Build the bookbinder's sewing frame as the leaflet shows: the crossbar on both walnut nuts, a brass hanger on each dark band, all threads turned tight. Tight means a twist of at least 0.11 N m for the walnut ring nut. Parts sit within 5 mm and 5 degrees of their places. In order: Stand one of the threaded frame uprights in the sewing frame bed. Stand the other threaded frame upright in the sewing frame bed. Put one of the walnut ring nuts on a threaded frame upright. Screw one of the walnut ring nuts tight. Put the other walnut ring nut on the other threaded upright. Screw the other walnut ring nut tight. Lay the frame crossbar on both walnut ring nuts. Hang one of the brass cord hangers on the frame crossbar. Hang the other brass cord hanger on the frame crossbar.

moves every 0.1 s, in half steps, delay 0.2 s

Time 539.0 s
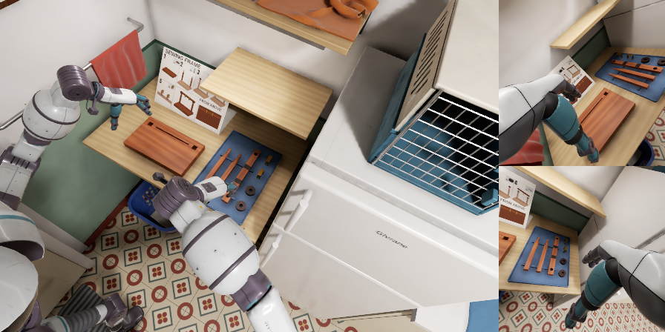C559 R491715342499600499578501563119t521486652i530630654m506630655e541671234 L407720430500600500423500436119t521513652i530370654m506370654e309742383

hold
R502512495500498500500t500503501i500497501m500496500
R508532487502494499500t500507501i500493501m500493500
R515556476502492499500t500510501i500490501m500490500
R520576467504488499500t500511500i500489500m500489500e508544444
R524590464503486497500t500510500i500490500m500489500e512550430
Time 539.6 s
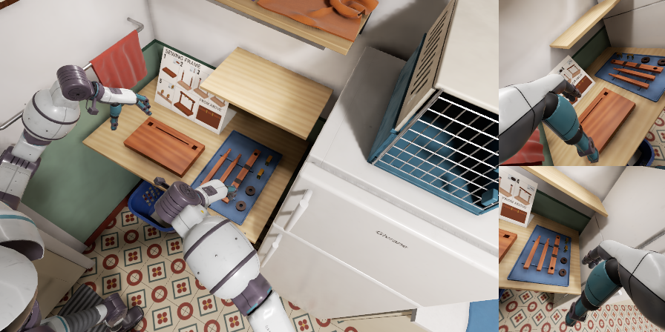C559 R493722340500600500575500566109t521493653i530622655m506624654e542675230 L406720430500600500423500436119t521513652i530370654m506370654e309742383

R524598460503484497500t500511500i500490500m500489500e507556423
R523604458504484499500t500511500i500490500m500489500e505560416
R525602457506484498500t500512500i500489500m500489500e499556413
R521604457504484499500t500511500i500489500m500488500e495556419
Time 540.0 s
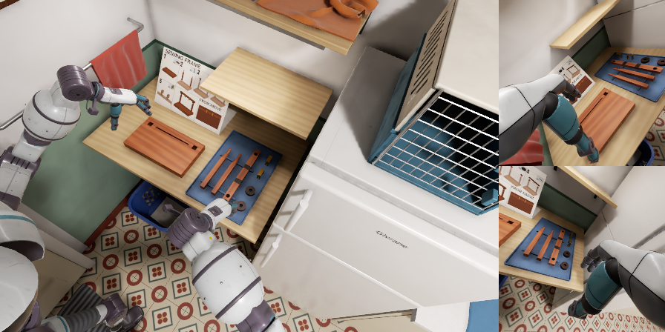C559 R498742332502600502567497574083t522506653i530609655m506610654e544687214 L407720430500600500423500436119t521513652i530370654m506370654e309742383

R515604457506484498500t500511500i500489500m500488500e491556419
R508606457506484498500t500510500i500489500m500488500e488554422
R504606456506486500500t500509500i500489500m500489500e484554425
R498604456508488499500t500508500i500494500m500495500e481552433
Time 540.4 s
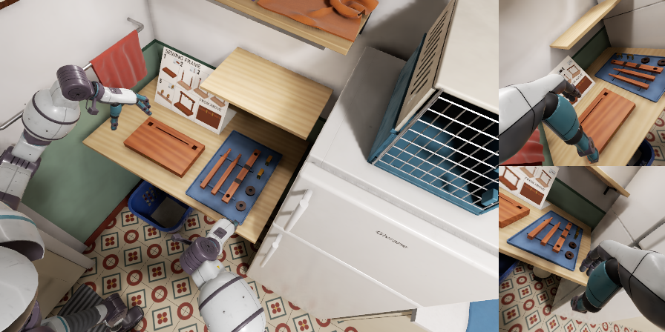C559 R501765322503600506558494581056t521519653i530596655m506595655e542698198 L407720430500600500423500436119t521513652i530370654m506370654e309743383

R491606456508488499500t500502500i500496500m500496500e478552438
R485606457508488499500t500502500e477550440
R480606456509490501500i500497500e475550445
R477604457509490501500t501510498i500492498m500496499
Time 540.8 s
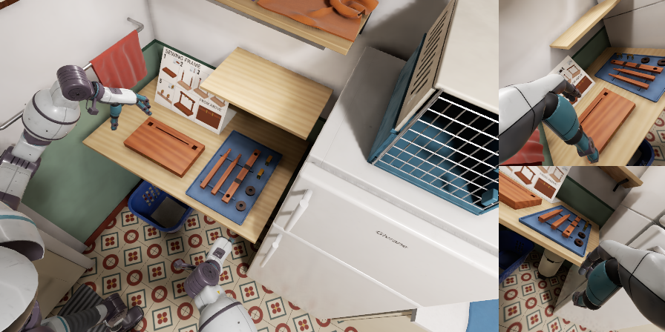C559 R499787313503599511550489586043t522525653i530589655m506589655e538709184 L407720430500600500423500436119t521513652i530370654m506370654e309742383

R474602456509490501500t500502500i500500499m500501500
R472602457509490501500i500502500m500501500e470550455
R473602454511490500500e468546458
R477602453510488499500e468542458
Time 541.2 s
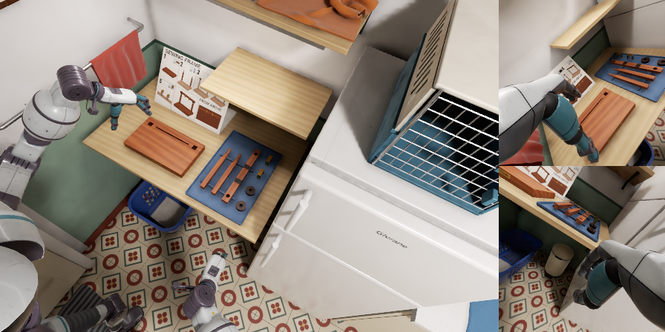C559 R494809304501599517543484589037t522529653i530586654m506588654e532720174 L407720430500600500423500436119t521513652i530370654m506370654e309743383

R478602450508488497500e464544457
R482602449508486497500e462542458
R486600448509486497500e462540458
R489600444509484495500e463540460
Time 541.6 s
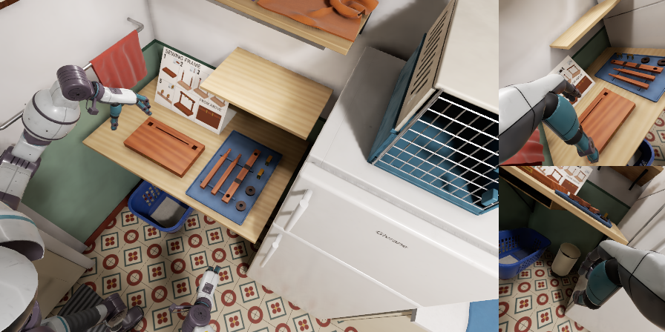C559 R489830294501597523534478591040t522528653i530588655m506588654e525729166 L407720430500600500423500436119t521513652i530370654m506370654e309742383

R493598443508484493500e459540461
R495592443508484493500e457538462
R496584446508484493500e458536466
R496576453506486494500e463534473
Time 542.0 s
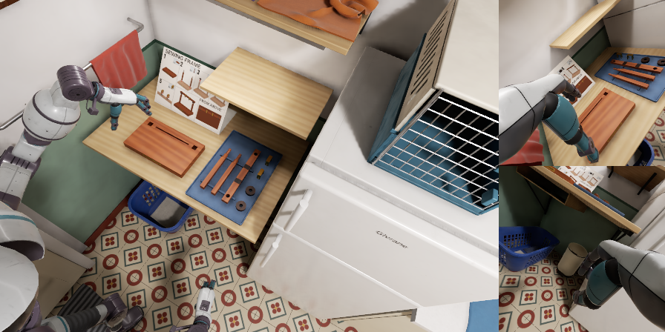C559 R487851282502596529522471593040t522528653i530588655m506588654e516737158 L407720430500600500423500436119t521513652i530370654m506370654e309742383

R498562463504488494500e468528481
R498546471504490494500e476520487
R499532479503494497500
R500520487501496497500
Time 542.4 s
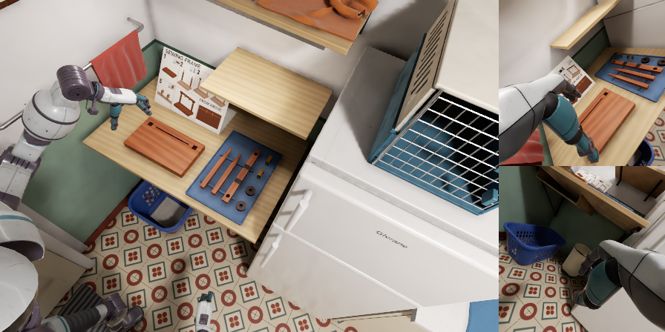C559 R486865273503594533512467594040t522528653i530588655m506588654e510743153 L407720430500600500423500436119t521513652i530370654m506370654e309742383

R501510496
hold
hold
R500500500
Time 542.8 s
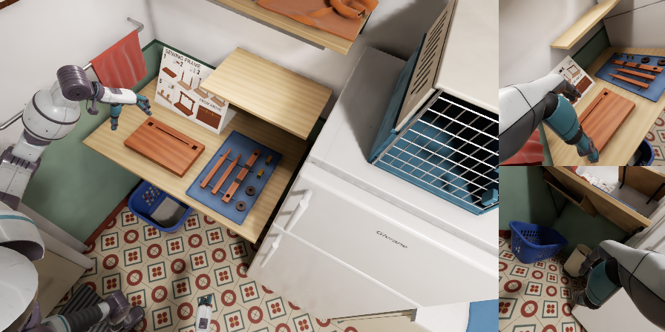C559 R486867271504594533510467594040t522528653i530588655m506588654e508745153 L407720430500600500423500436119t521513652i530370654m506370654e309742383

B501499501
B505495503
B510489505
B515483507
B519479510
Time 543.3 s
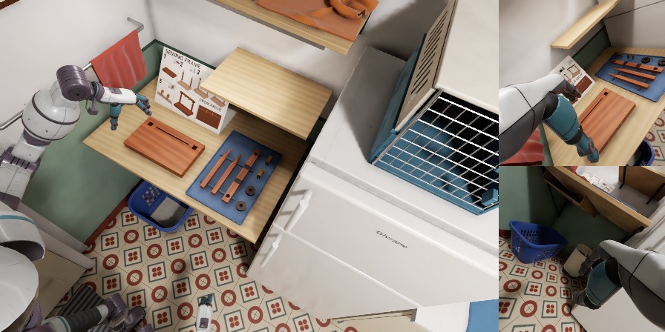C559 R488867272504594533509467594040t522528653i530588655m506588654e512745153 L407720430500600500424500435119t521514652i530370654m506370654e311742382

B524475513
B527471514
B530468516
B532466517
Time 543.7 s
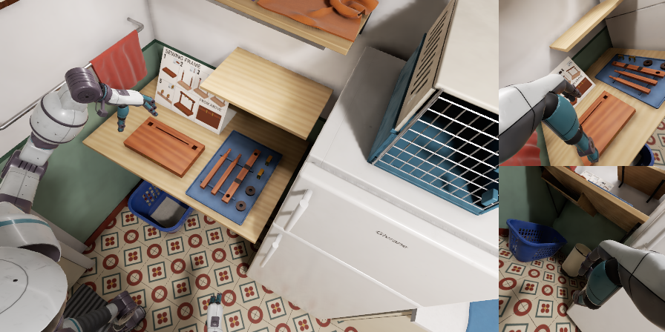C559 R501867274503594533506467594040t522528653i530588655m506588654e529745156 L415720429500600500426500433119t521513652i530370654m506370654e320742378

B533464518
B534463518
B534463518
B533465517
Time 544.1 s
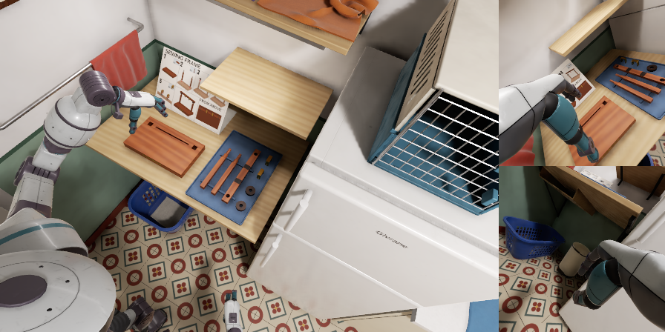C559 R520867277501594533501467594040t522528653i530588655m506588654e554745162 L426720427500600500430500429119t521513652i530370654m506370654e333743372

B532467516
B529469515
B526471514
B522475512
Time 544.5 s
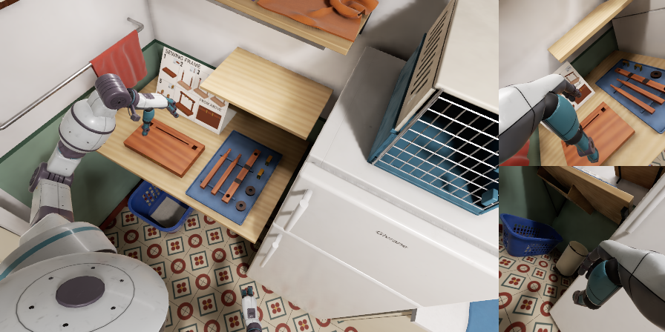C559 R538868282499594533496467594040t522528653i530588655m506588654e577744168 L437720427500600500433500426119t521513652i530370654m506370654e347742367

B519480510
B514485508
B509490505
hold
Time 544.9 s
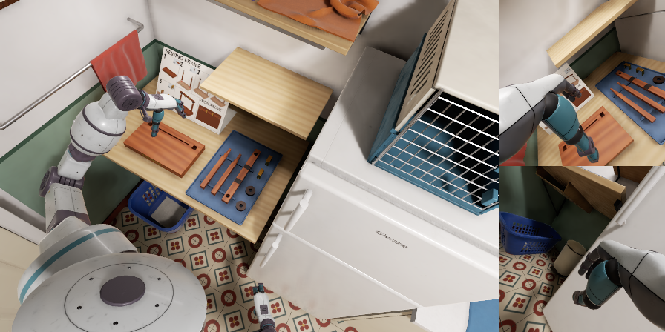C559 R549868285498594533493467594040t522528653i530588655m506588654e592744172 L444720427500600500436500424119t521513652i530370654m506370654e355742364

hold
hold
hold
hold
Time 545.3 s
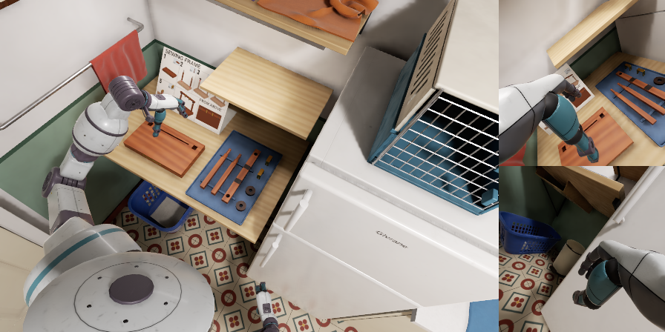C559 R550867285498594533493467594040t522528653i530588655m506588654e593745173 L444720427500600500436500423119t521513652i530370654m506370654e356742364

hold
hold
hold
hold
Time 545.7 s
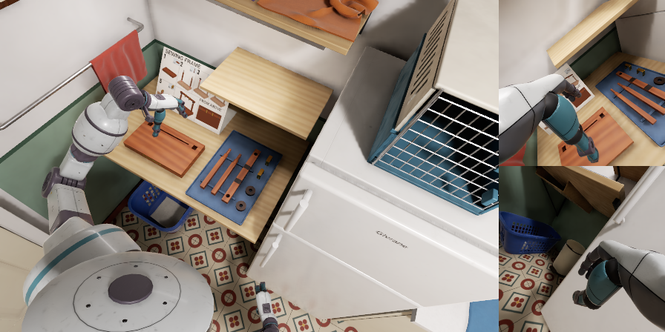C559 R550868286498594533493467594040t522528653i530588655m506588654e593745173 L444720427500600500436500423119t521513652i530370654m506370654e356742364

hold
hold
R500498500 L500502500
R502492502e480506475 L500504500e499500494
R505482505e461508458 Le500496490
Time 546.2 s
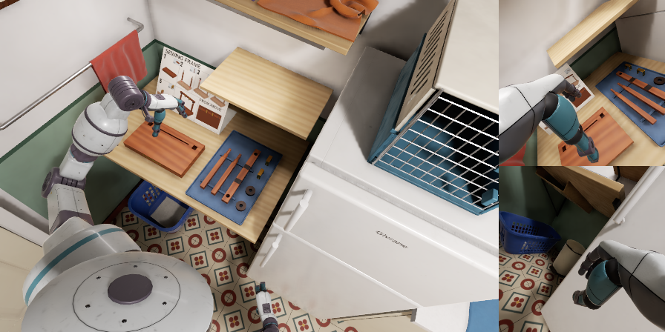C559 R550867286498594533493467594040t522528653i530588655m506588654e593744173 L444720427500600500436500423119t521513652i530370654m506370654e356743364

R504474501502500498500e452502455 Le501490484
R505466503e451494457 L500504498e501488478
R502464502e447492458 Le500486474
R502462502e443490460 Le500484472
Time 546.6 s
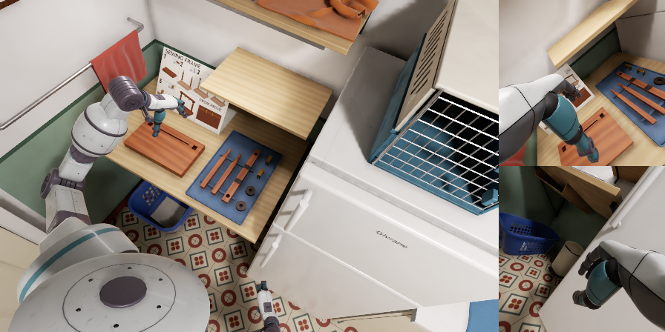C559 R551862287499594534492466594040t522528653i530588655m506588654e584745164 L444720427500600500436500423119t521513652i530370654m506370654e356741361

R502460502e439490461 Le500480472
R502460500e440490465 L498502500e502480471
R497466496e449488474 L500502500e502482473
R497472496e463484482 L500498500e501482478
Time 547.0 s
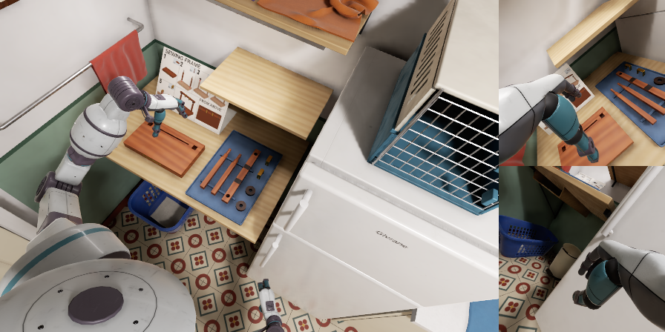C559 R552853287498594534492466594040t522528653i530588655m506588654e572742156 L444720427500600500436500423119t521513652i530370654m506370654e356737355

R495480495e474486488 Le501484482
R495486493498500500500e482488491 L500498500
R495494493e489494494
R493502493498500500500e495500497
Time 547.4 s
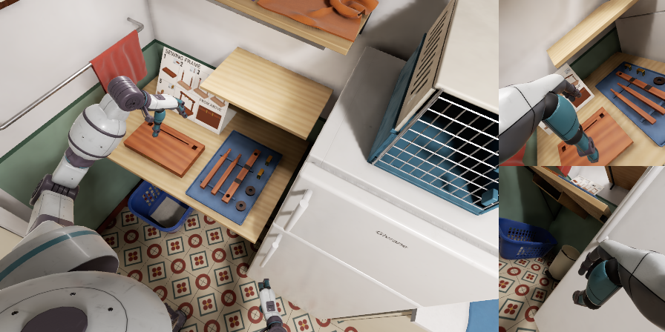C559 R551848286498594534492466594040t522528653i530588655m506588654e566739153 L444720427500600499436500423119t521513652i530370654m506370654e356734351

R495504497498500500500e500502498
Re502500500
hold
hold
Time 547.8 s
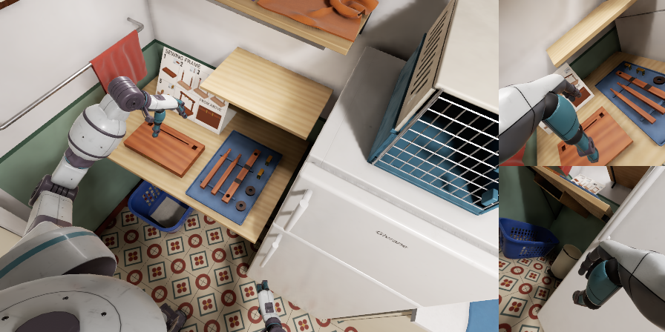C559 R550848285498594533493467594040t522528653i530588655m506588654e565740152 L444720427500600500436500423119t521513652i530370654m506370654e356734351

L510510498500508500500t500498501i500502501m500502500
L520520497500516500500t500495501i500506501m500506500
L530532497502522500500t500491501i500509501m500509500
L536540498502528500500t500490501i500510500m500511500
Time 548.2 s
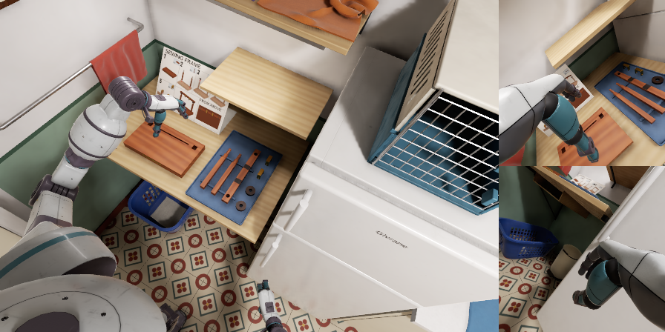C559 R550848285498594533492467594040t522528653i530588655m506588654e565739152 L446722427500600500431499427118t522511653i530373654m506372654e357734351

L542548497500534500500t500489500i500510500m500511500
L546550495502536498500t500489500i500510500m500511500
L546552495502538498500t500489500i500510500m500511500
L546552495502538498500t500489500i500511500m500511500
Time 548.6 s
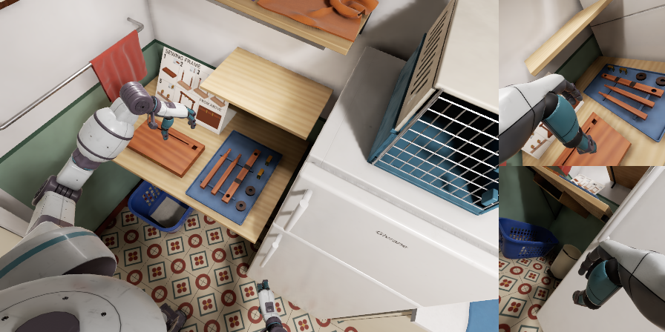C559 R550848286498594533492467594040t522528653i530588655m506588654e565739152 L455732426500600501416500445092t522498653i530386655m506386654e359736350

L546552497502536500500t500489500i500511500m500511500
L548552496500536500500t500490500i500511500m500511500e533512507
L548552496500538498500t500490500i500511500m500512500e538512508
L546552497502538498500t500491500i500511500m500512500e536510509
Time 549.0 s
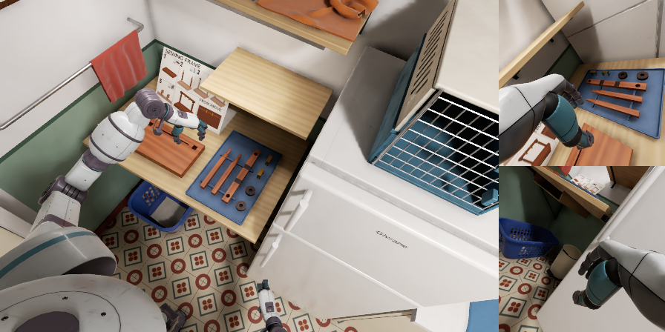C559 R550848286498594533492467594040t522528653i530588655m506588654e565739152 L464743425500600502404500471065t522485653i530400655m506399654e365738352

L546554495502536500500t500491500i500511500m500512500
L546552495502536500500t500491500i500506500m500505500
L546552497502538500500t500492500i500505500m500504500
L548552496500538500500t500493499i500507499m500503499
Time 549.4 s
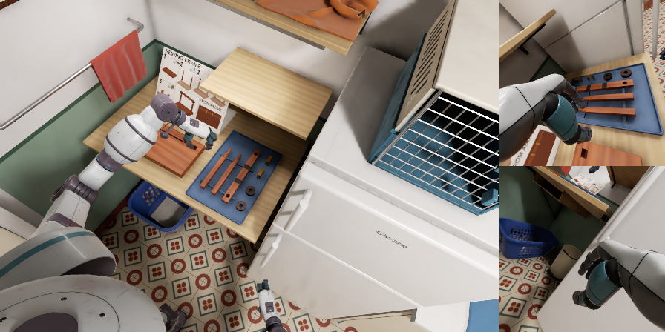C559 R550848286498594533492467594040t522528653i530588655m506588654e565739152 L475755424501600503400501498042t522475653i530413655m506413655e373740354

L548552496500536500500t500501500i500502500m500501500
L546550497502536500500t500499500m500501500
L542550497502534500500
L536544500502530500500
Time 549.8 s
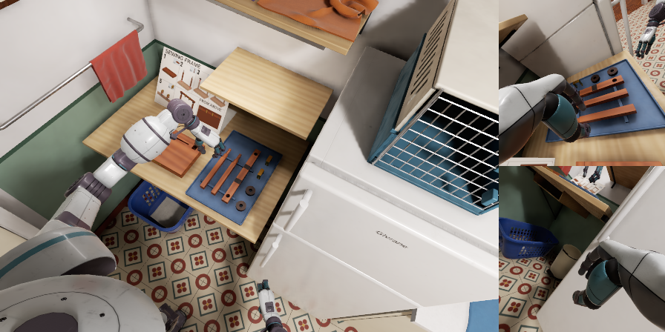C559 R550848286498594533492467594040t522528653i530588655m506588654e565739152 L485766423501600503404501526035t522471653i530416655m506414654e383740358

L533540501500526500500
L527534502500520500500
L517526507500512500500
L510520513
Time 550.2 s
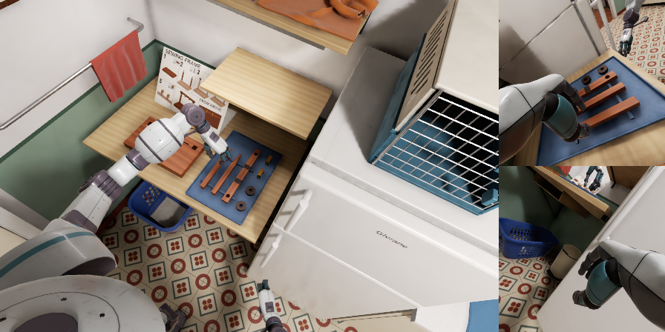C559 R550848286498594533492467594040t522528653i530588655m506588654e565739152 L492775424502600503411501545034t522469653i530415655m506415654e392740361

L504510512502502500500
L501506506
hold
hold
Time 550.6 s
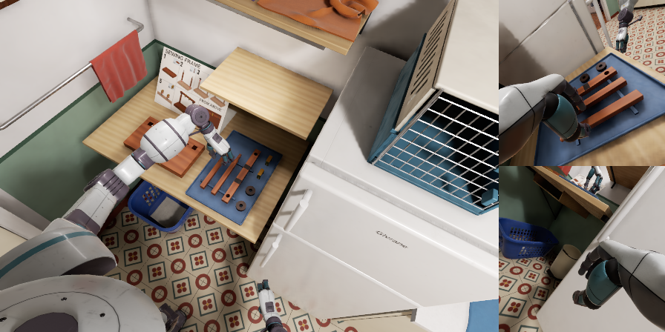C559 R550848286498594533492467594040t522528653i530588655m506588654e565739152 L493778426502600503412500547034t522469653i530415655m506415654e395740361

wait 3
L502504500492500503500
L502510502487500506500
L503512506483500509500
L503512506481500511500t500498500i500502500m500501500
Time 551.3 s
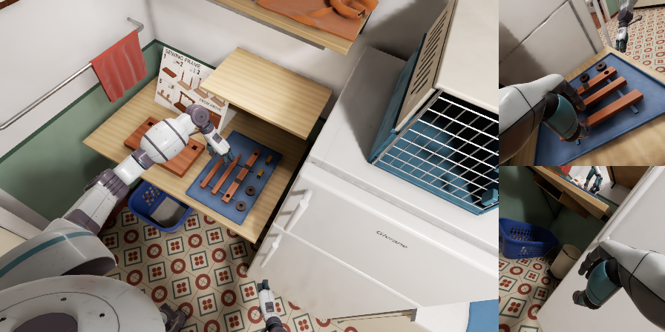C559 R550848286498594533492467594040t522528653i530588655m506588654e565739152 L493779426501600500412501547034t522469653i530415655m506415654e398739363

L503516504483500511500t500497500i500503500
L500522502487500508500t500491498i500506498m500503499
L500526502491500506500t500498500i500502500m500502500
L500528500t500498500i500502500m500501500
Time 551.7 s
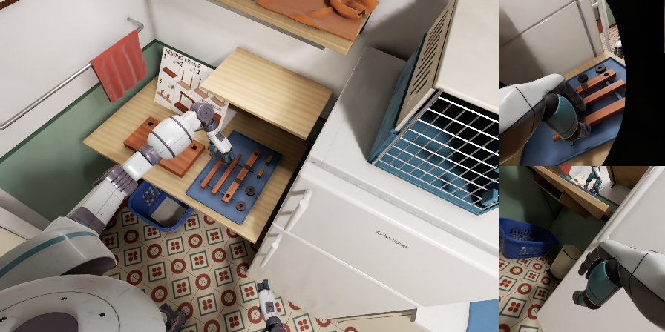C559 R550848286498594533492467594040t522528653i530588655m506588654e565739152 L493782426494599487412500547030t522467653i530417655m506416654e405737366

L500524500t500493498i500505499m500502499
L500518500t500500501i500501500m500502500
L500508500t500497499i500503499
Lt501491498i500507499m500502500
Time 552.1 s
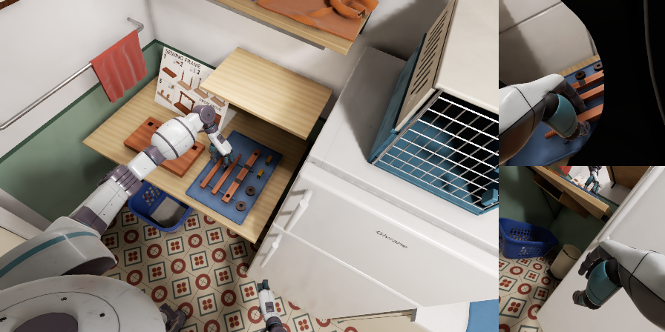C559 R550848286498594533492467594040t522528653i530588655m506588654e565739152 L493787426492598484412500547021t522461652i530422654m506418653e407737365

Lt501484495i500510497m500504499
Lt501484495i500510497m500504498
Lt502481494i500514495m500505498
hold
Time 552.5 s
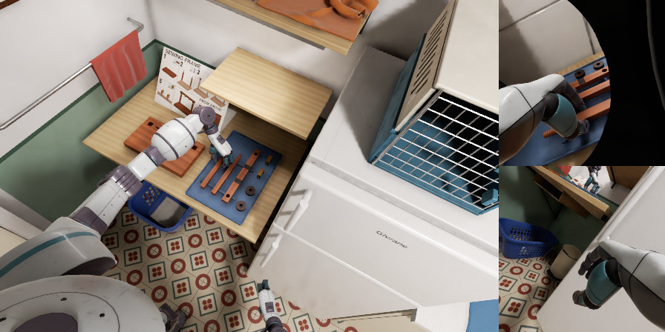C559 R550848286498594533492467594040t522528653i530588655m506588654e565739152 L493788426492598484412500547018t522460652i530422654m506420654e407737365

Lt503480493i499515495m500506498
hold
Li499516495
hold
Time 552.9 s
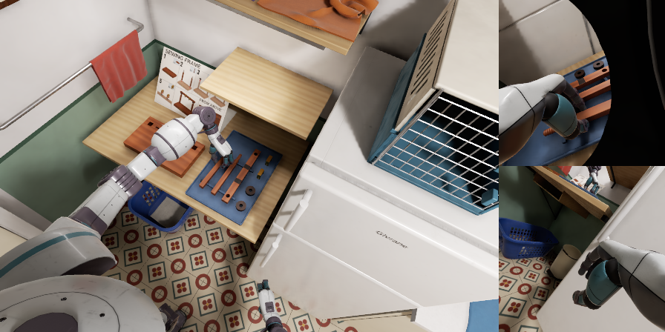C559 R550848286498594533492467594040t522528653i530588655m506588654e565739152 L493788426492598484412500547017t521459652i530423654m506421653e407737365

L500496500
L499478496
L495458493502500500500
L473440496509500494500
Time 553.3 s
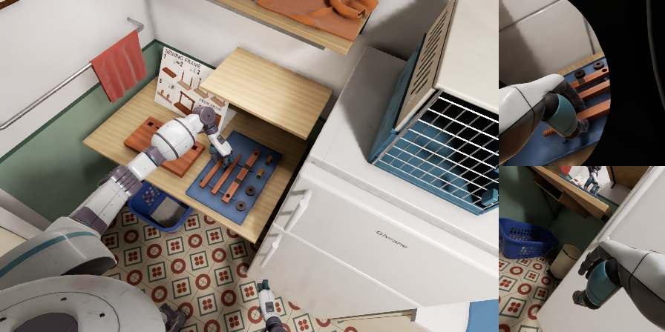C559 R550848286498594533492467594040t522528653i530588655m506588654e565739152 L493788426492598484412500547017t521459652i530423654m506421653e406737365

L448434502517500491500
L423434510522500486500
L411438516528500483500
L404446519531500481500
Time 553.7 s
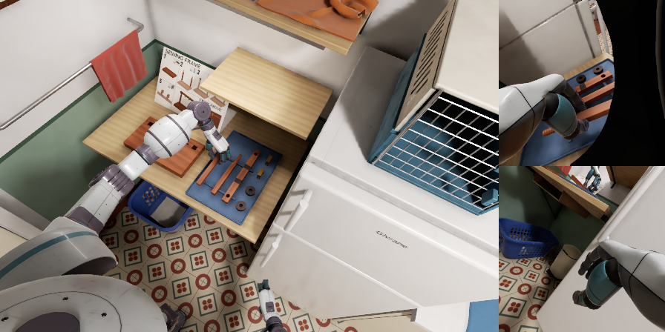C559 R550848286498594533492467594040t522528653i530588655m506588654e565739152 L486775426496600494412500547017t521459652i530423654m506421653e391737364

L402448522531500481500e391496463
L402452524532500483500
L405454525532500483500
L407456527534500483500
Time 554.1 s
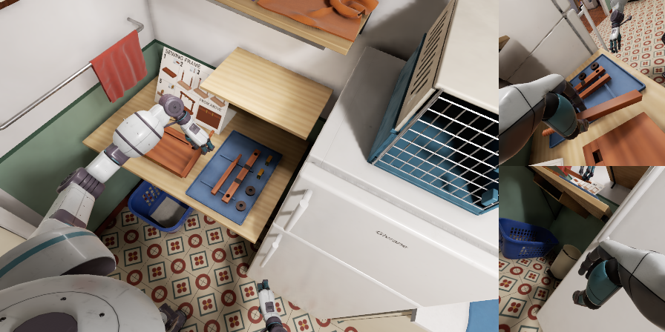C559 R550848286498594533492467594040t522528653i530588655m506588654e565739152 L466763431510598517412501547017t521459652i530423654m506421653e367736356

R500500500 L409462528534502483500
L412468532534502483500e442510442
L417472535534500483500
L421476537534498483500
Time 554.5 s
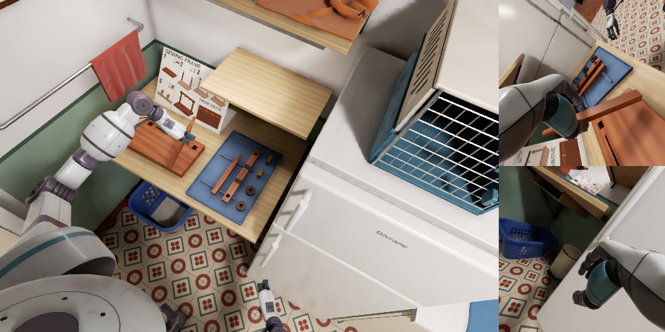C559 R550848285498594533492467594040t522528653i530588655m506588654e565739152 L447754438523588541412500548017t522459652i530423654m506421653e351735344

L423482540534498483500
L426486544534500483500
L429490548534500483500
L433494551534498483500
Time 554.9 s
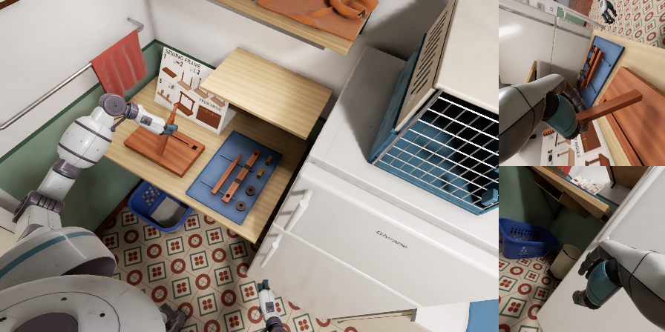C559 R550848286498594533492467594040t522528653i530588655m506588654e565739152 L431748447534571561412501548017t522459652i530423654m506421653e346741333

L437498552534498483500
L437500552534498483500
L440500554534498485500
L443502551532498485500
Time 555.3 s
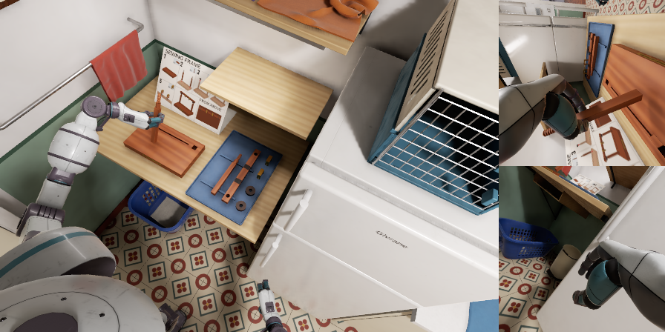C559 R550848286498594533492467594040t522528653i530588655m506588654e565739152 L417746459542549576412501548017t522459652i530423654m506421653e350747328

L449502547528500485500
L458504541524500488500
L465504538519498491500
L478510530511498494500
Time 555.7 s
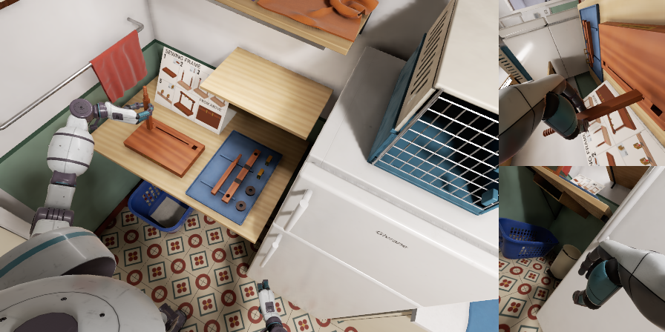C559 R550848286498594533492467594040t522528653i530588655m506588654e565739152 L405745470547526584413501549017t522459652i530423654m506421653e357750331

L489512522
L496510513502498500500
L497504505
L498502500
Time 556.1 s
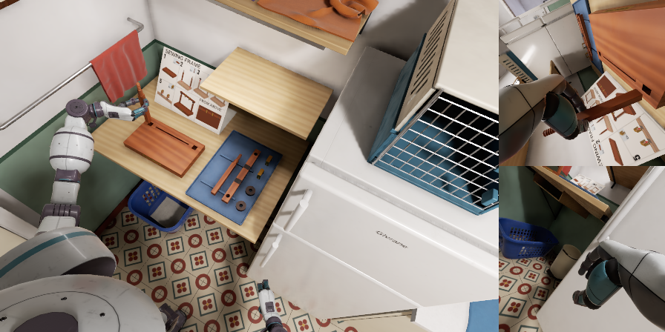C559 R550848286498594533492467594040t522528653i530588655m506588654e565739152 L401747476548518586412501548017t522459652i530423654m506421653e360750334

L500500500
hold
hold
hold
hold
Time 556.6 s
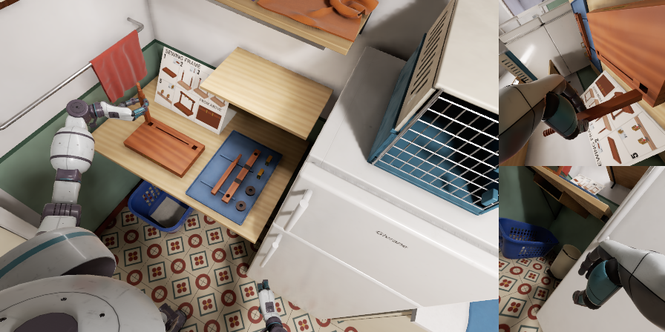C559 R550848286498594533492467594040t522528653i530588655m506588654e565739152 L400747476547517586412501548017t522459652i530423654m506421653e360750334

hold
L504504497497500496500
L506508497495500495500
L504510497t503481494i500517494m500506498
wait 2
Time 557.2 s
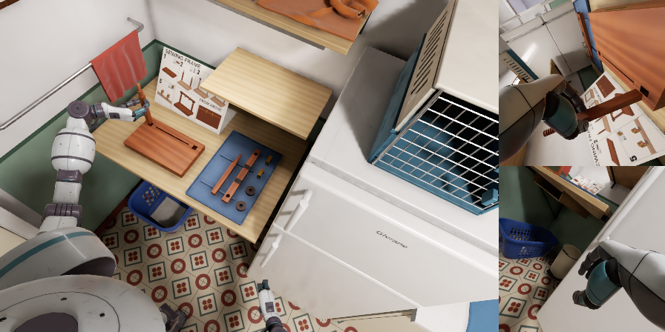C559 R550848286498594533492467594040t522528653i530588655m506588654e565739152 L401749476548518586412504548017t522459652i530423654m506421653e361751334

L500500500
hold
hold
hold
L500502500
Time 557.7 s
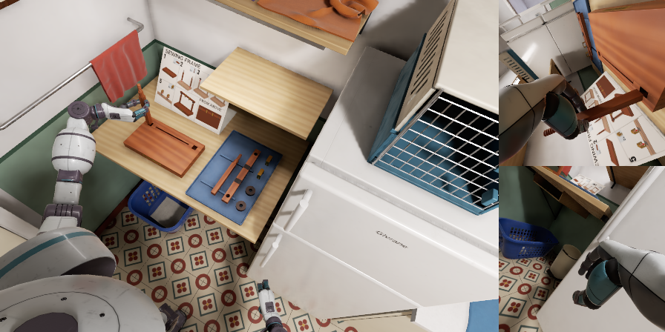C559 R550848286498594533492467594040t522528653i530588655m506588654e565739152 L401749476548518586412504548017t522460652i530423654m506422653e361751334

L502506500
L502510500
L502512500
L502512500
L500512500
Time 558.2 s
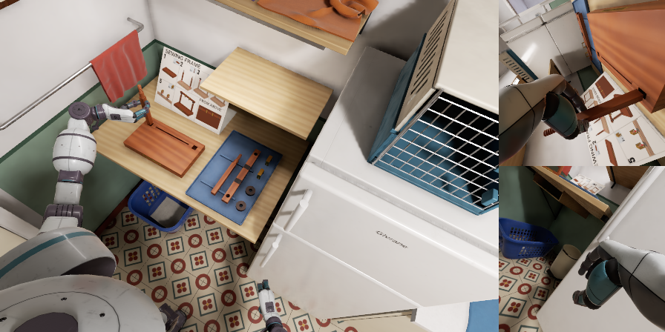C559 R550848286498594533492467594040t522528653i530588655m506588654e565739152 L402751476548518586412504548017t522460652i530423654m506422653e362751333

L500510500
L500510500
L500510500
L500512498
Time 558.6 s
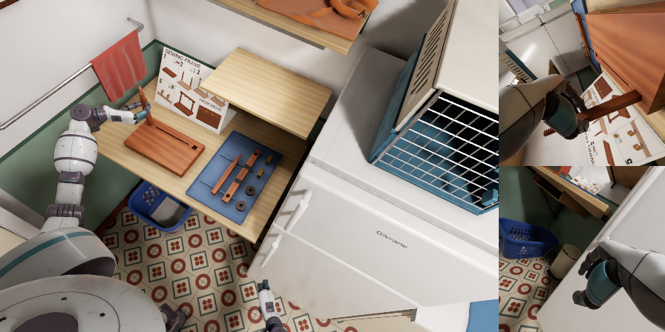C559 R550848286498594533492467594040t522528653i530588655m506588654e565739152 L402753476548518586412504548017t522460652i530424654m506422653e363752333

L500512498
L500512500
L500512500
L500512500
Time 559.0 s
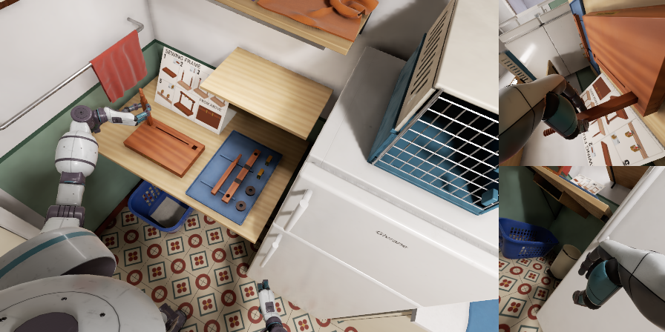C559 R550848286498594533492467594040t522528653i530588655m506588654e565739152 L402756476548518586412504548017t522460652i530424654m506422653e363752333

L500512500
L500510500
L500512500
L500510500
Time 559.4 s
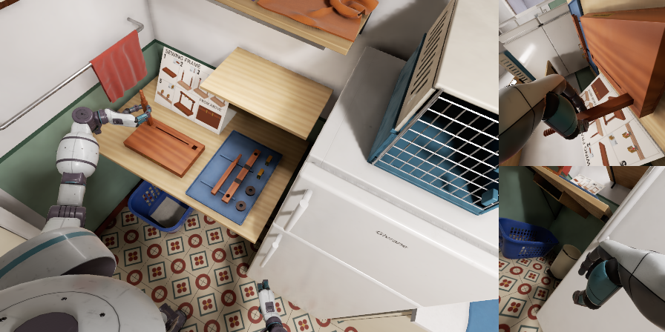C559 R550848286498594533492467594040t522528653i530588655m506588654e565739152 L402758476548518586412504548017t522460652i530424654m506422653e364752333

hold
L500500500
hold
hold
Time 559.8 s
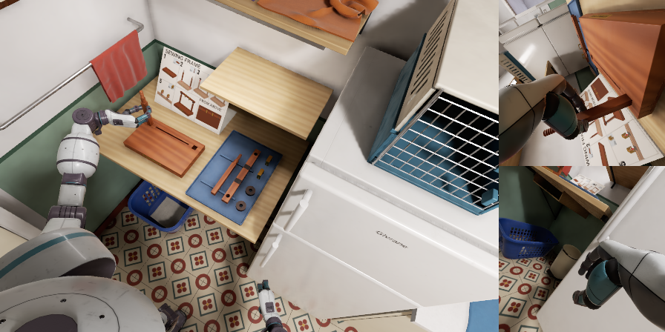C559 R550848285498594533492467594040t522528653i530588655m506588654e565739152 L402759475548518586412504548017t521460652i530424654m506422653e364753333

hold
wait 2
Lt503485496i499513496m501504499
Lt501495499i500504499m500502500
Lt500501500i500499500m500499500
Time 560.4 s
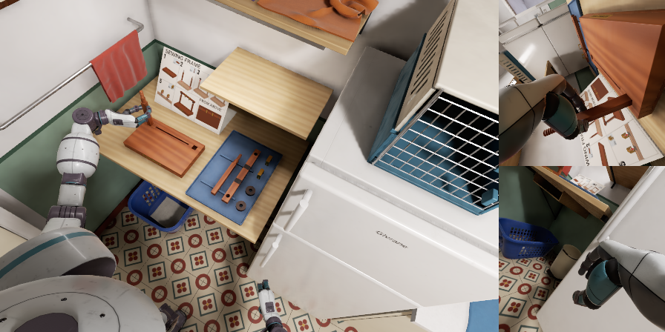C559 R550848286498594533492467594040t522528653i530588655m506588654e565739152 L402759475548518586412504548017t521460652i530424654m506422653e364753333

hold
Li500499500m500499500
Lt500500499i500499500m500499500
Lt500502500i500497500m500497500
Lt500506500i500494500m500494500
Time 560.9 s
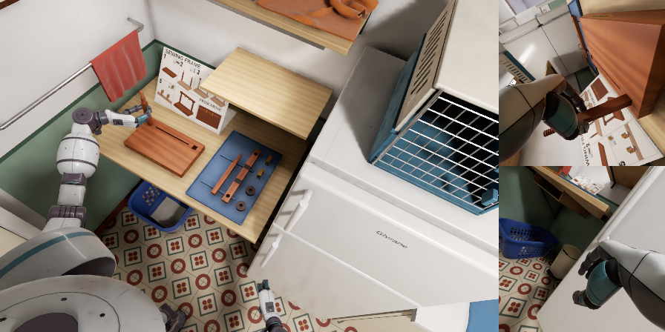C559 R550848286498594533492467594040t522528653i530588655m506588654e565739152 L402759475548518586412504548021t521462652i530422654m506420654e364753333

Lt500507501i500494500
Lm500497501
L497500496
L489494481
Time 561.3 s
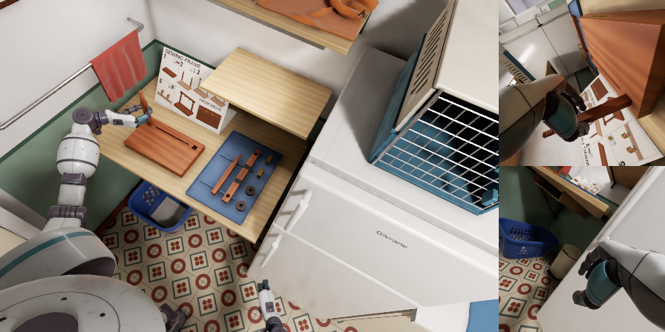C559 R550848286498594533492467594040t522528653i530588655m506588654e565739152 L402759476548518586412504548032t521468653i530416654m506415654e364753333

L486490462498500500500
L505490442490500504500
L532494432483502509500
L564502433476502514500
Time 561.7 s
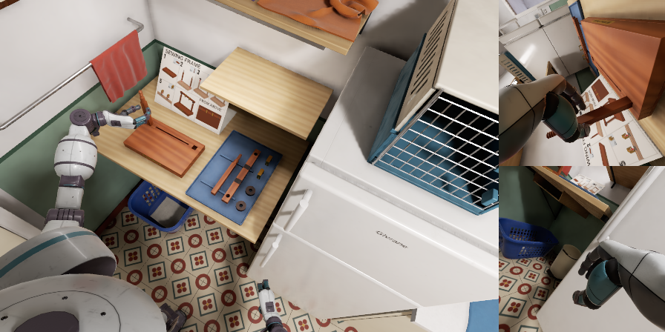C559 R550848286498594533492467594040t522528653i530588655m506588654e565739152 L400758470547520586412504547034t521469653i530415654m506415655e361755326

L588508442472502517500
L599512450468502517500
L602512453468502517500
L602514453468502517500
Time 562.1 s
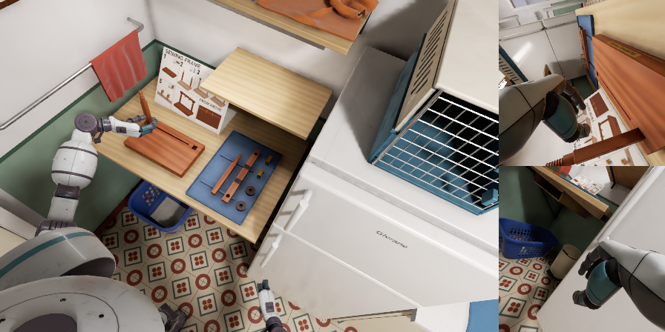C559 R550848285498594533492467594040t522528653i530588655m506588654e565739152 L414759456544540580412503547034t521469653i530415654m506415655e356755320

L602514455468504515500
L605512457468504515500
L605514457468502517500
L605514457468502517500
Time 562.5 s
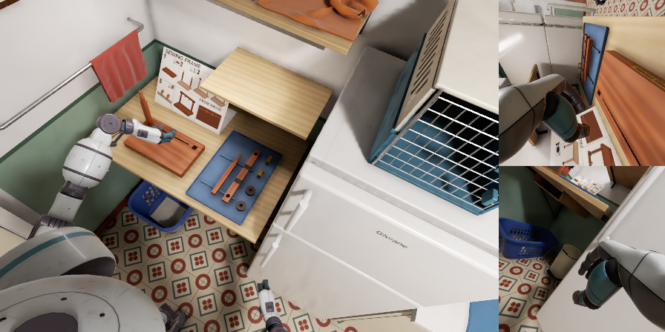C559 R550848286498594533492467594040t522528653i530588655m506588654e565739152 L436763446538563568412503547034t521469653i530415654m506415655e355752325

L603514457466502517500
L603514457466502517500
L603516459468502517500e566494558
L603516459468502517500e577498555
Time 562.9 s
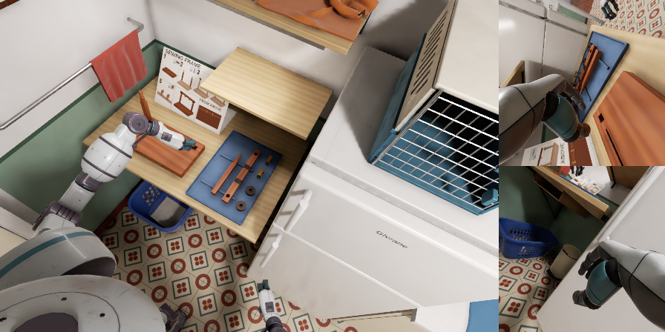C559 R550848286498594533492467594040t522528653i530588655m506588654e565739152 L458767436528581551412502547034t521469653i530415654m506415655e362748337

L605514459468502517500e585498553
L605514459468502517500e593496550
L603518459468502517500
L598516464470502515500
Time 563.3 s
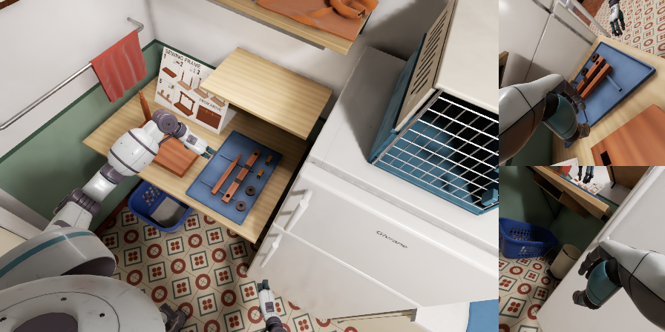C559 R550848286498594533492467594040t522528653i530588655m506588654e565739152 L480771426517594530412501547034t521469653i530415654m506415655e380748349

L586518468474500514500
L573516476478500512500
L560514482483502509500
L540514496489500506500
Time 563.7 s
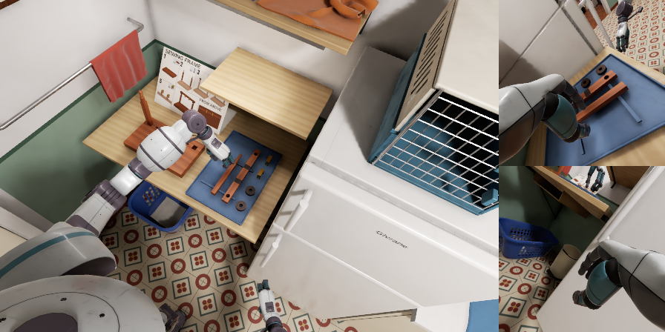C559 R550848286498594533492467594040t522528653i530588655m506588654e565739152 L499775418506599510412500548034t521469653i530415654m506415655e399747355

L521516505
L507512507
L503506504
L500500502
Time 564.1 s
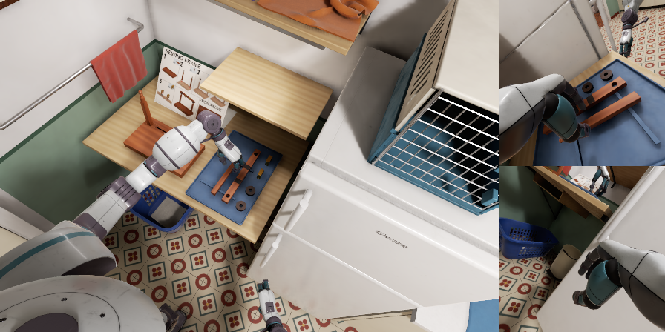C559 R550848286498594533492467594040t522528653i530588655m506588654e565739152 L506778417502600502412500548034t521469653i530415654m506415655e406746357

hold
hold
hold
hold
L500504502492502503500
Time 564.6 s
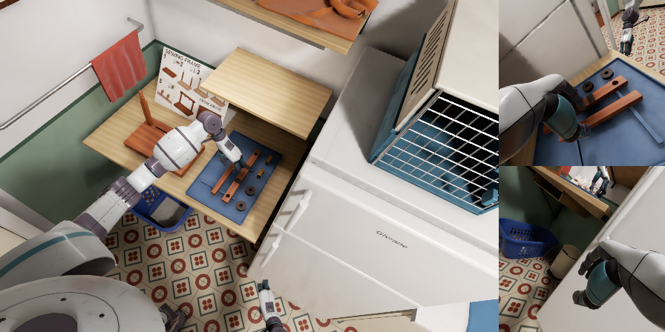C559 R550848286498594533492467594040t522528653i530588655m506588654e565739152 L507779418502600503412501548034t521469653i530415654m506415655e406746357

L501508504487502506500t500499500m500501500
L503510508483500509500i499501500
L501514508481500511500t500498500m500502500
L503516506483500511500t501498500m500501500
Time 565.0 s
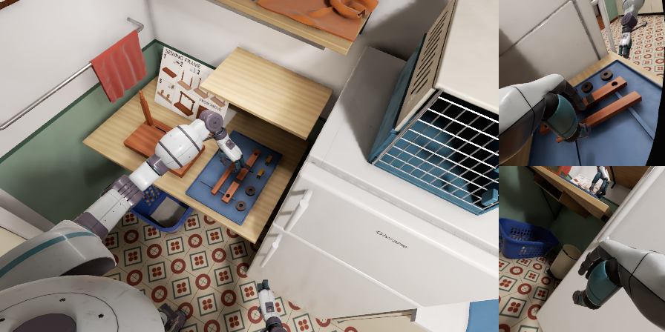C559 R550848286498594533492467594040t522528653i530588655m506588654e565739152 L506780418498600495412501548033t521469653i530415654m506415655e410744359

L503520504487500508500t501492498i500504499m500503499
L500526502493500505500t500498500i500502500m500503500
L498528502t500499500i501500500m500501500
L500524502t500494499i500504499m500502499
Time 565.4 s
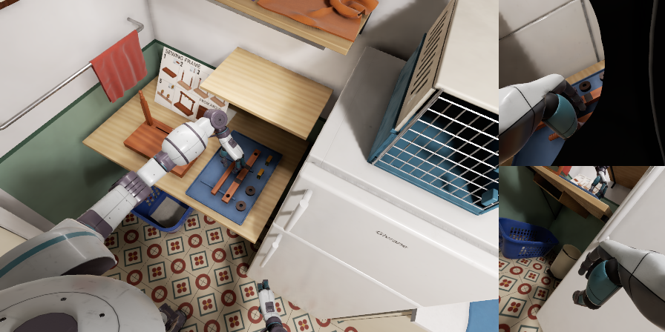C559 R550848286498594533492467594040t522528653i530588655m506588654e565739152 L507784418492599485412501548025t522463652i530418654m506418654e416741362

L500516500500500500500t500500501i500501500m500501500
L500508500t500499500m500501500
L500504500t501491498i500505499m500504499
Lt502480494i500513497m500508498
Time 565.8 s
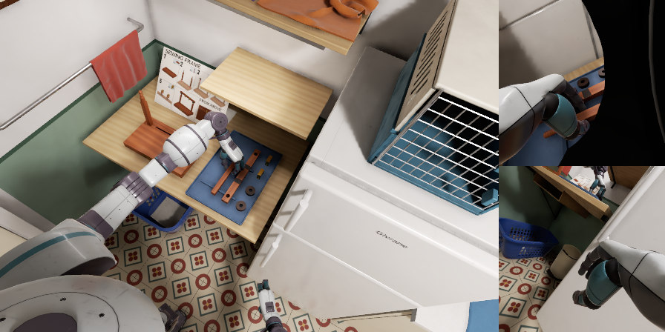C559 R550848286498594533492467594040t522528653i530588655m506588654e565739152 L506788419492598484412501548023t522463653i530419654m506419654e417742361

Lt502483495i500511497m500507498
Lt502481493i500513496m501508497
Lm501507497
Lt502480493i499513496m501508497
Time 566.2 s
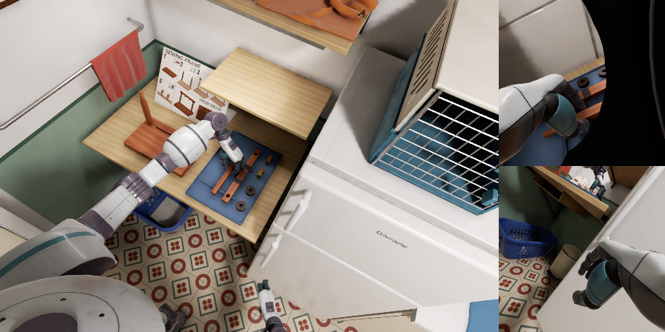C559 R550848286498594533492467594040t522528653i530588655m506588654e565739152 L507788419492598484412501548017t522459652i530422654m506422654e417742361

hold
hold
L499480496
L494456491502500500500
L480436491509500494500
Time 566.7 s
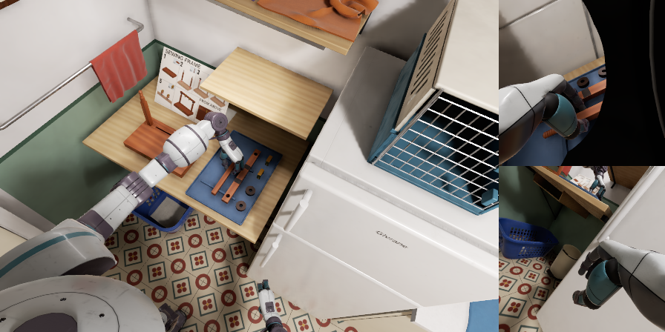C559 R550848286498594533492467594040t522528653i530588655m506588654e565739152 L506787418492598484412501548016t522459652i529422654m506422654e416742361

L462430492519500489500
L448432494526500486500
L443436497530500483500e413516475
L441444499529500481500
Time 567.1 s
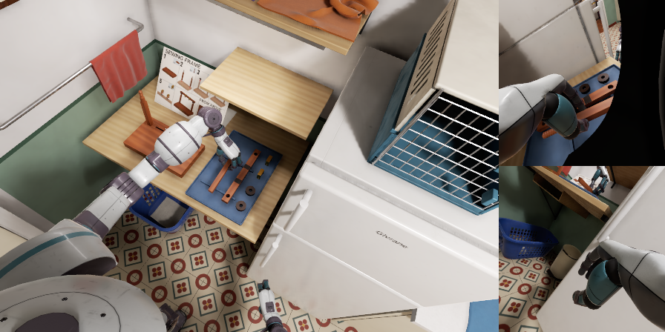C559 R550848286498594533492467594040t522528653i530588655m506588654e565739152 L500773417499600498412500548016t522459652i529422654m506422654e403743359

L441450501531500481500
L444452503531500481500
L444454503532500483500
L444458507532500483500
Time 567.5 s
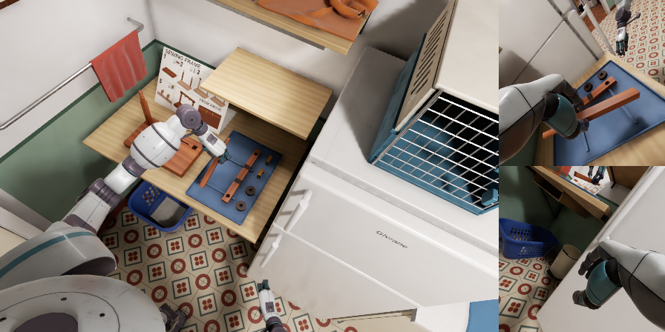C559 R550848286498594533492467594040t522528653i530588655m506588654e565739152 L488761419513597522412501548016t522459652i529422654m506422654e384746352

L449464508532500483500
L453468511531500481500e442514451
L455472513533500481500e451518445
L458478517534500483500e459520444
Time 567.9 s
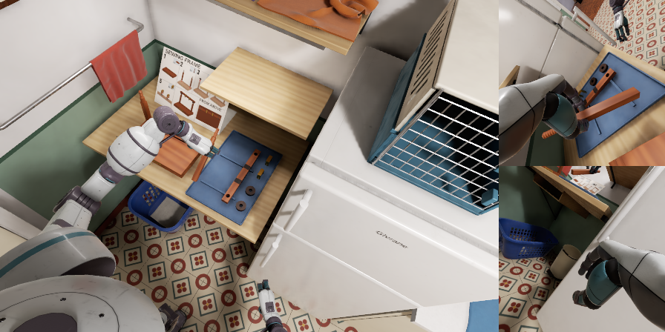C559 R550848286498594533492467594040t522528653i530588655m506588654e565739152 L478753421525586544412501548016t522459652i529422654m506422654e369748343

L463482520534500483500
R500500500 L467486523534500483500
L470490525534500483500
L472494527533500481500
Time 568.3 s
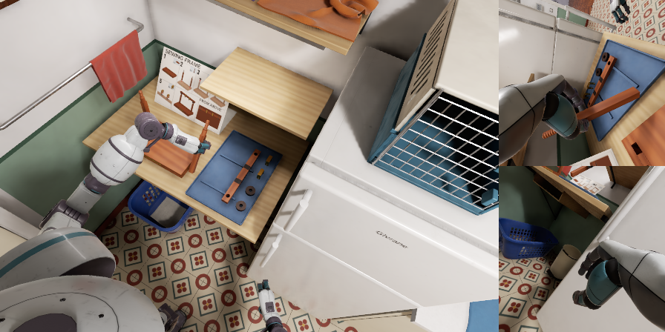C559 R550848286498594533492467594040t522528653i530588655m506588654e565739152 L470748426535569563412501548016t522459652i529422654m506422654e362752332

L474498528533498481500
L475500532534498483500e508532446
L477500532534498483500
L481502531532500483500t501480494i500514496
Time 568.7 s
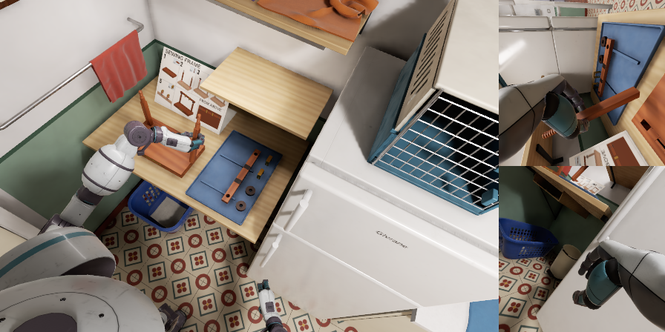C559 R550848286498594533492467594040t522528653i530588655m506588654e565739152 L464746433543546577412501548016t522459652i529422654m506422654e361758320

L482502529528498485500
L484504527524498488500
L486508525519498489500
L491510522513500494500
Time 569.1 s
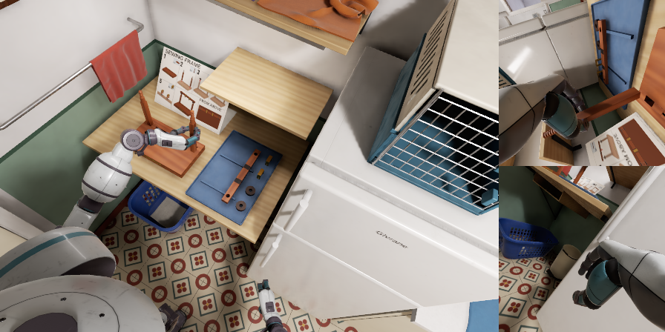C559 R550848286498594533492467594040t522528653i530588655m506588654e565739152 L461745440547524585412501548016t522459652i529422654m506422654e364763313

L499514516
L500508512502498500500
L501504506
hold
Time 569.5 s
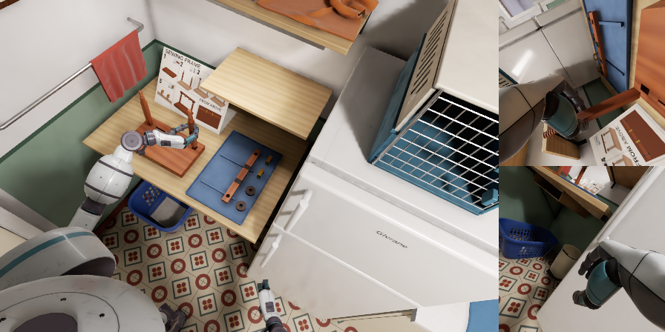C559 R550848286498594533492467594040t522528653i530588655m506588654e565739152 L460747444547518586412501548016t522459652i529422654m506422654e367764313

L500500500
hold
hold
hold
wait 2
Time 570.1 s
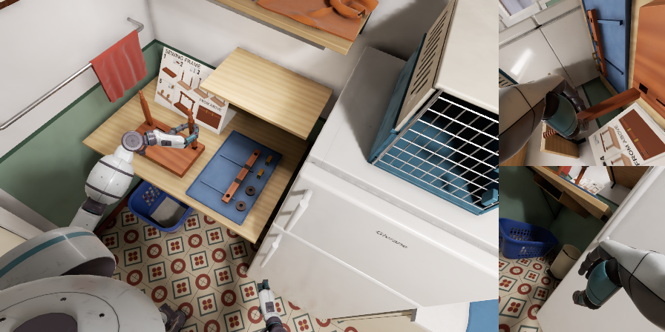C559 R550848286498594533492467594040t522528653i530588655m506588654e565739152 L460747444547518586412501548016t522459652i529422654m506422654e368764313

L500502498
L500506498
L500510498
L502512498
L502512498
L500512498
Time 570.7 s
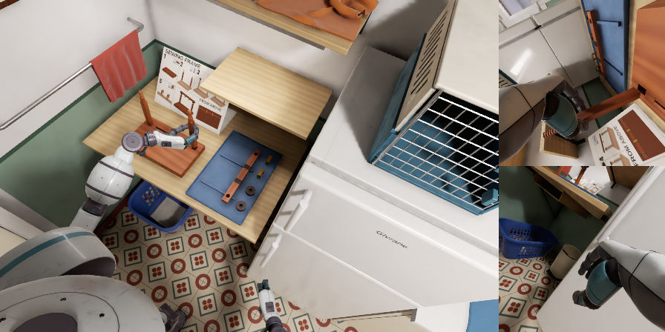C559 R550848286498594533492467594040t522528653i530588655m506588654e565739152 L460749444547518586412501548016t522459652i529422654m506422654e368765312

L500512498
L500512500
L500512500
L500512500
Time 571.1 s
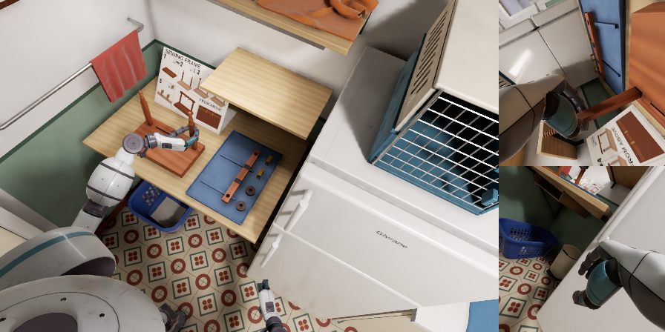C559 R550848286498594533492467594040t522528653i530588655m506588654e565739152 L460752443547518586412501548016t522459652i529422654m506422654e369765311

L500512500
L500510500
L500510500
L500512500
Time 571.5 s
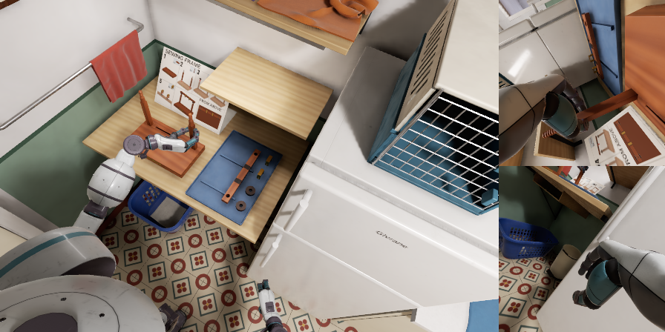C559 R550848286498594533492467594040t522528653i530588655m506588654e565739152 L460754443547518586412501548016t522459652i529422654m506422654e369766310

L500512500
L500512500
L500512500
L500512500
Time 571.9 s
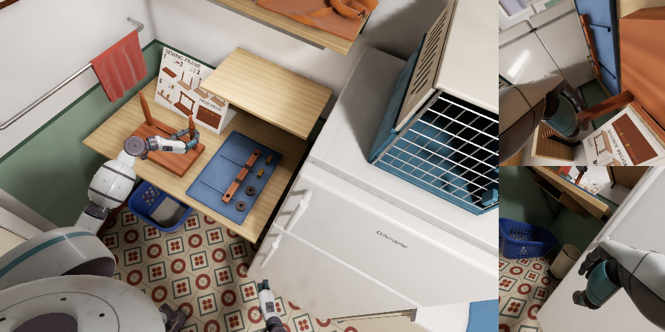C559 R550848286498594533492467594040t522528653i530588655m506588654e565739152 L460757443547518586412501548016t522459652i529422654m506422654e370766309

L500510500
L500510498
L500510498
hold
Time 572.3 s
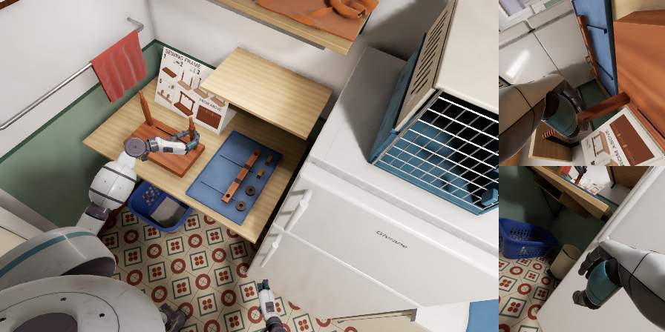C559 R550848286498594533492467594040t522528653i530588655m506588654e565739152 L460759443547518586412501548016t522459652i529422654m506422654e370767309

L500500502
hold
hold
L500500500
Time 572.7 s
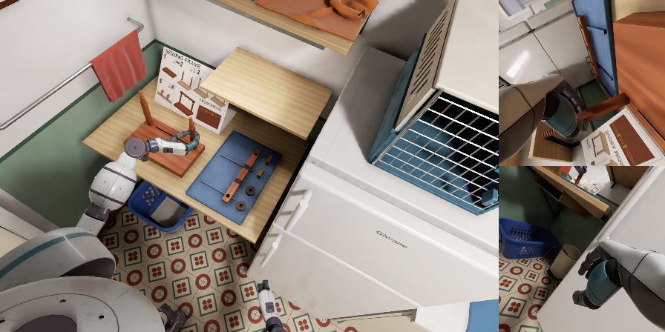C559 R550848285498594533492467594040t522528653i530588655m506588654e565739152 L460759443547518586412501548016t521459652i529422654m506422654e370767309

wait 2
Lt501487496i501509497m500505499
Lt500497499i500502499m500501499
Lt500501500i500499500m500499500
hold
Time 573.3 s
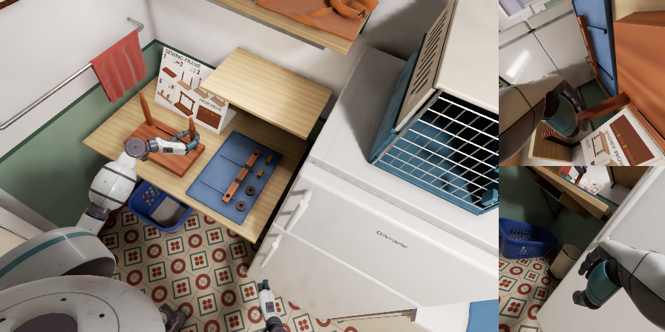C559 R550848286498594533492467594040t522528653i530588655m506588654e565739152 L460759443547518586412501548017t521459652i530422654m506421654e370767309

Lt500501500i500499500m500499500
Li500499500m500499500
Lt500503500i500496500m500496500
Lt500507500i500494500m500495500
Lt500508500
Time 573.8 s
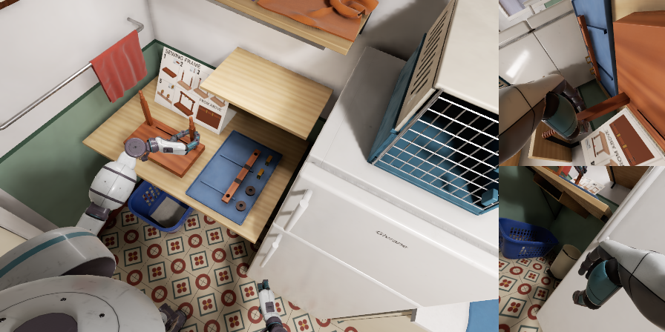C559 R550848286498594533492467594040t522528653i530588655m506588654e565739152 L460759443547518586412501548022t521462652i529419654m506419654e370767309

Lt500505501i500498501
L495498495
L486494478
L483492458498500498500t501503500i500498500m500497501
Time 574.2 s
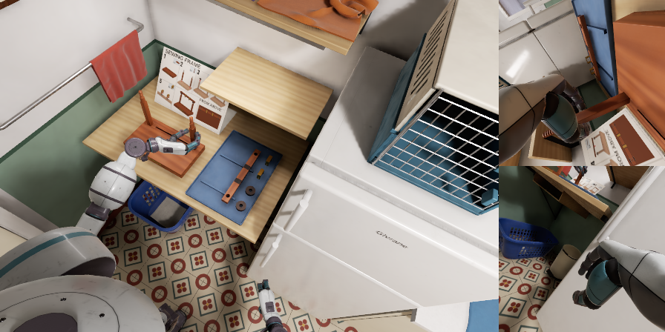C559 R550848286498594533492467594040t522528653i530588655m506588654e565739152 L460759443547518586412501548034t521469653i529414655m506415654e370767308

L493492440491494497500t501507500i500494500m500494501
L507496432483486497500t500510500i500491500m500491501
L528502433475482496500t500511500i500489500m500489500
L541508441471480494500e527520451
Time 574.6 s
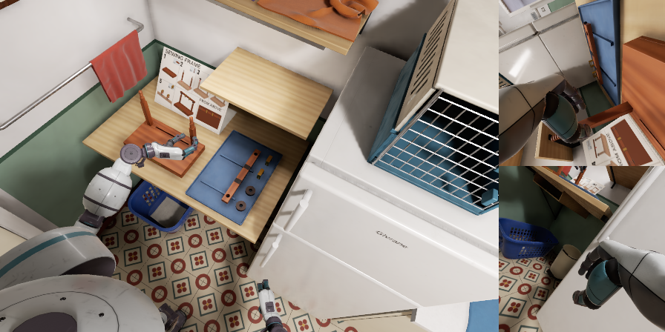C559 R550848286498594533492467594040t522528653i530588655m506588654e565739152 L458758432543523587410505543045t521474653i529410655m506409655e365768298

L549512450471478494500e555530453
L549514454471478494500e575534452
L552512455471478494500
L552510455469476495500e575524464
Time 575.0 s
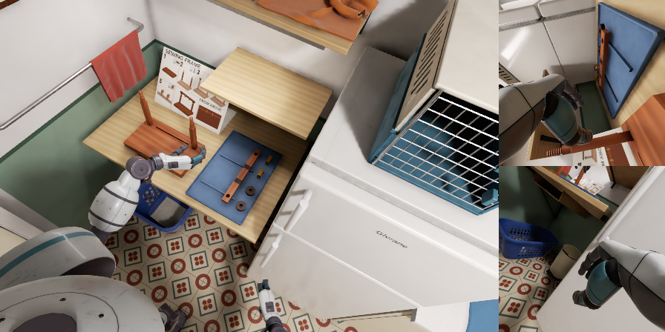C559 R550848286498594533492467594040t522528653i530588655m506588654e565739152 L467761420530541586405516526060t521482653i529402655m506402655e375773288

R500500500 L550514456469476495500e553514475
L550514458469478495500e542510483
L550512458469478495500e543510487
L550512458471478494500e543508489
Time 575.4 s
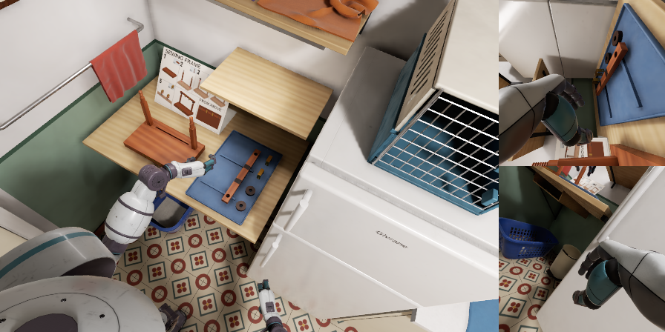C559 R550848286498594533492467594040t522528653i530588655m506588654e565739152 L477765411517559579403523504060t521482653i529402655m506401655e389777282

L550516458469478495500e541508491
L550512458469478495500e540506500
L550512458469478495500e537504504
L550516460469478495500e534504509
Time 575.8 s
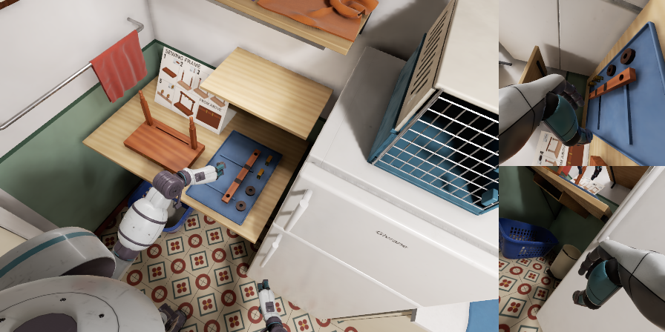C559 R550848286498594533492467594040t522528653i530588655m506588654e565739152 L487768401508574566405525483060t521482653i529402655m506401655e398779280

L550514460471478494500e532502513
L548516460469478495500e527502518
L548514460469478495500e524500525
L548516460469478495500e523498529
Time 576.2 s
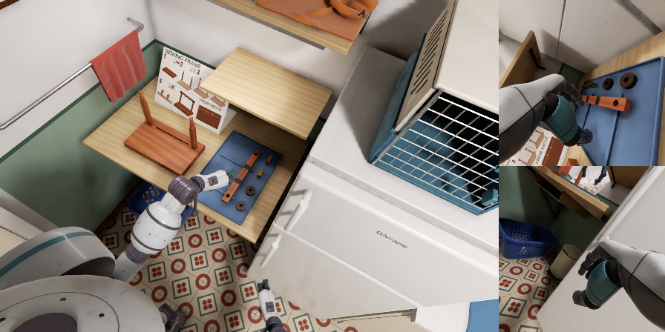C559 R550848286498594533492467594040t522528653i530588655m506588654e565739152 L497772392501587549411523461060t521482653i529402655m506401655e405779283

L548516460469478495500e521498531
L549516462469478495500e520496535
L547516462469478495500e520496535
L547516462471478494500e520496535
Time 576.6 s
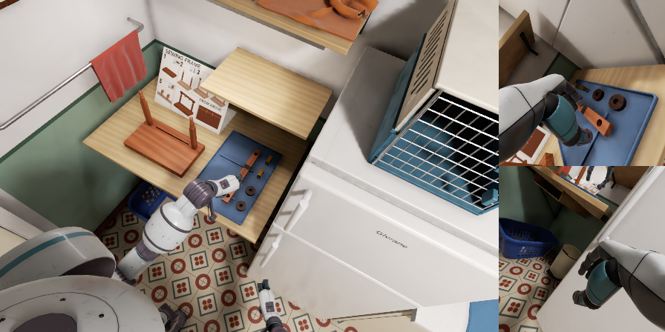C559 R550848286498594533492467594040t522528653i530588655m506588654e565739152 L508776382498596528420515442060t521482653i529402655m506401655e410779289

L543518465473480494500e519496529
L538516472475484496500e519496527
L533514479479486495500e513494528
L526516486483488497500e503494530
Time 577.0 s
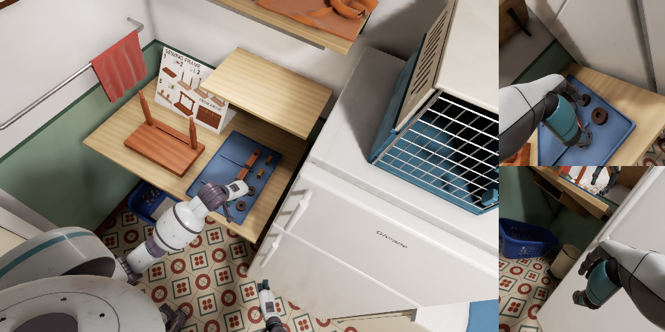C559 R550848286498594533492467594040t522528653i530588655m506588654e565739152 L517779374499600508430505429060t521482653i529402655m506401655e414778296

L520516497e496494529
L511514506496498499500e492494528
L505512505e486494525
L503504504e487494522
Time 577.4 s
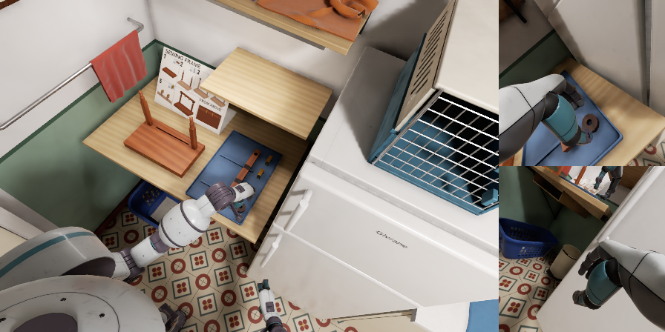C559 R550848286498594533492467594040t522528653i530588655m506588654e565739152 L521783372500600500434500425060t521482653i529402655m506401655e414777302

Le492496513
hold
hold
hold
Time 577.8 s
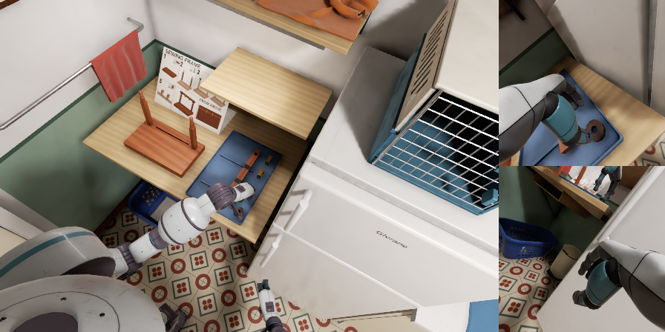C559 R550848286498594533492467594040t522528653i530588655m506588654e565739152 L522783373500600500434500425060t521482653i529402655m506401655e412776305

L500500500
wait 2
L496498490500506500500
L493498479500514500500
L490498473500518500500
L488498474500518500500
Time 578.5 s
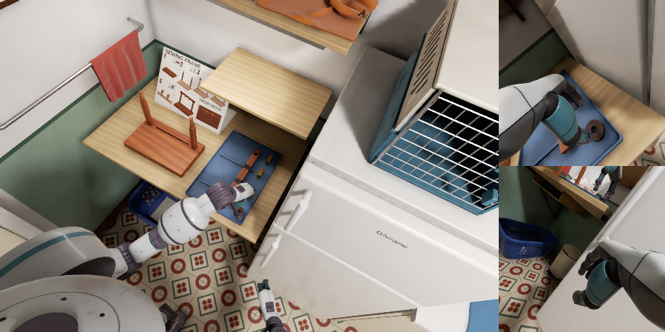C559 R550848286498594533492467594040t522528653i530588655m506588654e565739152 L521783372500600500432500427060t521482653i529402655m506401655e410776305

L490498477500514500500
L494500485500510500500
L497500492498506500500
L497500496498504500500
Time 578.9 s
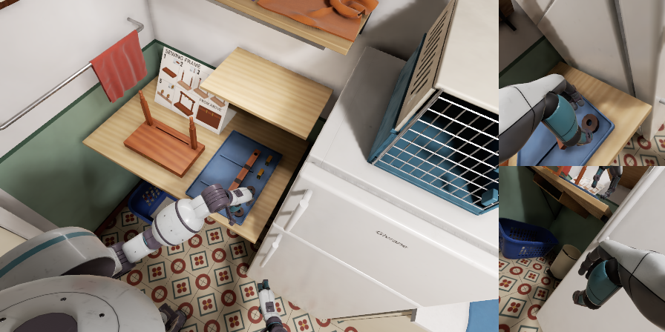C559 R550848286498594533492467594040t522528653i530588655m506588654e565739152 L519783366500600501424501435060t521482653i529402655m506401655e405775305

hold
hold
hold
hold
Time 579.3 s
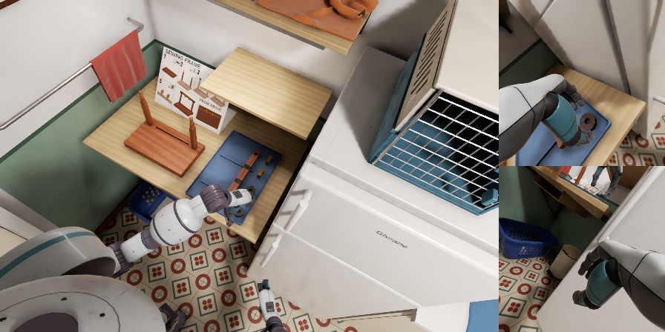C559 R550848286498594533492467594040t522528653i530588655m506588654e565739152 L519783366500600500422500437060t521482653i529402655m506401655e404775305

hold
L502516502t500499500i500501500m500501500
L502530502t500497500i500502500m500502500
L502536502t500498500i500501500m500501500
L500530500t500494499i500503499m500502499
L500524500t500499500i500502500m500502500
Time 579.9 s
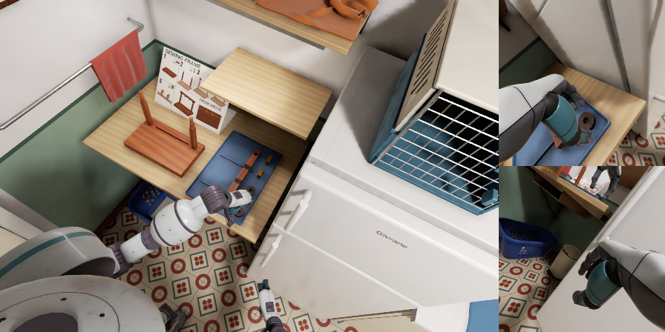C559 R550848286498594533492467594040t522528653i530588655m506588654e565739152 L519787366500600500422500437057t521481653i529403655m506403655e403776304

L500516500t500497500i500504500m500505500
L500508500t500494500i500505500m500502500
Lt501486498i500510498m500505499
Lt501480496i500514497m500507498
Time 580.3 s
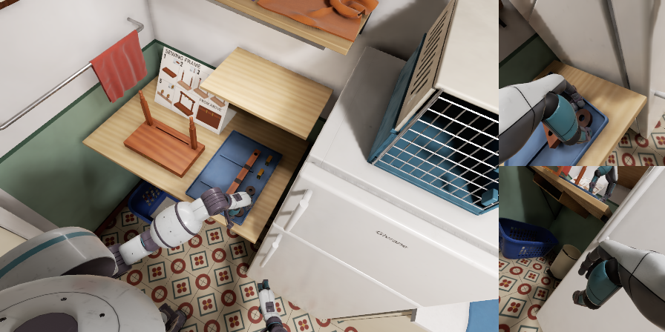C559 R550848286498594533492467594040t522528653i530588655m506588654e565739152 L519791366500600500422500437050t521476653i529406655m506406655e402776303

Lt500503500i500499500m499501500
Lt500503501
Lt501496500i500503500m500501500
Lt501485497i500509498m500504499
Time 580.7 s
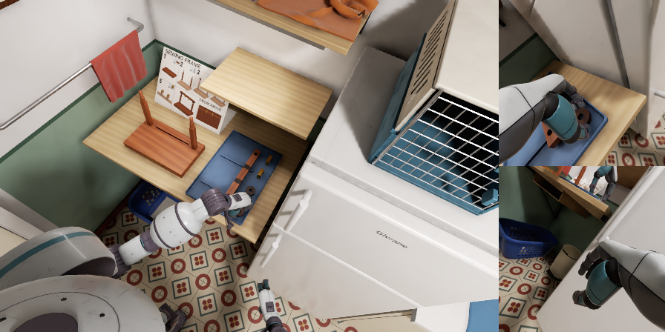C559 R550848286498594533492467594040t522528653i530588655m506588654e565739152 L519791366500600500422500437042t521472652i529410654m506409654e402776303

Lt502479496i500513498m500506499
Lt501482496
Lt501482496i500514498m500507499
hold
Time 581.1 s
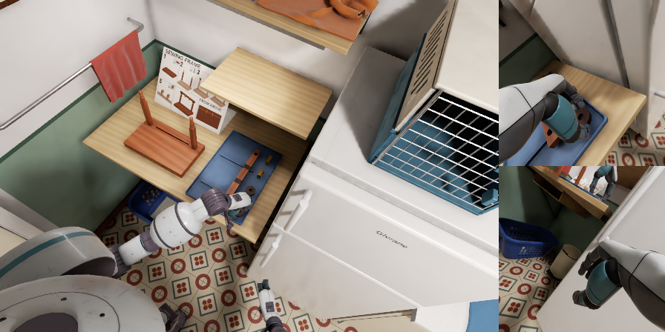C559 R550848286498594533492467594040t522528653i530588655m506588654e565739152 L519791366500600500422500437039t522469653i530410654m505410654e402776303

Lt501482496i500514497m501507498
L500498498
L499480496
L493458495500498500500
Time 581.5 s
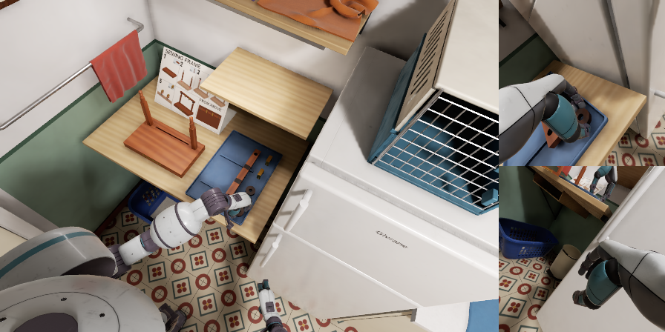C559 R550848286498594533492467594040t522528653i530588655m506588654e565739152 L519791366500600500422500437038t522469653i531412654m505410654e402776303

L474442512502494500500
L452440532502488500500
L435444551500484498500t501481495i499511498m500509498
L425452562500482498500
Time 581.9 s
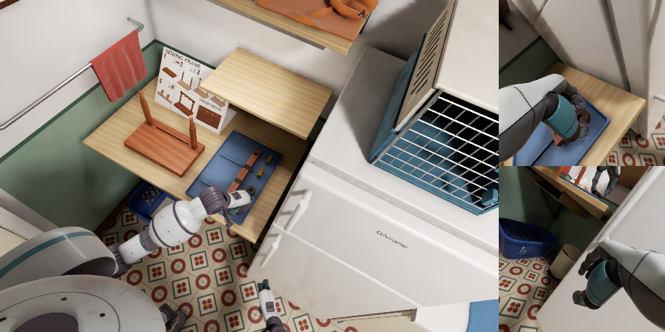C559 R550848286498594533492467594040t522528653i530588655m506588654e565739152 L515782367500600501424501435035t522468653i531414654m506410654e401775305

L420460571502480500500
L422462573502478500500
L422462573502478500500
L420464573502478500500t501484496i499509498m501508498
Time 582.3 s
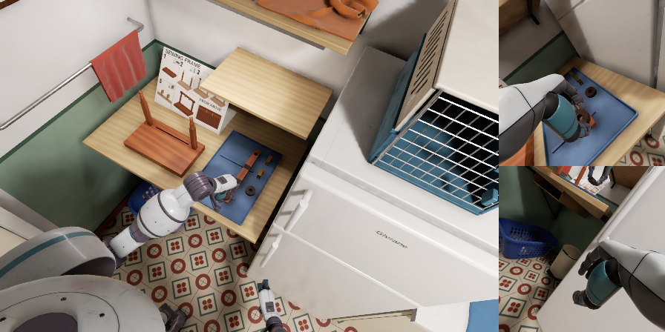C559 R550848286498594533492467594040t522528653i530588655m506588654e565739152 L499772381502600502434503425035t522468653i530415654m505411654e394773309

L421466575502478500500t501486497i499508498m501507498
L421466575502478500500i499507498
L422466573502478500500
L422466573502478500500t500487497m501506498
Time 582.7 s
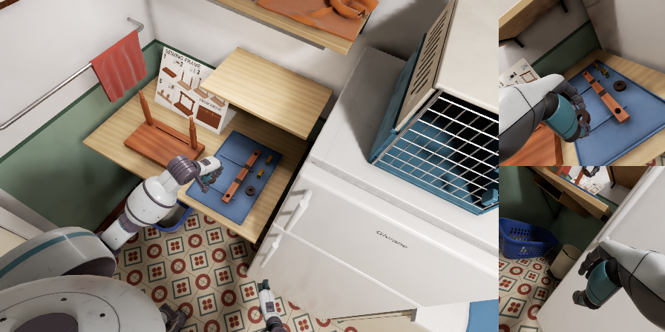C559 R550848286498594533492467594040t522528653i530588655m506588654e565739152 L483764397503600503447504415035t522468653i530414654m505411654e389770314

L422464573502478500500t500485496i500508498m501507498
L420462573502478502500t501483496i500510498m501508498
L422462573502476502500t500485496i500508498m501507498
L425462575500476500500t500486497
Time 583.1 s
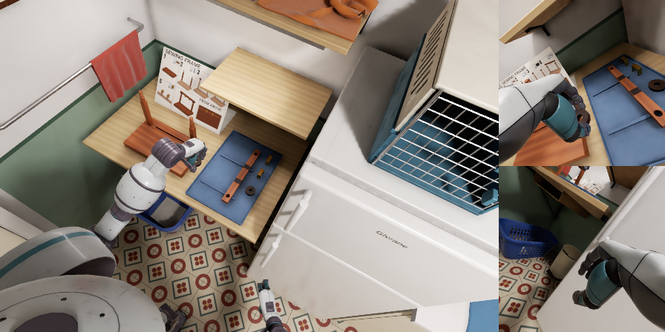C559 R550848286498594533492467594040t522528653i530588655m506588654e565739152 L466757412504600504461505408036t522468653i530414654m506411654e385767321

L425462575500474500500
L425460575500472502500i499507499
L425458575500472502500t501483496i499508498
L427456576500470500500t501481495i499510498m500508498
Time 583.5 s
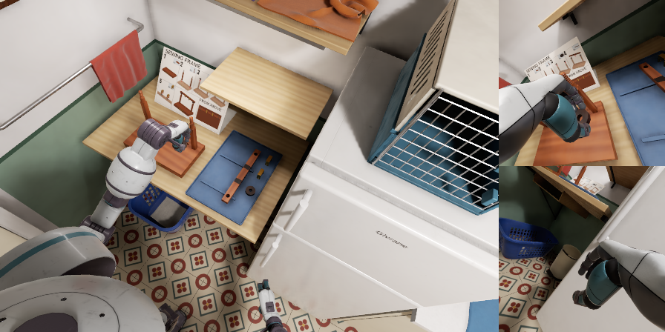C559 R550848286498594533492467594040t522528653i530588655m506588654e565739152 L449749428503600504479505402036t522469653i530415654m506411654e384762329

L427456576500468502500t501480495
L429454576498468502500
L429454576498468502500
L431454576498468502500
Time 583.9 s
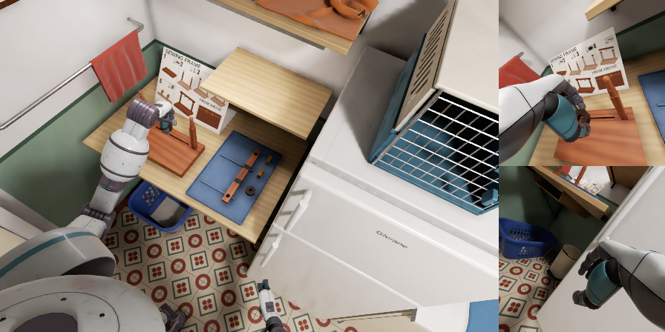C559 R550848286498594533492467594040t522528653i530588655m506588654e565739152 L433739444502600504501504400035t522468653i530414654m505411654e385755341

L429454576498466502500
L429454578498466502500
L435458573498470502500
L442464566500474502500
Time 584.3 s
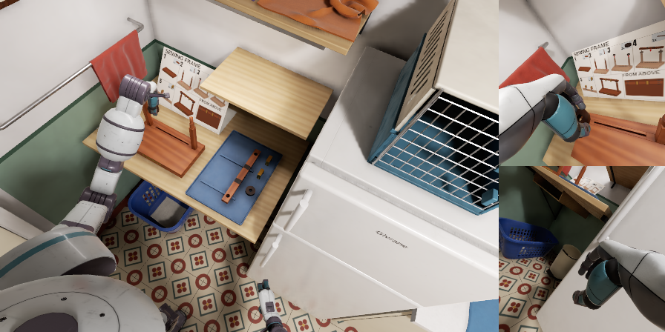C559 R550848286498594533492467594040t522528653i530588655m506588654e565739152 L418730461501600501526501403035t522468653i530414654m505411654e387745354

L452472556500476502500
L461482547500480502500
L475494534
L490506524502496502500
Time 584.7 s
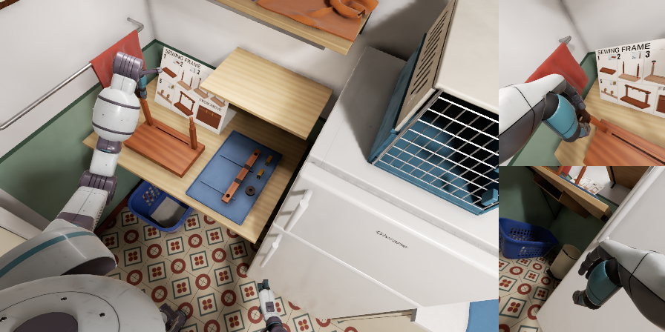C559 R550848286498594533492467594040t522528653i530588655m506588654e565739152 L406723474501600500544499410035t522468653i530414654m505411654e388736364

L496508515t500484496i500509498m501508498
L499504508t500488497i500507498m501507498
hold
hold
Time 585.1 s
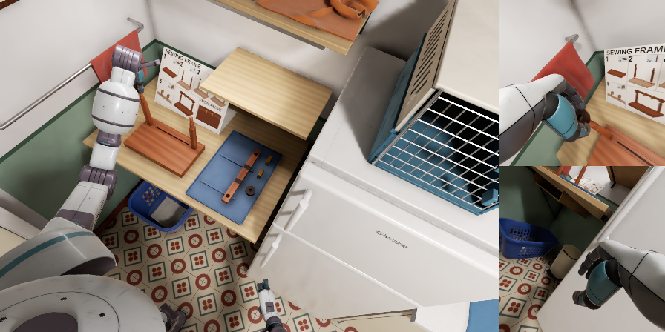C559 R550848286498594533492467594040t522528653i530588655m506588654e565739152 L403723478501600500547500412035t522468653i530414654m506411654e388734365

hold
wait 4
L500502500
L502506500
L504510499
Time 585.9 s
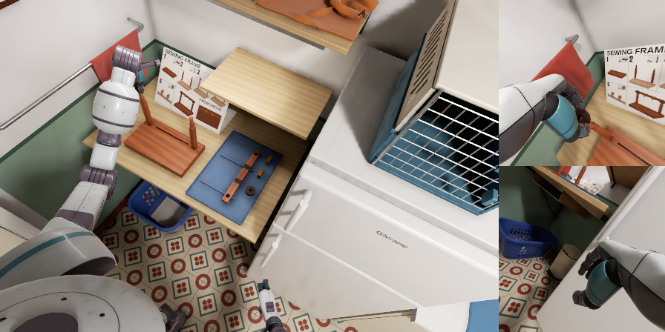C559 R550848286498594533492467594040t522528653i530588655m506588654e565739152 L403723479500600501547500412036t522469653i530415654m506411654e388735365

L506512501
L506512501
L506510499
L504510499
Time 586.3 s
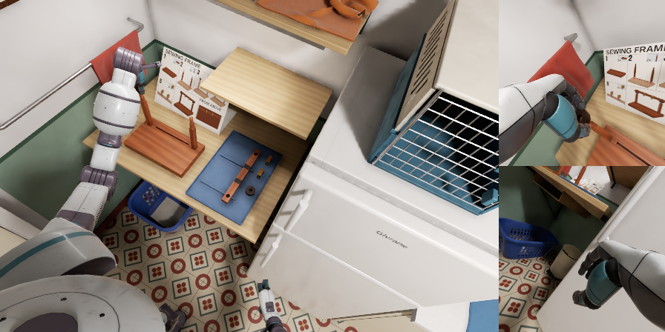C559 R550848286498594533492467594040t522528653i530588655m506588654e565739152 L404725479500600501547500412036t522469653i530415654m506411654e389736364

L500512500
L500514500
L500512500
L500512500
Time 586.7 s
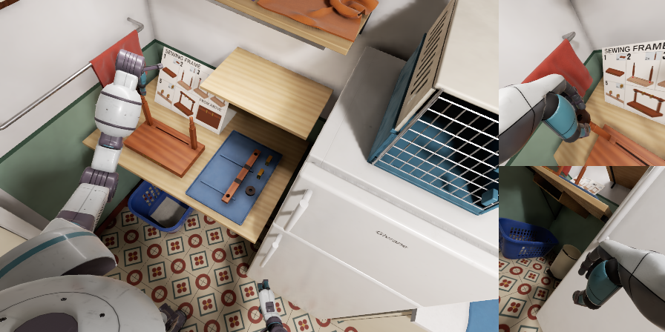C559 R550848286498594533492467594040t522528653i530588655m506588654e565739152 L405728479500600501547500412036t522469653i530415654m506411654e389737363

L500512500
L500512500
L500500500t500484497i499507499m501507498
hold
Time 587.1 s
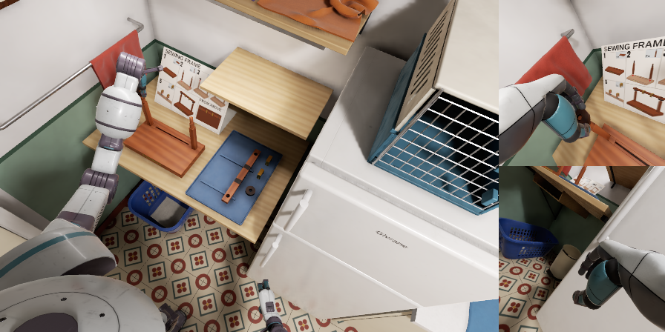C559 R550848286498594533492467594040t522528653i530588655m506588654e565739152 L405730479500600501547501412036t522469653i530415654m506411654e389737362

hold
hold
hold
hold
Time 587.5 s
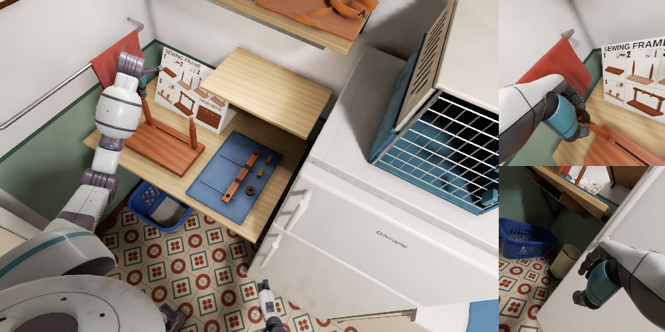C559 R550848286498594533492467594040t522528653i530588655m506588654e565739152 L405729479500600501547500412036t522468653i530414654m506410654e389737362

L502500500498522500500
L502502498498550500500
L497502496498578500500t500484496i500509498m500508498
L497502496500600498500t501482495i500510497m500509497
L497502496500612498500t501481495
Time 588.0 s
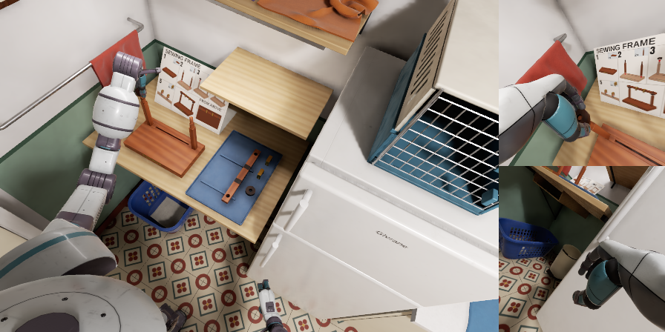C559 R550848286498594533492467594040t522528653i530588655m506588654e565739152 L405730478499600499524500403036t522468653i530414654m506411654e382737361

L497502496500614498500i499510498
L496502499499612496500e466450526
L496502501499608494500t500485496i499507498m501507498
L498502500499590496500t500495499i500503499m500502499
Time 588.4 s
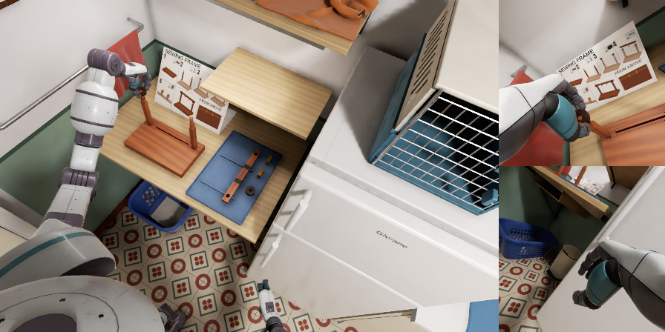C559 R550848286498594533492467594040t522528653i530588655m506588654e565739152 L405730477498600499446498416035t522468653i530415654m506411654e371729363

L498500500499560496500t500501500i501500500m500499500
L498500498500506498500i501499500
L500502498500456498500t500501500i500499500m500499500
L500502498500418500500i500499500m500499500e506560459
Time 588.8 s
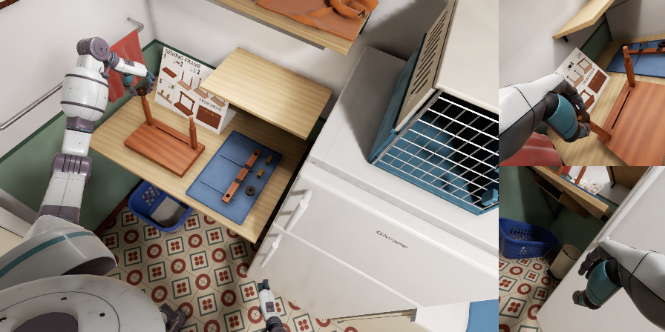C559 R550848286498594533492467594040t522528653i530588655m506588654e565739152 L405730477500600500410500456037t522470653i530414654m505410654e370721368

L500500500500396500500t500503500i500497500m500497500
L500502502500388500500t500507500i500495500m500495500
L500504502502386502500t500508500i500495500m500495500e539548478
L500504502502386502500t500505500m500498500
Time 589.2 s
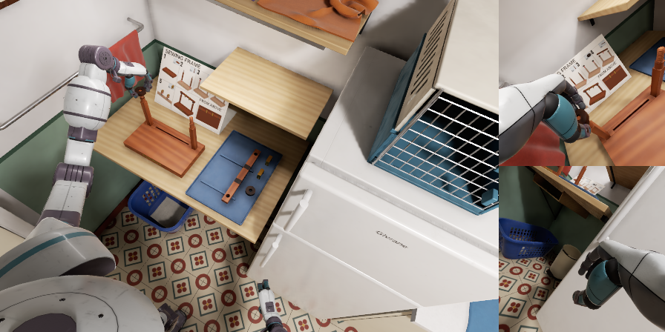C559 R550848286498594533492467594040t522528653i530588655m506588654e565739152 L404730477500600499453499412042t522472653i530412654m505407654e372733360

L502502502500390502500t500497500i500500501m500502500
L500498502501404504500t500494500i500503500m500506500
L500500502501430504500i500504500m500509500
L500502500501486504500t500496500i500505500m500510500
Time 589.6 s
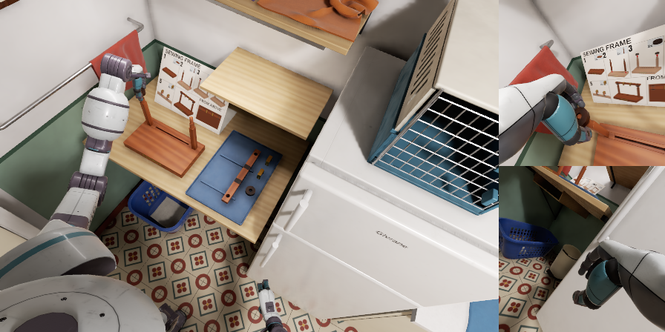C559 R550848286498594533492467594040t522528653i530588655m506588654e565739152 L404731477502600499532498405049t522476653i530408655m505405654e385738361

L500502498501542504500t500496500i500504500m500504500
L494500499500582502500t499501500i500504500m500499500
L494502499500604500500t500494498m501501499
L494502499500612498500t500486497i499507499m501505499
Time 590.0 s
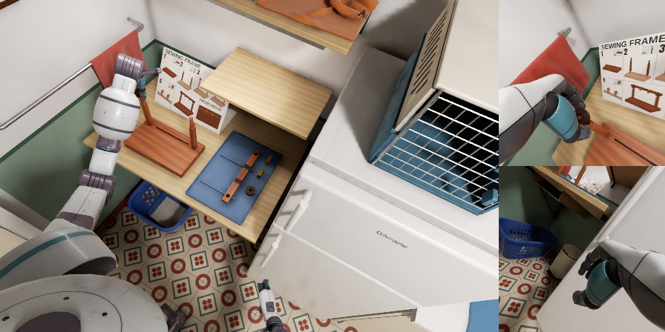C559 R550848286498594533492467594040t522528653i530588655m506588654e565739152 L404731477500600499530499405039t522472653i530413654m505412655e381738360

L496500501500614498500t501479495i499510497m501508498
L496500503500614498500e464448526
L494500503499610496500t501485497i500509498
L496498503499596496500t500496500i500503500m500502500
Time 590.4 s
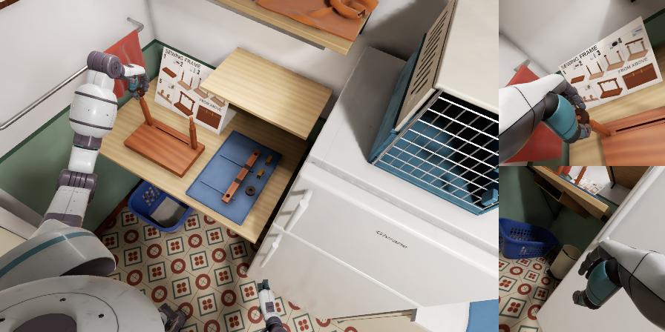C559 R550848286498594533492467594040t522528653i530588655m506588654e565739152 L403732477498600499451498413036t522470653i530415654m506411654e369730361

L496498503499572496500t500501500i500499500m500499500
L498498502499516496500t500501500
L500500500500458498500t500501500i500498500m500499500
L502502498500416500500t500501500m500499500e504562459
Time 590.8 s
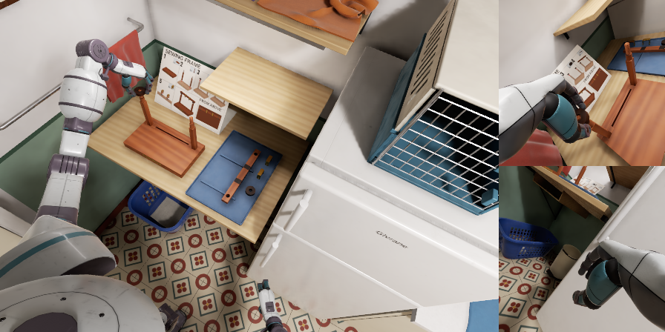C559 R550848286498594533492467594040t522528653i530588655m506588654e565739152 L403731478499600500410500456039t522471653i530414654m506410655e368720368

L502500498500396500500t500503500i500496501m500497500
L504502499500388500500t500505500i500496500m500496500
L504502501500388502500m500496500e539546480
L505504503502388502500t500502500i500496500m500499500
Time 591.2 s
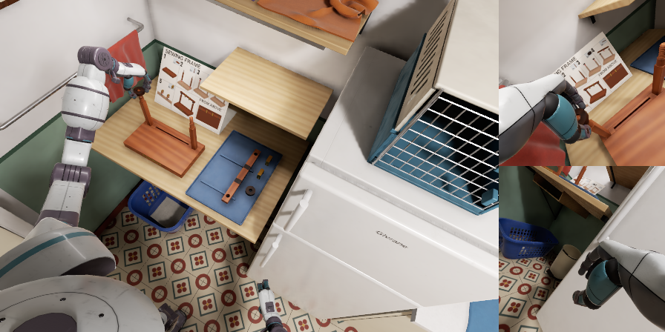C559 R550848286498594533492467594040t522528653i530588655m506588654e565739152 L403732477500600499453499412043t522474653i530412655m506408655e370733359

L505502503502390502500t500497500i500502500m500503500
L502500502501404504500t500495500i500505500m500505500
L502498502501428504500i500505500m500505500
L502500500501484504500t499496500i500505500m500505500
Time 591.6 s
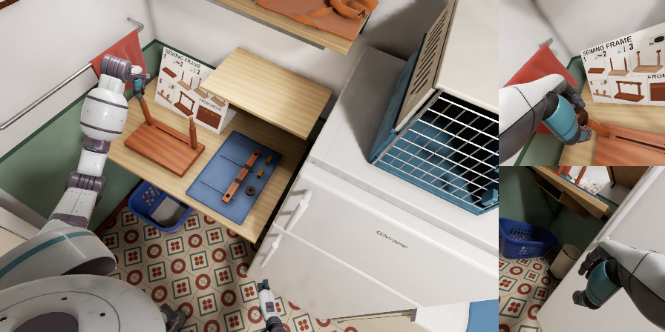C559 R550848286498594533492467594040t522528653i530588655m506588654e565739152 L403732478502600499532499405046t522475653i530409655m506407655e383738360

L500500500501542504500t499497500m500506500
L496500499500584502500m500501500
L496500499500604500500t500490498i500506498m500503498
L496500501500612500500t501481495i500510497m500505497
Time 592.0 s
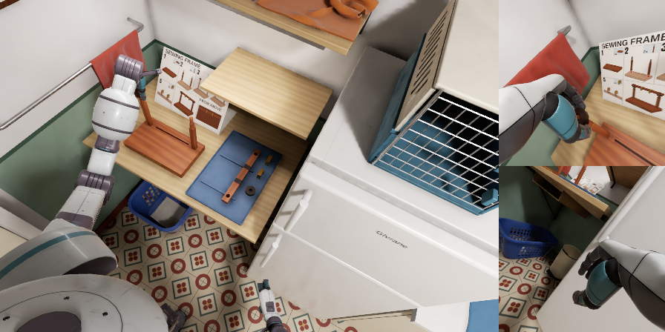C559 R550848286498594533492467594040t522528653i530588655m506588654e565739152 L404733478500600500531499405039t522472653i530415655m506412655e379738359

L498500502500614498500t502480495i500511497m500507498
L498500502499614496500t501480495i499512497m500508498e466448526
L498500502499612496500t501486497i499509498m500506499
L498498502499596496500t500495499i500503499m500502499
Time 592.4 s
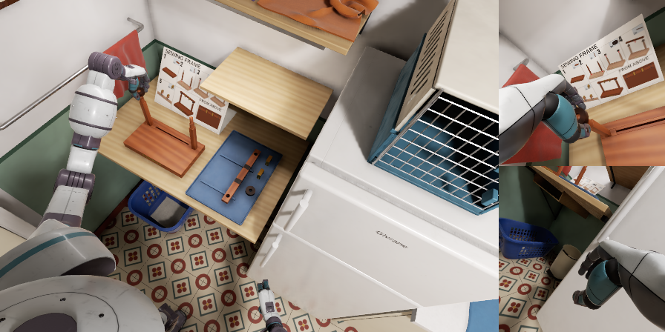C559 R550848286498594533492467594040t522528653i530588655m506588654e565739152 L403733478498600499451498413035t522470653i530416654m505412654e368729361

L498498502499570496500t500501500i501500500m500499500
L500498500500516498500i500499500
L500498500500460498500t500501500i500499500m500499500
L500500498500420500500t500501500i500499500m500499500e500558460
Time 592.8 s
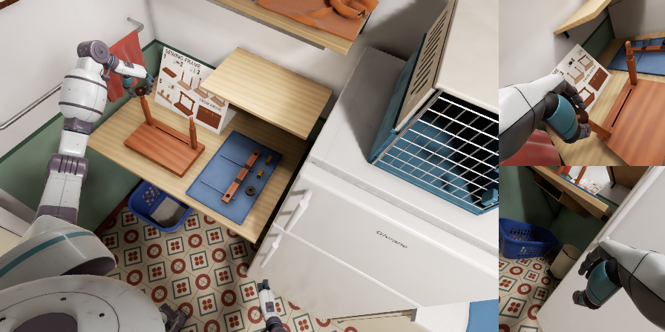C559 R550848286498594533492467594040t522528653i530588655m506588654e565739152 L403733478500600500411500455038t522471653i530415654m505411654e367720367

L500500498500400500500t500503500i500497500m500497500
L502500498500392500500t500504500i500496500m501495499
L502498500502388502500t500504500e537548478
L502500502502388502500t500502500i500496500m500498500
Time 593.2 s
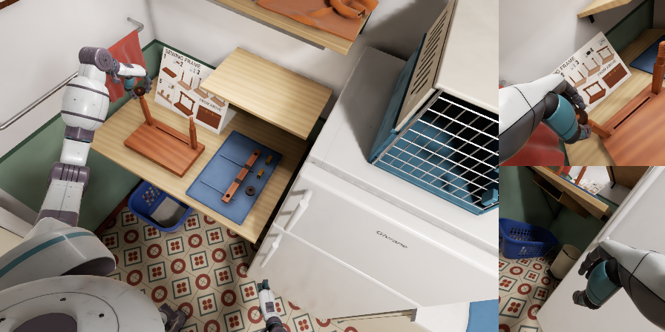C559 R550848286498594533492467594040t522528653i530588655m506588654e565739152 L403733478500600498452499412043t522474653i530413654m505408655e368732359

L504500501500390502500t500498501i500500501m500501501
L502498502501402504500t500495501i500503501m500505501
L502498502501424504500t500495500m500508500
L500498500501480504500t500495500i500506500m500505500
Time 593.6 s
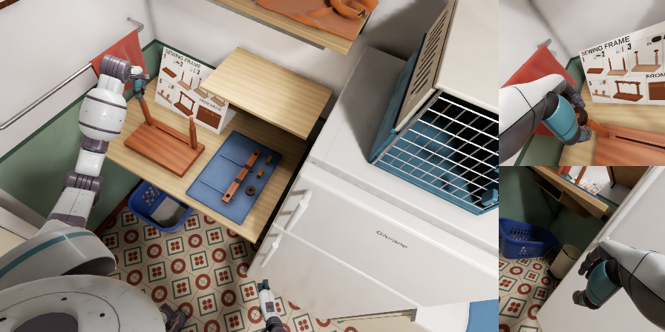C559 R550848286498594533492467594040t522528653i530588655m506588654e565739152 L403733478502600499530498405047t522475653i530409655m506406655e381737360

L500500500501538504500t500496500i500501500m500505500
L496500499501580504500t500496499i500504499m500501500
L496500499500602500500t500488498i499508498m500503499
L498500500500612498500t501481495i499514497m500506498
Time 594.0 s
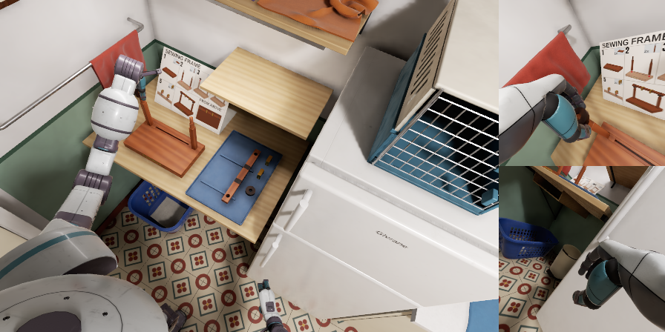C559 R550848286498594533492467594040t522528653i530588655m506588654e565739152 L404733478500600500532500405039t522472654i530413655m506412655e378737359

L498500502500614498500t501479494i499514496m501507497
L498500502500612498500t501478494i500515496m501508497
L498500500499608496500t501482496i500513497m501507498e486442537
L498498500499596496500t500492499i500505499m500503500
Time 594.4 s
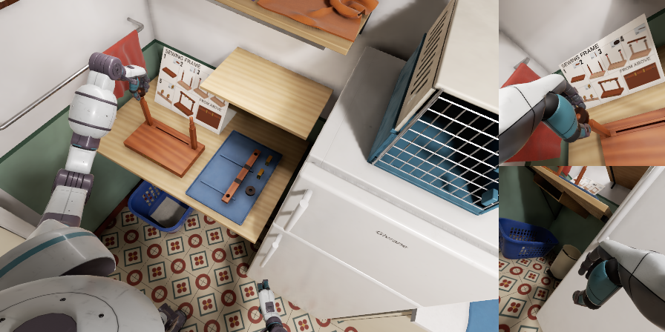C559 R550848286498594533492467594040t522528653i530588655m506588654e565739152 L403733478498600499453499412036t522470653i530415655m506412654e366729360

L498498502499578496500t501500500i499499500m499499500
L498498502500528498500t500501500i499499500
L500498500500470498500i500498500m500499500
L502498498500426500500t500501500i500499500m500499500
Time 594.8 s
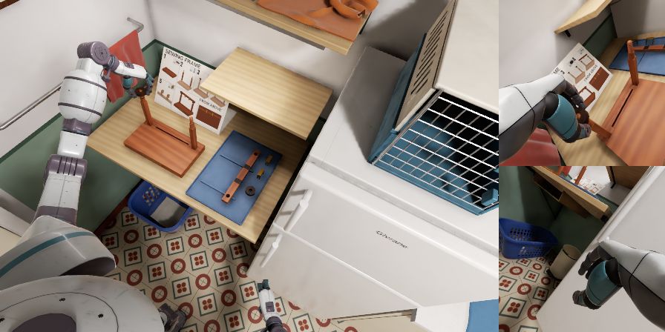C559 R550848286498594533492467594040t522528653i530588655m506588654e565739152 L403733478500600500411500455038t522471653i530414655m505411655e366720367

L502498498500404500500t500502500i500497500m500497500e503562457
L502500498500394500500t500506500i500493500m500494500
L502502500500392500500t500506500i500494500m501494500
L502500502502392502500t500504500m501496500
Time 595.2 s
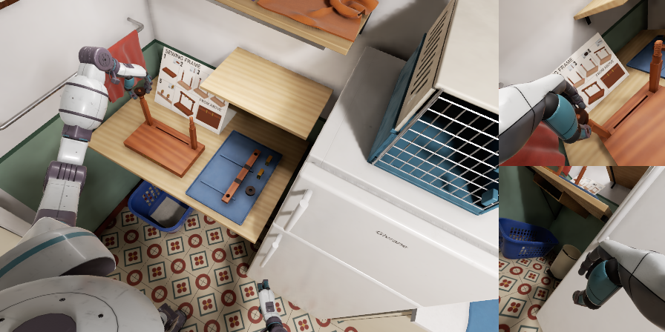C559 R550848285498594533492467594040t522528653i530588655m506588654e565739152 L403733478500600499448499415043t522474653i530412655m505408655e367731359

L502500502501390504500t500499500i500501500m501500500
L502500502501398504500t500493500i500505500m500506500
L502496502501414504500t500494500m500509500
L502498500501444504500t500495500i500506500m500506500
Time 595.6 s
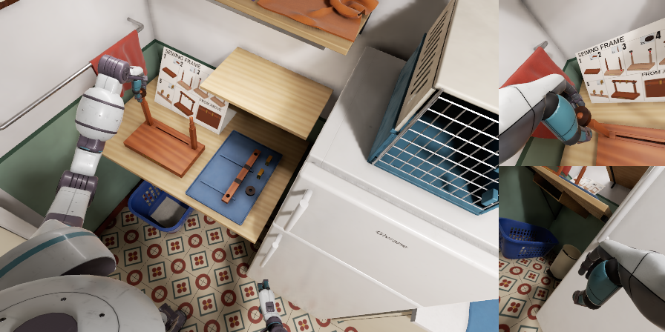C559 R550848286498594533492467594040t522528653i530588655m506588654e565739152 L403733478502600499525499403051t522477653i530407655m506404655e378736360

L502500500501476504500t500501500i500501500m500505500
Lt500497499i500503499m500501499
Lt500489498i500507499m500504499
Lt501480495i500512497m500505498
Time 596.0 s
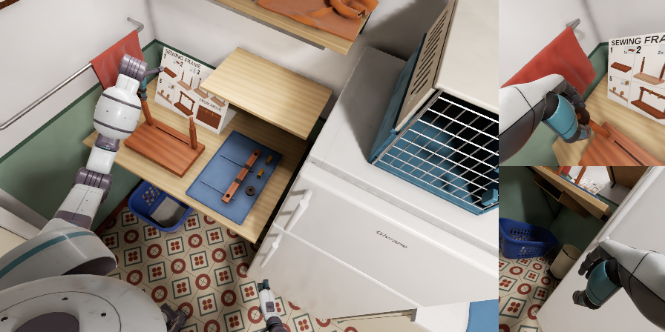C559 R550848286498594533492467594040t522528653i530588655m506588654e565739152 L403733478501600500556500417041t522473653i530412655m506412655e383736362

L500500500498518500500t501479495i500512497m500506498
L500500500498546500500t502480495i499513497m500508498
L498500500500576500500
L496500499500598498500
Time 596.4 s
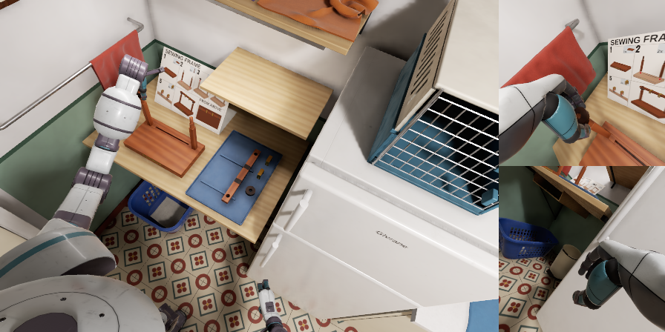C559 R550848286498594533492467594040t522528653i530588655m506588654e565739152 L403733478500600499548499412036t522470653i530415654m506412654e380736361

L496500499500608498500
L498500500499608496500e451472500
L500500500499608496500
L500500502499608496500
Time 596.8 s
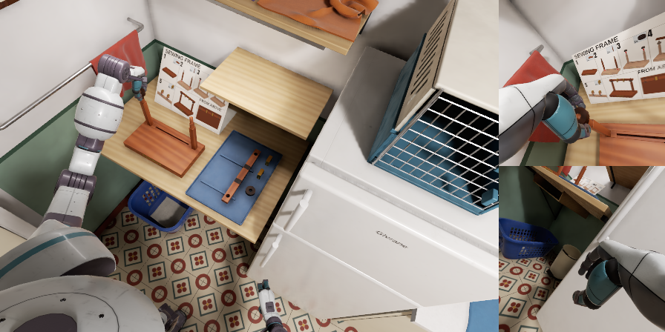C559 R550848286498594533492467594040t522528653i530588655m506588654e565739152 L403733478498600499479499402036t522470653i529415654m505413654e367732359

L498500502499602496500t500489498i500507499m500504499e494442541
L496500503499588496500t500499500i500501500m500501500
L498500500499550496500t500501500i500499500m500499500
L500500500498490498500
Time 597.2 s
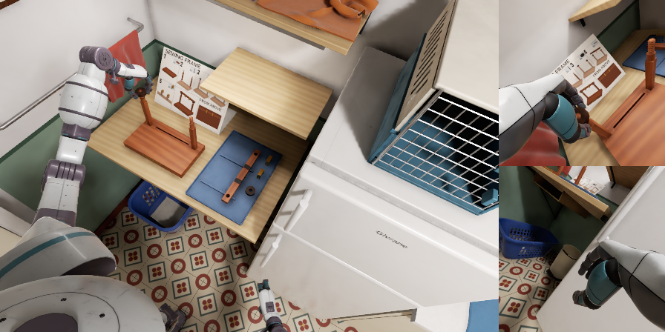C559 R550848286498594533492467594040t522528653i530588655m506588654e565739152 L403734478499600500417499444037t522470653i530414655m505413654e365721366

L500500498498440498500t500500499i500499500m500499500
L500500498500410500500t500501500i500499500m500499500e495558456
L500498498502398500500t500504500i500495500m500495500
L502500500502394500500t500505501i500494500m500495500
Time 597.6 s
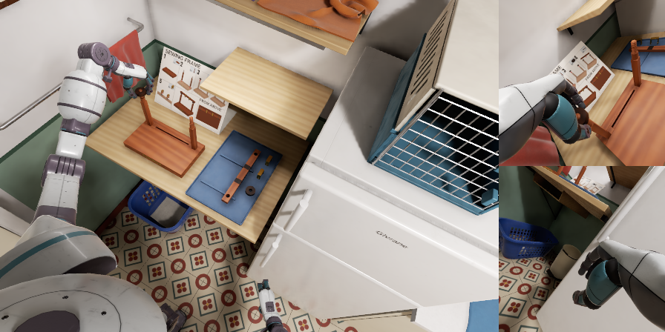C559 R550848286498594533492467594040t522528653i530588655m506588654e565739152 L403734478500600499427499432040t522473653i530413655m505411655e364726362

L502500500500392502500t499505500m501495499e538540486
L502500502500388502500t499502500m501499500
L504498501500392502500t499496500i500503500m500504500
L504498499501408504500t500494500i500505500m500508500
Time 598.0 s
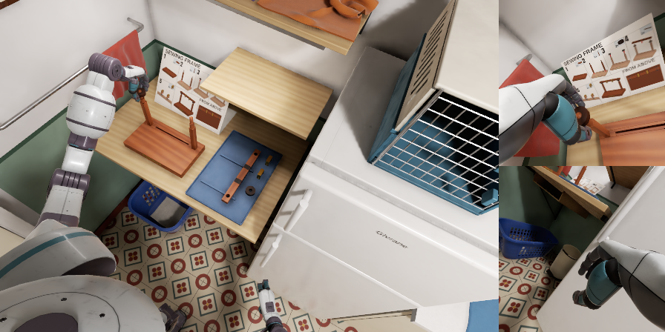C559 R550848286498594533492467594040t522528653i530588655m506588654e565739152 L403734478501600498497499400051t522478653i530407655m506405654e372735358

L502498500501438504500i500505500m500505500
L500500500501496504500t500496500i500505500m500505500
L498500500501552504500t500499500i500501500m500501500
L496500499500590502500t501491499i500505499m500503499
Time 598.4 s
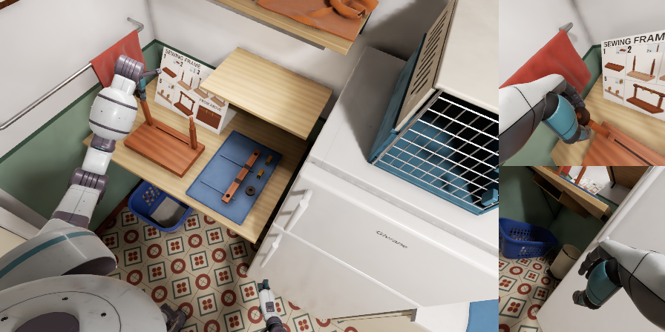C559 R550848286498594533493467594040t522528653i530588655m506588654e565739152 L404734478502600500550499414042t521474653i530411655m506411655e380736361

L496502499500606500500t501483496i500510497m500505498
L498500500500610498500t501479495i500513497m500506498
L500500502500610498500
L498500502499608496500t501480495i500514497m501508498
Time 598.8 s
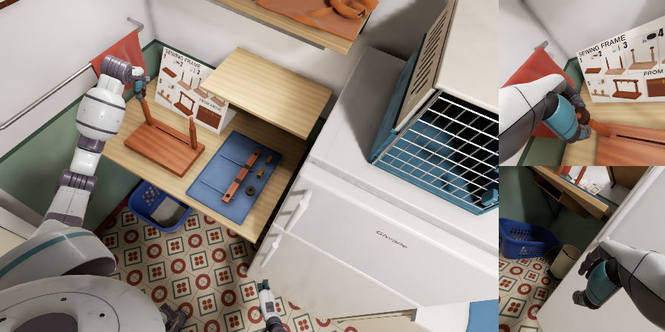C559 R550848286498594533492467594040t522528653i530588655m506588654e565739152 L403734478499600499487499401039t522472653i530413654m506412654e367732358

L498500500499606496500t501485497i500510498m500506499e494444537
L498498500499594496500t500495499i500503499m500502499
L500498502499570496500t500501500i500499500m500499500
L498498502499514496500
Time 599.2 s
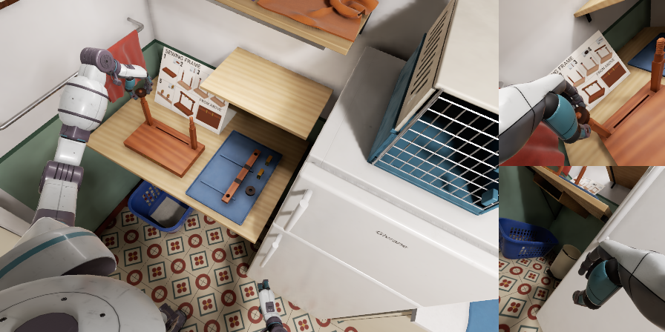C559 R550848286498594533492467594040t522528653i530588655m506588654e565739152 L403734478499600500421499439038t522471653i530413654m506412655e364721365

L500498500500458498500t500501500i500499500m500499500
L499500496500422500500i500499500m500499500
L502498498500406500500t500503500i500497500m500497500e497558458
L502498500500398500500i500497500m500497500
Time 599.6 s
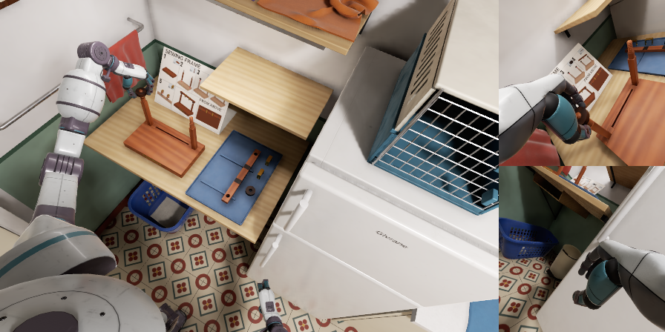C559 R550848286498594533492467594040t522528653i530588655m506588654e565739152 L403734478500600499422499437041t522473653i530412654m506411654e362724362

L504502501500394500500
L502498502502390502500t500502500i499498500m500498500e545536493
L502500500501390504500t500499500i499500500m500501500
L502500500501400504500t500495500i499504500m500505500
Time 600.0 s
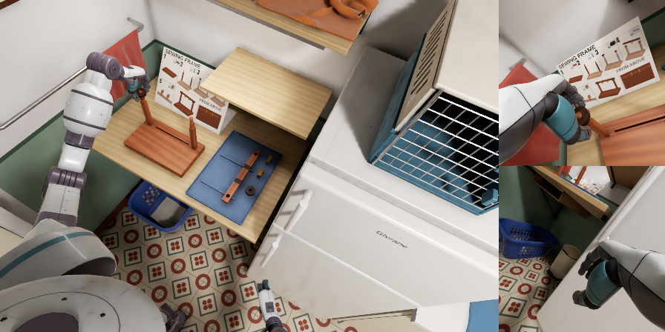C559 R550848286498594533492467594040t522528653i530588655m506588654e565739152 L403734478501600498487499401047t521476653i530408654m506408655e368733358

L502498500501418504500t500495500
L502500500501468504500t500496500i500504500m500505500
L500500502501526504500t500499500i500501500m500501500
L496500501500572502500t501491499i500505499m500502499
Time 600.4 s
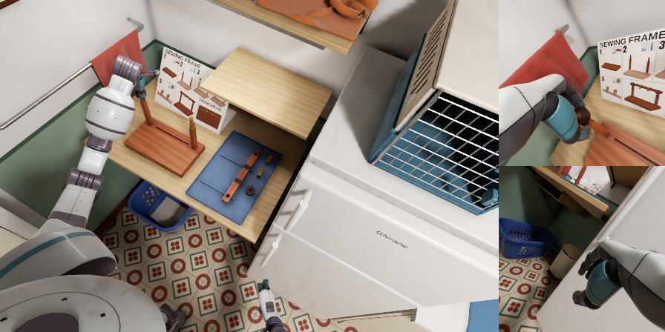C559 R550848286498594533493467594040t522528653i530588655m506588654e565739152 L403734478502600500550499414042t521473653i529411655m506411655e379735361

L496500499500600500500t501483497i500510498m500504499
L498500498500610500500t502479495i500513497m501506498
L498500500500610498500t501481495
L500500502499606496500t501480495i500515497m501507498
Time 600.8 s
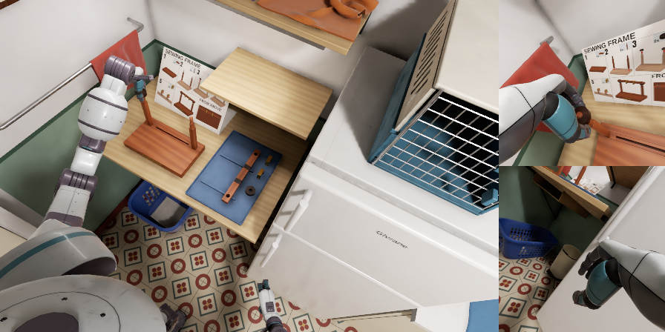C559 R550848286498594533492467594040t522528653i530588655m506588654e565739152 L403734478499600499497499400038t522470653i530411654m505413654e366732358

L498500502499604496500e487450530
L498500500499598496500t501489498i500509499m500504499
L498500502499586496500t500499500i500501500m500501500
L498498502499550496500t500501500i500499500m500499500
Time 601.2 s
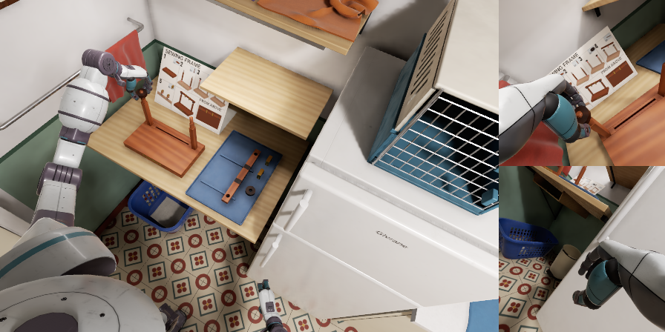C559 R550848286498594533492467594040t522528653i530588655m506588654e565739152 L403734478499600500428499431037t521470653i530412655m506414654e362722363

L500498500500490498500m500499500
L502500498498442500500t500500499i500499500m500498500
L499500496500414500500t500501500i499499500m500498500e491554457
L502498498500402500500t501503500i499496500m500496500
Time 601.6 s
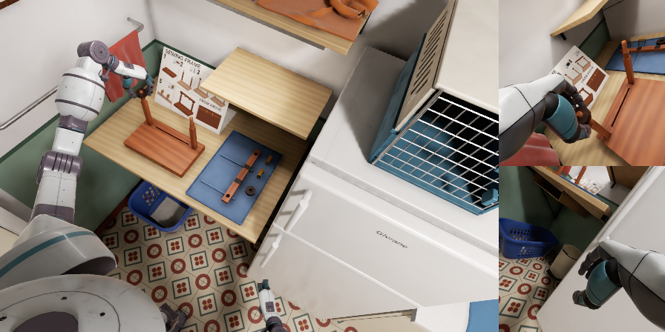C559 R550848286498594533492467594040t522528653i530588655m506588654e565739152 L403735478500600499417499444041t521472653i530410655m506412654e361721364

L502500500502396500500t501503500i499496499
L502500502502396502500i500497500m500497500
L502502500500394502500t500502500i501500500e549534500
L502498502500392502500t499499500i500501500m500502500
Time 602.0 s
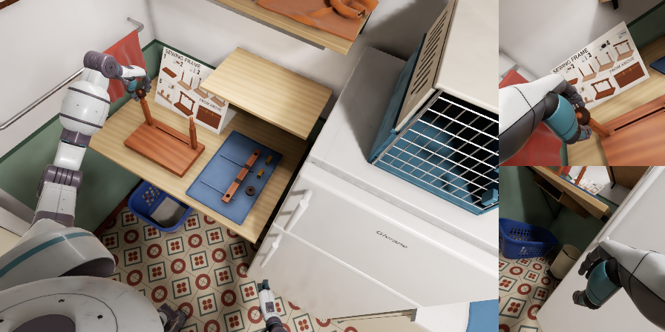C559 R550848286498594533492467594040t522528653i530588655m506588654e565739152 L403734478501600499475499403047t522475653i529406654m506409654e363731357

L504500501500404502500t499496500i500505500m500505500
L502496502501428504500i500505500
L500500500501486504500t500496500i500505500m500505500
L500502500501542504500t500497500i500505500m500504500
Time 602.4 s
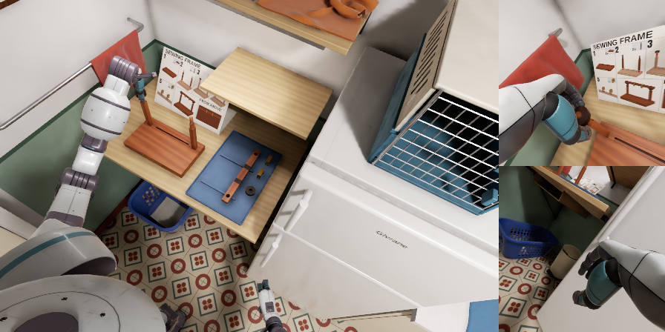C559 R550848286498594533492467594040t522528653i530588655m506588654e565739152 L403734478502600499545499411044t521474653i530408655m506411654e377734361

L496500499500582502500i500502500m500501500
L498500498500604500500t501489498i500507499m500502499
L498500500500608498500t502481496i500511497m500504498
L498500500500606498500t502480495i500513497m500505498
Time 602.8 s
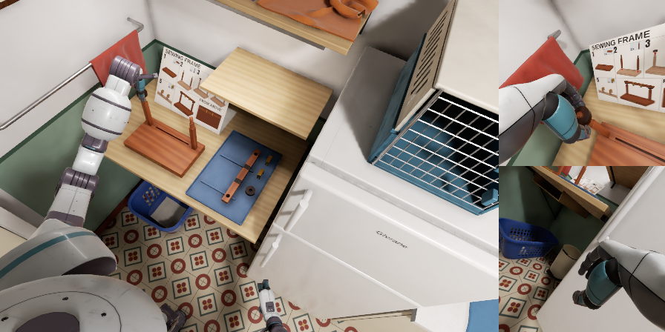C559 R550848286498594533492467594040t522528653i530588655m506588654e565739152 L403734478500600499512499401040t521473653i530411655m506414655e366732358

L498500500500604498500t502479495i500515496m500507498
L498500502499604496500t501481496i499514497e493450532
L498500502499594496500t501491499i499507499m500503500
L500500502499582496500t500501500i500499500m500499500
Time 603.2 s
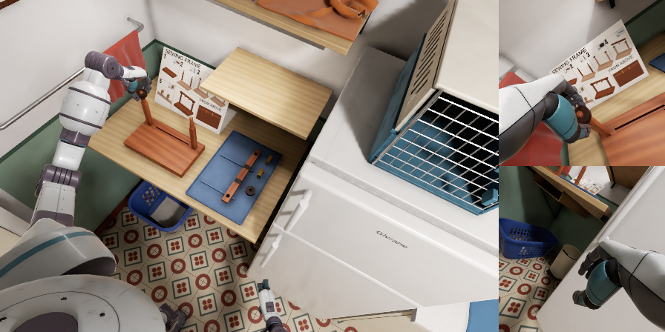C559 R550848286498594533492467594040t522528653i530588655m506588654e565739152 L403735478498600500439499421036t521470653i531411654m505415654e360723361

L500498500500538498500m500498500
L500500500500480498500t500501500i500499500
L502500498498434498500i500499500m500498500
L500498498500410498500t500501500i500498500m500498500e489552457
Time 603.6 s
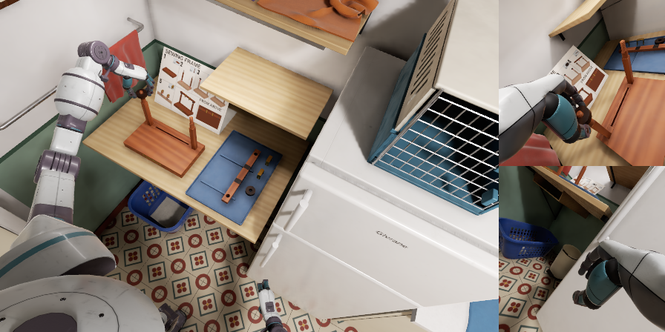C559 R550848286498594533492467594040t522528653i530588655m506588654e565739152 L403735478499600500412500452040t521472653i530410655m505414654e361719365

L500498498500400500500t500504500i500496500m500496500
L502500500500398502500i500496500
L504500501502396502500i500498500e533538489
L504500501502392502500i500501500m500498500
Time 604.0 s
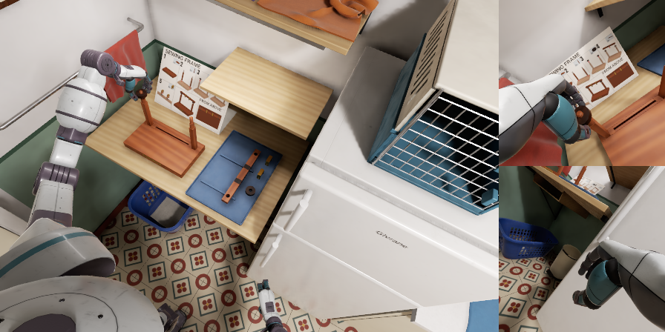C559 R550848286498594533492467594040t522528653i530588655m506588654e565739152 L403735478501600498460499408045t521474653i530407655m505410654e360728358

L502500502500394502500t500497500i499503500m501502500
L500498502501408504500t500495500i499505500m501504500
L502498500501430504500i500505500
L502500500501462504500t500496500i500505500m500504500
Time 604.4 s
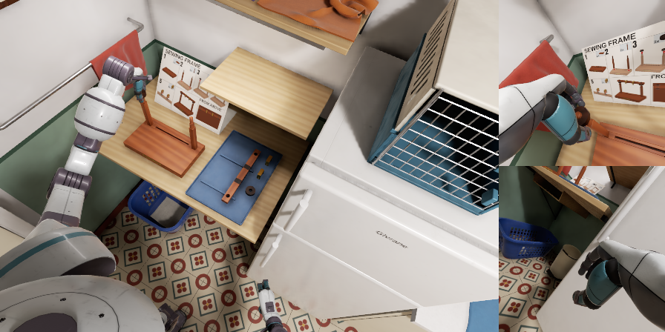C559 R550848286498594533492467594040t522528653i530588655m506588654e565739152 L403735478502600499535499406046t521475653i530407655m506410654e372733360

Lt500501500i500501500m500499500
Lt501493499i500505499m500501500
Lt502484497i500510498m500504499
Lt502479495i500513497m500506498
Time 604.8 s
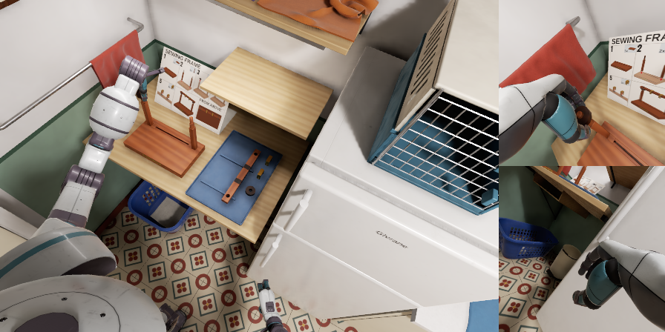C559 R550848286498594533492467594040t522528653i530588655m506588654e565739152 L403735478501600500556500417041t521473653i530411655m506413654e376733362

L500500500498510500500i499513497
L500500500498538500500t502480495i499516496m500506498
L500500500500568500500
L498500498500592498500m500506499
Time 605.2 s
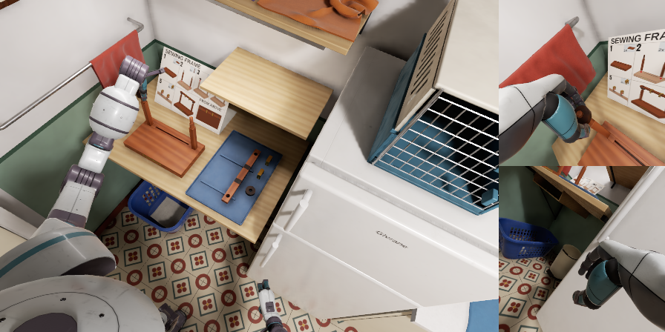C559 R550848286498594533493467594040t522528653i530588655m506588654e565739152 L403735478500600499551499414036t521469653i530411655m506414654e374733361

L498500498500604498500
L496500501502606498500
L498500500499606496500
L500500500499604496500
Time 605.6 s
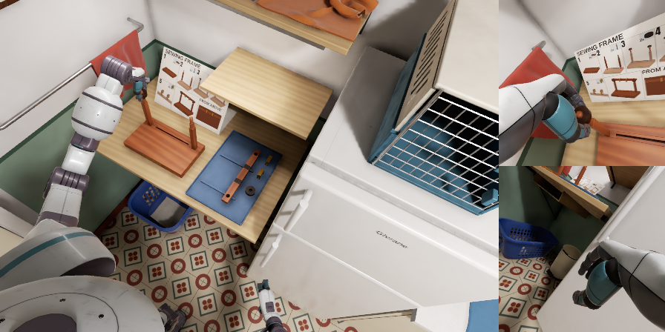C559 R550848286498594533492467594040t522528653i530588655m506588654e565739152 L403735478498600499486499401036t521470653i530412654m505415654e361729357

L500500502499600496500t502484497i500512498m501504499e502454536
L498500502499590496500t501494499i500505499m500502499
L498500502499574496500t500501500i500499500m500499500
L500500500499520496500
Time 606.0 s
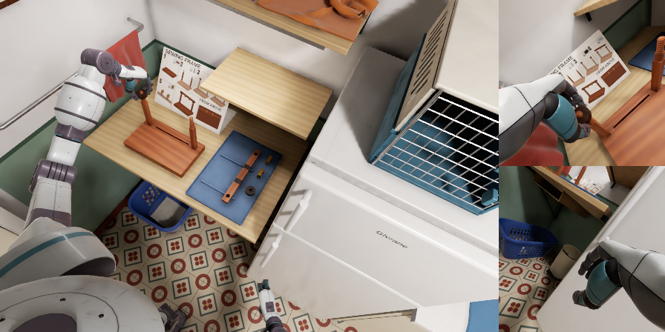C559 R550848286498594533492467594040t522528653i530588655m506588654e565739152 L403735478499600500422499437036t521470653i530411655m506415654e359719364

L500500500498464498500i500499500m500499500
L500500498498426500500t500501500i500499500m500499500
L500496498500408500500t500502500i500498500m500497500e487548457
L502500498502402500500t500505500i500495500m500494500
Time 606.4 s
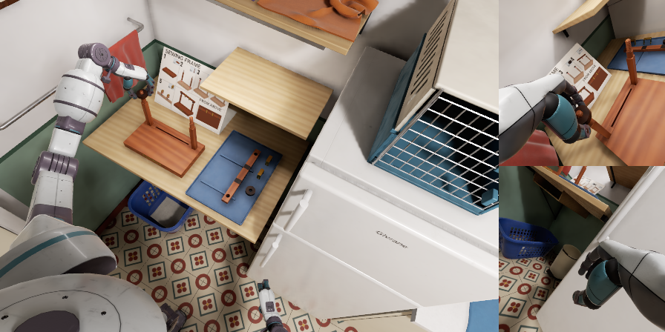C559 R550848286498594533492467594040t522528653i530588655m506588654e565739152 L403735478500600499421499439040t521472653i530409655m505414654e358720362

L504500499502400500500t501506500i500495500
L504500501500396502500t501504500i500497500m500496500
L502500502500390502500i500501500e556528509
L502500502503396504500t500495500i500504500m500503500
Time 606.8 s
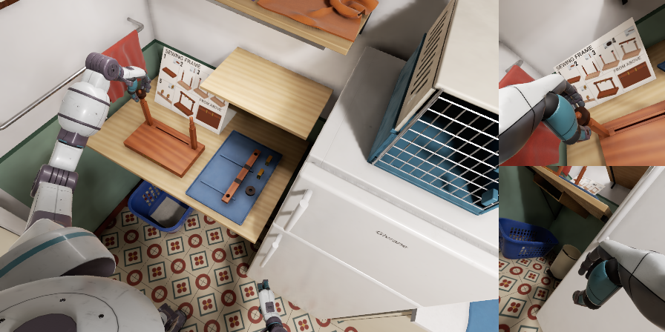C559 R550848286498594533492467594040t522528653i530588655m506588654e565739152 L403735478501600499481499402050t521477653i530404655m505408654e360729357

L502498500501410504500t500494500i500507500m500504500
L502498500501450504500t500495500m500504500
L502500500501510504500t500496500i500505500m500504500
L500502500500560502500t500501500i500501500m500504500
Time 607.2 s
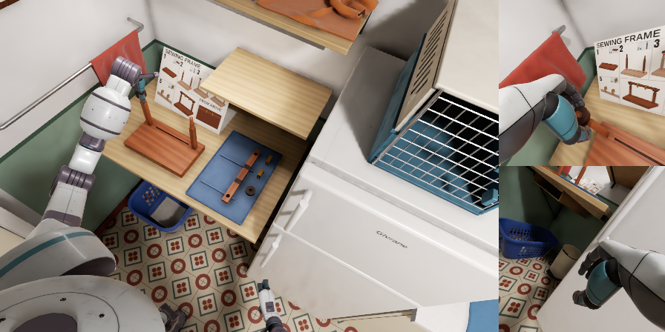C559 R550848286498594533493467594040t522528653i530588655m506588654e565739152 L403735478502600499549499413043t522473653i530409655m505410654e373732361

L496500499500592500500i500501500m500499500
L496500499500606500500t500493499i500505499m501501500
L496498501500608498500t501484497i500511498m501502499
L498498502499604496500t501478495i500514497m500507498
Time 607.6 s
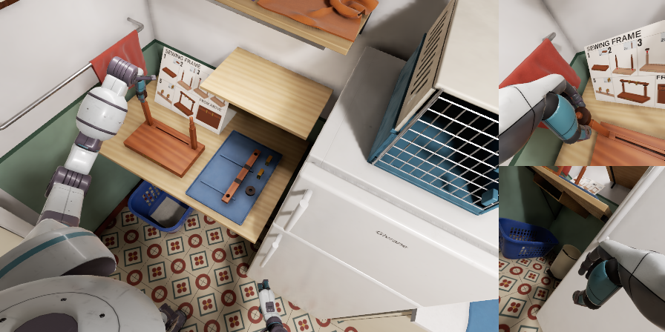C559 R550848286498594533492467594040t522528653i530588655m506588654e565739152 L403735478499600499504499400042t522474653i530411655m505412654e361729357

L500498502499600496500t501481496m500508498
L498498502501598496500t501485497i499511498e506458536
L498498502499590496500t500494499i500504499m500502499
L500498502499572496500t500501500i500499500m500499500
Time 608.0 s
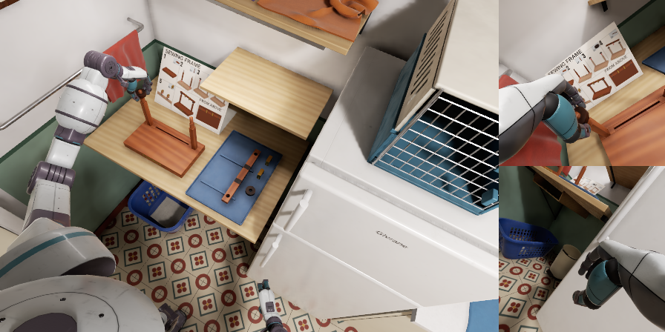C559 R550848286498594533492467594040t522528653i530588655m506588654e565739152 L403736478498600499434498425037t522470653i530414654m506412654e357720361

L500498502500520498500i500498500m501498500
L500498500500464498500t500501500
L499498496500426498500t500501500i500498500m500498500
L499498496500408500500t500503500i500497500m500497500
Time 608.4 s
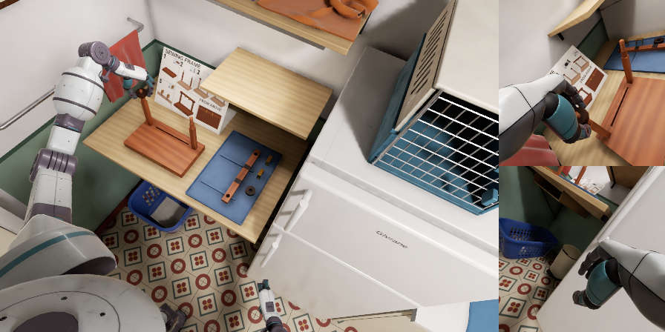C559 R550848286498594533492467594040t522528653i530588655m506588654e565739152 L403736478499600500414499450040t522472653i530413655m506410654e358717364

L500500498500402500500t501504500i500496500m500496500e499544466
L502500502502402500500
L504502501502400502500t500502500i500498500m500499500
L504500501500394502500i500498500
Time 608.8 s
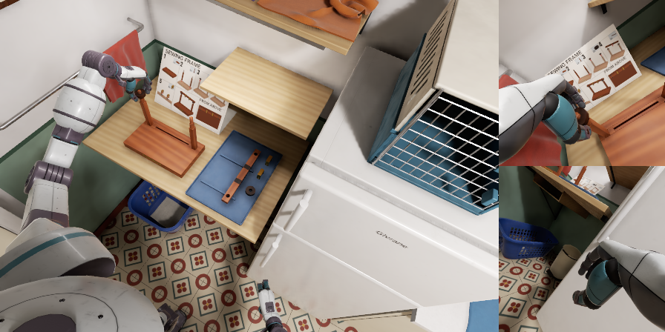C559 R550848286498594533492467594040t522528653i530588655m506588654e565739152 L403735478501600499463499407047t522475653i530409655m506407655e357726357

L502498500500396502500t499497500i500503500m500503500
L502498502501410504500t499495500i500505500m500505500
L502500502501444504500m500505500
L502500500501504504500t500496500i500505500m500505500
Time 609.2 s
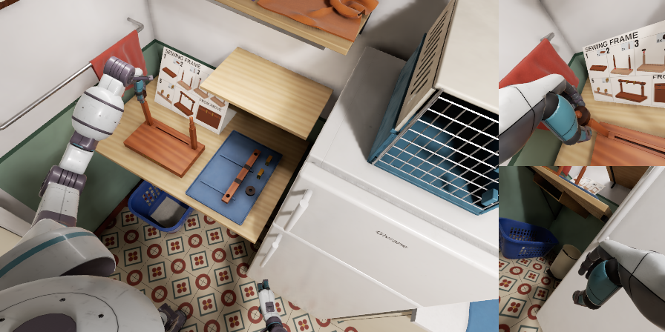C559 R550848286498594533492467594040t522528653i530588655m506588654e565739152 L403735478502600500537499407046t522475653i530409655m506408655e368730360

L500500498499558504500t500502500m500505500
L496500499498592502500t500496499i499503499m500502499
L496500499500604498500t501487497i499507498m500503498
L498500500501604496500t501477495i499511497m500504498
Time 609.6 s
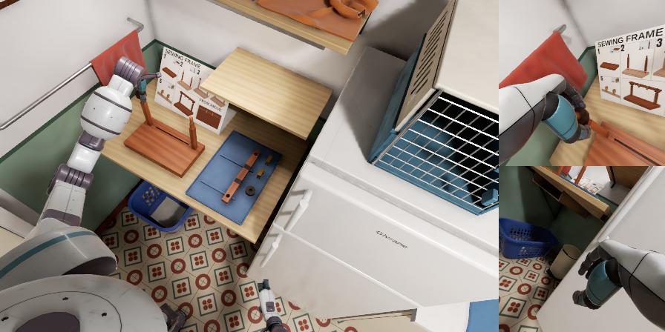C559 R550848286498594533492467594040t522528653i530588655m506588654e565739152 L404735478499600499525499403040t522474653i530414655m506413655e362729358

L498500502501602496500m500505498
L498498502500600498500i500513497m500507498e487464520
L498498502500598498500t501483496i500512497
L500500502499590496500t500492498i500505499m500503499
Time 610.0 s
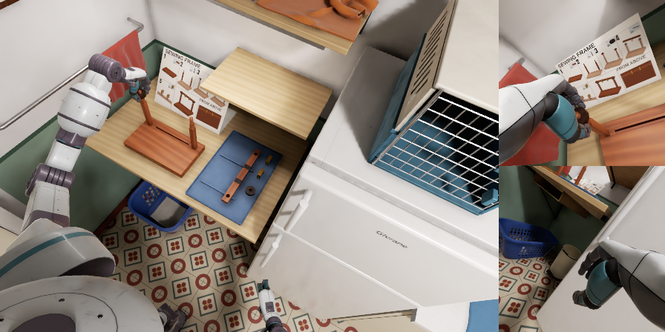C559 R550848286498594533492467594040t522528653i530588655m506588654e565739152 L403736478499600499451499413037t522470653i530414654m506412654e354722359

L498498502499578496500t500501500i500499500m500499500
L498498502499532496500
L500498500500474498500i500499500m500499500
L502500498500432500500t500501500i500499500m500499500
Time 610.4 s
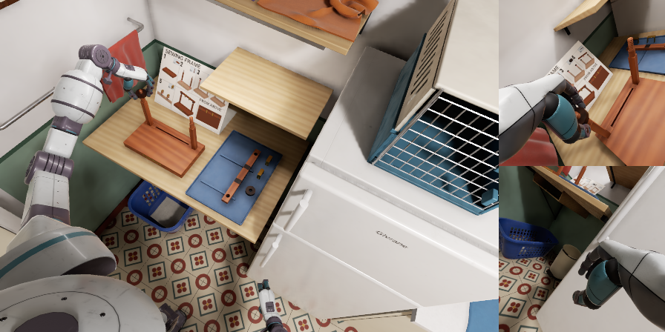C559 R550848286498594533492467594040t522528653i530588655m506588654e565739152 L403736478500600500411500455039t522471653i530413654m505411654e357715366

L499498496500412500500t500502500i500497500m500498500e481544456
L500498498500404500500t500504500i500496500m500496500
L502500500500402500500
L504502501502400502500
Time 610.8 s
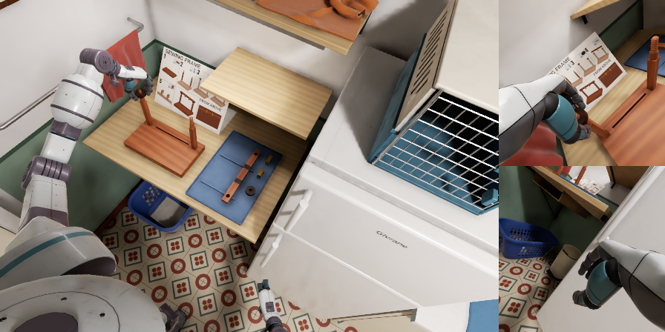C559 R550848286498594533492467594040t522528653i530588655m506588654e565739152 L403736478500600499444499417043t521473653i530411654m505409654e354722358

L502502502500396502500i500498500e546532507
L502498502500394502500t500498500i500501500m500502500
L502500502501406504500t500495500i500504500m500505500
L502496502501434504500
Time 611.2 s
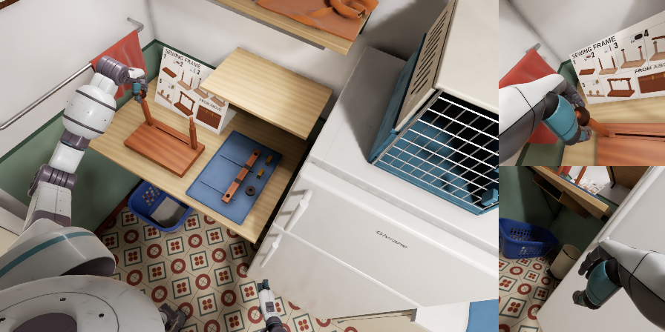C559 R550848286498594533492467594040t522528653i530588655m506588654e565739152 L403736478502600499516498401048t522476653i530408654m505406654e362729359

L502500500501492504500i500504500m500505500
L500500498501548504500t500502500i500498500m500505500
L495500497500586502500t500501500i500499500m501500500
L496500499500604500500t500492499i500505499m501501499
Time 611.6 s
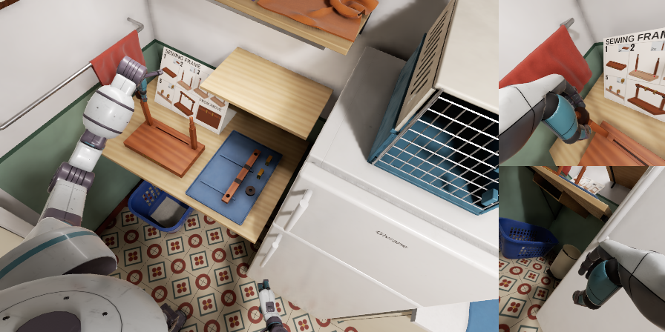C559 R551848286498594533493467594040t522528653i530588655m506588654e565739152 L404736478501600500543500410040t522472653i530412654m505411654e365729360

L498500500500606498500t500482497i500511498m500503499
L500500502500602498500t501479495i500514497m500506498
L500500502499598496500
L498500502499596496500t502481496i499515497m500506499e502462528
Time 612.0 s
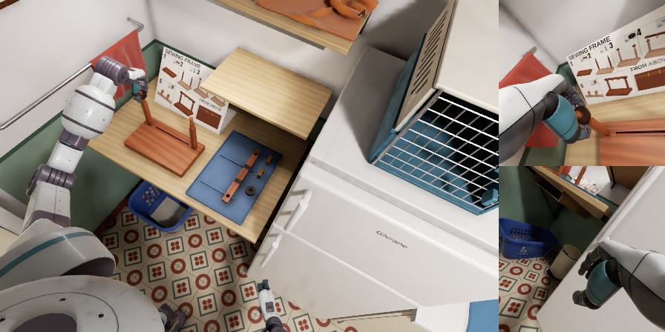C559 R550848286498594533492467594040t522528653i530588655m506588654e565739152 L403736478499600499472499404038t521470653i530411654m506413654e353723357

L498500502499590496500t501490498i499509498m500503499
L500498502499582496500t500499500i500501500m500501500
L500498502500548498500t500501500i500499500m500499500
L500498502500492498500m500498500
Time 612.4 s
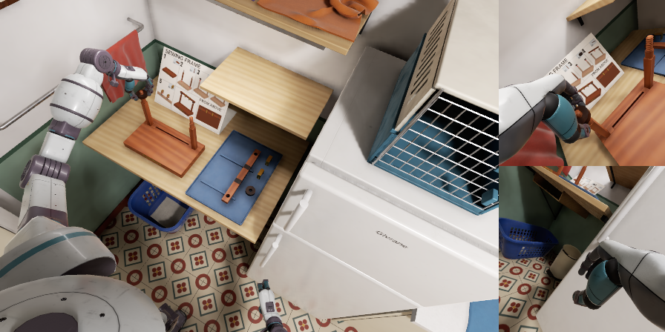C559 R550848286498594533492467594040t522528653i530588655m506588654e565739152 L403736478499600500418499443038t521470653i530411654m505413654e355715364

L502500498500444500500t500501500i500499500e495544468
L499500496500416500500i500499500m500498500e506566459
L500498498500404500500t500503500i500497500m500497500
L500498500500402500500m500497500e510546472
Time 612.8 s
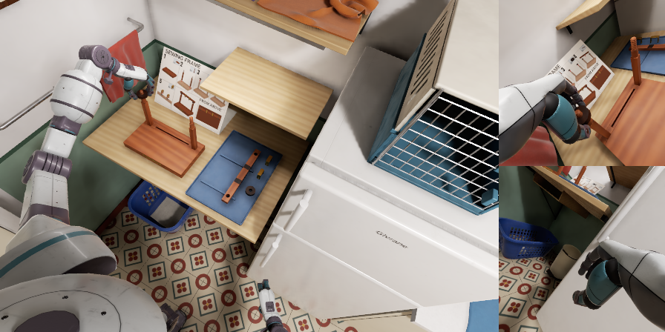C559 R550848286498594533492467594040t522528653i530588655m506588654e565739152 L403736478500600499426499433042t521473653i530409655m505411654e356721360

L502500502502402502500i500499500
L502502502500398502500
L502498502500392502500t500499500m500501500
L502498500501402504500t500496500i500504500m500504500
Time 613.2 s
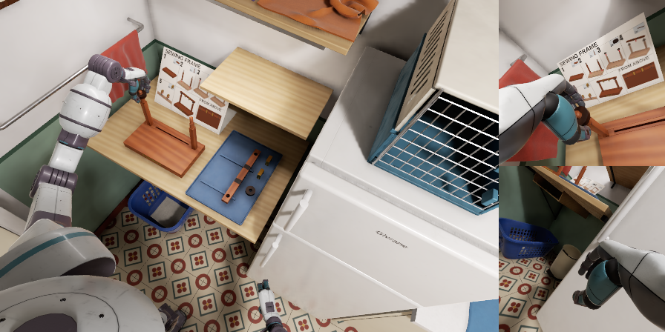C559 R550848286498594533492467594040t522528653i530588655m506588654e565739152 L403736478501600499490499401047t521475653i530407655m505408654e360729357

L504500499501420504500i500505500
L502498502501450504500t500496500i500505500m500504500
L500500500499480504500t500502500i499500500m500504500
Lt501499500i499502500m501500500
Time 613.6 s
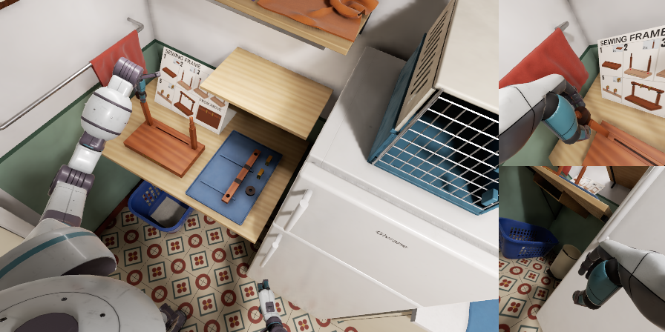C559 R550848286498594533492467594040t522528653i530588655m506588654e565739152 L403736478502600500553499415041t521472653i530410655m505411654e372732361

Lt502490498i499507498m500502499
Lt502481496i500512497m500503499
L502500500500524500500t502479495i500513497m500505498
L502500500500552500500i500514497m500506499
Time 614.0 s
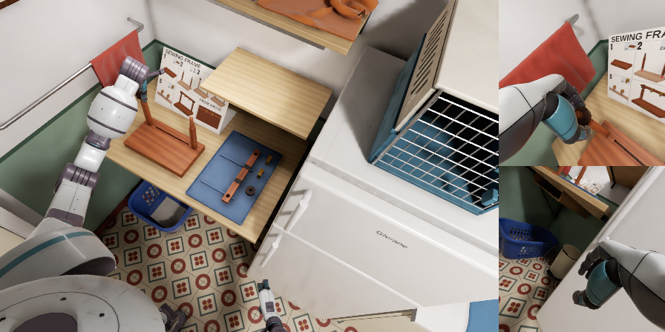C559 R550848286498594533492467594040t522528653i530588655m506588654e565739152 L403736478500600499556499417039t521472653i529412654m506413654e373731362

L498500500500580500500
L498500498500602498500i500515497
L498500498499606496500
L498500500501602496500
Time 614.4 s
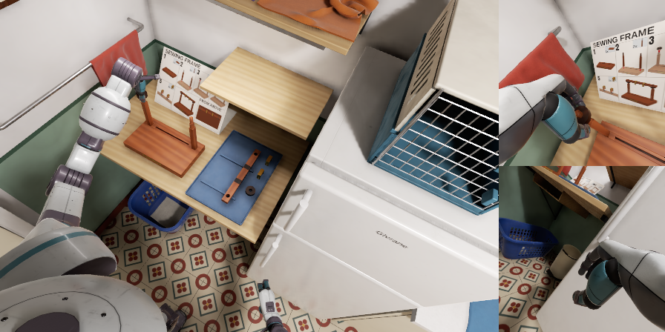C559 R550848286498594533492467594040t522528653i530588655m506588654e565739152 L403736478499600499516499401037t521470652i530412654m505414654e361729358

L498500502501600496500
L498500502499598496500e496460527
L500500502499594496500t501487498i499509498m501503499
L500500502499586496500t500497500i500502500m500501500
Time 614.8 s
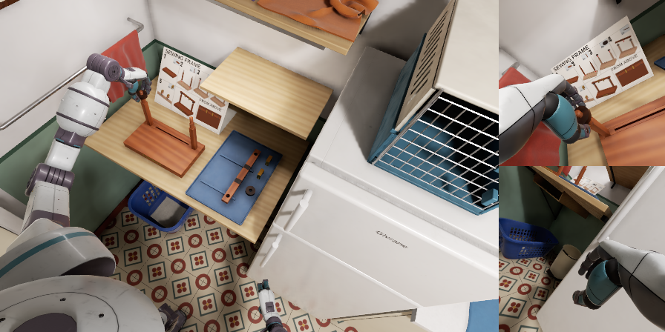C559 R550848286498594533492467594040t522528653i530588655m506588654e565739152 L403736478499600500444499417037t521470652i531412655m505415654e355722359

L498500502500560498500t500501500i500499500m500499500
L500500500498502498500
L502500500498450498500t500501500i500499500m500499500
L502500498500420500500i500499500m500498500
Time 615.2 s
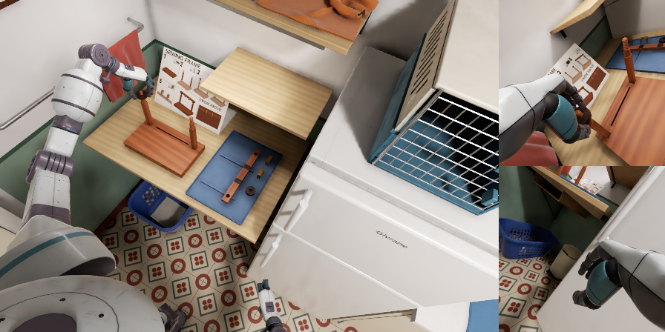C559 R550848286498594533492467594040t522528653i530588655m506588654e565739152 L403736478500600500411500455039t521472653i530411655m505414654e357715365

L500498498502406500500t500503500i500496500m500496500e485548458
L502498498502402500500t501504500i500496500m500496500
L502500500502402500500
L502500502500398502500t500501500i500500499m500498500
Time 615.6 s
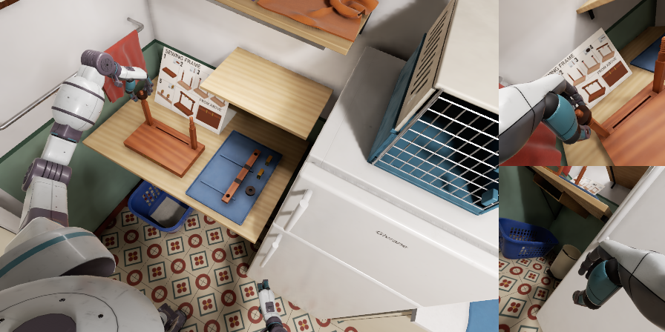C559 R550848285498594533492467594040t522528653i530588655m506588654e565739152 L403737478500600499452499412045t521474653i531408655m505411654e355724357

L502502502500392502500i499501500m501500500
L502500502501400504500t500496500i499504500m500504500
L502498500501416504500t500495500i499507500
L502496500501460504500i500505500m500505500
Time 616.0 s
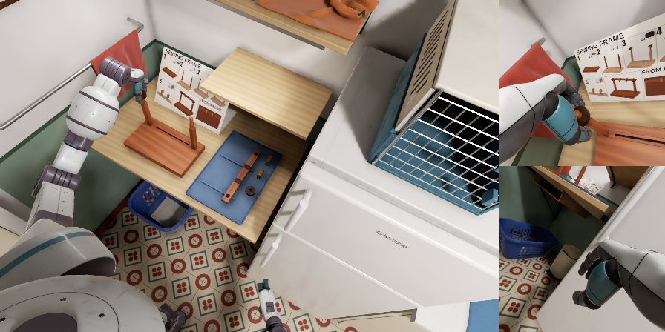C559 R550848286498594533492467594040t522528653i530588655m506588654e565739152 L403737478502600499525499403048t521476653i530407654m506409654e364729359

L502498500501520504500t500496500i500505500m500504500
L498500500500570502500i500502500m500501500
L496500499500598500500t501488498i500507498m500502499
L496500499500606498500t502480496i500512497m501505498
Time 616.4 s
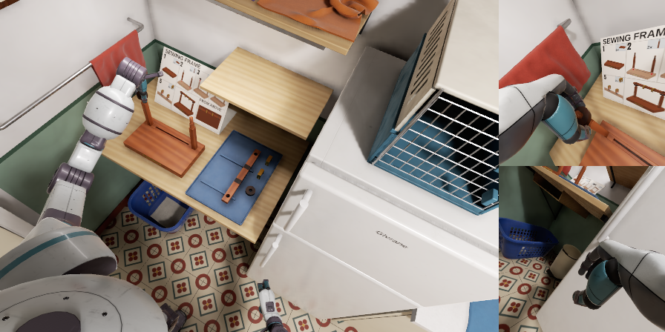C559 R551848286498594533492467594040t522528653i530588655m506588654e565739152 L404737478500600499536499407040t521473653i530412655m506414655e363729359

L498500500500604498500t502480495i500513497
L500500502501600496500t502480495i500515497m500507498e477470508
L500500502499598496500m500507498
L498500502499596496500t501485497i499511498m500505499
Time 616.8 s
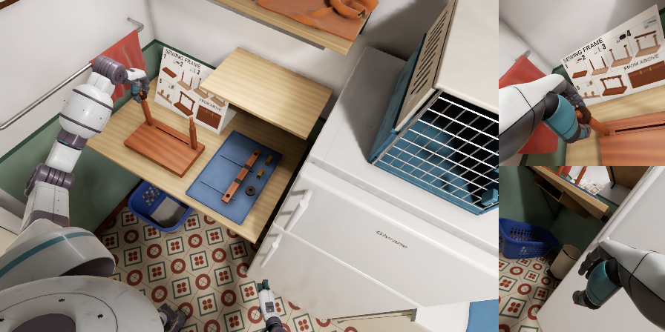C559 R550848286498594533492467594040t522528653i530588655m506588654e565739152 L403737478498600499463498407037t522471653i530412654m506414654e353723357

L498498502499588496500t500495499i499504499m501501499
L498498502499568496500t500501500i499500500m501499500
L500498502500514498500i500499500m501499500
L502498500500460498500t500501500m500499500
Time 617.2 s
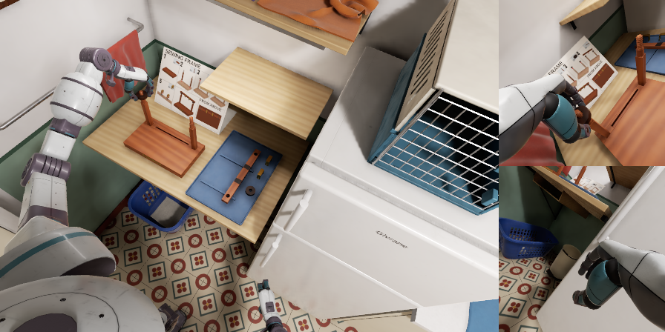C559 R550848286498594533492467594040t522528653i530588655m506588654e565739152 L403737478499600500413499450038t522471653i530411655m506414654e356714365

L501500496500426500500i500499500m500498500e477542459
L499498496500410500500t500503500i500497500m500496500
L500500500500406500500t500504500i500496500m500496500
L502500502502406500500m500497500
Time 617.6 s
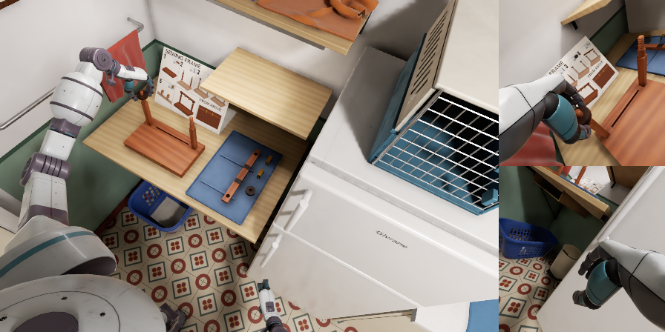C559 R550848286498594533492467594040t522528653i530588655m506588654e565739152 L403737478500600499433499426042t521473653i530409655m506412654e353720359

L502502502502404502500i500499500m500497500e527534494
L502500500500396502500
L504498499500394502500t500497500i500503499m500502500
L504496501501408504500t500495500i500506499m500504500
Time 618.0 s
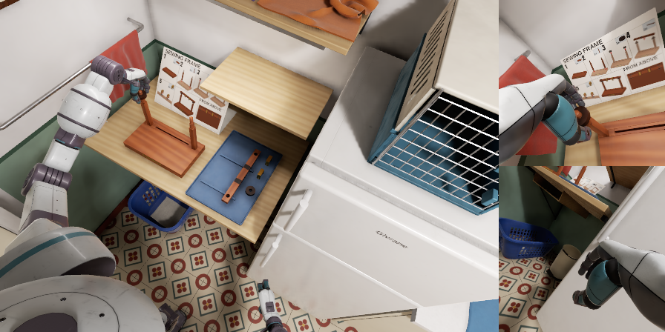C559 R550848286498594533492467594040t522528653i530588655m506588654e565739152 L403737478501600499498499400049t521477653i530406655m506408654e358727357

L502498502501440504500i500505500
L500500500501498504500t500496500m500504500
L498502498500550502500t500501500i500499500m499500500
L496502499500588502500t501492499i500504499m500502499
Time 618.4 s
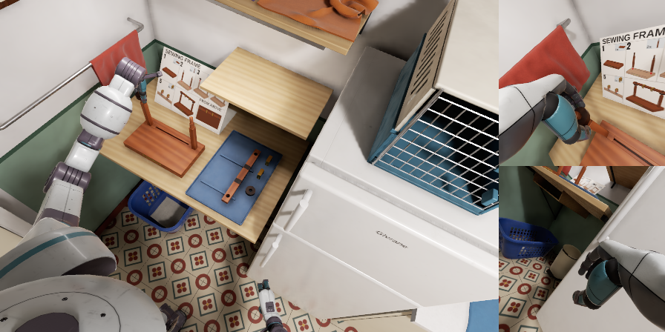C559 R550848286498594533493467594040t522528653i530588655m506588654e565739152 L404737478501600500550499413042t521473653i530411654m506410654e366729361

L498500498500604500500t501484497i500509498m500504499
L498498500500606498500t502479495i500513497m500507498
L500498502499602496500t501482496m500508498
L498498502501598496500t500482496i499512498m500509498
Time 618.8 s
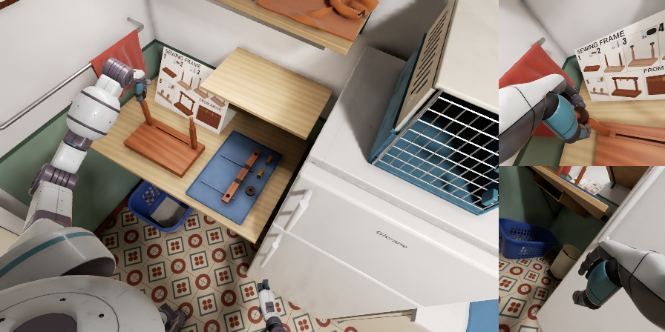C559 R550848286498594533492467594040t522528653i530588655m506588654e565739152 L403737478498600499488499401037t522469653i530413654m506411654e353724357

L498498502501594496500
L498498502499588496500t500491498i500506499m500504499e522464539
L498498502499580496500t500499500i501499500m500499500
Lt501500500
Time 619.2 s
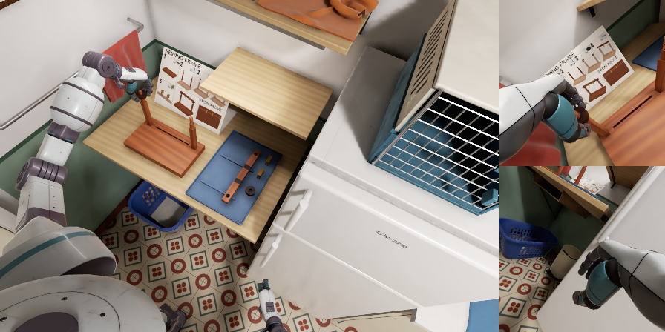C559 R550848286498594533492467594040t522528653i530588655m506588654e565739152 L403737478499600500426499433036t522469653i530414654m505412654e353716362

L502498502498486498500i500499500m500499500
L502498498498440500500t500501500i500499500m500499500e493544469
L499498496500414500500i500498500m500498500e501566457
L500500498502404500500t500503500i500497500m500497500
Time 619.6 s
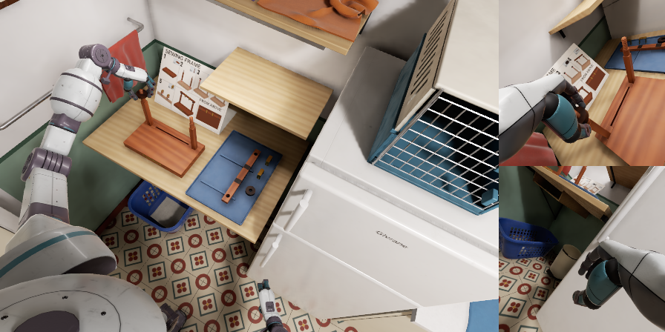C559 R550848286498594533492467594040t522528653i530588655m506588654e565739152 L403737478500600499418499443039t523471653i531412654m505410654e354717362

L502498502502402500500t500503499m500497499
L502500502500400502500e524536488
L502502500500396502500t500502500m501500500
L502500500500392502500t499500501i499500500
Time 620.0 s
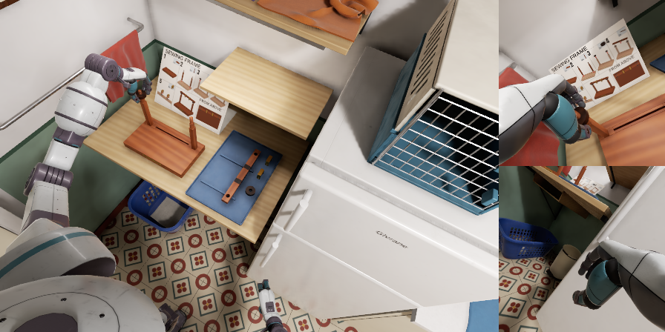C559 R550848286498594533492467594040t522528653i530588655m506588654e565739152 L403737478501600499473499404045t522474653i531410654m505407654e357727356

L502498502501404504500t499497501i499504500m501504501
L502498502501426504500m500504500
L502500500501480504500t500496500i500504500m500505500
L500500500501536504500t500501500i500498500m500505500
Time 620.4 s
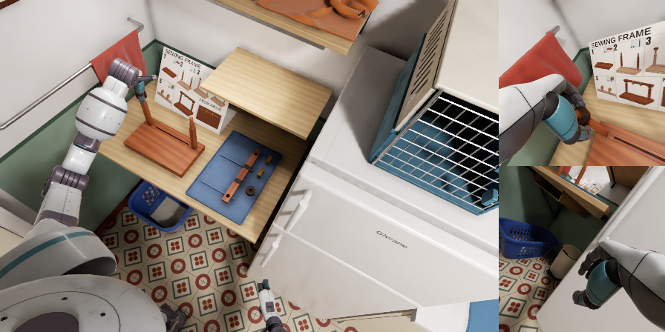C559 R550848286498594533492467594040t522528653i530588655m506588654e565739152 L403737478502600499544499410044t521474653i530411654m506408655e369731360

L496500499500580502500t500501500i500499500m499500500
L496500499500602500500t500493498i500504499m500501499
L498500500500606498500t500483496i500511498m500503498
L500500502500602498500t501477495i500515497m501506498
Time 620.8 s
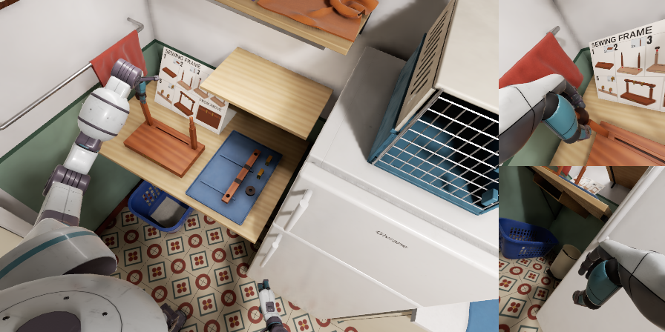C559 R550848286498594533492467594040t522528653i530588655m506588654e565739152 L403737478499600499514499401042t522474653i530411654m505411655e359729357

L500500502500600498500t501480496
L498498500499600496500e498460527
L496498501499594496500t501488497i499509498m500503499
L498498502499584496500t500498500i500501500m500501500
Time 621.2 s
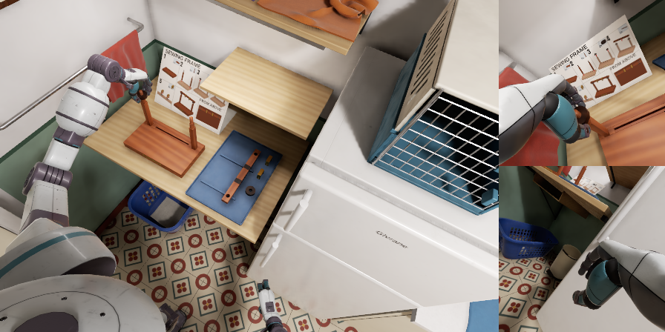C559 R550848286498594533492467594040t522528653i530588655m506588654e565739152 L403738478498600499442498418038t521470653i530412654m506412654e354721359

L500498502499554496500t500501500i500499500m500499500
L500498502500498498500
L500498500500448500500t500501500i500499500m500498500
L499498496500420500500i500499500
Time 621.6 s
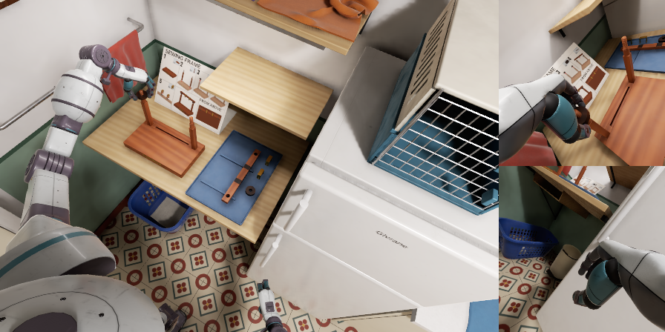C559 R550848286498594533492467594040t522528653i530588655m506588654e565739152 L403738478500600500411500454041t521472653i530410655m506411654e356715364

L500498498500408498500t500503500i500497500m500497500e484542460
L502500500502404500500
L504502501502404502500t500503500
L502500502500398502500t500502500e536534498
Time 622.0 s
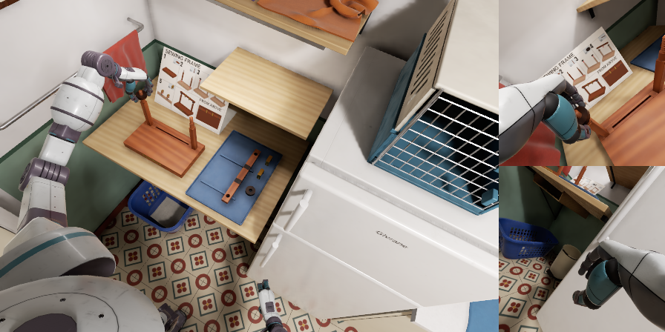C559 R550848285498594533492467594040t522528653i530588655m506588654e565739152 L403737478501600499452499412045t521474653i530408655m506409654e353723357

L502500500500392502500t500499500i499501500
L502500500500400502500t500496500i499504500m500503500
L502496502503414504500t500495500i500505500m500504500
L502498502501442504500t500496500i500505500
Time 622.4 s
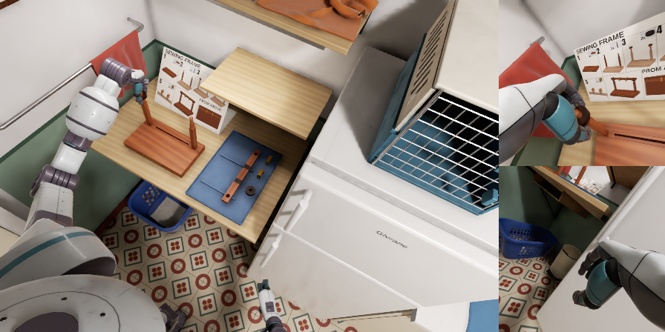C559 R550848286498594533492467594040t522528653i530588655m506588654e565739152 L403738478502600499525498403047t521475653i530407655m506408654e363729359

Lt500501500i500501500m500504500
L500500500499494504500m500504500
L498500498m500504500
Lt501491499i500506499m500500499
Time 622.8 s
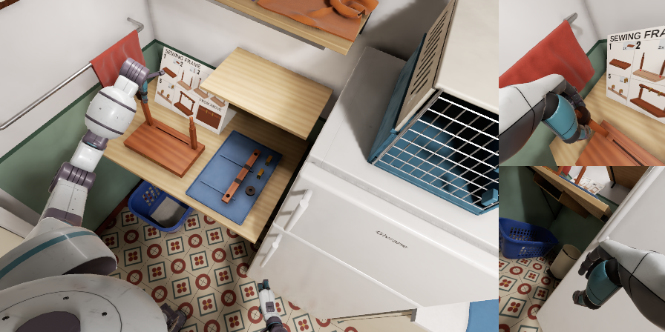C559 R550848286498594533492467594040t522528653i530588655m506588654e565739152 L403737478501600500556499417042t521473653i530411655m506412654e370730362

L500500500500518500500t502482497i500512498m500501499
L500500502500546500500t502477495i500515497m500503499
L498500500500576500500m500505499
L498502498500598498500i499517496m500506499
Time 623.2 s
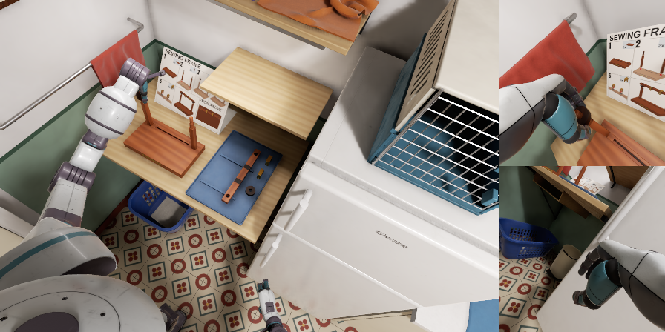C559 R550848286498594533493467594040t522528653i530588655m506588654e565739152 L403738478500600499548500412038t521471653i530412655m506413654e366729360

L498500498499606496500
L498500500499604496500
L500502500501600496500
L500500500499596496500
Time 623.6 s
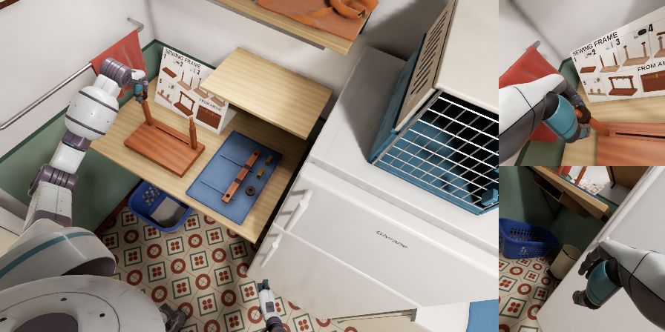C559 R550848286498594533492467594040t522528653i530588655m506588654e565739152 L403738478499600499480499402037t521470653i530412655m505414654e353724357

L500500502499594496500t501484496i500513497m501504499
L498500502499586496500t500494499i500505499m500501500
L498500502499570496500t500501500i500499500m500499500
L500500500500520498500
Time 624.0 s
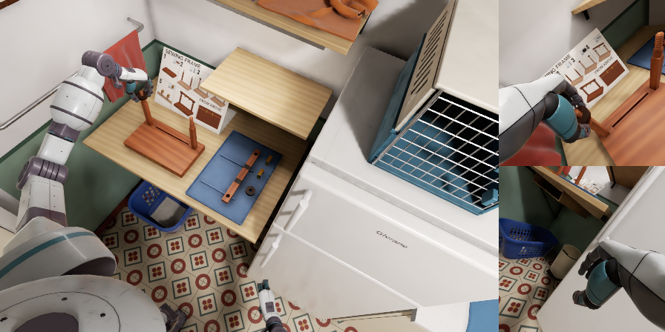C559 R550848286498594533492467594040t522528653i530588655m506588654e565739152 L403738478499600500422499438037t521470653i530412655m506414654e353715363

L502500500498464498500i500499500m500499500e493524481
L502500498498426500500t500501500i500499500m500499500e504560463
L502500498500410500500t500502500i500498500m500497500e510568458
L502498500502402500500t501505500i500495500m500495500
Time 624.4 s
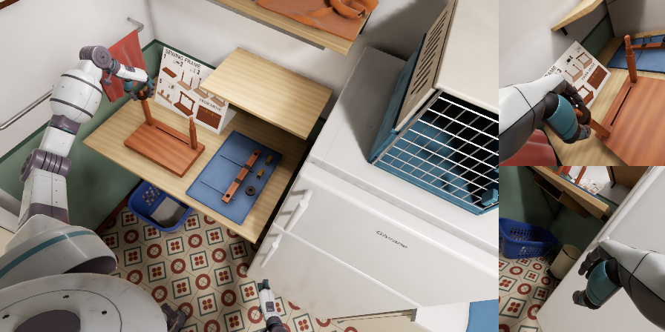C559 R550848286498594533492467594040t522528653i530588655m506588654e565739152 L403738478500600499421499439041t521472653i530410655m505413654e355719361

L502500500502402502500t501505500m500495500
L502500500500400502500t501503500i500498499e531534493
L502502500500394502500t500501500i500501499
L502500502500394502500t500496500i500504500m500503500
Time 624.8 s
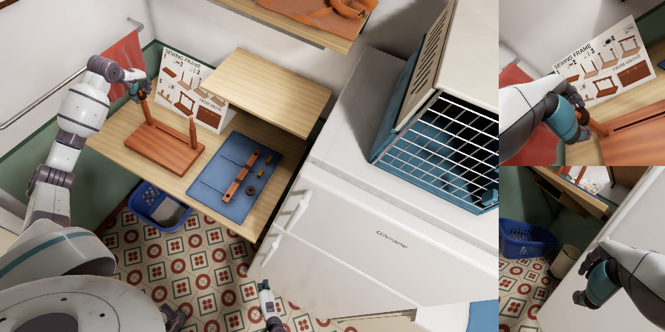C559 R550848286498594533492467594040t522528653i530588655m506588654e565739152 L403738478501600499480499402050t521477653i530405655m505408654e358728356

L502498502501408504500t500494500i500507500m500505500
L502498502501444504500t500495500i500509500
L502498500501504504500t500496500i500505500m500505500
L498500498501556504500t500501500i500499500m500505500
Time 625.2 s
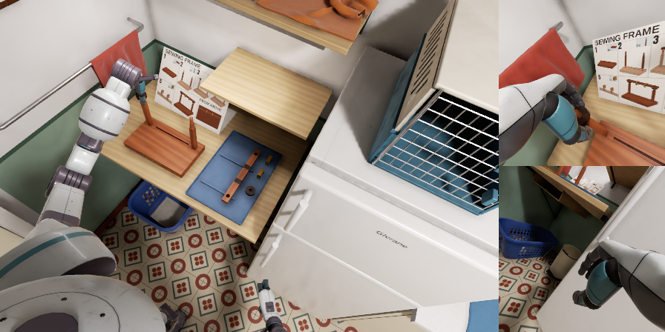C559 R550848286498594533493467594040t522528653i530588655m506588654e565739152 L403738478502600499548499412043t522474653i530410655m505410654e370732360

L495500497500590502500t500494499i500503499m500501500
L498502498500606498500t501486497i500508498m501502499
L498500500500606498500t501478495i500514497m501503498
L498498502499602496500m501506498
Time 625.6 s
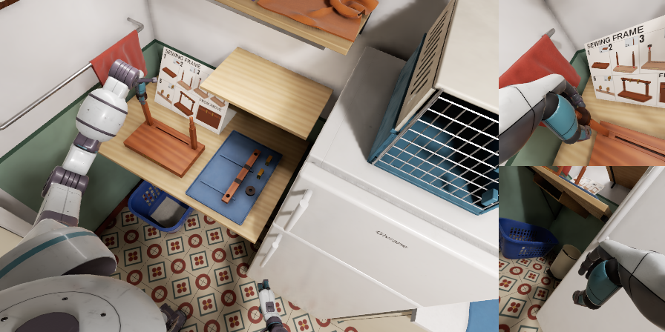C559 R550848286498594533492467594040t522528653i530588655m506588654e565739152 L403738478499600499506499400040t522473653i530413654m505413655e359729357

L500498502499598496500t500481496i499513498m500508498
L498498502501598496500t501484497i499511498e505460532
L498498502501590496500t500493499i500505499m500503499
L500498502499578496500t501500500i500499500m500499500
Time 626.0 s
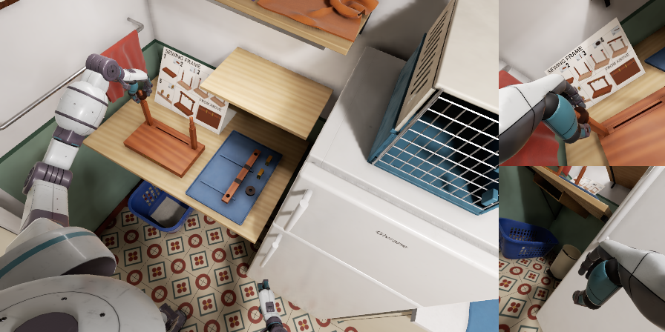C559 R550848286498594533492467594040t522528653i530588655m506588654e565739152 L403739478498600499437498423036t522470653i530415654m506412654e354720360

L500498502500532498500
L500498500500474498500t500500499i500499500m500499500
L500500498498434498500t500501500i500499500m501499500
L499498496500414498500t500502500i500498500m501498500
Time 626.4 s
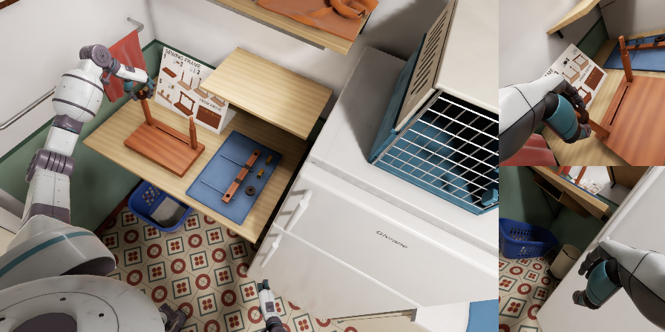C559 R550848286498594533492467594040t522528653i530588655m506588654e565739152 L403738478500600500413500451039t522471653i530413655m505411655e356717363

L502498498502408500500t500503500i500496500m500496500e490544463
L502500500502404502500t500503499m500496499
L502502502500402502500
L504500501500396502500t500502501i500498500m500499500
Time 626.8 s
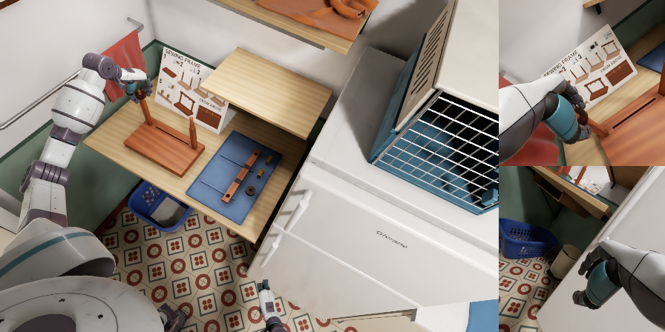C559 R550848285498594533492467594040t522528653i530588655m506588654e565739152 L403738478500600499458499409045t522474653i530410655m506408655e354725356

L502498502500392502500t499499501i500502500m500501500
L502500500500404502500t499496501i500505500m500505500
L502498500501430504500m500509500
L502500500501486504500t500496500i500505500m500504500
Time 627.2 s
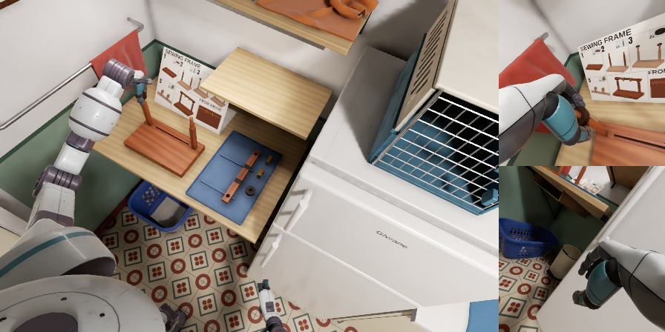C559 R550848286498594533492467594040t522528653i530588655m506588654e565739152 L403738478502600499532499405047t522476653i530409655m506406654e365730359

L500500500501542504500t500501500i500499500m500504500
L496500499500584502500t500496500i500502500m500500499
L498500498500604500500t501488498i499507498m500503499
L498500500500606498500t501480496i499513497m500505499
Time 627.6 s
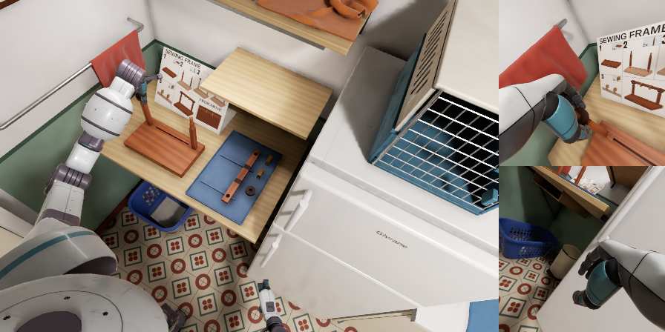C559 R550848286498594533492467594040t522528653i530588655m506588654e565739152 L404738478500600500530500405041t521474653i530413655m506412654e361729358

L498500502500602498500t501479495i499513497m500507499
L498498502499598496500t501480495i500514497m500508498e484466513
L498498502499596496500t501480495m500508498
L498498502499592496500t500488498i500508499m500505499
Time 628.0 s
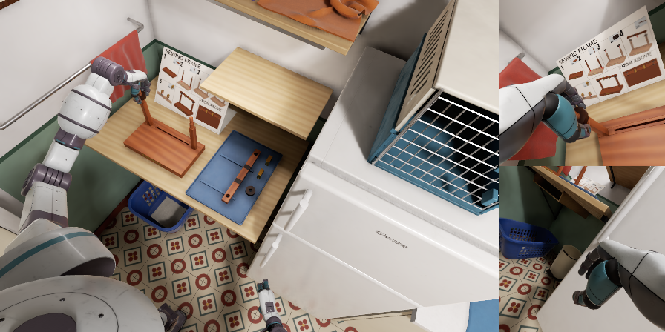C559 R550848286498594533492467594040t522528653i530588655m506588654e565739152 L403739478498600499456499410036t522470653i529415654m506412654e352722357

L498498502499582496500t500498500i500501500m500501500
L500498502499554496500t500501500i499499500m500499500
L502498500500498498500m500499500
L502498498500448500500t500500499i500499500m500499500e493542471
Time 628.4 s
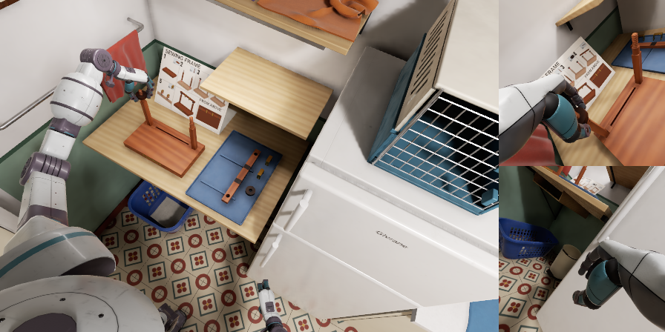C559 R550848286498594533492467594040t522528653i530588655m506588654e565739152 L403739478500600500412500452038t522471653i530415655m505412655e356714365

L500498498500418500500t500501500i500498500m500498500e504568459
L500500498500406500500t500504500i500495500m500495500
L502500500500402500500t500506500i500494499m501494499e509548470
L502498502502402502500i500495500
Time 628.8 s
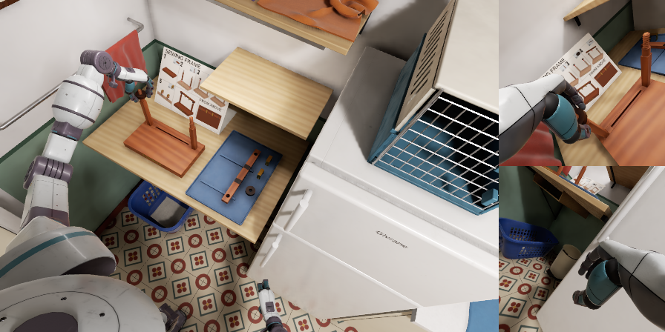C559 R550848285498594533492467594040t522528653i530588655m506588654e565739152 L403739478500600499438499422041t522473653i530413655m505409655e355724358

L502500502500396502500t500502500m500499500
L502500500501392504500t500498500i500500501
L502500500501400504500t500494500i500504500m500504500
L502498502501418504500i500506500m500507500
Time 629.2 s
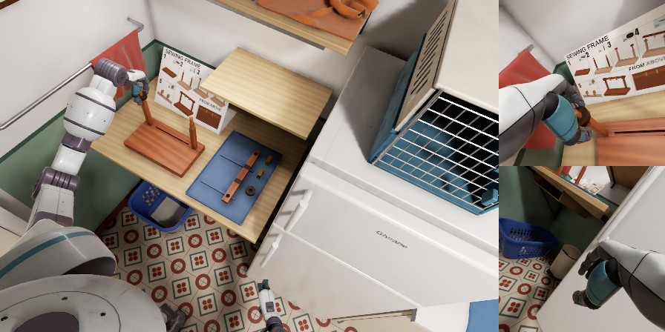C559 R550848286498594533492467594040t522528653i530588655m506588654e565739152 L403739478502600499508498400051t521478653i529407655m506405654e363731357

L502498502501468504500i500506500m500510500
L502500500501528504500t500497500i500505500m500505500
L496502499500574502500t500501500i500501500m501500500
L496502499500598500500t500492498i500505498m500501499
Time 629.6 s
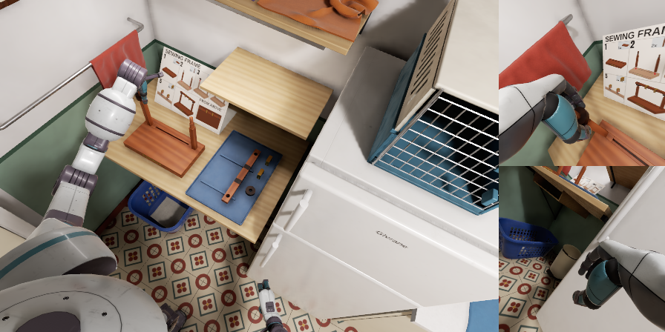C559 R551848286498594533493467594040t522528653i530588655m506588654e565739152 L404739478501600500547499411040t522473653i529413655m505412655e368732359

L498500498500606498500t501484497i500510498m500504499
L500500500500604498500t501479495i500513497m500507498
L500498502500600498500t501481496e475464510
L498498502499598496500t501480496i500513497m501508498
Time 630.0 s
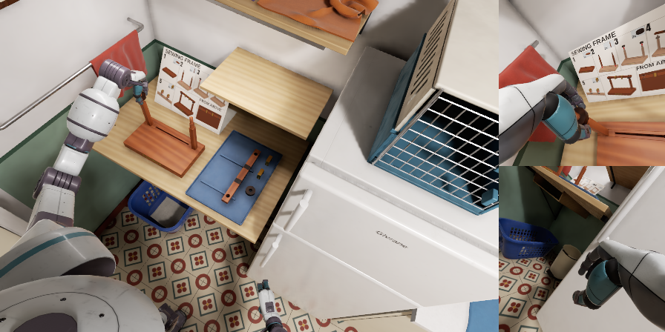C559 R550848286498594533492467594040t522528653i530588655m506588654e565739152 L403739478499600499479499402037t522471653i530415654m506412654e355727356

L498498502499596496500t500486498i500509498m500506499
L498498502499586496500t500496499i500503499m500502499
L498498502499564496500t500501500i500499500m500499500
L500498502499510496500
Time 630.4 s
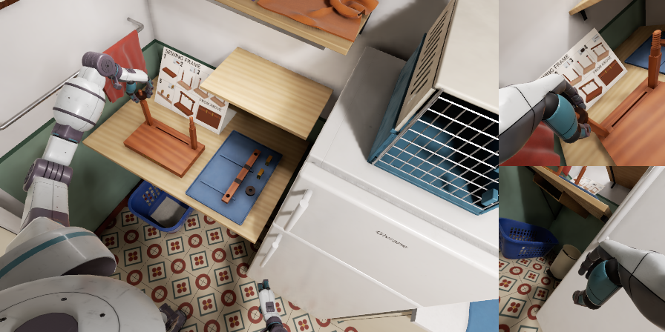C559 R550848286498594533492467594040t522528653i530588655m506588654e565739152 L403739478499600500420499440036t522470653i530416655m506412655e356717363

L502498500500456498500t500501500i500499500m500499500
L501500496500424500500i500499500m500499500e479544457
L499498496500410500500t500503500i500496500m500496500
L502500500500404500500t500505500i500495500m500495500
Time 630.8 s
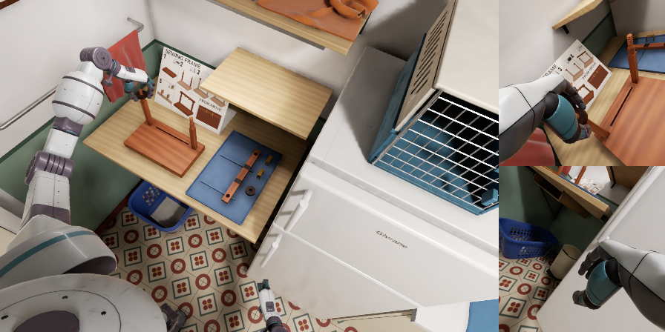C559 R550848286498594533492467594040t522528653i530588655m506588654e565739152 L403739478500600499423499436039t522472653i530415655m506410655e354720360

L502500502502404502500m500495499e513538480
L502502502502400502500t500502500i500496500m500499500
L502500502500394502500m500501500
L502498500500396502500t500496500i500504500m500503500
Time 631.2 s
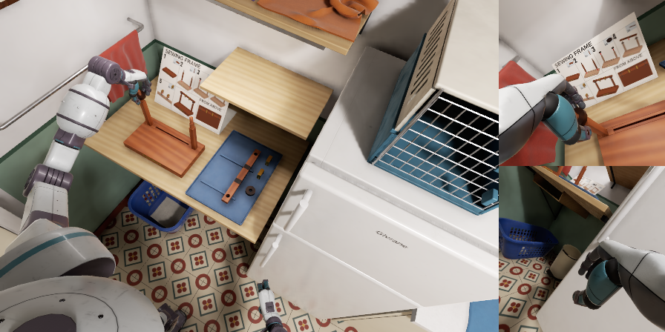C559 R550848286498594533492467594040t522528653i530588655m506588654e565739152 L403739478501600499482499402049t522477653i530410655m506405654e357728356

L502498500501410504500t500495500m500506500
L502498502501436504500
L502498502501470504500t500496500i500504500m500505500
Lt499497500m500505500
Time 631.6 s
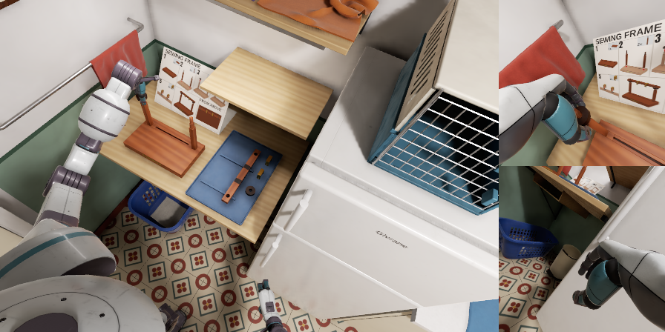C559 R550848286498594533492467594040t522528653i530588655m506588654e565739152 L403739478502600500550499413042t522473653i530412655m506409654e370731360

Lt500499500m500501500
Lt500491498i499506498m500502499
Lt501482496i499510497m500504498
L500500500500516500500t502480495i499512497m500506498
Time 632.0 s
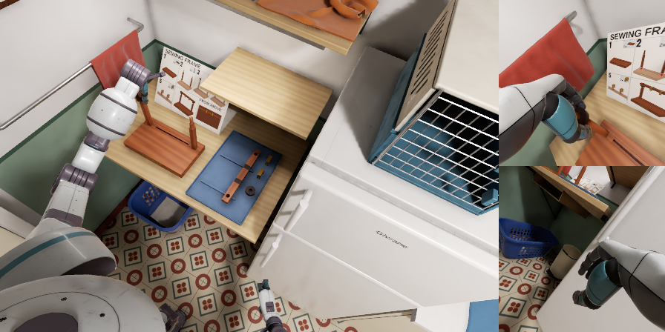C559 R550848286498594533492467594040t522528653i530588655m506588654e565739152 L403739478500600500556500417039t522473653i530414655m506412655e371731361

L500500500500540500500t502480495i500513497m500508498
L498500498500558500500
L498500498500568498500
L498500500500572498500
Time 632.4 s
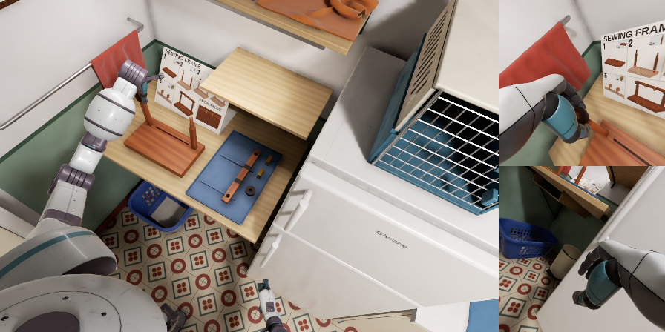C559 R550848286498594533492467594040t522528653i530588655m506588654e565739152 L403739478500600500539500408035t522470653i530416654m505413654e365731359

L500500500500572498500
L500500500500570498500
L500500500500570498500
L498500500499572496500
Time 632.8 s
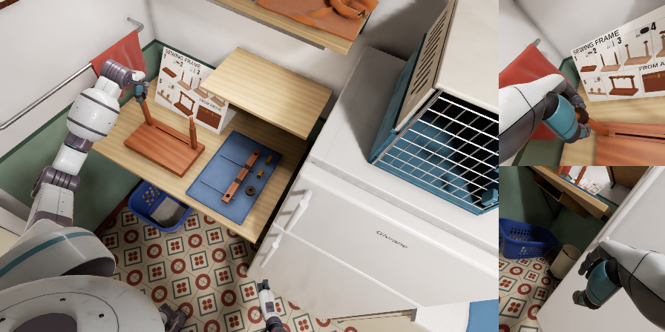C559 R550848286498594533492467594040t522528653i530588655m506588654e565739152 L403739478499600499489499401035t522470653i530416654m505413654e356727356

L498500500499572496500
L498498502499570496500
L500498502500570498500t500482496i499512497m501507498
L500498502500570498500t500491498i500506499m500503499
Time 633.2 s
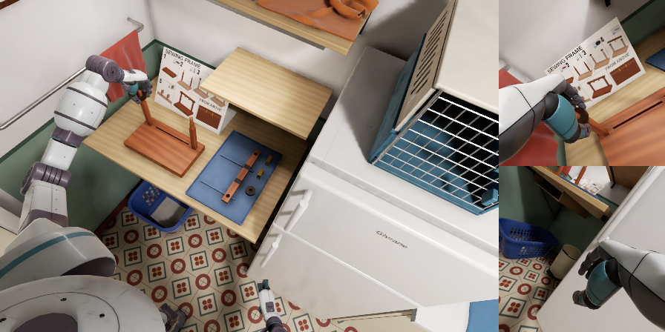C559 R550848286498594533492467594040t522528653i530588655m506588654e565739152 L403739478499600499440499420035t522470653i530416654m505413654e353721359

L500498500500566498500t500501500i501500500m499500500
L500498500500530498500i500499500m500499500
L500498502500476498500
L500500500500434500500t500500499i499499500m501499500e498554464
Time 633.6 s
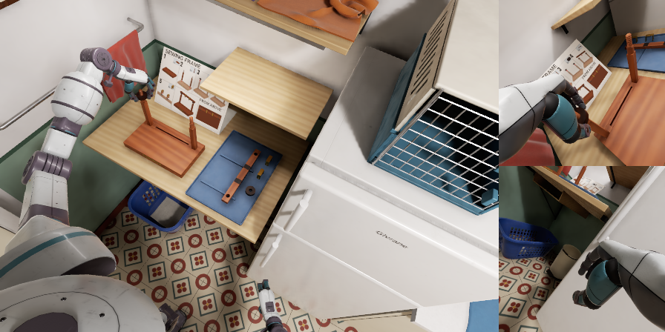C559 R550848286498594533492467594040t522528653i530588655m506588654e565739152 L403739478500600500410500455037t522472653i531415654m505412654e356714365

L500498498500412500500t500501500i500498500m500498500e510570458
L502500498500404500500t500505500i500494500m500495500
L502498500500402500500t500506501i500494500m500495500e514544473
L502500500502400502500i500495500
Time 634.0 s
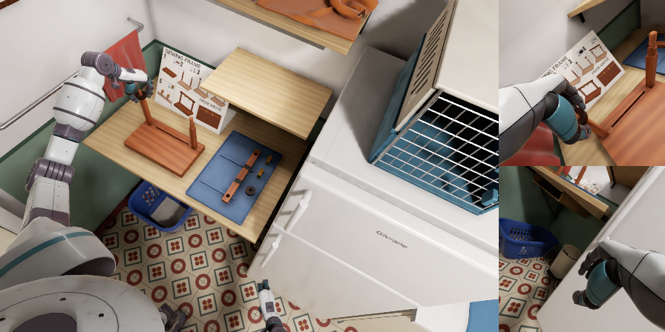C559 R550848285498594533492467594040t522528653i530588655m506588654e565739152 L403739478500600499442499418041t522473653i530414654m505409655e356725357

L502502500500396502500t500502500i500497500m501500500
L502502500501394504500t500497500i500501500m501502500
L502498502501404504500t500494500i500504500m500506500
L502498502501424504500
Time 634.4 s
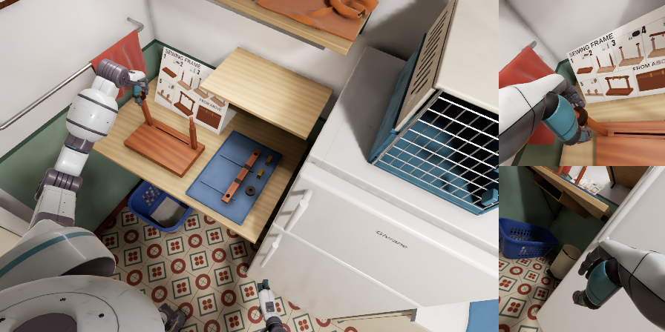C559 R550848286498594533492467594040t522528653i530588655m506588654e565739152 L403739478502600499514498401051t522478653i530407654m506406655e365732357

L502498502501456504500t499496500i500504500m500505500
Lt499496500i500504500m500505500
Lt500501500i500504500m500505500
L498500498500504502500t501493499m500502499
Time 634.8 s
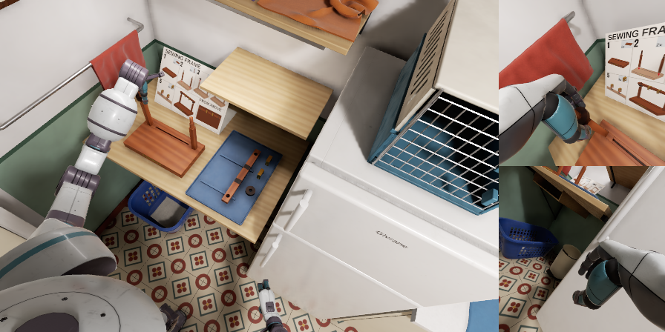C559 R550848286498594533492467594040t522528653i530588655m506588654e565739152 L403739478501600500556499417041t522473653i530412654m506411655e374733361

L500500500500526500500t501485497i499507498m500503498
L502500500500550500500t502477494i499510497m500505497
L500500500500564500500t501480495
L498500498500570498500t501480495i500513497m501509498
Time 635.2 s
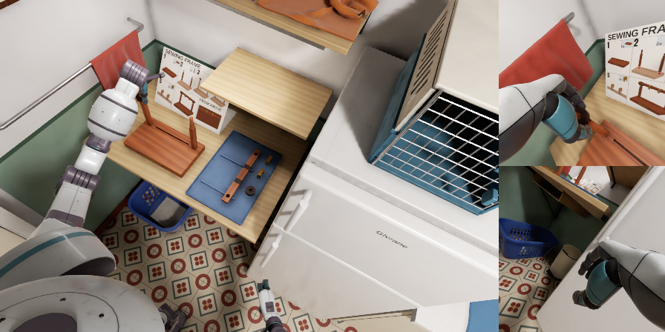C559 R550848286498594533492467594040t522528653i530588655m506588654e565739152 L403739478500600500545500411037t522471653i530414654m505412654e369733359

L498498498500570498500i500514497
L498498500500570498500
L500498500500572498500
L498498500499572496500
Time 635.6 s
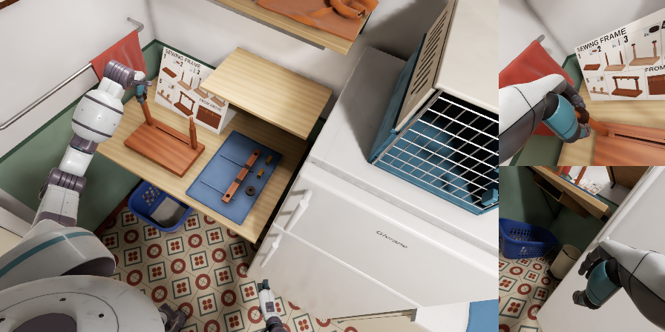C559 R550848286498594533492467594040t522528653i530588655m506588654e565739152 L403739478499600499497499400036t522470653i530414654m506413654e359730356

L498498500499572496500
L498498500499570496500
L500498500500570498500
L500498502500572498500t498485497i500510498m500505499
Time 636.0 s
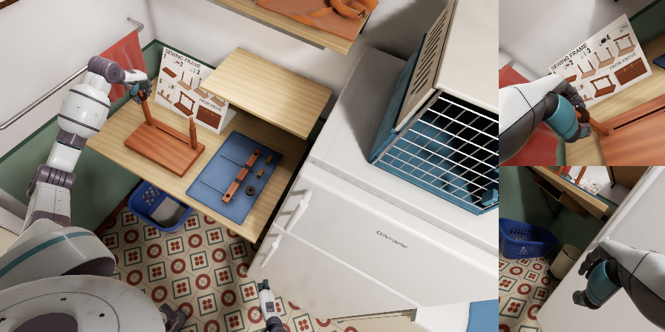C559 R550848286498594533492467594040t522528653i530588655m506588654e565739152 L403739478499600499447499415036t525470653i530414654m506414654e355724358

L500498502500570498500t497495499i500503499m500502499
L500500500500484500500t496500500i500499500m500499500e497508492
Lt498504500i500494501
Lt499504500i500494501m501500500
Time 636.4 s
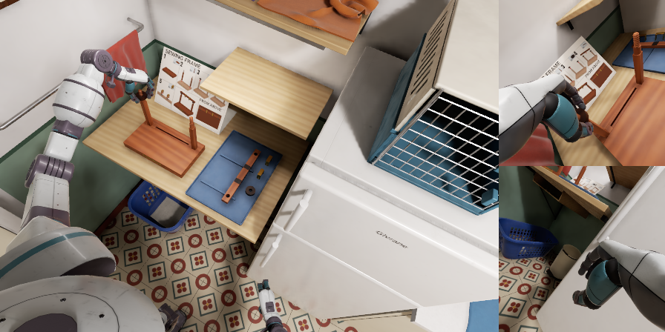C559 R550848286498594533493467594040t522528653i530588655m506588654e565739152 L403739478499600500416499446031t527467653i530419653m505413655e356719362

Lt500503500m500500499
Lt500504500i500496500m500498499
Lt499506500i500495500m500495499
Lt498505500m500495500
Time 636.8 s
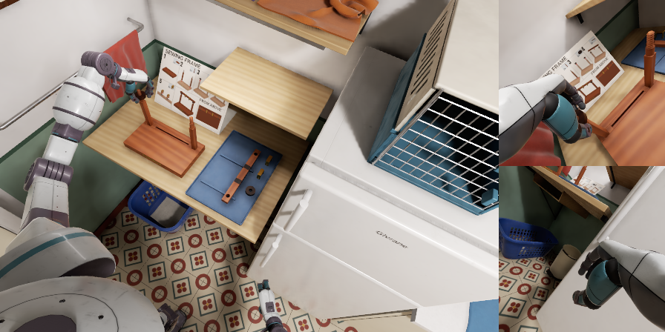C559 R550848286498594533492467594040t522528653i530588655m506588654e565739152 L403739478499600500428499431040t525472653i530412654m506411654e355721360

Lt497503500i500497500
Lm500499500
hold
Lt499502500i500498500m500499500
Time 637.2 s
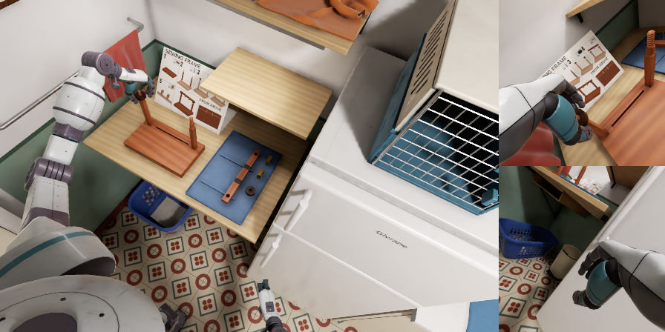C559 R550848286498594533492467594040t522528653i530588655m506588654e565739152 L403739478499600500428499431050t523477653i530407654m506406654e355721360

hold
L500496500
L500476500i500499500
L505460493t500502500i500498500m500498500
L522462472t500504500i500496500m500496500
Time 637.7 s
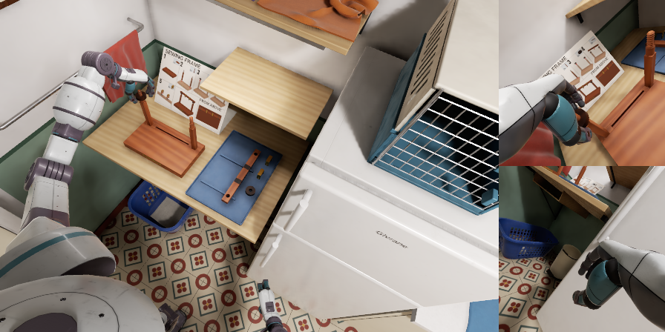C559 R550848286498594533492467594040t522528653i530588655m506588654e565739152 L403738478499600500428499431053t522479653i530405654m506405654e355720361

L540484447i500497500
L555510426498498498500
L560528420497498496500
L562542417497498496500
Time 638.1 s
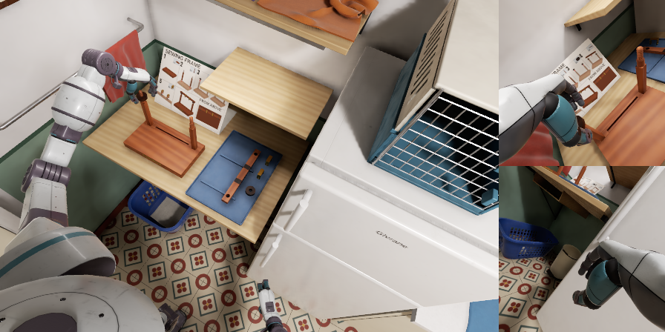C559 R550848286498594533492467594040t522528653i530588655m506588654e565739152 L411733468499600500428499430060t522482653i530402654m506402654e353723357

L562546419499498496500
L562548419497498496500e508560448
L562546419497498496500
L564546419497498496500
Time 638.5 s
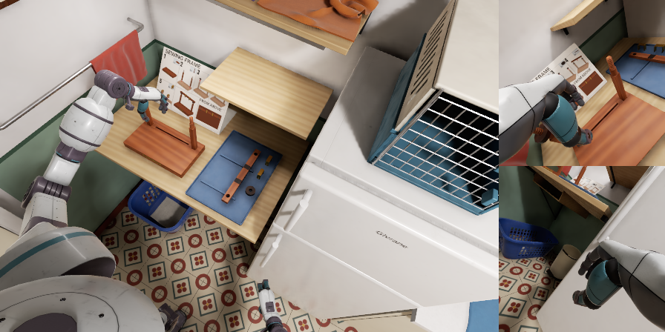C559 R550848286498594533492467594040t522528653i530588655m506588654e565739152 L424743450501600499430501429060t522482653i530402654m506401654e353736345

L564546419498498498500
L567546423498498498500
L571544426498498498500
L578542431e531542465
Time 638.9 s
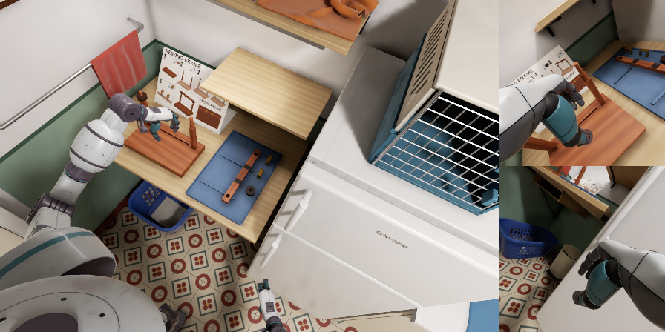C559 R550848286498594533492467594040t522528653i530588655m506588654e565739152 L438752433503600499431501428060t522482653i530402654m506401654e355746335

L583540434500498498500
L588536440
L590536443
L593532449500500500500
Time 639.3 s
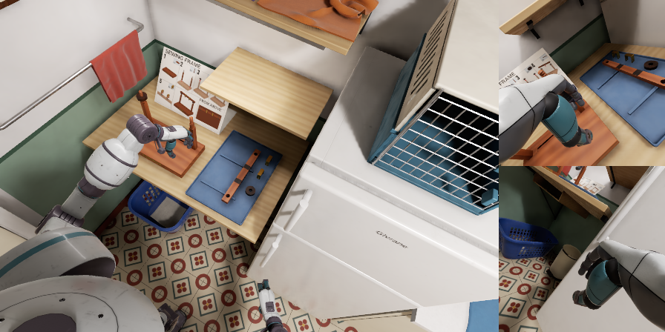C559 R550848286498594533492467594040t522528653i530588655m506588654e565739152 L455761419504600498432501426060t522482653i530402654m506401654e362754329

L598530452500498500500
L601526458e570532497
L603524461500500502500e577530498
L604524463500500502500
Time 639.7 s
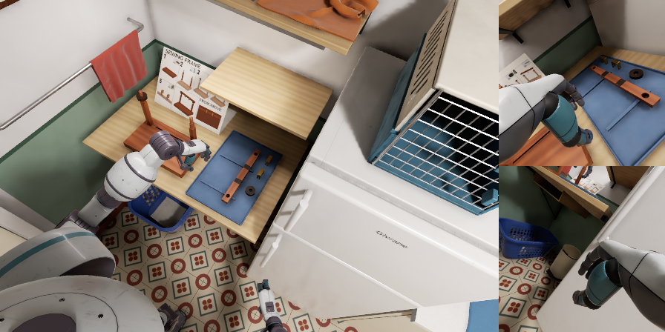C559 R550848286498594533492467594040t522528653i530588655m506588654e565739152 L476768409503600499433501426060t522482653i530402654m506401654e374760327

L604522463
L601526462500498500500
L602524464502498502500
L604522463
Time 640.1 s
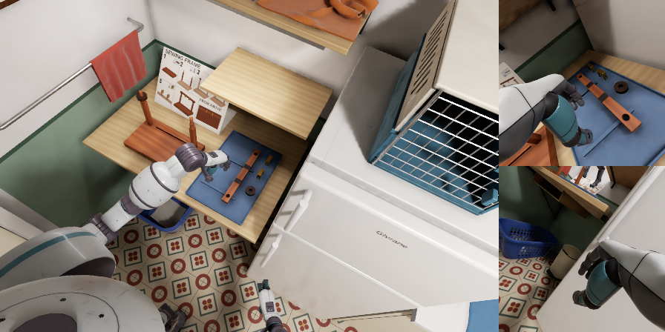C559 R550848286498594533492467594040t522528653i530588655m506588654e565739152 L498773401502600498434500425060t522482653i530402654m506401654e391765327

L602524464
L594524467
L583522473502500500500
L570520479502500502500
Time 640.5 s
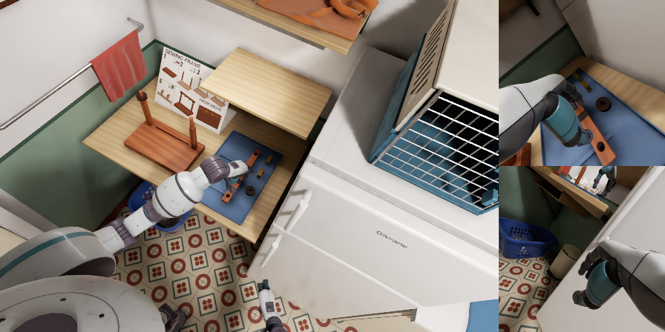C559 R550848286498594533492467594040t522528653i530588655m506588654e565739152 L520778394501600499434500425060t522482653i530402654m506401654e408768325

L556518485
L538518498
L519516507
L507512507
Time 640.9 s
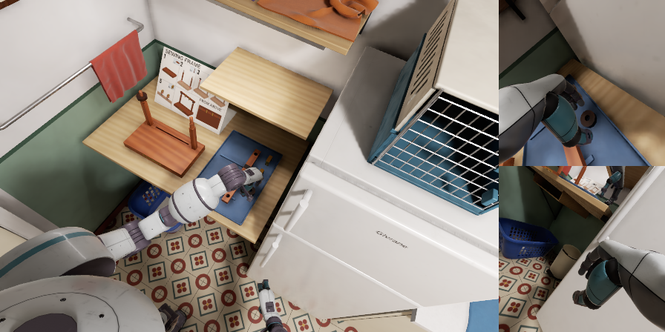C559 R550848286498594533492467594040t522528653i530588655m506588654e565739152 L532782391499600500434500425060t522482653i530402654m506401654e418768324

L503504504
hold
hold
hold
hold
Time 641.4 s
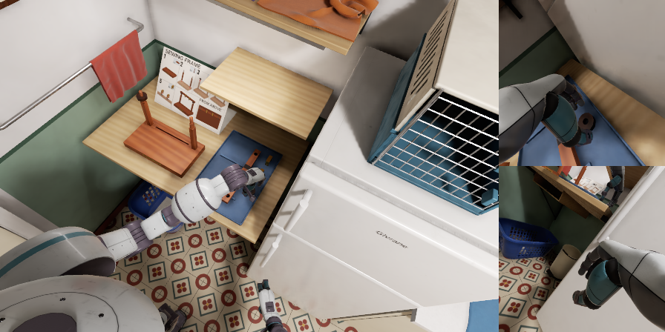C559 R550848286498594533492467594040t522528653i530588655m506588654e565739152 L533784392500600500434500425060t522482653i530402654m506401654e419768324

hold
L498514502t500498500i500501500m500502500
L498528502t500496500i500502500m500501500
L498532502t500489500i500506500m500503500
L498526502t500497500i500502500
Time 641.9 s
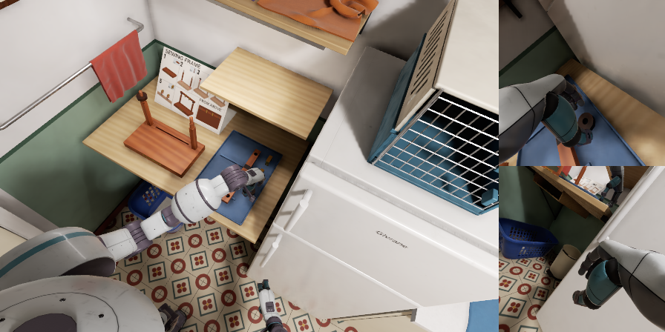C559 R550848286498594533492467594040t522528653i530588655m506588654e565739152 L533787392500600500434500425058t522481653i530403654m506403654e418769324

L498520500t500498500i500504500m500504500
L500516498t500499500m500501500
Lt500492499i500506499m500502500
L500502500t500500501i500501500m500502500
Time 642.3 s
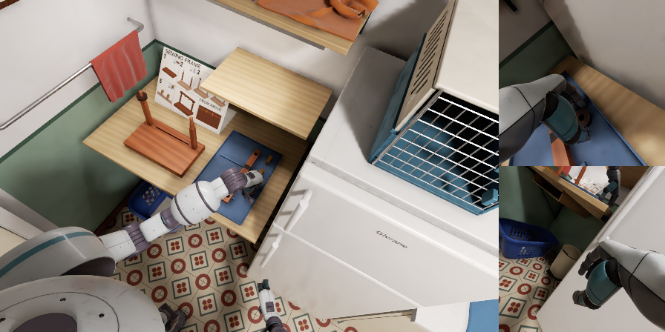C559 R550848286498594533492467594040t522528653i530588655m506588654e565739152 L532791392500600500434500425049t522476653i530407654m506406654e417769322

Lt500498500i500502500
Lt500493499i500506500m500504500
Lt501482496i500512498m500506499
Lt501481496i499513498m500507499
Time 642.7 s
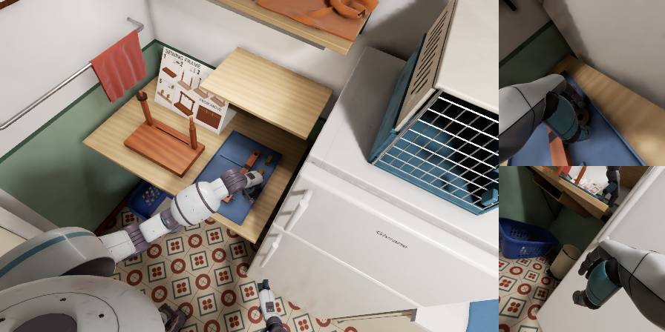C559 R550848286498594533492467594040t522528653i530588655m506588654e565739152 L533791392500600500434500425043t522472653i530410654m506408654e417769322

Lt502481496i499514497m500507498
hold
Li500514497m501507499
Lt502481496
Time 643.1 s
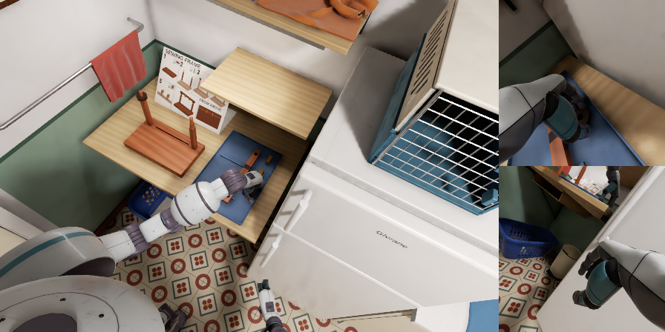C559 R550848286498594533492467594040t522528653i530588655m506588654e565739152 L533791392500600500434500425039t521470653i530412654m505410654e417769322

hold
L500496500
L499480496
L493458495
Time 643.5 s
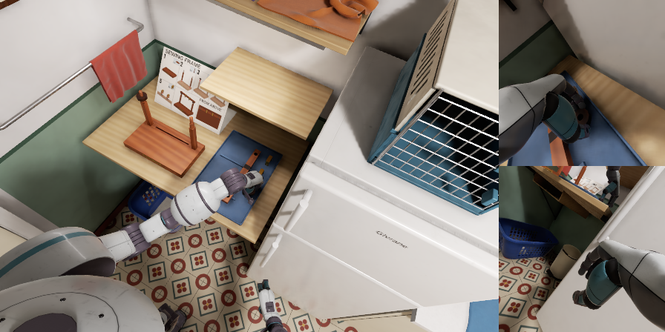C559 R550848286498594533492467594040t522528653i530588655m506588654e565739152 L532791392500600500434500425039t521470653i530412654m506411655e417769322

L477440508500496500500
L459434523500494500500
L442436542500492498500
L431440553500490498500
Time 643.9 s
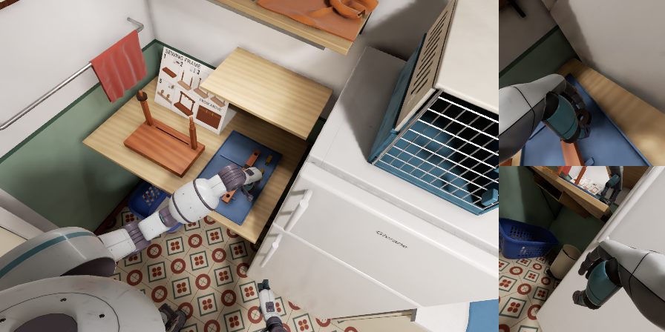C559 R550848286498594533492467594040t522528653i530588655m506588654e565739152 L528780394500600500436501423039t521470653i530412654m506411655e416768325

L426444560500490498500
L425446562502488500500
L425448563500486500500
L426446560500484500500
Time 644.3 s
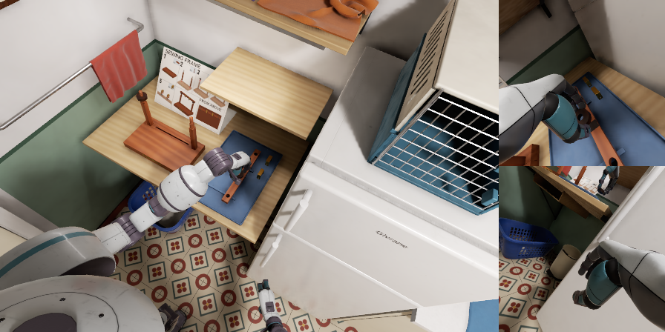C559 R550848286498594533492467594040t522528653i530588655m506588654e565739152 L513768406502600501442502419039t521470653i530412654m506411655e409765331

L426442560500482500500t503481496
L428440558500480500500
L428436556500478502500
L429434552500476502500
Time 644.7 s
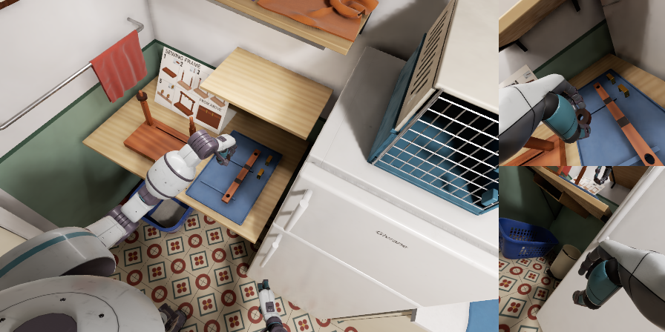C559 R550848286498594533492467594040t522528653i530588655m506588654e565739152 L497755419503600501453503412039t522471653i530412654m506411655e404761337

L431432549500472502500
L433428549498470502500
L433428549498470502500
L435428549499470504500
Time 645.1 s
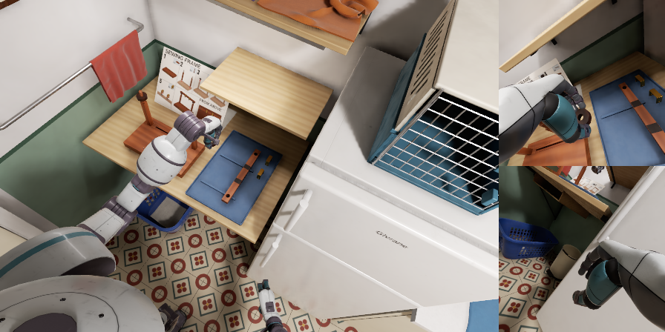C559 R550848286498594533492467594040t522528653i530588655m506588654e565739152 L482741430502600501471502404039t522471653i530412654m506411655e403756345

L438436544499470504500
L446442541498474502500
L453452538498478502500
L463462532501482504500
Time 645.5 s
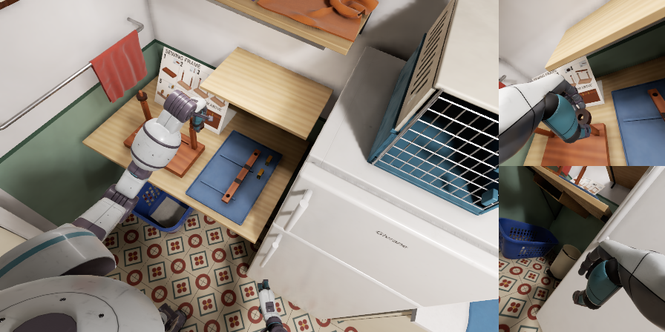C559 R550848286498594533492467594040t522528653i530588655m506588654e565739152 L468727439501600500492500400039t522471653i530412654m506411655e404749354

L478484526500488502500
L491502520500494502500
L498508512
L499502506
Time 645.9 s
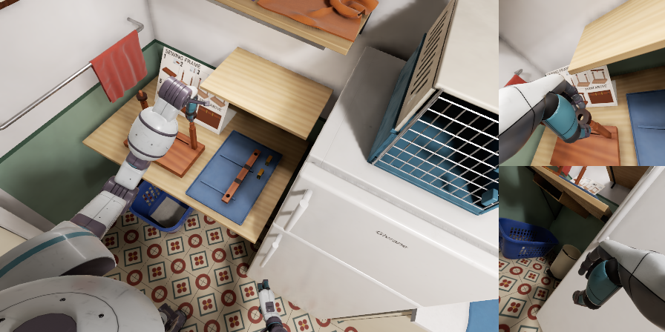C559 R550848286498594533492467594040t522528653i530588655m506588654e565739152 L463723445500600500502500400039t522471653i530412654m506411655e404745358

hold
hold
hold
hold
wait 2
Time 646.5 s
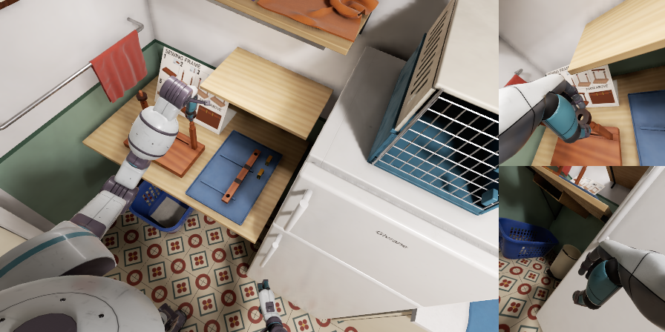C559 R550848286498594533492467594040t522528653i530588655m506588654e565739152 L463723446500600500502500400039t522471653i530412654m506411655e404745358

hold
L500504500
L500508500
L502510500
L502512500
L502512500
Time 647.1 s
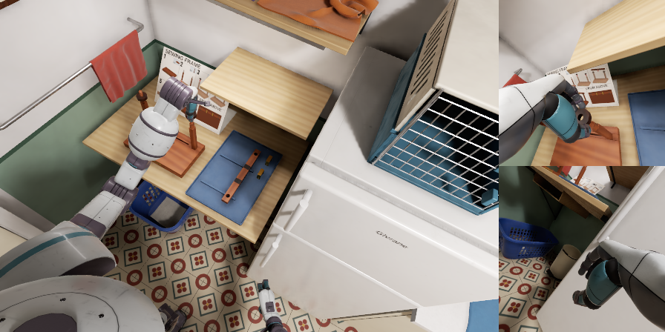C559 R550848286498594533492467594040t522528653i530588655m506588654e565739152 L463724446500600500502500400039t522471653i530412654m506411655e404745357

L500512500
L500510500
L500512500
L500512500
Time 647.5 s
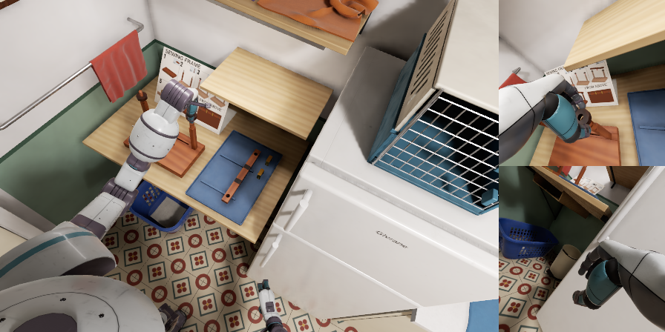C559 R550848286498594533492467594040t522528653i530588655m506588654e565739152 L463727446500600500502500400039t522471653i530412654m506411655e403746356

L500512500
L500512500
L500512500
L500512500
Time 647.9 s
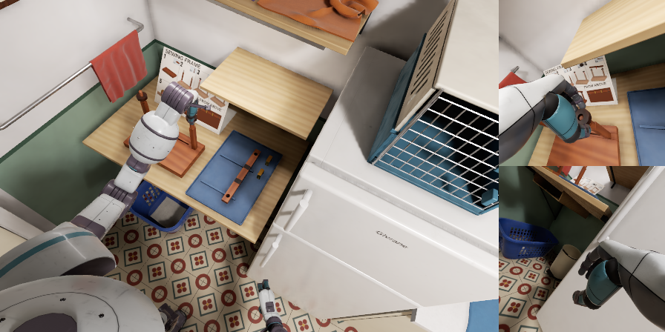C559 R550848286498594533492467594040t522528653i530588655m506588654e565739152 L463729446500600500502500400039t522471653i530412654m506411654e403748355

L500500500
hold
hold
hold
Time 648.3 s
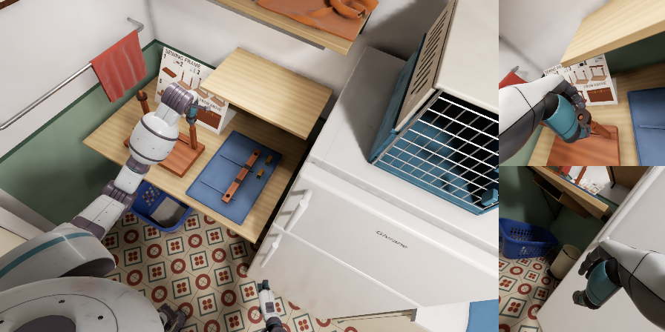C559 R550848285498594533493467594040t522528653i530588655m506588654e565739152 L463729446500600500502500400039t522471653i531412654m506411654e403748355

hold
hold
L500500498500522498500
L500500498500550498500
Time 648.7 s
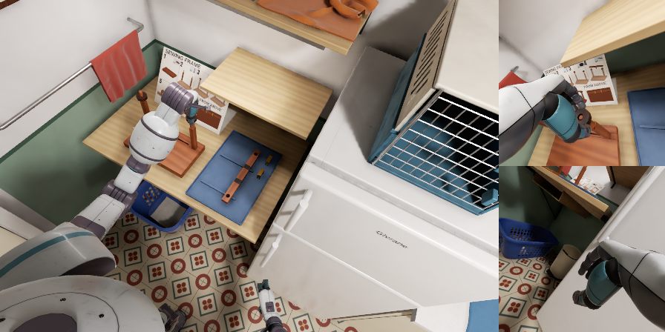C559 R550848286498594533492467594040t522528653i530588655m506588654e565739152 L463729446500600500502500400039t522471653i531412654m506411654e403748355

L498502498500578500500
L498502498500600500500
L496502499498612498500
L498502498497614496500e462462526
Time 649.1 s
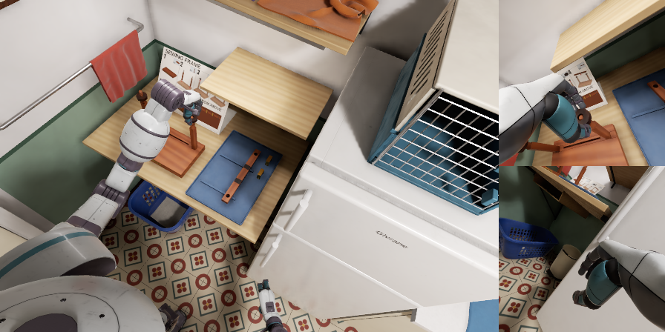C559 R550848286498594533492467594040t522528653i530588655m506588654e565739152 L463729445499600500451500413039t522471653i531412654m506411654e392745356

L498502498497612496500
L498502498497608496500t502485497i499510498m500505498e499450545
L498502500498590498500t501495499i500503499m500502499e501448544
L498500502498562498500t500501500i500499500m500499500e484450537
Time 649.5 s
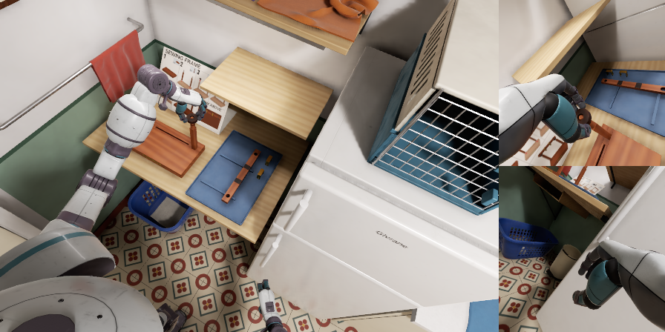C559 R550848286498594533492467594040t522528653i530588655m506588654e565739152 L463730444499600500403499477039t522471653i530412654m506411654e387736363

L498500500498508498500
L498502500498454498500t499501500i500499500m500499500
L500502498500416498500m500499500
L500500498502396500500t500503500i500497500m500496500
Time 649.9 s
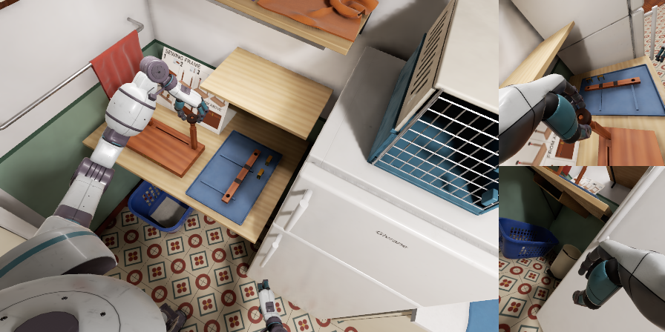C559 R550848286498594533492467594040t522528653i530588655m506588654e565739152 L462730445500600499401499486042t522473653i531411654m506410654e383732365

L500502500502388500500t500504500e501546457
L502502502502388500500t500504500m500498500
L502502502502388500500
L502504502500390502500t499498500i499501500m500502500
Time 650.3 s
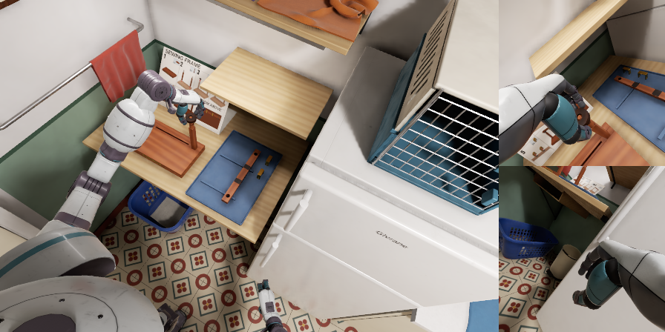C559 R550848286498594533492467594040t522528653i530588655m506588654e565739152 L462730445501600499440499420048t522476653i531408654m506406654e383741357

L502502502502404502500t499495500i499505500m500505500
L502500500503428504500m500505500
L500500500503486504500t500496500i500505500m500505500
L498500500500542502500t500501500i500499500m500505500
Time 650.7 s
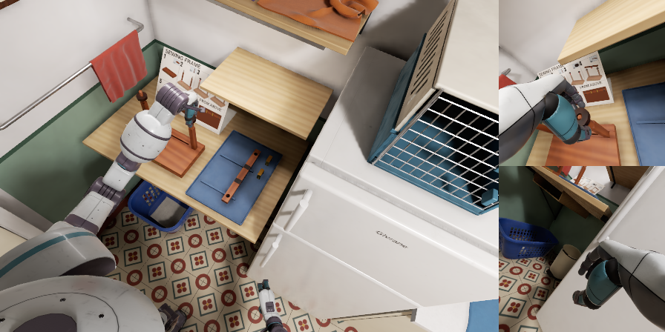C559 R550848286498594533492467594040t522528653i530588655m506588654e565739152 L462731445502600499505499400042t521473653i530411655m506410654e395745356

L494502501500582502500t501496500i500502500m500501500
L496502501500604500500t501488498i500508498m500502499
L496500501500612498500t502480496i500514497m500504498e441470511
L498500502500614498500t501480495i500515497
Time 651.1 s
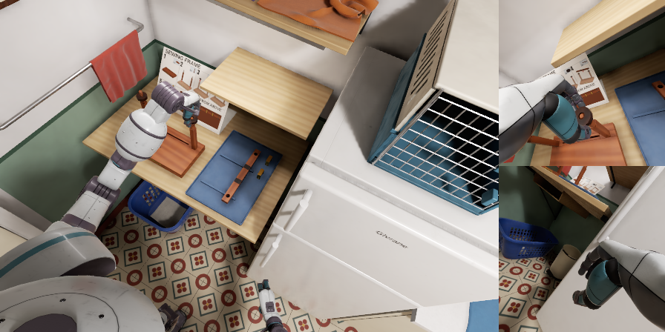C559 R550848286498594533492467594040t522528653i530588655m506588654e565739152 L462731445499600500456499410040t521472653i530411655m506413654e384742356

L500500502500614498500t502479495i499516497m500505499e483456533
L499500504499612496500t502485497i499512498m500503500
L498500502497596496500t501495499i500504499m500501500
L498498502498570498500t500501500i500500499m500499500
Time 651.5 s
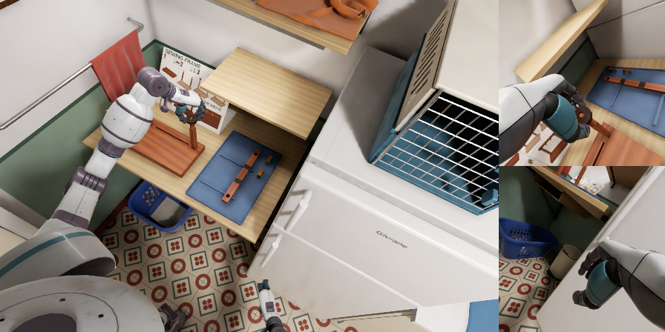C559 R550848286498594533492467594040t522528653i530588655m506588654e565739152 L462732445499600501404500472037t521470653i530411655m505415654e380733363

L500498502498516498500t500501500
L500498500498460498500t500501500i500499500m500498500e491524481
L500502498498418500500t500501500
L502502498500396500500t501503500i500497500m500496500e487550454
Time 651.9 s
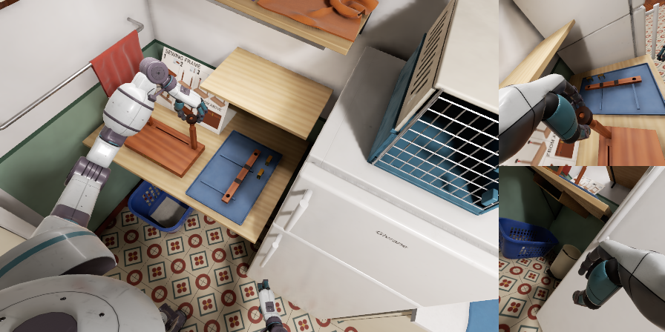C559 R550848286498594533492467594040t522528653i530588655m506588654e565739152 L462732446500600499401500487040t520472653i530410654m505414654e380730365

L502500498502388500500t501505500i500496500m500496500
L504502497502388500500e525546466
L504502499502388502500i500499500m500498500
L504500501502390502500t500497500i500502500m500501500
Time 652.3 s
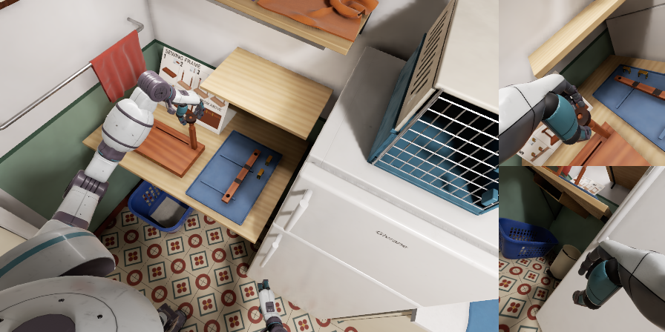C559 R550848286498594533492467594040t522528653i530588655m506588654e565739152 L462732445501600499440499420048t521476653i530406655m505410654e381740357

L502498502502402502500t500494500i500506500m500504500
L502498500500428502500i500509500
L500500500501486504500t500496500i500505500m500504500
L500500500503542504500t501500500i499500500m500499500
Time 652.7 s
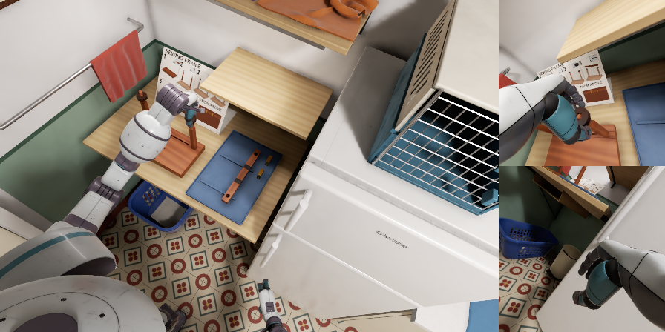C559 R550848286498594533492467594040t522528653i530588655m506588654e565739152 L462732445502600499505499400042t521473653i530410655m505412654e394745356

L496500501502582502500t501492499i499503499m500501500
L496500499500604500500t501484497i500509498m501503499
L498500500500612500500t501479495i500513497m501506498
L500500502500614498500i500513497e461460522
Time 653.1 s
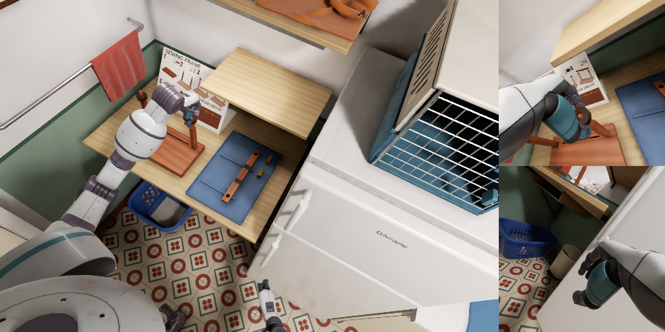C559 R550848286498594533492467594040t522528653i530588655m506588654e565739152 L462732445499600500456499410040t522472653i530411655m505412654e383742357

L500500502499614496500t501480495i499515497m500508498
L500500502497612496500t501485497i500511498m500506499e507452541
L498500502498596498500t500495499i500504499m500502499
L500500502498572498500t500501500i500499500m500499500
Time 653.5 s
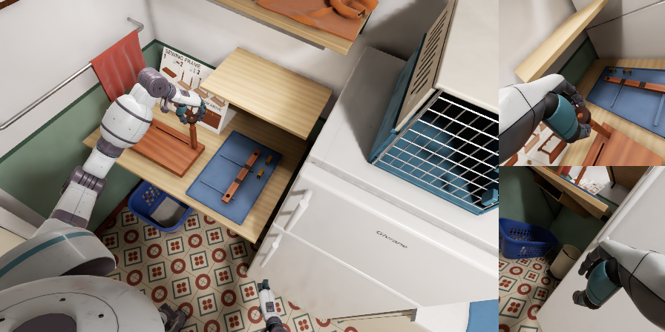C559 R550848286498594533492467594040t522528653i530588655m506588654e565739152 L462733445499600500404499472038t522470653i530411655m506413654e378732363

L500498500498516498500
L500498500498458498500t500501500i500499500m500498500
L500498498500418500500i500499500e477542459
L499500496500396500500t500503500i500497500m500496500
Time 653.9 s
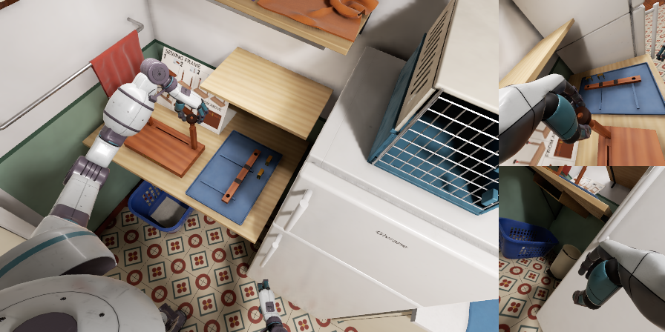C559 R550848286498594533492467594040t522528653i530588655m506588654e565739152 L462733446500600499401500486042t522472653i530410655m506411654e379729365

L502500498502388500500i500496500e499550458
L502498500502388500500t500503500i500497500
L504500499502388500500t500502500i500499500
L502500502502390502500t500498500i500502500m500501500
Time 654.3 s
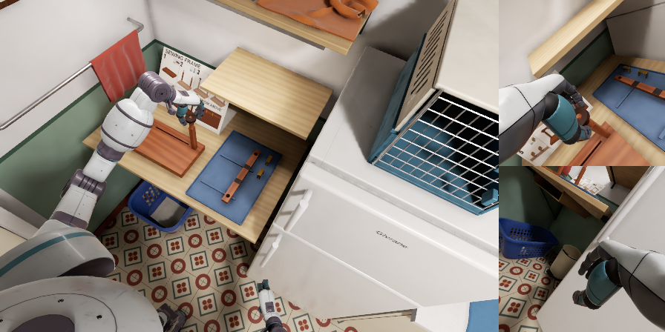C559 R550848285498594533492467594040t522528653i530588655m506588654e565739152 L462733445501600498440499420048t521475653i530406655m506408654e379739357

L502500500503404504500t500495500i500506500m500504500
L502498500503428504500t500496500i500505500
L502498500501484504500t500496500i500505500m500504500
L500500500500542502500t500501500i500501500m500499500
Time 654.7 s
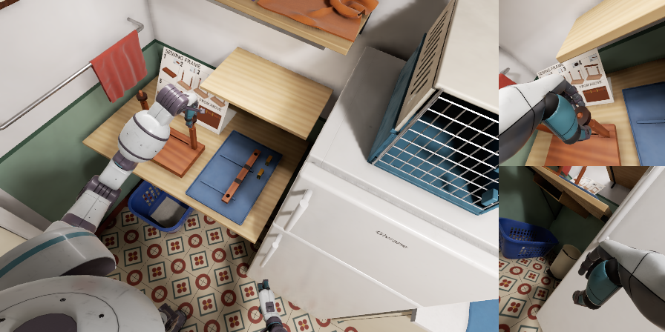C559 R550848286498594533492467594040t522528653i530588655m506588654e565739152 L462733445502600500505500400042t521472653i530410655m506410654e391744357

L496500501500584502500t501493499i500505499m500502500
L496500499500604500500t501485497i500509498m500504499
L498500500500612498500t501479495i499513497m500508498e441468509
L500500502500614498500
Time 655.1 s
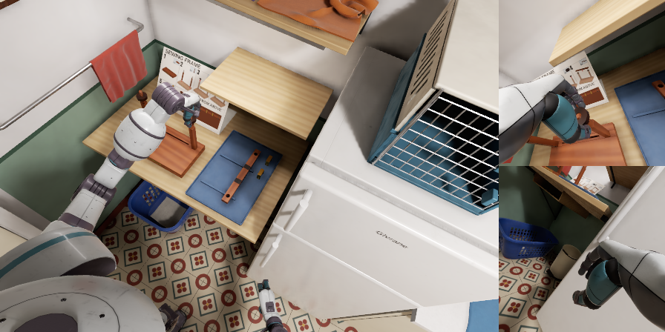C559 R550848286498594533492467594040t522528653i530588655m506588654e565739152 L462733445499600499456499410038t522470653i530413654m505411654e381740357

L500500502500614498500i499512498m501509498e485458531
L498500502499610496500t500487497i500509498m501507498
L498500502497596496500t500495499i500503499m500502499
L498498502498572498500t501500500i500499500m500499500
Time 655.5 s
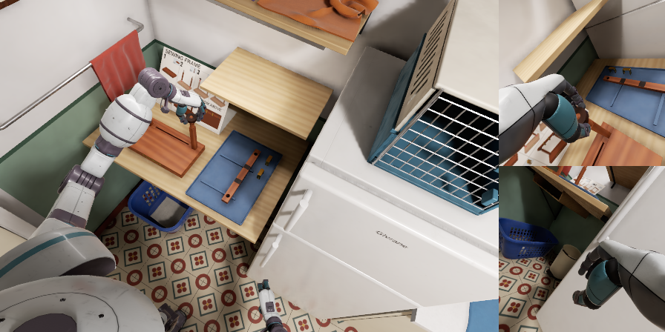C559 R550848286498594533492467594040t522528653i530588655m506588654e565739152 L462733445499600501404499471036t522469653i530414654m505411654e376731363

L500498502498516498500t500501500
L502498500498460498500i500499500m500499500e489522480
L500500498500420500500t500501500i500499500m500499500
L499500496500400500500t500503500i500497500m500497500e481544456
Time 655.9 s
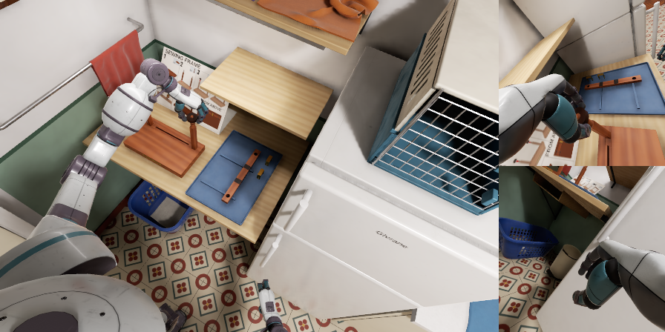C559 R550848286498594533492467594040t522528653i530588655m506588654e565739152 L462733446500600499401500486039t522471653i530413654m505410655e378729366

L500498498502394500500t500503500i500496500m500496500
L502500500502394500500t500503500i500497500e518542471
L502500502502392500500i500498500m500499500
L504502499500390502500t499500501i500500501m501501500
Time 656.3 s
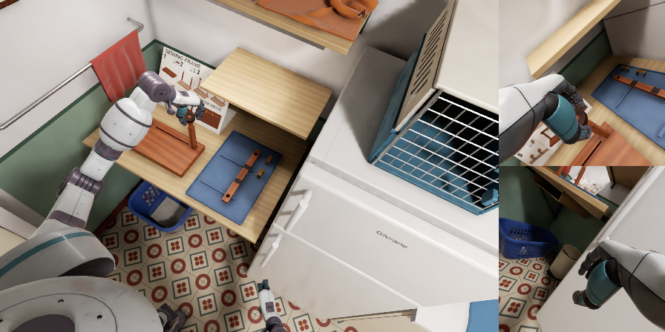C559 R550848286498594533492467594040t522528653i530588655m506588654e565739152 L462733445500600499437499422046t522474653i530409654m505406655e376737358

L504496499502400502500t499496501i500504501m501505500
L504498499503418504500i500505500m500505500
L502500500501450504500t500495500i500507500m500505500
L500500500501480504500t500500499i500502500m500505500
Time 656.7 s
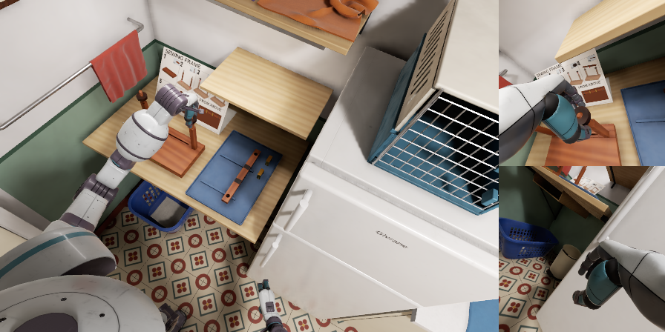C559 R550848286498594533492467594040t522528653i530588655m506588654e565739152 L462733445502600499504499400042t521472654i530411655m506409655e390743357

Lt500499500i500501500m500501500
Lt501492498i500505498m500502499
L500500500500502500500t501483496i500510497m500503498
L502500500500524500500t501485497i500508498
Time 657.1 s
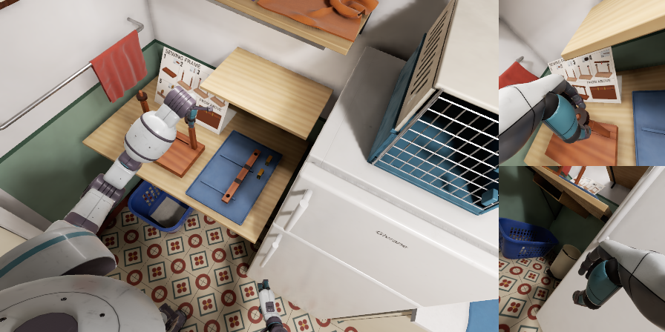C559 R550848286498594533492467594040t522528653i530588655m506588654e565739152 L462733445500600500513500401039t521472654i530414655m506411655e392743358

L502500500500554500500t501485497i500509498m500505499
L498500500500582500500t501484497i499511498m500506499
L496500501500600498500t502482495i499512497
L496500501500608498500t502480495i499513497m501507498
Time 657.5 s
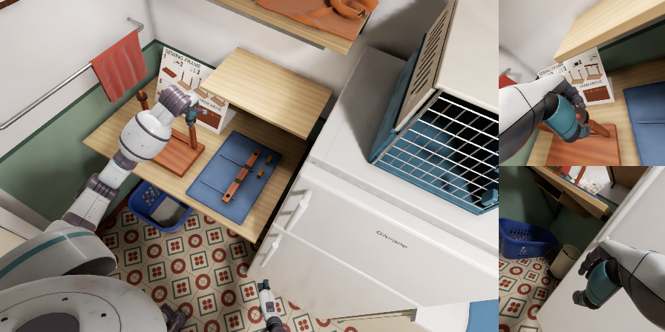C559 R550848286498594533492467594040t522528653i530588655m506588654e565739152 L463733445499600500478500403036t521469653i530414654m505411654e384741357

L498500500500610498500e458464515
L498500500499608496500
L500500502497608496500t501481495
L498500502497598496500t500491498i500506499m500503499e521458541
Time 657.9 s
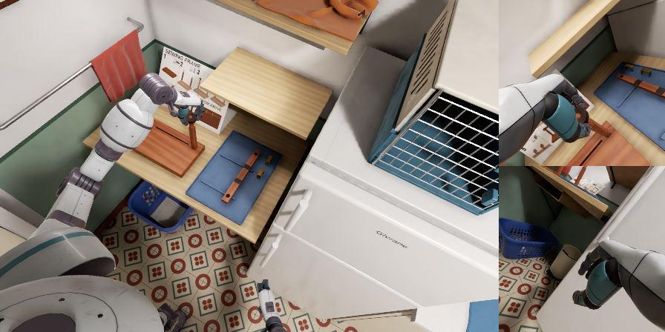C559 R550848286498594533492467594040t522528653i530588655m506588654e565739152 L462733445499600501415499448036t522469653i530415654m506411654e374733361

L498498502497584496500t500501500i499500500m499500500
L500498502498538498500i500499500m500499500
L502498502498480500500i500499500
L502500498500432500500t500500499i500499500m501499500
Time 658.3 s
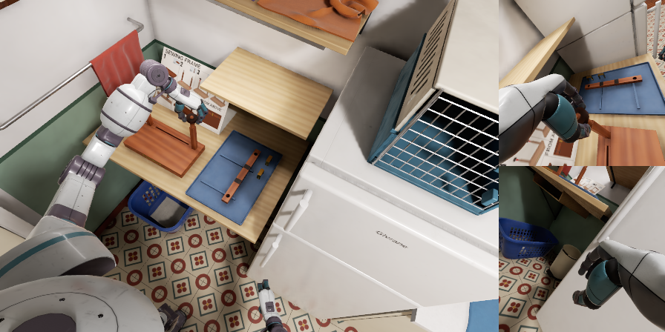C559 R550848286498594533492467594040t522528653i530588655m506588654e565739152 L462733446500600500400500500039t522471653i529413655m505411655e378726368

L497500496500406500500t500501500i500498500m500498500e473542456
L497498496500396498500t500506500i500494500m500495500
L502498500502394500500t500507501m500494500e507544467
L504500499502392502500m500496500
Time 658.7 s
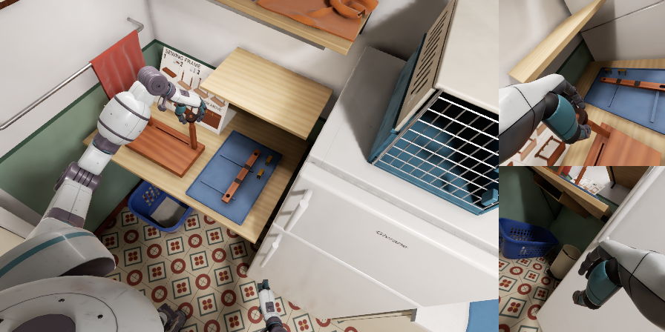C559 R550848286498594533492467594040t522528653i530588655m506588654e565739152 L462733445500600499418499442043t521473653i530411655m506408655e373733360

L504502499500388502500t500502500m500500499
L502498500502394502500t500495500i500504500m500505500
L502498500502410502500t500493500i500505500m500508500
L502498500502450502500i500505500m500510500
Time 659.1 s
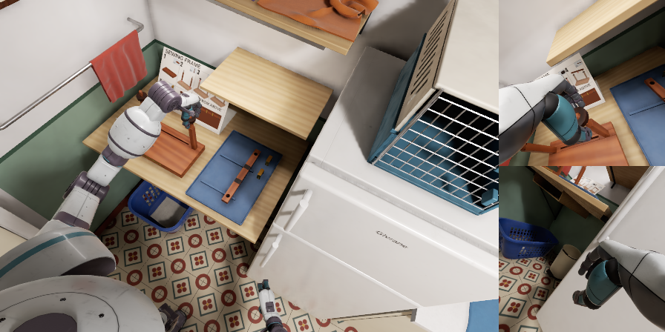C559 R550848286498594533492467594040t522528653i530588655m506588654e565739152 L462733445501600499484499401050t521477653i530408655m506405654e383740358

L500500500503510504500t500495500i500505500m500505500
L498502500501562504500t500500499i500501500m500501500
L496502501500592502500t500492498i500504499m500501499
L496502501500606498500t501485497i500509498m500504499
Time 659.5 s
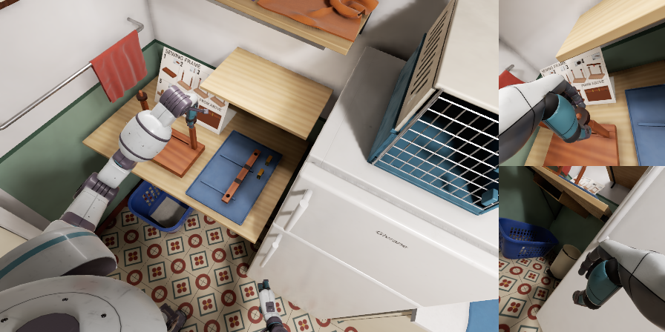C559 R550848286498594533492467594040t522528653i530588655m506588654e565739152 L463733445500600500485500401040t522473654i530413655m506412655e383740358

L498500500500610498500t501478495i500513497m500507498e449466510
L500500500499610496500
L500500502497608496500t501480495i499514497m501508498e497460531
L498500502497604496500t501487497i499509498m500506498
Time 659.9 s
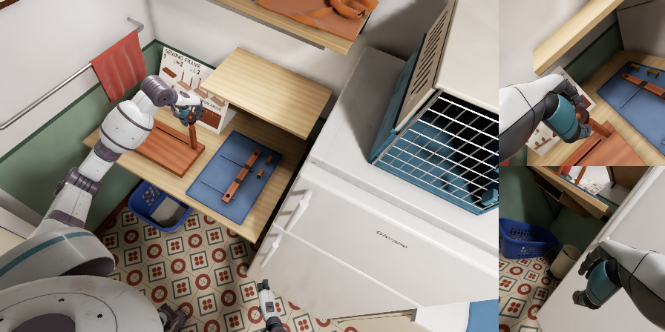C559 R550848286498594533492467594040t522528653i530588655m506588654e565739152 L462734445499600500419499441037t522470653i530414654m505412654e372733360

L500500502499590496500t500497500i500502500m500501500
L500498502500560498500t500501500i500499500m500499500
L500498500498502498500
L500500500498450500500t500501500i500498500m500499500
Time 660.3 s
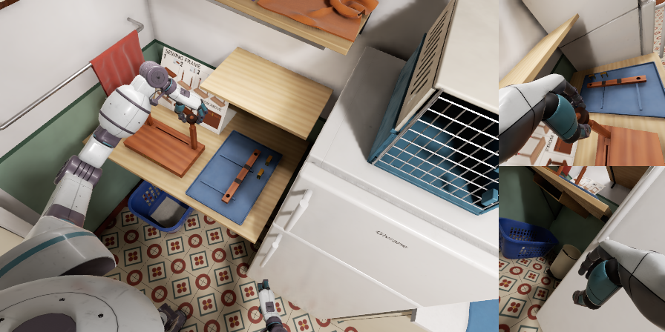C559 R550848286498594533492467594040t522528653i530588655m506588654e565739152 L462734445500600501400500500039t522471653i530413655m505411655e376725367

L500500498498416500500m500499500e474536462
L500498498500398500500t500504500i500496500m500496500
L502500498502392500500t500504500i500496500m500495500e496544464
L502500500502392500500t500504500
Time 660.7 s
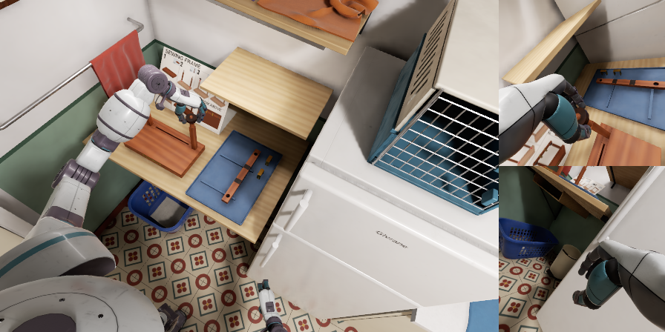C559 R550848286498594533492467594040t522528653i530588655m506588654e565739152 L462734445500600499414499449043t521473653i530411655m505409655e372731361

L502500500502390500500t500502500i500498500m500499500
L502496500502392502500t500497500i500502500m500503500
L502498500502404502500t500494500i500505500m500506500
L502500500500428502500t500495500
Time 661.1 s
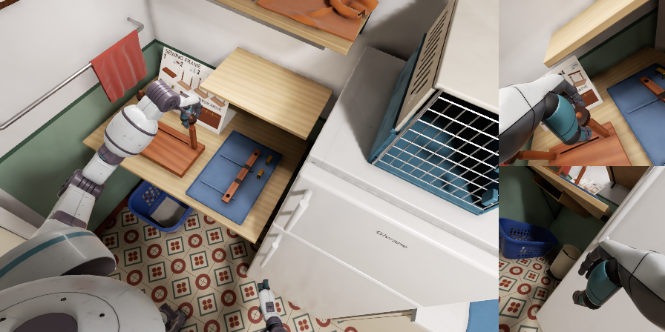C559 R550848286498594533492467594040t522528653i530588655m506588654e565739152 L462734445501600499477499403049t521476653i530408655m505406655e379738358

L502500500501486504500t500496500i500505500m500506500
L502500500501542504500t500501500i500501500m500501500
L496500501502582502500t500493499i500505499m500502499
L496502499500604500500t501484497i499509498m501504498
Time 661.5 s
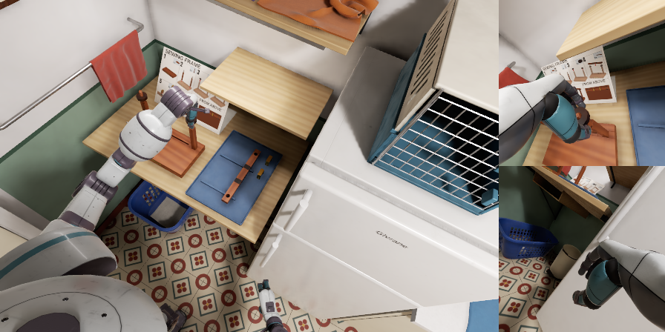C559 R551848286498594533492467594040t522528653i530588655m506588654e565739152 L463734445500600499492499400040t522473653i530413655m505412655e383739359

L496500501500610498500t501478495i499513497m501507498e442466503
L498500502499610496500t501480495
L500500502499608496500t501480495i500514497m500509498e488462526
L500500502500606498500t501483496i500512497m500508498
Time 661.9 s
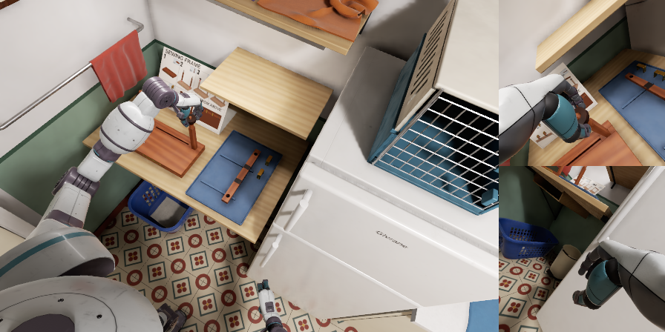C559 R550848286498594533492467594040t522528653i530588655m506588654e565739152 L462734445499600500424499435037t522470653i530414655m506412655e371732360

L500500502497596496500t500493499i500505499m500503499
L500498502497578496500t500501500i500499500m500499500
L500498502498528498500
L502500500498470500500i500499500m500499500
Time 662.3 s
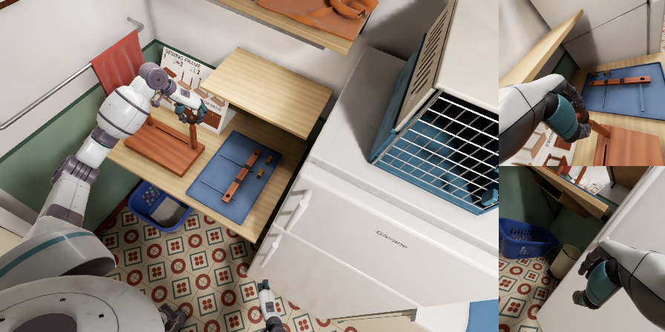C559 R550848286498594533492467594040t522528653i530588655m506588654e565739152 L462734445500600500400500498038t522471653i530414655m505411655e374724368

L499500496498428500500t500501500i499499500m500499500e472532466
L499498496500406498500t500502500i499497500m500497500
L500498498502398500500t500505500i500495500m501495500e484540462
L502500500502398500500i500496500m501495500
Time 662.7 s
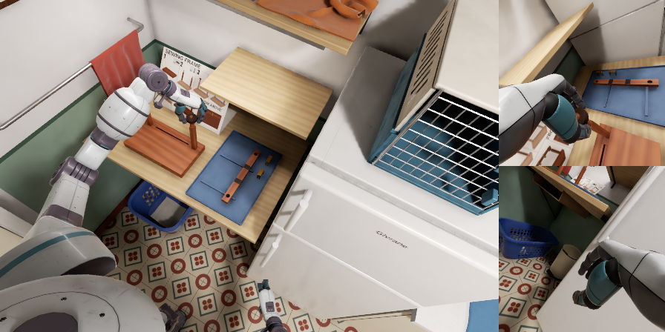C559 R550848286498594533492467594040t522528653i530588655m506588654e565739152 L462734445500600499410499457042t522473653i529412655m505409655e370729363

L502500502502396500500i500497500
L502500500502392502500i500498500m500501500
L502498500502396502500t500496500i500504500m499505499
L504498499500410502500t500495500i500505500m499508499
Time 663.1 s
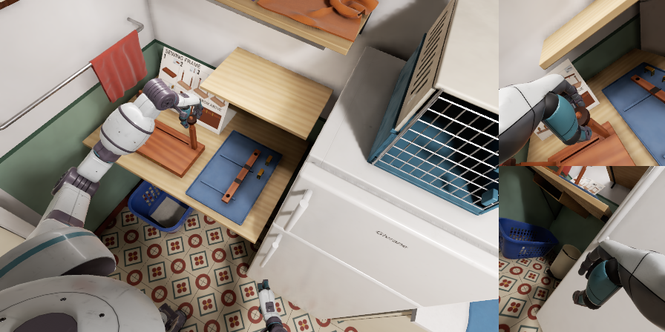C559 R550848286498594533492467594040t522528653i530588655m506588654e565739152 L462734446501600499466499406050t522476653i530408655m506405655e374736359

L502500500501450504500i500505500m500506500
L502500500501510504500t500496500i500505500m500505500
L498500500501562504500t500501500i500501500m500499500
L496500501500594500500t500494499i500504499m500502499
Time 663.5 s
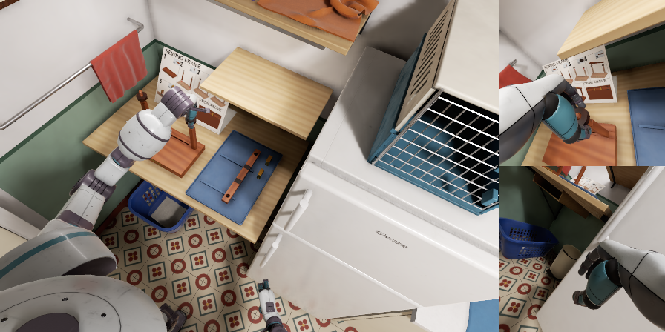C559 R551848286498594533493467594040t522528653i530588655m506588654e565739152 L463734445501600499499499400040t522472653i530413655m506411655e382738359

L496502499500606498500t500485497i500509498m500504499
L498500500502606498500t501479495i500512497m501507498e452468504
L500500502499604496500
L500500502497604496500t501481496i500513497m501509498
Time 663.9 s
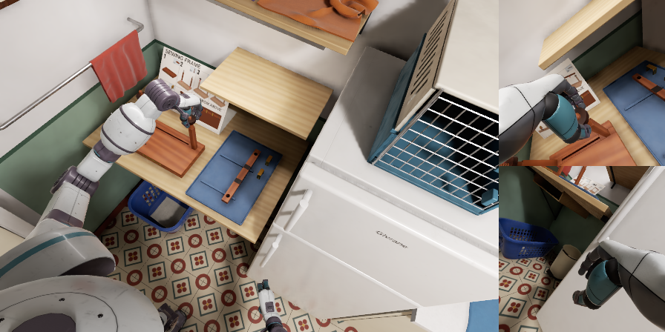C559 R550848286498594533492467594040t522528653i530588655m506588654e565739152 L462734445499600500433499426036t522470653i530415654m505411654e369732360

L498498502499602496500t500486497i500510498m500507498e518464536
L500498502499590496500t500495499i500503499m500502499
L500498502498568498500t500500499i500499500m500499500
L500498502498514498500t500501500i500498500m500499500
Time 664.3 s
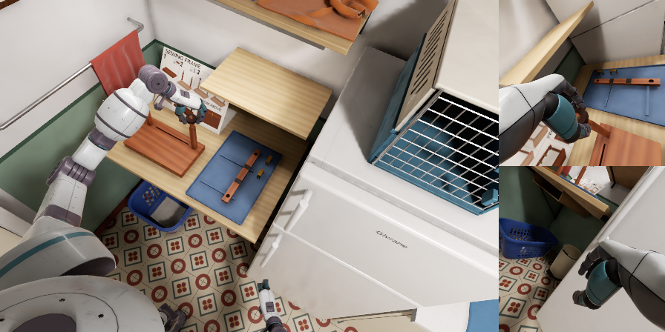C559 R550848286498594533492467594040t522528653i530588655m506588654e565739152 L462734445500600501401500488036t522470653i530416654m506412655e371724366

L502498500498460498500m500499500
L499498496500422500500t500501500i500498500m500499500e466530465
L497498496500404500500t500503500i500497500m500497500
L500500498500398500500t500504500i500496500m500495500
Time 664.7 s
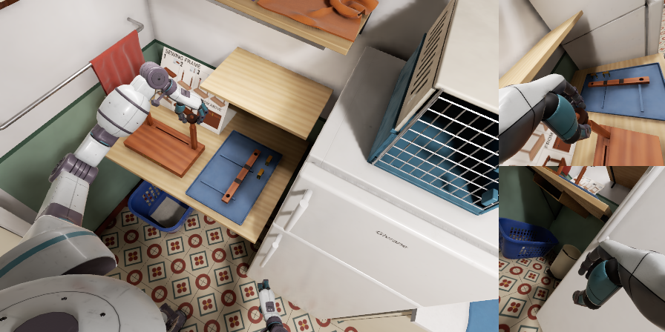C559 R550848286498594533492467594040t522528653i530588655m506588654e565739152 L462734446500600499404500471040t522472653i530413654m506409655e370726364

L502498500502398500500t500504500e508536474
L504500499502396500500t500502500i500497500m500498500
L504502499502390502500t500500501i499500500m500501500
L504500499502398502500t500496501i499504500m500505500
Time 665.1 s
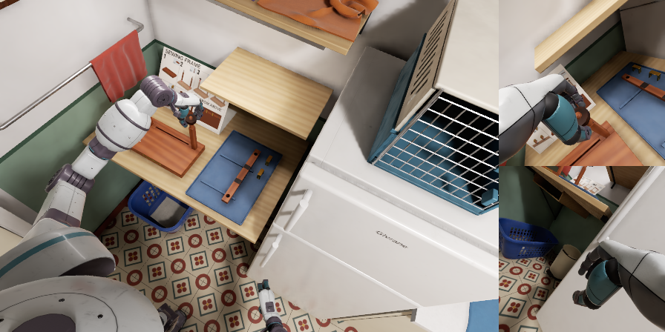C559 R550848286498594533492467594040t522528653i530588655m506588654e565739152 L462734445501600499451499413048t522476653i530409654m506405655e370733359

L502498500502414502500m500508499
L502498500501444504500t500495500i500504500m500505500
L502500500501476504500t499495500i500504500m500505500
Lt500499499i501500500m500499500
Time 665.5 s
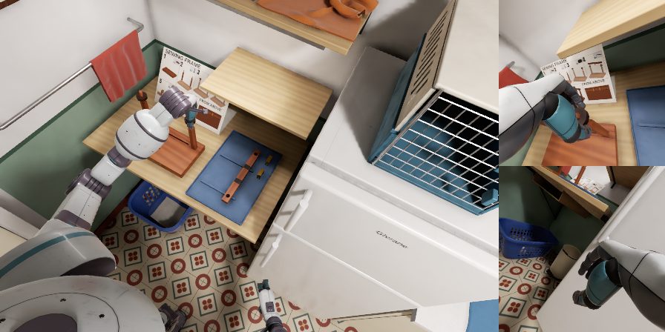C559 R550848286498594533492467594040t522528653i530588655m506588654e565739152 L462734445502600500510500401040t522472654i529413654m506411654e383738360

L498500500t500491498i500505499m500503499
Lt501483496i500509498m500505498
L500500500500518500500t502480495i499512497m500508498
L500500500500546500500
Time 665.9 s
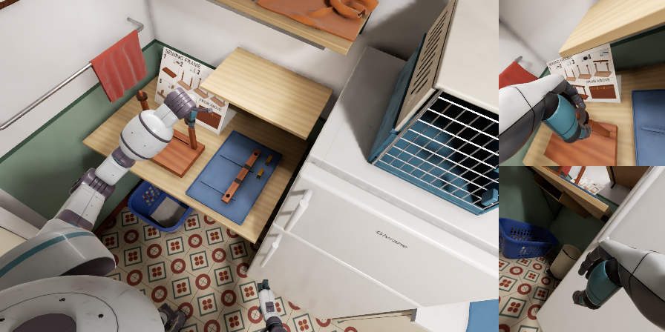C559 R550848286498594533492467594040t522528653i530588655m506588654e565739152 L462734445501600500512500401037t522470653i530415654m506411654e384738360

L498500500500574500500t502481496i500513497m501509498
L498500498500598500500i500513497
L498500500500608498500
L498500502499606496500t501480495
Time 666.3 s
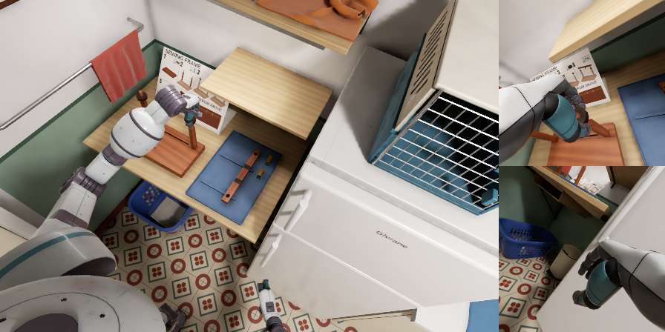C559 R550848286498594533492467594040t522528653i530588655m506588654e565739152 L462734445499600500463500407035t523469653i530416654m506412654e373734359

L498500502497604496500e480466517
L500500502497602496500
L500500502497598496500t500487497i500508498m500505498e514458538
L500500502499588496500t500497500i500502500m500501500
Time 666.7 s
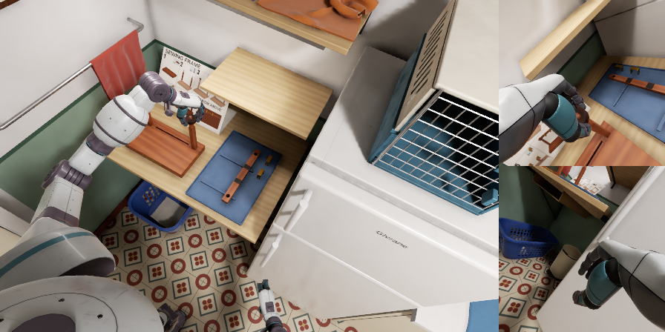C559 R550848286498594533492467594040t522528653i530588655m506588654e565739152 L462735445499600500409499459035t522469653i530416654m506412655e367726363

L500500502500560498500t500501500i500499500m500499500
L502500500498502498500
L500500500498450498500t500501500i500499500m500499500e480520477
L498500498500420500500i500499500m500499500e472536462
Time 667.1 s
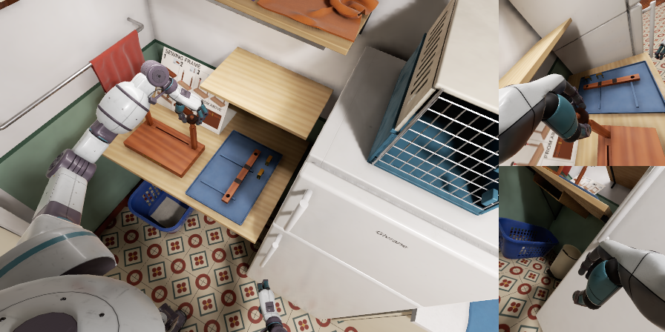C559 R550848286498594533492467594040t522528653i530588655m506588654e565739152 L462735446500600500400500496038t522471653i530414654m506411655e370721368

L498498498500406500500t500503500i500496500m500496500
L502500498500402500500t500506500i500494500m500494500e489534469
L504498499502402500500t499507499i500494500m500495499
L504502499502398500500t499504499m500498499
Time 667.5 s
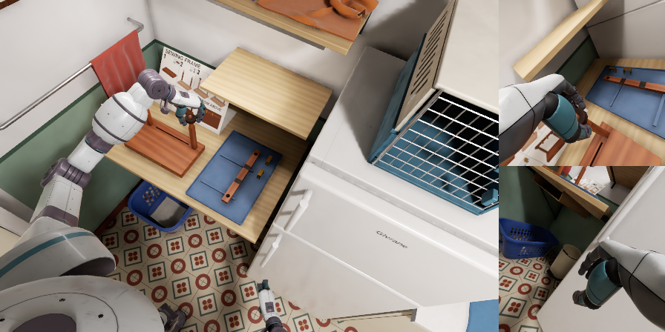C559 R550848286498594533492467594040t522528653i530588655m506588654e565739152 L462735445500600499423499437045t522474653i530411654m506407655e366728361

L502500500502392502500t499498500i499500500m500501500
L502498498502398502500t500494500i499504500m500505500
L502496500502414502500m500508500
L502500500500462502500t500496500i500505500m500506500
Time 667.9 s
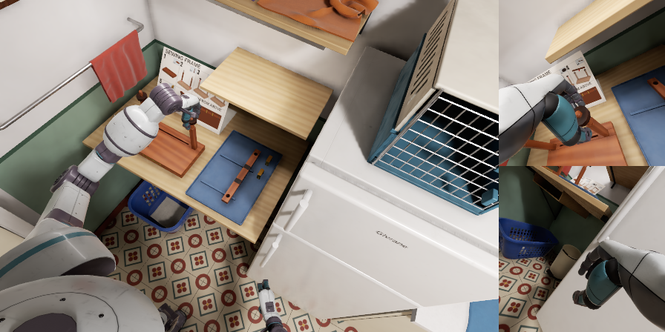C559 R550848286498594533492467594040t522528653i530588655m506588654e565739152 L462735445501600499487499401048t521476653i530409654m506406654e375735360

L502502500501522504500t500497500i500505500m500505500
L498500500502568502500t500501500m500505500
L496500501500596500500t500496499i500502499m500501499
L496500501500606498500t500488498i500506499m500503499
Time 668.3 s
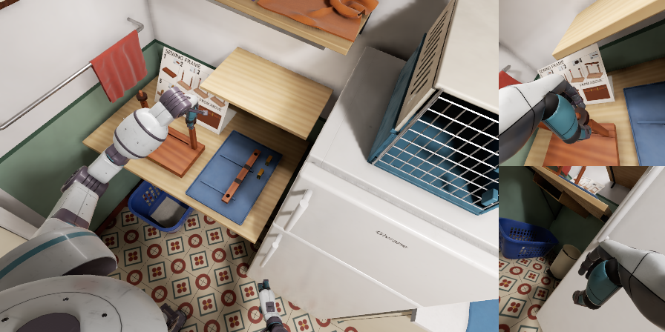C559 R550848286498594533492467594040t522528653i530588655m506588654e565739152 L463735445500600500482500402040t522473653i529414655m506412655e374734360

L498500500500604498500t501479495i500510497m500504498e456466505
L500500502499600496500m500506498
L502498502499598496500t501480496i500513497m501508498
L502498502499596496500t500486497i500509498m501506498e504448538
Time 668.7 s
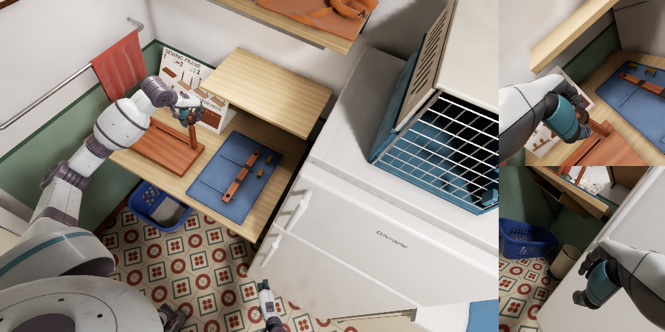C559 R550848286498594533492467594040t522528653i530588655m506588654e565739152 L462735445499600500419499441036t522470652i530415654m505412654e365726362

L500498502497588496500t500496499i500503499m500502499
L498498502498568498500t500501500i500499500m499500500
L502500500498514498500m500499500
L502498500498460498500t500501500i500499500m500499500
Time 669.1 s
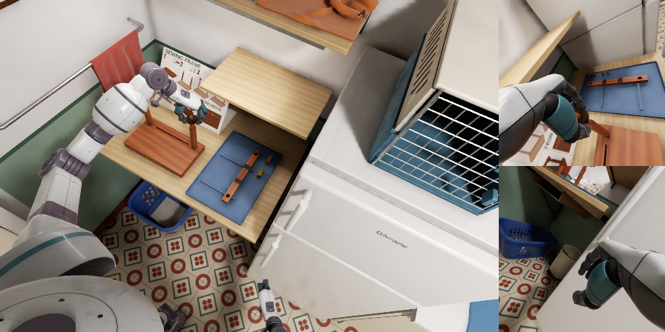C559 R550848286498594533492467594040t522528653i530588655m506588654e565739152 L462735445500600500400500499038t522471653i530414654m505412654e368718369

L498498498500426500500i500498500m500499500e464526467
L497498496500412500500t500503500i500496500m500497500
L502500498500406500500t500504500m500496500e479530469
L502498500502402500500t500504500m500496500
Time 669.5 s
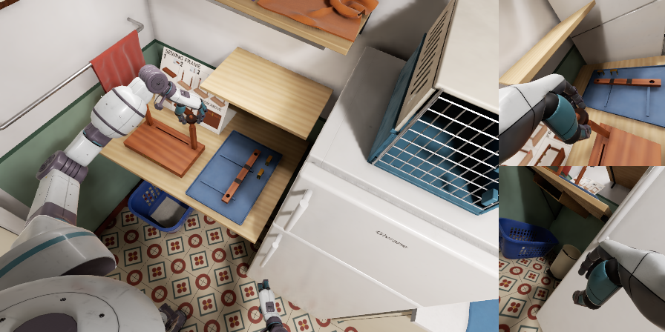C559 R550848285498594533492467594040t522528653i530588655m506588654e565739152 L462735445500600499410499456042t522473653i530412654m505409654e363722364

L504502499502400500500t500502500i500498500m500498500
L502502500502394502500i500498500m501500500
L502500500502396502500t500497501i500502501m500503500
L502498500502408502500t500495501i500504501m500505500
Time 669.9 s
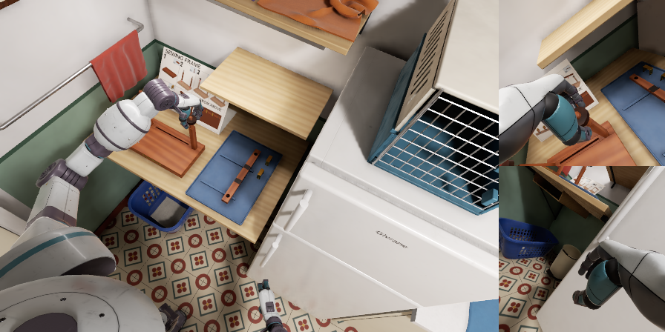C559 R550848286498594533492467594040t522528653i530588655m506588654e565739152 L462735445501600499463499407049t522476653i530409654m506406654e366728361

L504498499500444502500i500504500m500505500
L502500500501502504500t499495500i500505500m500505500
L498500500501556504500t499496500m500505500
L496500499500592502500t499497499m500501499
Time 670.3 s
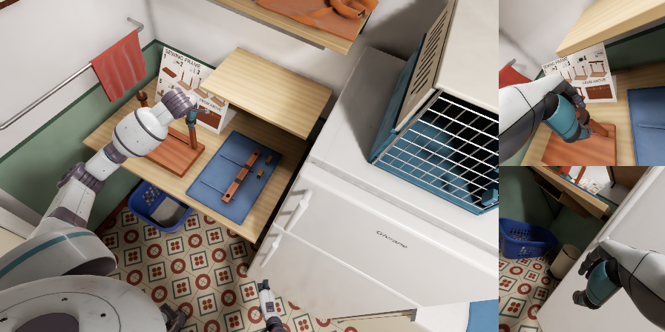C559 R551848286498594533493467594040t522528653i530588655m506588654e565739152 L463735445501600499500499400040t522472654i530413655m506411655e375732362

L496502499500606498500t500489498i500506498m500502499
L498500500499604496500t501481495i499511497m500505498e449466498
L500500502499600496500t502478494i499513496m501507498
L503500504499598496500i499514497m501508498
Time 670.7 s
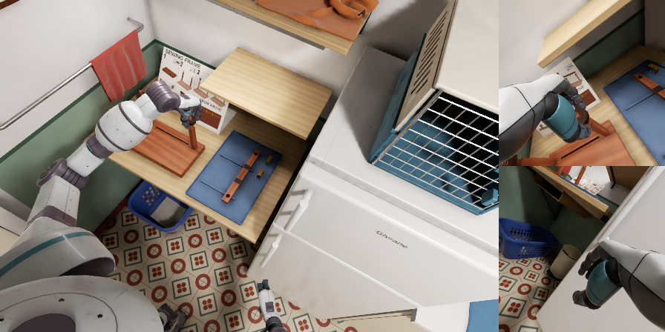C559 R550848286498594533492467594040t522528653i530588655m506588654e565739152 L462735445499600500435499424037t522470653i530414655m505412654e362724362

L501498504499596496500t501481495e511464529
L500498502499588496500t501491498i500506498m500504499
L498498502498578498500t500501500i500500499m499500500
L500500500498538498500i500499500m500499500
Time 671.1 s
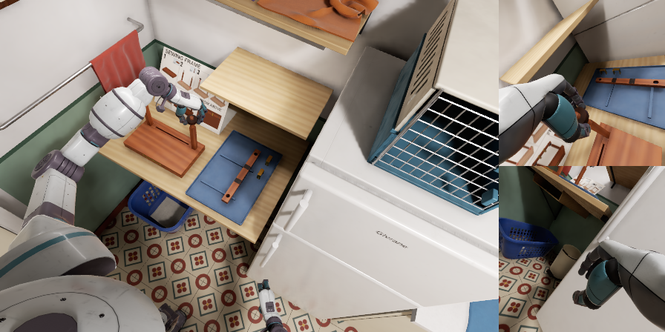C559 R550848286498594533492467594040t522528653i530588655m506588654e565739152 L462735445500600501402500483036t522470653i530415655m506412654e363717367

L502498500498480498500t500501500i500499500
L502500498498436500500i500499500m500499500e471524470
L499498496500416500500t500501500i500498500m500498500
L500500498502408500500t500506500i500494500m500494499e473528468
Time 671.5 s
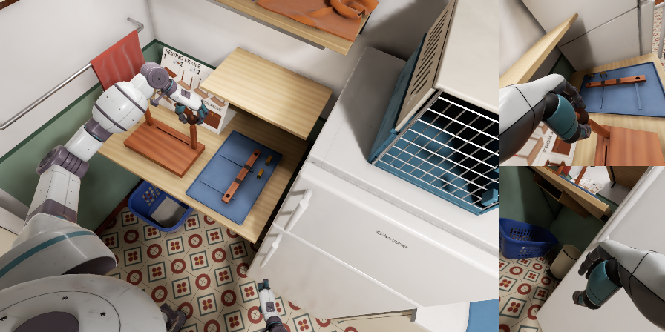C559 R550848286498594533492467594040t522528653i530588655m506588654e565739152 L462735446500600499402500478040t522472653i530413654m506410655e364718367

L500498500502406500500t500507500m500494499
L502502500500406500500m500495500
L504500499502402500500t500502500m500500501
L504500499502396502500t500498500m500500501
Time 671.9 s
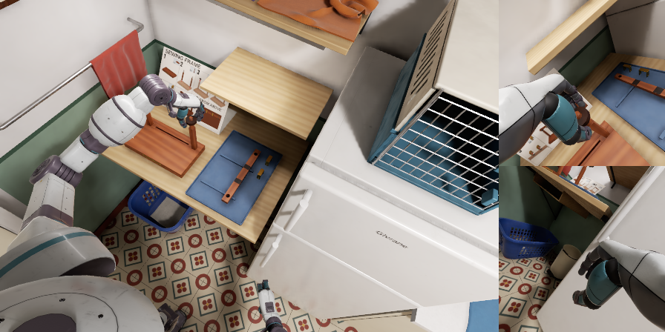C559 R550848286498594533492467594040t522528653i530588655m506588654e565739152 L462735445500600499438499421052t522478653i530408654m505404654e361723362

L502498500502402502500t500494500i500504500m500504500
L502498500500418502500t500495500m500506500
L502500500501468504500t499496500i500504500m500510500
L502502500501528504500t499497500i500504500m500505500
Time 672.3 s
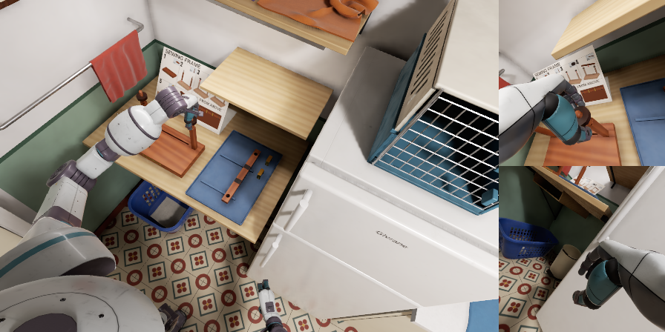C559 R550848286498594533492467594040t522528653i530588655m506588654e565739152 L462735445502600499503499400045t522474653i530410654m505407655e373730363

L498500500500572502500i500504500m500505500
L496500499500596500500t500501500i499500500m500501499
L496500499500602498500t500492499i500504499m501504499
L498500500500598498500t501484497i500508498m501506498e460468500
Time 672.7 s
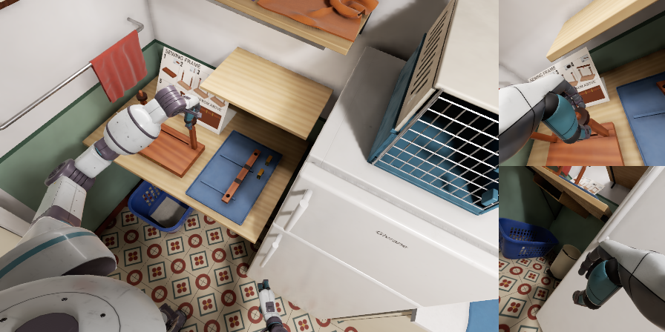C559 R550848286498594533492467594040t522528653i530588655m506588654e565739152 L462736445499600499462499407040t522473653i530413655m505412655e365726362

L500500502499596496500t501479495i500512497m501507498
L503500504499594496500m500508498e495464521
L499500504499594496500t501483496
L498498502497586496500t500494499i500504499m500504499
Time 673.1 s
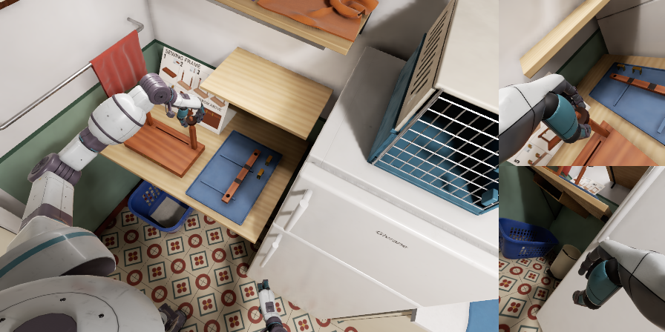C559 R550848286498594533492467594040t522528653i530588655m506588654e565739152 L462736445499600500411499455037t522470653i530414654m506412655e359718364

L500498502498574498500t500501500i500499500m501500500
L502498502498526498500t500501500m500499500
L504498499498470498500t500501500i500499500m500499500
L501498496500430500500t500501500i500499500m500499500e482544464
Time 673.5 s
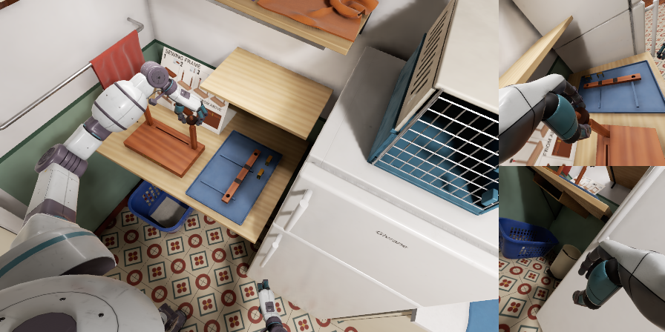C559 R550848286498594533492467594040t522528653i530588655m506588654e565739152 L462736446500600500400500499040t522472653i530413654m506411655e365715370

L499498496500410500500t500503500i500497500m500498500e495564454
L500504498500402500500t500504500i500496500m500496499
L502498500502402500500e500534474
L502502500500400502500
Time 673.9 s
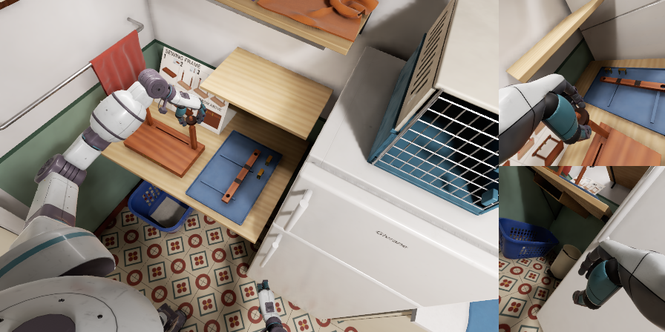C559 R550848286498594533492466594040t522528653i530588655m506588654e565739152 L462735445500600499418500442045t522475653i530410654m506409655e362724362

L502502500500394502500t500501500i500499500m500499500
L502498500502394502500t499497500i500501500m500502500
L504500499502408502500t499495500i500504500m500504500
L504500499501430504500
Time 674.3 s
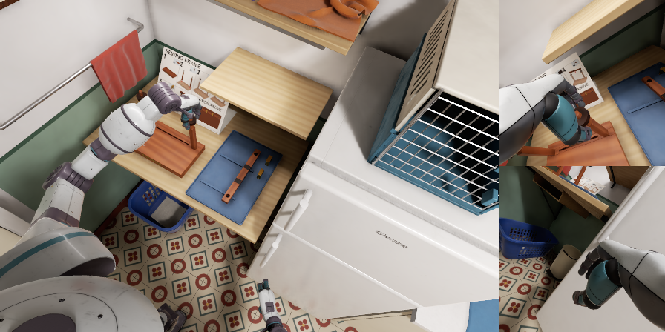C559 R550848286498594533492467594040t522528653i530588655m506588654e565739152 L462736445502600499481499402048t522476653i530408654m506407654e371731361

L502500500501462504500t500496500m500504500
Lt500502500i500498500m500504500
Lm500504500
Lt501495500i500503500m500501500
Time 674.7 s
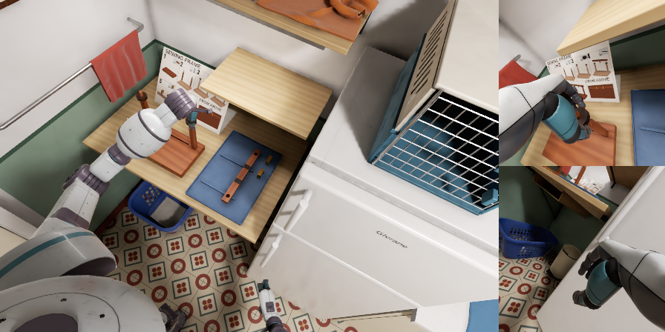C559 R550848286498594533492467594040t522528653i530588655m506588654e565739152 L462736445501600500513500401041t521472653i530411654m506411654e379734362

Lt501485498i499509499m500501500
L500500500500522500500t502477495i499514497m500503498
L500502500500550500500t501481495m500506498
L496502501500578500500t501484496
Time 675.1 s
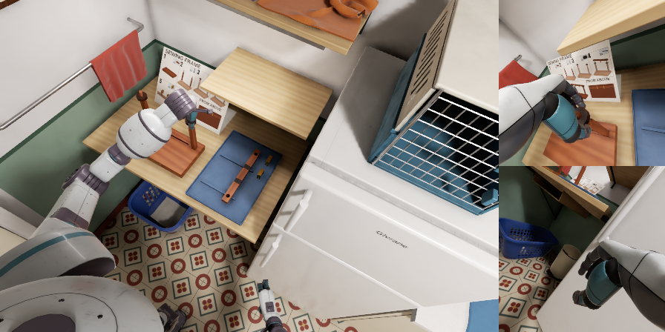C559 R550848286498594533493467594040t522528653i530588655m506588654e565739152 L463736445500600500507500400037t522470653i530413654m505411654e378733362

L496500501500600500500t501483496
L498500500500606498500
L498500500499602496500m501506498e458468505
L500500502499598496500
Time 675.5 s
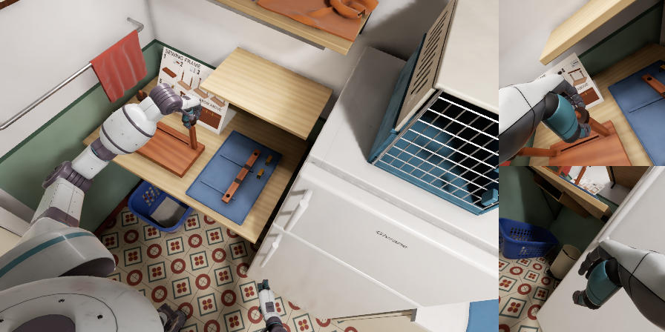C559 R550848286498594533492467594040t522528653i530588655m506588654e565739152 L462736445498600500444499417037t522469653i529413654m505412654e364726361

L500500502497596496500e498462525
L499500504497594496500t500487497i500508499m500505499
L499500504497584496500t500496499i500503499m500502499
L502500502497566496500t500501500i500499500m500499500
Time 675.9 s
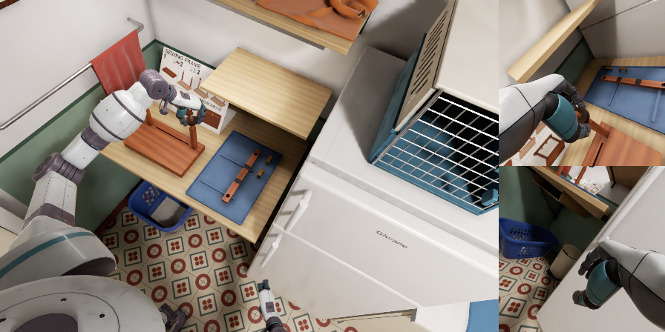C559 R550848286498594533492467594040t522528653i530588655m506588654e565739152 L462736445499600500403499474037t522469653i530413654m506412654e363719366

L502500500500514498500
L502500500500460500500i500499500m500499500
L499498496498426500500t500501500i500499500m500499500e466526467
L497498496500412498500t500503500i500497500m500497500
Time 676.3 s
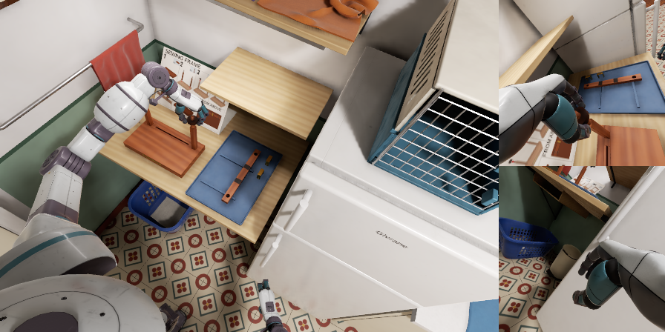C559 R550848286498594533492467594040t522528653i530588655m506588654e565739152 L462736446500600500401500487040t522471653i530412654m506410654e365718367

L500500498500406500500t500504500i500497500m500496500e481530469
L502500500500406500500
L504502499502404500500t500503500m500499500
L502500500502400502500i500499500m500501500
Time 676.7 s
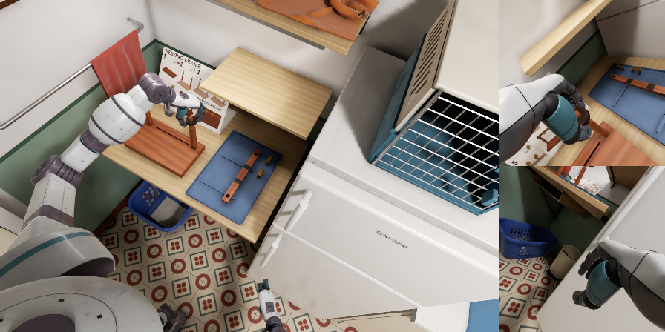C559 R550848286498594533492467594040t522528653i530588655m506588654e565739152 L462736445501600498430499428047t521475653i530409654m506406654e361724361

L502498500502398502500t500498500i500500501
L502500502502408502500t500495500i500503500m500504500
L502500502501434504500i500504500m500504500
L502500500501490504500t500496500i500505500m500504500
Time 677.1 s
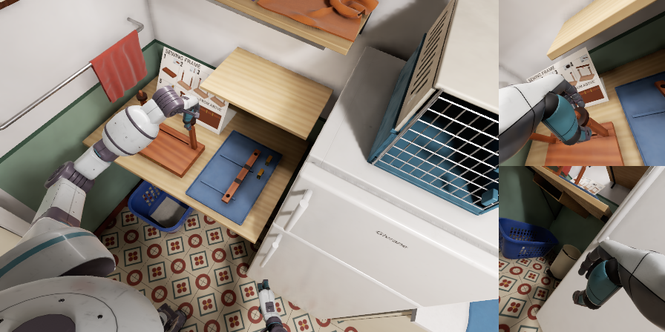C559 R550848286498594533492467594040t522528653i530588655m506588654e565739152 L462736445502600500494500400046t521474653i530409655m506408654e372731362

L500500500500546502500t500497500i500504500m500504500
L496500499500586502500t500502500i500504500m500501500
L494500499500604500500t500497500i500502500
L496500501502604498500t500488498i500506499m501503499
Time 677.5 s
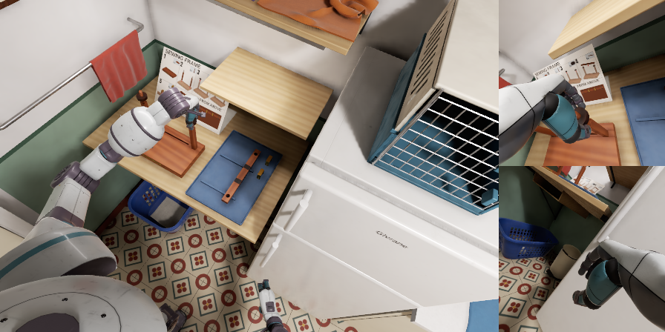C559 R550848286498594533492467594040t522528653i530588655m506588654e565739152 L462736445499600499473499404040t522472653i530413655m505411654e368728362

L500500502499598496500t501479495i500510497m501505498e468470505
L502500502499596496500t501480495i500511497m500506498e489466518
L501500504497594496500t501480495i500513497m500509498
L497498505497590496500t500489498i500507499m500505499
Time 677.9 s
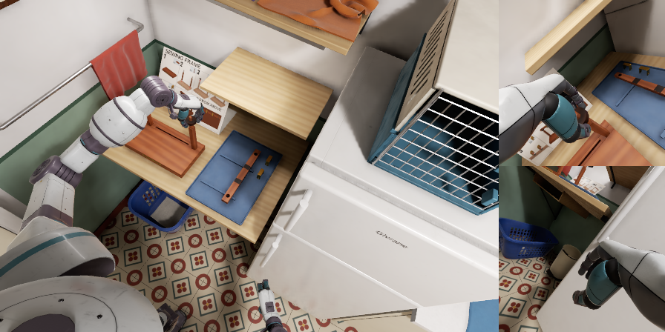C559 R550848286498594533492467594040t522528653i530588655m506588654e565739152 L462737445499600500415499447036t522469653i530415654m506411654e360720363

L500498502497582496500t500499500i500501500m501501500
L502498500500554498500t500501500i500499500m501499500
L502498500500496500500t500501500i500498500
L500500498498446500500t500501500m500499500e476520475
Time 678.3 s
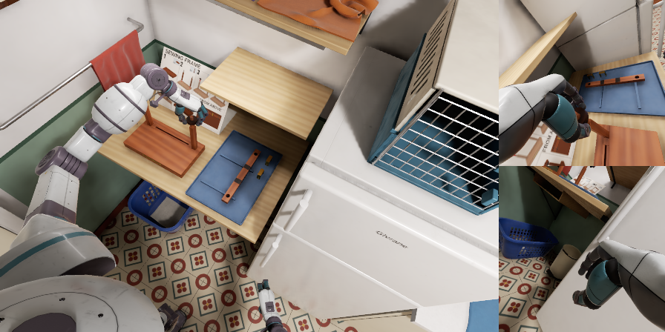C559 R550848286498594533492467594040t522528653i530588655m506588654e565739152 L462737445501600500400501500038t522471653i530414655m506410655e366716369

L498498498498418500500t500501500i500498500m500499500e489556459
L500498498500406500500t500504500i500496500m500496500e497560458
L502502500500402500500t500505500m500495500
L502498502502402500500m500496499e509534478
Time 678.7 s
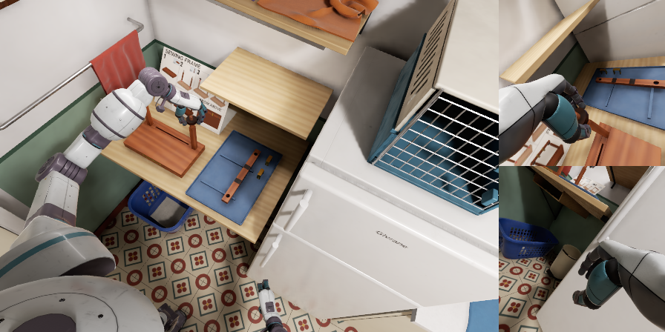C559 R550848285498594533492467594040t522528653i530588655m506588654e565739152 L462737445500600499413499450043t522473653i530411654m506408655e364725363

L502500500502398502500i500498500m500499500
L502500500502392502500t499499500i499500500
L502498500502398502500t499495500i499504500m499505500
L502500500502416502500m499508500
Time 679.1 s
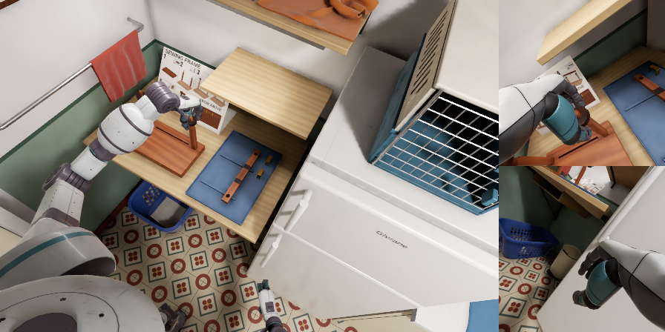C559 R550848286498594533492467594040t522528653i530588655m506588654e565739152 L462736445501600499471499404049t522476653i530408654m506405654e370732360

L502500500501468504500t500496500i500505500m500510500
L500500500501526504500t500502500i500499500m500505500
L498500500500572502500t500499500i500501500m500499500
L496502499500600500500t500490498i500505499m500501499
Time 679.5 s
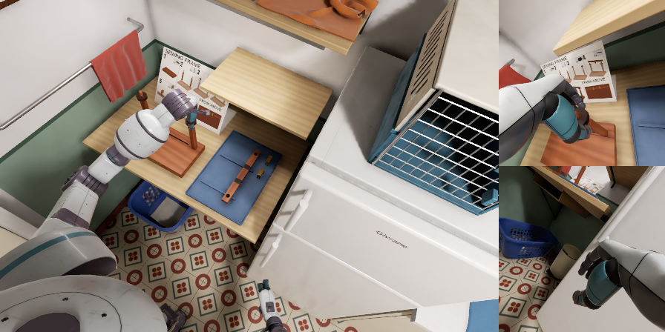C559 R551848286498594533493467594040t522528653i530588655m506588654e565739152 L463736445500600500496500400040t522473653i530413655m506412655e376734361

L496500501500606498500t501481496i500512497m500503498
L498500502499602496500t501479495i500514497m501506498
L500500502499600496500e482468515
L500498502499600496500t502480496i500514497m500507499e500464526
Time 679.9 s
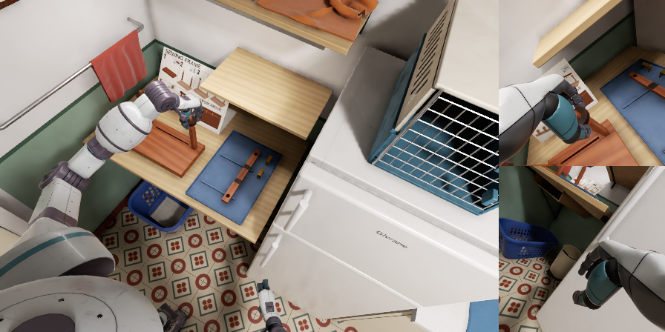C559 R550848286498594533492467594040t522528653i530588655m506588654e565739152 L462737445499600500430499429039t521471653i530413654m506412654e363726361

L500498502499596496500t501486497i500510498m500505499
L498498502500586498500t501496499i500503499m500501499
L502498502498562498500t500501500i500499500m500499500
L502498502498508498500
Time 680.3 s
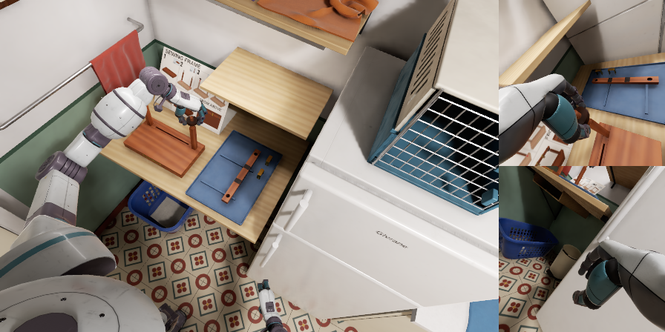C559 R550848286498594533492467594040t522528653i530588655m506588654e565739152 L462737445500600501400500490039t521471653i531413655m506412654e366719367

L502500500498456498500t500501500i499499500m500499500
L497500496500424500500i499499500m500499500e466526465
L497498496500410500500t500503500i500497500m500496500
L502498498500406500500m500497500e483530468
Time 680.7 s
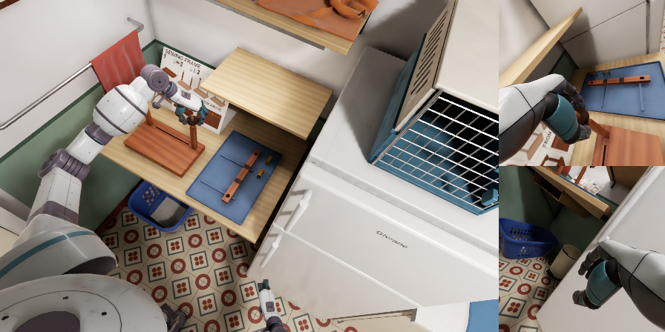C559 R550848286498594533492467594040t522528653i530588655m506588654e565739152 L462737446500600500404499471042t521473653i530411655m506410654e364721365

L502500500502406500500i500497500
L502502502502402500500t500502500
L502502500502396500500
L502498500502396502500t500497500i500503500m500503500
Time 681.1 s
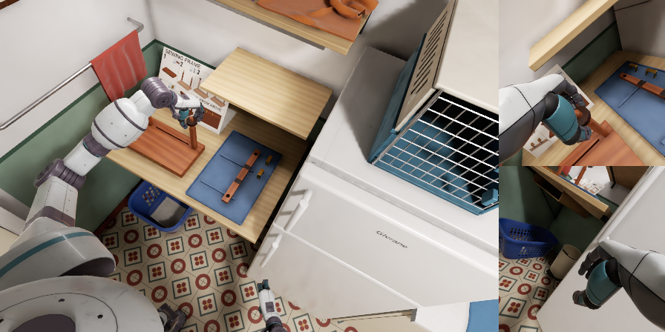C559 R550848286498594533492467594040t522528653i530588655m506588654e565739152 L462737445501600499446499416048t521476653i530408655m506407654e363727360

L502498500500408502500t500495500i500505500m500505500
L504498499500444502500
L504500499501504504500t500497500i500505500m500505500
L500500500503556504500t501499500i500502500m500501500
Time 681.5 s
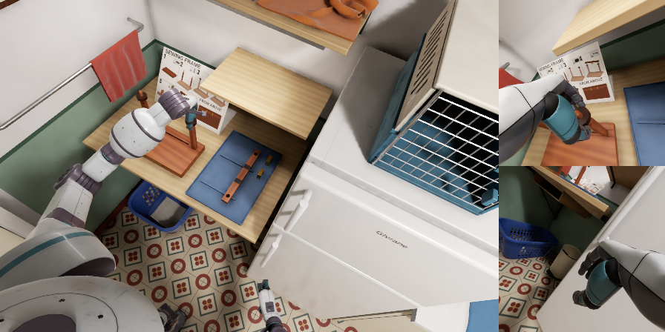C559 R550848286498594533493467594040t522528653i530588655m506588654e565739152 L462737445502600499505499400042t521473653i530411655m506411654e376733361

L496502499502590502500t501491499i500506499m500502499
L496502499500604498500t501483496i500511497m500504498
L498500500500602498500t501479495i500513496m500505498e450464502
L501500504499598496500t501481496
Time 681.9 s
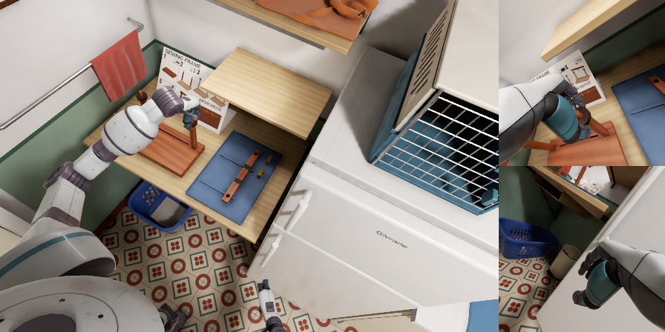C559 R550848286498594533492467594040t522528653i530588655m506588654e565739152 L462737445499600500451499413039t522472653i530412655m505413654e364727361

L502500502497596496500t501481496i499515497m501506499
L498498502497594496500t502481496e509462529
L498498502499588496500t501490498i500508498m500503499
L498498502500580498500t500500499i500500499m499500500
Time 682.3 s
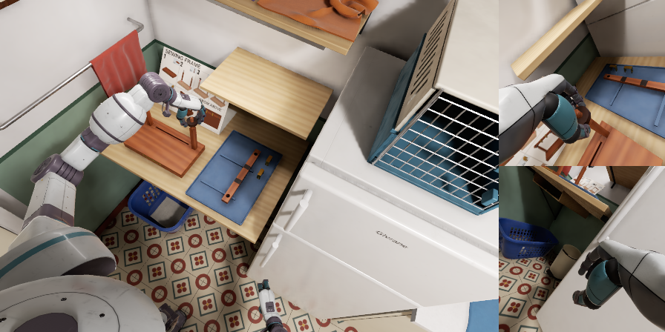C559 R550848286498594533492467594040t522528653i530588655m506588654e565739152 L462737445499600500406499466037t521470653i530412655m506414654e362719365

Lt500501500i500499500m500499500
L504498501498486498500i500499500m500499500
L502500498498438498500t500500501i500499500m500498499e481534471
L499498496500414500500t500501500i500499500e493562455
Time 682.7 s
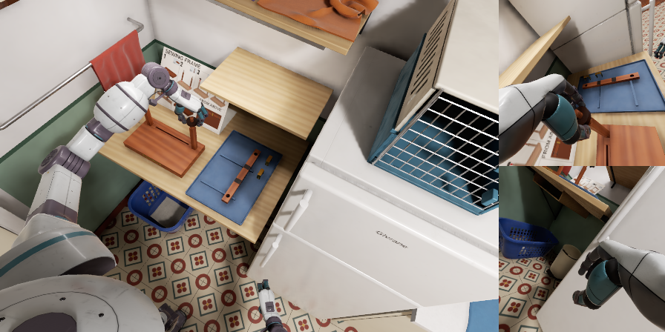C559 R550848286498594533492467594040t522528653i530588655m506588654e565739152 L462737446500600500400500493041t521473653i530410655m505413654e365717368

L499500496500404500500t500502500i500497500m500496500e497560458
L500498500502402500500t500502499
L502502502502400500500i500499500e515536479
L502498500502396502500
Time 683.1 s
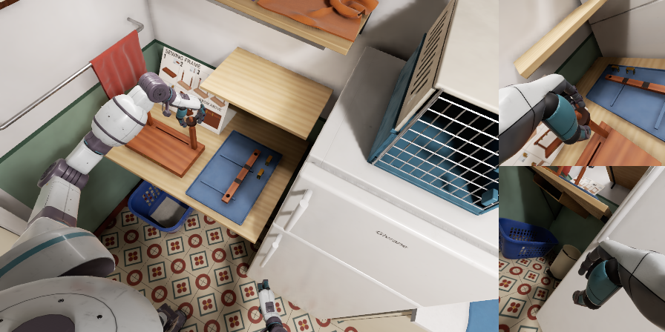C559 R550848285498594533492467594040t522528653i530588655m506588654e565739152 L462737445500600499426499433045t521474653i530408654m505409654e364728360

L502500500500392502500t501500501i499501500m501500501
L502500500500402502500t501496501i499504500m501504501
L504498499502422502500i500505500
L502498500503454504500t500496500m500505500
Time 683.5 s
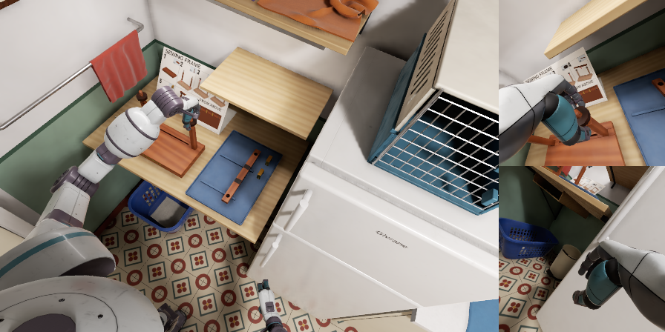C559 R550848286498594533492467594040t522528653i530588655m506588654e565739152 L462737445502600499492499400045t521475653i530409654m506409655e375735359

L502500500501482504500t500498500i500501500m500501500
Lt501490498i499505499m500502499
Lt502482496i499510498m500504498
L500500500500504500500t502479495i500513497m500506498
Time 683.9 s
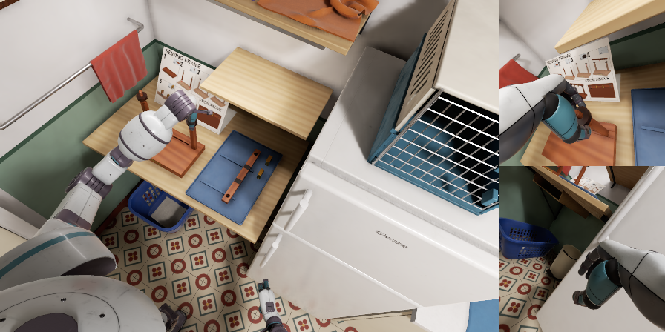C559 R550848286498594533492467594040t522528653i530588655m506588654e565739152 L462737445501600500513500401040t521472653i530411655m506413655e381737361

L500500500500526500500t502481496
L498500500500554500500t502481496i500515497m500507498
L496500499500582500500
L496500499500602498500
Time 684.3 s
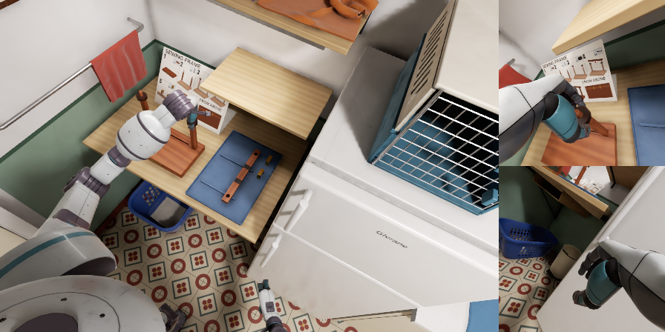C559 R550848286498594533492467594040t522528653i530588655m506588654e565739152 L462737445500600500493500400037t521470653i530411654m506414654e376735360

L496500501500606498500
L496500503499602496500
L498500502499600496500e486468516
L500500502499598496500e497454531
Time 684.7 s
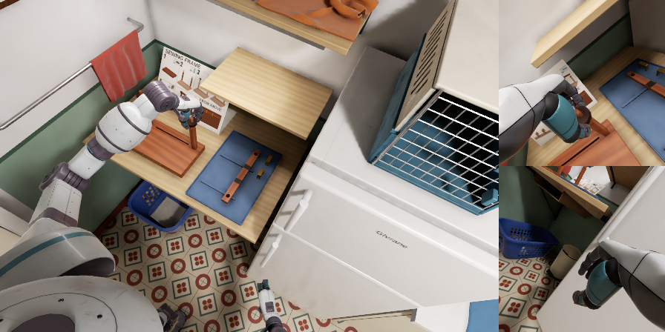C559 R550848286498594533492467594040t522528653i530588655m506588654e565739152 L462737445499600500427499432037t521470653i530412655m505414654e363726361

L500500502497594496500t501488497i499509498m500503499e499436543
L497500505498584498500t500498500i500502500m500501500
L499500504498554498500t500501500i500499500m500499500
L502500502498496498500
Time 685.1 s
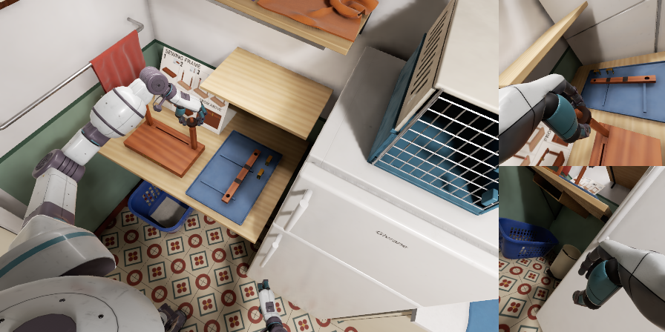C559 R550848286498594533492467594040t522528653i530588655m506588654e565739152 L461737446499600501400499493038t521471653i530412655m505414654e364716368

L502500498498446498500t500501500i500499500m500498500e472518474
L499498496500420498500i500499500e483552458
L500498498500410500500t500504500i500496500m500496500e493558459
L502500500500404500500t500505500i500495500m500495500
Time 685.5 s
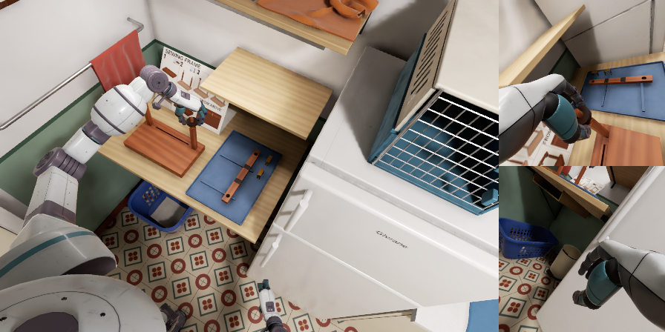C559 R550848286498594533492467594040t522528653i530588655m506588654e565739152 L462737446500600499405500467042t521473653i530410655m505412654e363721365

L502498502502402502500i500497500m500495500e507532479
L502500500502398502500t500502500i499500500
L502502500502392502500t500498500m501500500
L504500499502398502500t500494500i500504500m501504500
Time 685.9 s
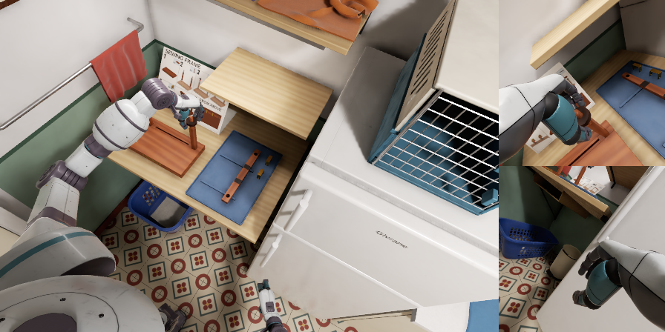C559 R550848286498594533492467594040t522528653i530588655m506588654e565739152 L462737446501600499451499413051t521478653i530406655m505407654e365729360

L504498499502414502500i500506500m500505500
L502498500500460502500t500495500i500506500m500505500
L502500500501520504500t500496500i500506500m500505500
L496502501503570504500t500501500i500502500m500501500
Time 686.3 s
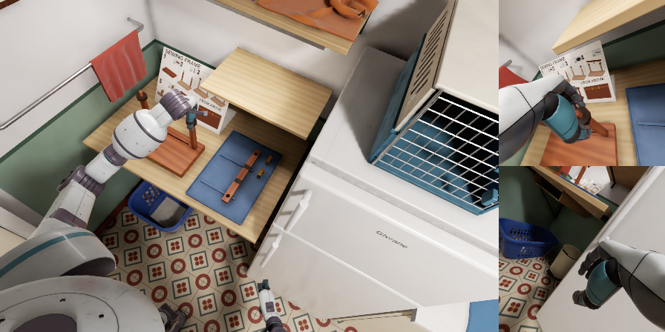C559 R550848286498594533493467594040t522528653i530588655m506588654e565739152 L462737446502600499505499400041t521473653i530411655m506411654e377735361

L496502499500598500500t501492498i500506498m500501499
L496500501500606498500t501484496i500511497m500503498
L500500502499602496500t502477495i500514497m500505499
L500500502499598496500t502480495m500505499e480468513
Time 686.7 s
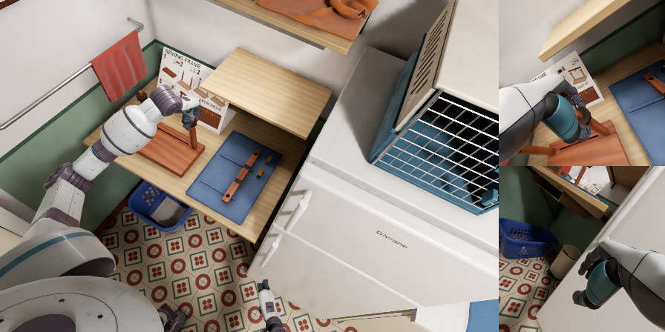C559 R550848286498594533492467594040t522528653i530588655m506588654e565739152 L462738445499600500445499416039t521472653i530412654m506413654e364727360

L500498502499596496500t502480496i499515497m500505499e496462525
L500498502499594496500t501484497i499513497
L498498502498586498500t500494499i500505499m500502500
L500500502498570498500t500501500i501500500m500499500
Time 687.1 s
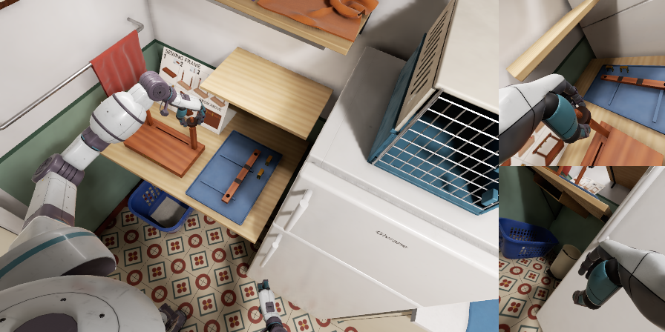C559 R550848286498594533492467594040t522528653i530588655m506588654e565739152 L462738446499600501404500472037t521470653i530412655m505414654e362719365

L502500502498520498500i500499500
L504500497498464498500t500501500i500499500m500498500
L501498496500426500500i500499500e486550460
L497498496500410500500t500502500i500497500m500497500e501568453
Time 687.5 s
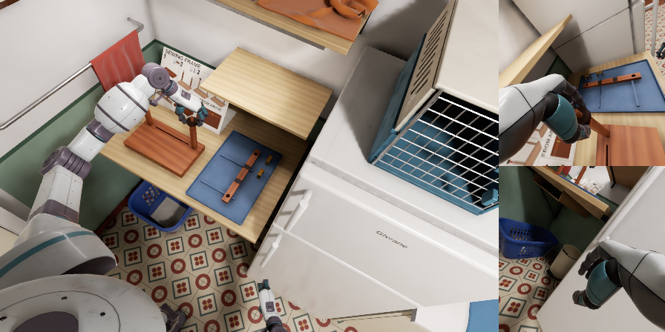C559 R550848286498594533492467594040t522528653i530588655m506588654e565739152 L462738446500600500401500488041t521472653i530410655m505412654e365718367

L500502498500402500500t501504500i500496500m500496500
L502498502500402500500e506538473
L504500499502400500500
L502502500502394502500i499500500
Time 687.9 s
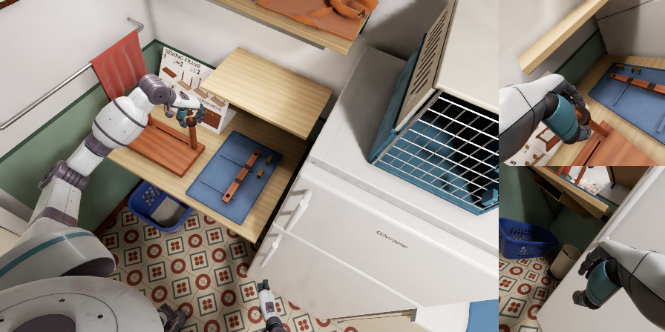C559 R550848286498594533492467594040t522528653i530588655m506588654e565739152 L462738446501600499431499428048t521476653i531406655m505408654e365729360

L502500500502394502500t500496500i499504499m501503500
L502498500500408502500t500495500i499506499m501505500
L504498499501444504500
L502500500501504504500t500496500i500504500m500504500
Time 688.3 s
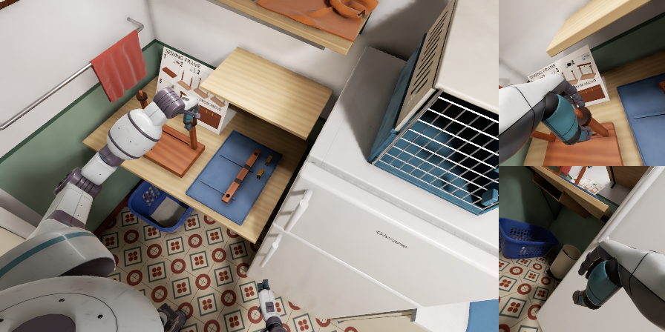C559 R550848286498594533492467594040t522528653i530588655m506588654e565739152 L462738446502600499498499400044t522474653i530409654m506410654e377737359

L498502500503556504500t500499500i501500500m499500500
L494500499502590502500t500491498i500505499m500502499
L496500499500606500500t501483496i500510498m500504499
L498500502500606498500t501480495i499513497m500506498
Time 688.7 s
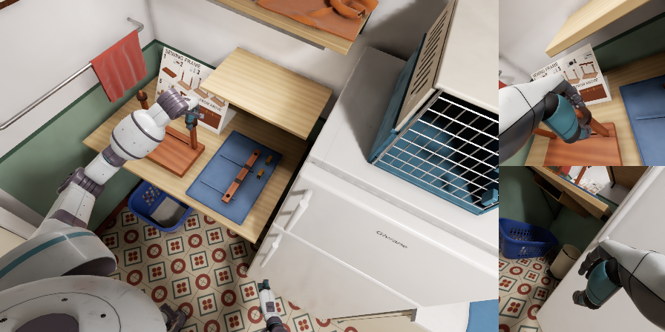C559 R550848286498594533492467594040t522528653i530588655m506588654e565739152 L462738446499600500469500405040t522472653i530410654m506413654e371734359

L500500502499600496500e474466514
L500498502497598496500t502481496i500515497m500506498
L502498502497598496500t502483497i500513498m501505499e506454538
L500498502497590496500t501492499i500506499m500502500e513448543
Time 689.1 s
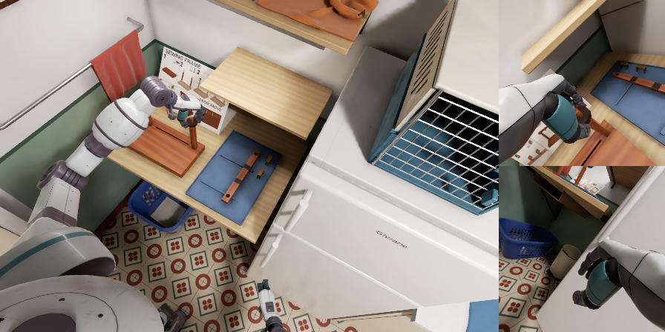C559 R550848286498594533492467594040t522528653i530588655m506588654e565739152 L462738445499600500412499452037t521470652i530411654m505414654e364725362

L498498502498578498500t500500499i499500500m500499500
L500498502500532498500t500501500i499499500
L502500500498474498500m500499500
L501498496498432498500t500501500i500499500m500498500e484542464
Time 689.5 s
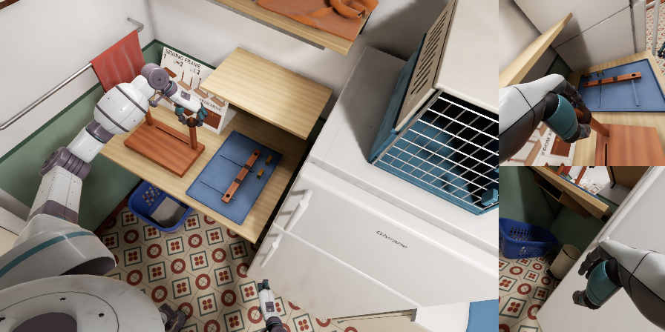C559 R550848286498594533492467594040t522528653i530588655m506588654e565739152 L462738446500600500400500500040t521472653i530410655m505413654e367718369

L499498496500412500500t500501500i500498500m500497500e499566454
L500502498500404500500t500503500i500496500m500497500
L502500502502402500500m500498500e503542469
L502500500502400502500i500499500m500498500
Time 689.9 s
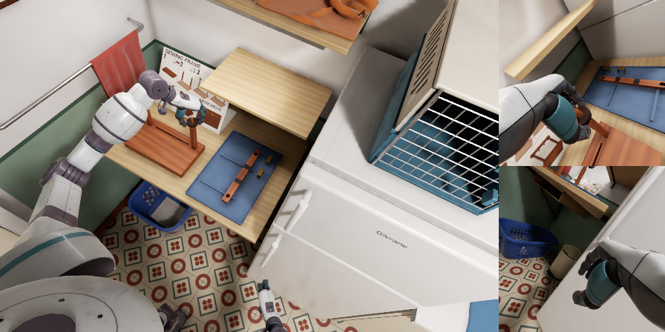C559 R550848285498594533492467594040t522528653i530588655m506588654e565739152 L462738446500600499417499444044t521473653i529407655m505410654e365728361

L502502500500394502500t500502500i500501500m500498500
L502498500502394502500t500498501i500502500m501501501
L504498499502406502500t500496501i500505500m501504501
L504498499502434502500t500495500i500505500
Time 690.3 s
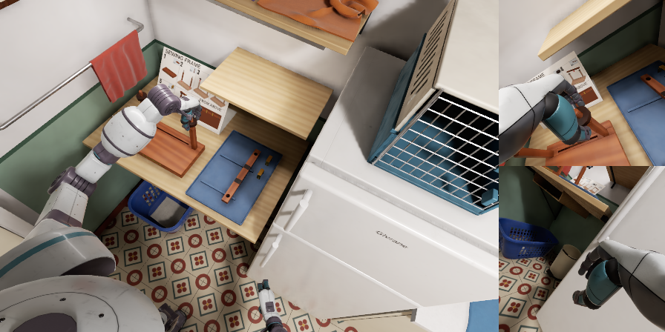C559 R550848286498594533492467594040t522528653i530588655m506588654e565739152 L462738446501600499478499402047t521475653i529407655m505408654e373735358

L502500500501492504500t500495500i500505500m500505500
L500502500501546504500t500498500i500501500m500501500
L496502501500586502500t501490498i500505499m500503499
L496502499500604500500t502482496i500510498m500505498
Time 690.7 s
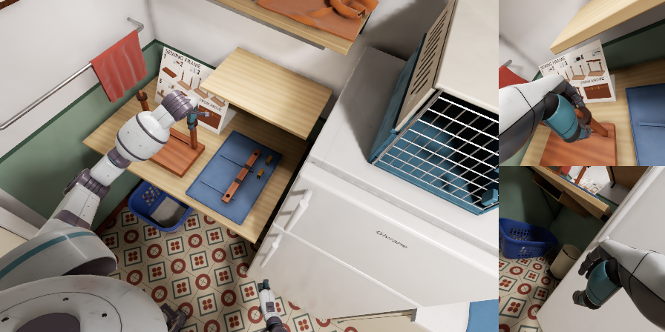C559 R551848286498594533492467594040t522528653i530588655m506588654e565739152 L462738446500600500490500400040t521472654i529410655m506413655e376736359

L496500501500606498500t502478494i500514497m500506498
L500500502499602496500m500506498e467464511
L500500502499600496500t501479495i500516497m500507498
L502498502500598498500e505458534
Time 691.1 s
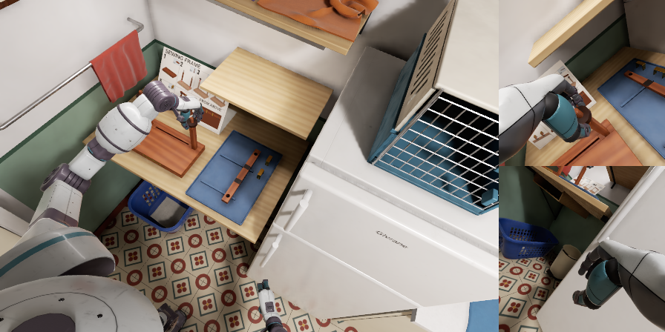C559 R550848286498594533492467594040t522528653i530588655m506588654e565739152 L462739446499600500425499434037t522469653i530410655m506414654e364728360

L500498502498592498500t501490498i500508499m500503499e513448543
L498500502498582498500t501500500i499500500m500499500
L498498502t501500500i499499500
L502498500498486498500t500501500m500498500
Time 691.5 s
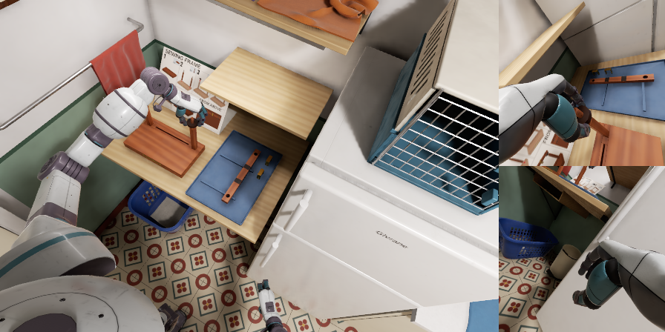C559 R550848286498594533492467594040t522528653i530588655m506588654e565739152 L462739446500600501400500495038t521470653i530410655m505414654e367719368

L502498498498438498500i500499500e479532469
L500498498500414500500t500501500i500499500m500498500e493562455
L500500498500404500500t500505500i500495500m500495500e501562455
L502500500500402500500t500507500i500495499
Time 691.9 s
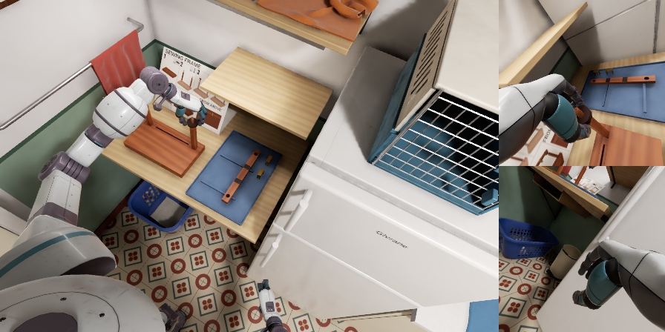C559 R550848286498594533492467594040t522528653i530588655m506588654e565739152 L462738446500600499407500463041t521472653i530408655m505412654e366725363

L502500500502402500500m501496500
L500502500502396502500t500503500i500500499e541540488
L500500500500392502500t500497500i500501500m500501500
L504498499500402502500t500494500i500505500m500505500
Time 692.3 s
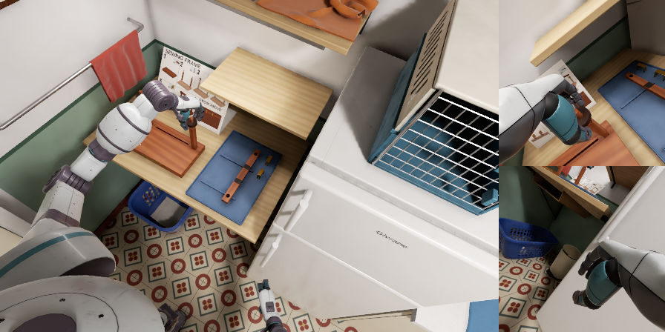C559 R550848286498594533492467594040t522528653i530588655m506588654e565739152 L462739446501600499456499410052t521478653i530403654m506407654e369734358

L504498499503422504500i500508500
L504500499503454504500t500495500i500511500m500505500
L500500500501482504500t500496500i500504500m500505500
L498500500t500498500i500499500m500501500
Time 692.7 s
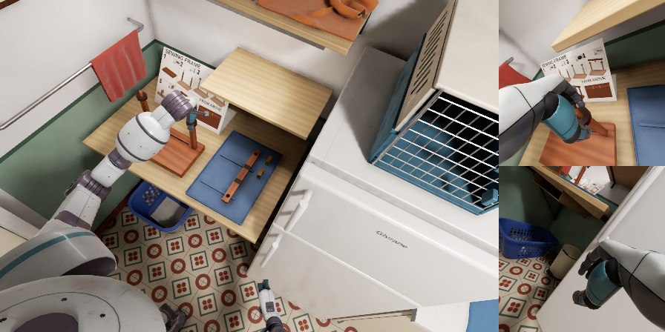C559 R550848286498594533493467594040t522528653i530588655m506588654e565739152 L462738446502600500511500401041t521473653i530411654m506412654e382739359

Lt501489498i500503499m500502499
Lt502482496i500510498m500504498
L502500500500508500500t502487497i500509499m500504499
L502500500500530500500t501487497i500511498m500505499
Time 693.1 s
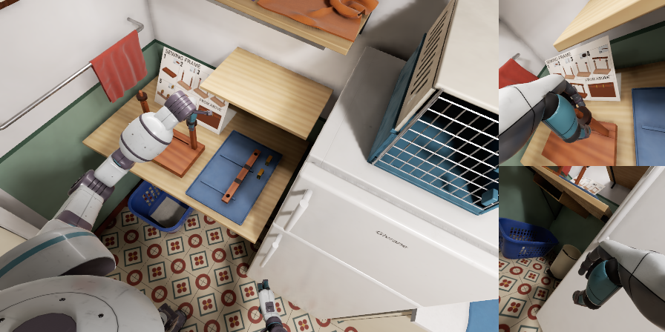C559 R550848286498594533492467594040t522528653i530588655m506588654e565739152 L462738446500600500513500401038t521470653i530410654m506413654e383739359

L498500500500552500500
L496500499500566500500t501485497i499512498m501505499
L498500500500570498500t501483496i499513497m501506498
L500500500500570498500t502480495i499514497
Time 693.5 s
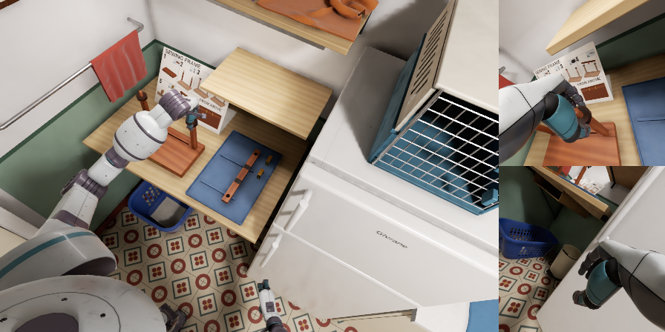C559 R550848286498594533492467594040t522528653i530588655m506588654e565739152 L462739446499600500480500402037t521470653i530411654m505414654e375736358

L500500500499572496500
L498500500499572496500
L498500500500570498500
L500500500500570498500
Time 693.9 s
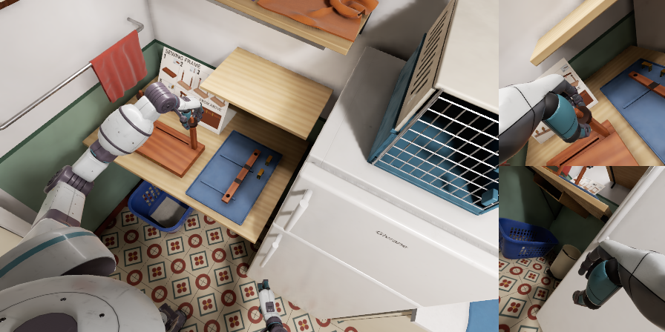C559 R550848286498594533492467594040t522528653i530588655m506588654e565739152 L462739446499600500433500426036t522470653i530411654m506415654e365730359

L500500502498572498500
L502500500498572498500t498480495
L500500500500500500500t497487497i500510498m500502499e500500500
Lt496497499i501503499m500499500
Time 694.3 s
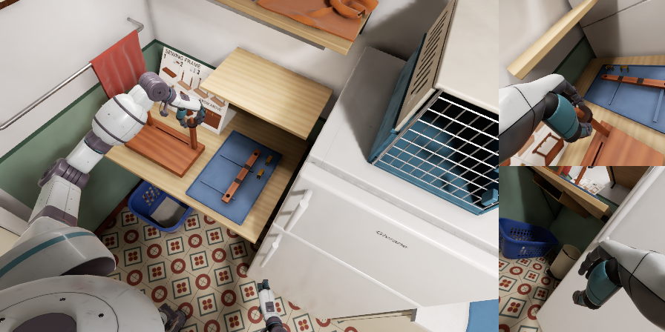C559 R550848286498594533492467594040t522528653i530588655m506588654e565739152 L462739446500600500405500468036t528470653i529410655m506417653e365724364

Lt498500500i501501500m500498501
Lt500501500i501500500
Lm500498500
Lt500501500i500499500m500498500
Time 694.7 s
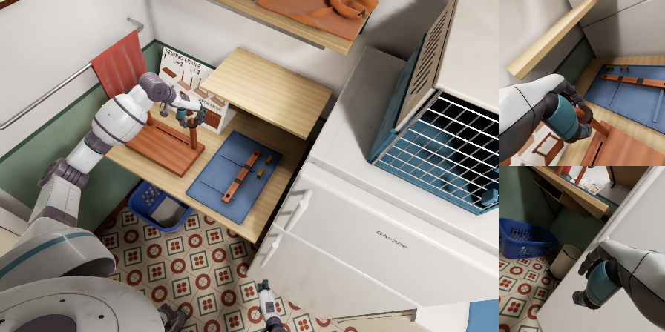C559 R550848285498594533492467594040t522528653i530588655m506588654e565739152 L462739445499600501410500456040t524472653i530409655m506415654e364726362

Lt500503500i499497500m500496500
Lt499505500i499495500m500494500
Lt498505500i500496500m500494500
Lt498503500i501499500
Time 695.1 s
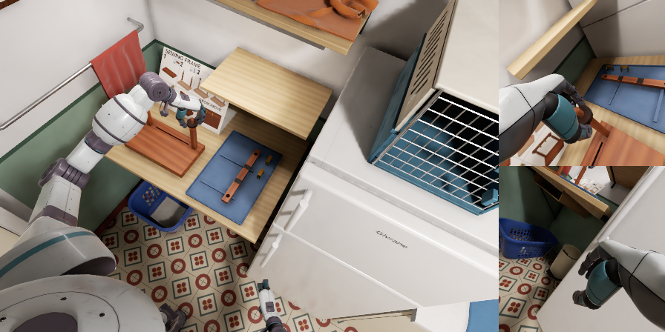C559 R550848286498594533492467594040t522528653i530588655m506588654e565739152 L462739446499600500410500456046t524475653i529406655m506411654e364726362

Lt498501500i501502500
Li500503500
hold
hold
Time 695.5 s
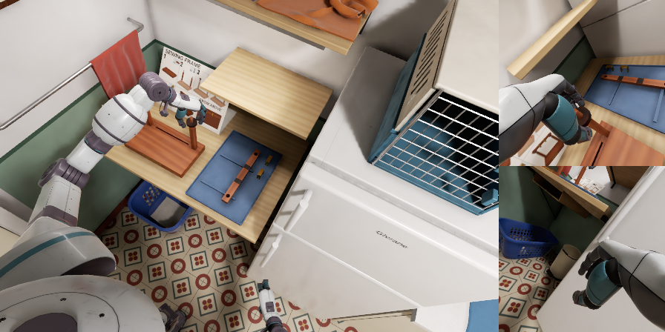C559 R550848286498594533492467594040t522528653i530588655m506588654e565739152 L462739446499600500410500456051t522477653i530406655m506407654e364726362

hold
Li500499500m500499501
Lt500502500i500498500m500498501
Lm500498500
L500486500
L500466500
L508468485502504500500
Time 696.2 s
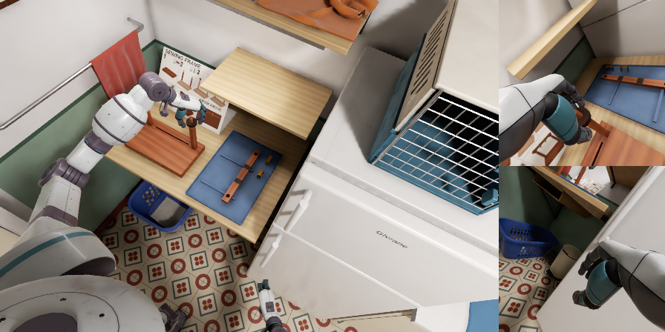C559 R550848286498594533492467594040t522528653i530588655m506588654e565739152 L462739446499600500410500456053t522479653i530405655m506405655e365725362

L518496459504512499500t500499500
L525534437506518499500t500496500i500504500m500503500
L526562431508518499500i500502500m500501500
L528580431508520499500t500490499i500507499m500503500
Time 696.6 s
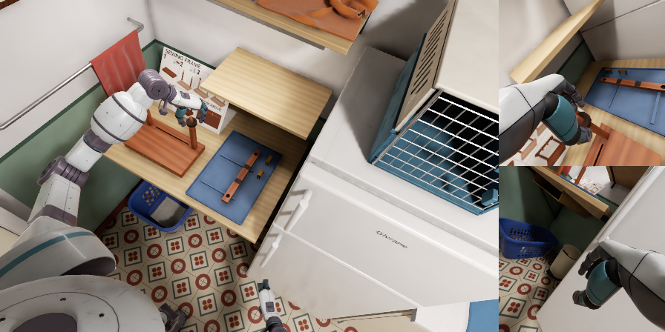C559 R550848286498594533492467594040t522528653i530588655m506588654e565739152 L464735440500600503408501461053t522479653i530405655m506405654e363726361

L530586433506522499500t500499500i500501500
L541584439506524499500t500496500i500504500
L554580445504528499500t500503500i500498500m500501500
L566574455500532500500i500499500e543536491
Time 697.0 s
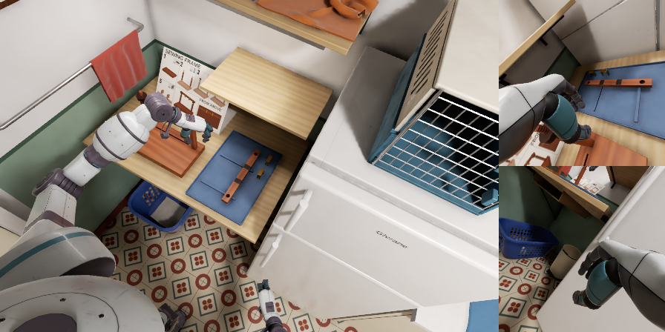C559 R550848286498594533492467594040t522528653i530588655m506588654e565739152 L470752426501600509403503476043t522472653i530410654m506408654e360734352

L578566467498536500500
L588556478496538503500
L593546489496538503500
L594536493494536503500
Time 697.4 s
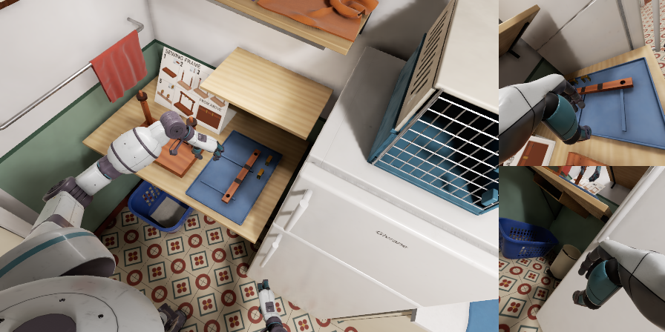C559 R550848286498594533492467594040t522528653i530588655m506588654e565739152 L485767417503600509400503500046t522475653i530409654m506408654e372740353

L594532491494536503500
L591524488494536503500
L582518483494532503500
L572512483494528503500
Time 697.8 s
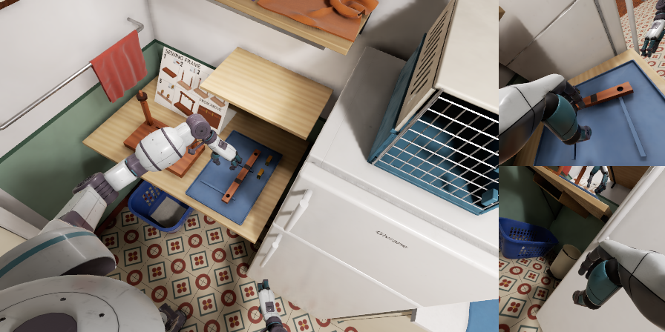C559 R550848286498594533492467594040t522528653i530588655m506588654e565739152 L506775415502600504404501528046t522475653i530409654m506408654e395741360

L560510482496524503500
L543510491498516502500
L525514504
L509514509500502500500
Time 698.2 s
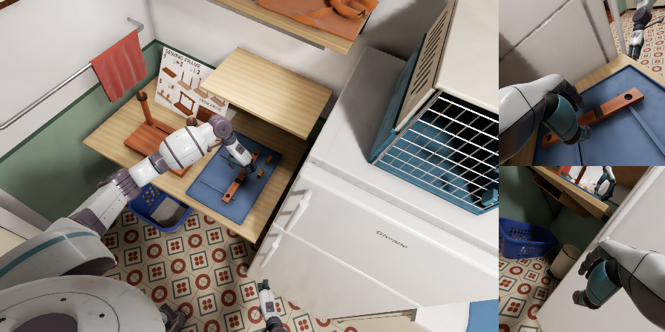C559 R550848286498594533492467594040t522528653i530588655m506588654e565739152 L520778411500600500411500547046t522475653i530409654m506408654e410739364

L503508508
hold
hold
L500500500
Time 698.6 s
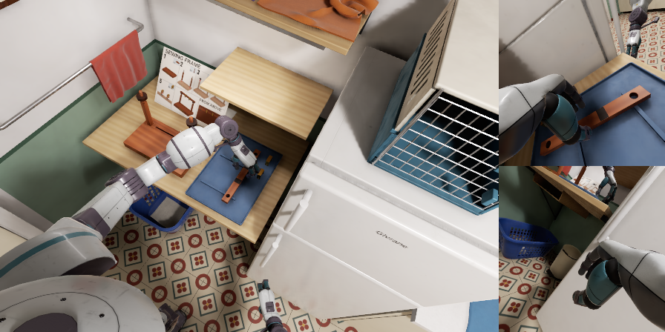C559 R550848286498594533492467594040t522528653i530588655m506588654e565739152 L522780413500600500412500548046t522475653i530409654m506408654e413739364

hold
hold
L498518502m500499500
L497534505t500499500i500501500m500501500
L498540502t500501500i501500500
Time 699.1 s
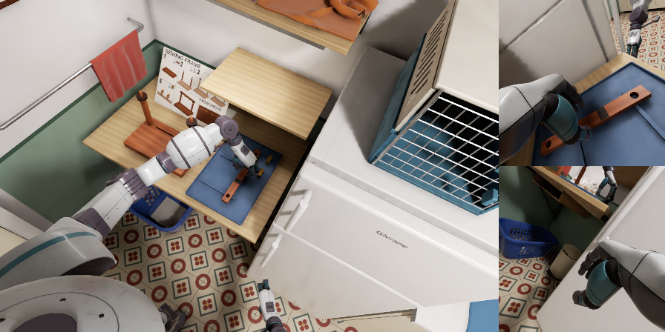C559 R550848286498594533492467594040t522528653i530588655m506588654e565739152 L522781413500600500412500548046t522475653i530409654m506408654e413739364

L500532502t500493500i500504500m500502500
L500524500500500500500t500500501i500501500m500501500
L500518500t500497500i500504500m500504500
Lt500493499i500505499
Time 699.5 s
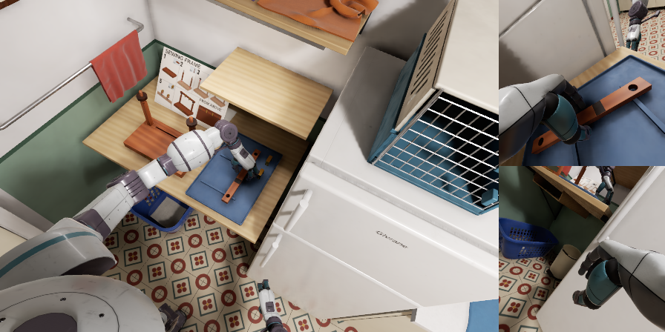C559 R550848286498594533492467594040t522528653i530588655m506588654e565739152 L522789413500600500412500548040t522471653i530411654m506410654e414741362

Lt502478495i500514497m500507498
Lt500499500i500501500m500501500
Lt499505501i500497501m500503501
Lt500496500i500503500m500501501
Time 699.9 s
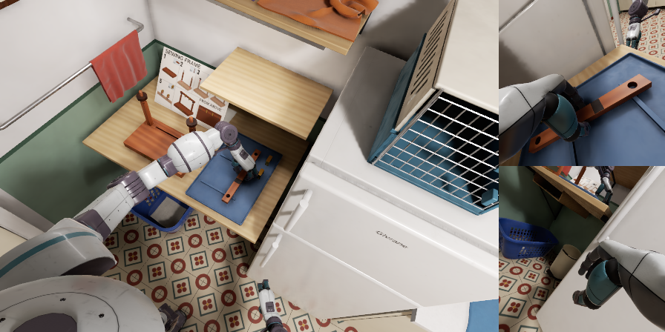C559 R550848286498594533492467594040t522528653i530588655m506588654e565739152 L522790413500600500412500548028t522464652i530416654m506415653e414741362

Lt502479495i499513497m500506498
Lt504465488i499522493m501510496
Lt503468488i499521493m501511496
L500500500t503467488i500523493m501512496
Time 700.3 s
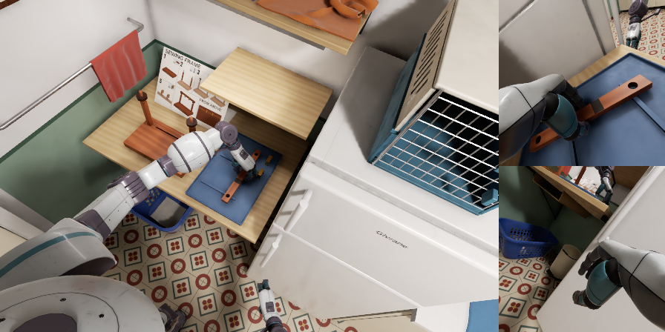C559 R550848286498594533492467594040t522528653i530588655m506588654e565739152 L522790413500600500412500548027t522463652i529417654m506416654e414741362

Lt503468488
hold
Lm500512496
hold
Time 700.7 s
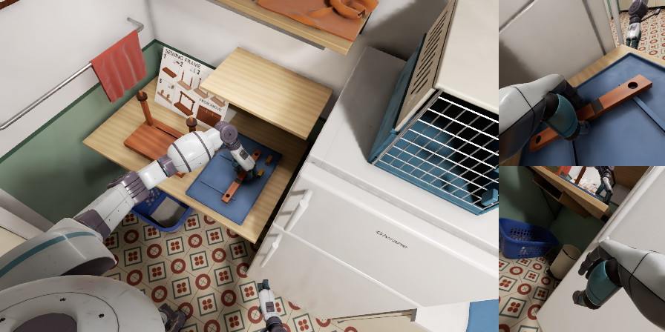C559 R550848286498594533492467594040t522528653i530588655m506588654e565739152 L522790413500600500412500548026t522463652i530417654m506416654e414741362

hold
L497480496
L495458493
L483434493500494502500
L468422493498486502500
L455414497499478504500
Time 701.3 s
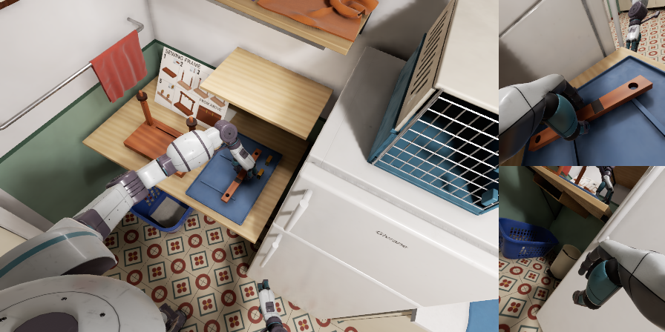C559 R550848286498594533492467594040t522528653i530588655m506588654e565739152 L521784413500600500412500548026t521463652i530417654m506416654e411740363

L445412501499472506500
L440412503499468506500
L438414506499468506500
L436416506499468506500e444480505
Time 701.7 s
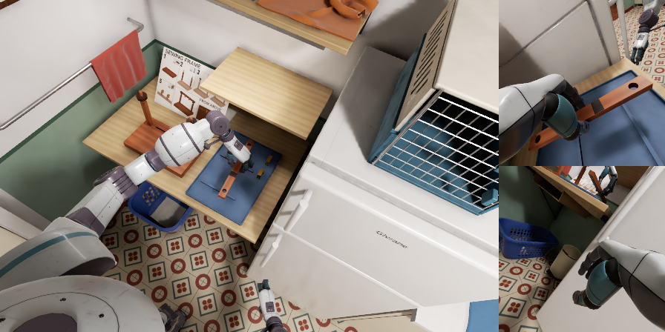C559 R550848286498594533492467594040t522528653i530588655m506588654e565739152 L511766412496600500405496531026t521463652i530418654m506416654e398737365

L436416506499468506500
L436414508499468506500
L435416510501468506500
L433418513501468504500
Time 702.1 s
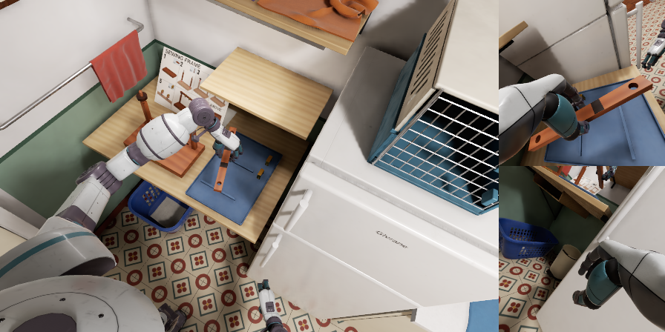C559 R550848286498594533492467594040t522528653i530588655m506588654e565739152 L497747413492600499401492507026t521463652i530418654m506416654e386731366

L432418517499468504500
L430418519498470502500
L431420523500470502500
L431424525500472500500e458468505
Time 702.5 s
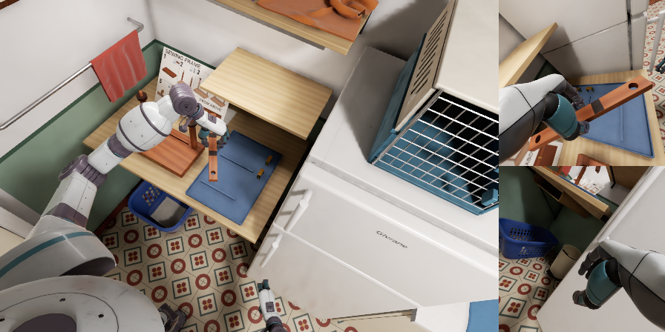C559 R550848286498594533492467594040t522528653i530588655m506588654e565739152 L483730416490599497402490483026t521463652i530418654m506416654e374724368

L430426531502472498500e460470502
L425432538502472498500
L422438545501470496500
L423456553503468495500
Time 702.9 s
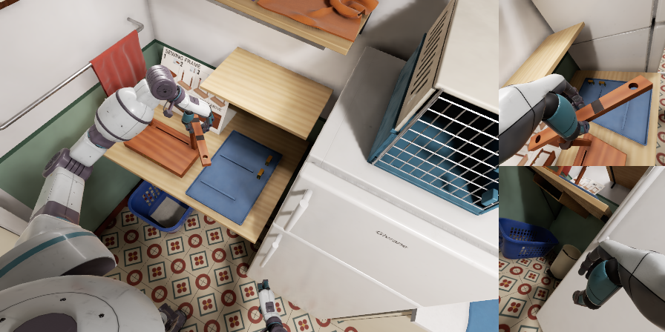C559 R550848286498594533492467594040t522528653i530588655m506588654e565739152 L468714422492600496408491462026t521463652i530418654m506416654e365717368

L425478561503466495500
L432500567504464497500
L436518571504462499500e475504482
L443536572504464499500
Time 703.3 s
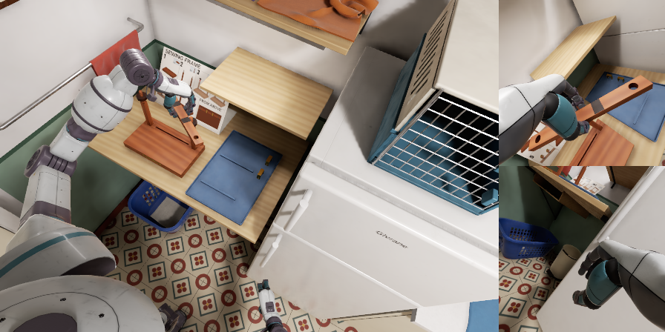C559 R550848286498594533492467594040t522528653i530588655m506588654e565739152 L451706434497600496419495441026t521463652i530418654m506416654e355713365

L449546573504464499500
L454550568506468501500
L459546561506472501500
L468540552504476499500
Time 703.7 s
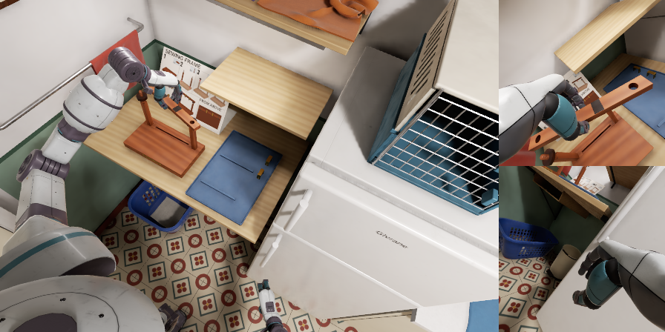C559 R550848286498594533492467594040t522528653i530588655m506588654e565739152 L439714450500600497438497422026t521463652i530418654m506416654e353715362

L476534542502482500500
L487528532502490502500
L495520521502496502500
L500512512
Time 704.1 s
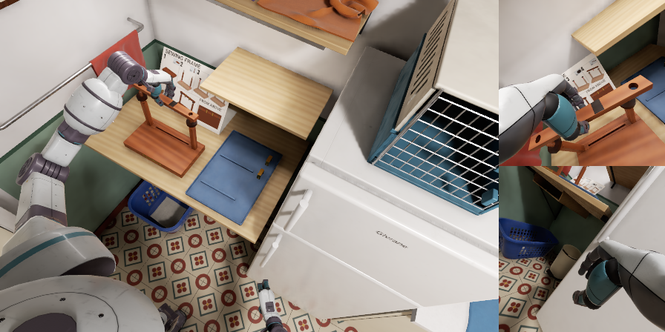C559 R550848286498594533492467594040t522528653i530588655m506588654e565739152 L433721460500600498451499413026t521463652i530418654m506416654e353717361

L501506506
L500502502502500500500
hold
hold
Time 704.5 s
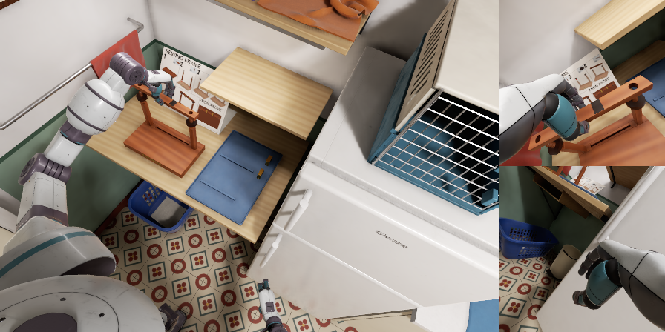C559 R550848286498594533492467594040t522528653i530588655m506588654e565739152 L433724463500600499452499412026t521463652i530418654m506416654e354718361

hold
hold
Lt505467487i499523492m500511496
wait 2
L500502498
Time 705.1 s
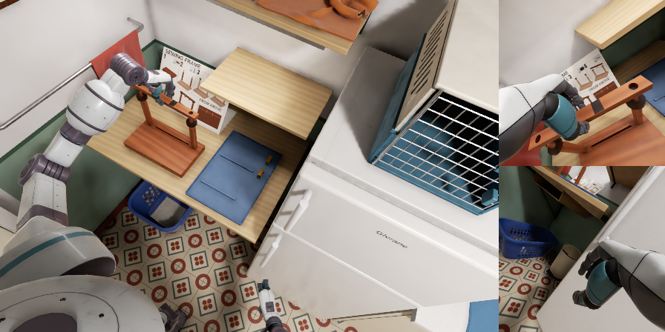C559 R550848286498594533492467594040t522528653i530588655m506588654e565739152 L432724463500600500452500412026t522463652i530417654m506416654e353718361

L500506498498498500500
L498510498498496500500
L498510498498496500500
L498510498498496500500
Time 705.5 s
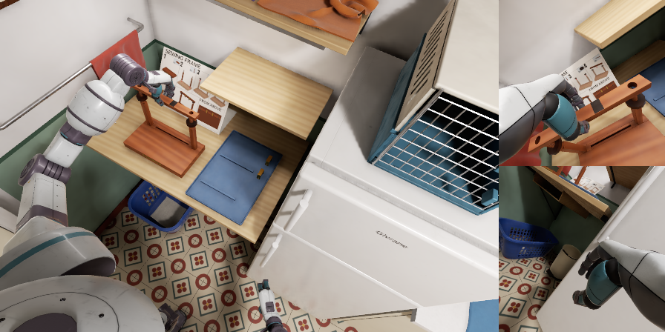C559 R550848286498594533492467594040t522528653i530588655m506588654e565739152 L432725462500600499453499412026t522463652i529417654m505417654e353718361

L498510498
L500510500
L500510500
L500512500
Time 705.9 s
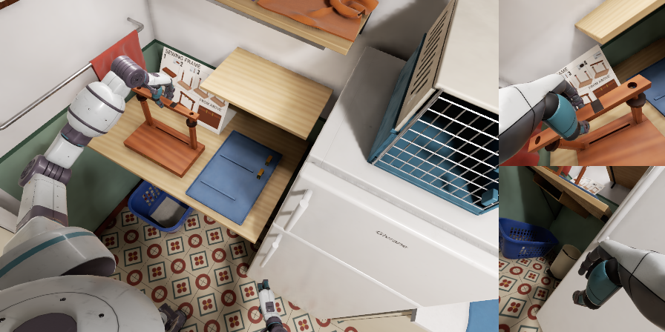C559 R550848286498594533492467594040t522528653i530588655m506588654e565739152 L432727462500600498455498411026t522463652i529417654m505416654e353719360

L500512498
L500510498
L500510500
L500510500t503468488m501511497
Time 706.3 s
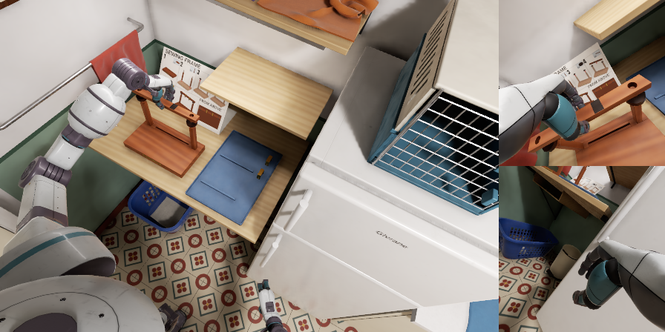C559 R550848286498594533492467594040t522528653i530588655m506588654e565739152 L432730462500600498455498411026t522463652i529417654m505416654e353720359

L500512500
L500510500
L502510500
L502510500
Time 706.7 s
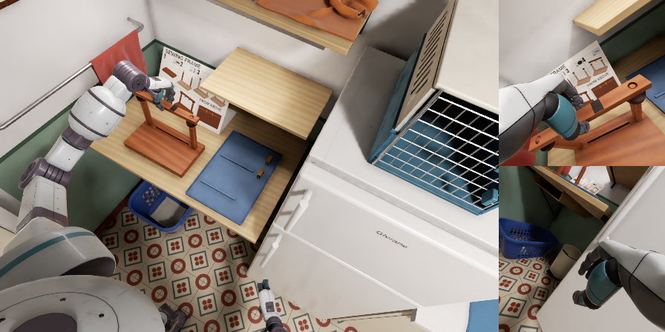C559 R550848286498594533492467594040t522528653i530588655m506588654e565739152 L432732462500600498455498411026t521463652i529417654m506416654e353721358

L500512500
L500510500
L500500500
L500498500
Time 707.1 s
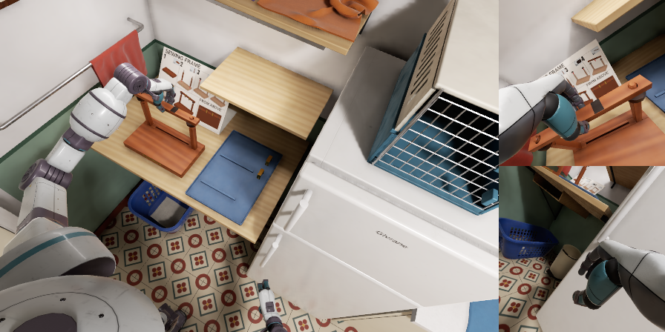C559 R550848286498594533492467594040t522528653i530588655m506588654e565739152 L432734462500600498455498411026t521463652i529417654m506417654e353722358

hold
hold
hold
hold
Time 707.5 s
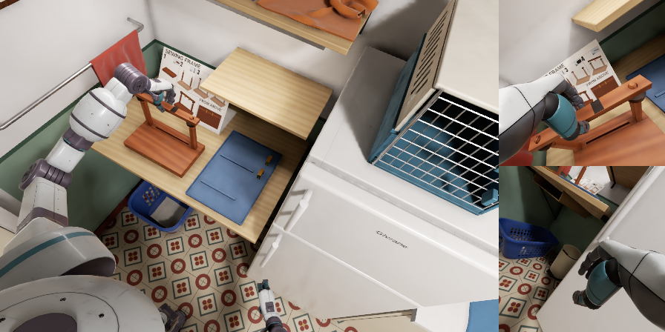C559 R550848286498594533492467594040t522528653i530588655m506588654e565739152 L432734462500600498455498411026t521463652i529417654m506417654e353722358

Lt502478493i500515495m500507497
L498500500t500495499i500504500m500502500
Lt500501500i500499500m500499500
hold
Lt500500499i500499500m500499500
Lt500500499i500499500m500499500
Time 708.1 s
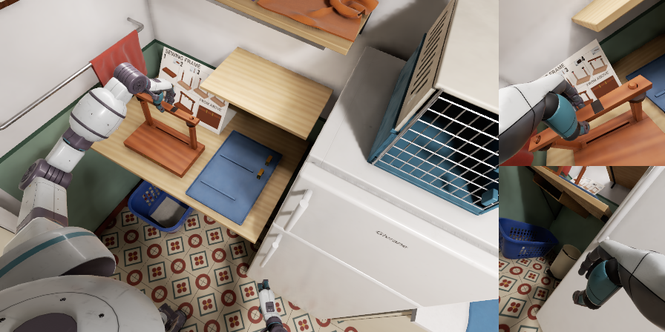C559 R550848286498594533492467594040t522528653i530588655m506588654e565739152 L432734462500600498455498411029t521465653i529416655m506415655e353721358

Lt500503500i500496500m500496500
Lt500507501i500494500m500494500
Li500495500m500496500
Li500498500m500499500
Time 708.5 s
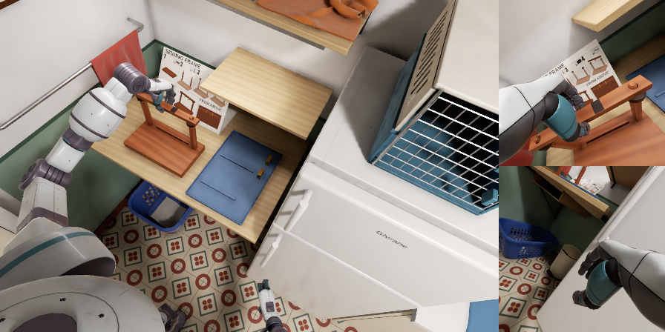C559 R550848286498594533492467594040t522528653i530588655m506588654e565739152 L432734462500600498455498411034t521467652i530413654m506413655e353722358

L500494500t500501500i500501500m500502500
L500476500i500502500
L500460500
L502458500
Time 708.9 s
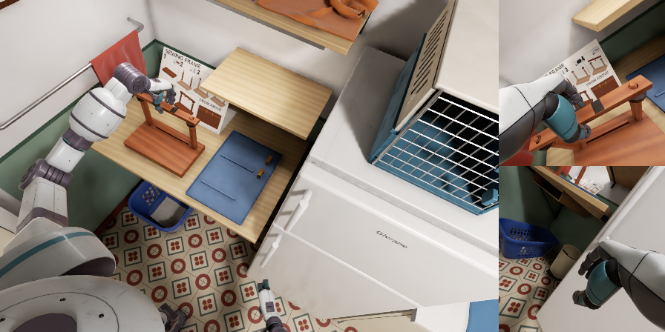C559 R550848286498594533492467594040t522528653i530588655m506588654e565739152 L432733462500600498455498411041t521472653i530410655m506411655e353721359

L500470500
L500484500
hold
hold
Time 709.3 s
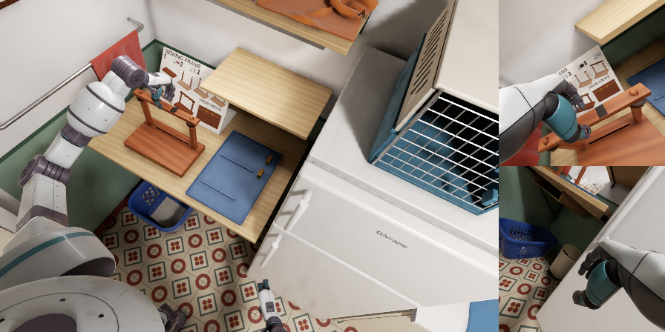C559 R550848286498594533492467594040t522528653i530588655m506588654e565739152 L432726462500600498455498411040t521472653i530412655m506412655e353718361

hold
Lt500503501i500497501m500502499
Lt500513502i498485502m500516489
Lt500527502i495473502m501530468
Lt500534499i493470499m502529451
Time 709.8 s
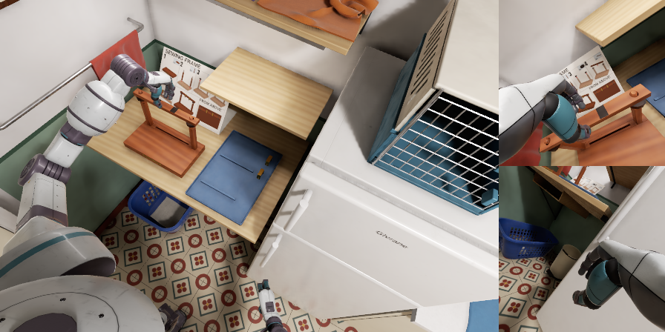C559 R550848286498594533492467594040t522528653i530588655m506588654e565739152 L432725462500600498455498411044t521476654i529407656m506416652e353718361

Lt501529497i494474496m502516454
Lt500518496m500505471
Lt500508498m501501488
Li500497499m500501495
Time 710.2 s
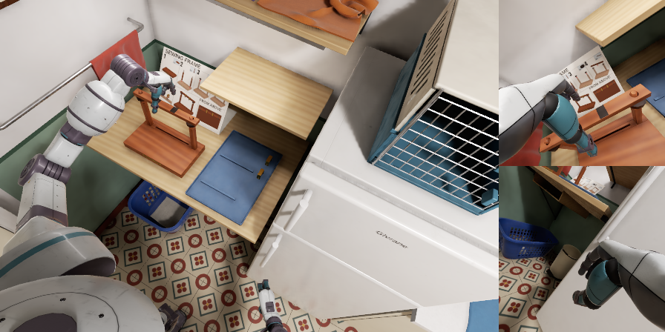C559 R550848286498594533492467594040t522528653i530588655m506588654e565739152 L432725462500600498455498411082t522511653i522373654m508444598e353718361

Lm501501497
Li500501500
L511500490t500496501i499504501
L529498477t500493502i499508502
L550496460t500490501i500509501
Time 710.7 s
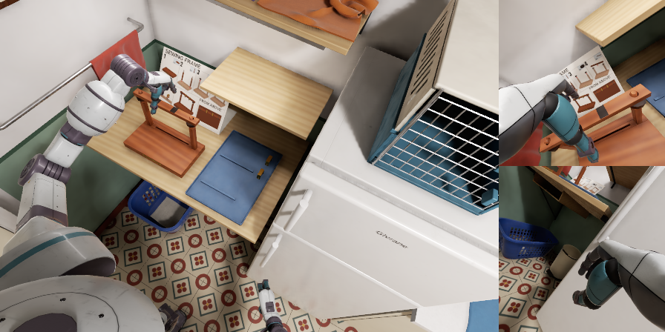C559 R550848286498594533492467594040t522528653i530588655m506588654e565739152 L432725462500600498455498411084t521514652i522372653m509446593e353718361

L567494447500500498500t500489501i500511501
L577494437t500489500i500511500
L582494432498500498500t500490500i500510500
L588494429t500491500i500511500
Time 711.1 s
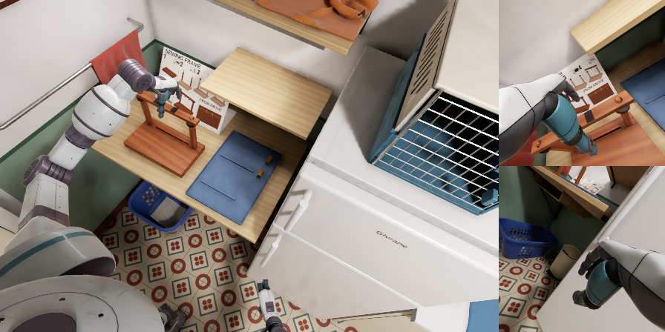C559 R550848286498594533492467594040t522528653i530588655m506588654e565739152 L444724453501600498455499411066t521502654i521384655m509446593e357721361

L590496431t500490500i500511500
L591502433498500498500t500491500i500511500
L591508437t500491500i500510500
L592518443t500491500i500505500
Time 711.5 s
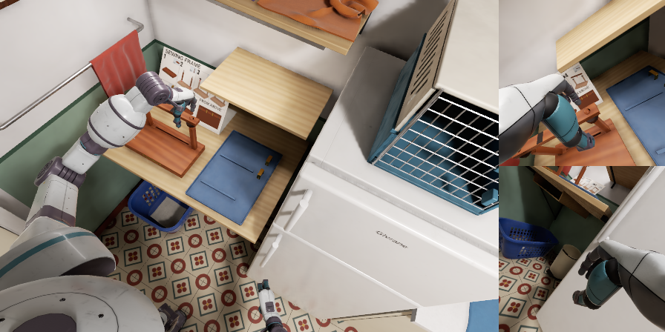C559 R550848286498594533492467594040t522528653i530588655m506588654e565739152 L462723438501600498455498411048t521490654i521397655m509446593e367726363

L595528449t500502500i500501500
L596538454t500492499i501512499m500500498
L595544461t500501500i500502500m500499500
L592554467t500496500
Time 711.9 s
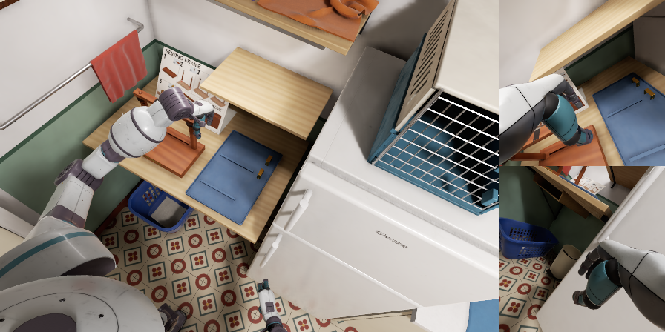C559 R550848286498594533492467594040t522528653i530588655m506588654e565739152 L482728426502600497455498411038t521484654i521404655m509446593e381732364

L589560474502502500500t500498500m500500501
L588566478
L586568482
L587570484502500500500
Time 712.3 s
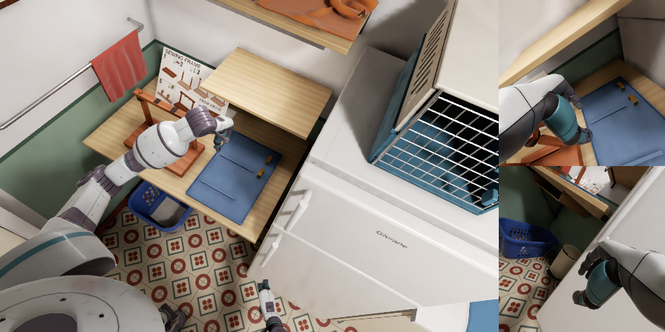C559 R550848286498594533492467594040t522528653i530588655m506588654e565739152 L502740419501600497455498411033t521480654i521406655m509445593e395739362

L585572485
L585572485
L585572485504502499500
L581568487
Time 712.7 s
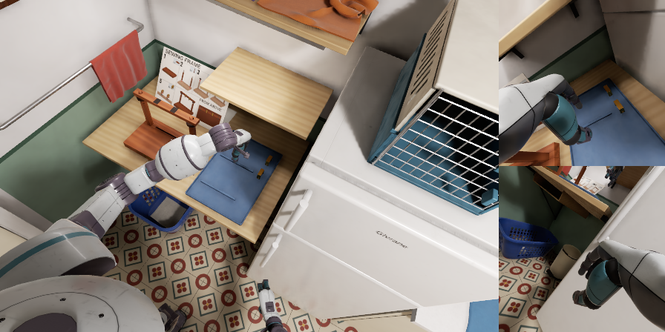C559 R550848286498594533492467594040t522528653i530588655m506588654e565739152 L520755416501600497455498411032t521478653i521406655m509446593e409745358

L573562490
L560554495
L548548496
L535536503
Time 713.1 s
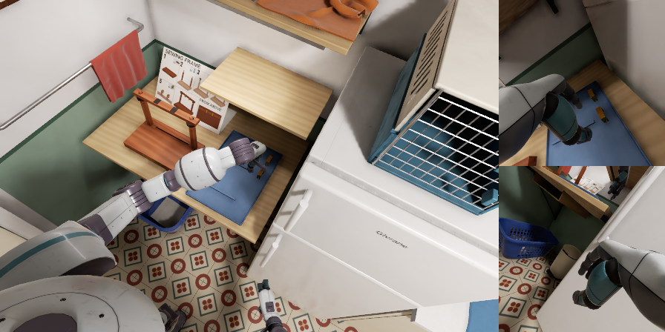C559 R550848286498594533492467594040t522528653i530588655m506588654e565739152 L537768413500600499454499411032t521478653i521406655m509446593e421748354

L520526509
L508514511502500500500
L503508506
L502502502
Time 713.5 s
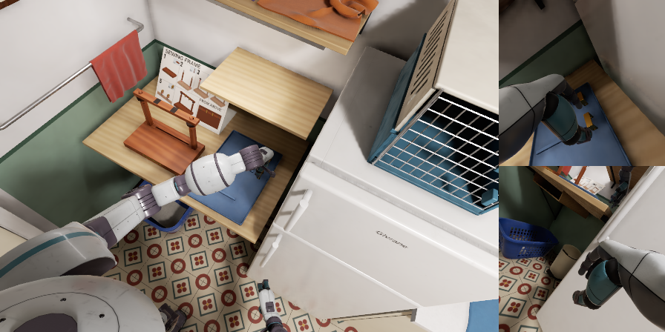C559 R550848286498594533492467594040t522528653i530588655m506588654e565739152 L544775414500600499454499411032t521478653i521406655m509446593e426749353

hold
hold
hold
hold
L500518502500502500500
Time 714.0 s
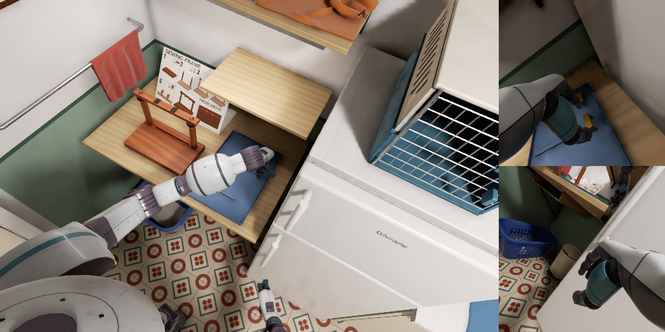C559 R550848286498594533492467594040t522528653i530588655m506588654e565739152 L544776415500600499454500411032t521478653i521406655m509446593e426749353

L500536502500504500500t500498500i500502500
L500544500500504500500t500497500i500503500
L500534500t500493499i501507499m500500498e491504497
L500526498t500497500i500503500m500500501
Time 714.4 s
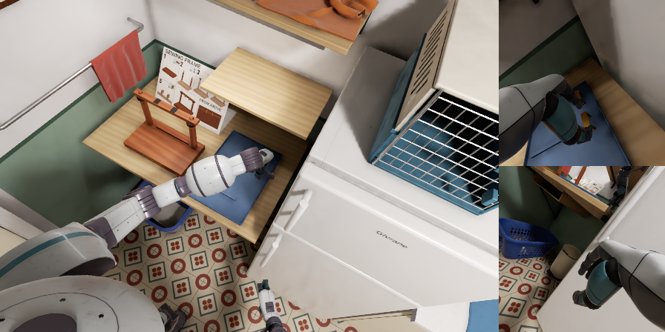C559 R550848286498594533492467594040t522528653i530588655m506588654e565739152 L544782415500600499452499412030t521477653i522407655m509446593e425750352

L498520500t500497500i500503500m500500501
L498512500t500494499i501507499m500500498
Lt500501500i500499500m500499500
Lt500501500i500498500m500500501
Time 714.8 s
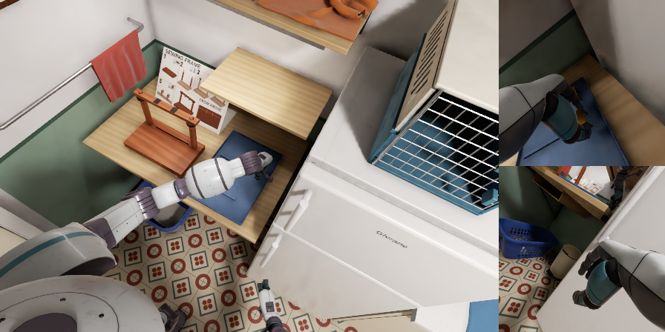C559 R550848286498594533492467594040t522528653i530588655m506588654e565739152 L544786415500600500452500413023t522472653i522412655m509446592e424751351

L500500500t500499500i500501500m500500502
Lt501492499i501509499m500500498
Lt501487498i502514498m500501496
Lt500501500i500499500m500500501
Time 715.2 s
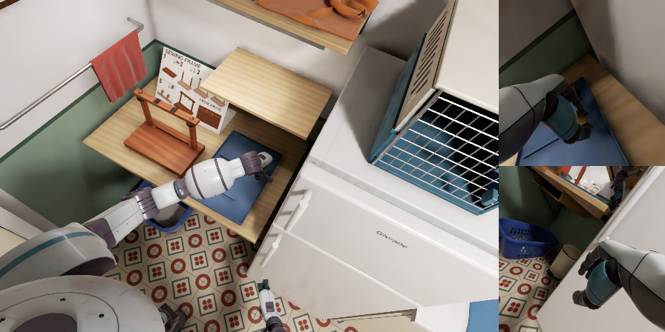C559 R550848286498594533492467594040t522528653i530588655m506588654e565739152 L544786415500600500452500413021t522471653i523414654m509446592e424751351

Lt500496499i500503499m500500501
Lt500490498i501508498m500499497
Lt501487498i502512498m500500496
Lm500500496
Lt501488498i501513498m500500496
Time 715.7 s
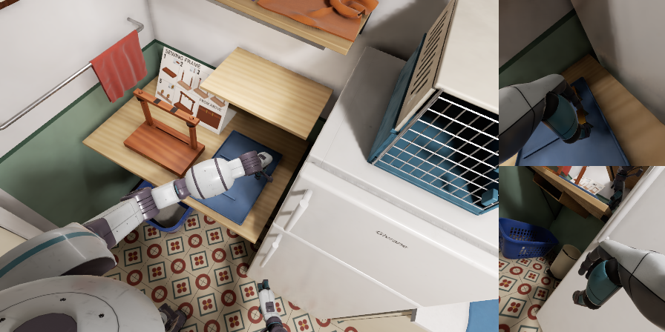C559 R550848286498594533492467594040t522528653i530588655m506588654e565739152 L544786415500600500452500413019t521470652i523414654m509445590e424751351

Lt501487497i501513497m500500496
Lm500500496
Lm500500496
hold
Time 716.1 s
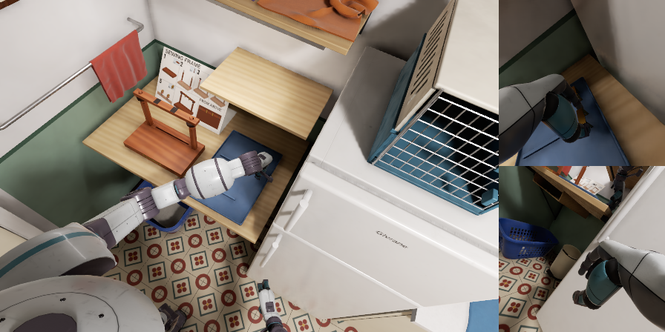C559 R550848286498594533492467594040t522528653i530588655m506588654e565739152 L544786415500600500452500413019t521469653i523415655m509446585e424751351

L500490498m500500496
L497470494
L483448493
L461436494m500499499
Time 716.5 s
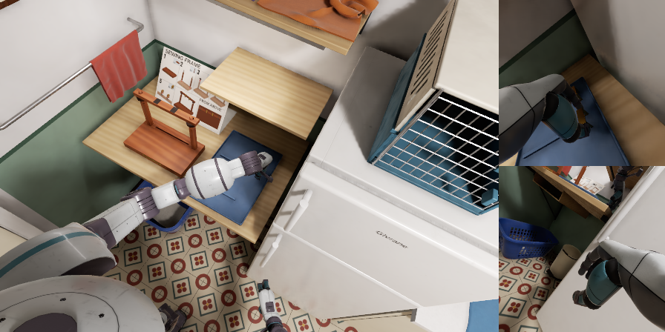C559 R550848286498594533492467594040t522528653i530588655m506588654e565739152 L544785415500600500452500413019t521469653i523415654m509445580e424750351

L437436498502500500500
L421438502
L410442504
L404446507500500500500e413482514
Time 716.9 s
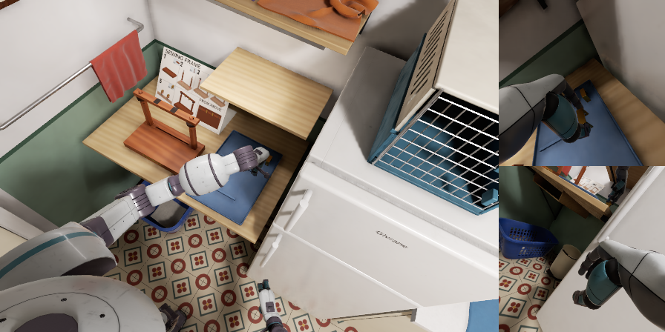C559 R550848286498594533492467594040t522528653i530588655m506588654e565739152 L535772414501600501452502412019t521469653i523415654m509445579e414749354

L402448507e411480512
L402450507500500500500e412478510
L402452507e412478506
L402450509500498498500e412472504
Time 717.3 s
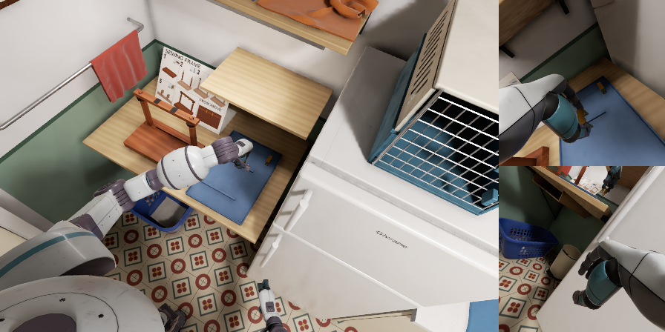C559 R550848286498594533492467594040t522528653i530588655m506588654e565739152 L514760415502600502452503413019t521469653i523415654m509445579e395745356

L400450510
L400450510500500500500
L401450512500500500500
L403452515500500500500
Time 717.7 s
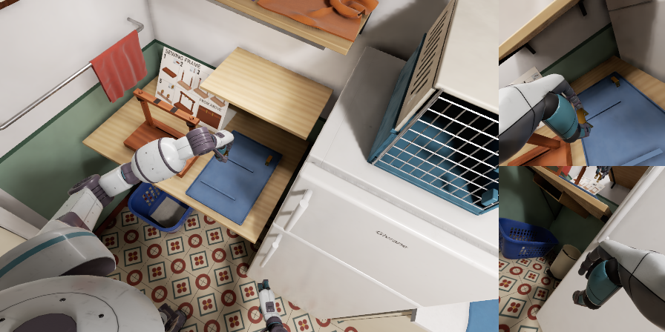C559 R550848286498594533492467594040t522528653i530588655m506588654e565739152 L494749417504600503452505412019t521469653i523415654m509445579e376739356

L404452523502500498500
L404454531
L405456537502500500500
L410458545504500499500
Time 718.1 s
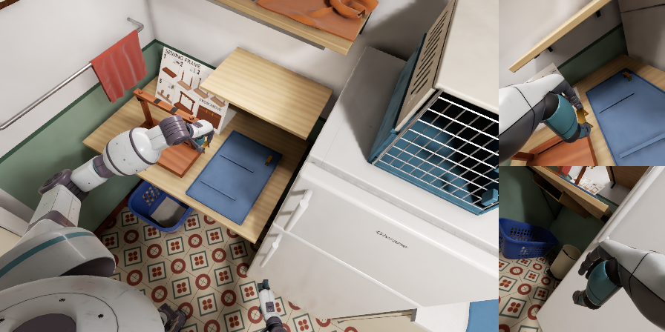C559 R550848286498594533492467594040t522528653i530588655m506588654e565739152 L473739421505600505452507412019t521469653i523415654m509445579e357730354

L413462552506500497500
L416464558506500497500
L419466563506498499500
L422466569506498499500
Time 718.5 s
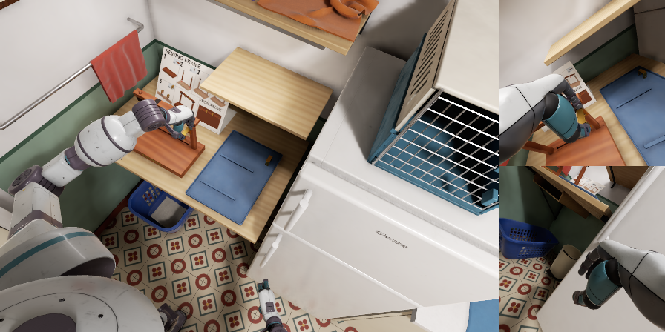C559 R550848286498594533492467594040t522528653i530588655m506588654e565739152 L454731431507599508452510413019t521469653i523415654m509445579e343721350

L426470572508500499500
L427472574508500499500
L430474570508500497500
L435476565508500497500
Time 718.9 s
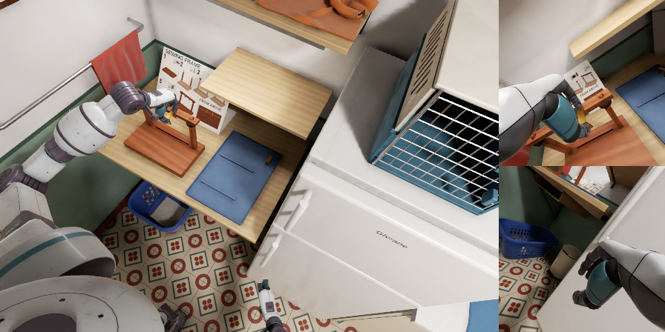C559 R550848286498594533492467594040t522528653i530588655m506588654e565739152 L437724446508599513453515413019t521469653i523415654m509445579e337716349

L446482557
L455486550504498499500
L468494540504498499500
L482506527
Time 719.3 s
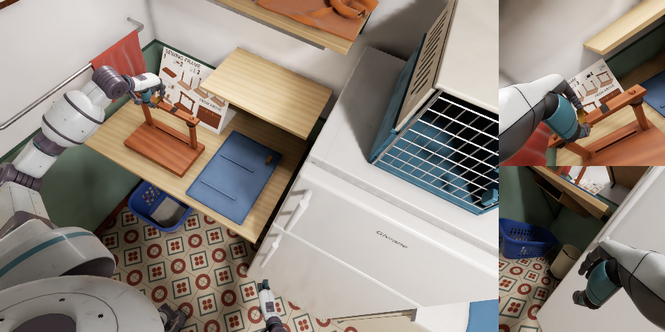C559 R550848286498594533492467594040t522528653i530588655m506588654e565739152 L424719459510598516453519414019t521469653i523415654m509445579e336713349

L495510517
L499506508502500500500
L499502504
hold
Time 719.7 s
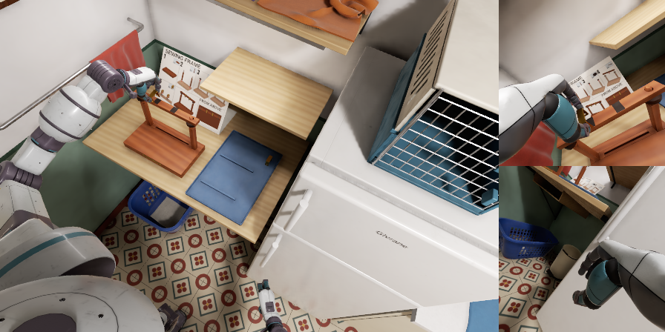C559 R550848286498594533492467594040t522528653i530588655m506588654e565739152 L421720465510598517453520414019t521469653i523415654m509445579e336713350

L500500500
hold
hold
hold
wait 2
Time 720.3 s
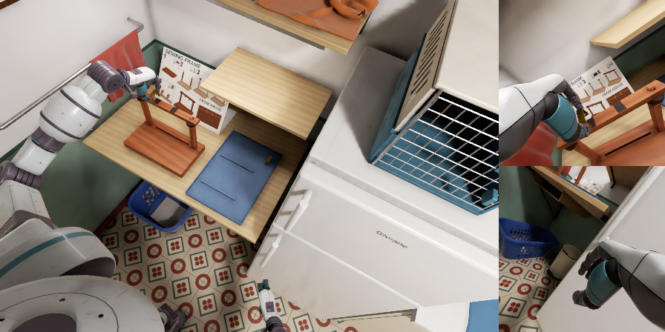C559 R550848286498594533492467594040t522528653i530588655m506588654e565739152 L421720465510598518453521414019t521469653i523415654m509445579e336713350

L500502498
L500506498500498498500
L499510496498498498500
L501512496498498498500
L502512498
L500512500
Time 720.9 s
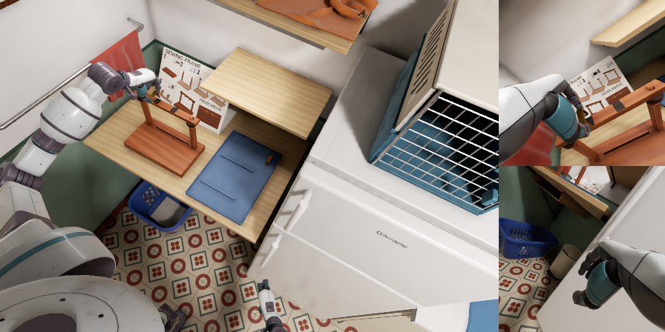C559 R550848286498594533492467594040t522528653i530588655m506588654e565739152 L421722465511598517455520413019t521469653i523415654m509445579e336715349

L500508500500500498500
L502506502
L503504506500500500500
L504500510498500502500
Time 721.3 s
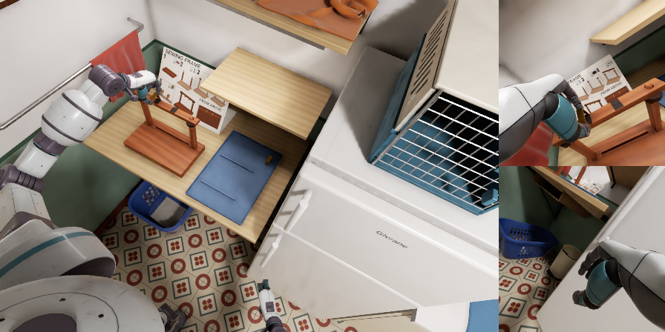C559 R550848286498594533492467594040t522528653i530588655m506588654e565739152 L421724465512598517455521413019t521469653i523415654m509445579e337716348

L506500511494500503500
L508502511487500508500
L508504513480500511500
L504504514478500512500
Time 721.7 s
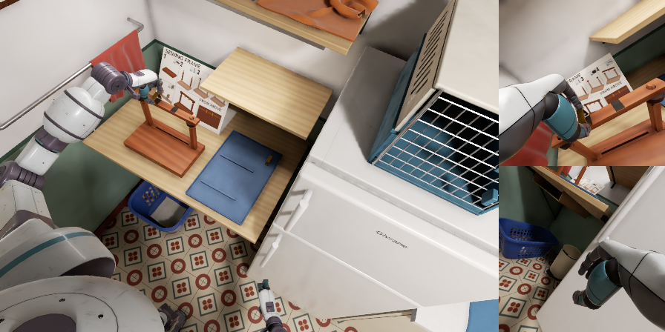C559 R550848286498594533492467594040t522528653i530588655m506588654e565739152 L422725466509599512454515412019t521469653i523415654m509445579e338712352

L504508510479500509500
L501510504489500506500
L500510498
L497510494
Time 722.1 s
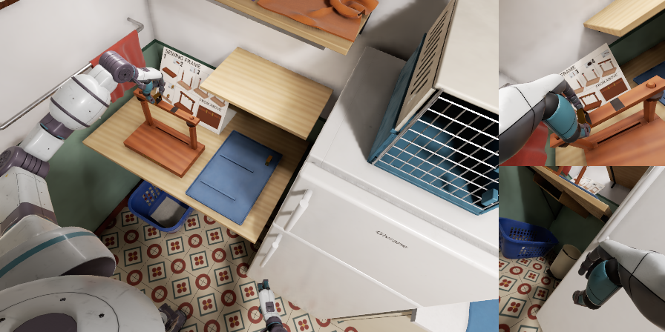C559 R550848286498594533492467594040t522528653i530588655m506588654e565739152 L423726468502600498454500411019t521469653i523415654m509445579e342705360

L497510496
L500510498
L500512500
L500512500
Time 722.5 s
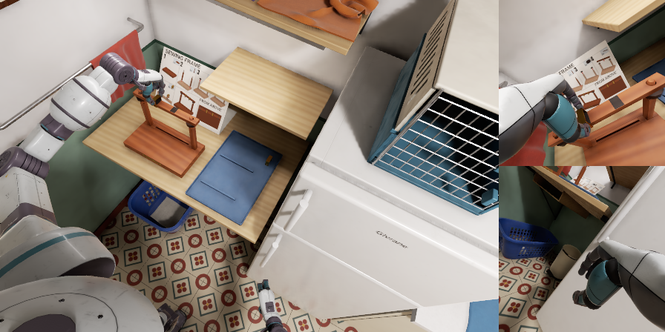C559 R550848286498594533492467594040t522528653i530588655m506588654e565739152 L422729467502600499454500411019t521469653i523415654m509445579e341706359

L500512500
L500512500
L500512500
L500512500
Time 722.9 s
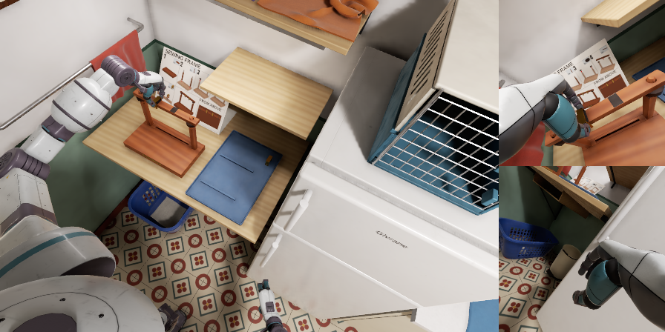C559 R550848286498594533492467594040t522528653i530588655m506588654e565739152 L423731467502600499454500411019t521469653i523415654m509445579e341707358

L500510500
L500510500
L500510500
L500500500
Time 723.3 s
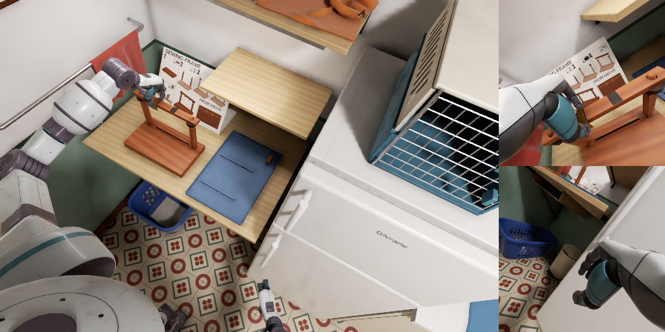C559 R550848286498594533492467594040t522528653i530588655m506588654e565739152 L423733467502600499454500411019t521469653i523415654m509445579e342708358

hold
hold
L500500500
hold
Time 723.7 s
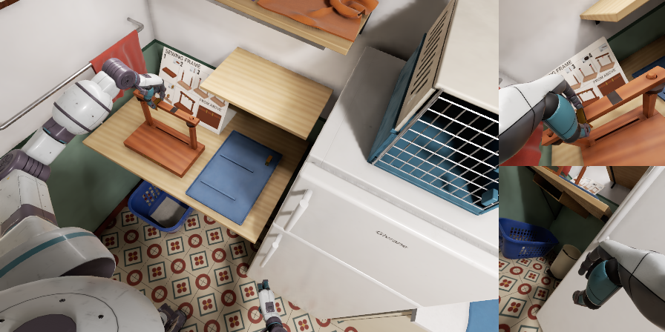C559 R550848286498594533492467594040t522528653i530588655m506588654e565739152 L423733467502600499454500411019t521469653i523415654m509445579e342708358

hold
Lt502488498
Lt501494499i501506499
Lt499500500i500499500
Lt500501500
hold
Lt500501500i500499500
Lt500501500
Lt500503500i499497500
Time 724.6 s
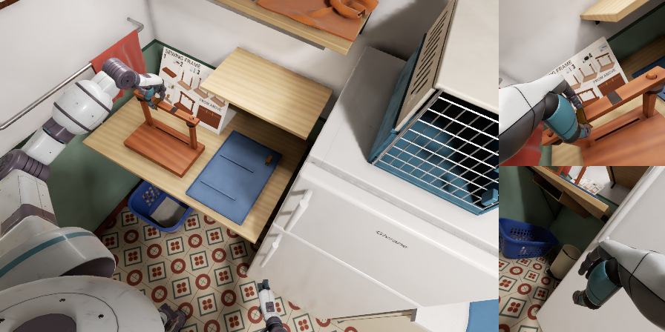C559 R550848286498594533492467594040t522528653i530588655m506588654e565739152 L423733467502600499454500411023t521472653i522412655m509445579e341708358

hold
Li500498500m500501503
Lt500502500i500499500m500500507
L500486500i500499500m500502509
L500466500t500501500m500501509
L516452487t500504500i499496500m500500507
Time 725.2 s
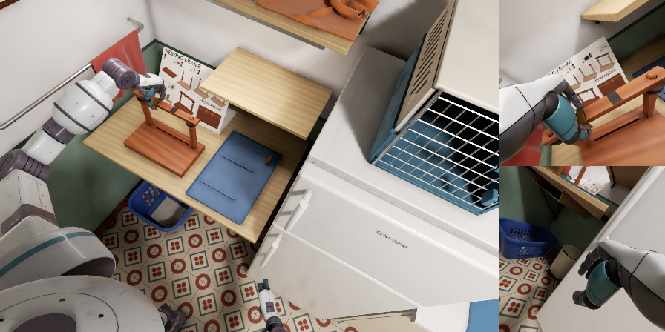C559 R550848286498594533492467594040t522528653i530588655m506588654e565739152 L423733467502600499454500411026t521474653i522410655m509445583e341708358

L543456467
L567470447502500502500m500499503
L583482436504500501500i500499500
L588494431
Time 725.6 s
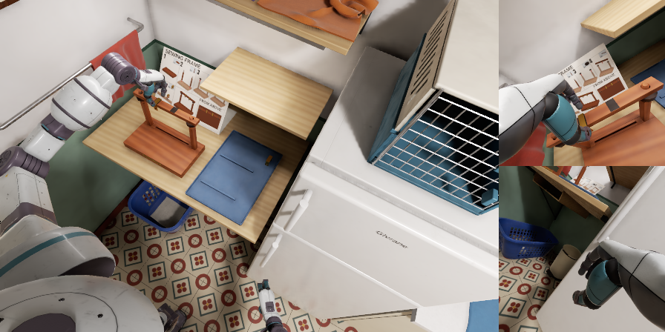C559 R550848286498594533492467594040t522528653i530588655m506588654e565739152 L428724463502600499454500411031t521477653i521406655m509446592e342706360

L588498431502500500500
L588500431504500499500
L590504431
L591508435502500500500
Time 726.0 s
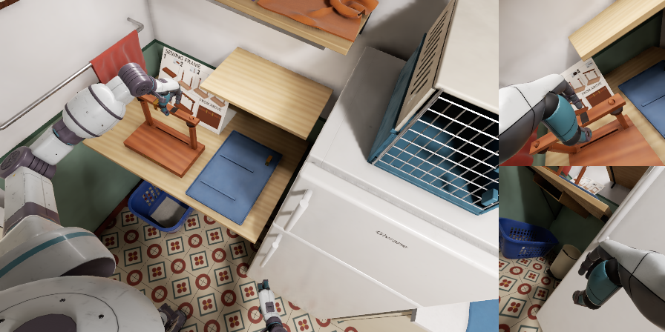C559 R550848286498594533492467594040t522528653i530588655m506588654e565739152 L447723448501600502454503411032t521478653i521406655m509445593e348710361

L594512441
L597518448502502500500
L600524454
L602532464
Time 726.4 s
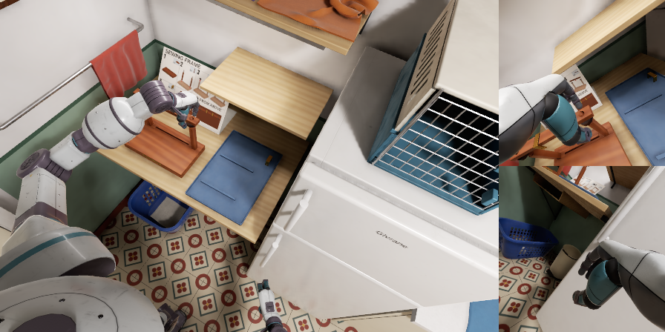C559 R550848286498594533492467594040t522528653i530588655m506588654e565739152 L467725435501600504454504411032t521478653i521406655m509445593e360718365

L601538474
L598546482
L598552491500502500500
L597558499
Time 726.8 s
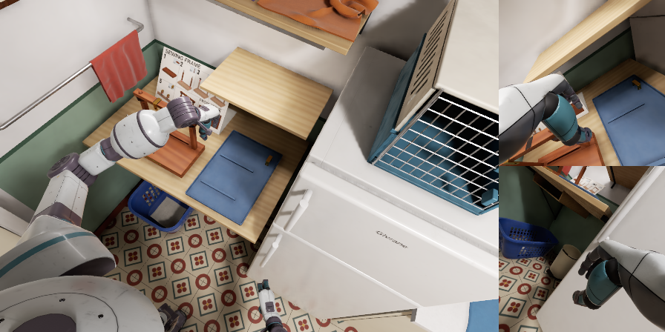C559 R550848286498594533492467594040t522528653i530588655m506588654e565739152 L488732428501600504454505411032t521478653i521406655m509445593e378727367

L596560505498502500500
L595560509
L593560512
L591562510500500500500
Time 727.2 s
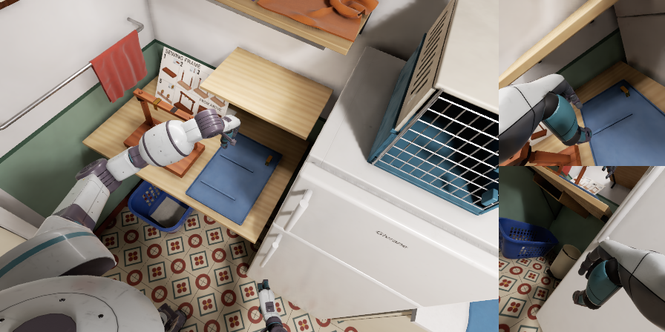C559 R550848286498594533492467594040t522528653i530588655m506588654e565739152 L509744428500600503453503412032t521478653i521406655m509445593e397733367

L591564510
L593562510500502498500
L591562512498502498500
L585560513
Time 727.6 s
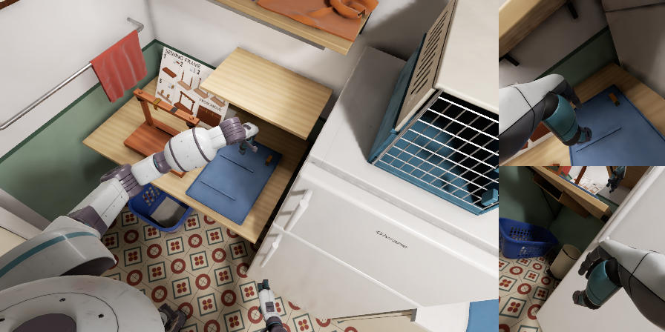C559 R550848286498594533492467594040t522528653i530588655m506588654e565739152 L529757430500600501452501412032t521478653i521406655m509445593e416737365

L579556512
L566550510e557496491
L554540512500500498500e548494494
L536532512
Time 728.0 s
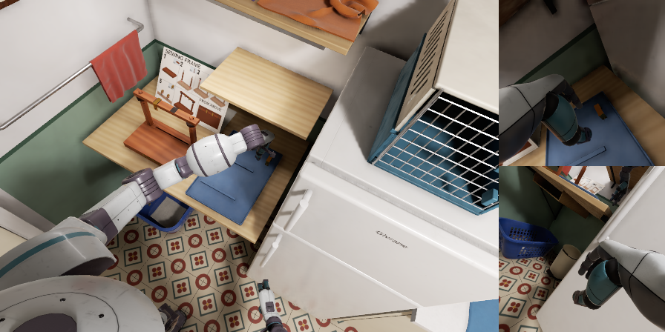C559 R550848286498594533492467594040t522528653i530588655m506588654e565739152 L547769432500600500452499413032t521478653i521406655m509445593e432737363

L520528513
L510518513
L504508510
L499506504
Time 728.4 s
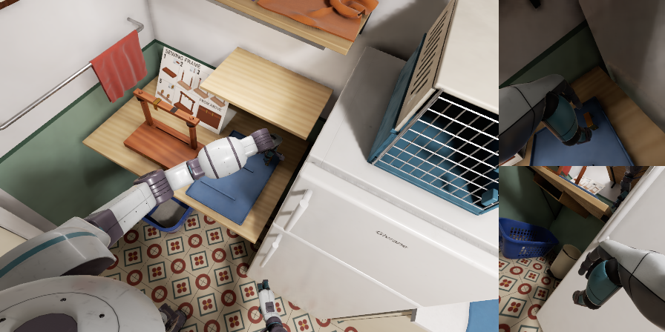C559 R550848286498594533492467594040t522528653i530588655m506588654e565739152 L555775434500600499452499413032t521478653i521406655m509445593e438736362

hold
hold
hold
hold
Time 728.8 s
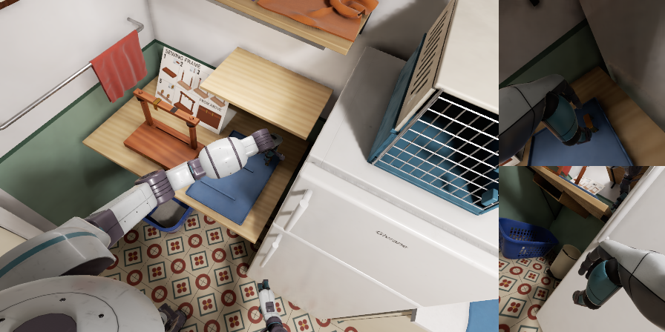C559 R550848286498594533492467594040t522528653i530588655m506588654e565739152 L555776435500600499452500413032t521478653i521406655m509445593e438736362

L500514500500498500500
L500528500500496500500t500498500i500502500
L500536498500496500500t500497500i500503500
L502532500t501493499i501507499m500500497
L502526500t500498500i500502500m499500500
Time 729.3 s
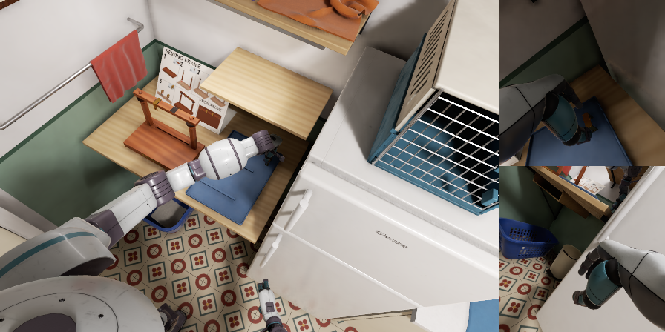C559 R550848286498594533492467594040t522528653i530588655m506588654e565739152 L555780435500600499453499412031t521478653i522406655m509445593e439737361

L500522500t500499500i500502500
L500516500t500496500i500505500m500500499
L500512500t500502500i500499500m500500501
L500506500t500496500i500505500m500500499
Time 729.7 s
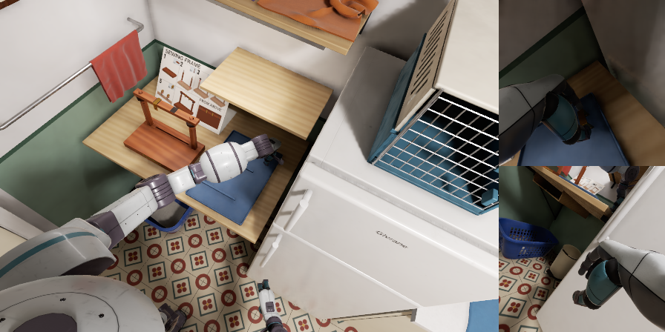C559 R550848286498594533492467594040t522528653i530588655m506588654e565739152 L555786435500600499454500411026t521474653i522410654m508446592e439739360

Lt500502500i500498500m500500502
hold
Lt500499500i500501500
Lt500496500i500504500
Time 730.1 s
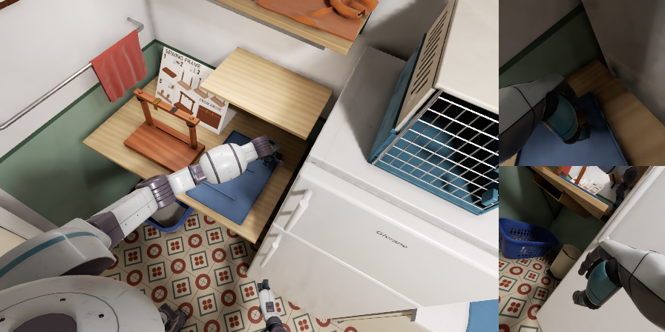C559 R550848286498594533492467594040t522528653i530588655m506588654e565739152 L555787435500600500454500411024t522473653i522412654m509446593e439739359

hold
Li501504500
Li500503500m500500499
Lt500493499i501508498m500500497
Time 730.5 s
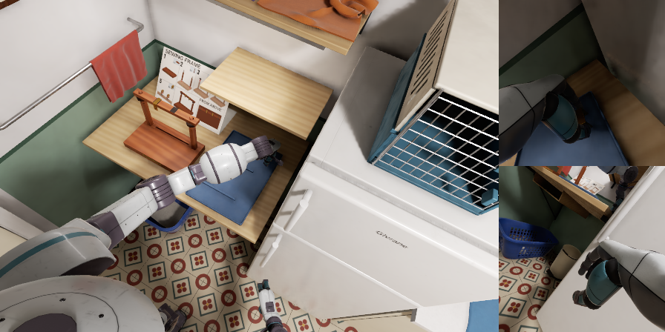C559 R550848286498594533492467594040t522528653i530588655m506588654e565739152 L555787435500600500454500411021t522471653i522414655m509446593e439739359

Lt501488498i502512497m500501496
Lt501487497i502513497m500500496
Lt501486497m500500496
Li501512497m500500496
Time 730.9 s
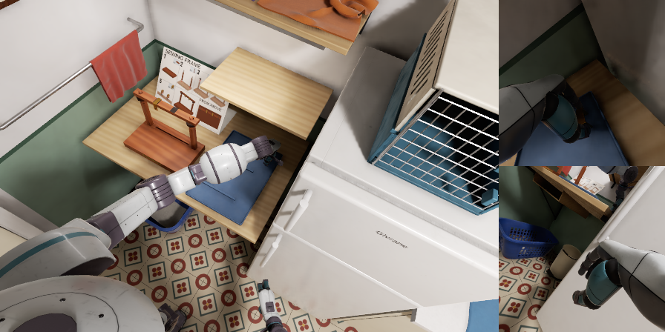C559 R550848286498594533492467594040t522528653i530588655m506588654e565739152 L555787435500600499454500411019t522470653i523416654m509446589e439739359

Li501513497m500500496
Lm500500496
hold
L500490498m500500496
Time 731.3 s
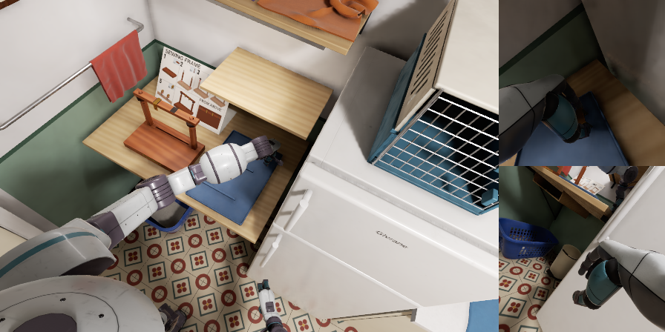C559 R550848286498594533492467594040t522528653i530588655m506588654e565739152 L555787435500600500454500411019t521470653i523415654m509446584e439739359

L497470494
L484448490
L465432485502498500500m500499498
L445428482504498499500e438498516
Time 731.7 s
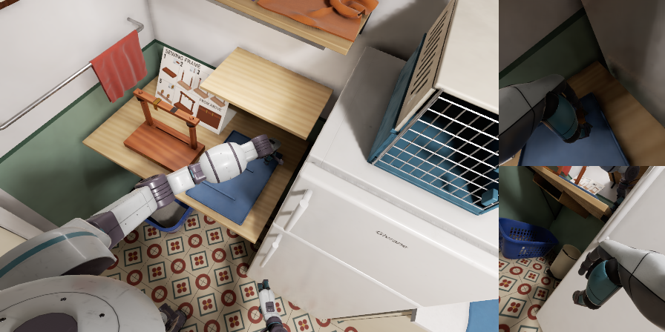C559 R550848286498594533492467594040t522528653i530588655m506588654e565739152 L554781434501600500454500411019t521470653i523415654m509446581e437739360

L428426483504500497500
L419428485501500496500
L412432483502500498500
L412434483504500497500
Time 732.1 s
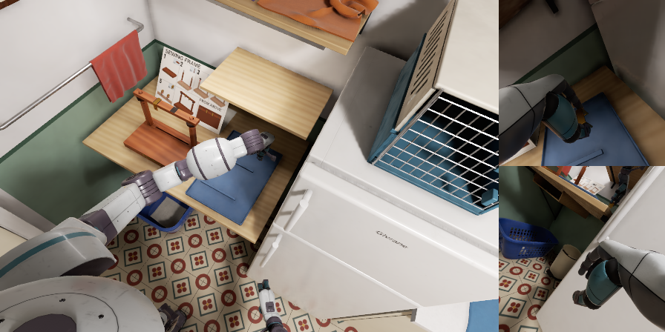C559 R550848286498594533492467594040t522528653i530588655m506588654e565739152 L540765430503600503455504411019t521470653i523415654m509445579e422739363

L412434483504500497500
L410434482502500498500
L410434484502498498500
L410434484502498498500e414476506
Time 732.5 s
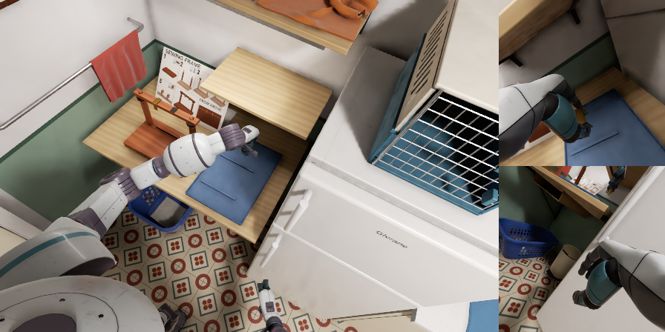C559 R550848286498594533492467594040t522528653i530588655m506588654e565739152 L521751427506600507455509411019t521470653i523415654m509445579e403738364

L410434484504500497500e412472506
L409434488504500497500e411470502
L407440490502500498500
L407438499502500498500
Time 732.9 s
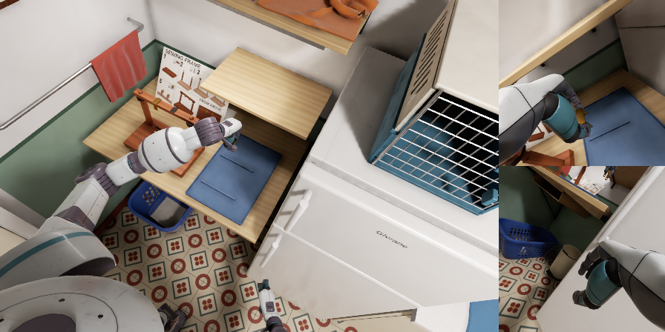C559 R550848286498594533492467594040t522528653i530588655m506588654e565739152 L503737424509599510456513411019t521470653i523415654m509445579e384733364

L404446507502500498500
L402452520504500499500
L401458530504500499500
L403466540502500500500
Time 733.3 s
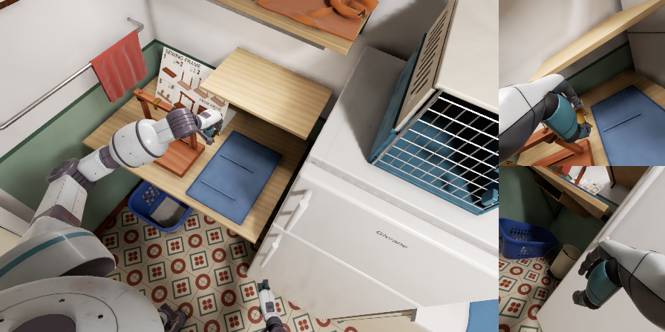C559 R550848286498594533492467594040t522528653i530588655m506588654e565739152 L483725425511599513456517412019t521470653i523415654m509445579e365725363

L405476551502500500500
L408482561504502501500
L413488564
L419492563502500502500
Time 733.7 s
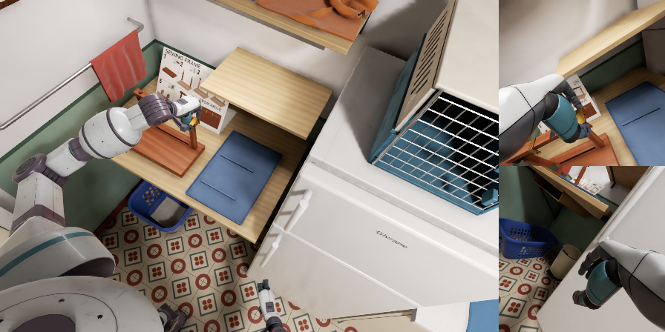C559 R550848286498594533492467594040t522528653i530588655m506588654e565739152 L462720435511598516455519413019t521470653i523415654m509445579e347715358

L426494560502500502500
L438498554504500501500
L449500547
L465504538502500502500
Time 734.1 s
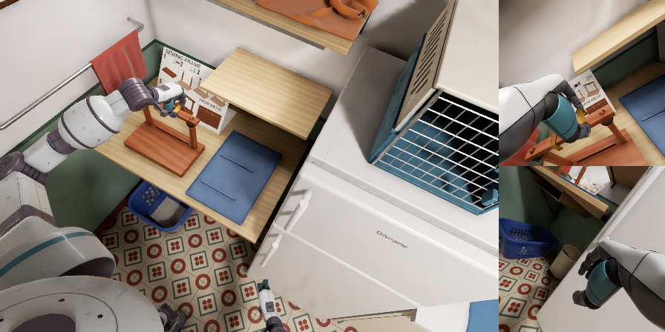C559 R550848286498594533492467594040t522528653i530588655m506588654e565739152 L446718448510598517455520413019t521470653i523415654m509445579e339709355

L482508527
L493512517t502486497m500499499
L497508509
L501502504
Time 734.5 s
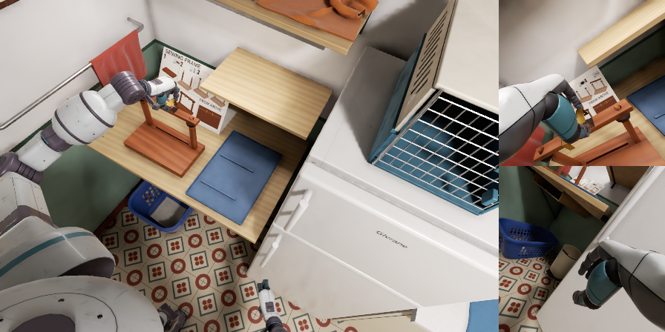C559 R550848286498594533492467594040t522528653i530588655m506588654e565739152 L441720455510598518454520413019t521470653i523415654m509445579e338708355

hold
hold
hold
hold
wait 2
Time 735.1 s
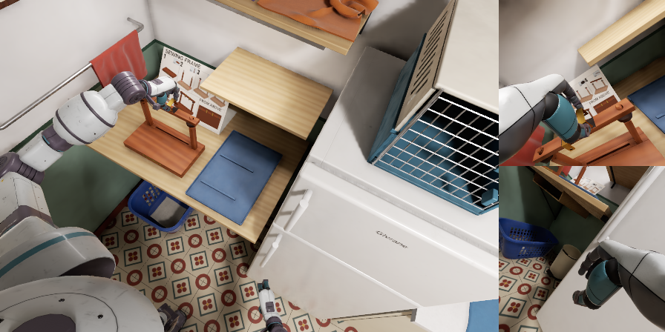C559 R550848286498594533492467594040t522528653i530588655m506588654e565739152 L441720455510598518454521413020t522470653i523415654m509444578e338708355

hold
L500502498
L500508498498500498500
L499510496495500497500
L497510496495500497500
L498510498496500499500
L500512498
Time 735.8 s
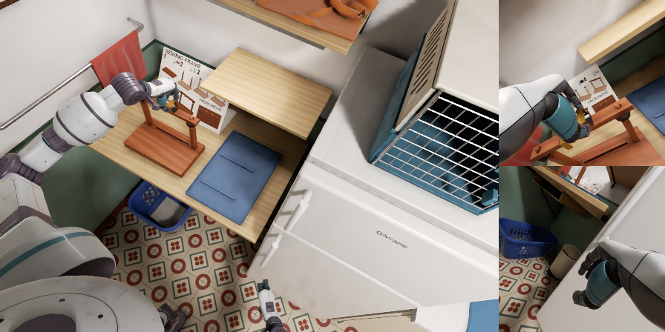C559 R550848286498594533492467594040t522528653i530588655m506588654e565739152 L441722454511598516455520413020t522470653i523415654m509444578e338709354

L500510500
L501508504
L503504508
L506500509498500500500
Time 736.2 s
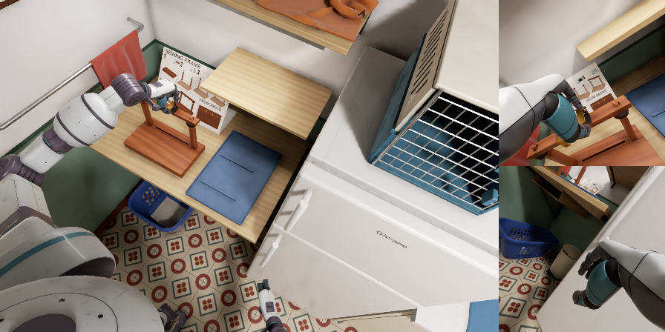C559 R550848286498594533492467594040t522528653i530588655m506588654e565739152 L441724454511598515455518413020t522470653i523415654m509444578e338710354

L506500509492500503500
L506502511485500508500
L506504513480500511500
L506506513478500512500
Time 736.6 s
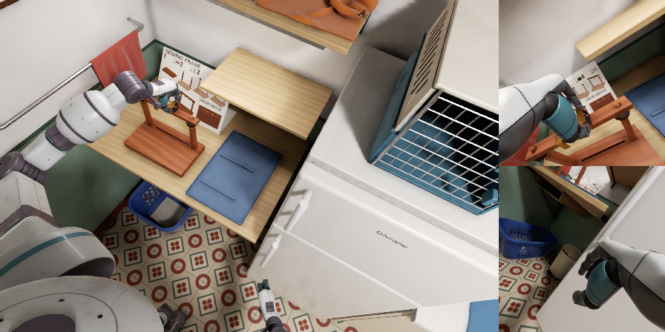C559 R550848286498594533492467594040t522528653i530588655m506588654e565739152 L442725456509599509454512412020t522470653i523415654m509444578e341708358

L506508509481500509500
L502510502491500506500
L498510498
L497508496
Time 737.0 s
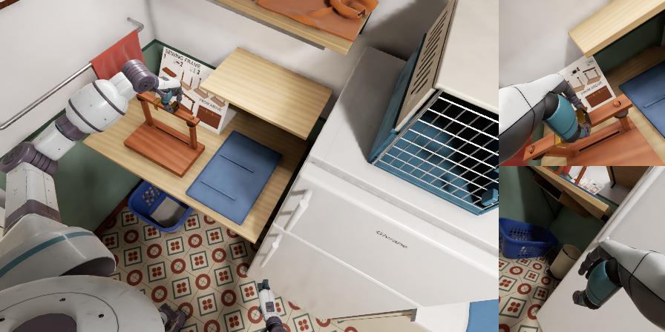C559 R550848286498594533492467594040t522528653i530588655m506588654e565739152 L443727458502600496454498411020t522470653i523415654m509444578e347706364

L497508496
L500510498
L500512500
L500512500
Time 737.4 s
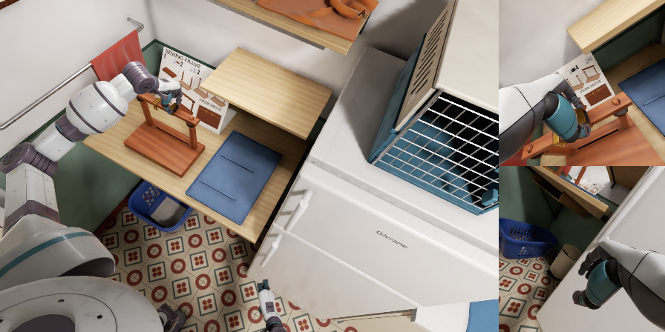C559 R550848286498594533492467594040t522528653i530588655m506588654e565739152 L442729457502600497454498411020t522470653i523415654m509444578e346706363

L500512498
L500512498
L500512500
L500512500
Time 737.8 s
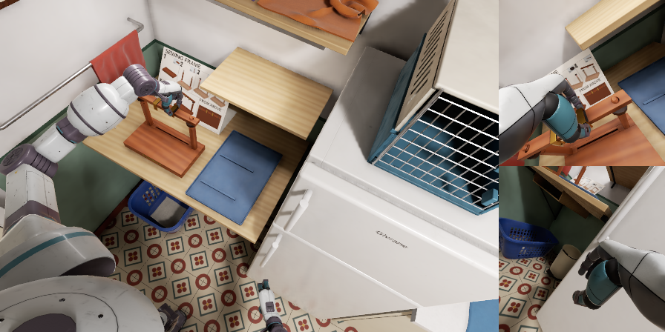C559 R550848286498594533492467594040t522528653i530588655m506588654e565739152 L442732457502600497454498411020t522470653i523415654m509444578e346707362

L500512500
L500510500
L500510500
hold
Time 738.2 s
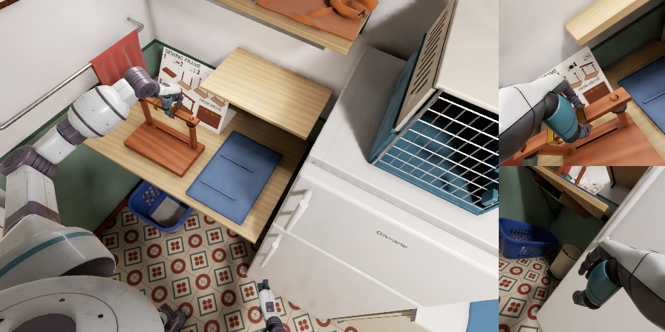C559 R550848286498594533492467594040t522528653i530588655m506588654e565739152 L442734457502600497454498411020t522470653i523415654m509444578e346708362

R500500500 L500500500
hold
hold
hold
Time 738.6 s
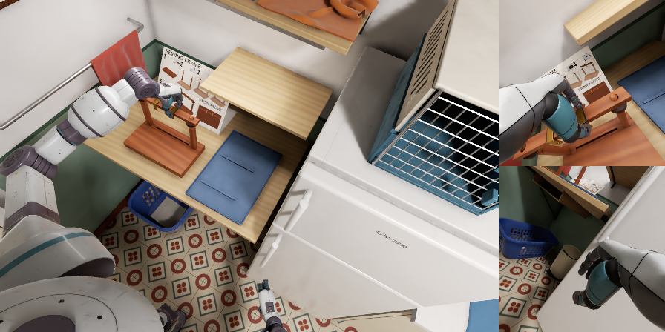C559 R550848286498594533492467594040t522528653i530588655m506588654e565739152 L442734457502600497454498411020t522470653i523415654m509444578e346708362

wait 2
Lt501488498i501511498
Lt501495499i501504499
Lt500501500i500499500
hold
Lt500501500
Lt500501500i500499500
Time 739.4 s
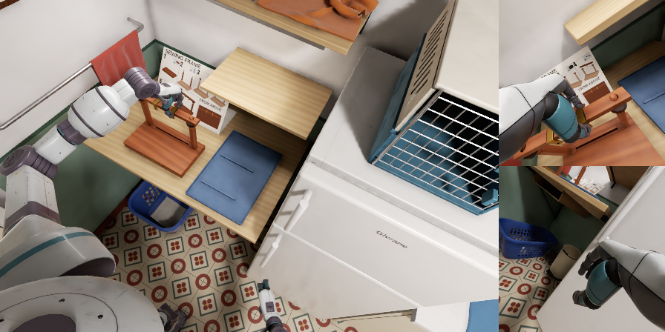C559 R550848286498594533492467594040t522528653i530588655m506588654e565739152 L442734457502600497454498411023t522472653i522413655m509444578e346708362

Lt500502500i500498500
Lt500503500i499497500
hold
Li500498500m500501506
L500498500m500501507
L500486500t500501500i500499500m500500507
L500468498m500500507
L486452490m500500507
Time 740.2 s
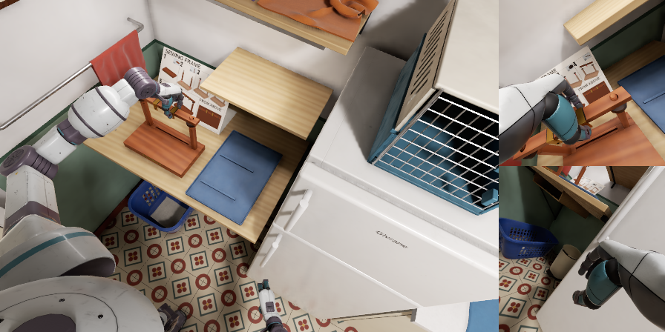C559 R550848286498594533492467594040t522528653i530588655m506588654e565739152 L442734457502600497454498411027t522474653i522410655m509445584e346708362

L470448478i500499500m500501506
L452456465e465496473
L438470453e477544457
L429482448m500500501e477560447
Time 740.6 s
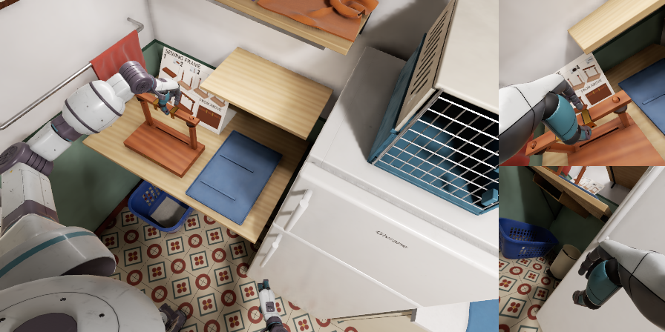C559 R550848286498594533492467594040t522528653i530588655m506588654e565739152 L438724454502600497454498411027t522475653i522409655m509445592e341704360

L425490447e469544444
L427486449e467528446
L434490452
L445494460
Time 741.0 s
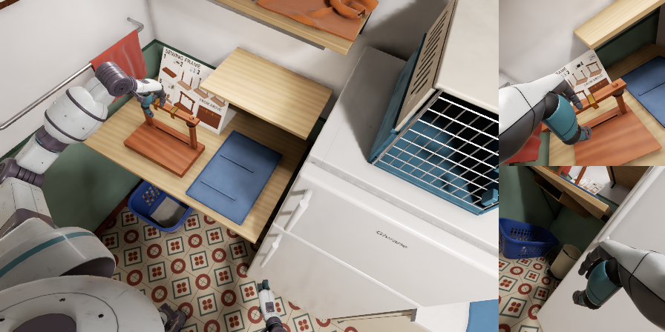C559 R550848286498594533492467594040t522528653i530588655m506588654e565739152 L423720443503600498454499411028t522475653i522409655m509446593e335714347

L455494469
L464496475
L473498480
L484500486
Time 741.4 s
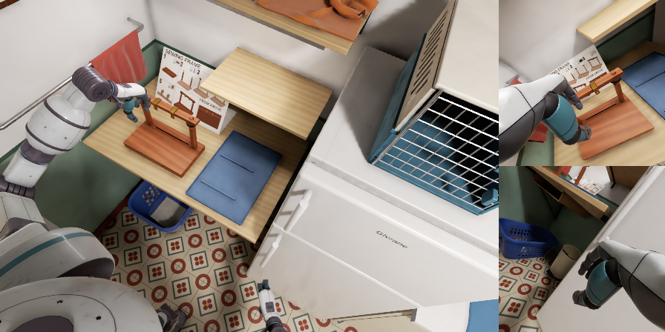C559 R550848286498594533492467594040t522528653i530588655m506588654e565739152 L412718435502600498454499411028t522475653i522409655m509446593e331719339

L493500495
hold
L500500502
hold
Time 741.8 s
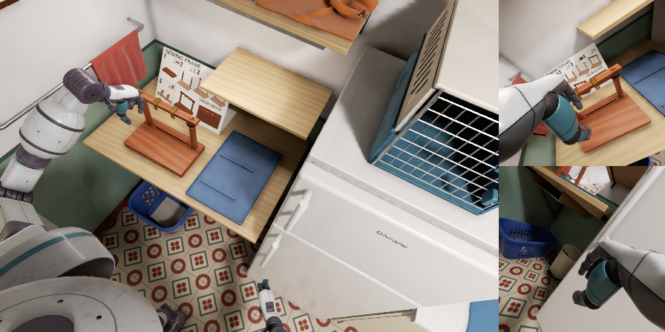C559 R550848286498594533492467594040t522528653i530588655m506588654e565739152 L409718432502600497454498411028t522475653i522409655m509446593e331720338

hold
hold
hold
hold
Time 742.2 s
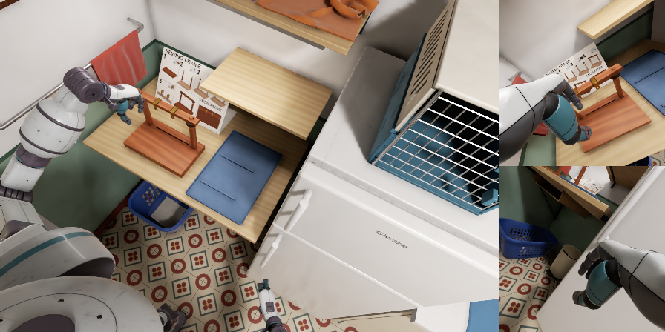C559 R550848286498594533492467594040t522528653i530588655m506588654e565739152 L409718432502600497454498411028t522475653i522409655m509446593e331720338

hold
hold
hold
hold
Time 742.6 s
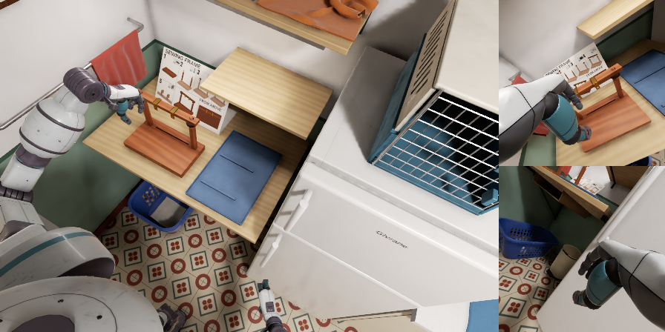C559 R550848286498594533492467594040t522528653i530588655m506588654e565739152 L409718433502600497454498411028t522475653i522409655m509446593e331720338

hold
hold
hold
hold
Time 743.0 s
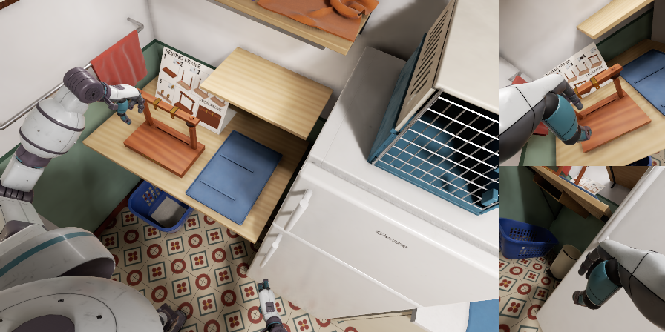C559 R550848286498594533492467594040t522528653i530588655m506588654e565739152 L409718433502600497454498411028t522475653i522409655m509446593e331720338

done
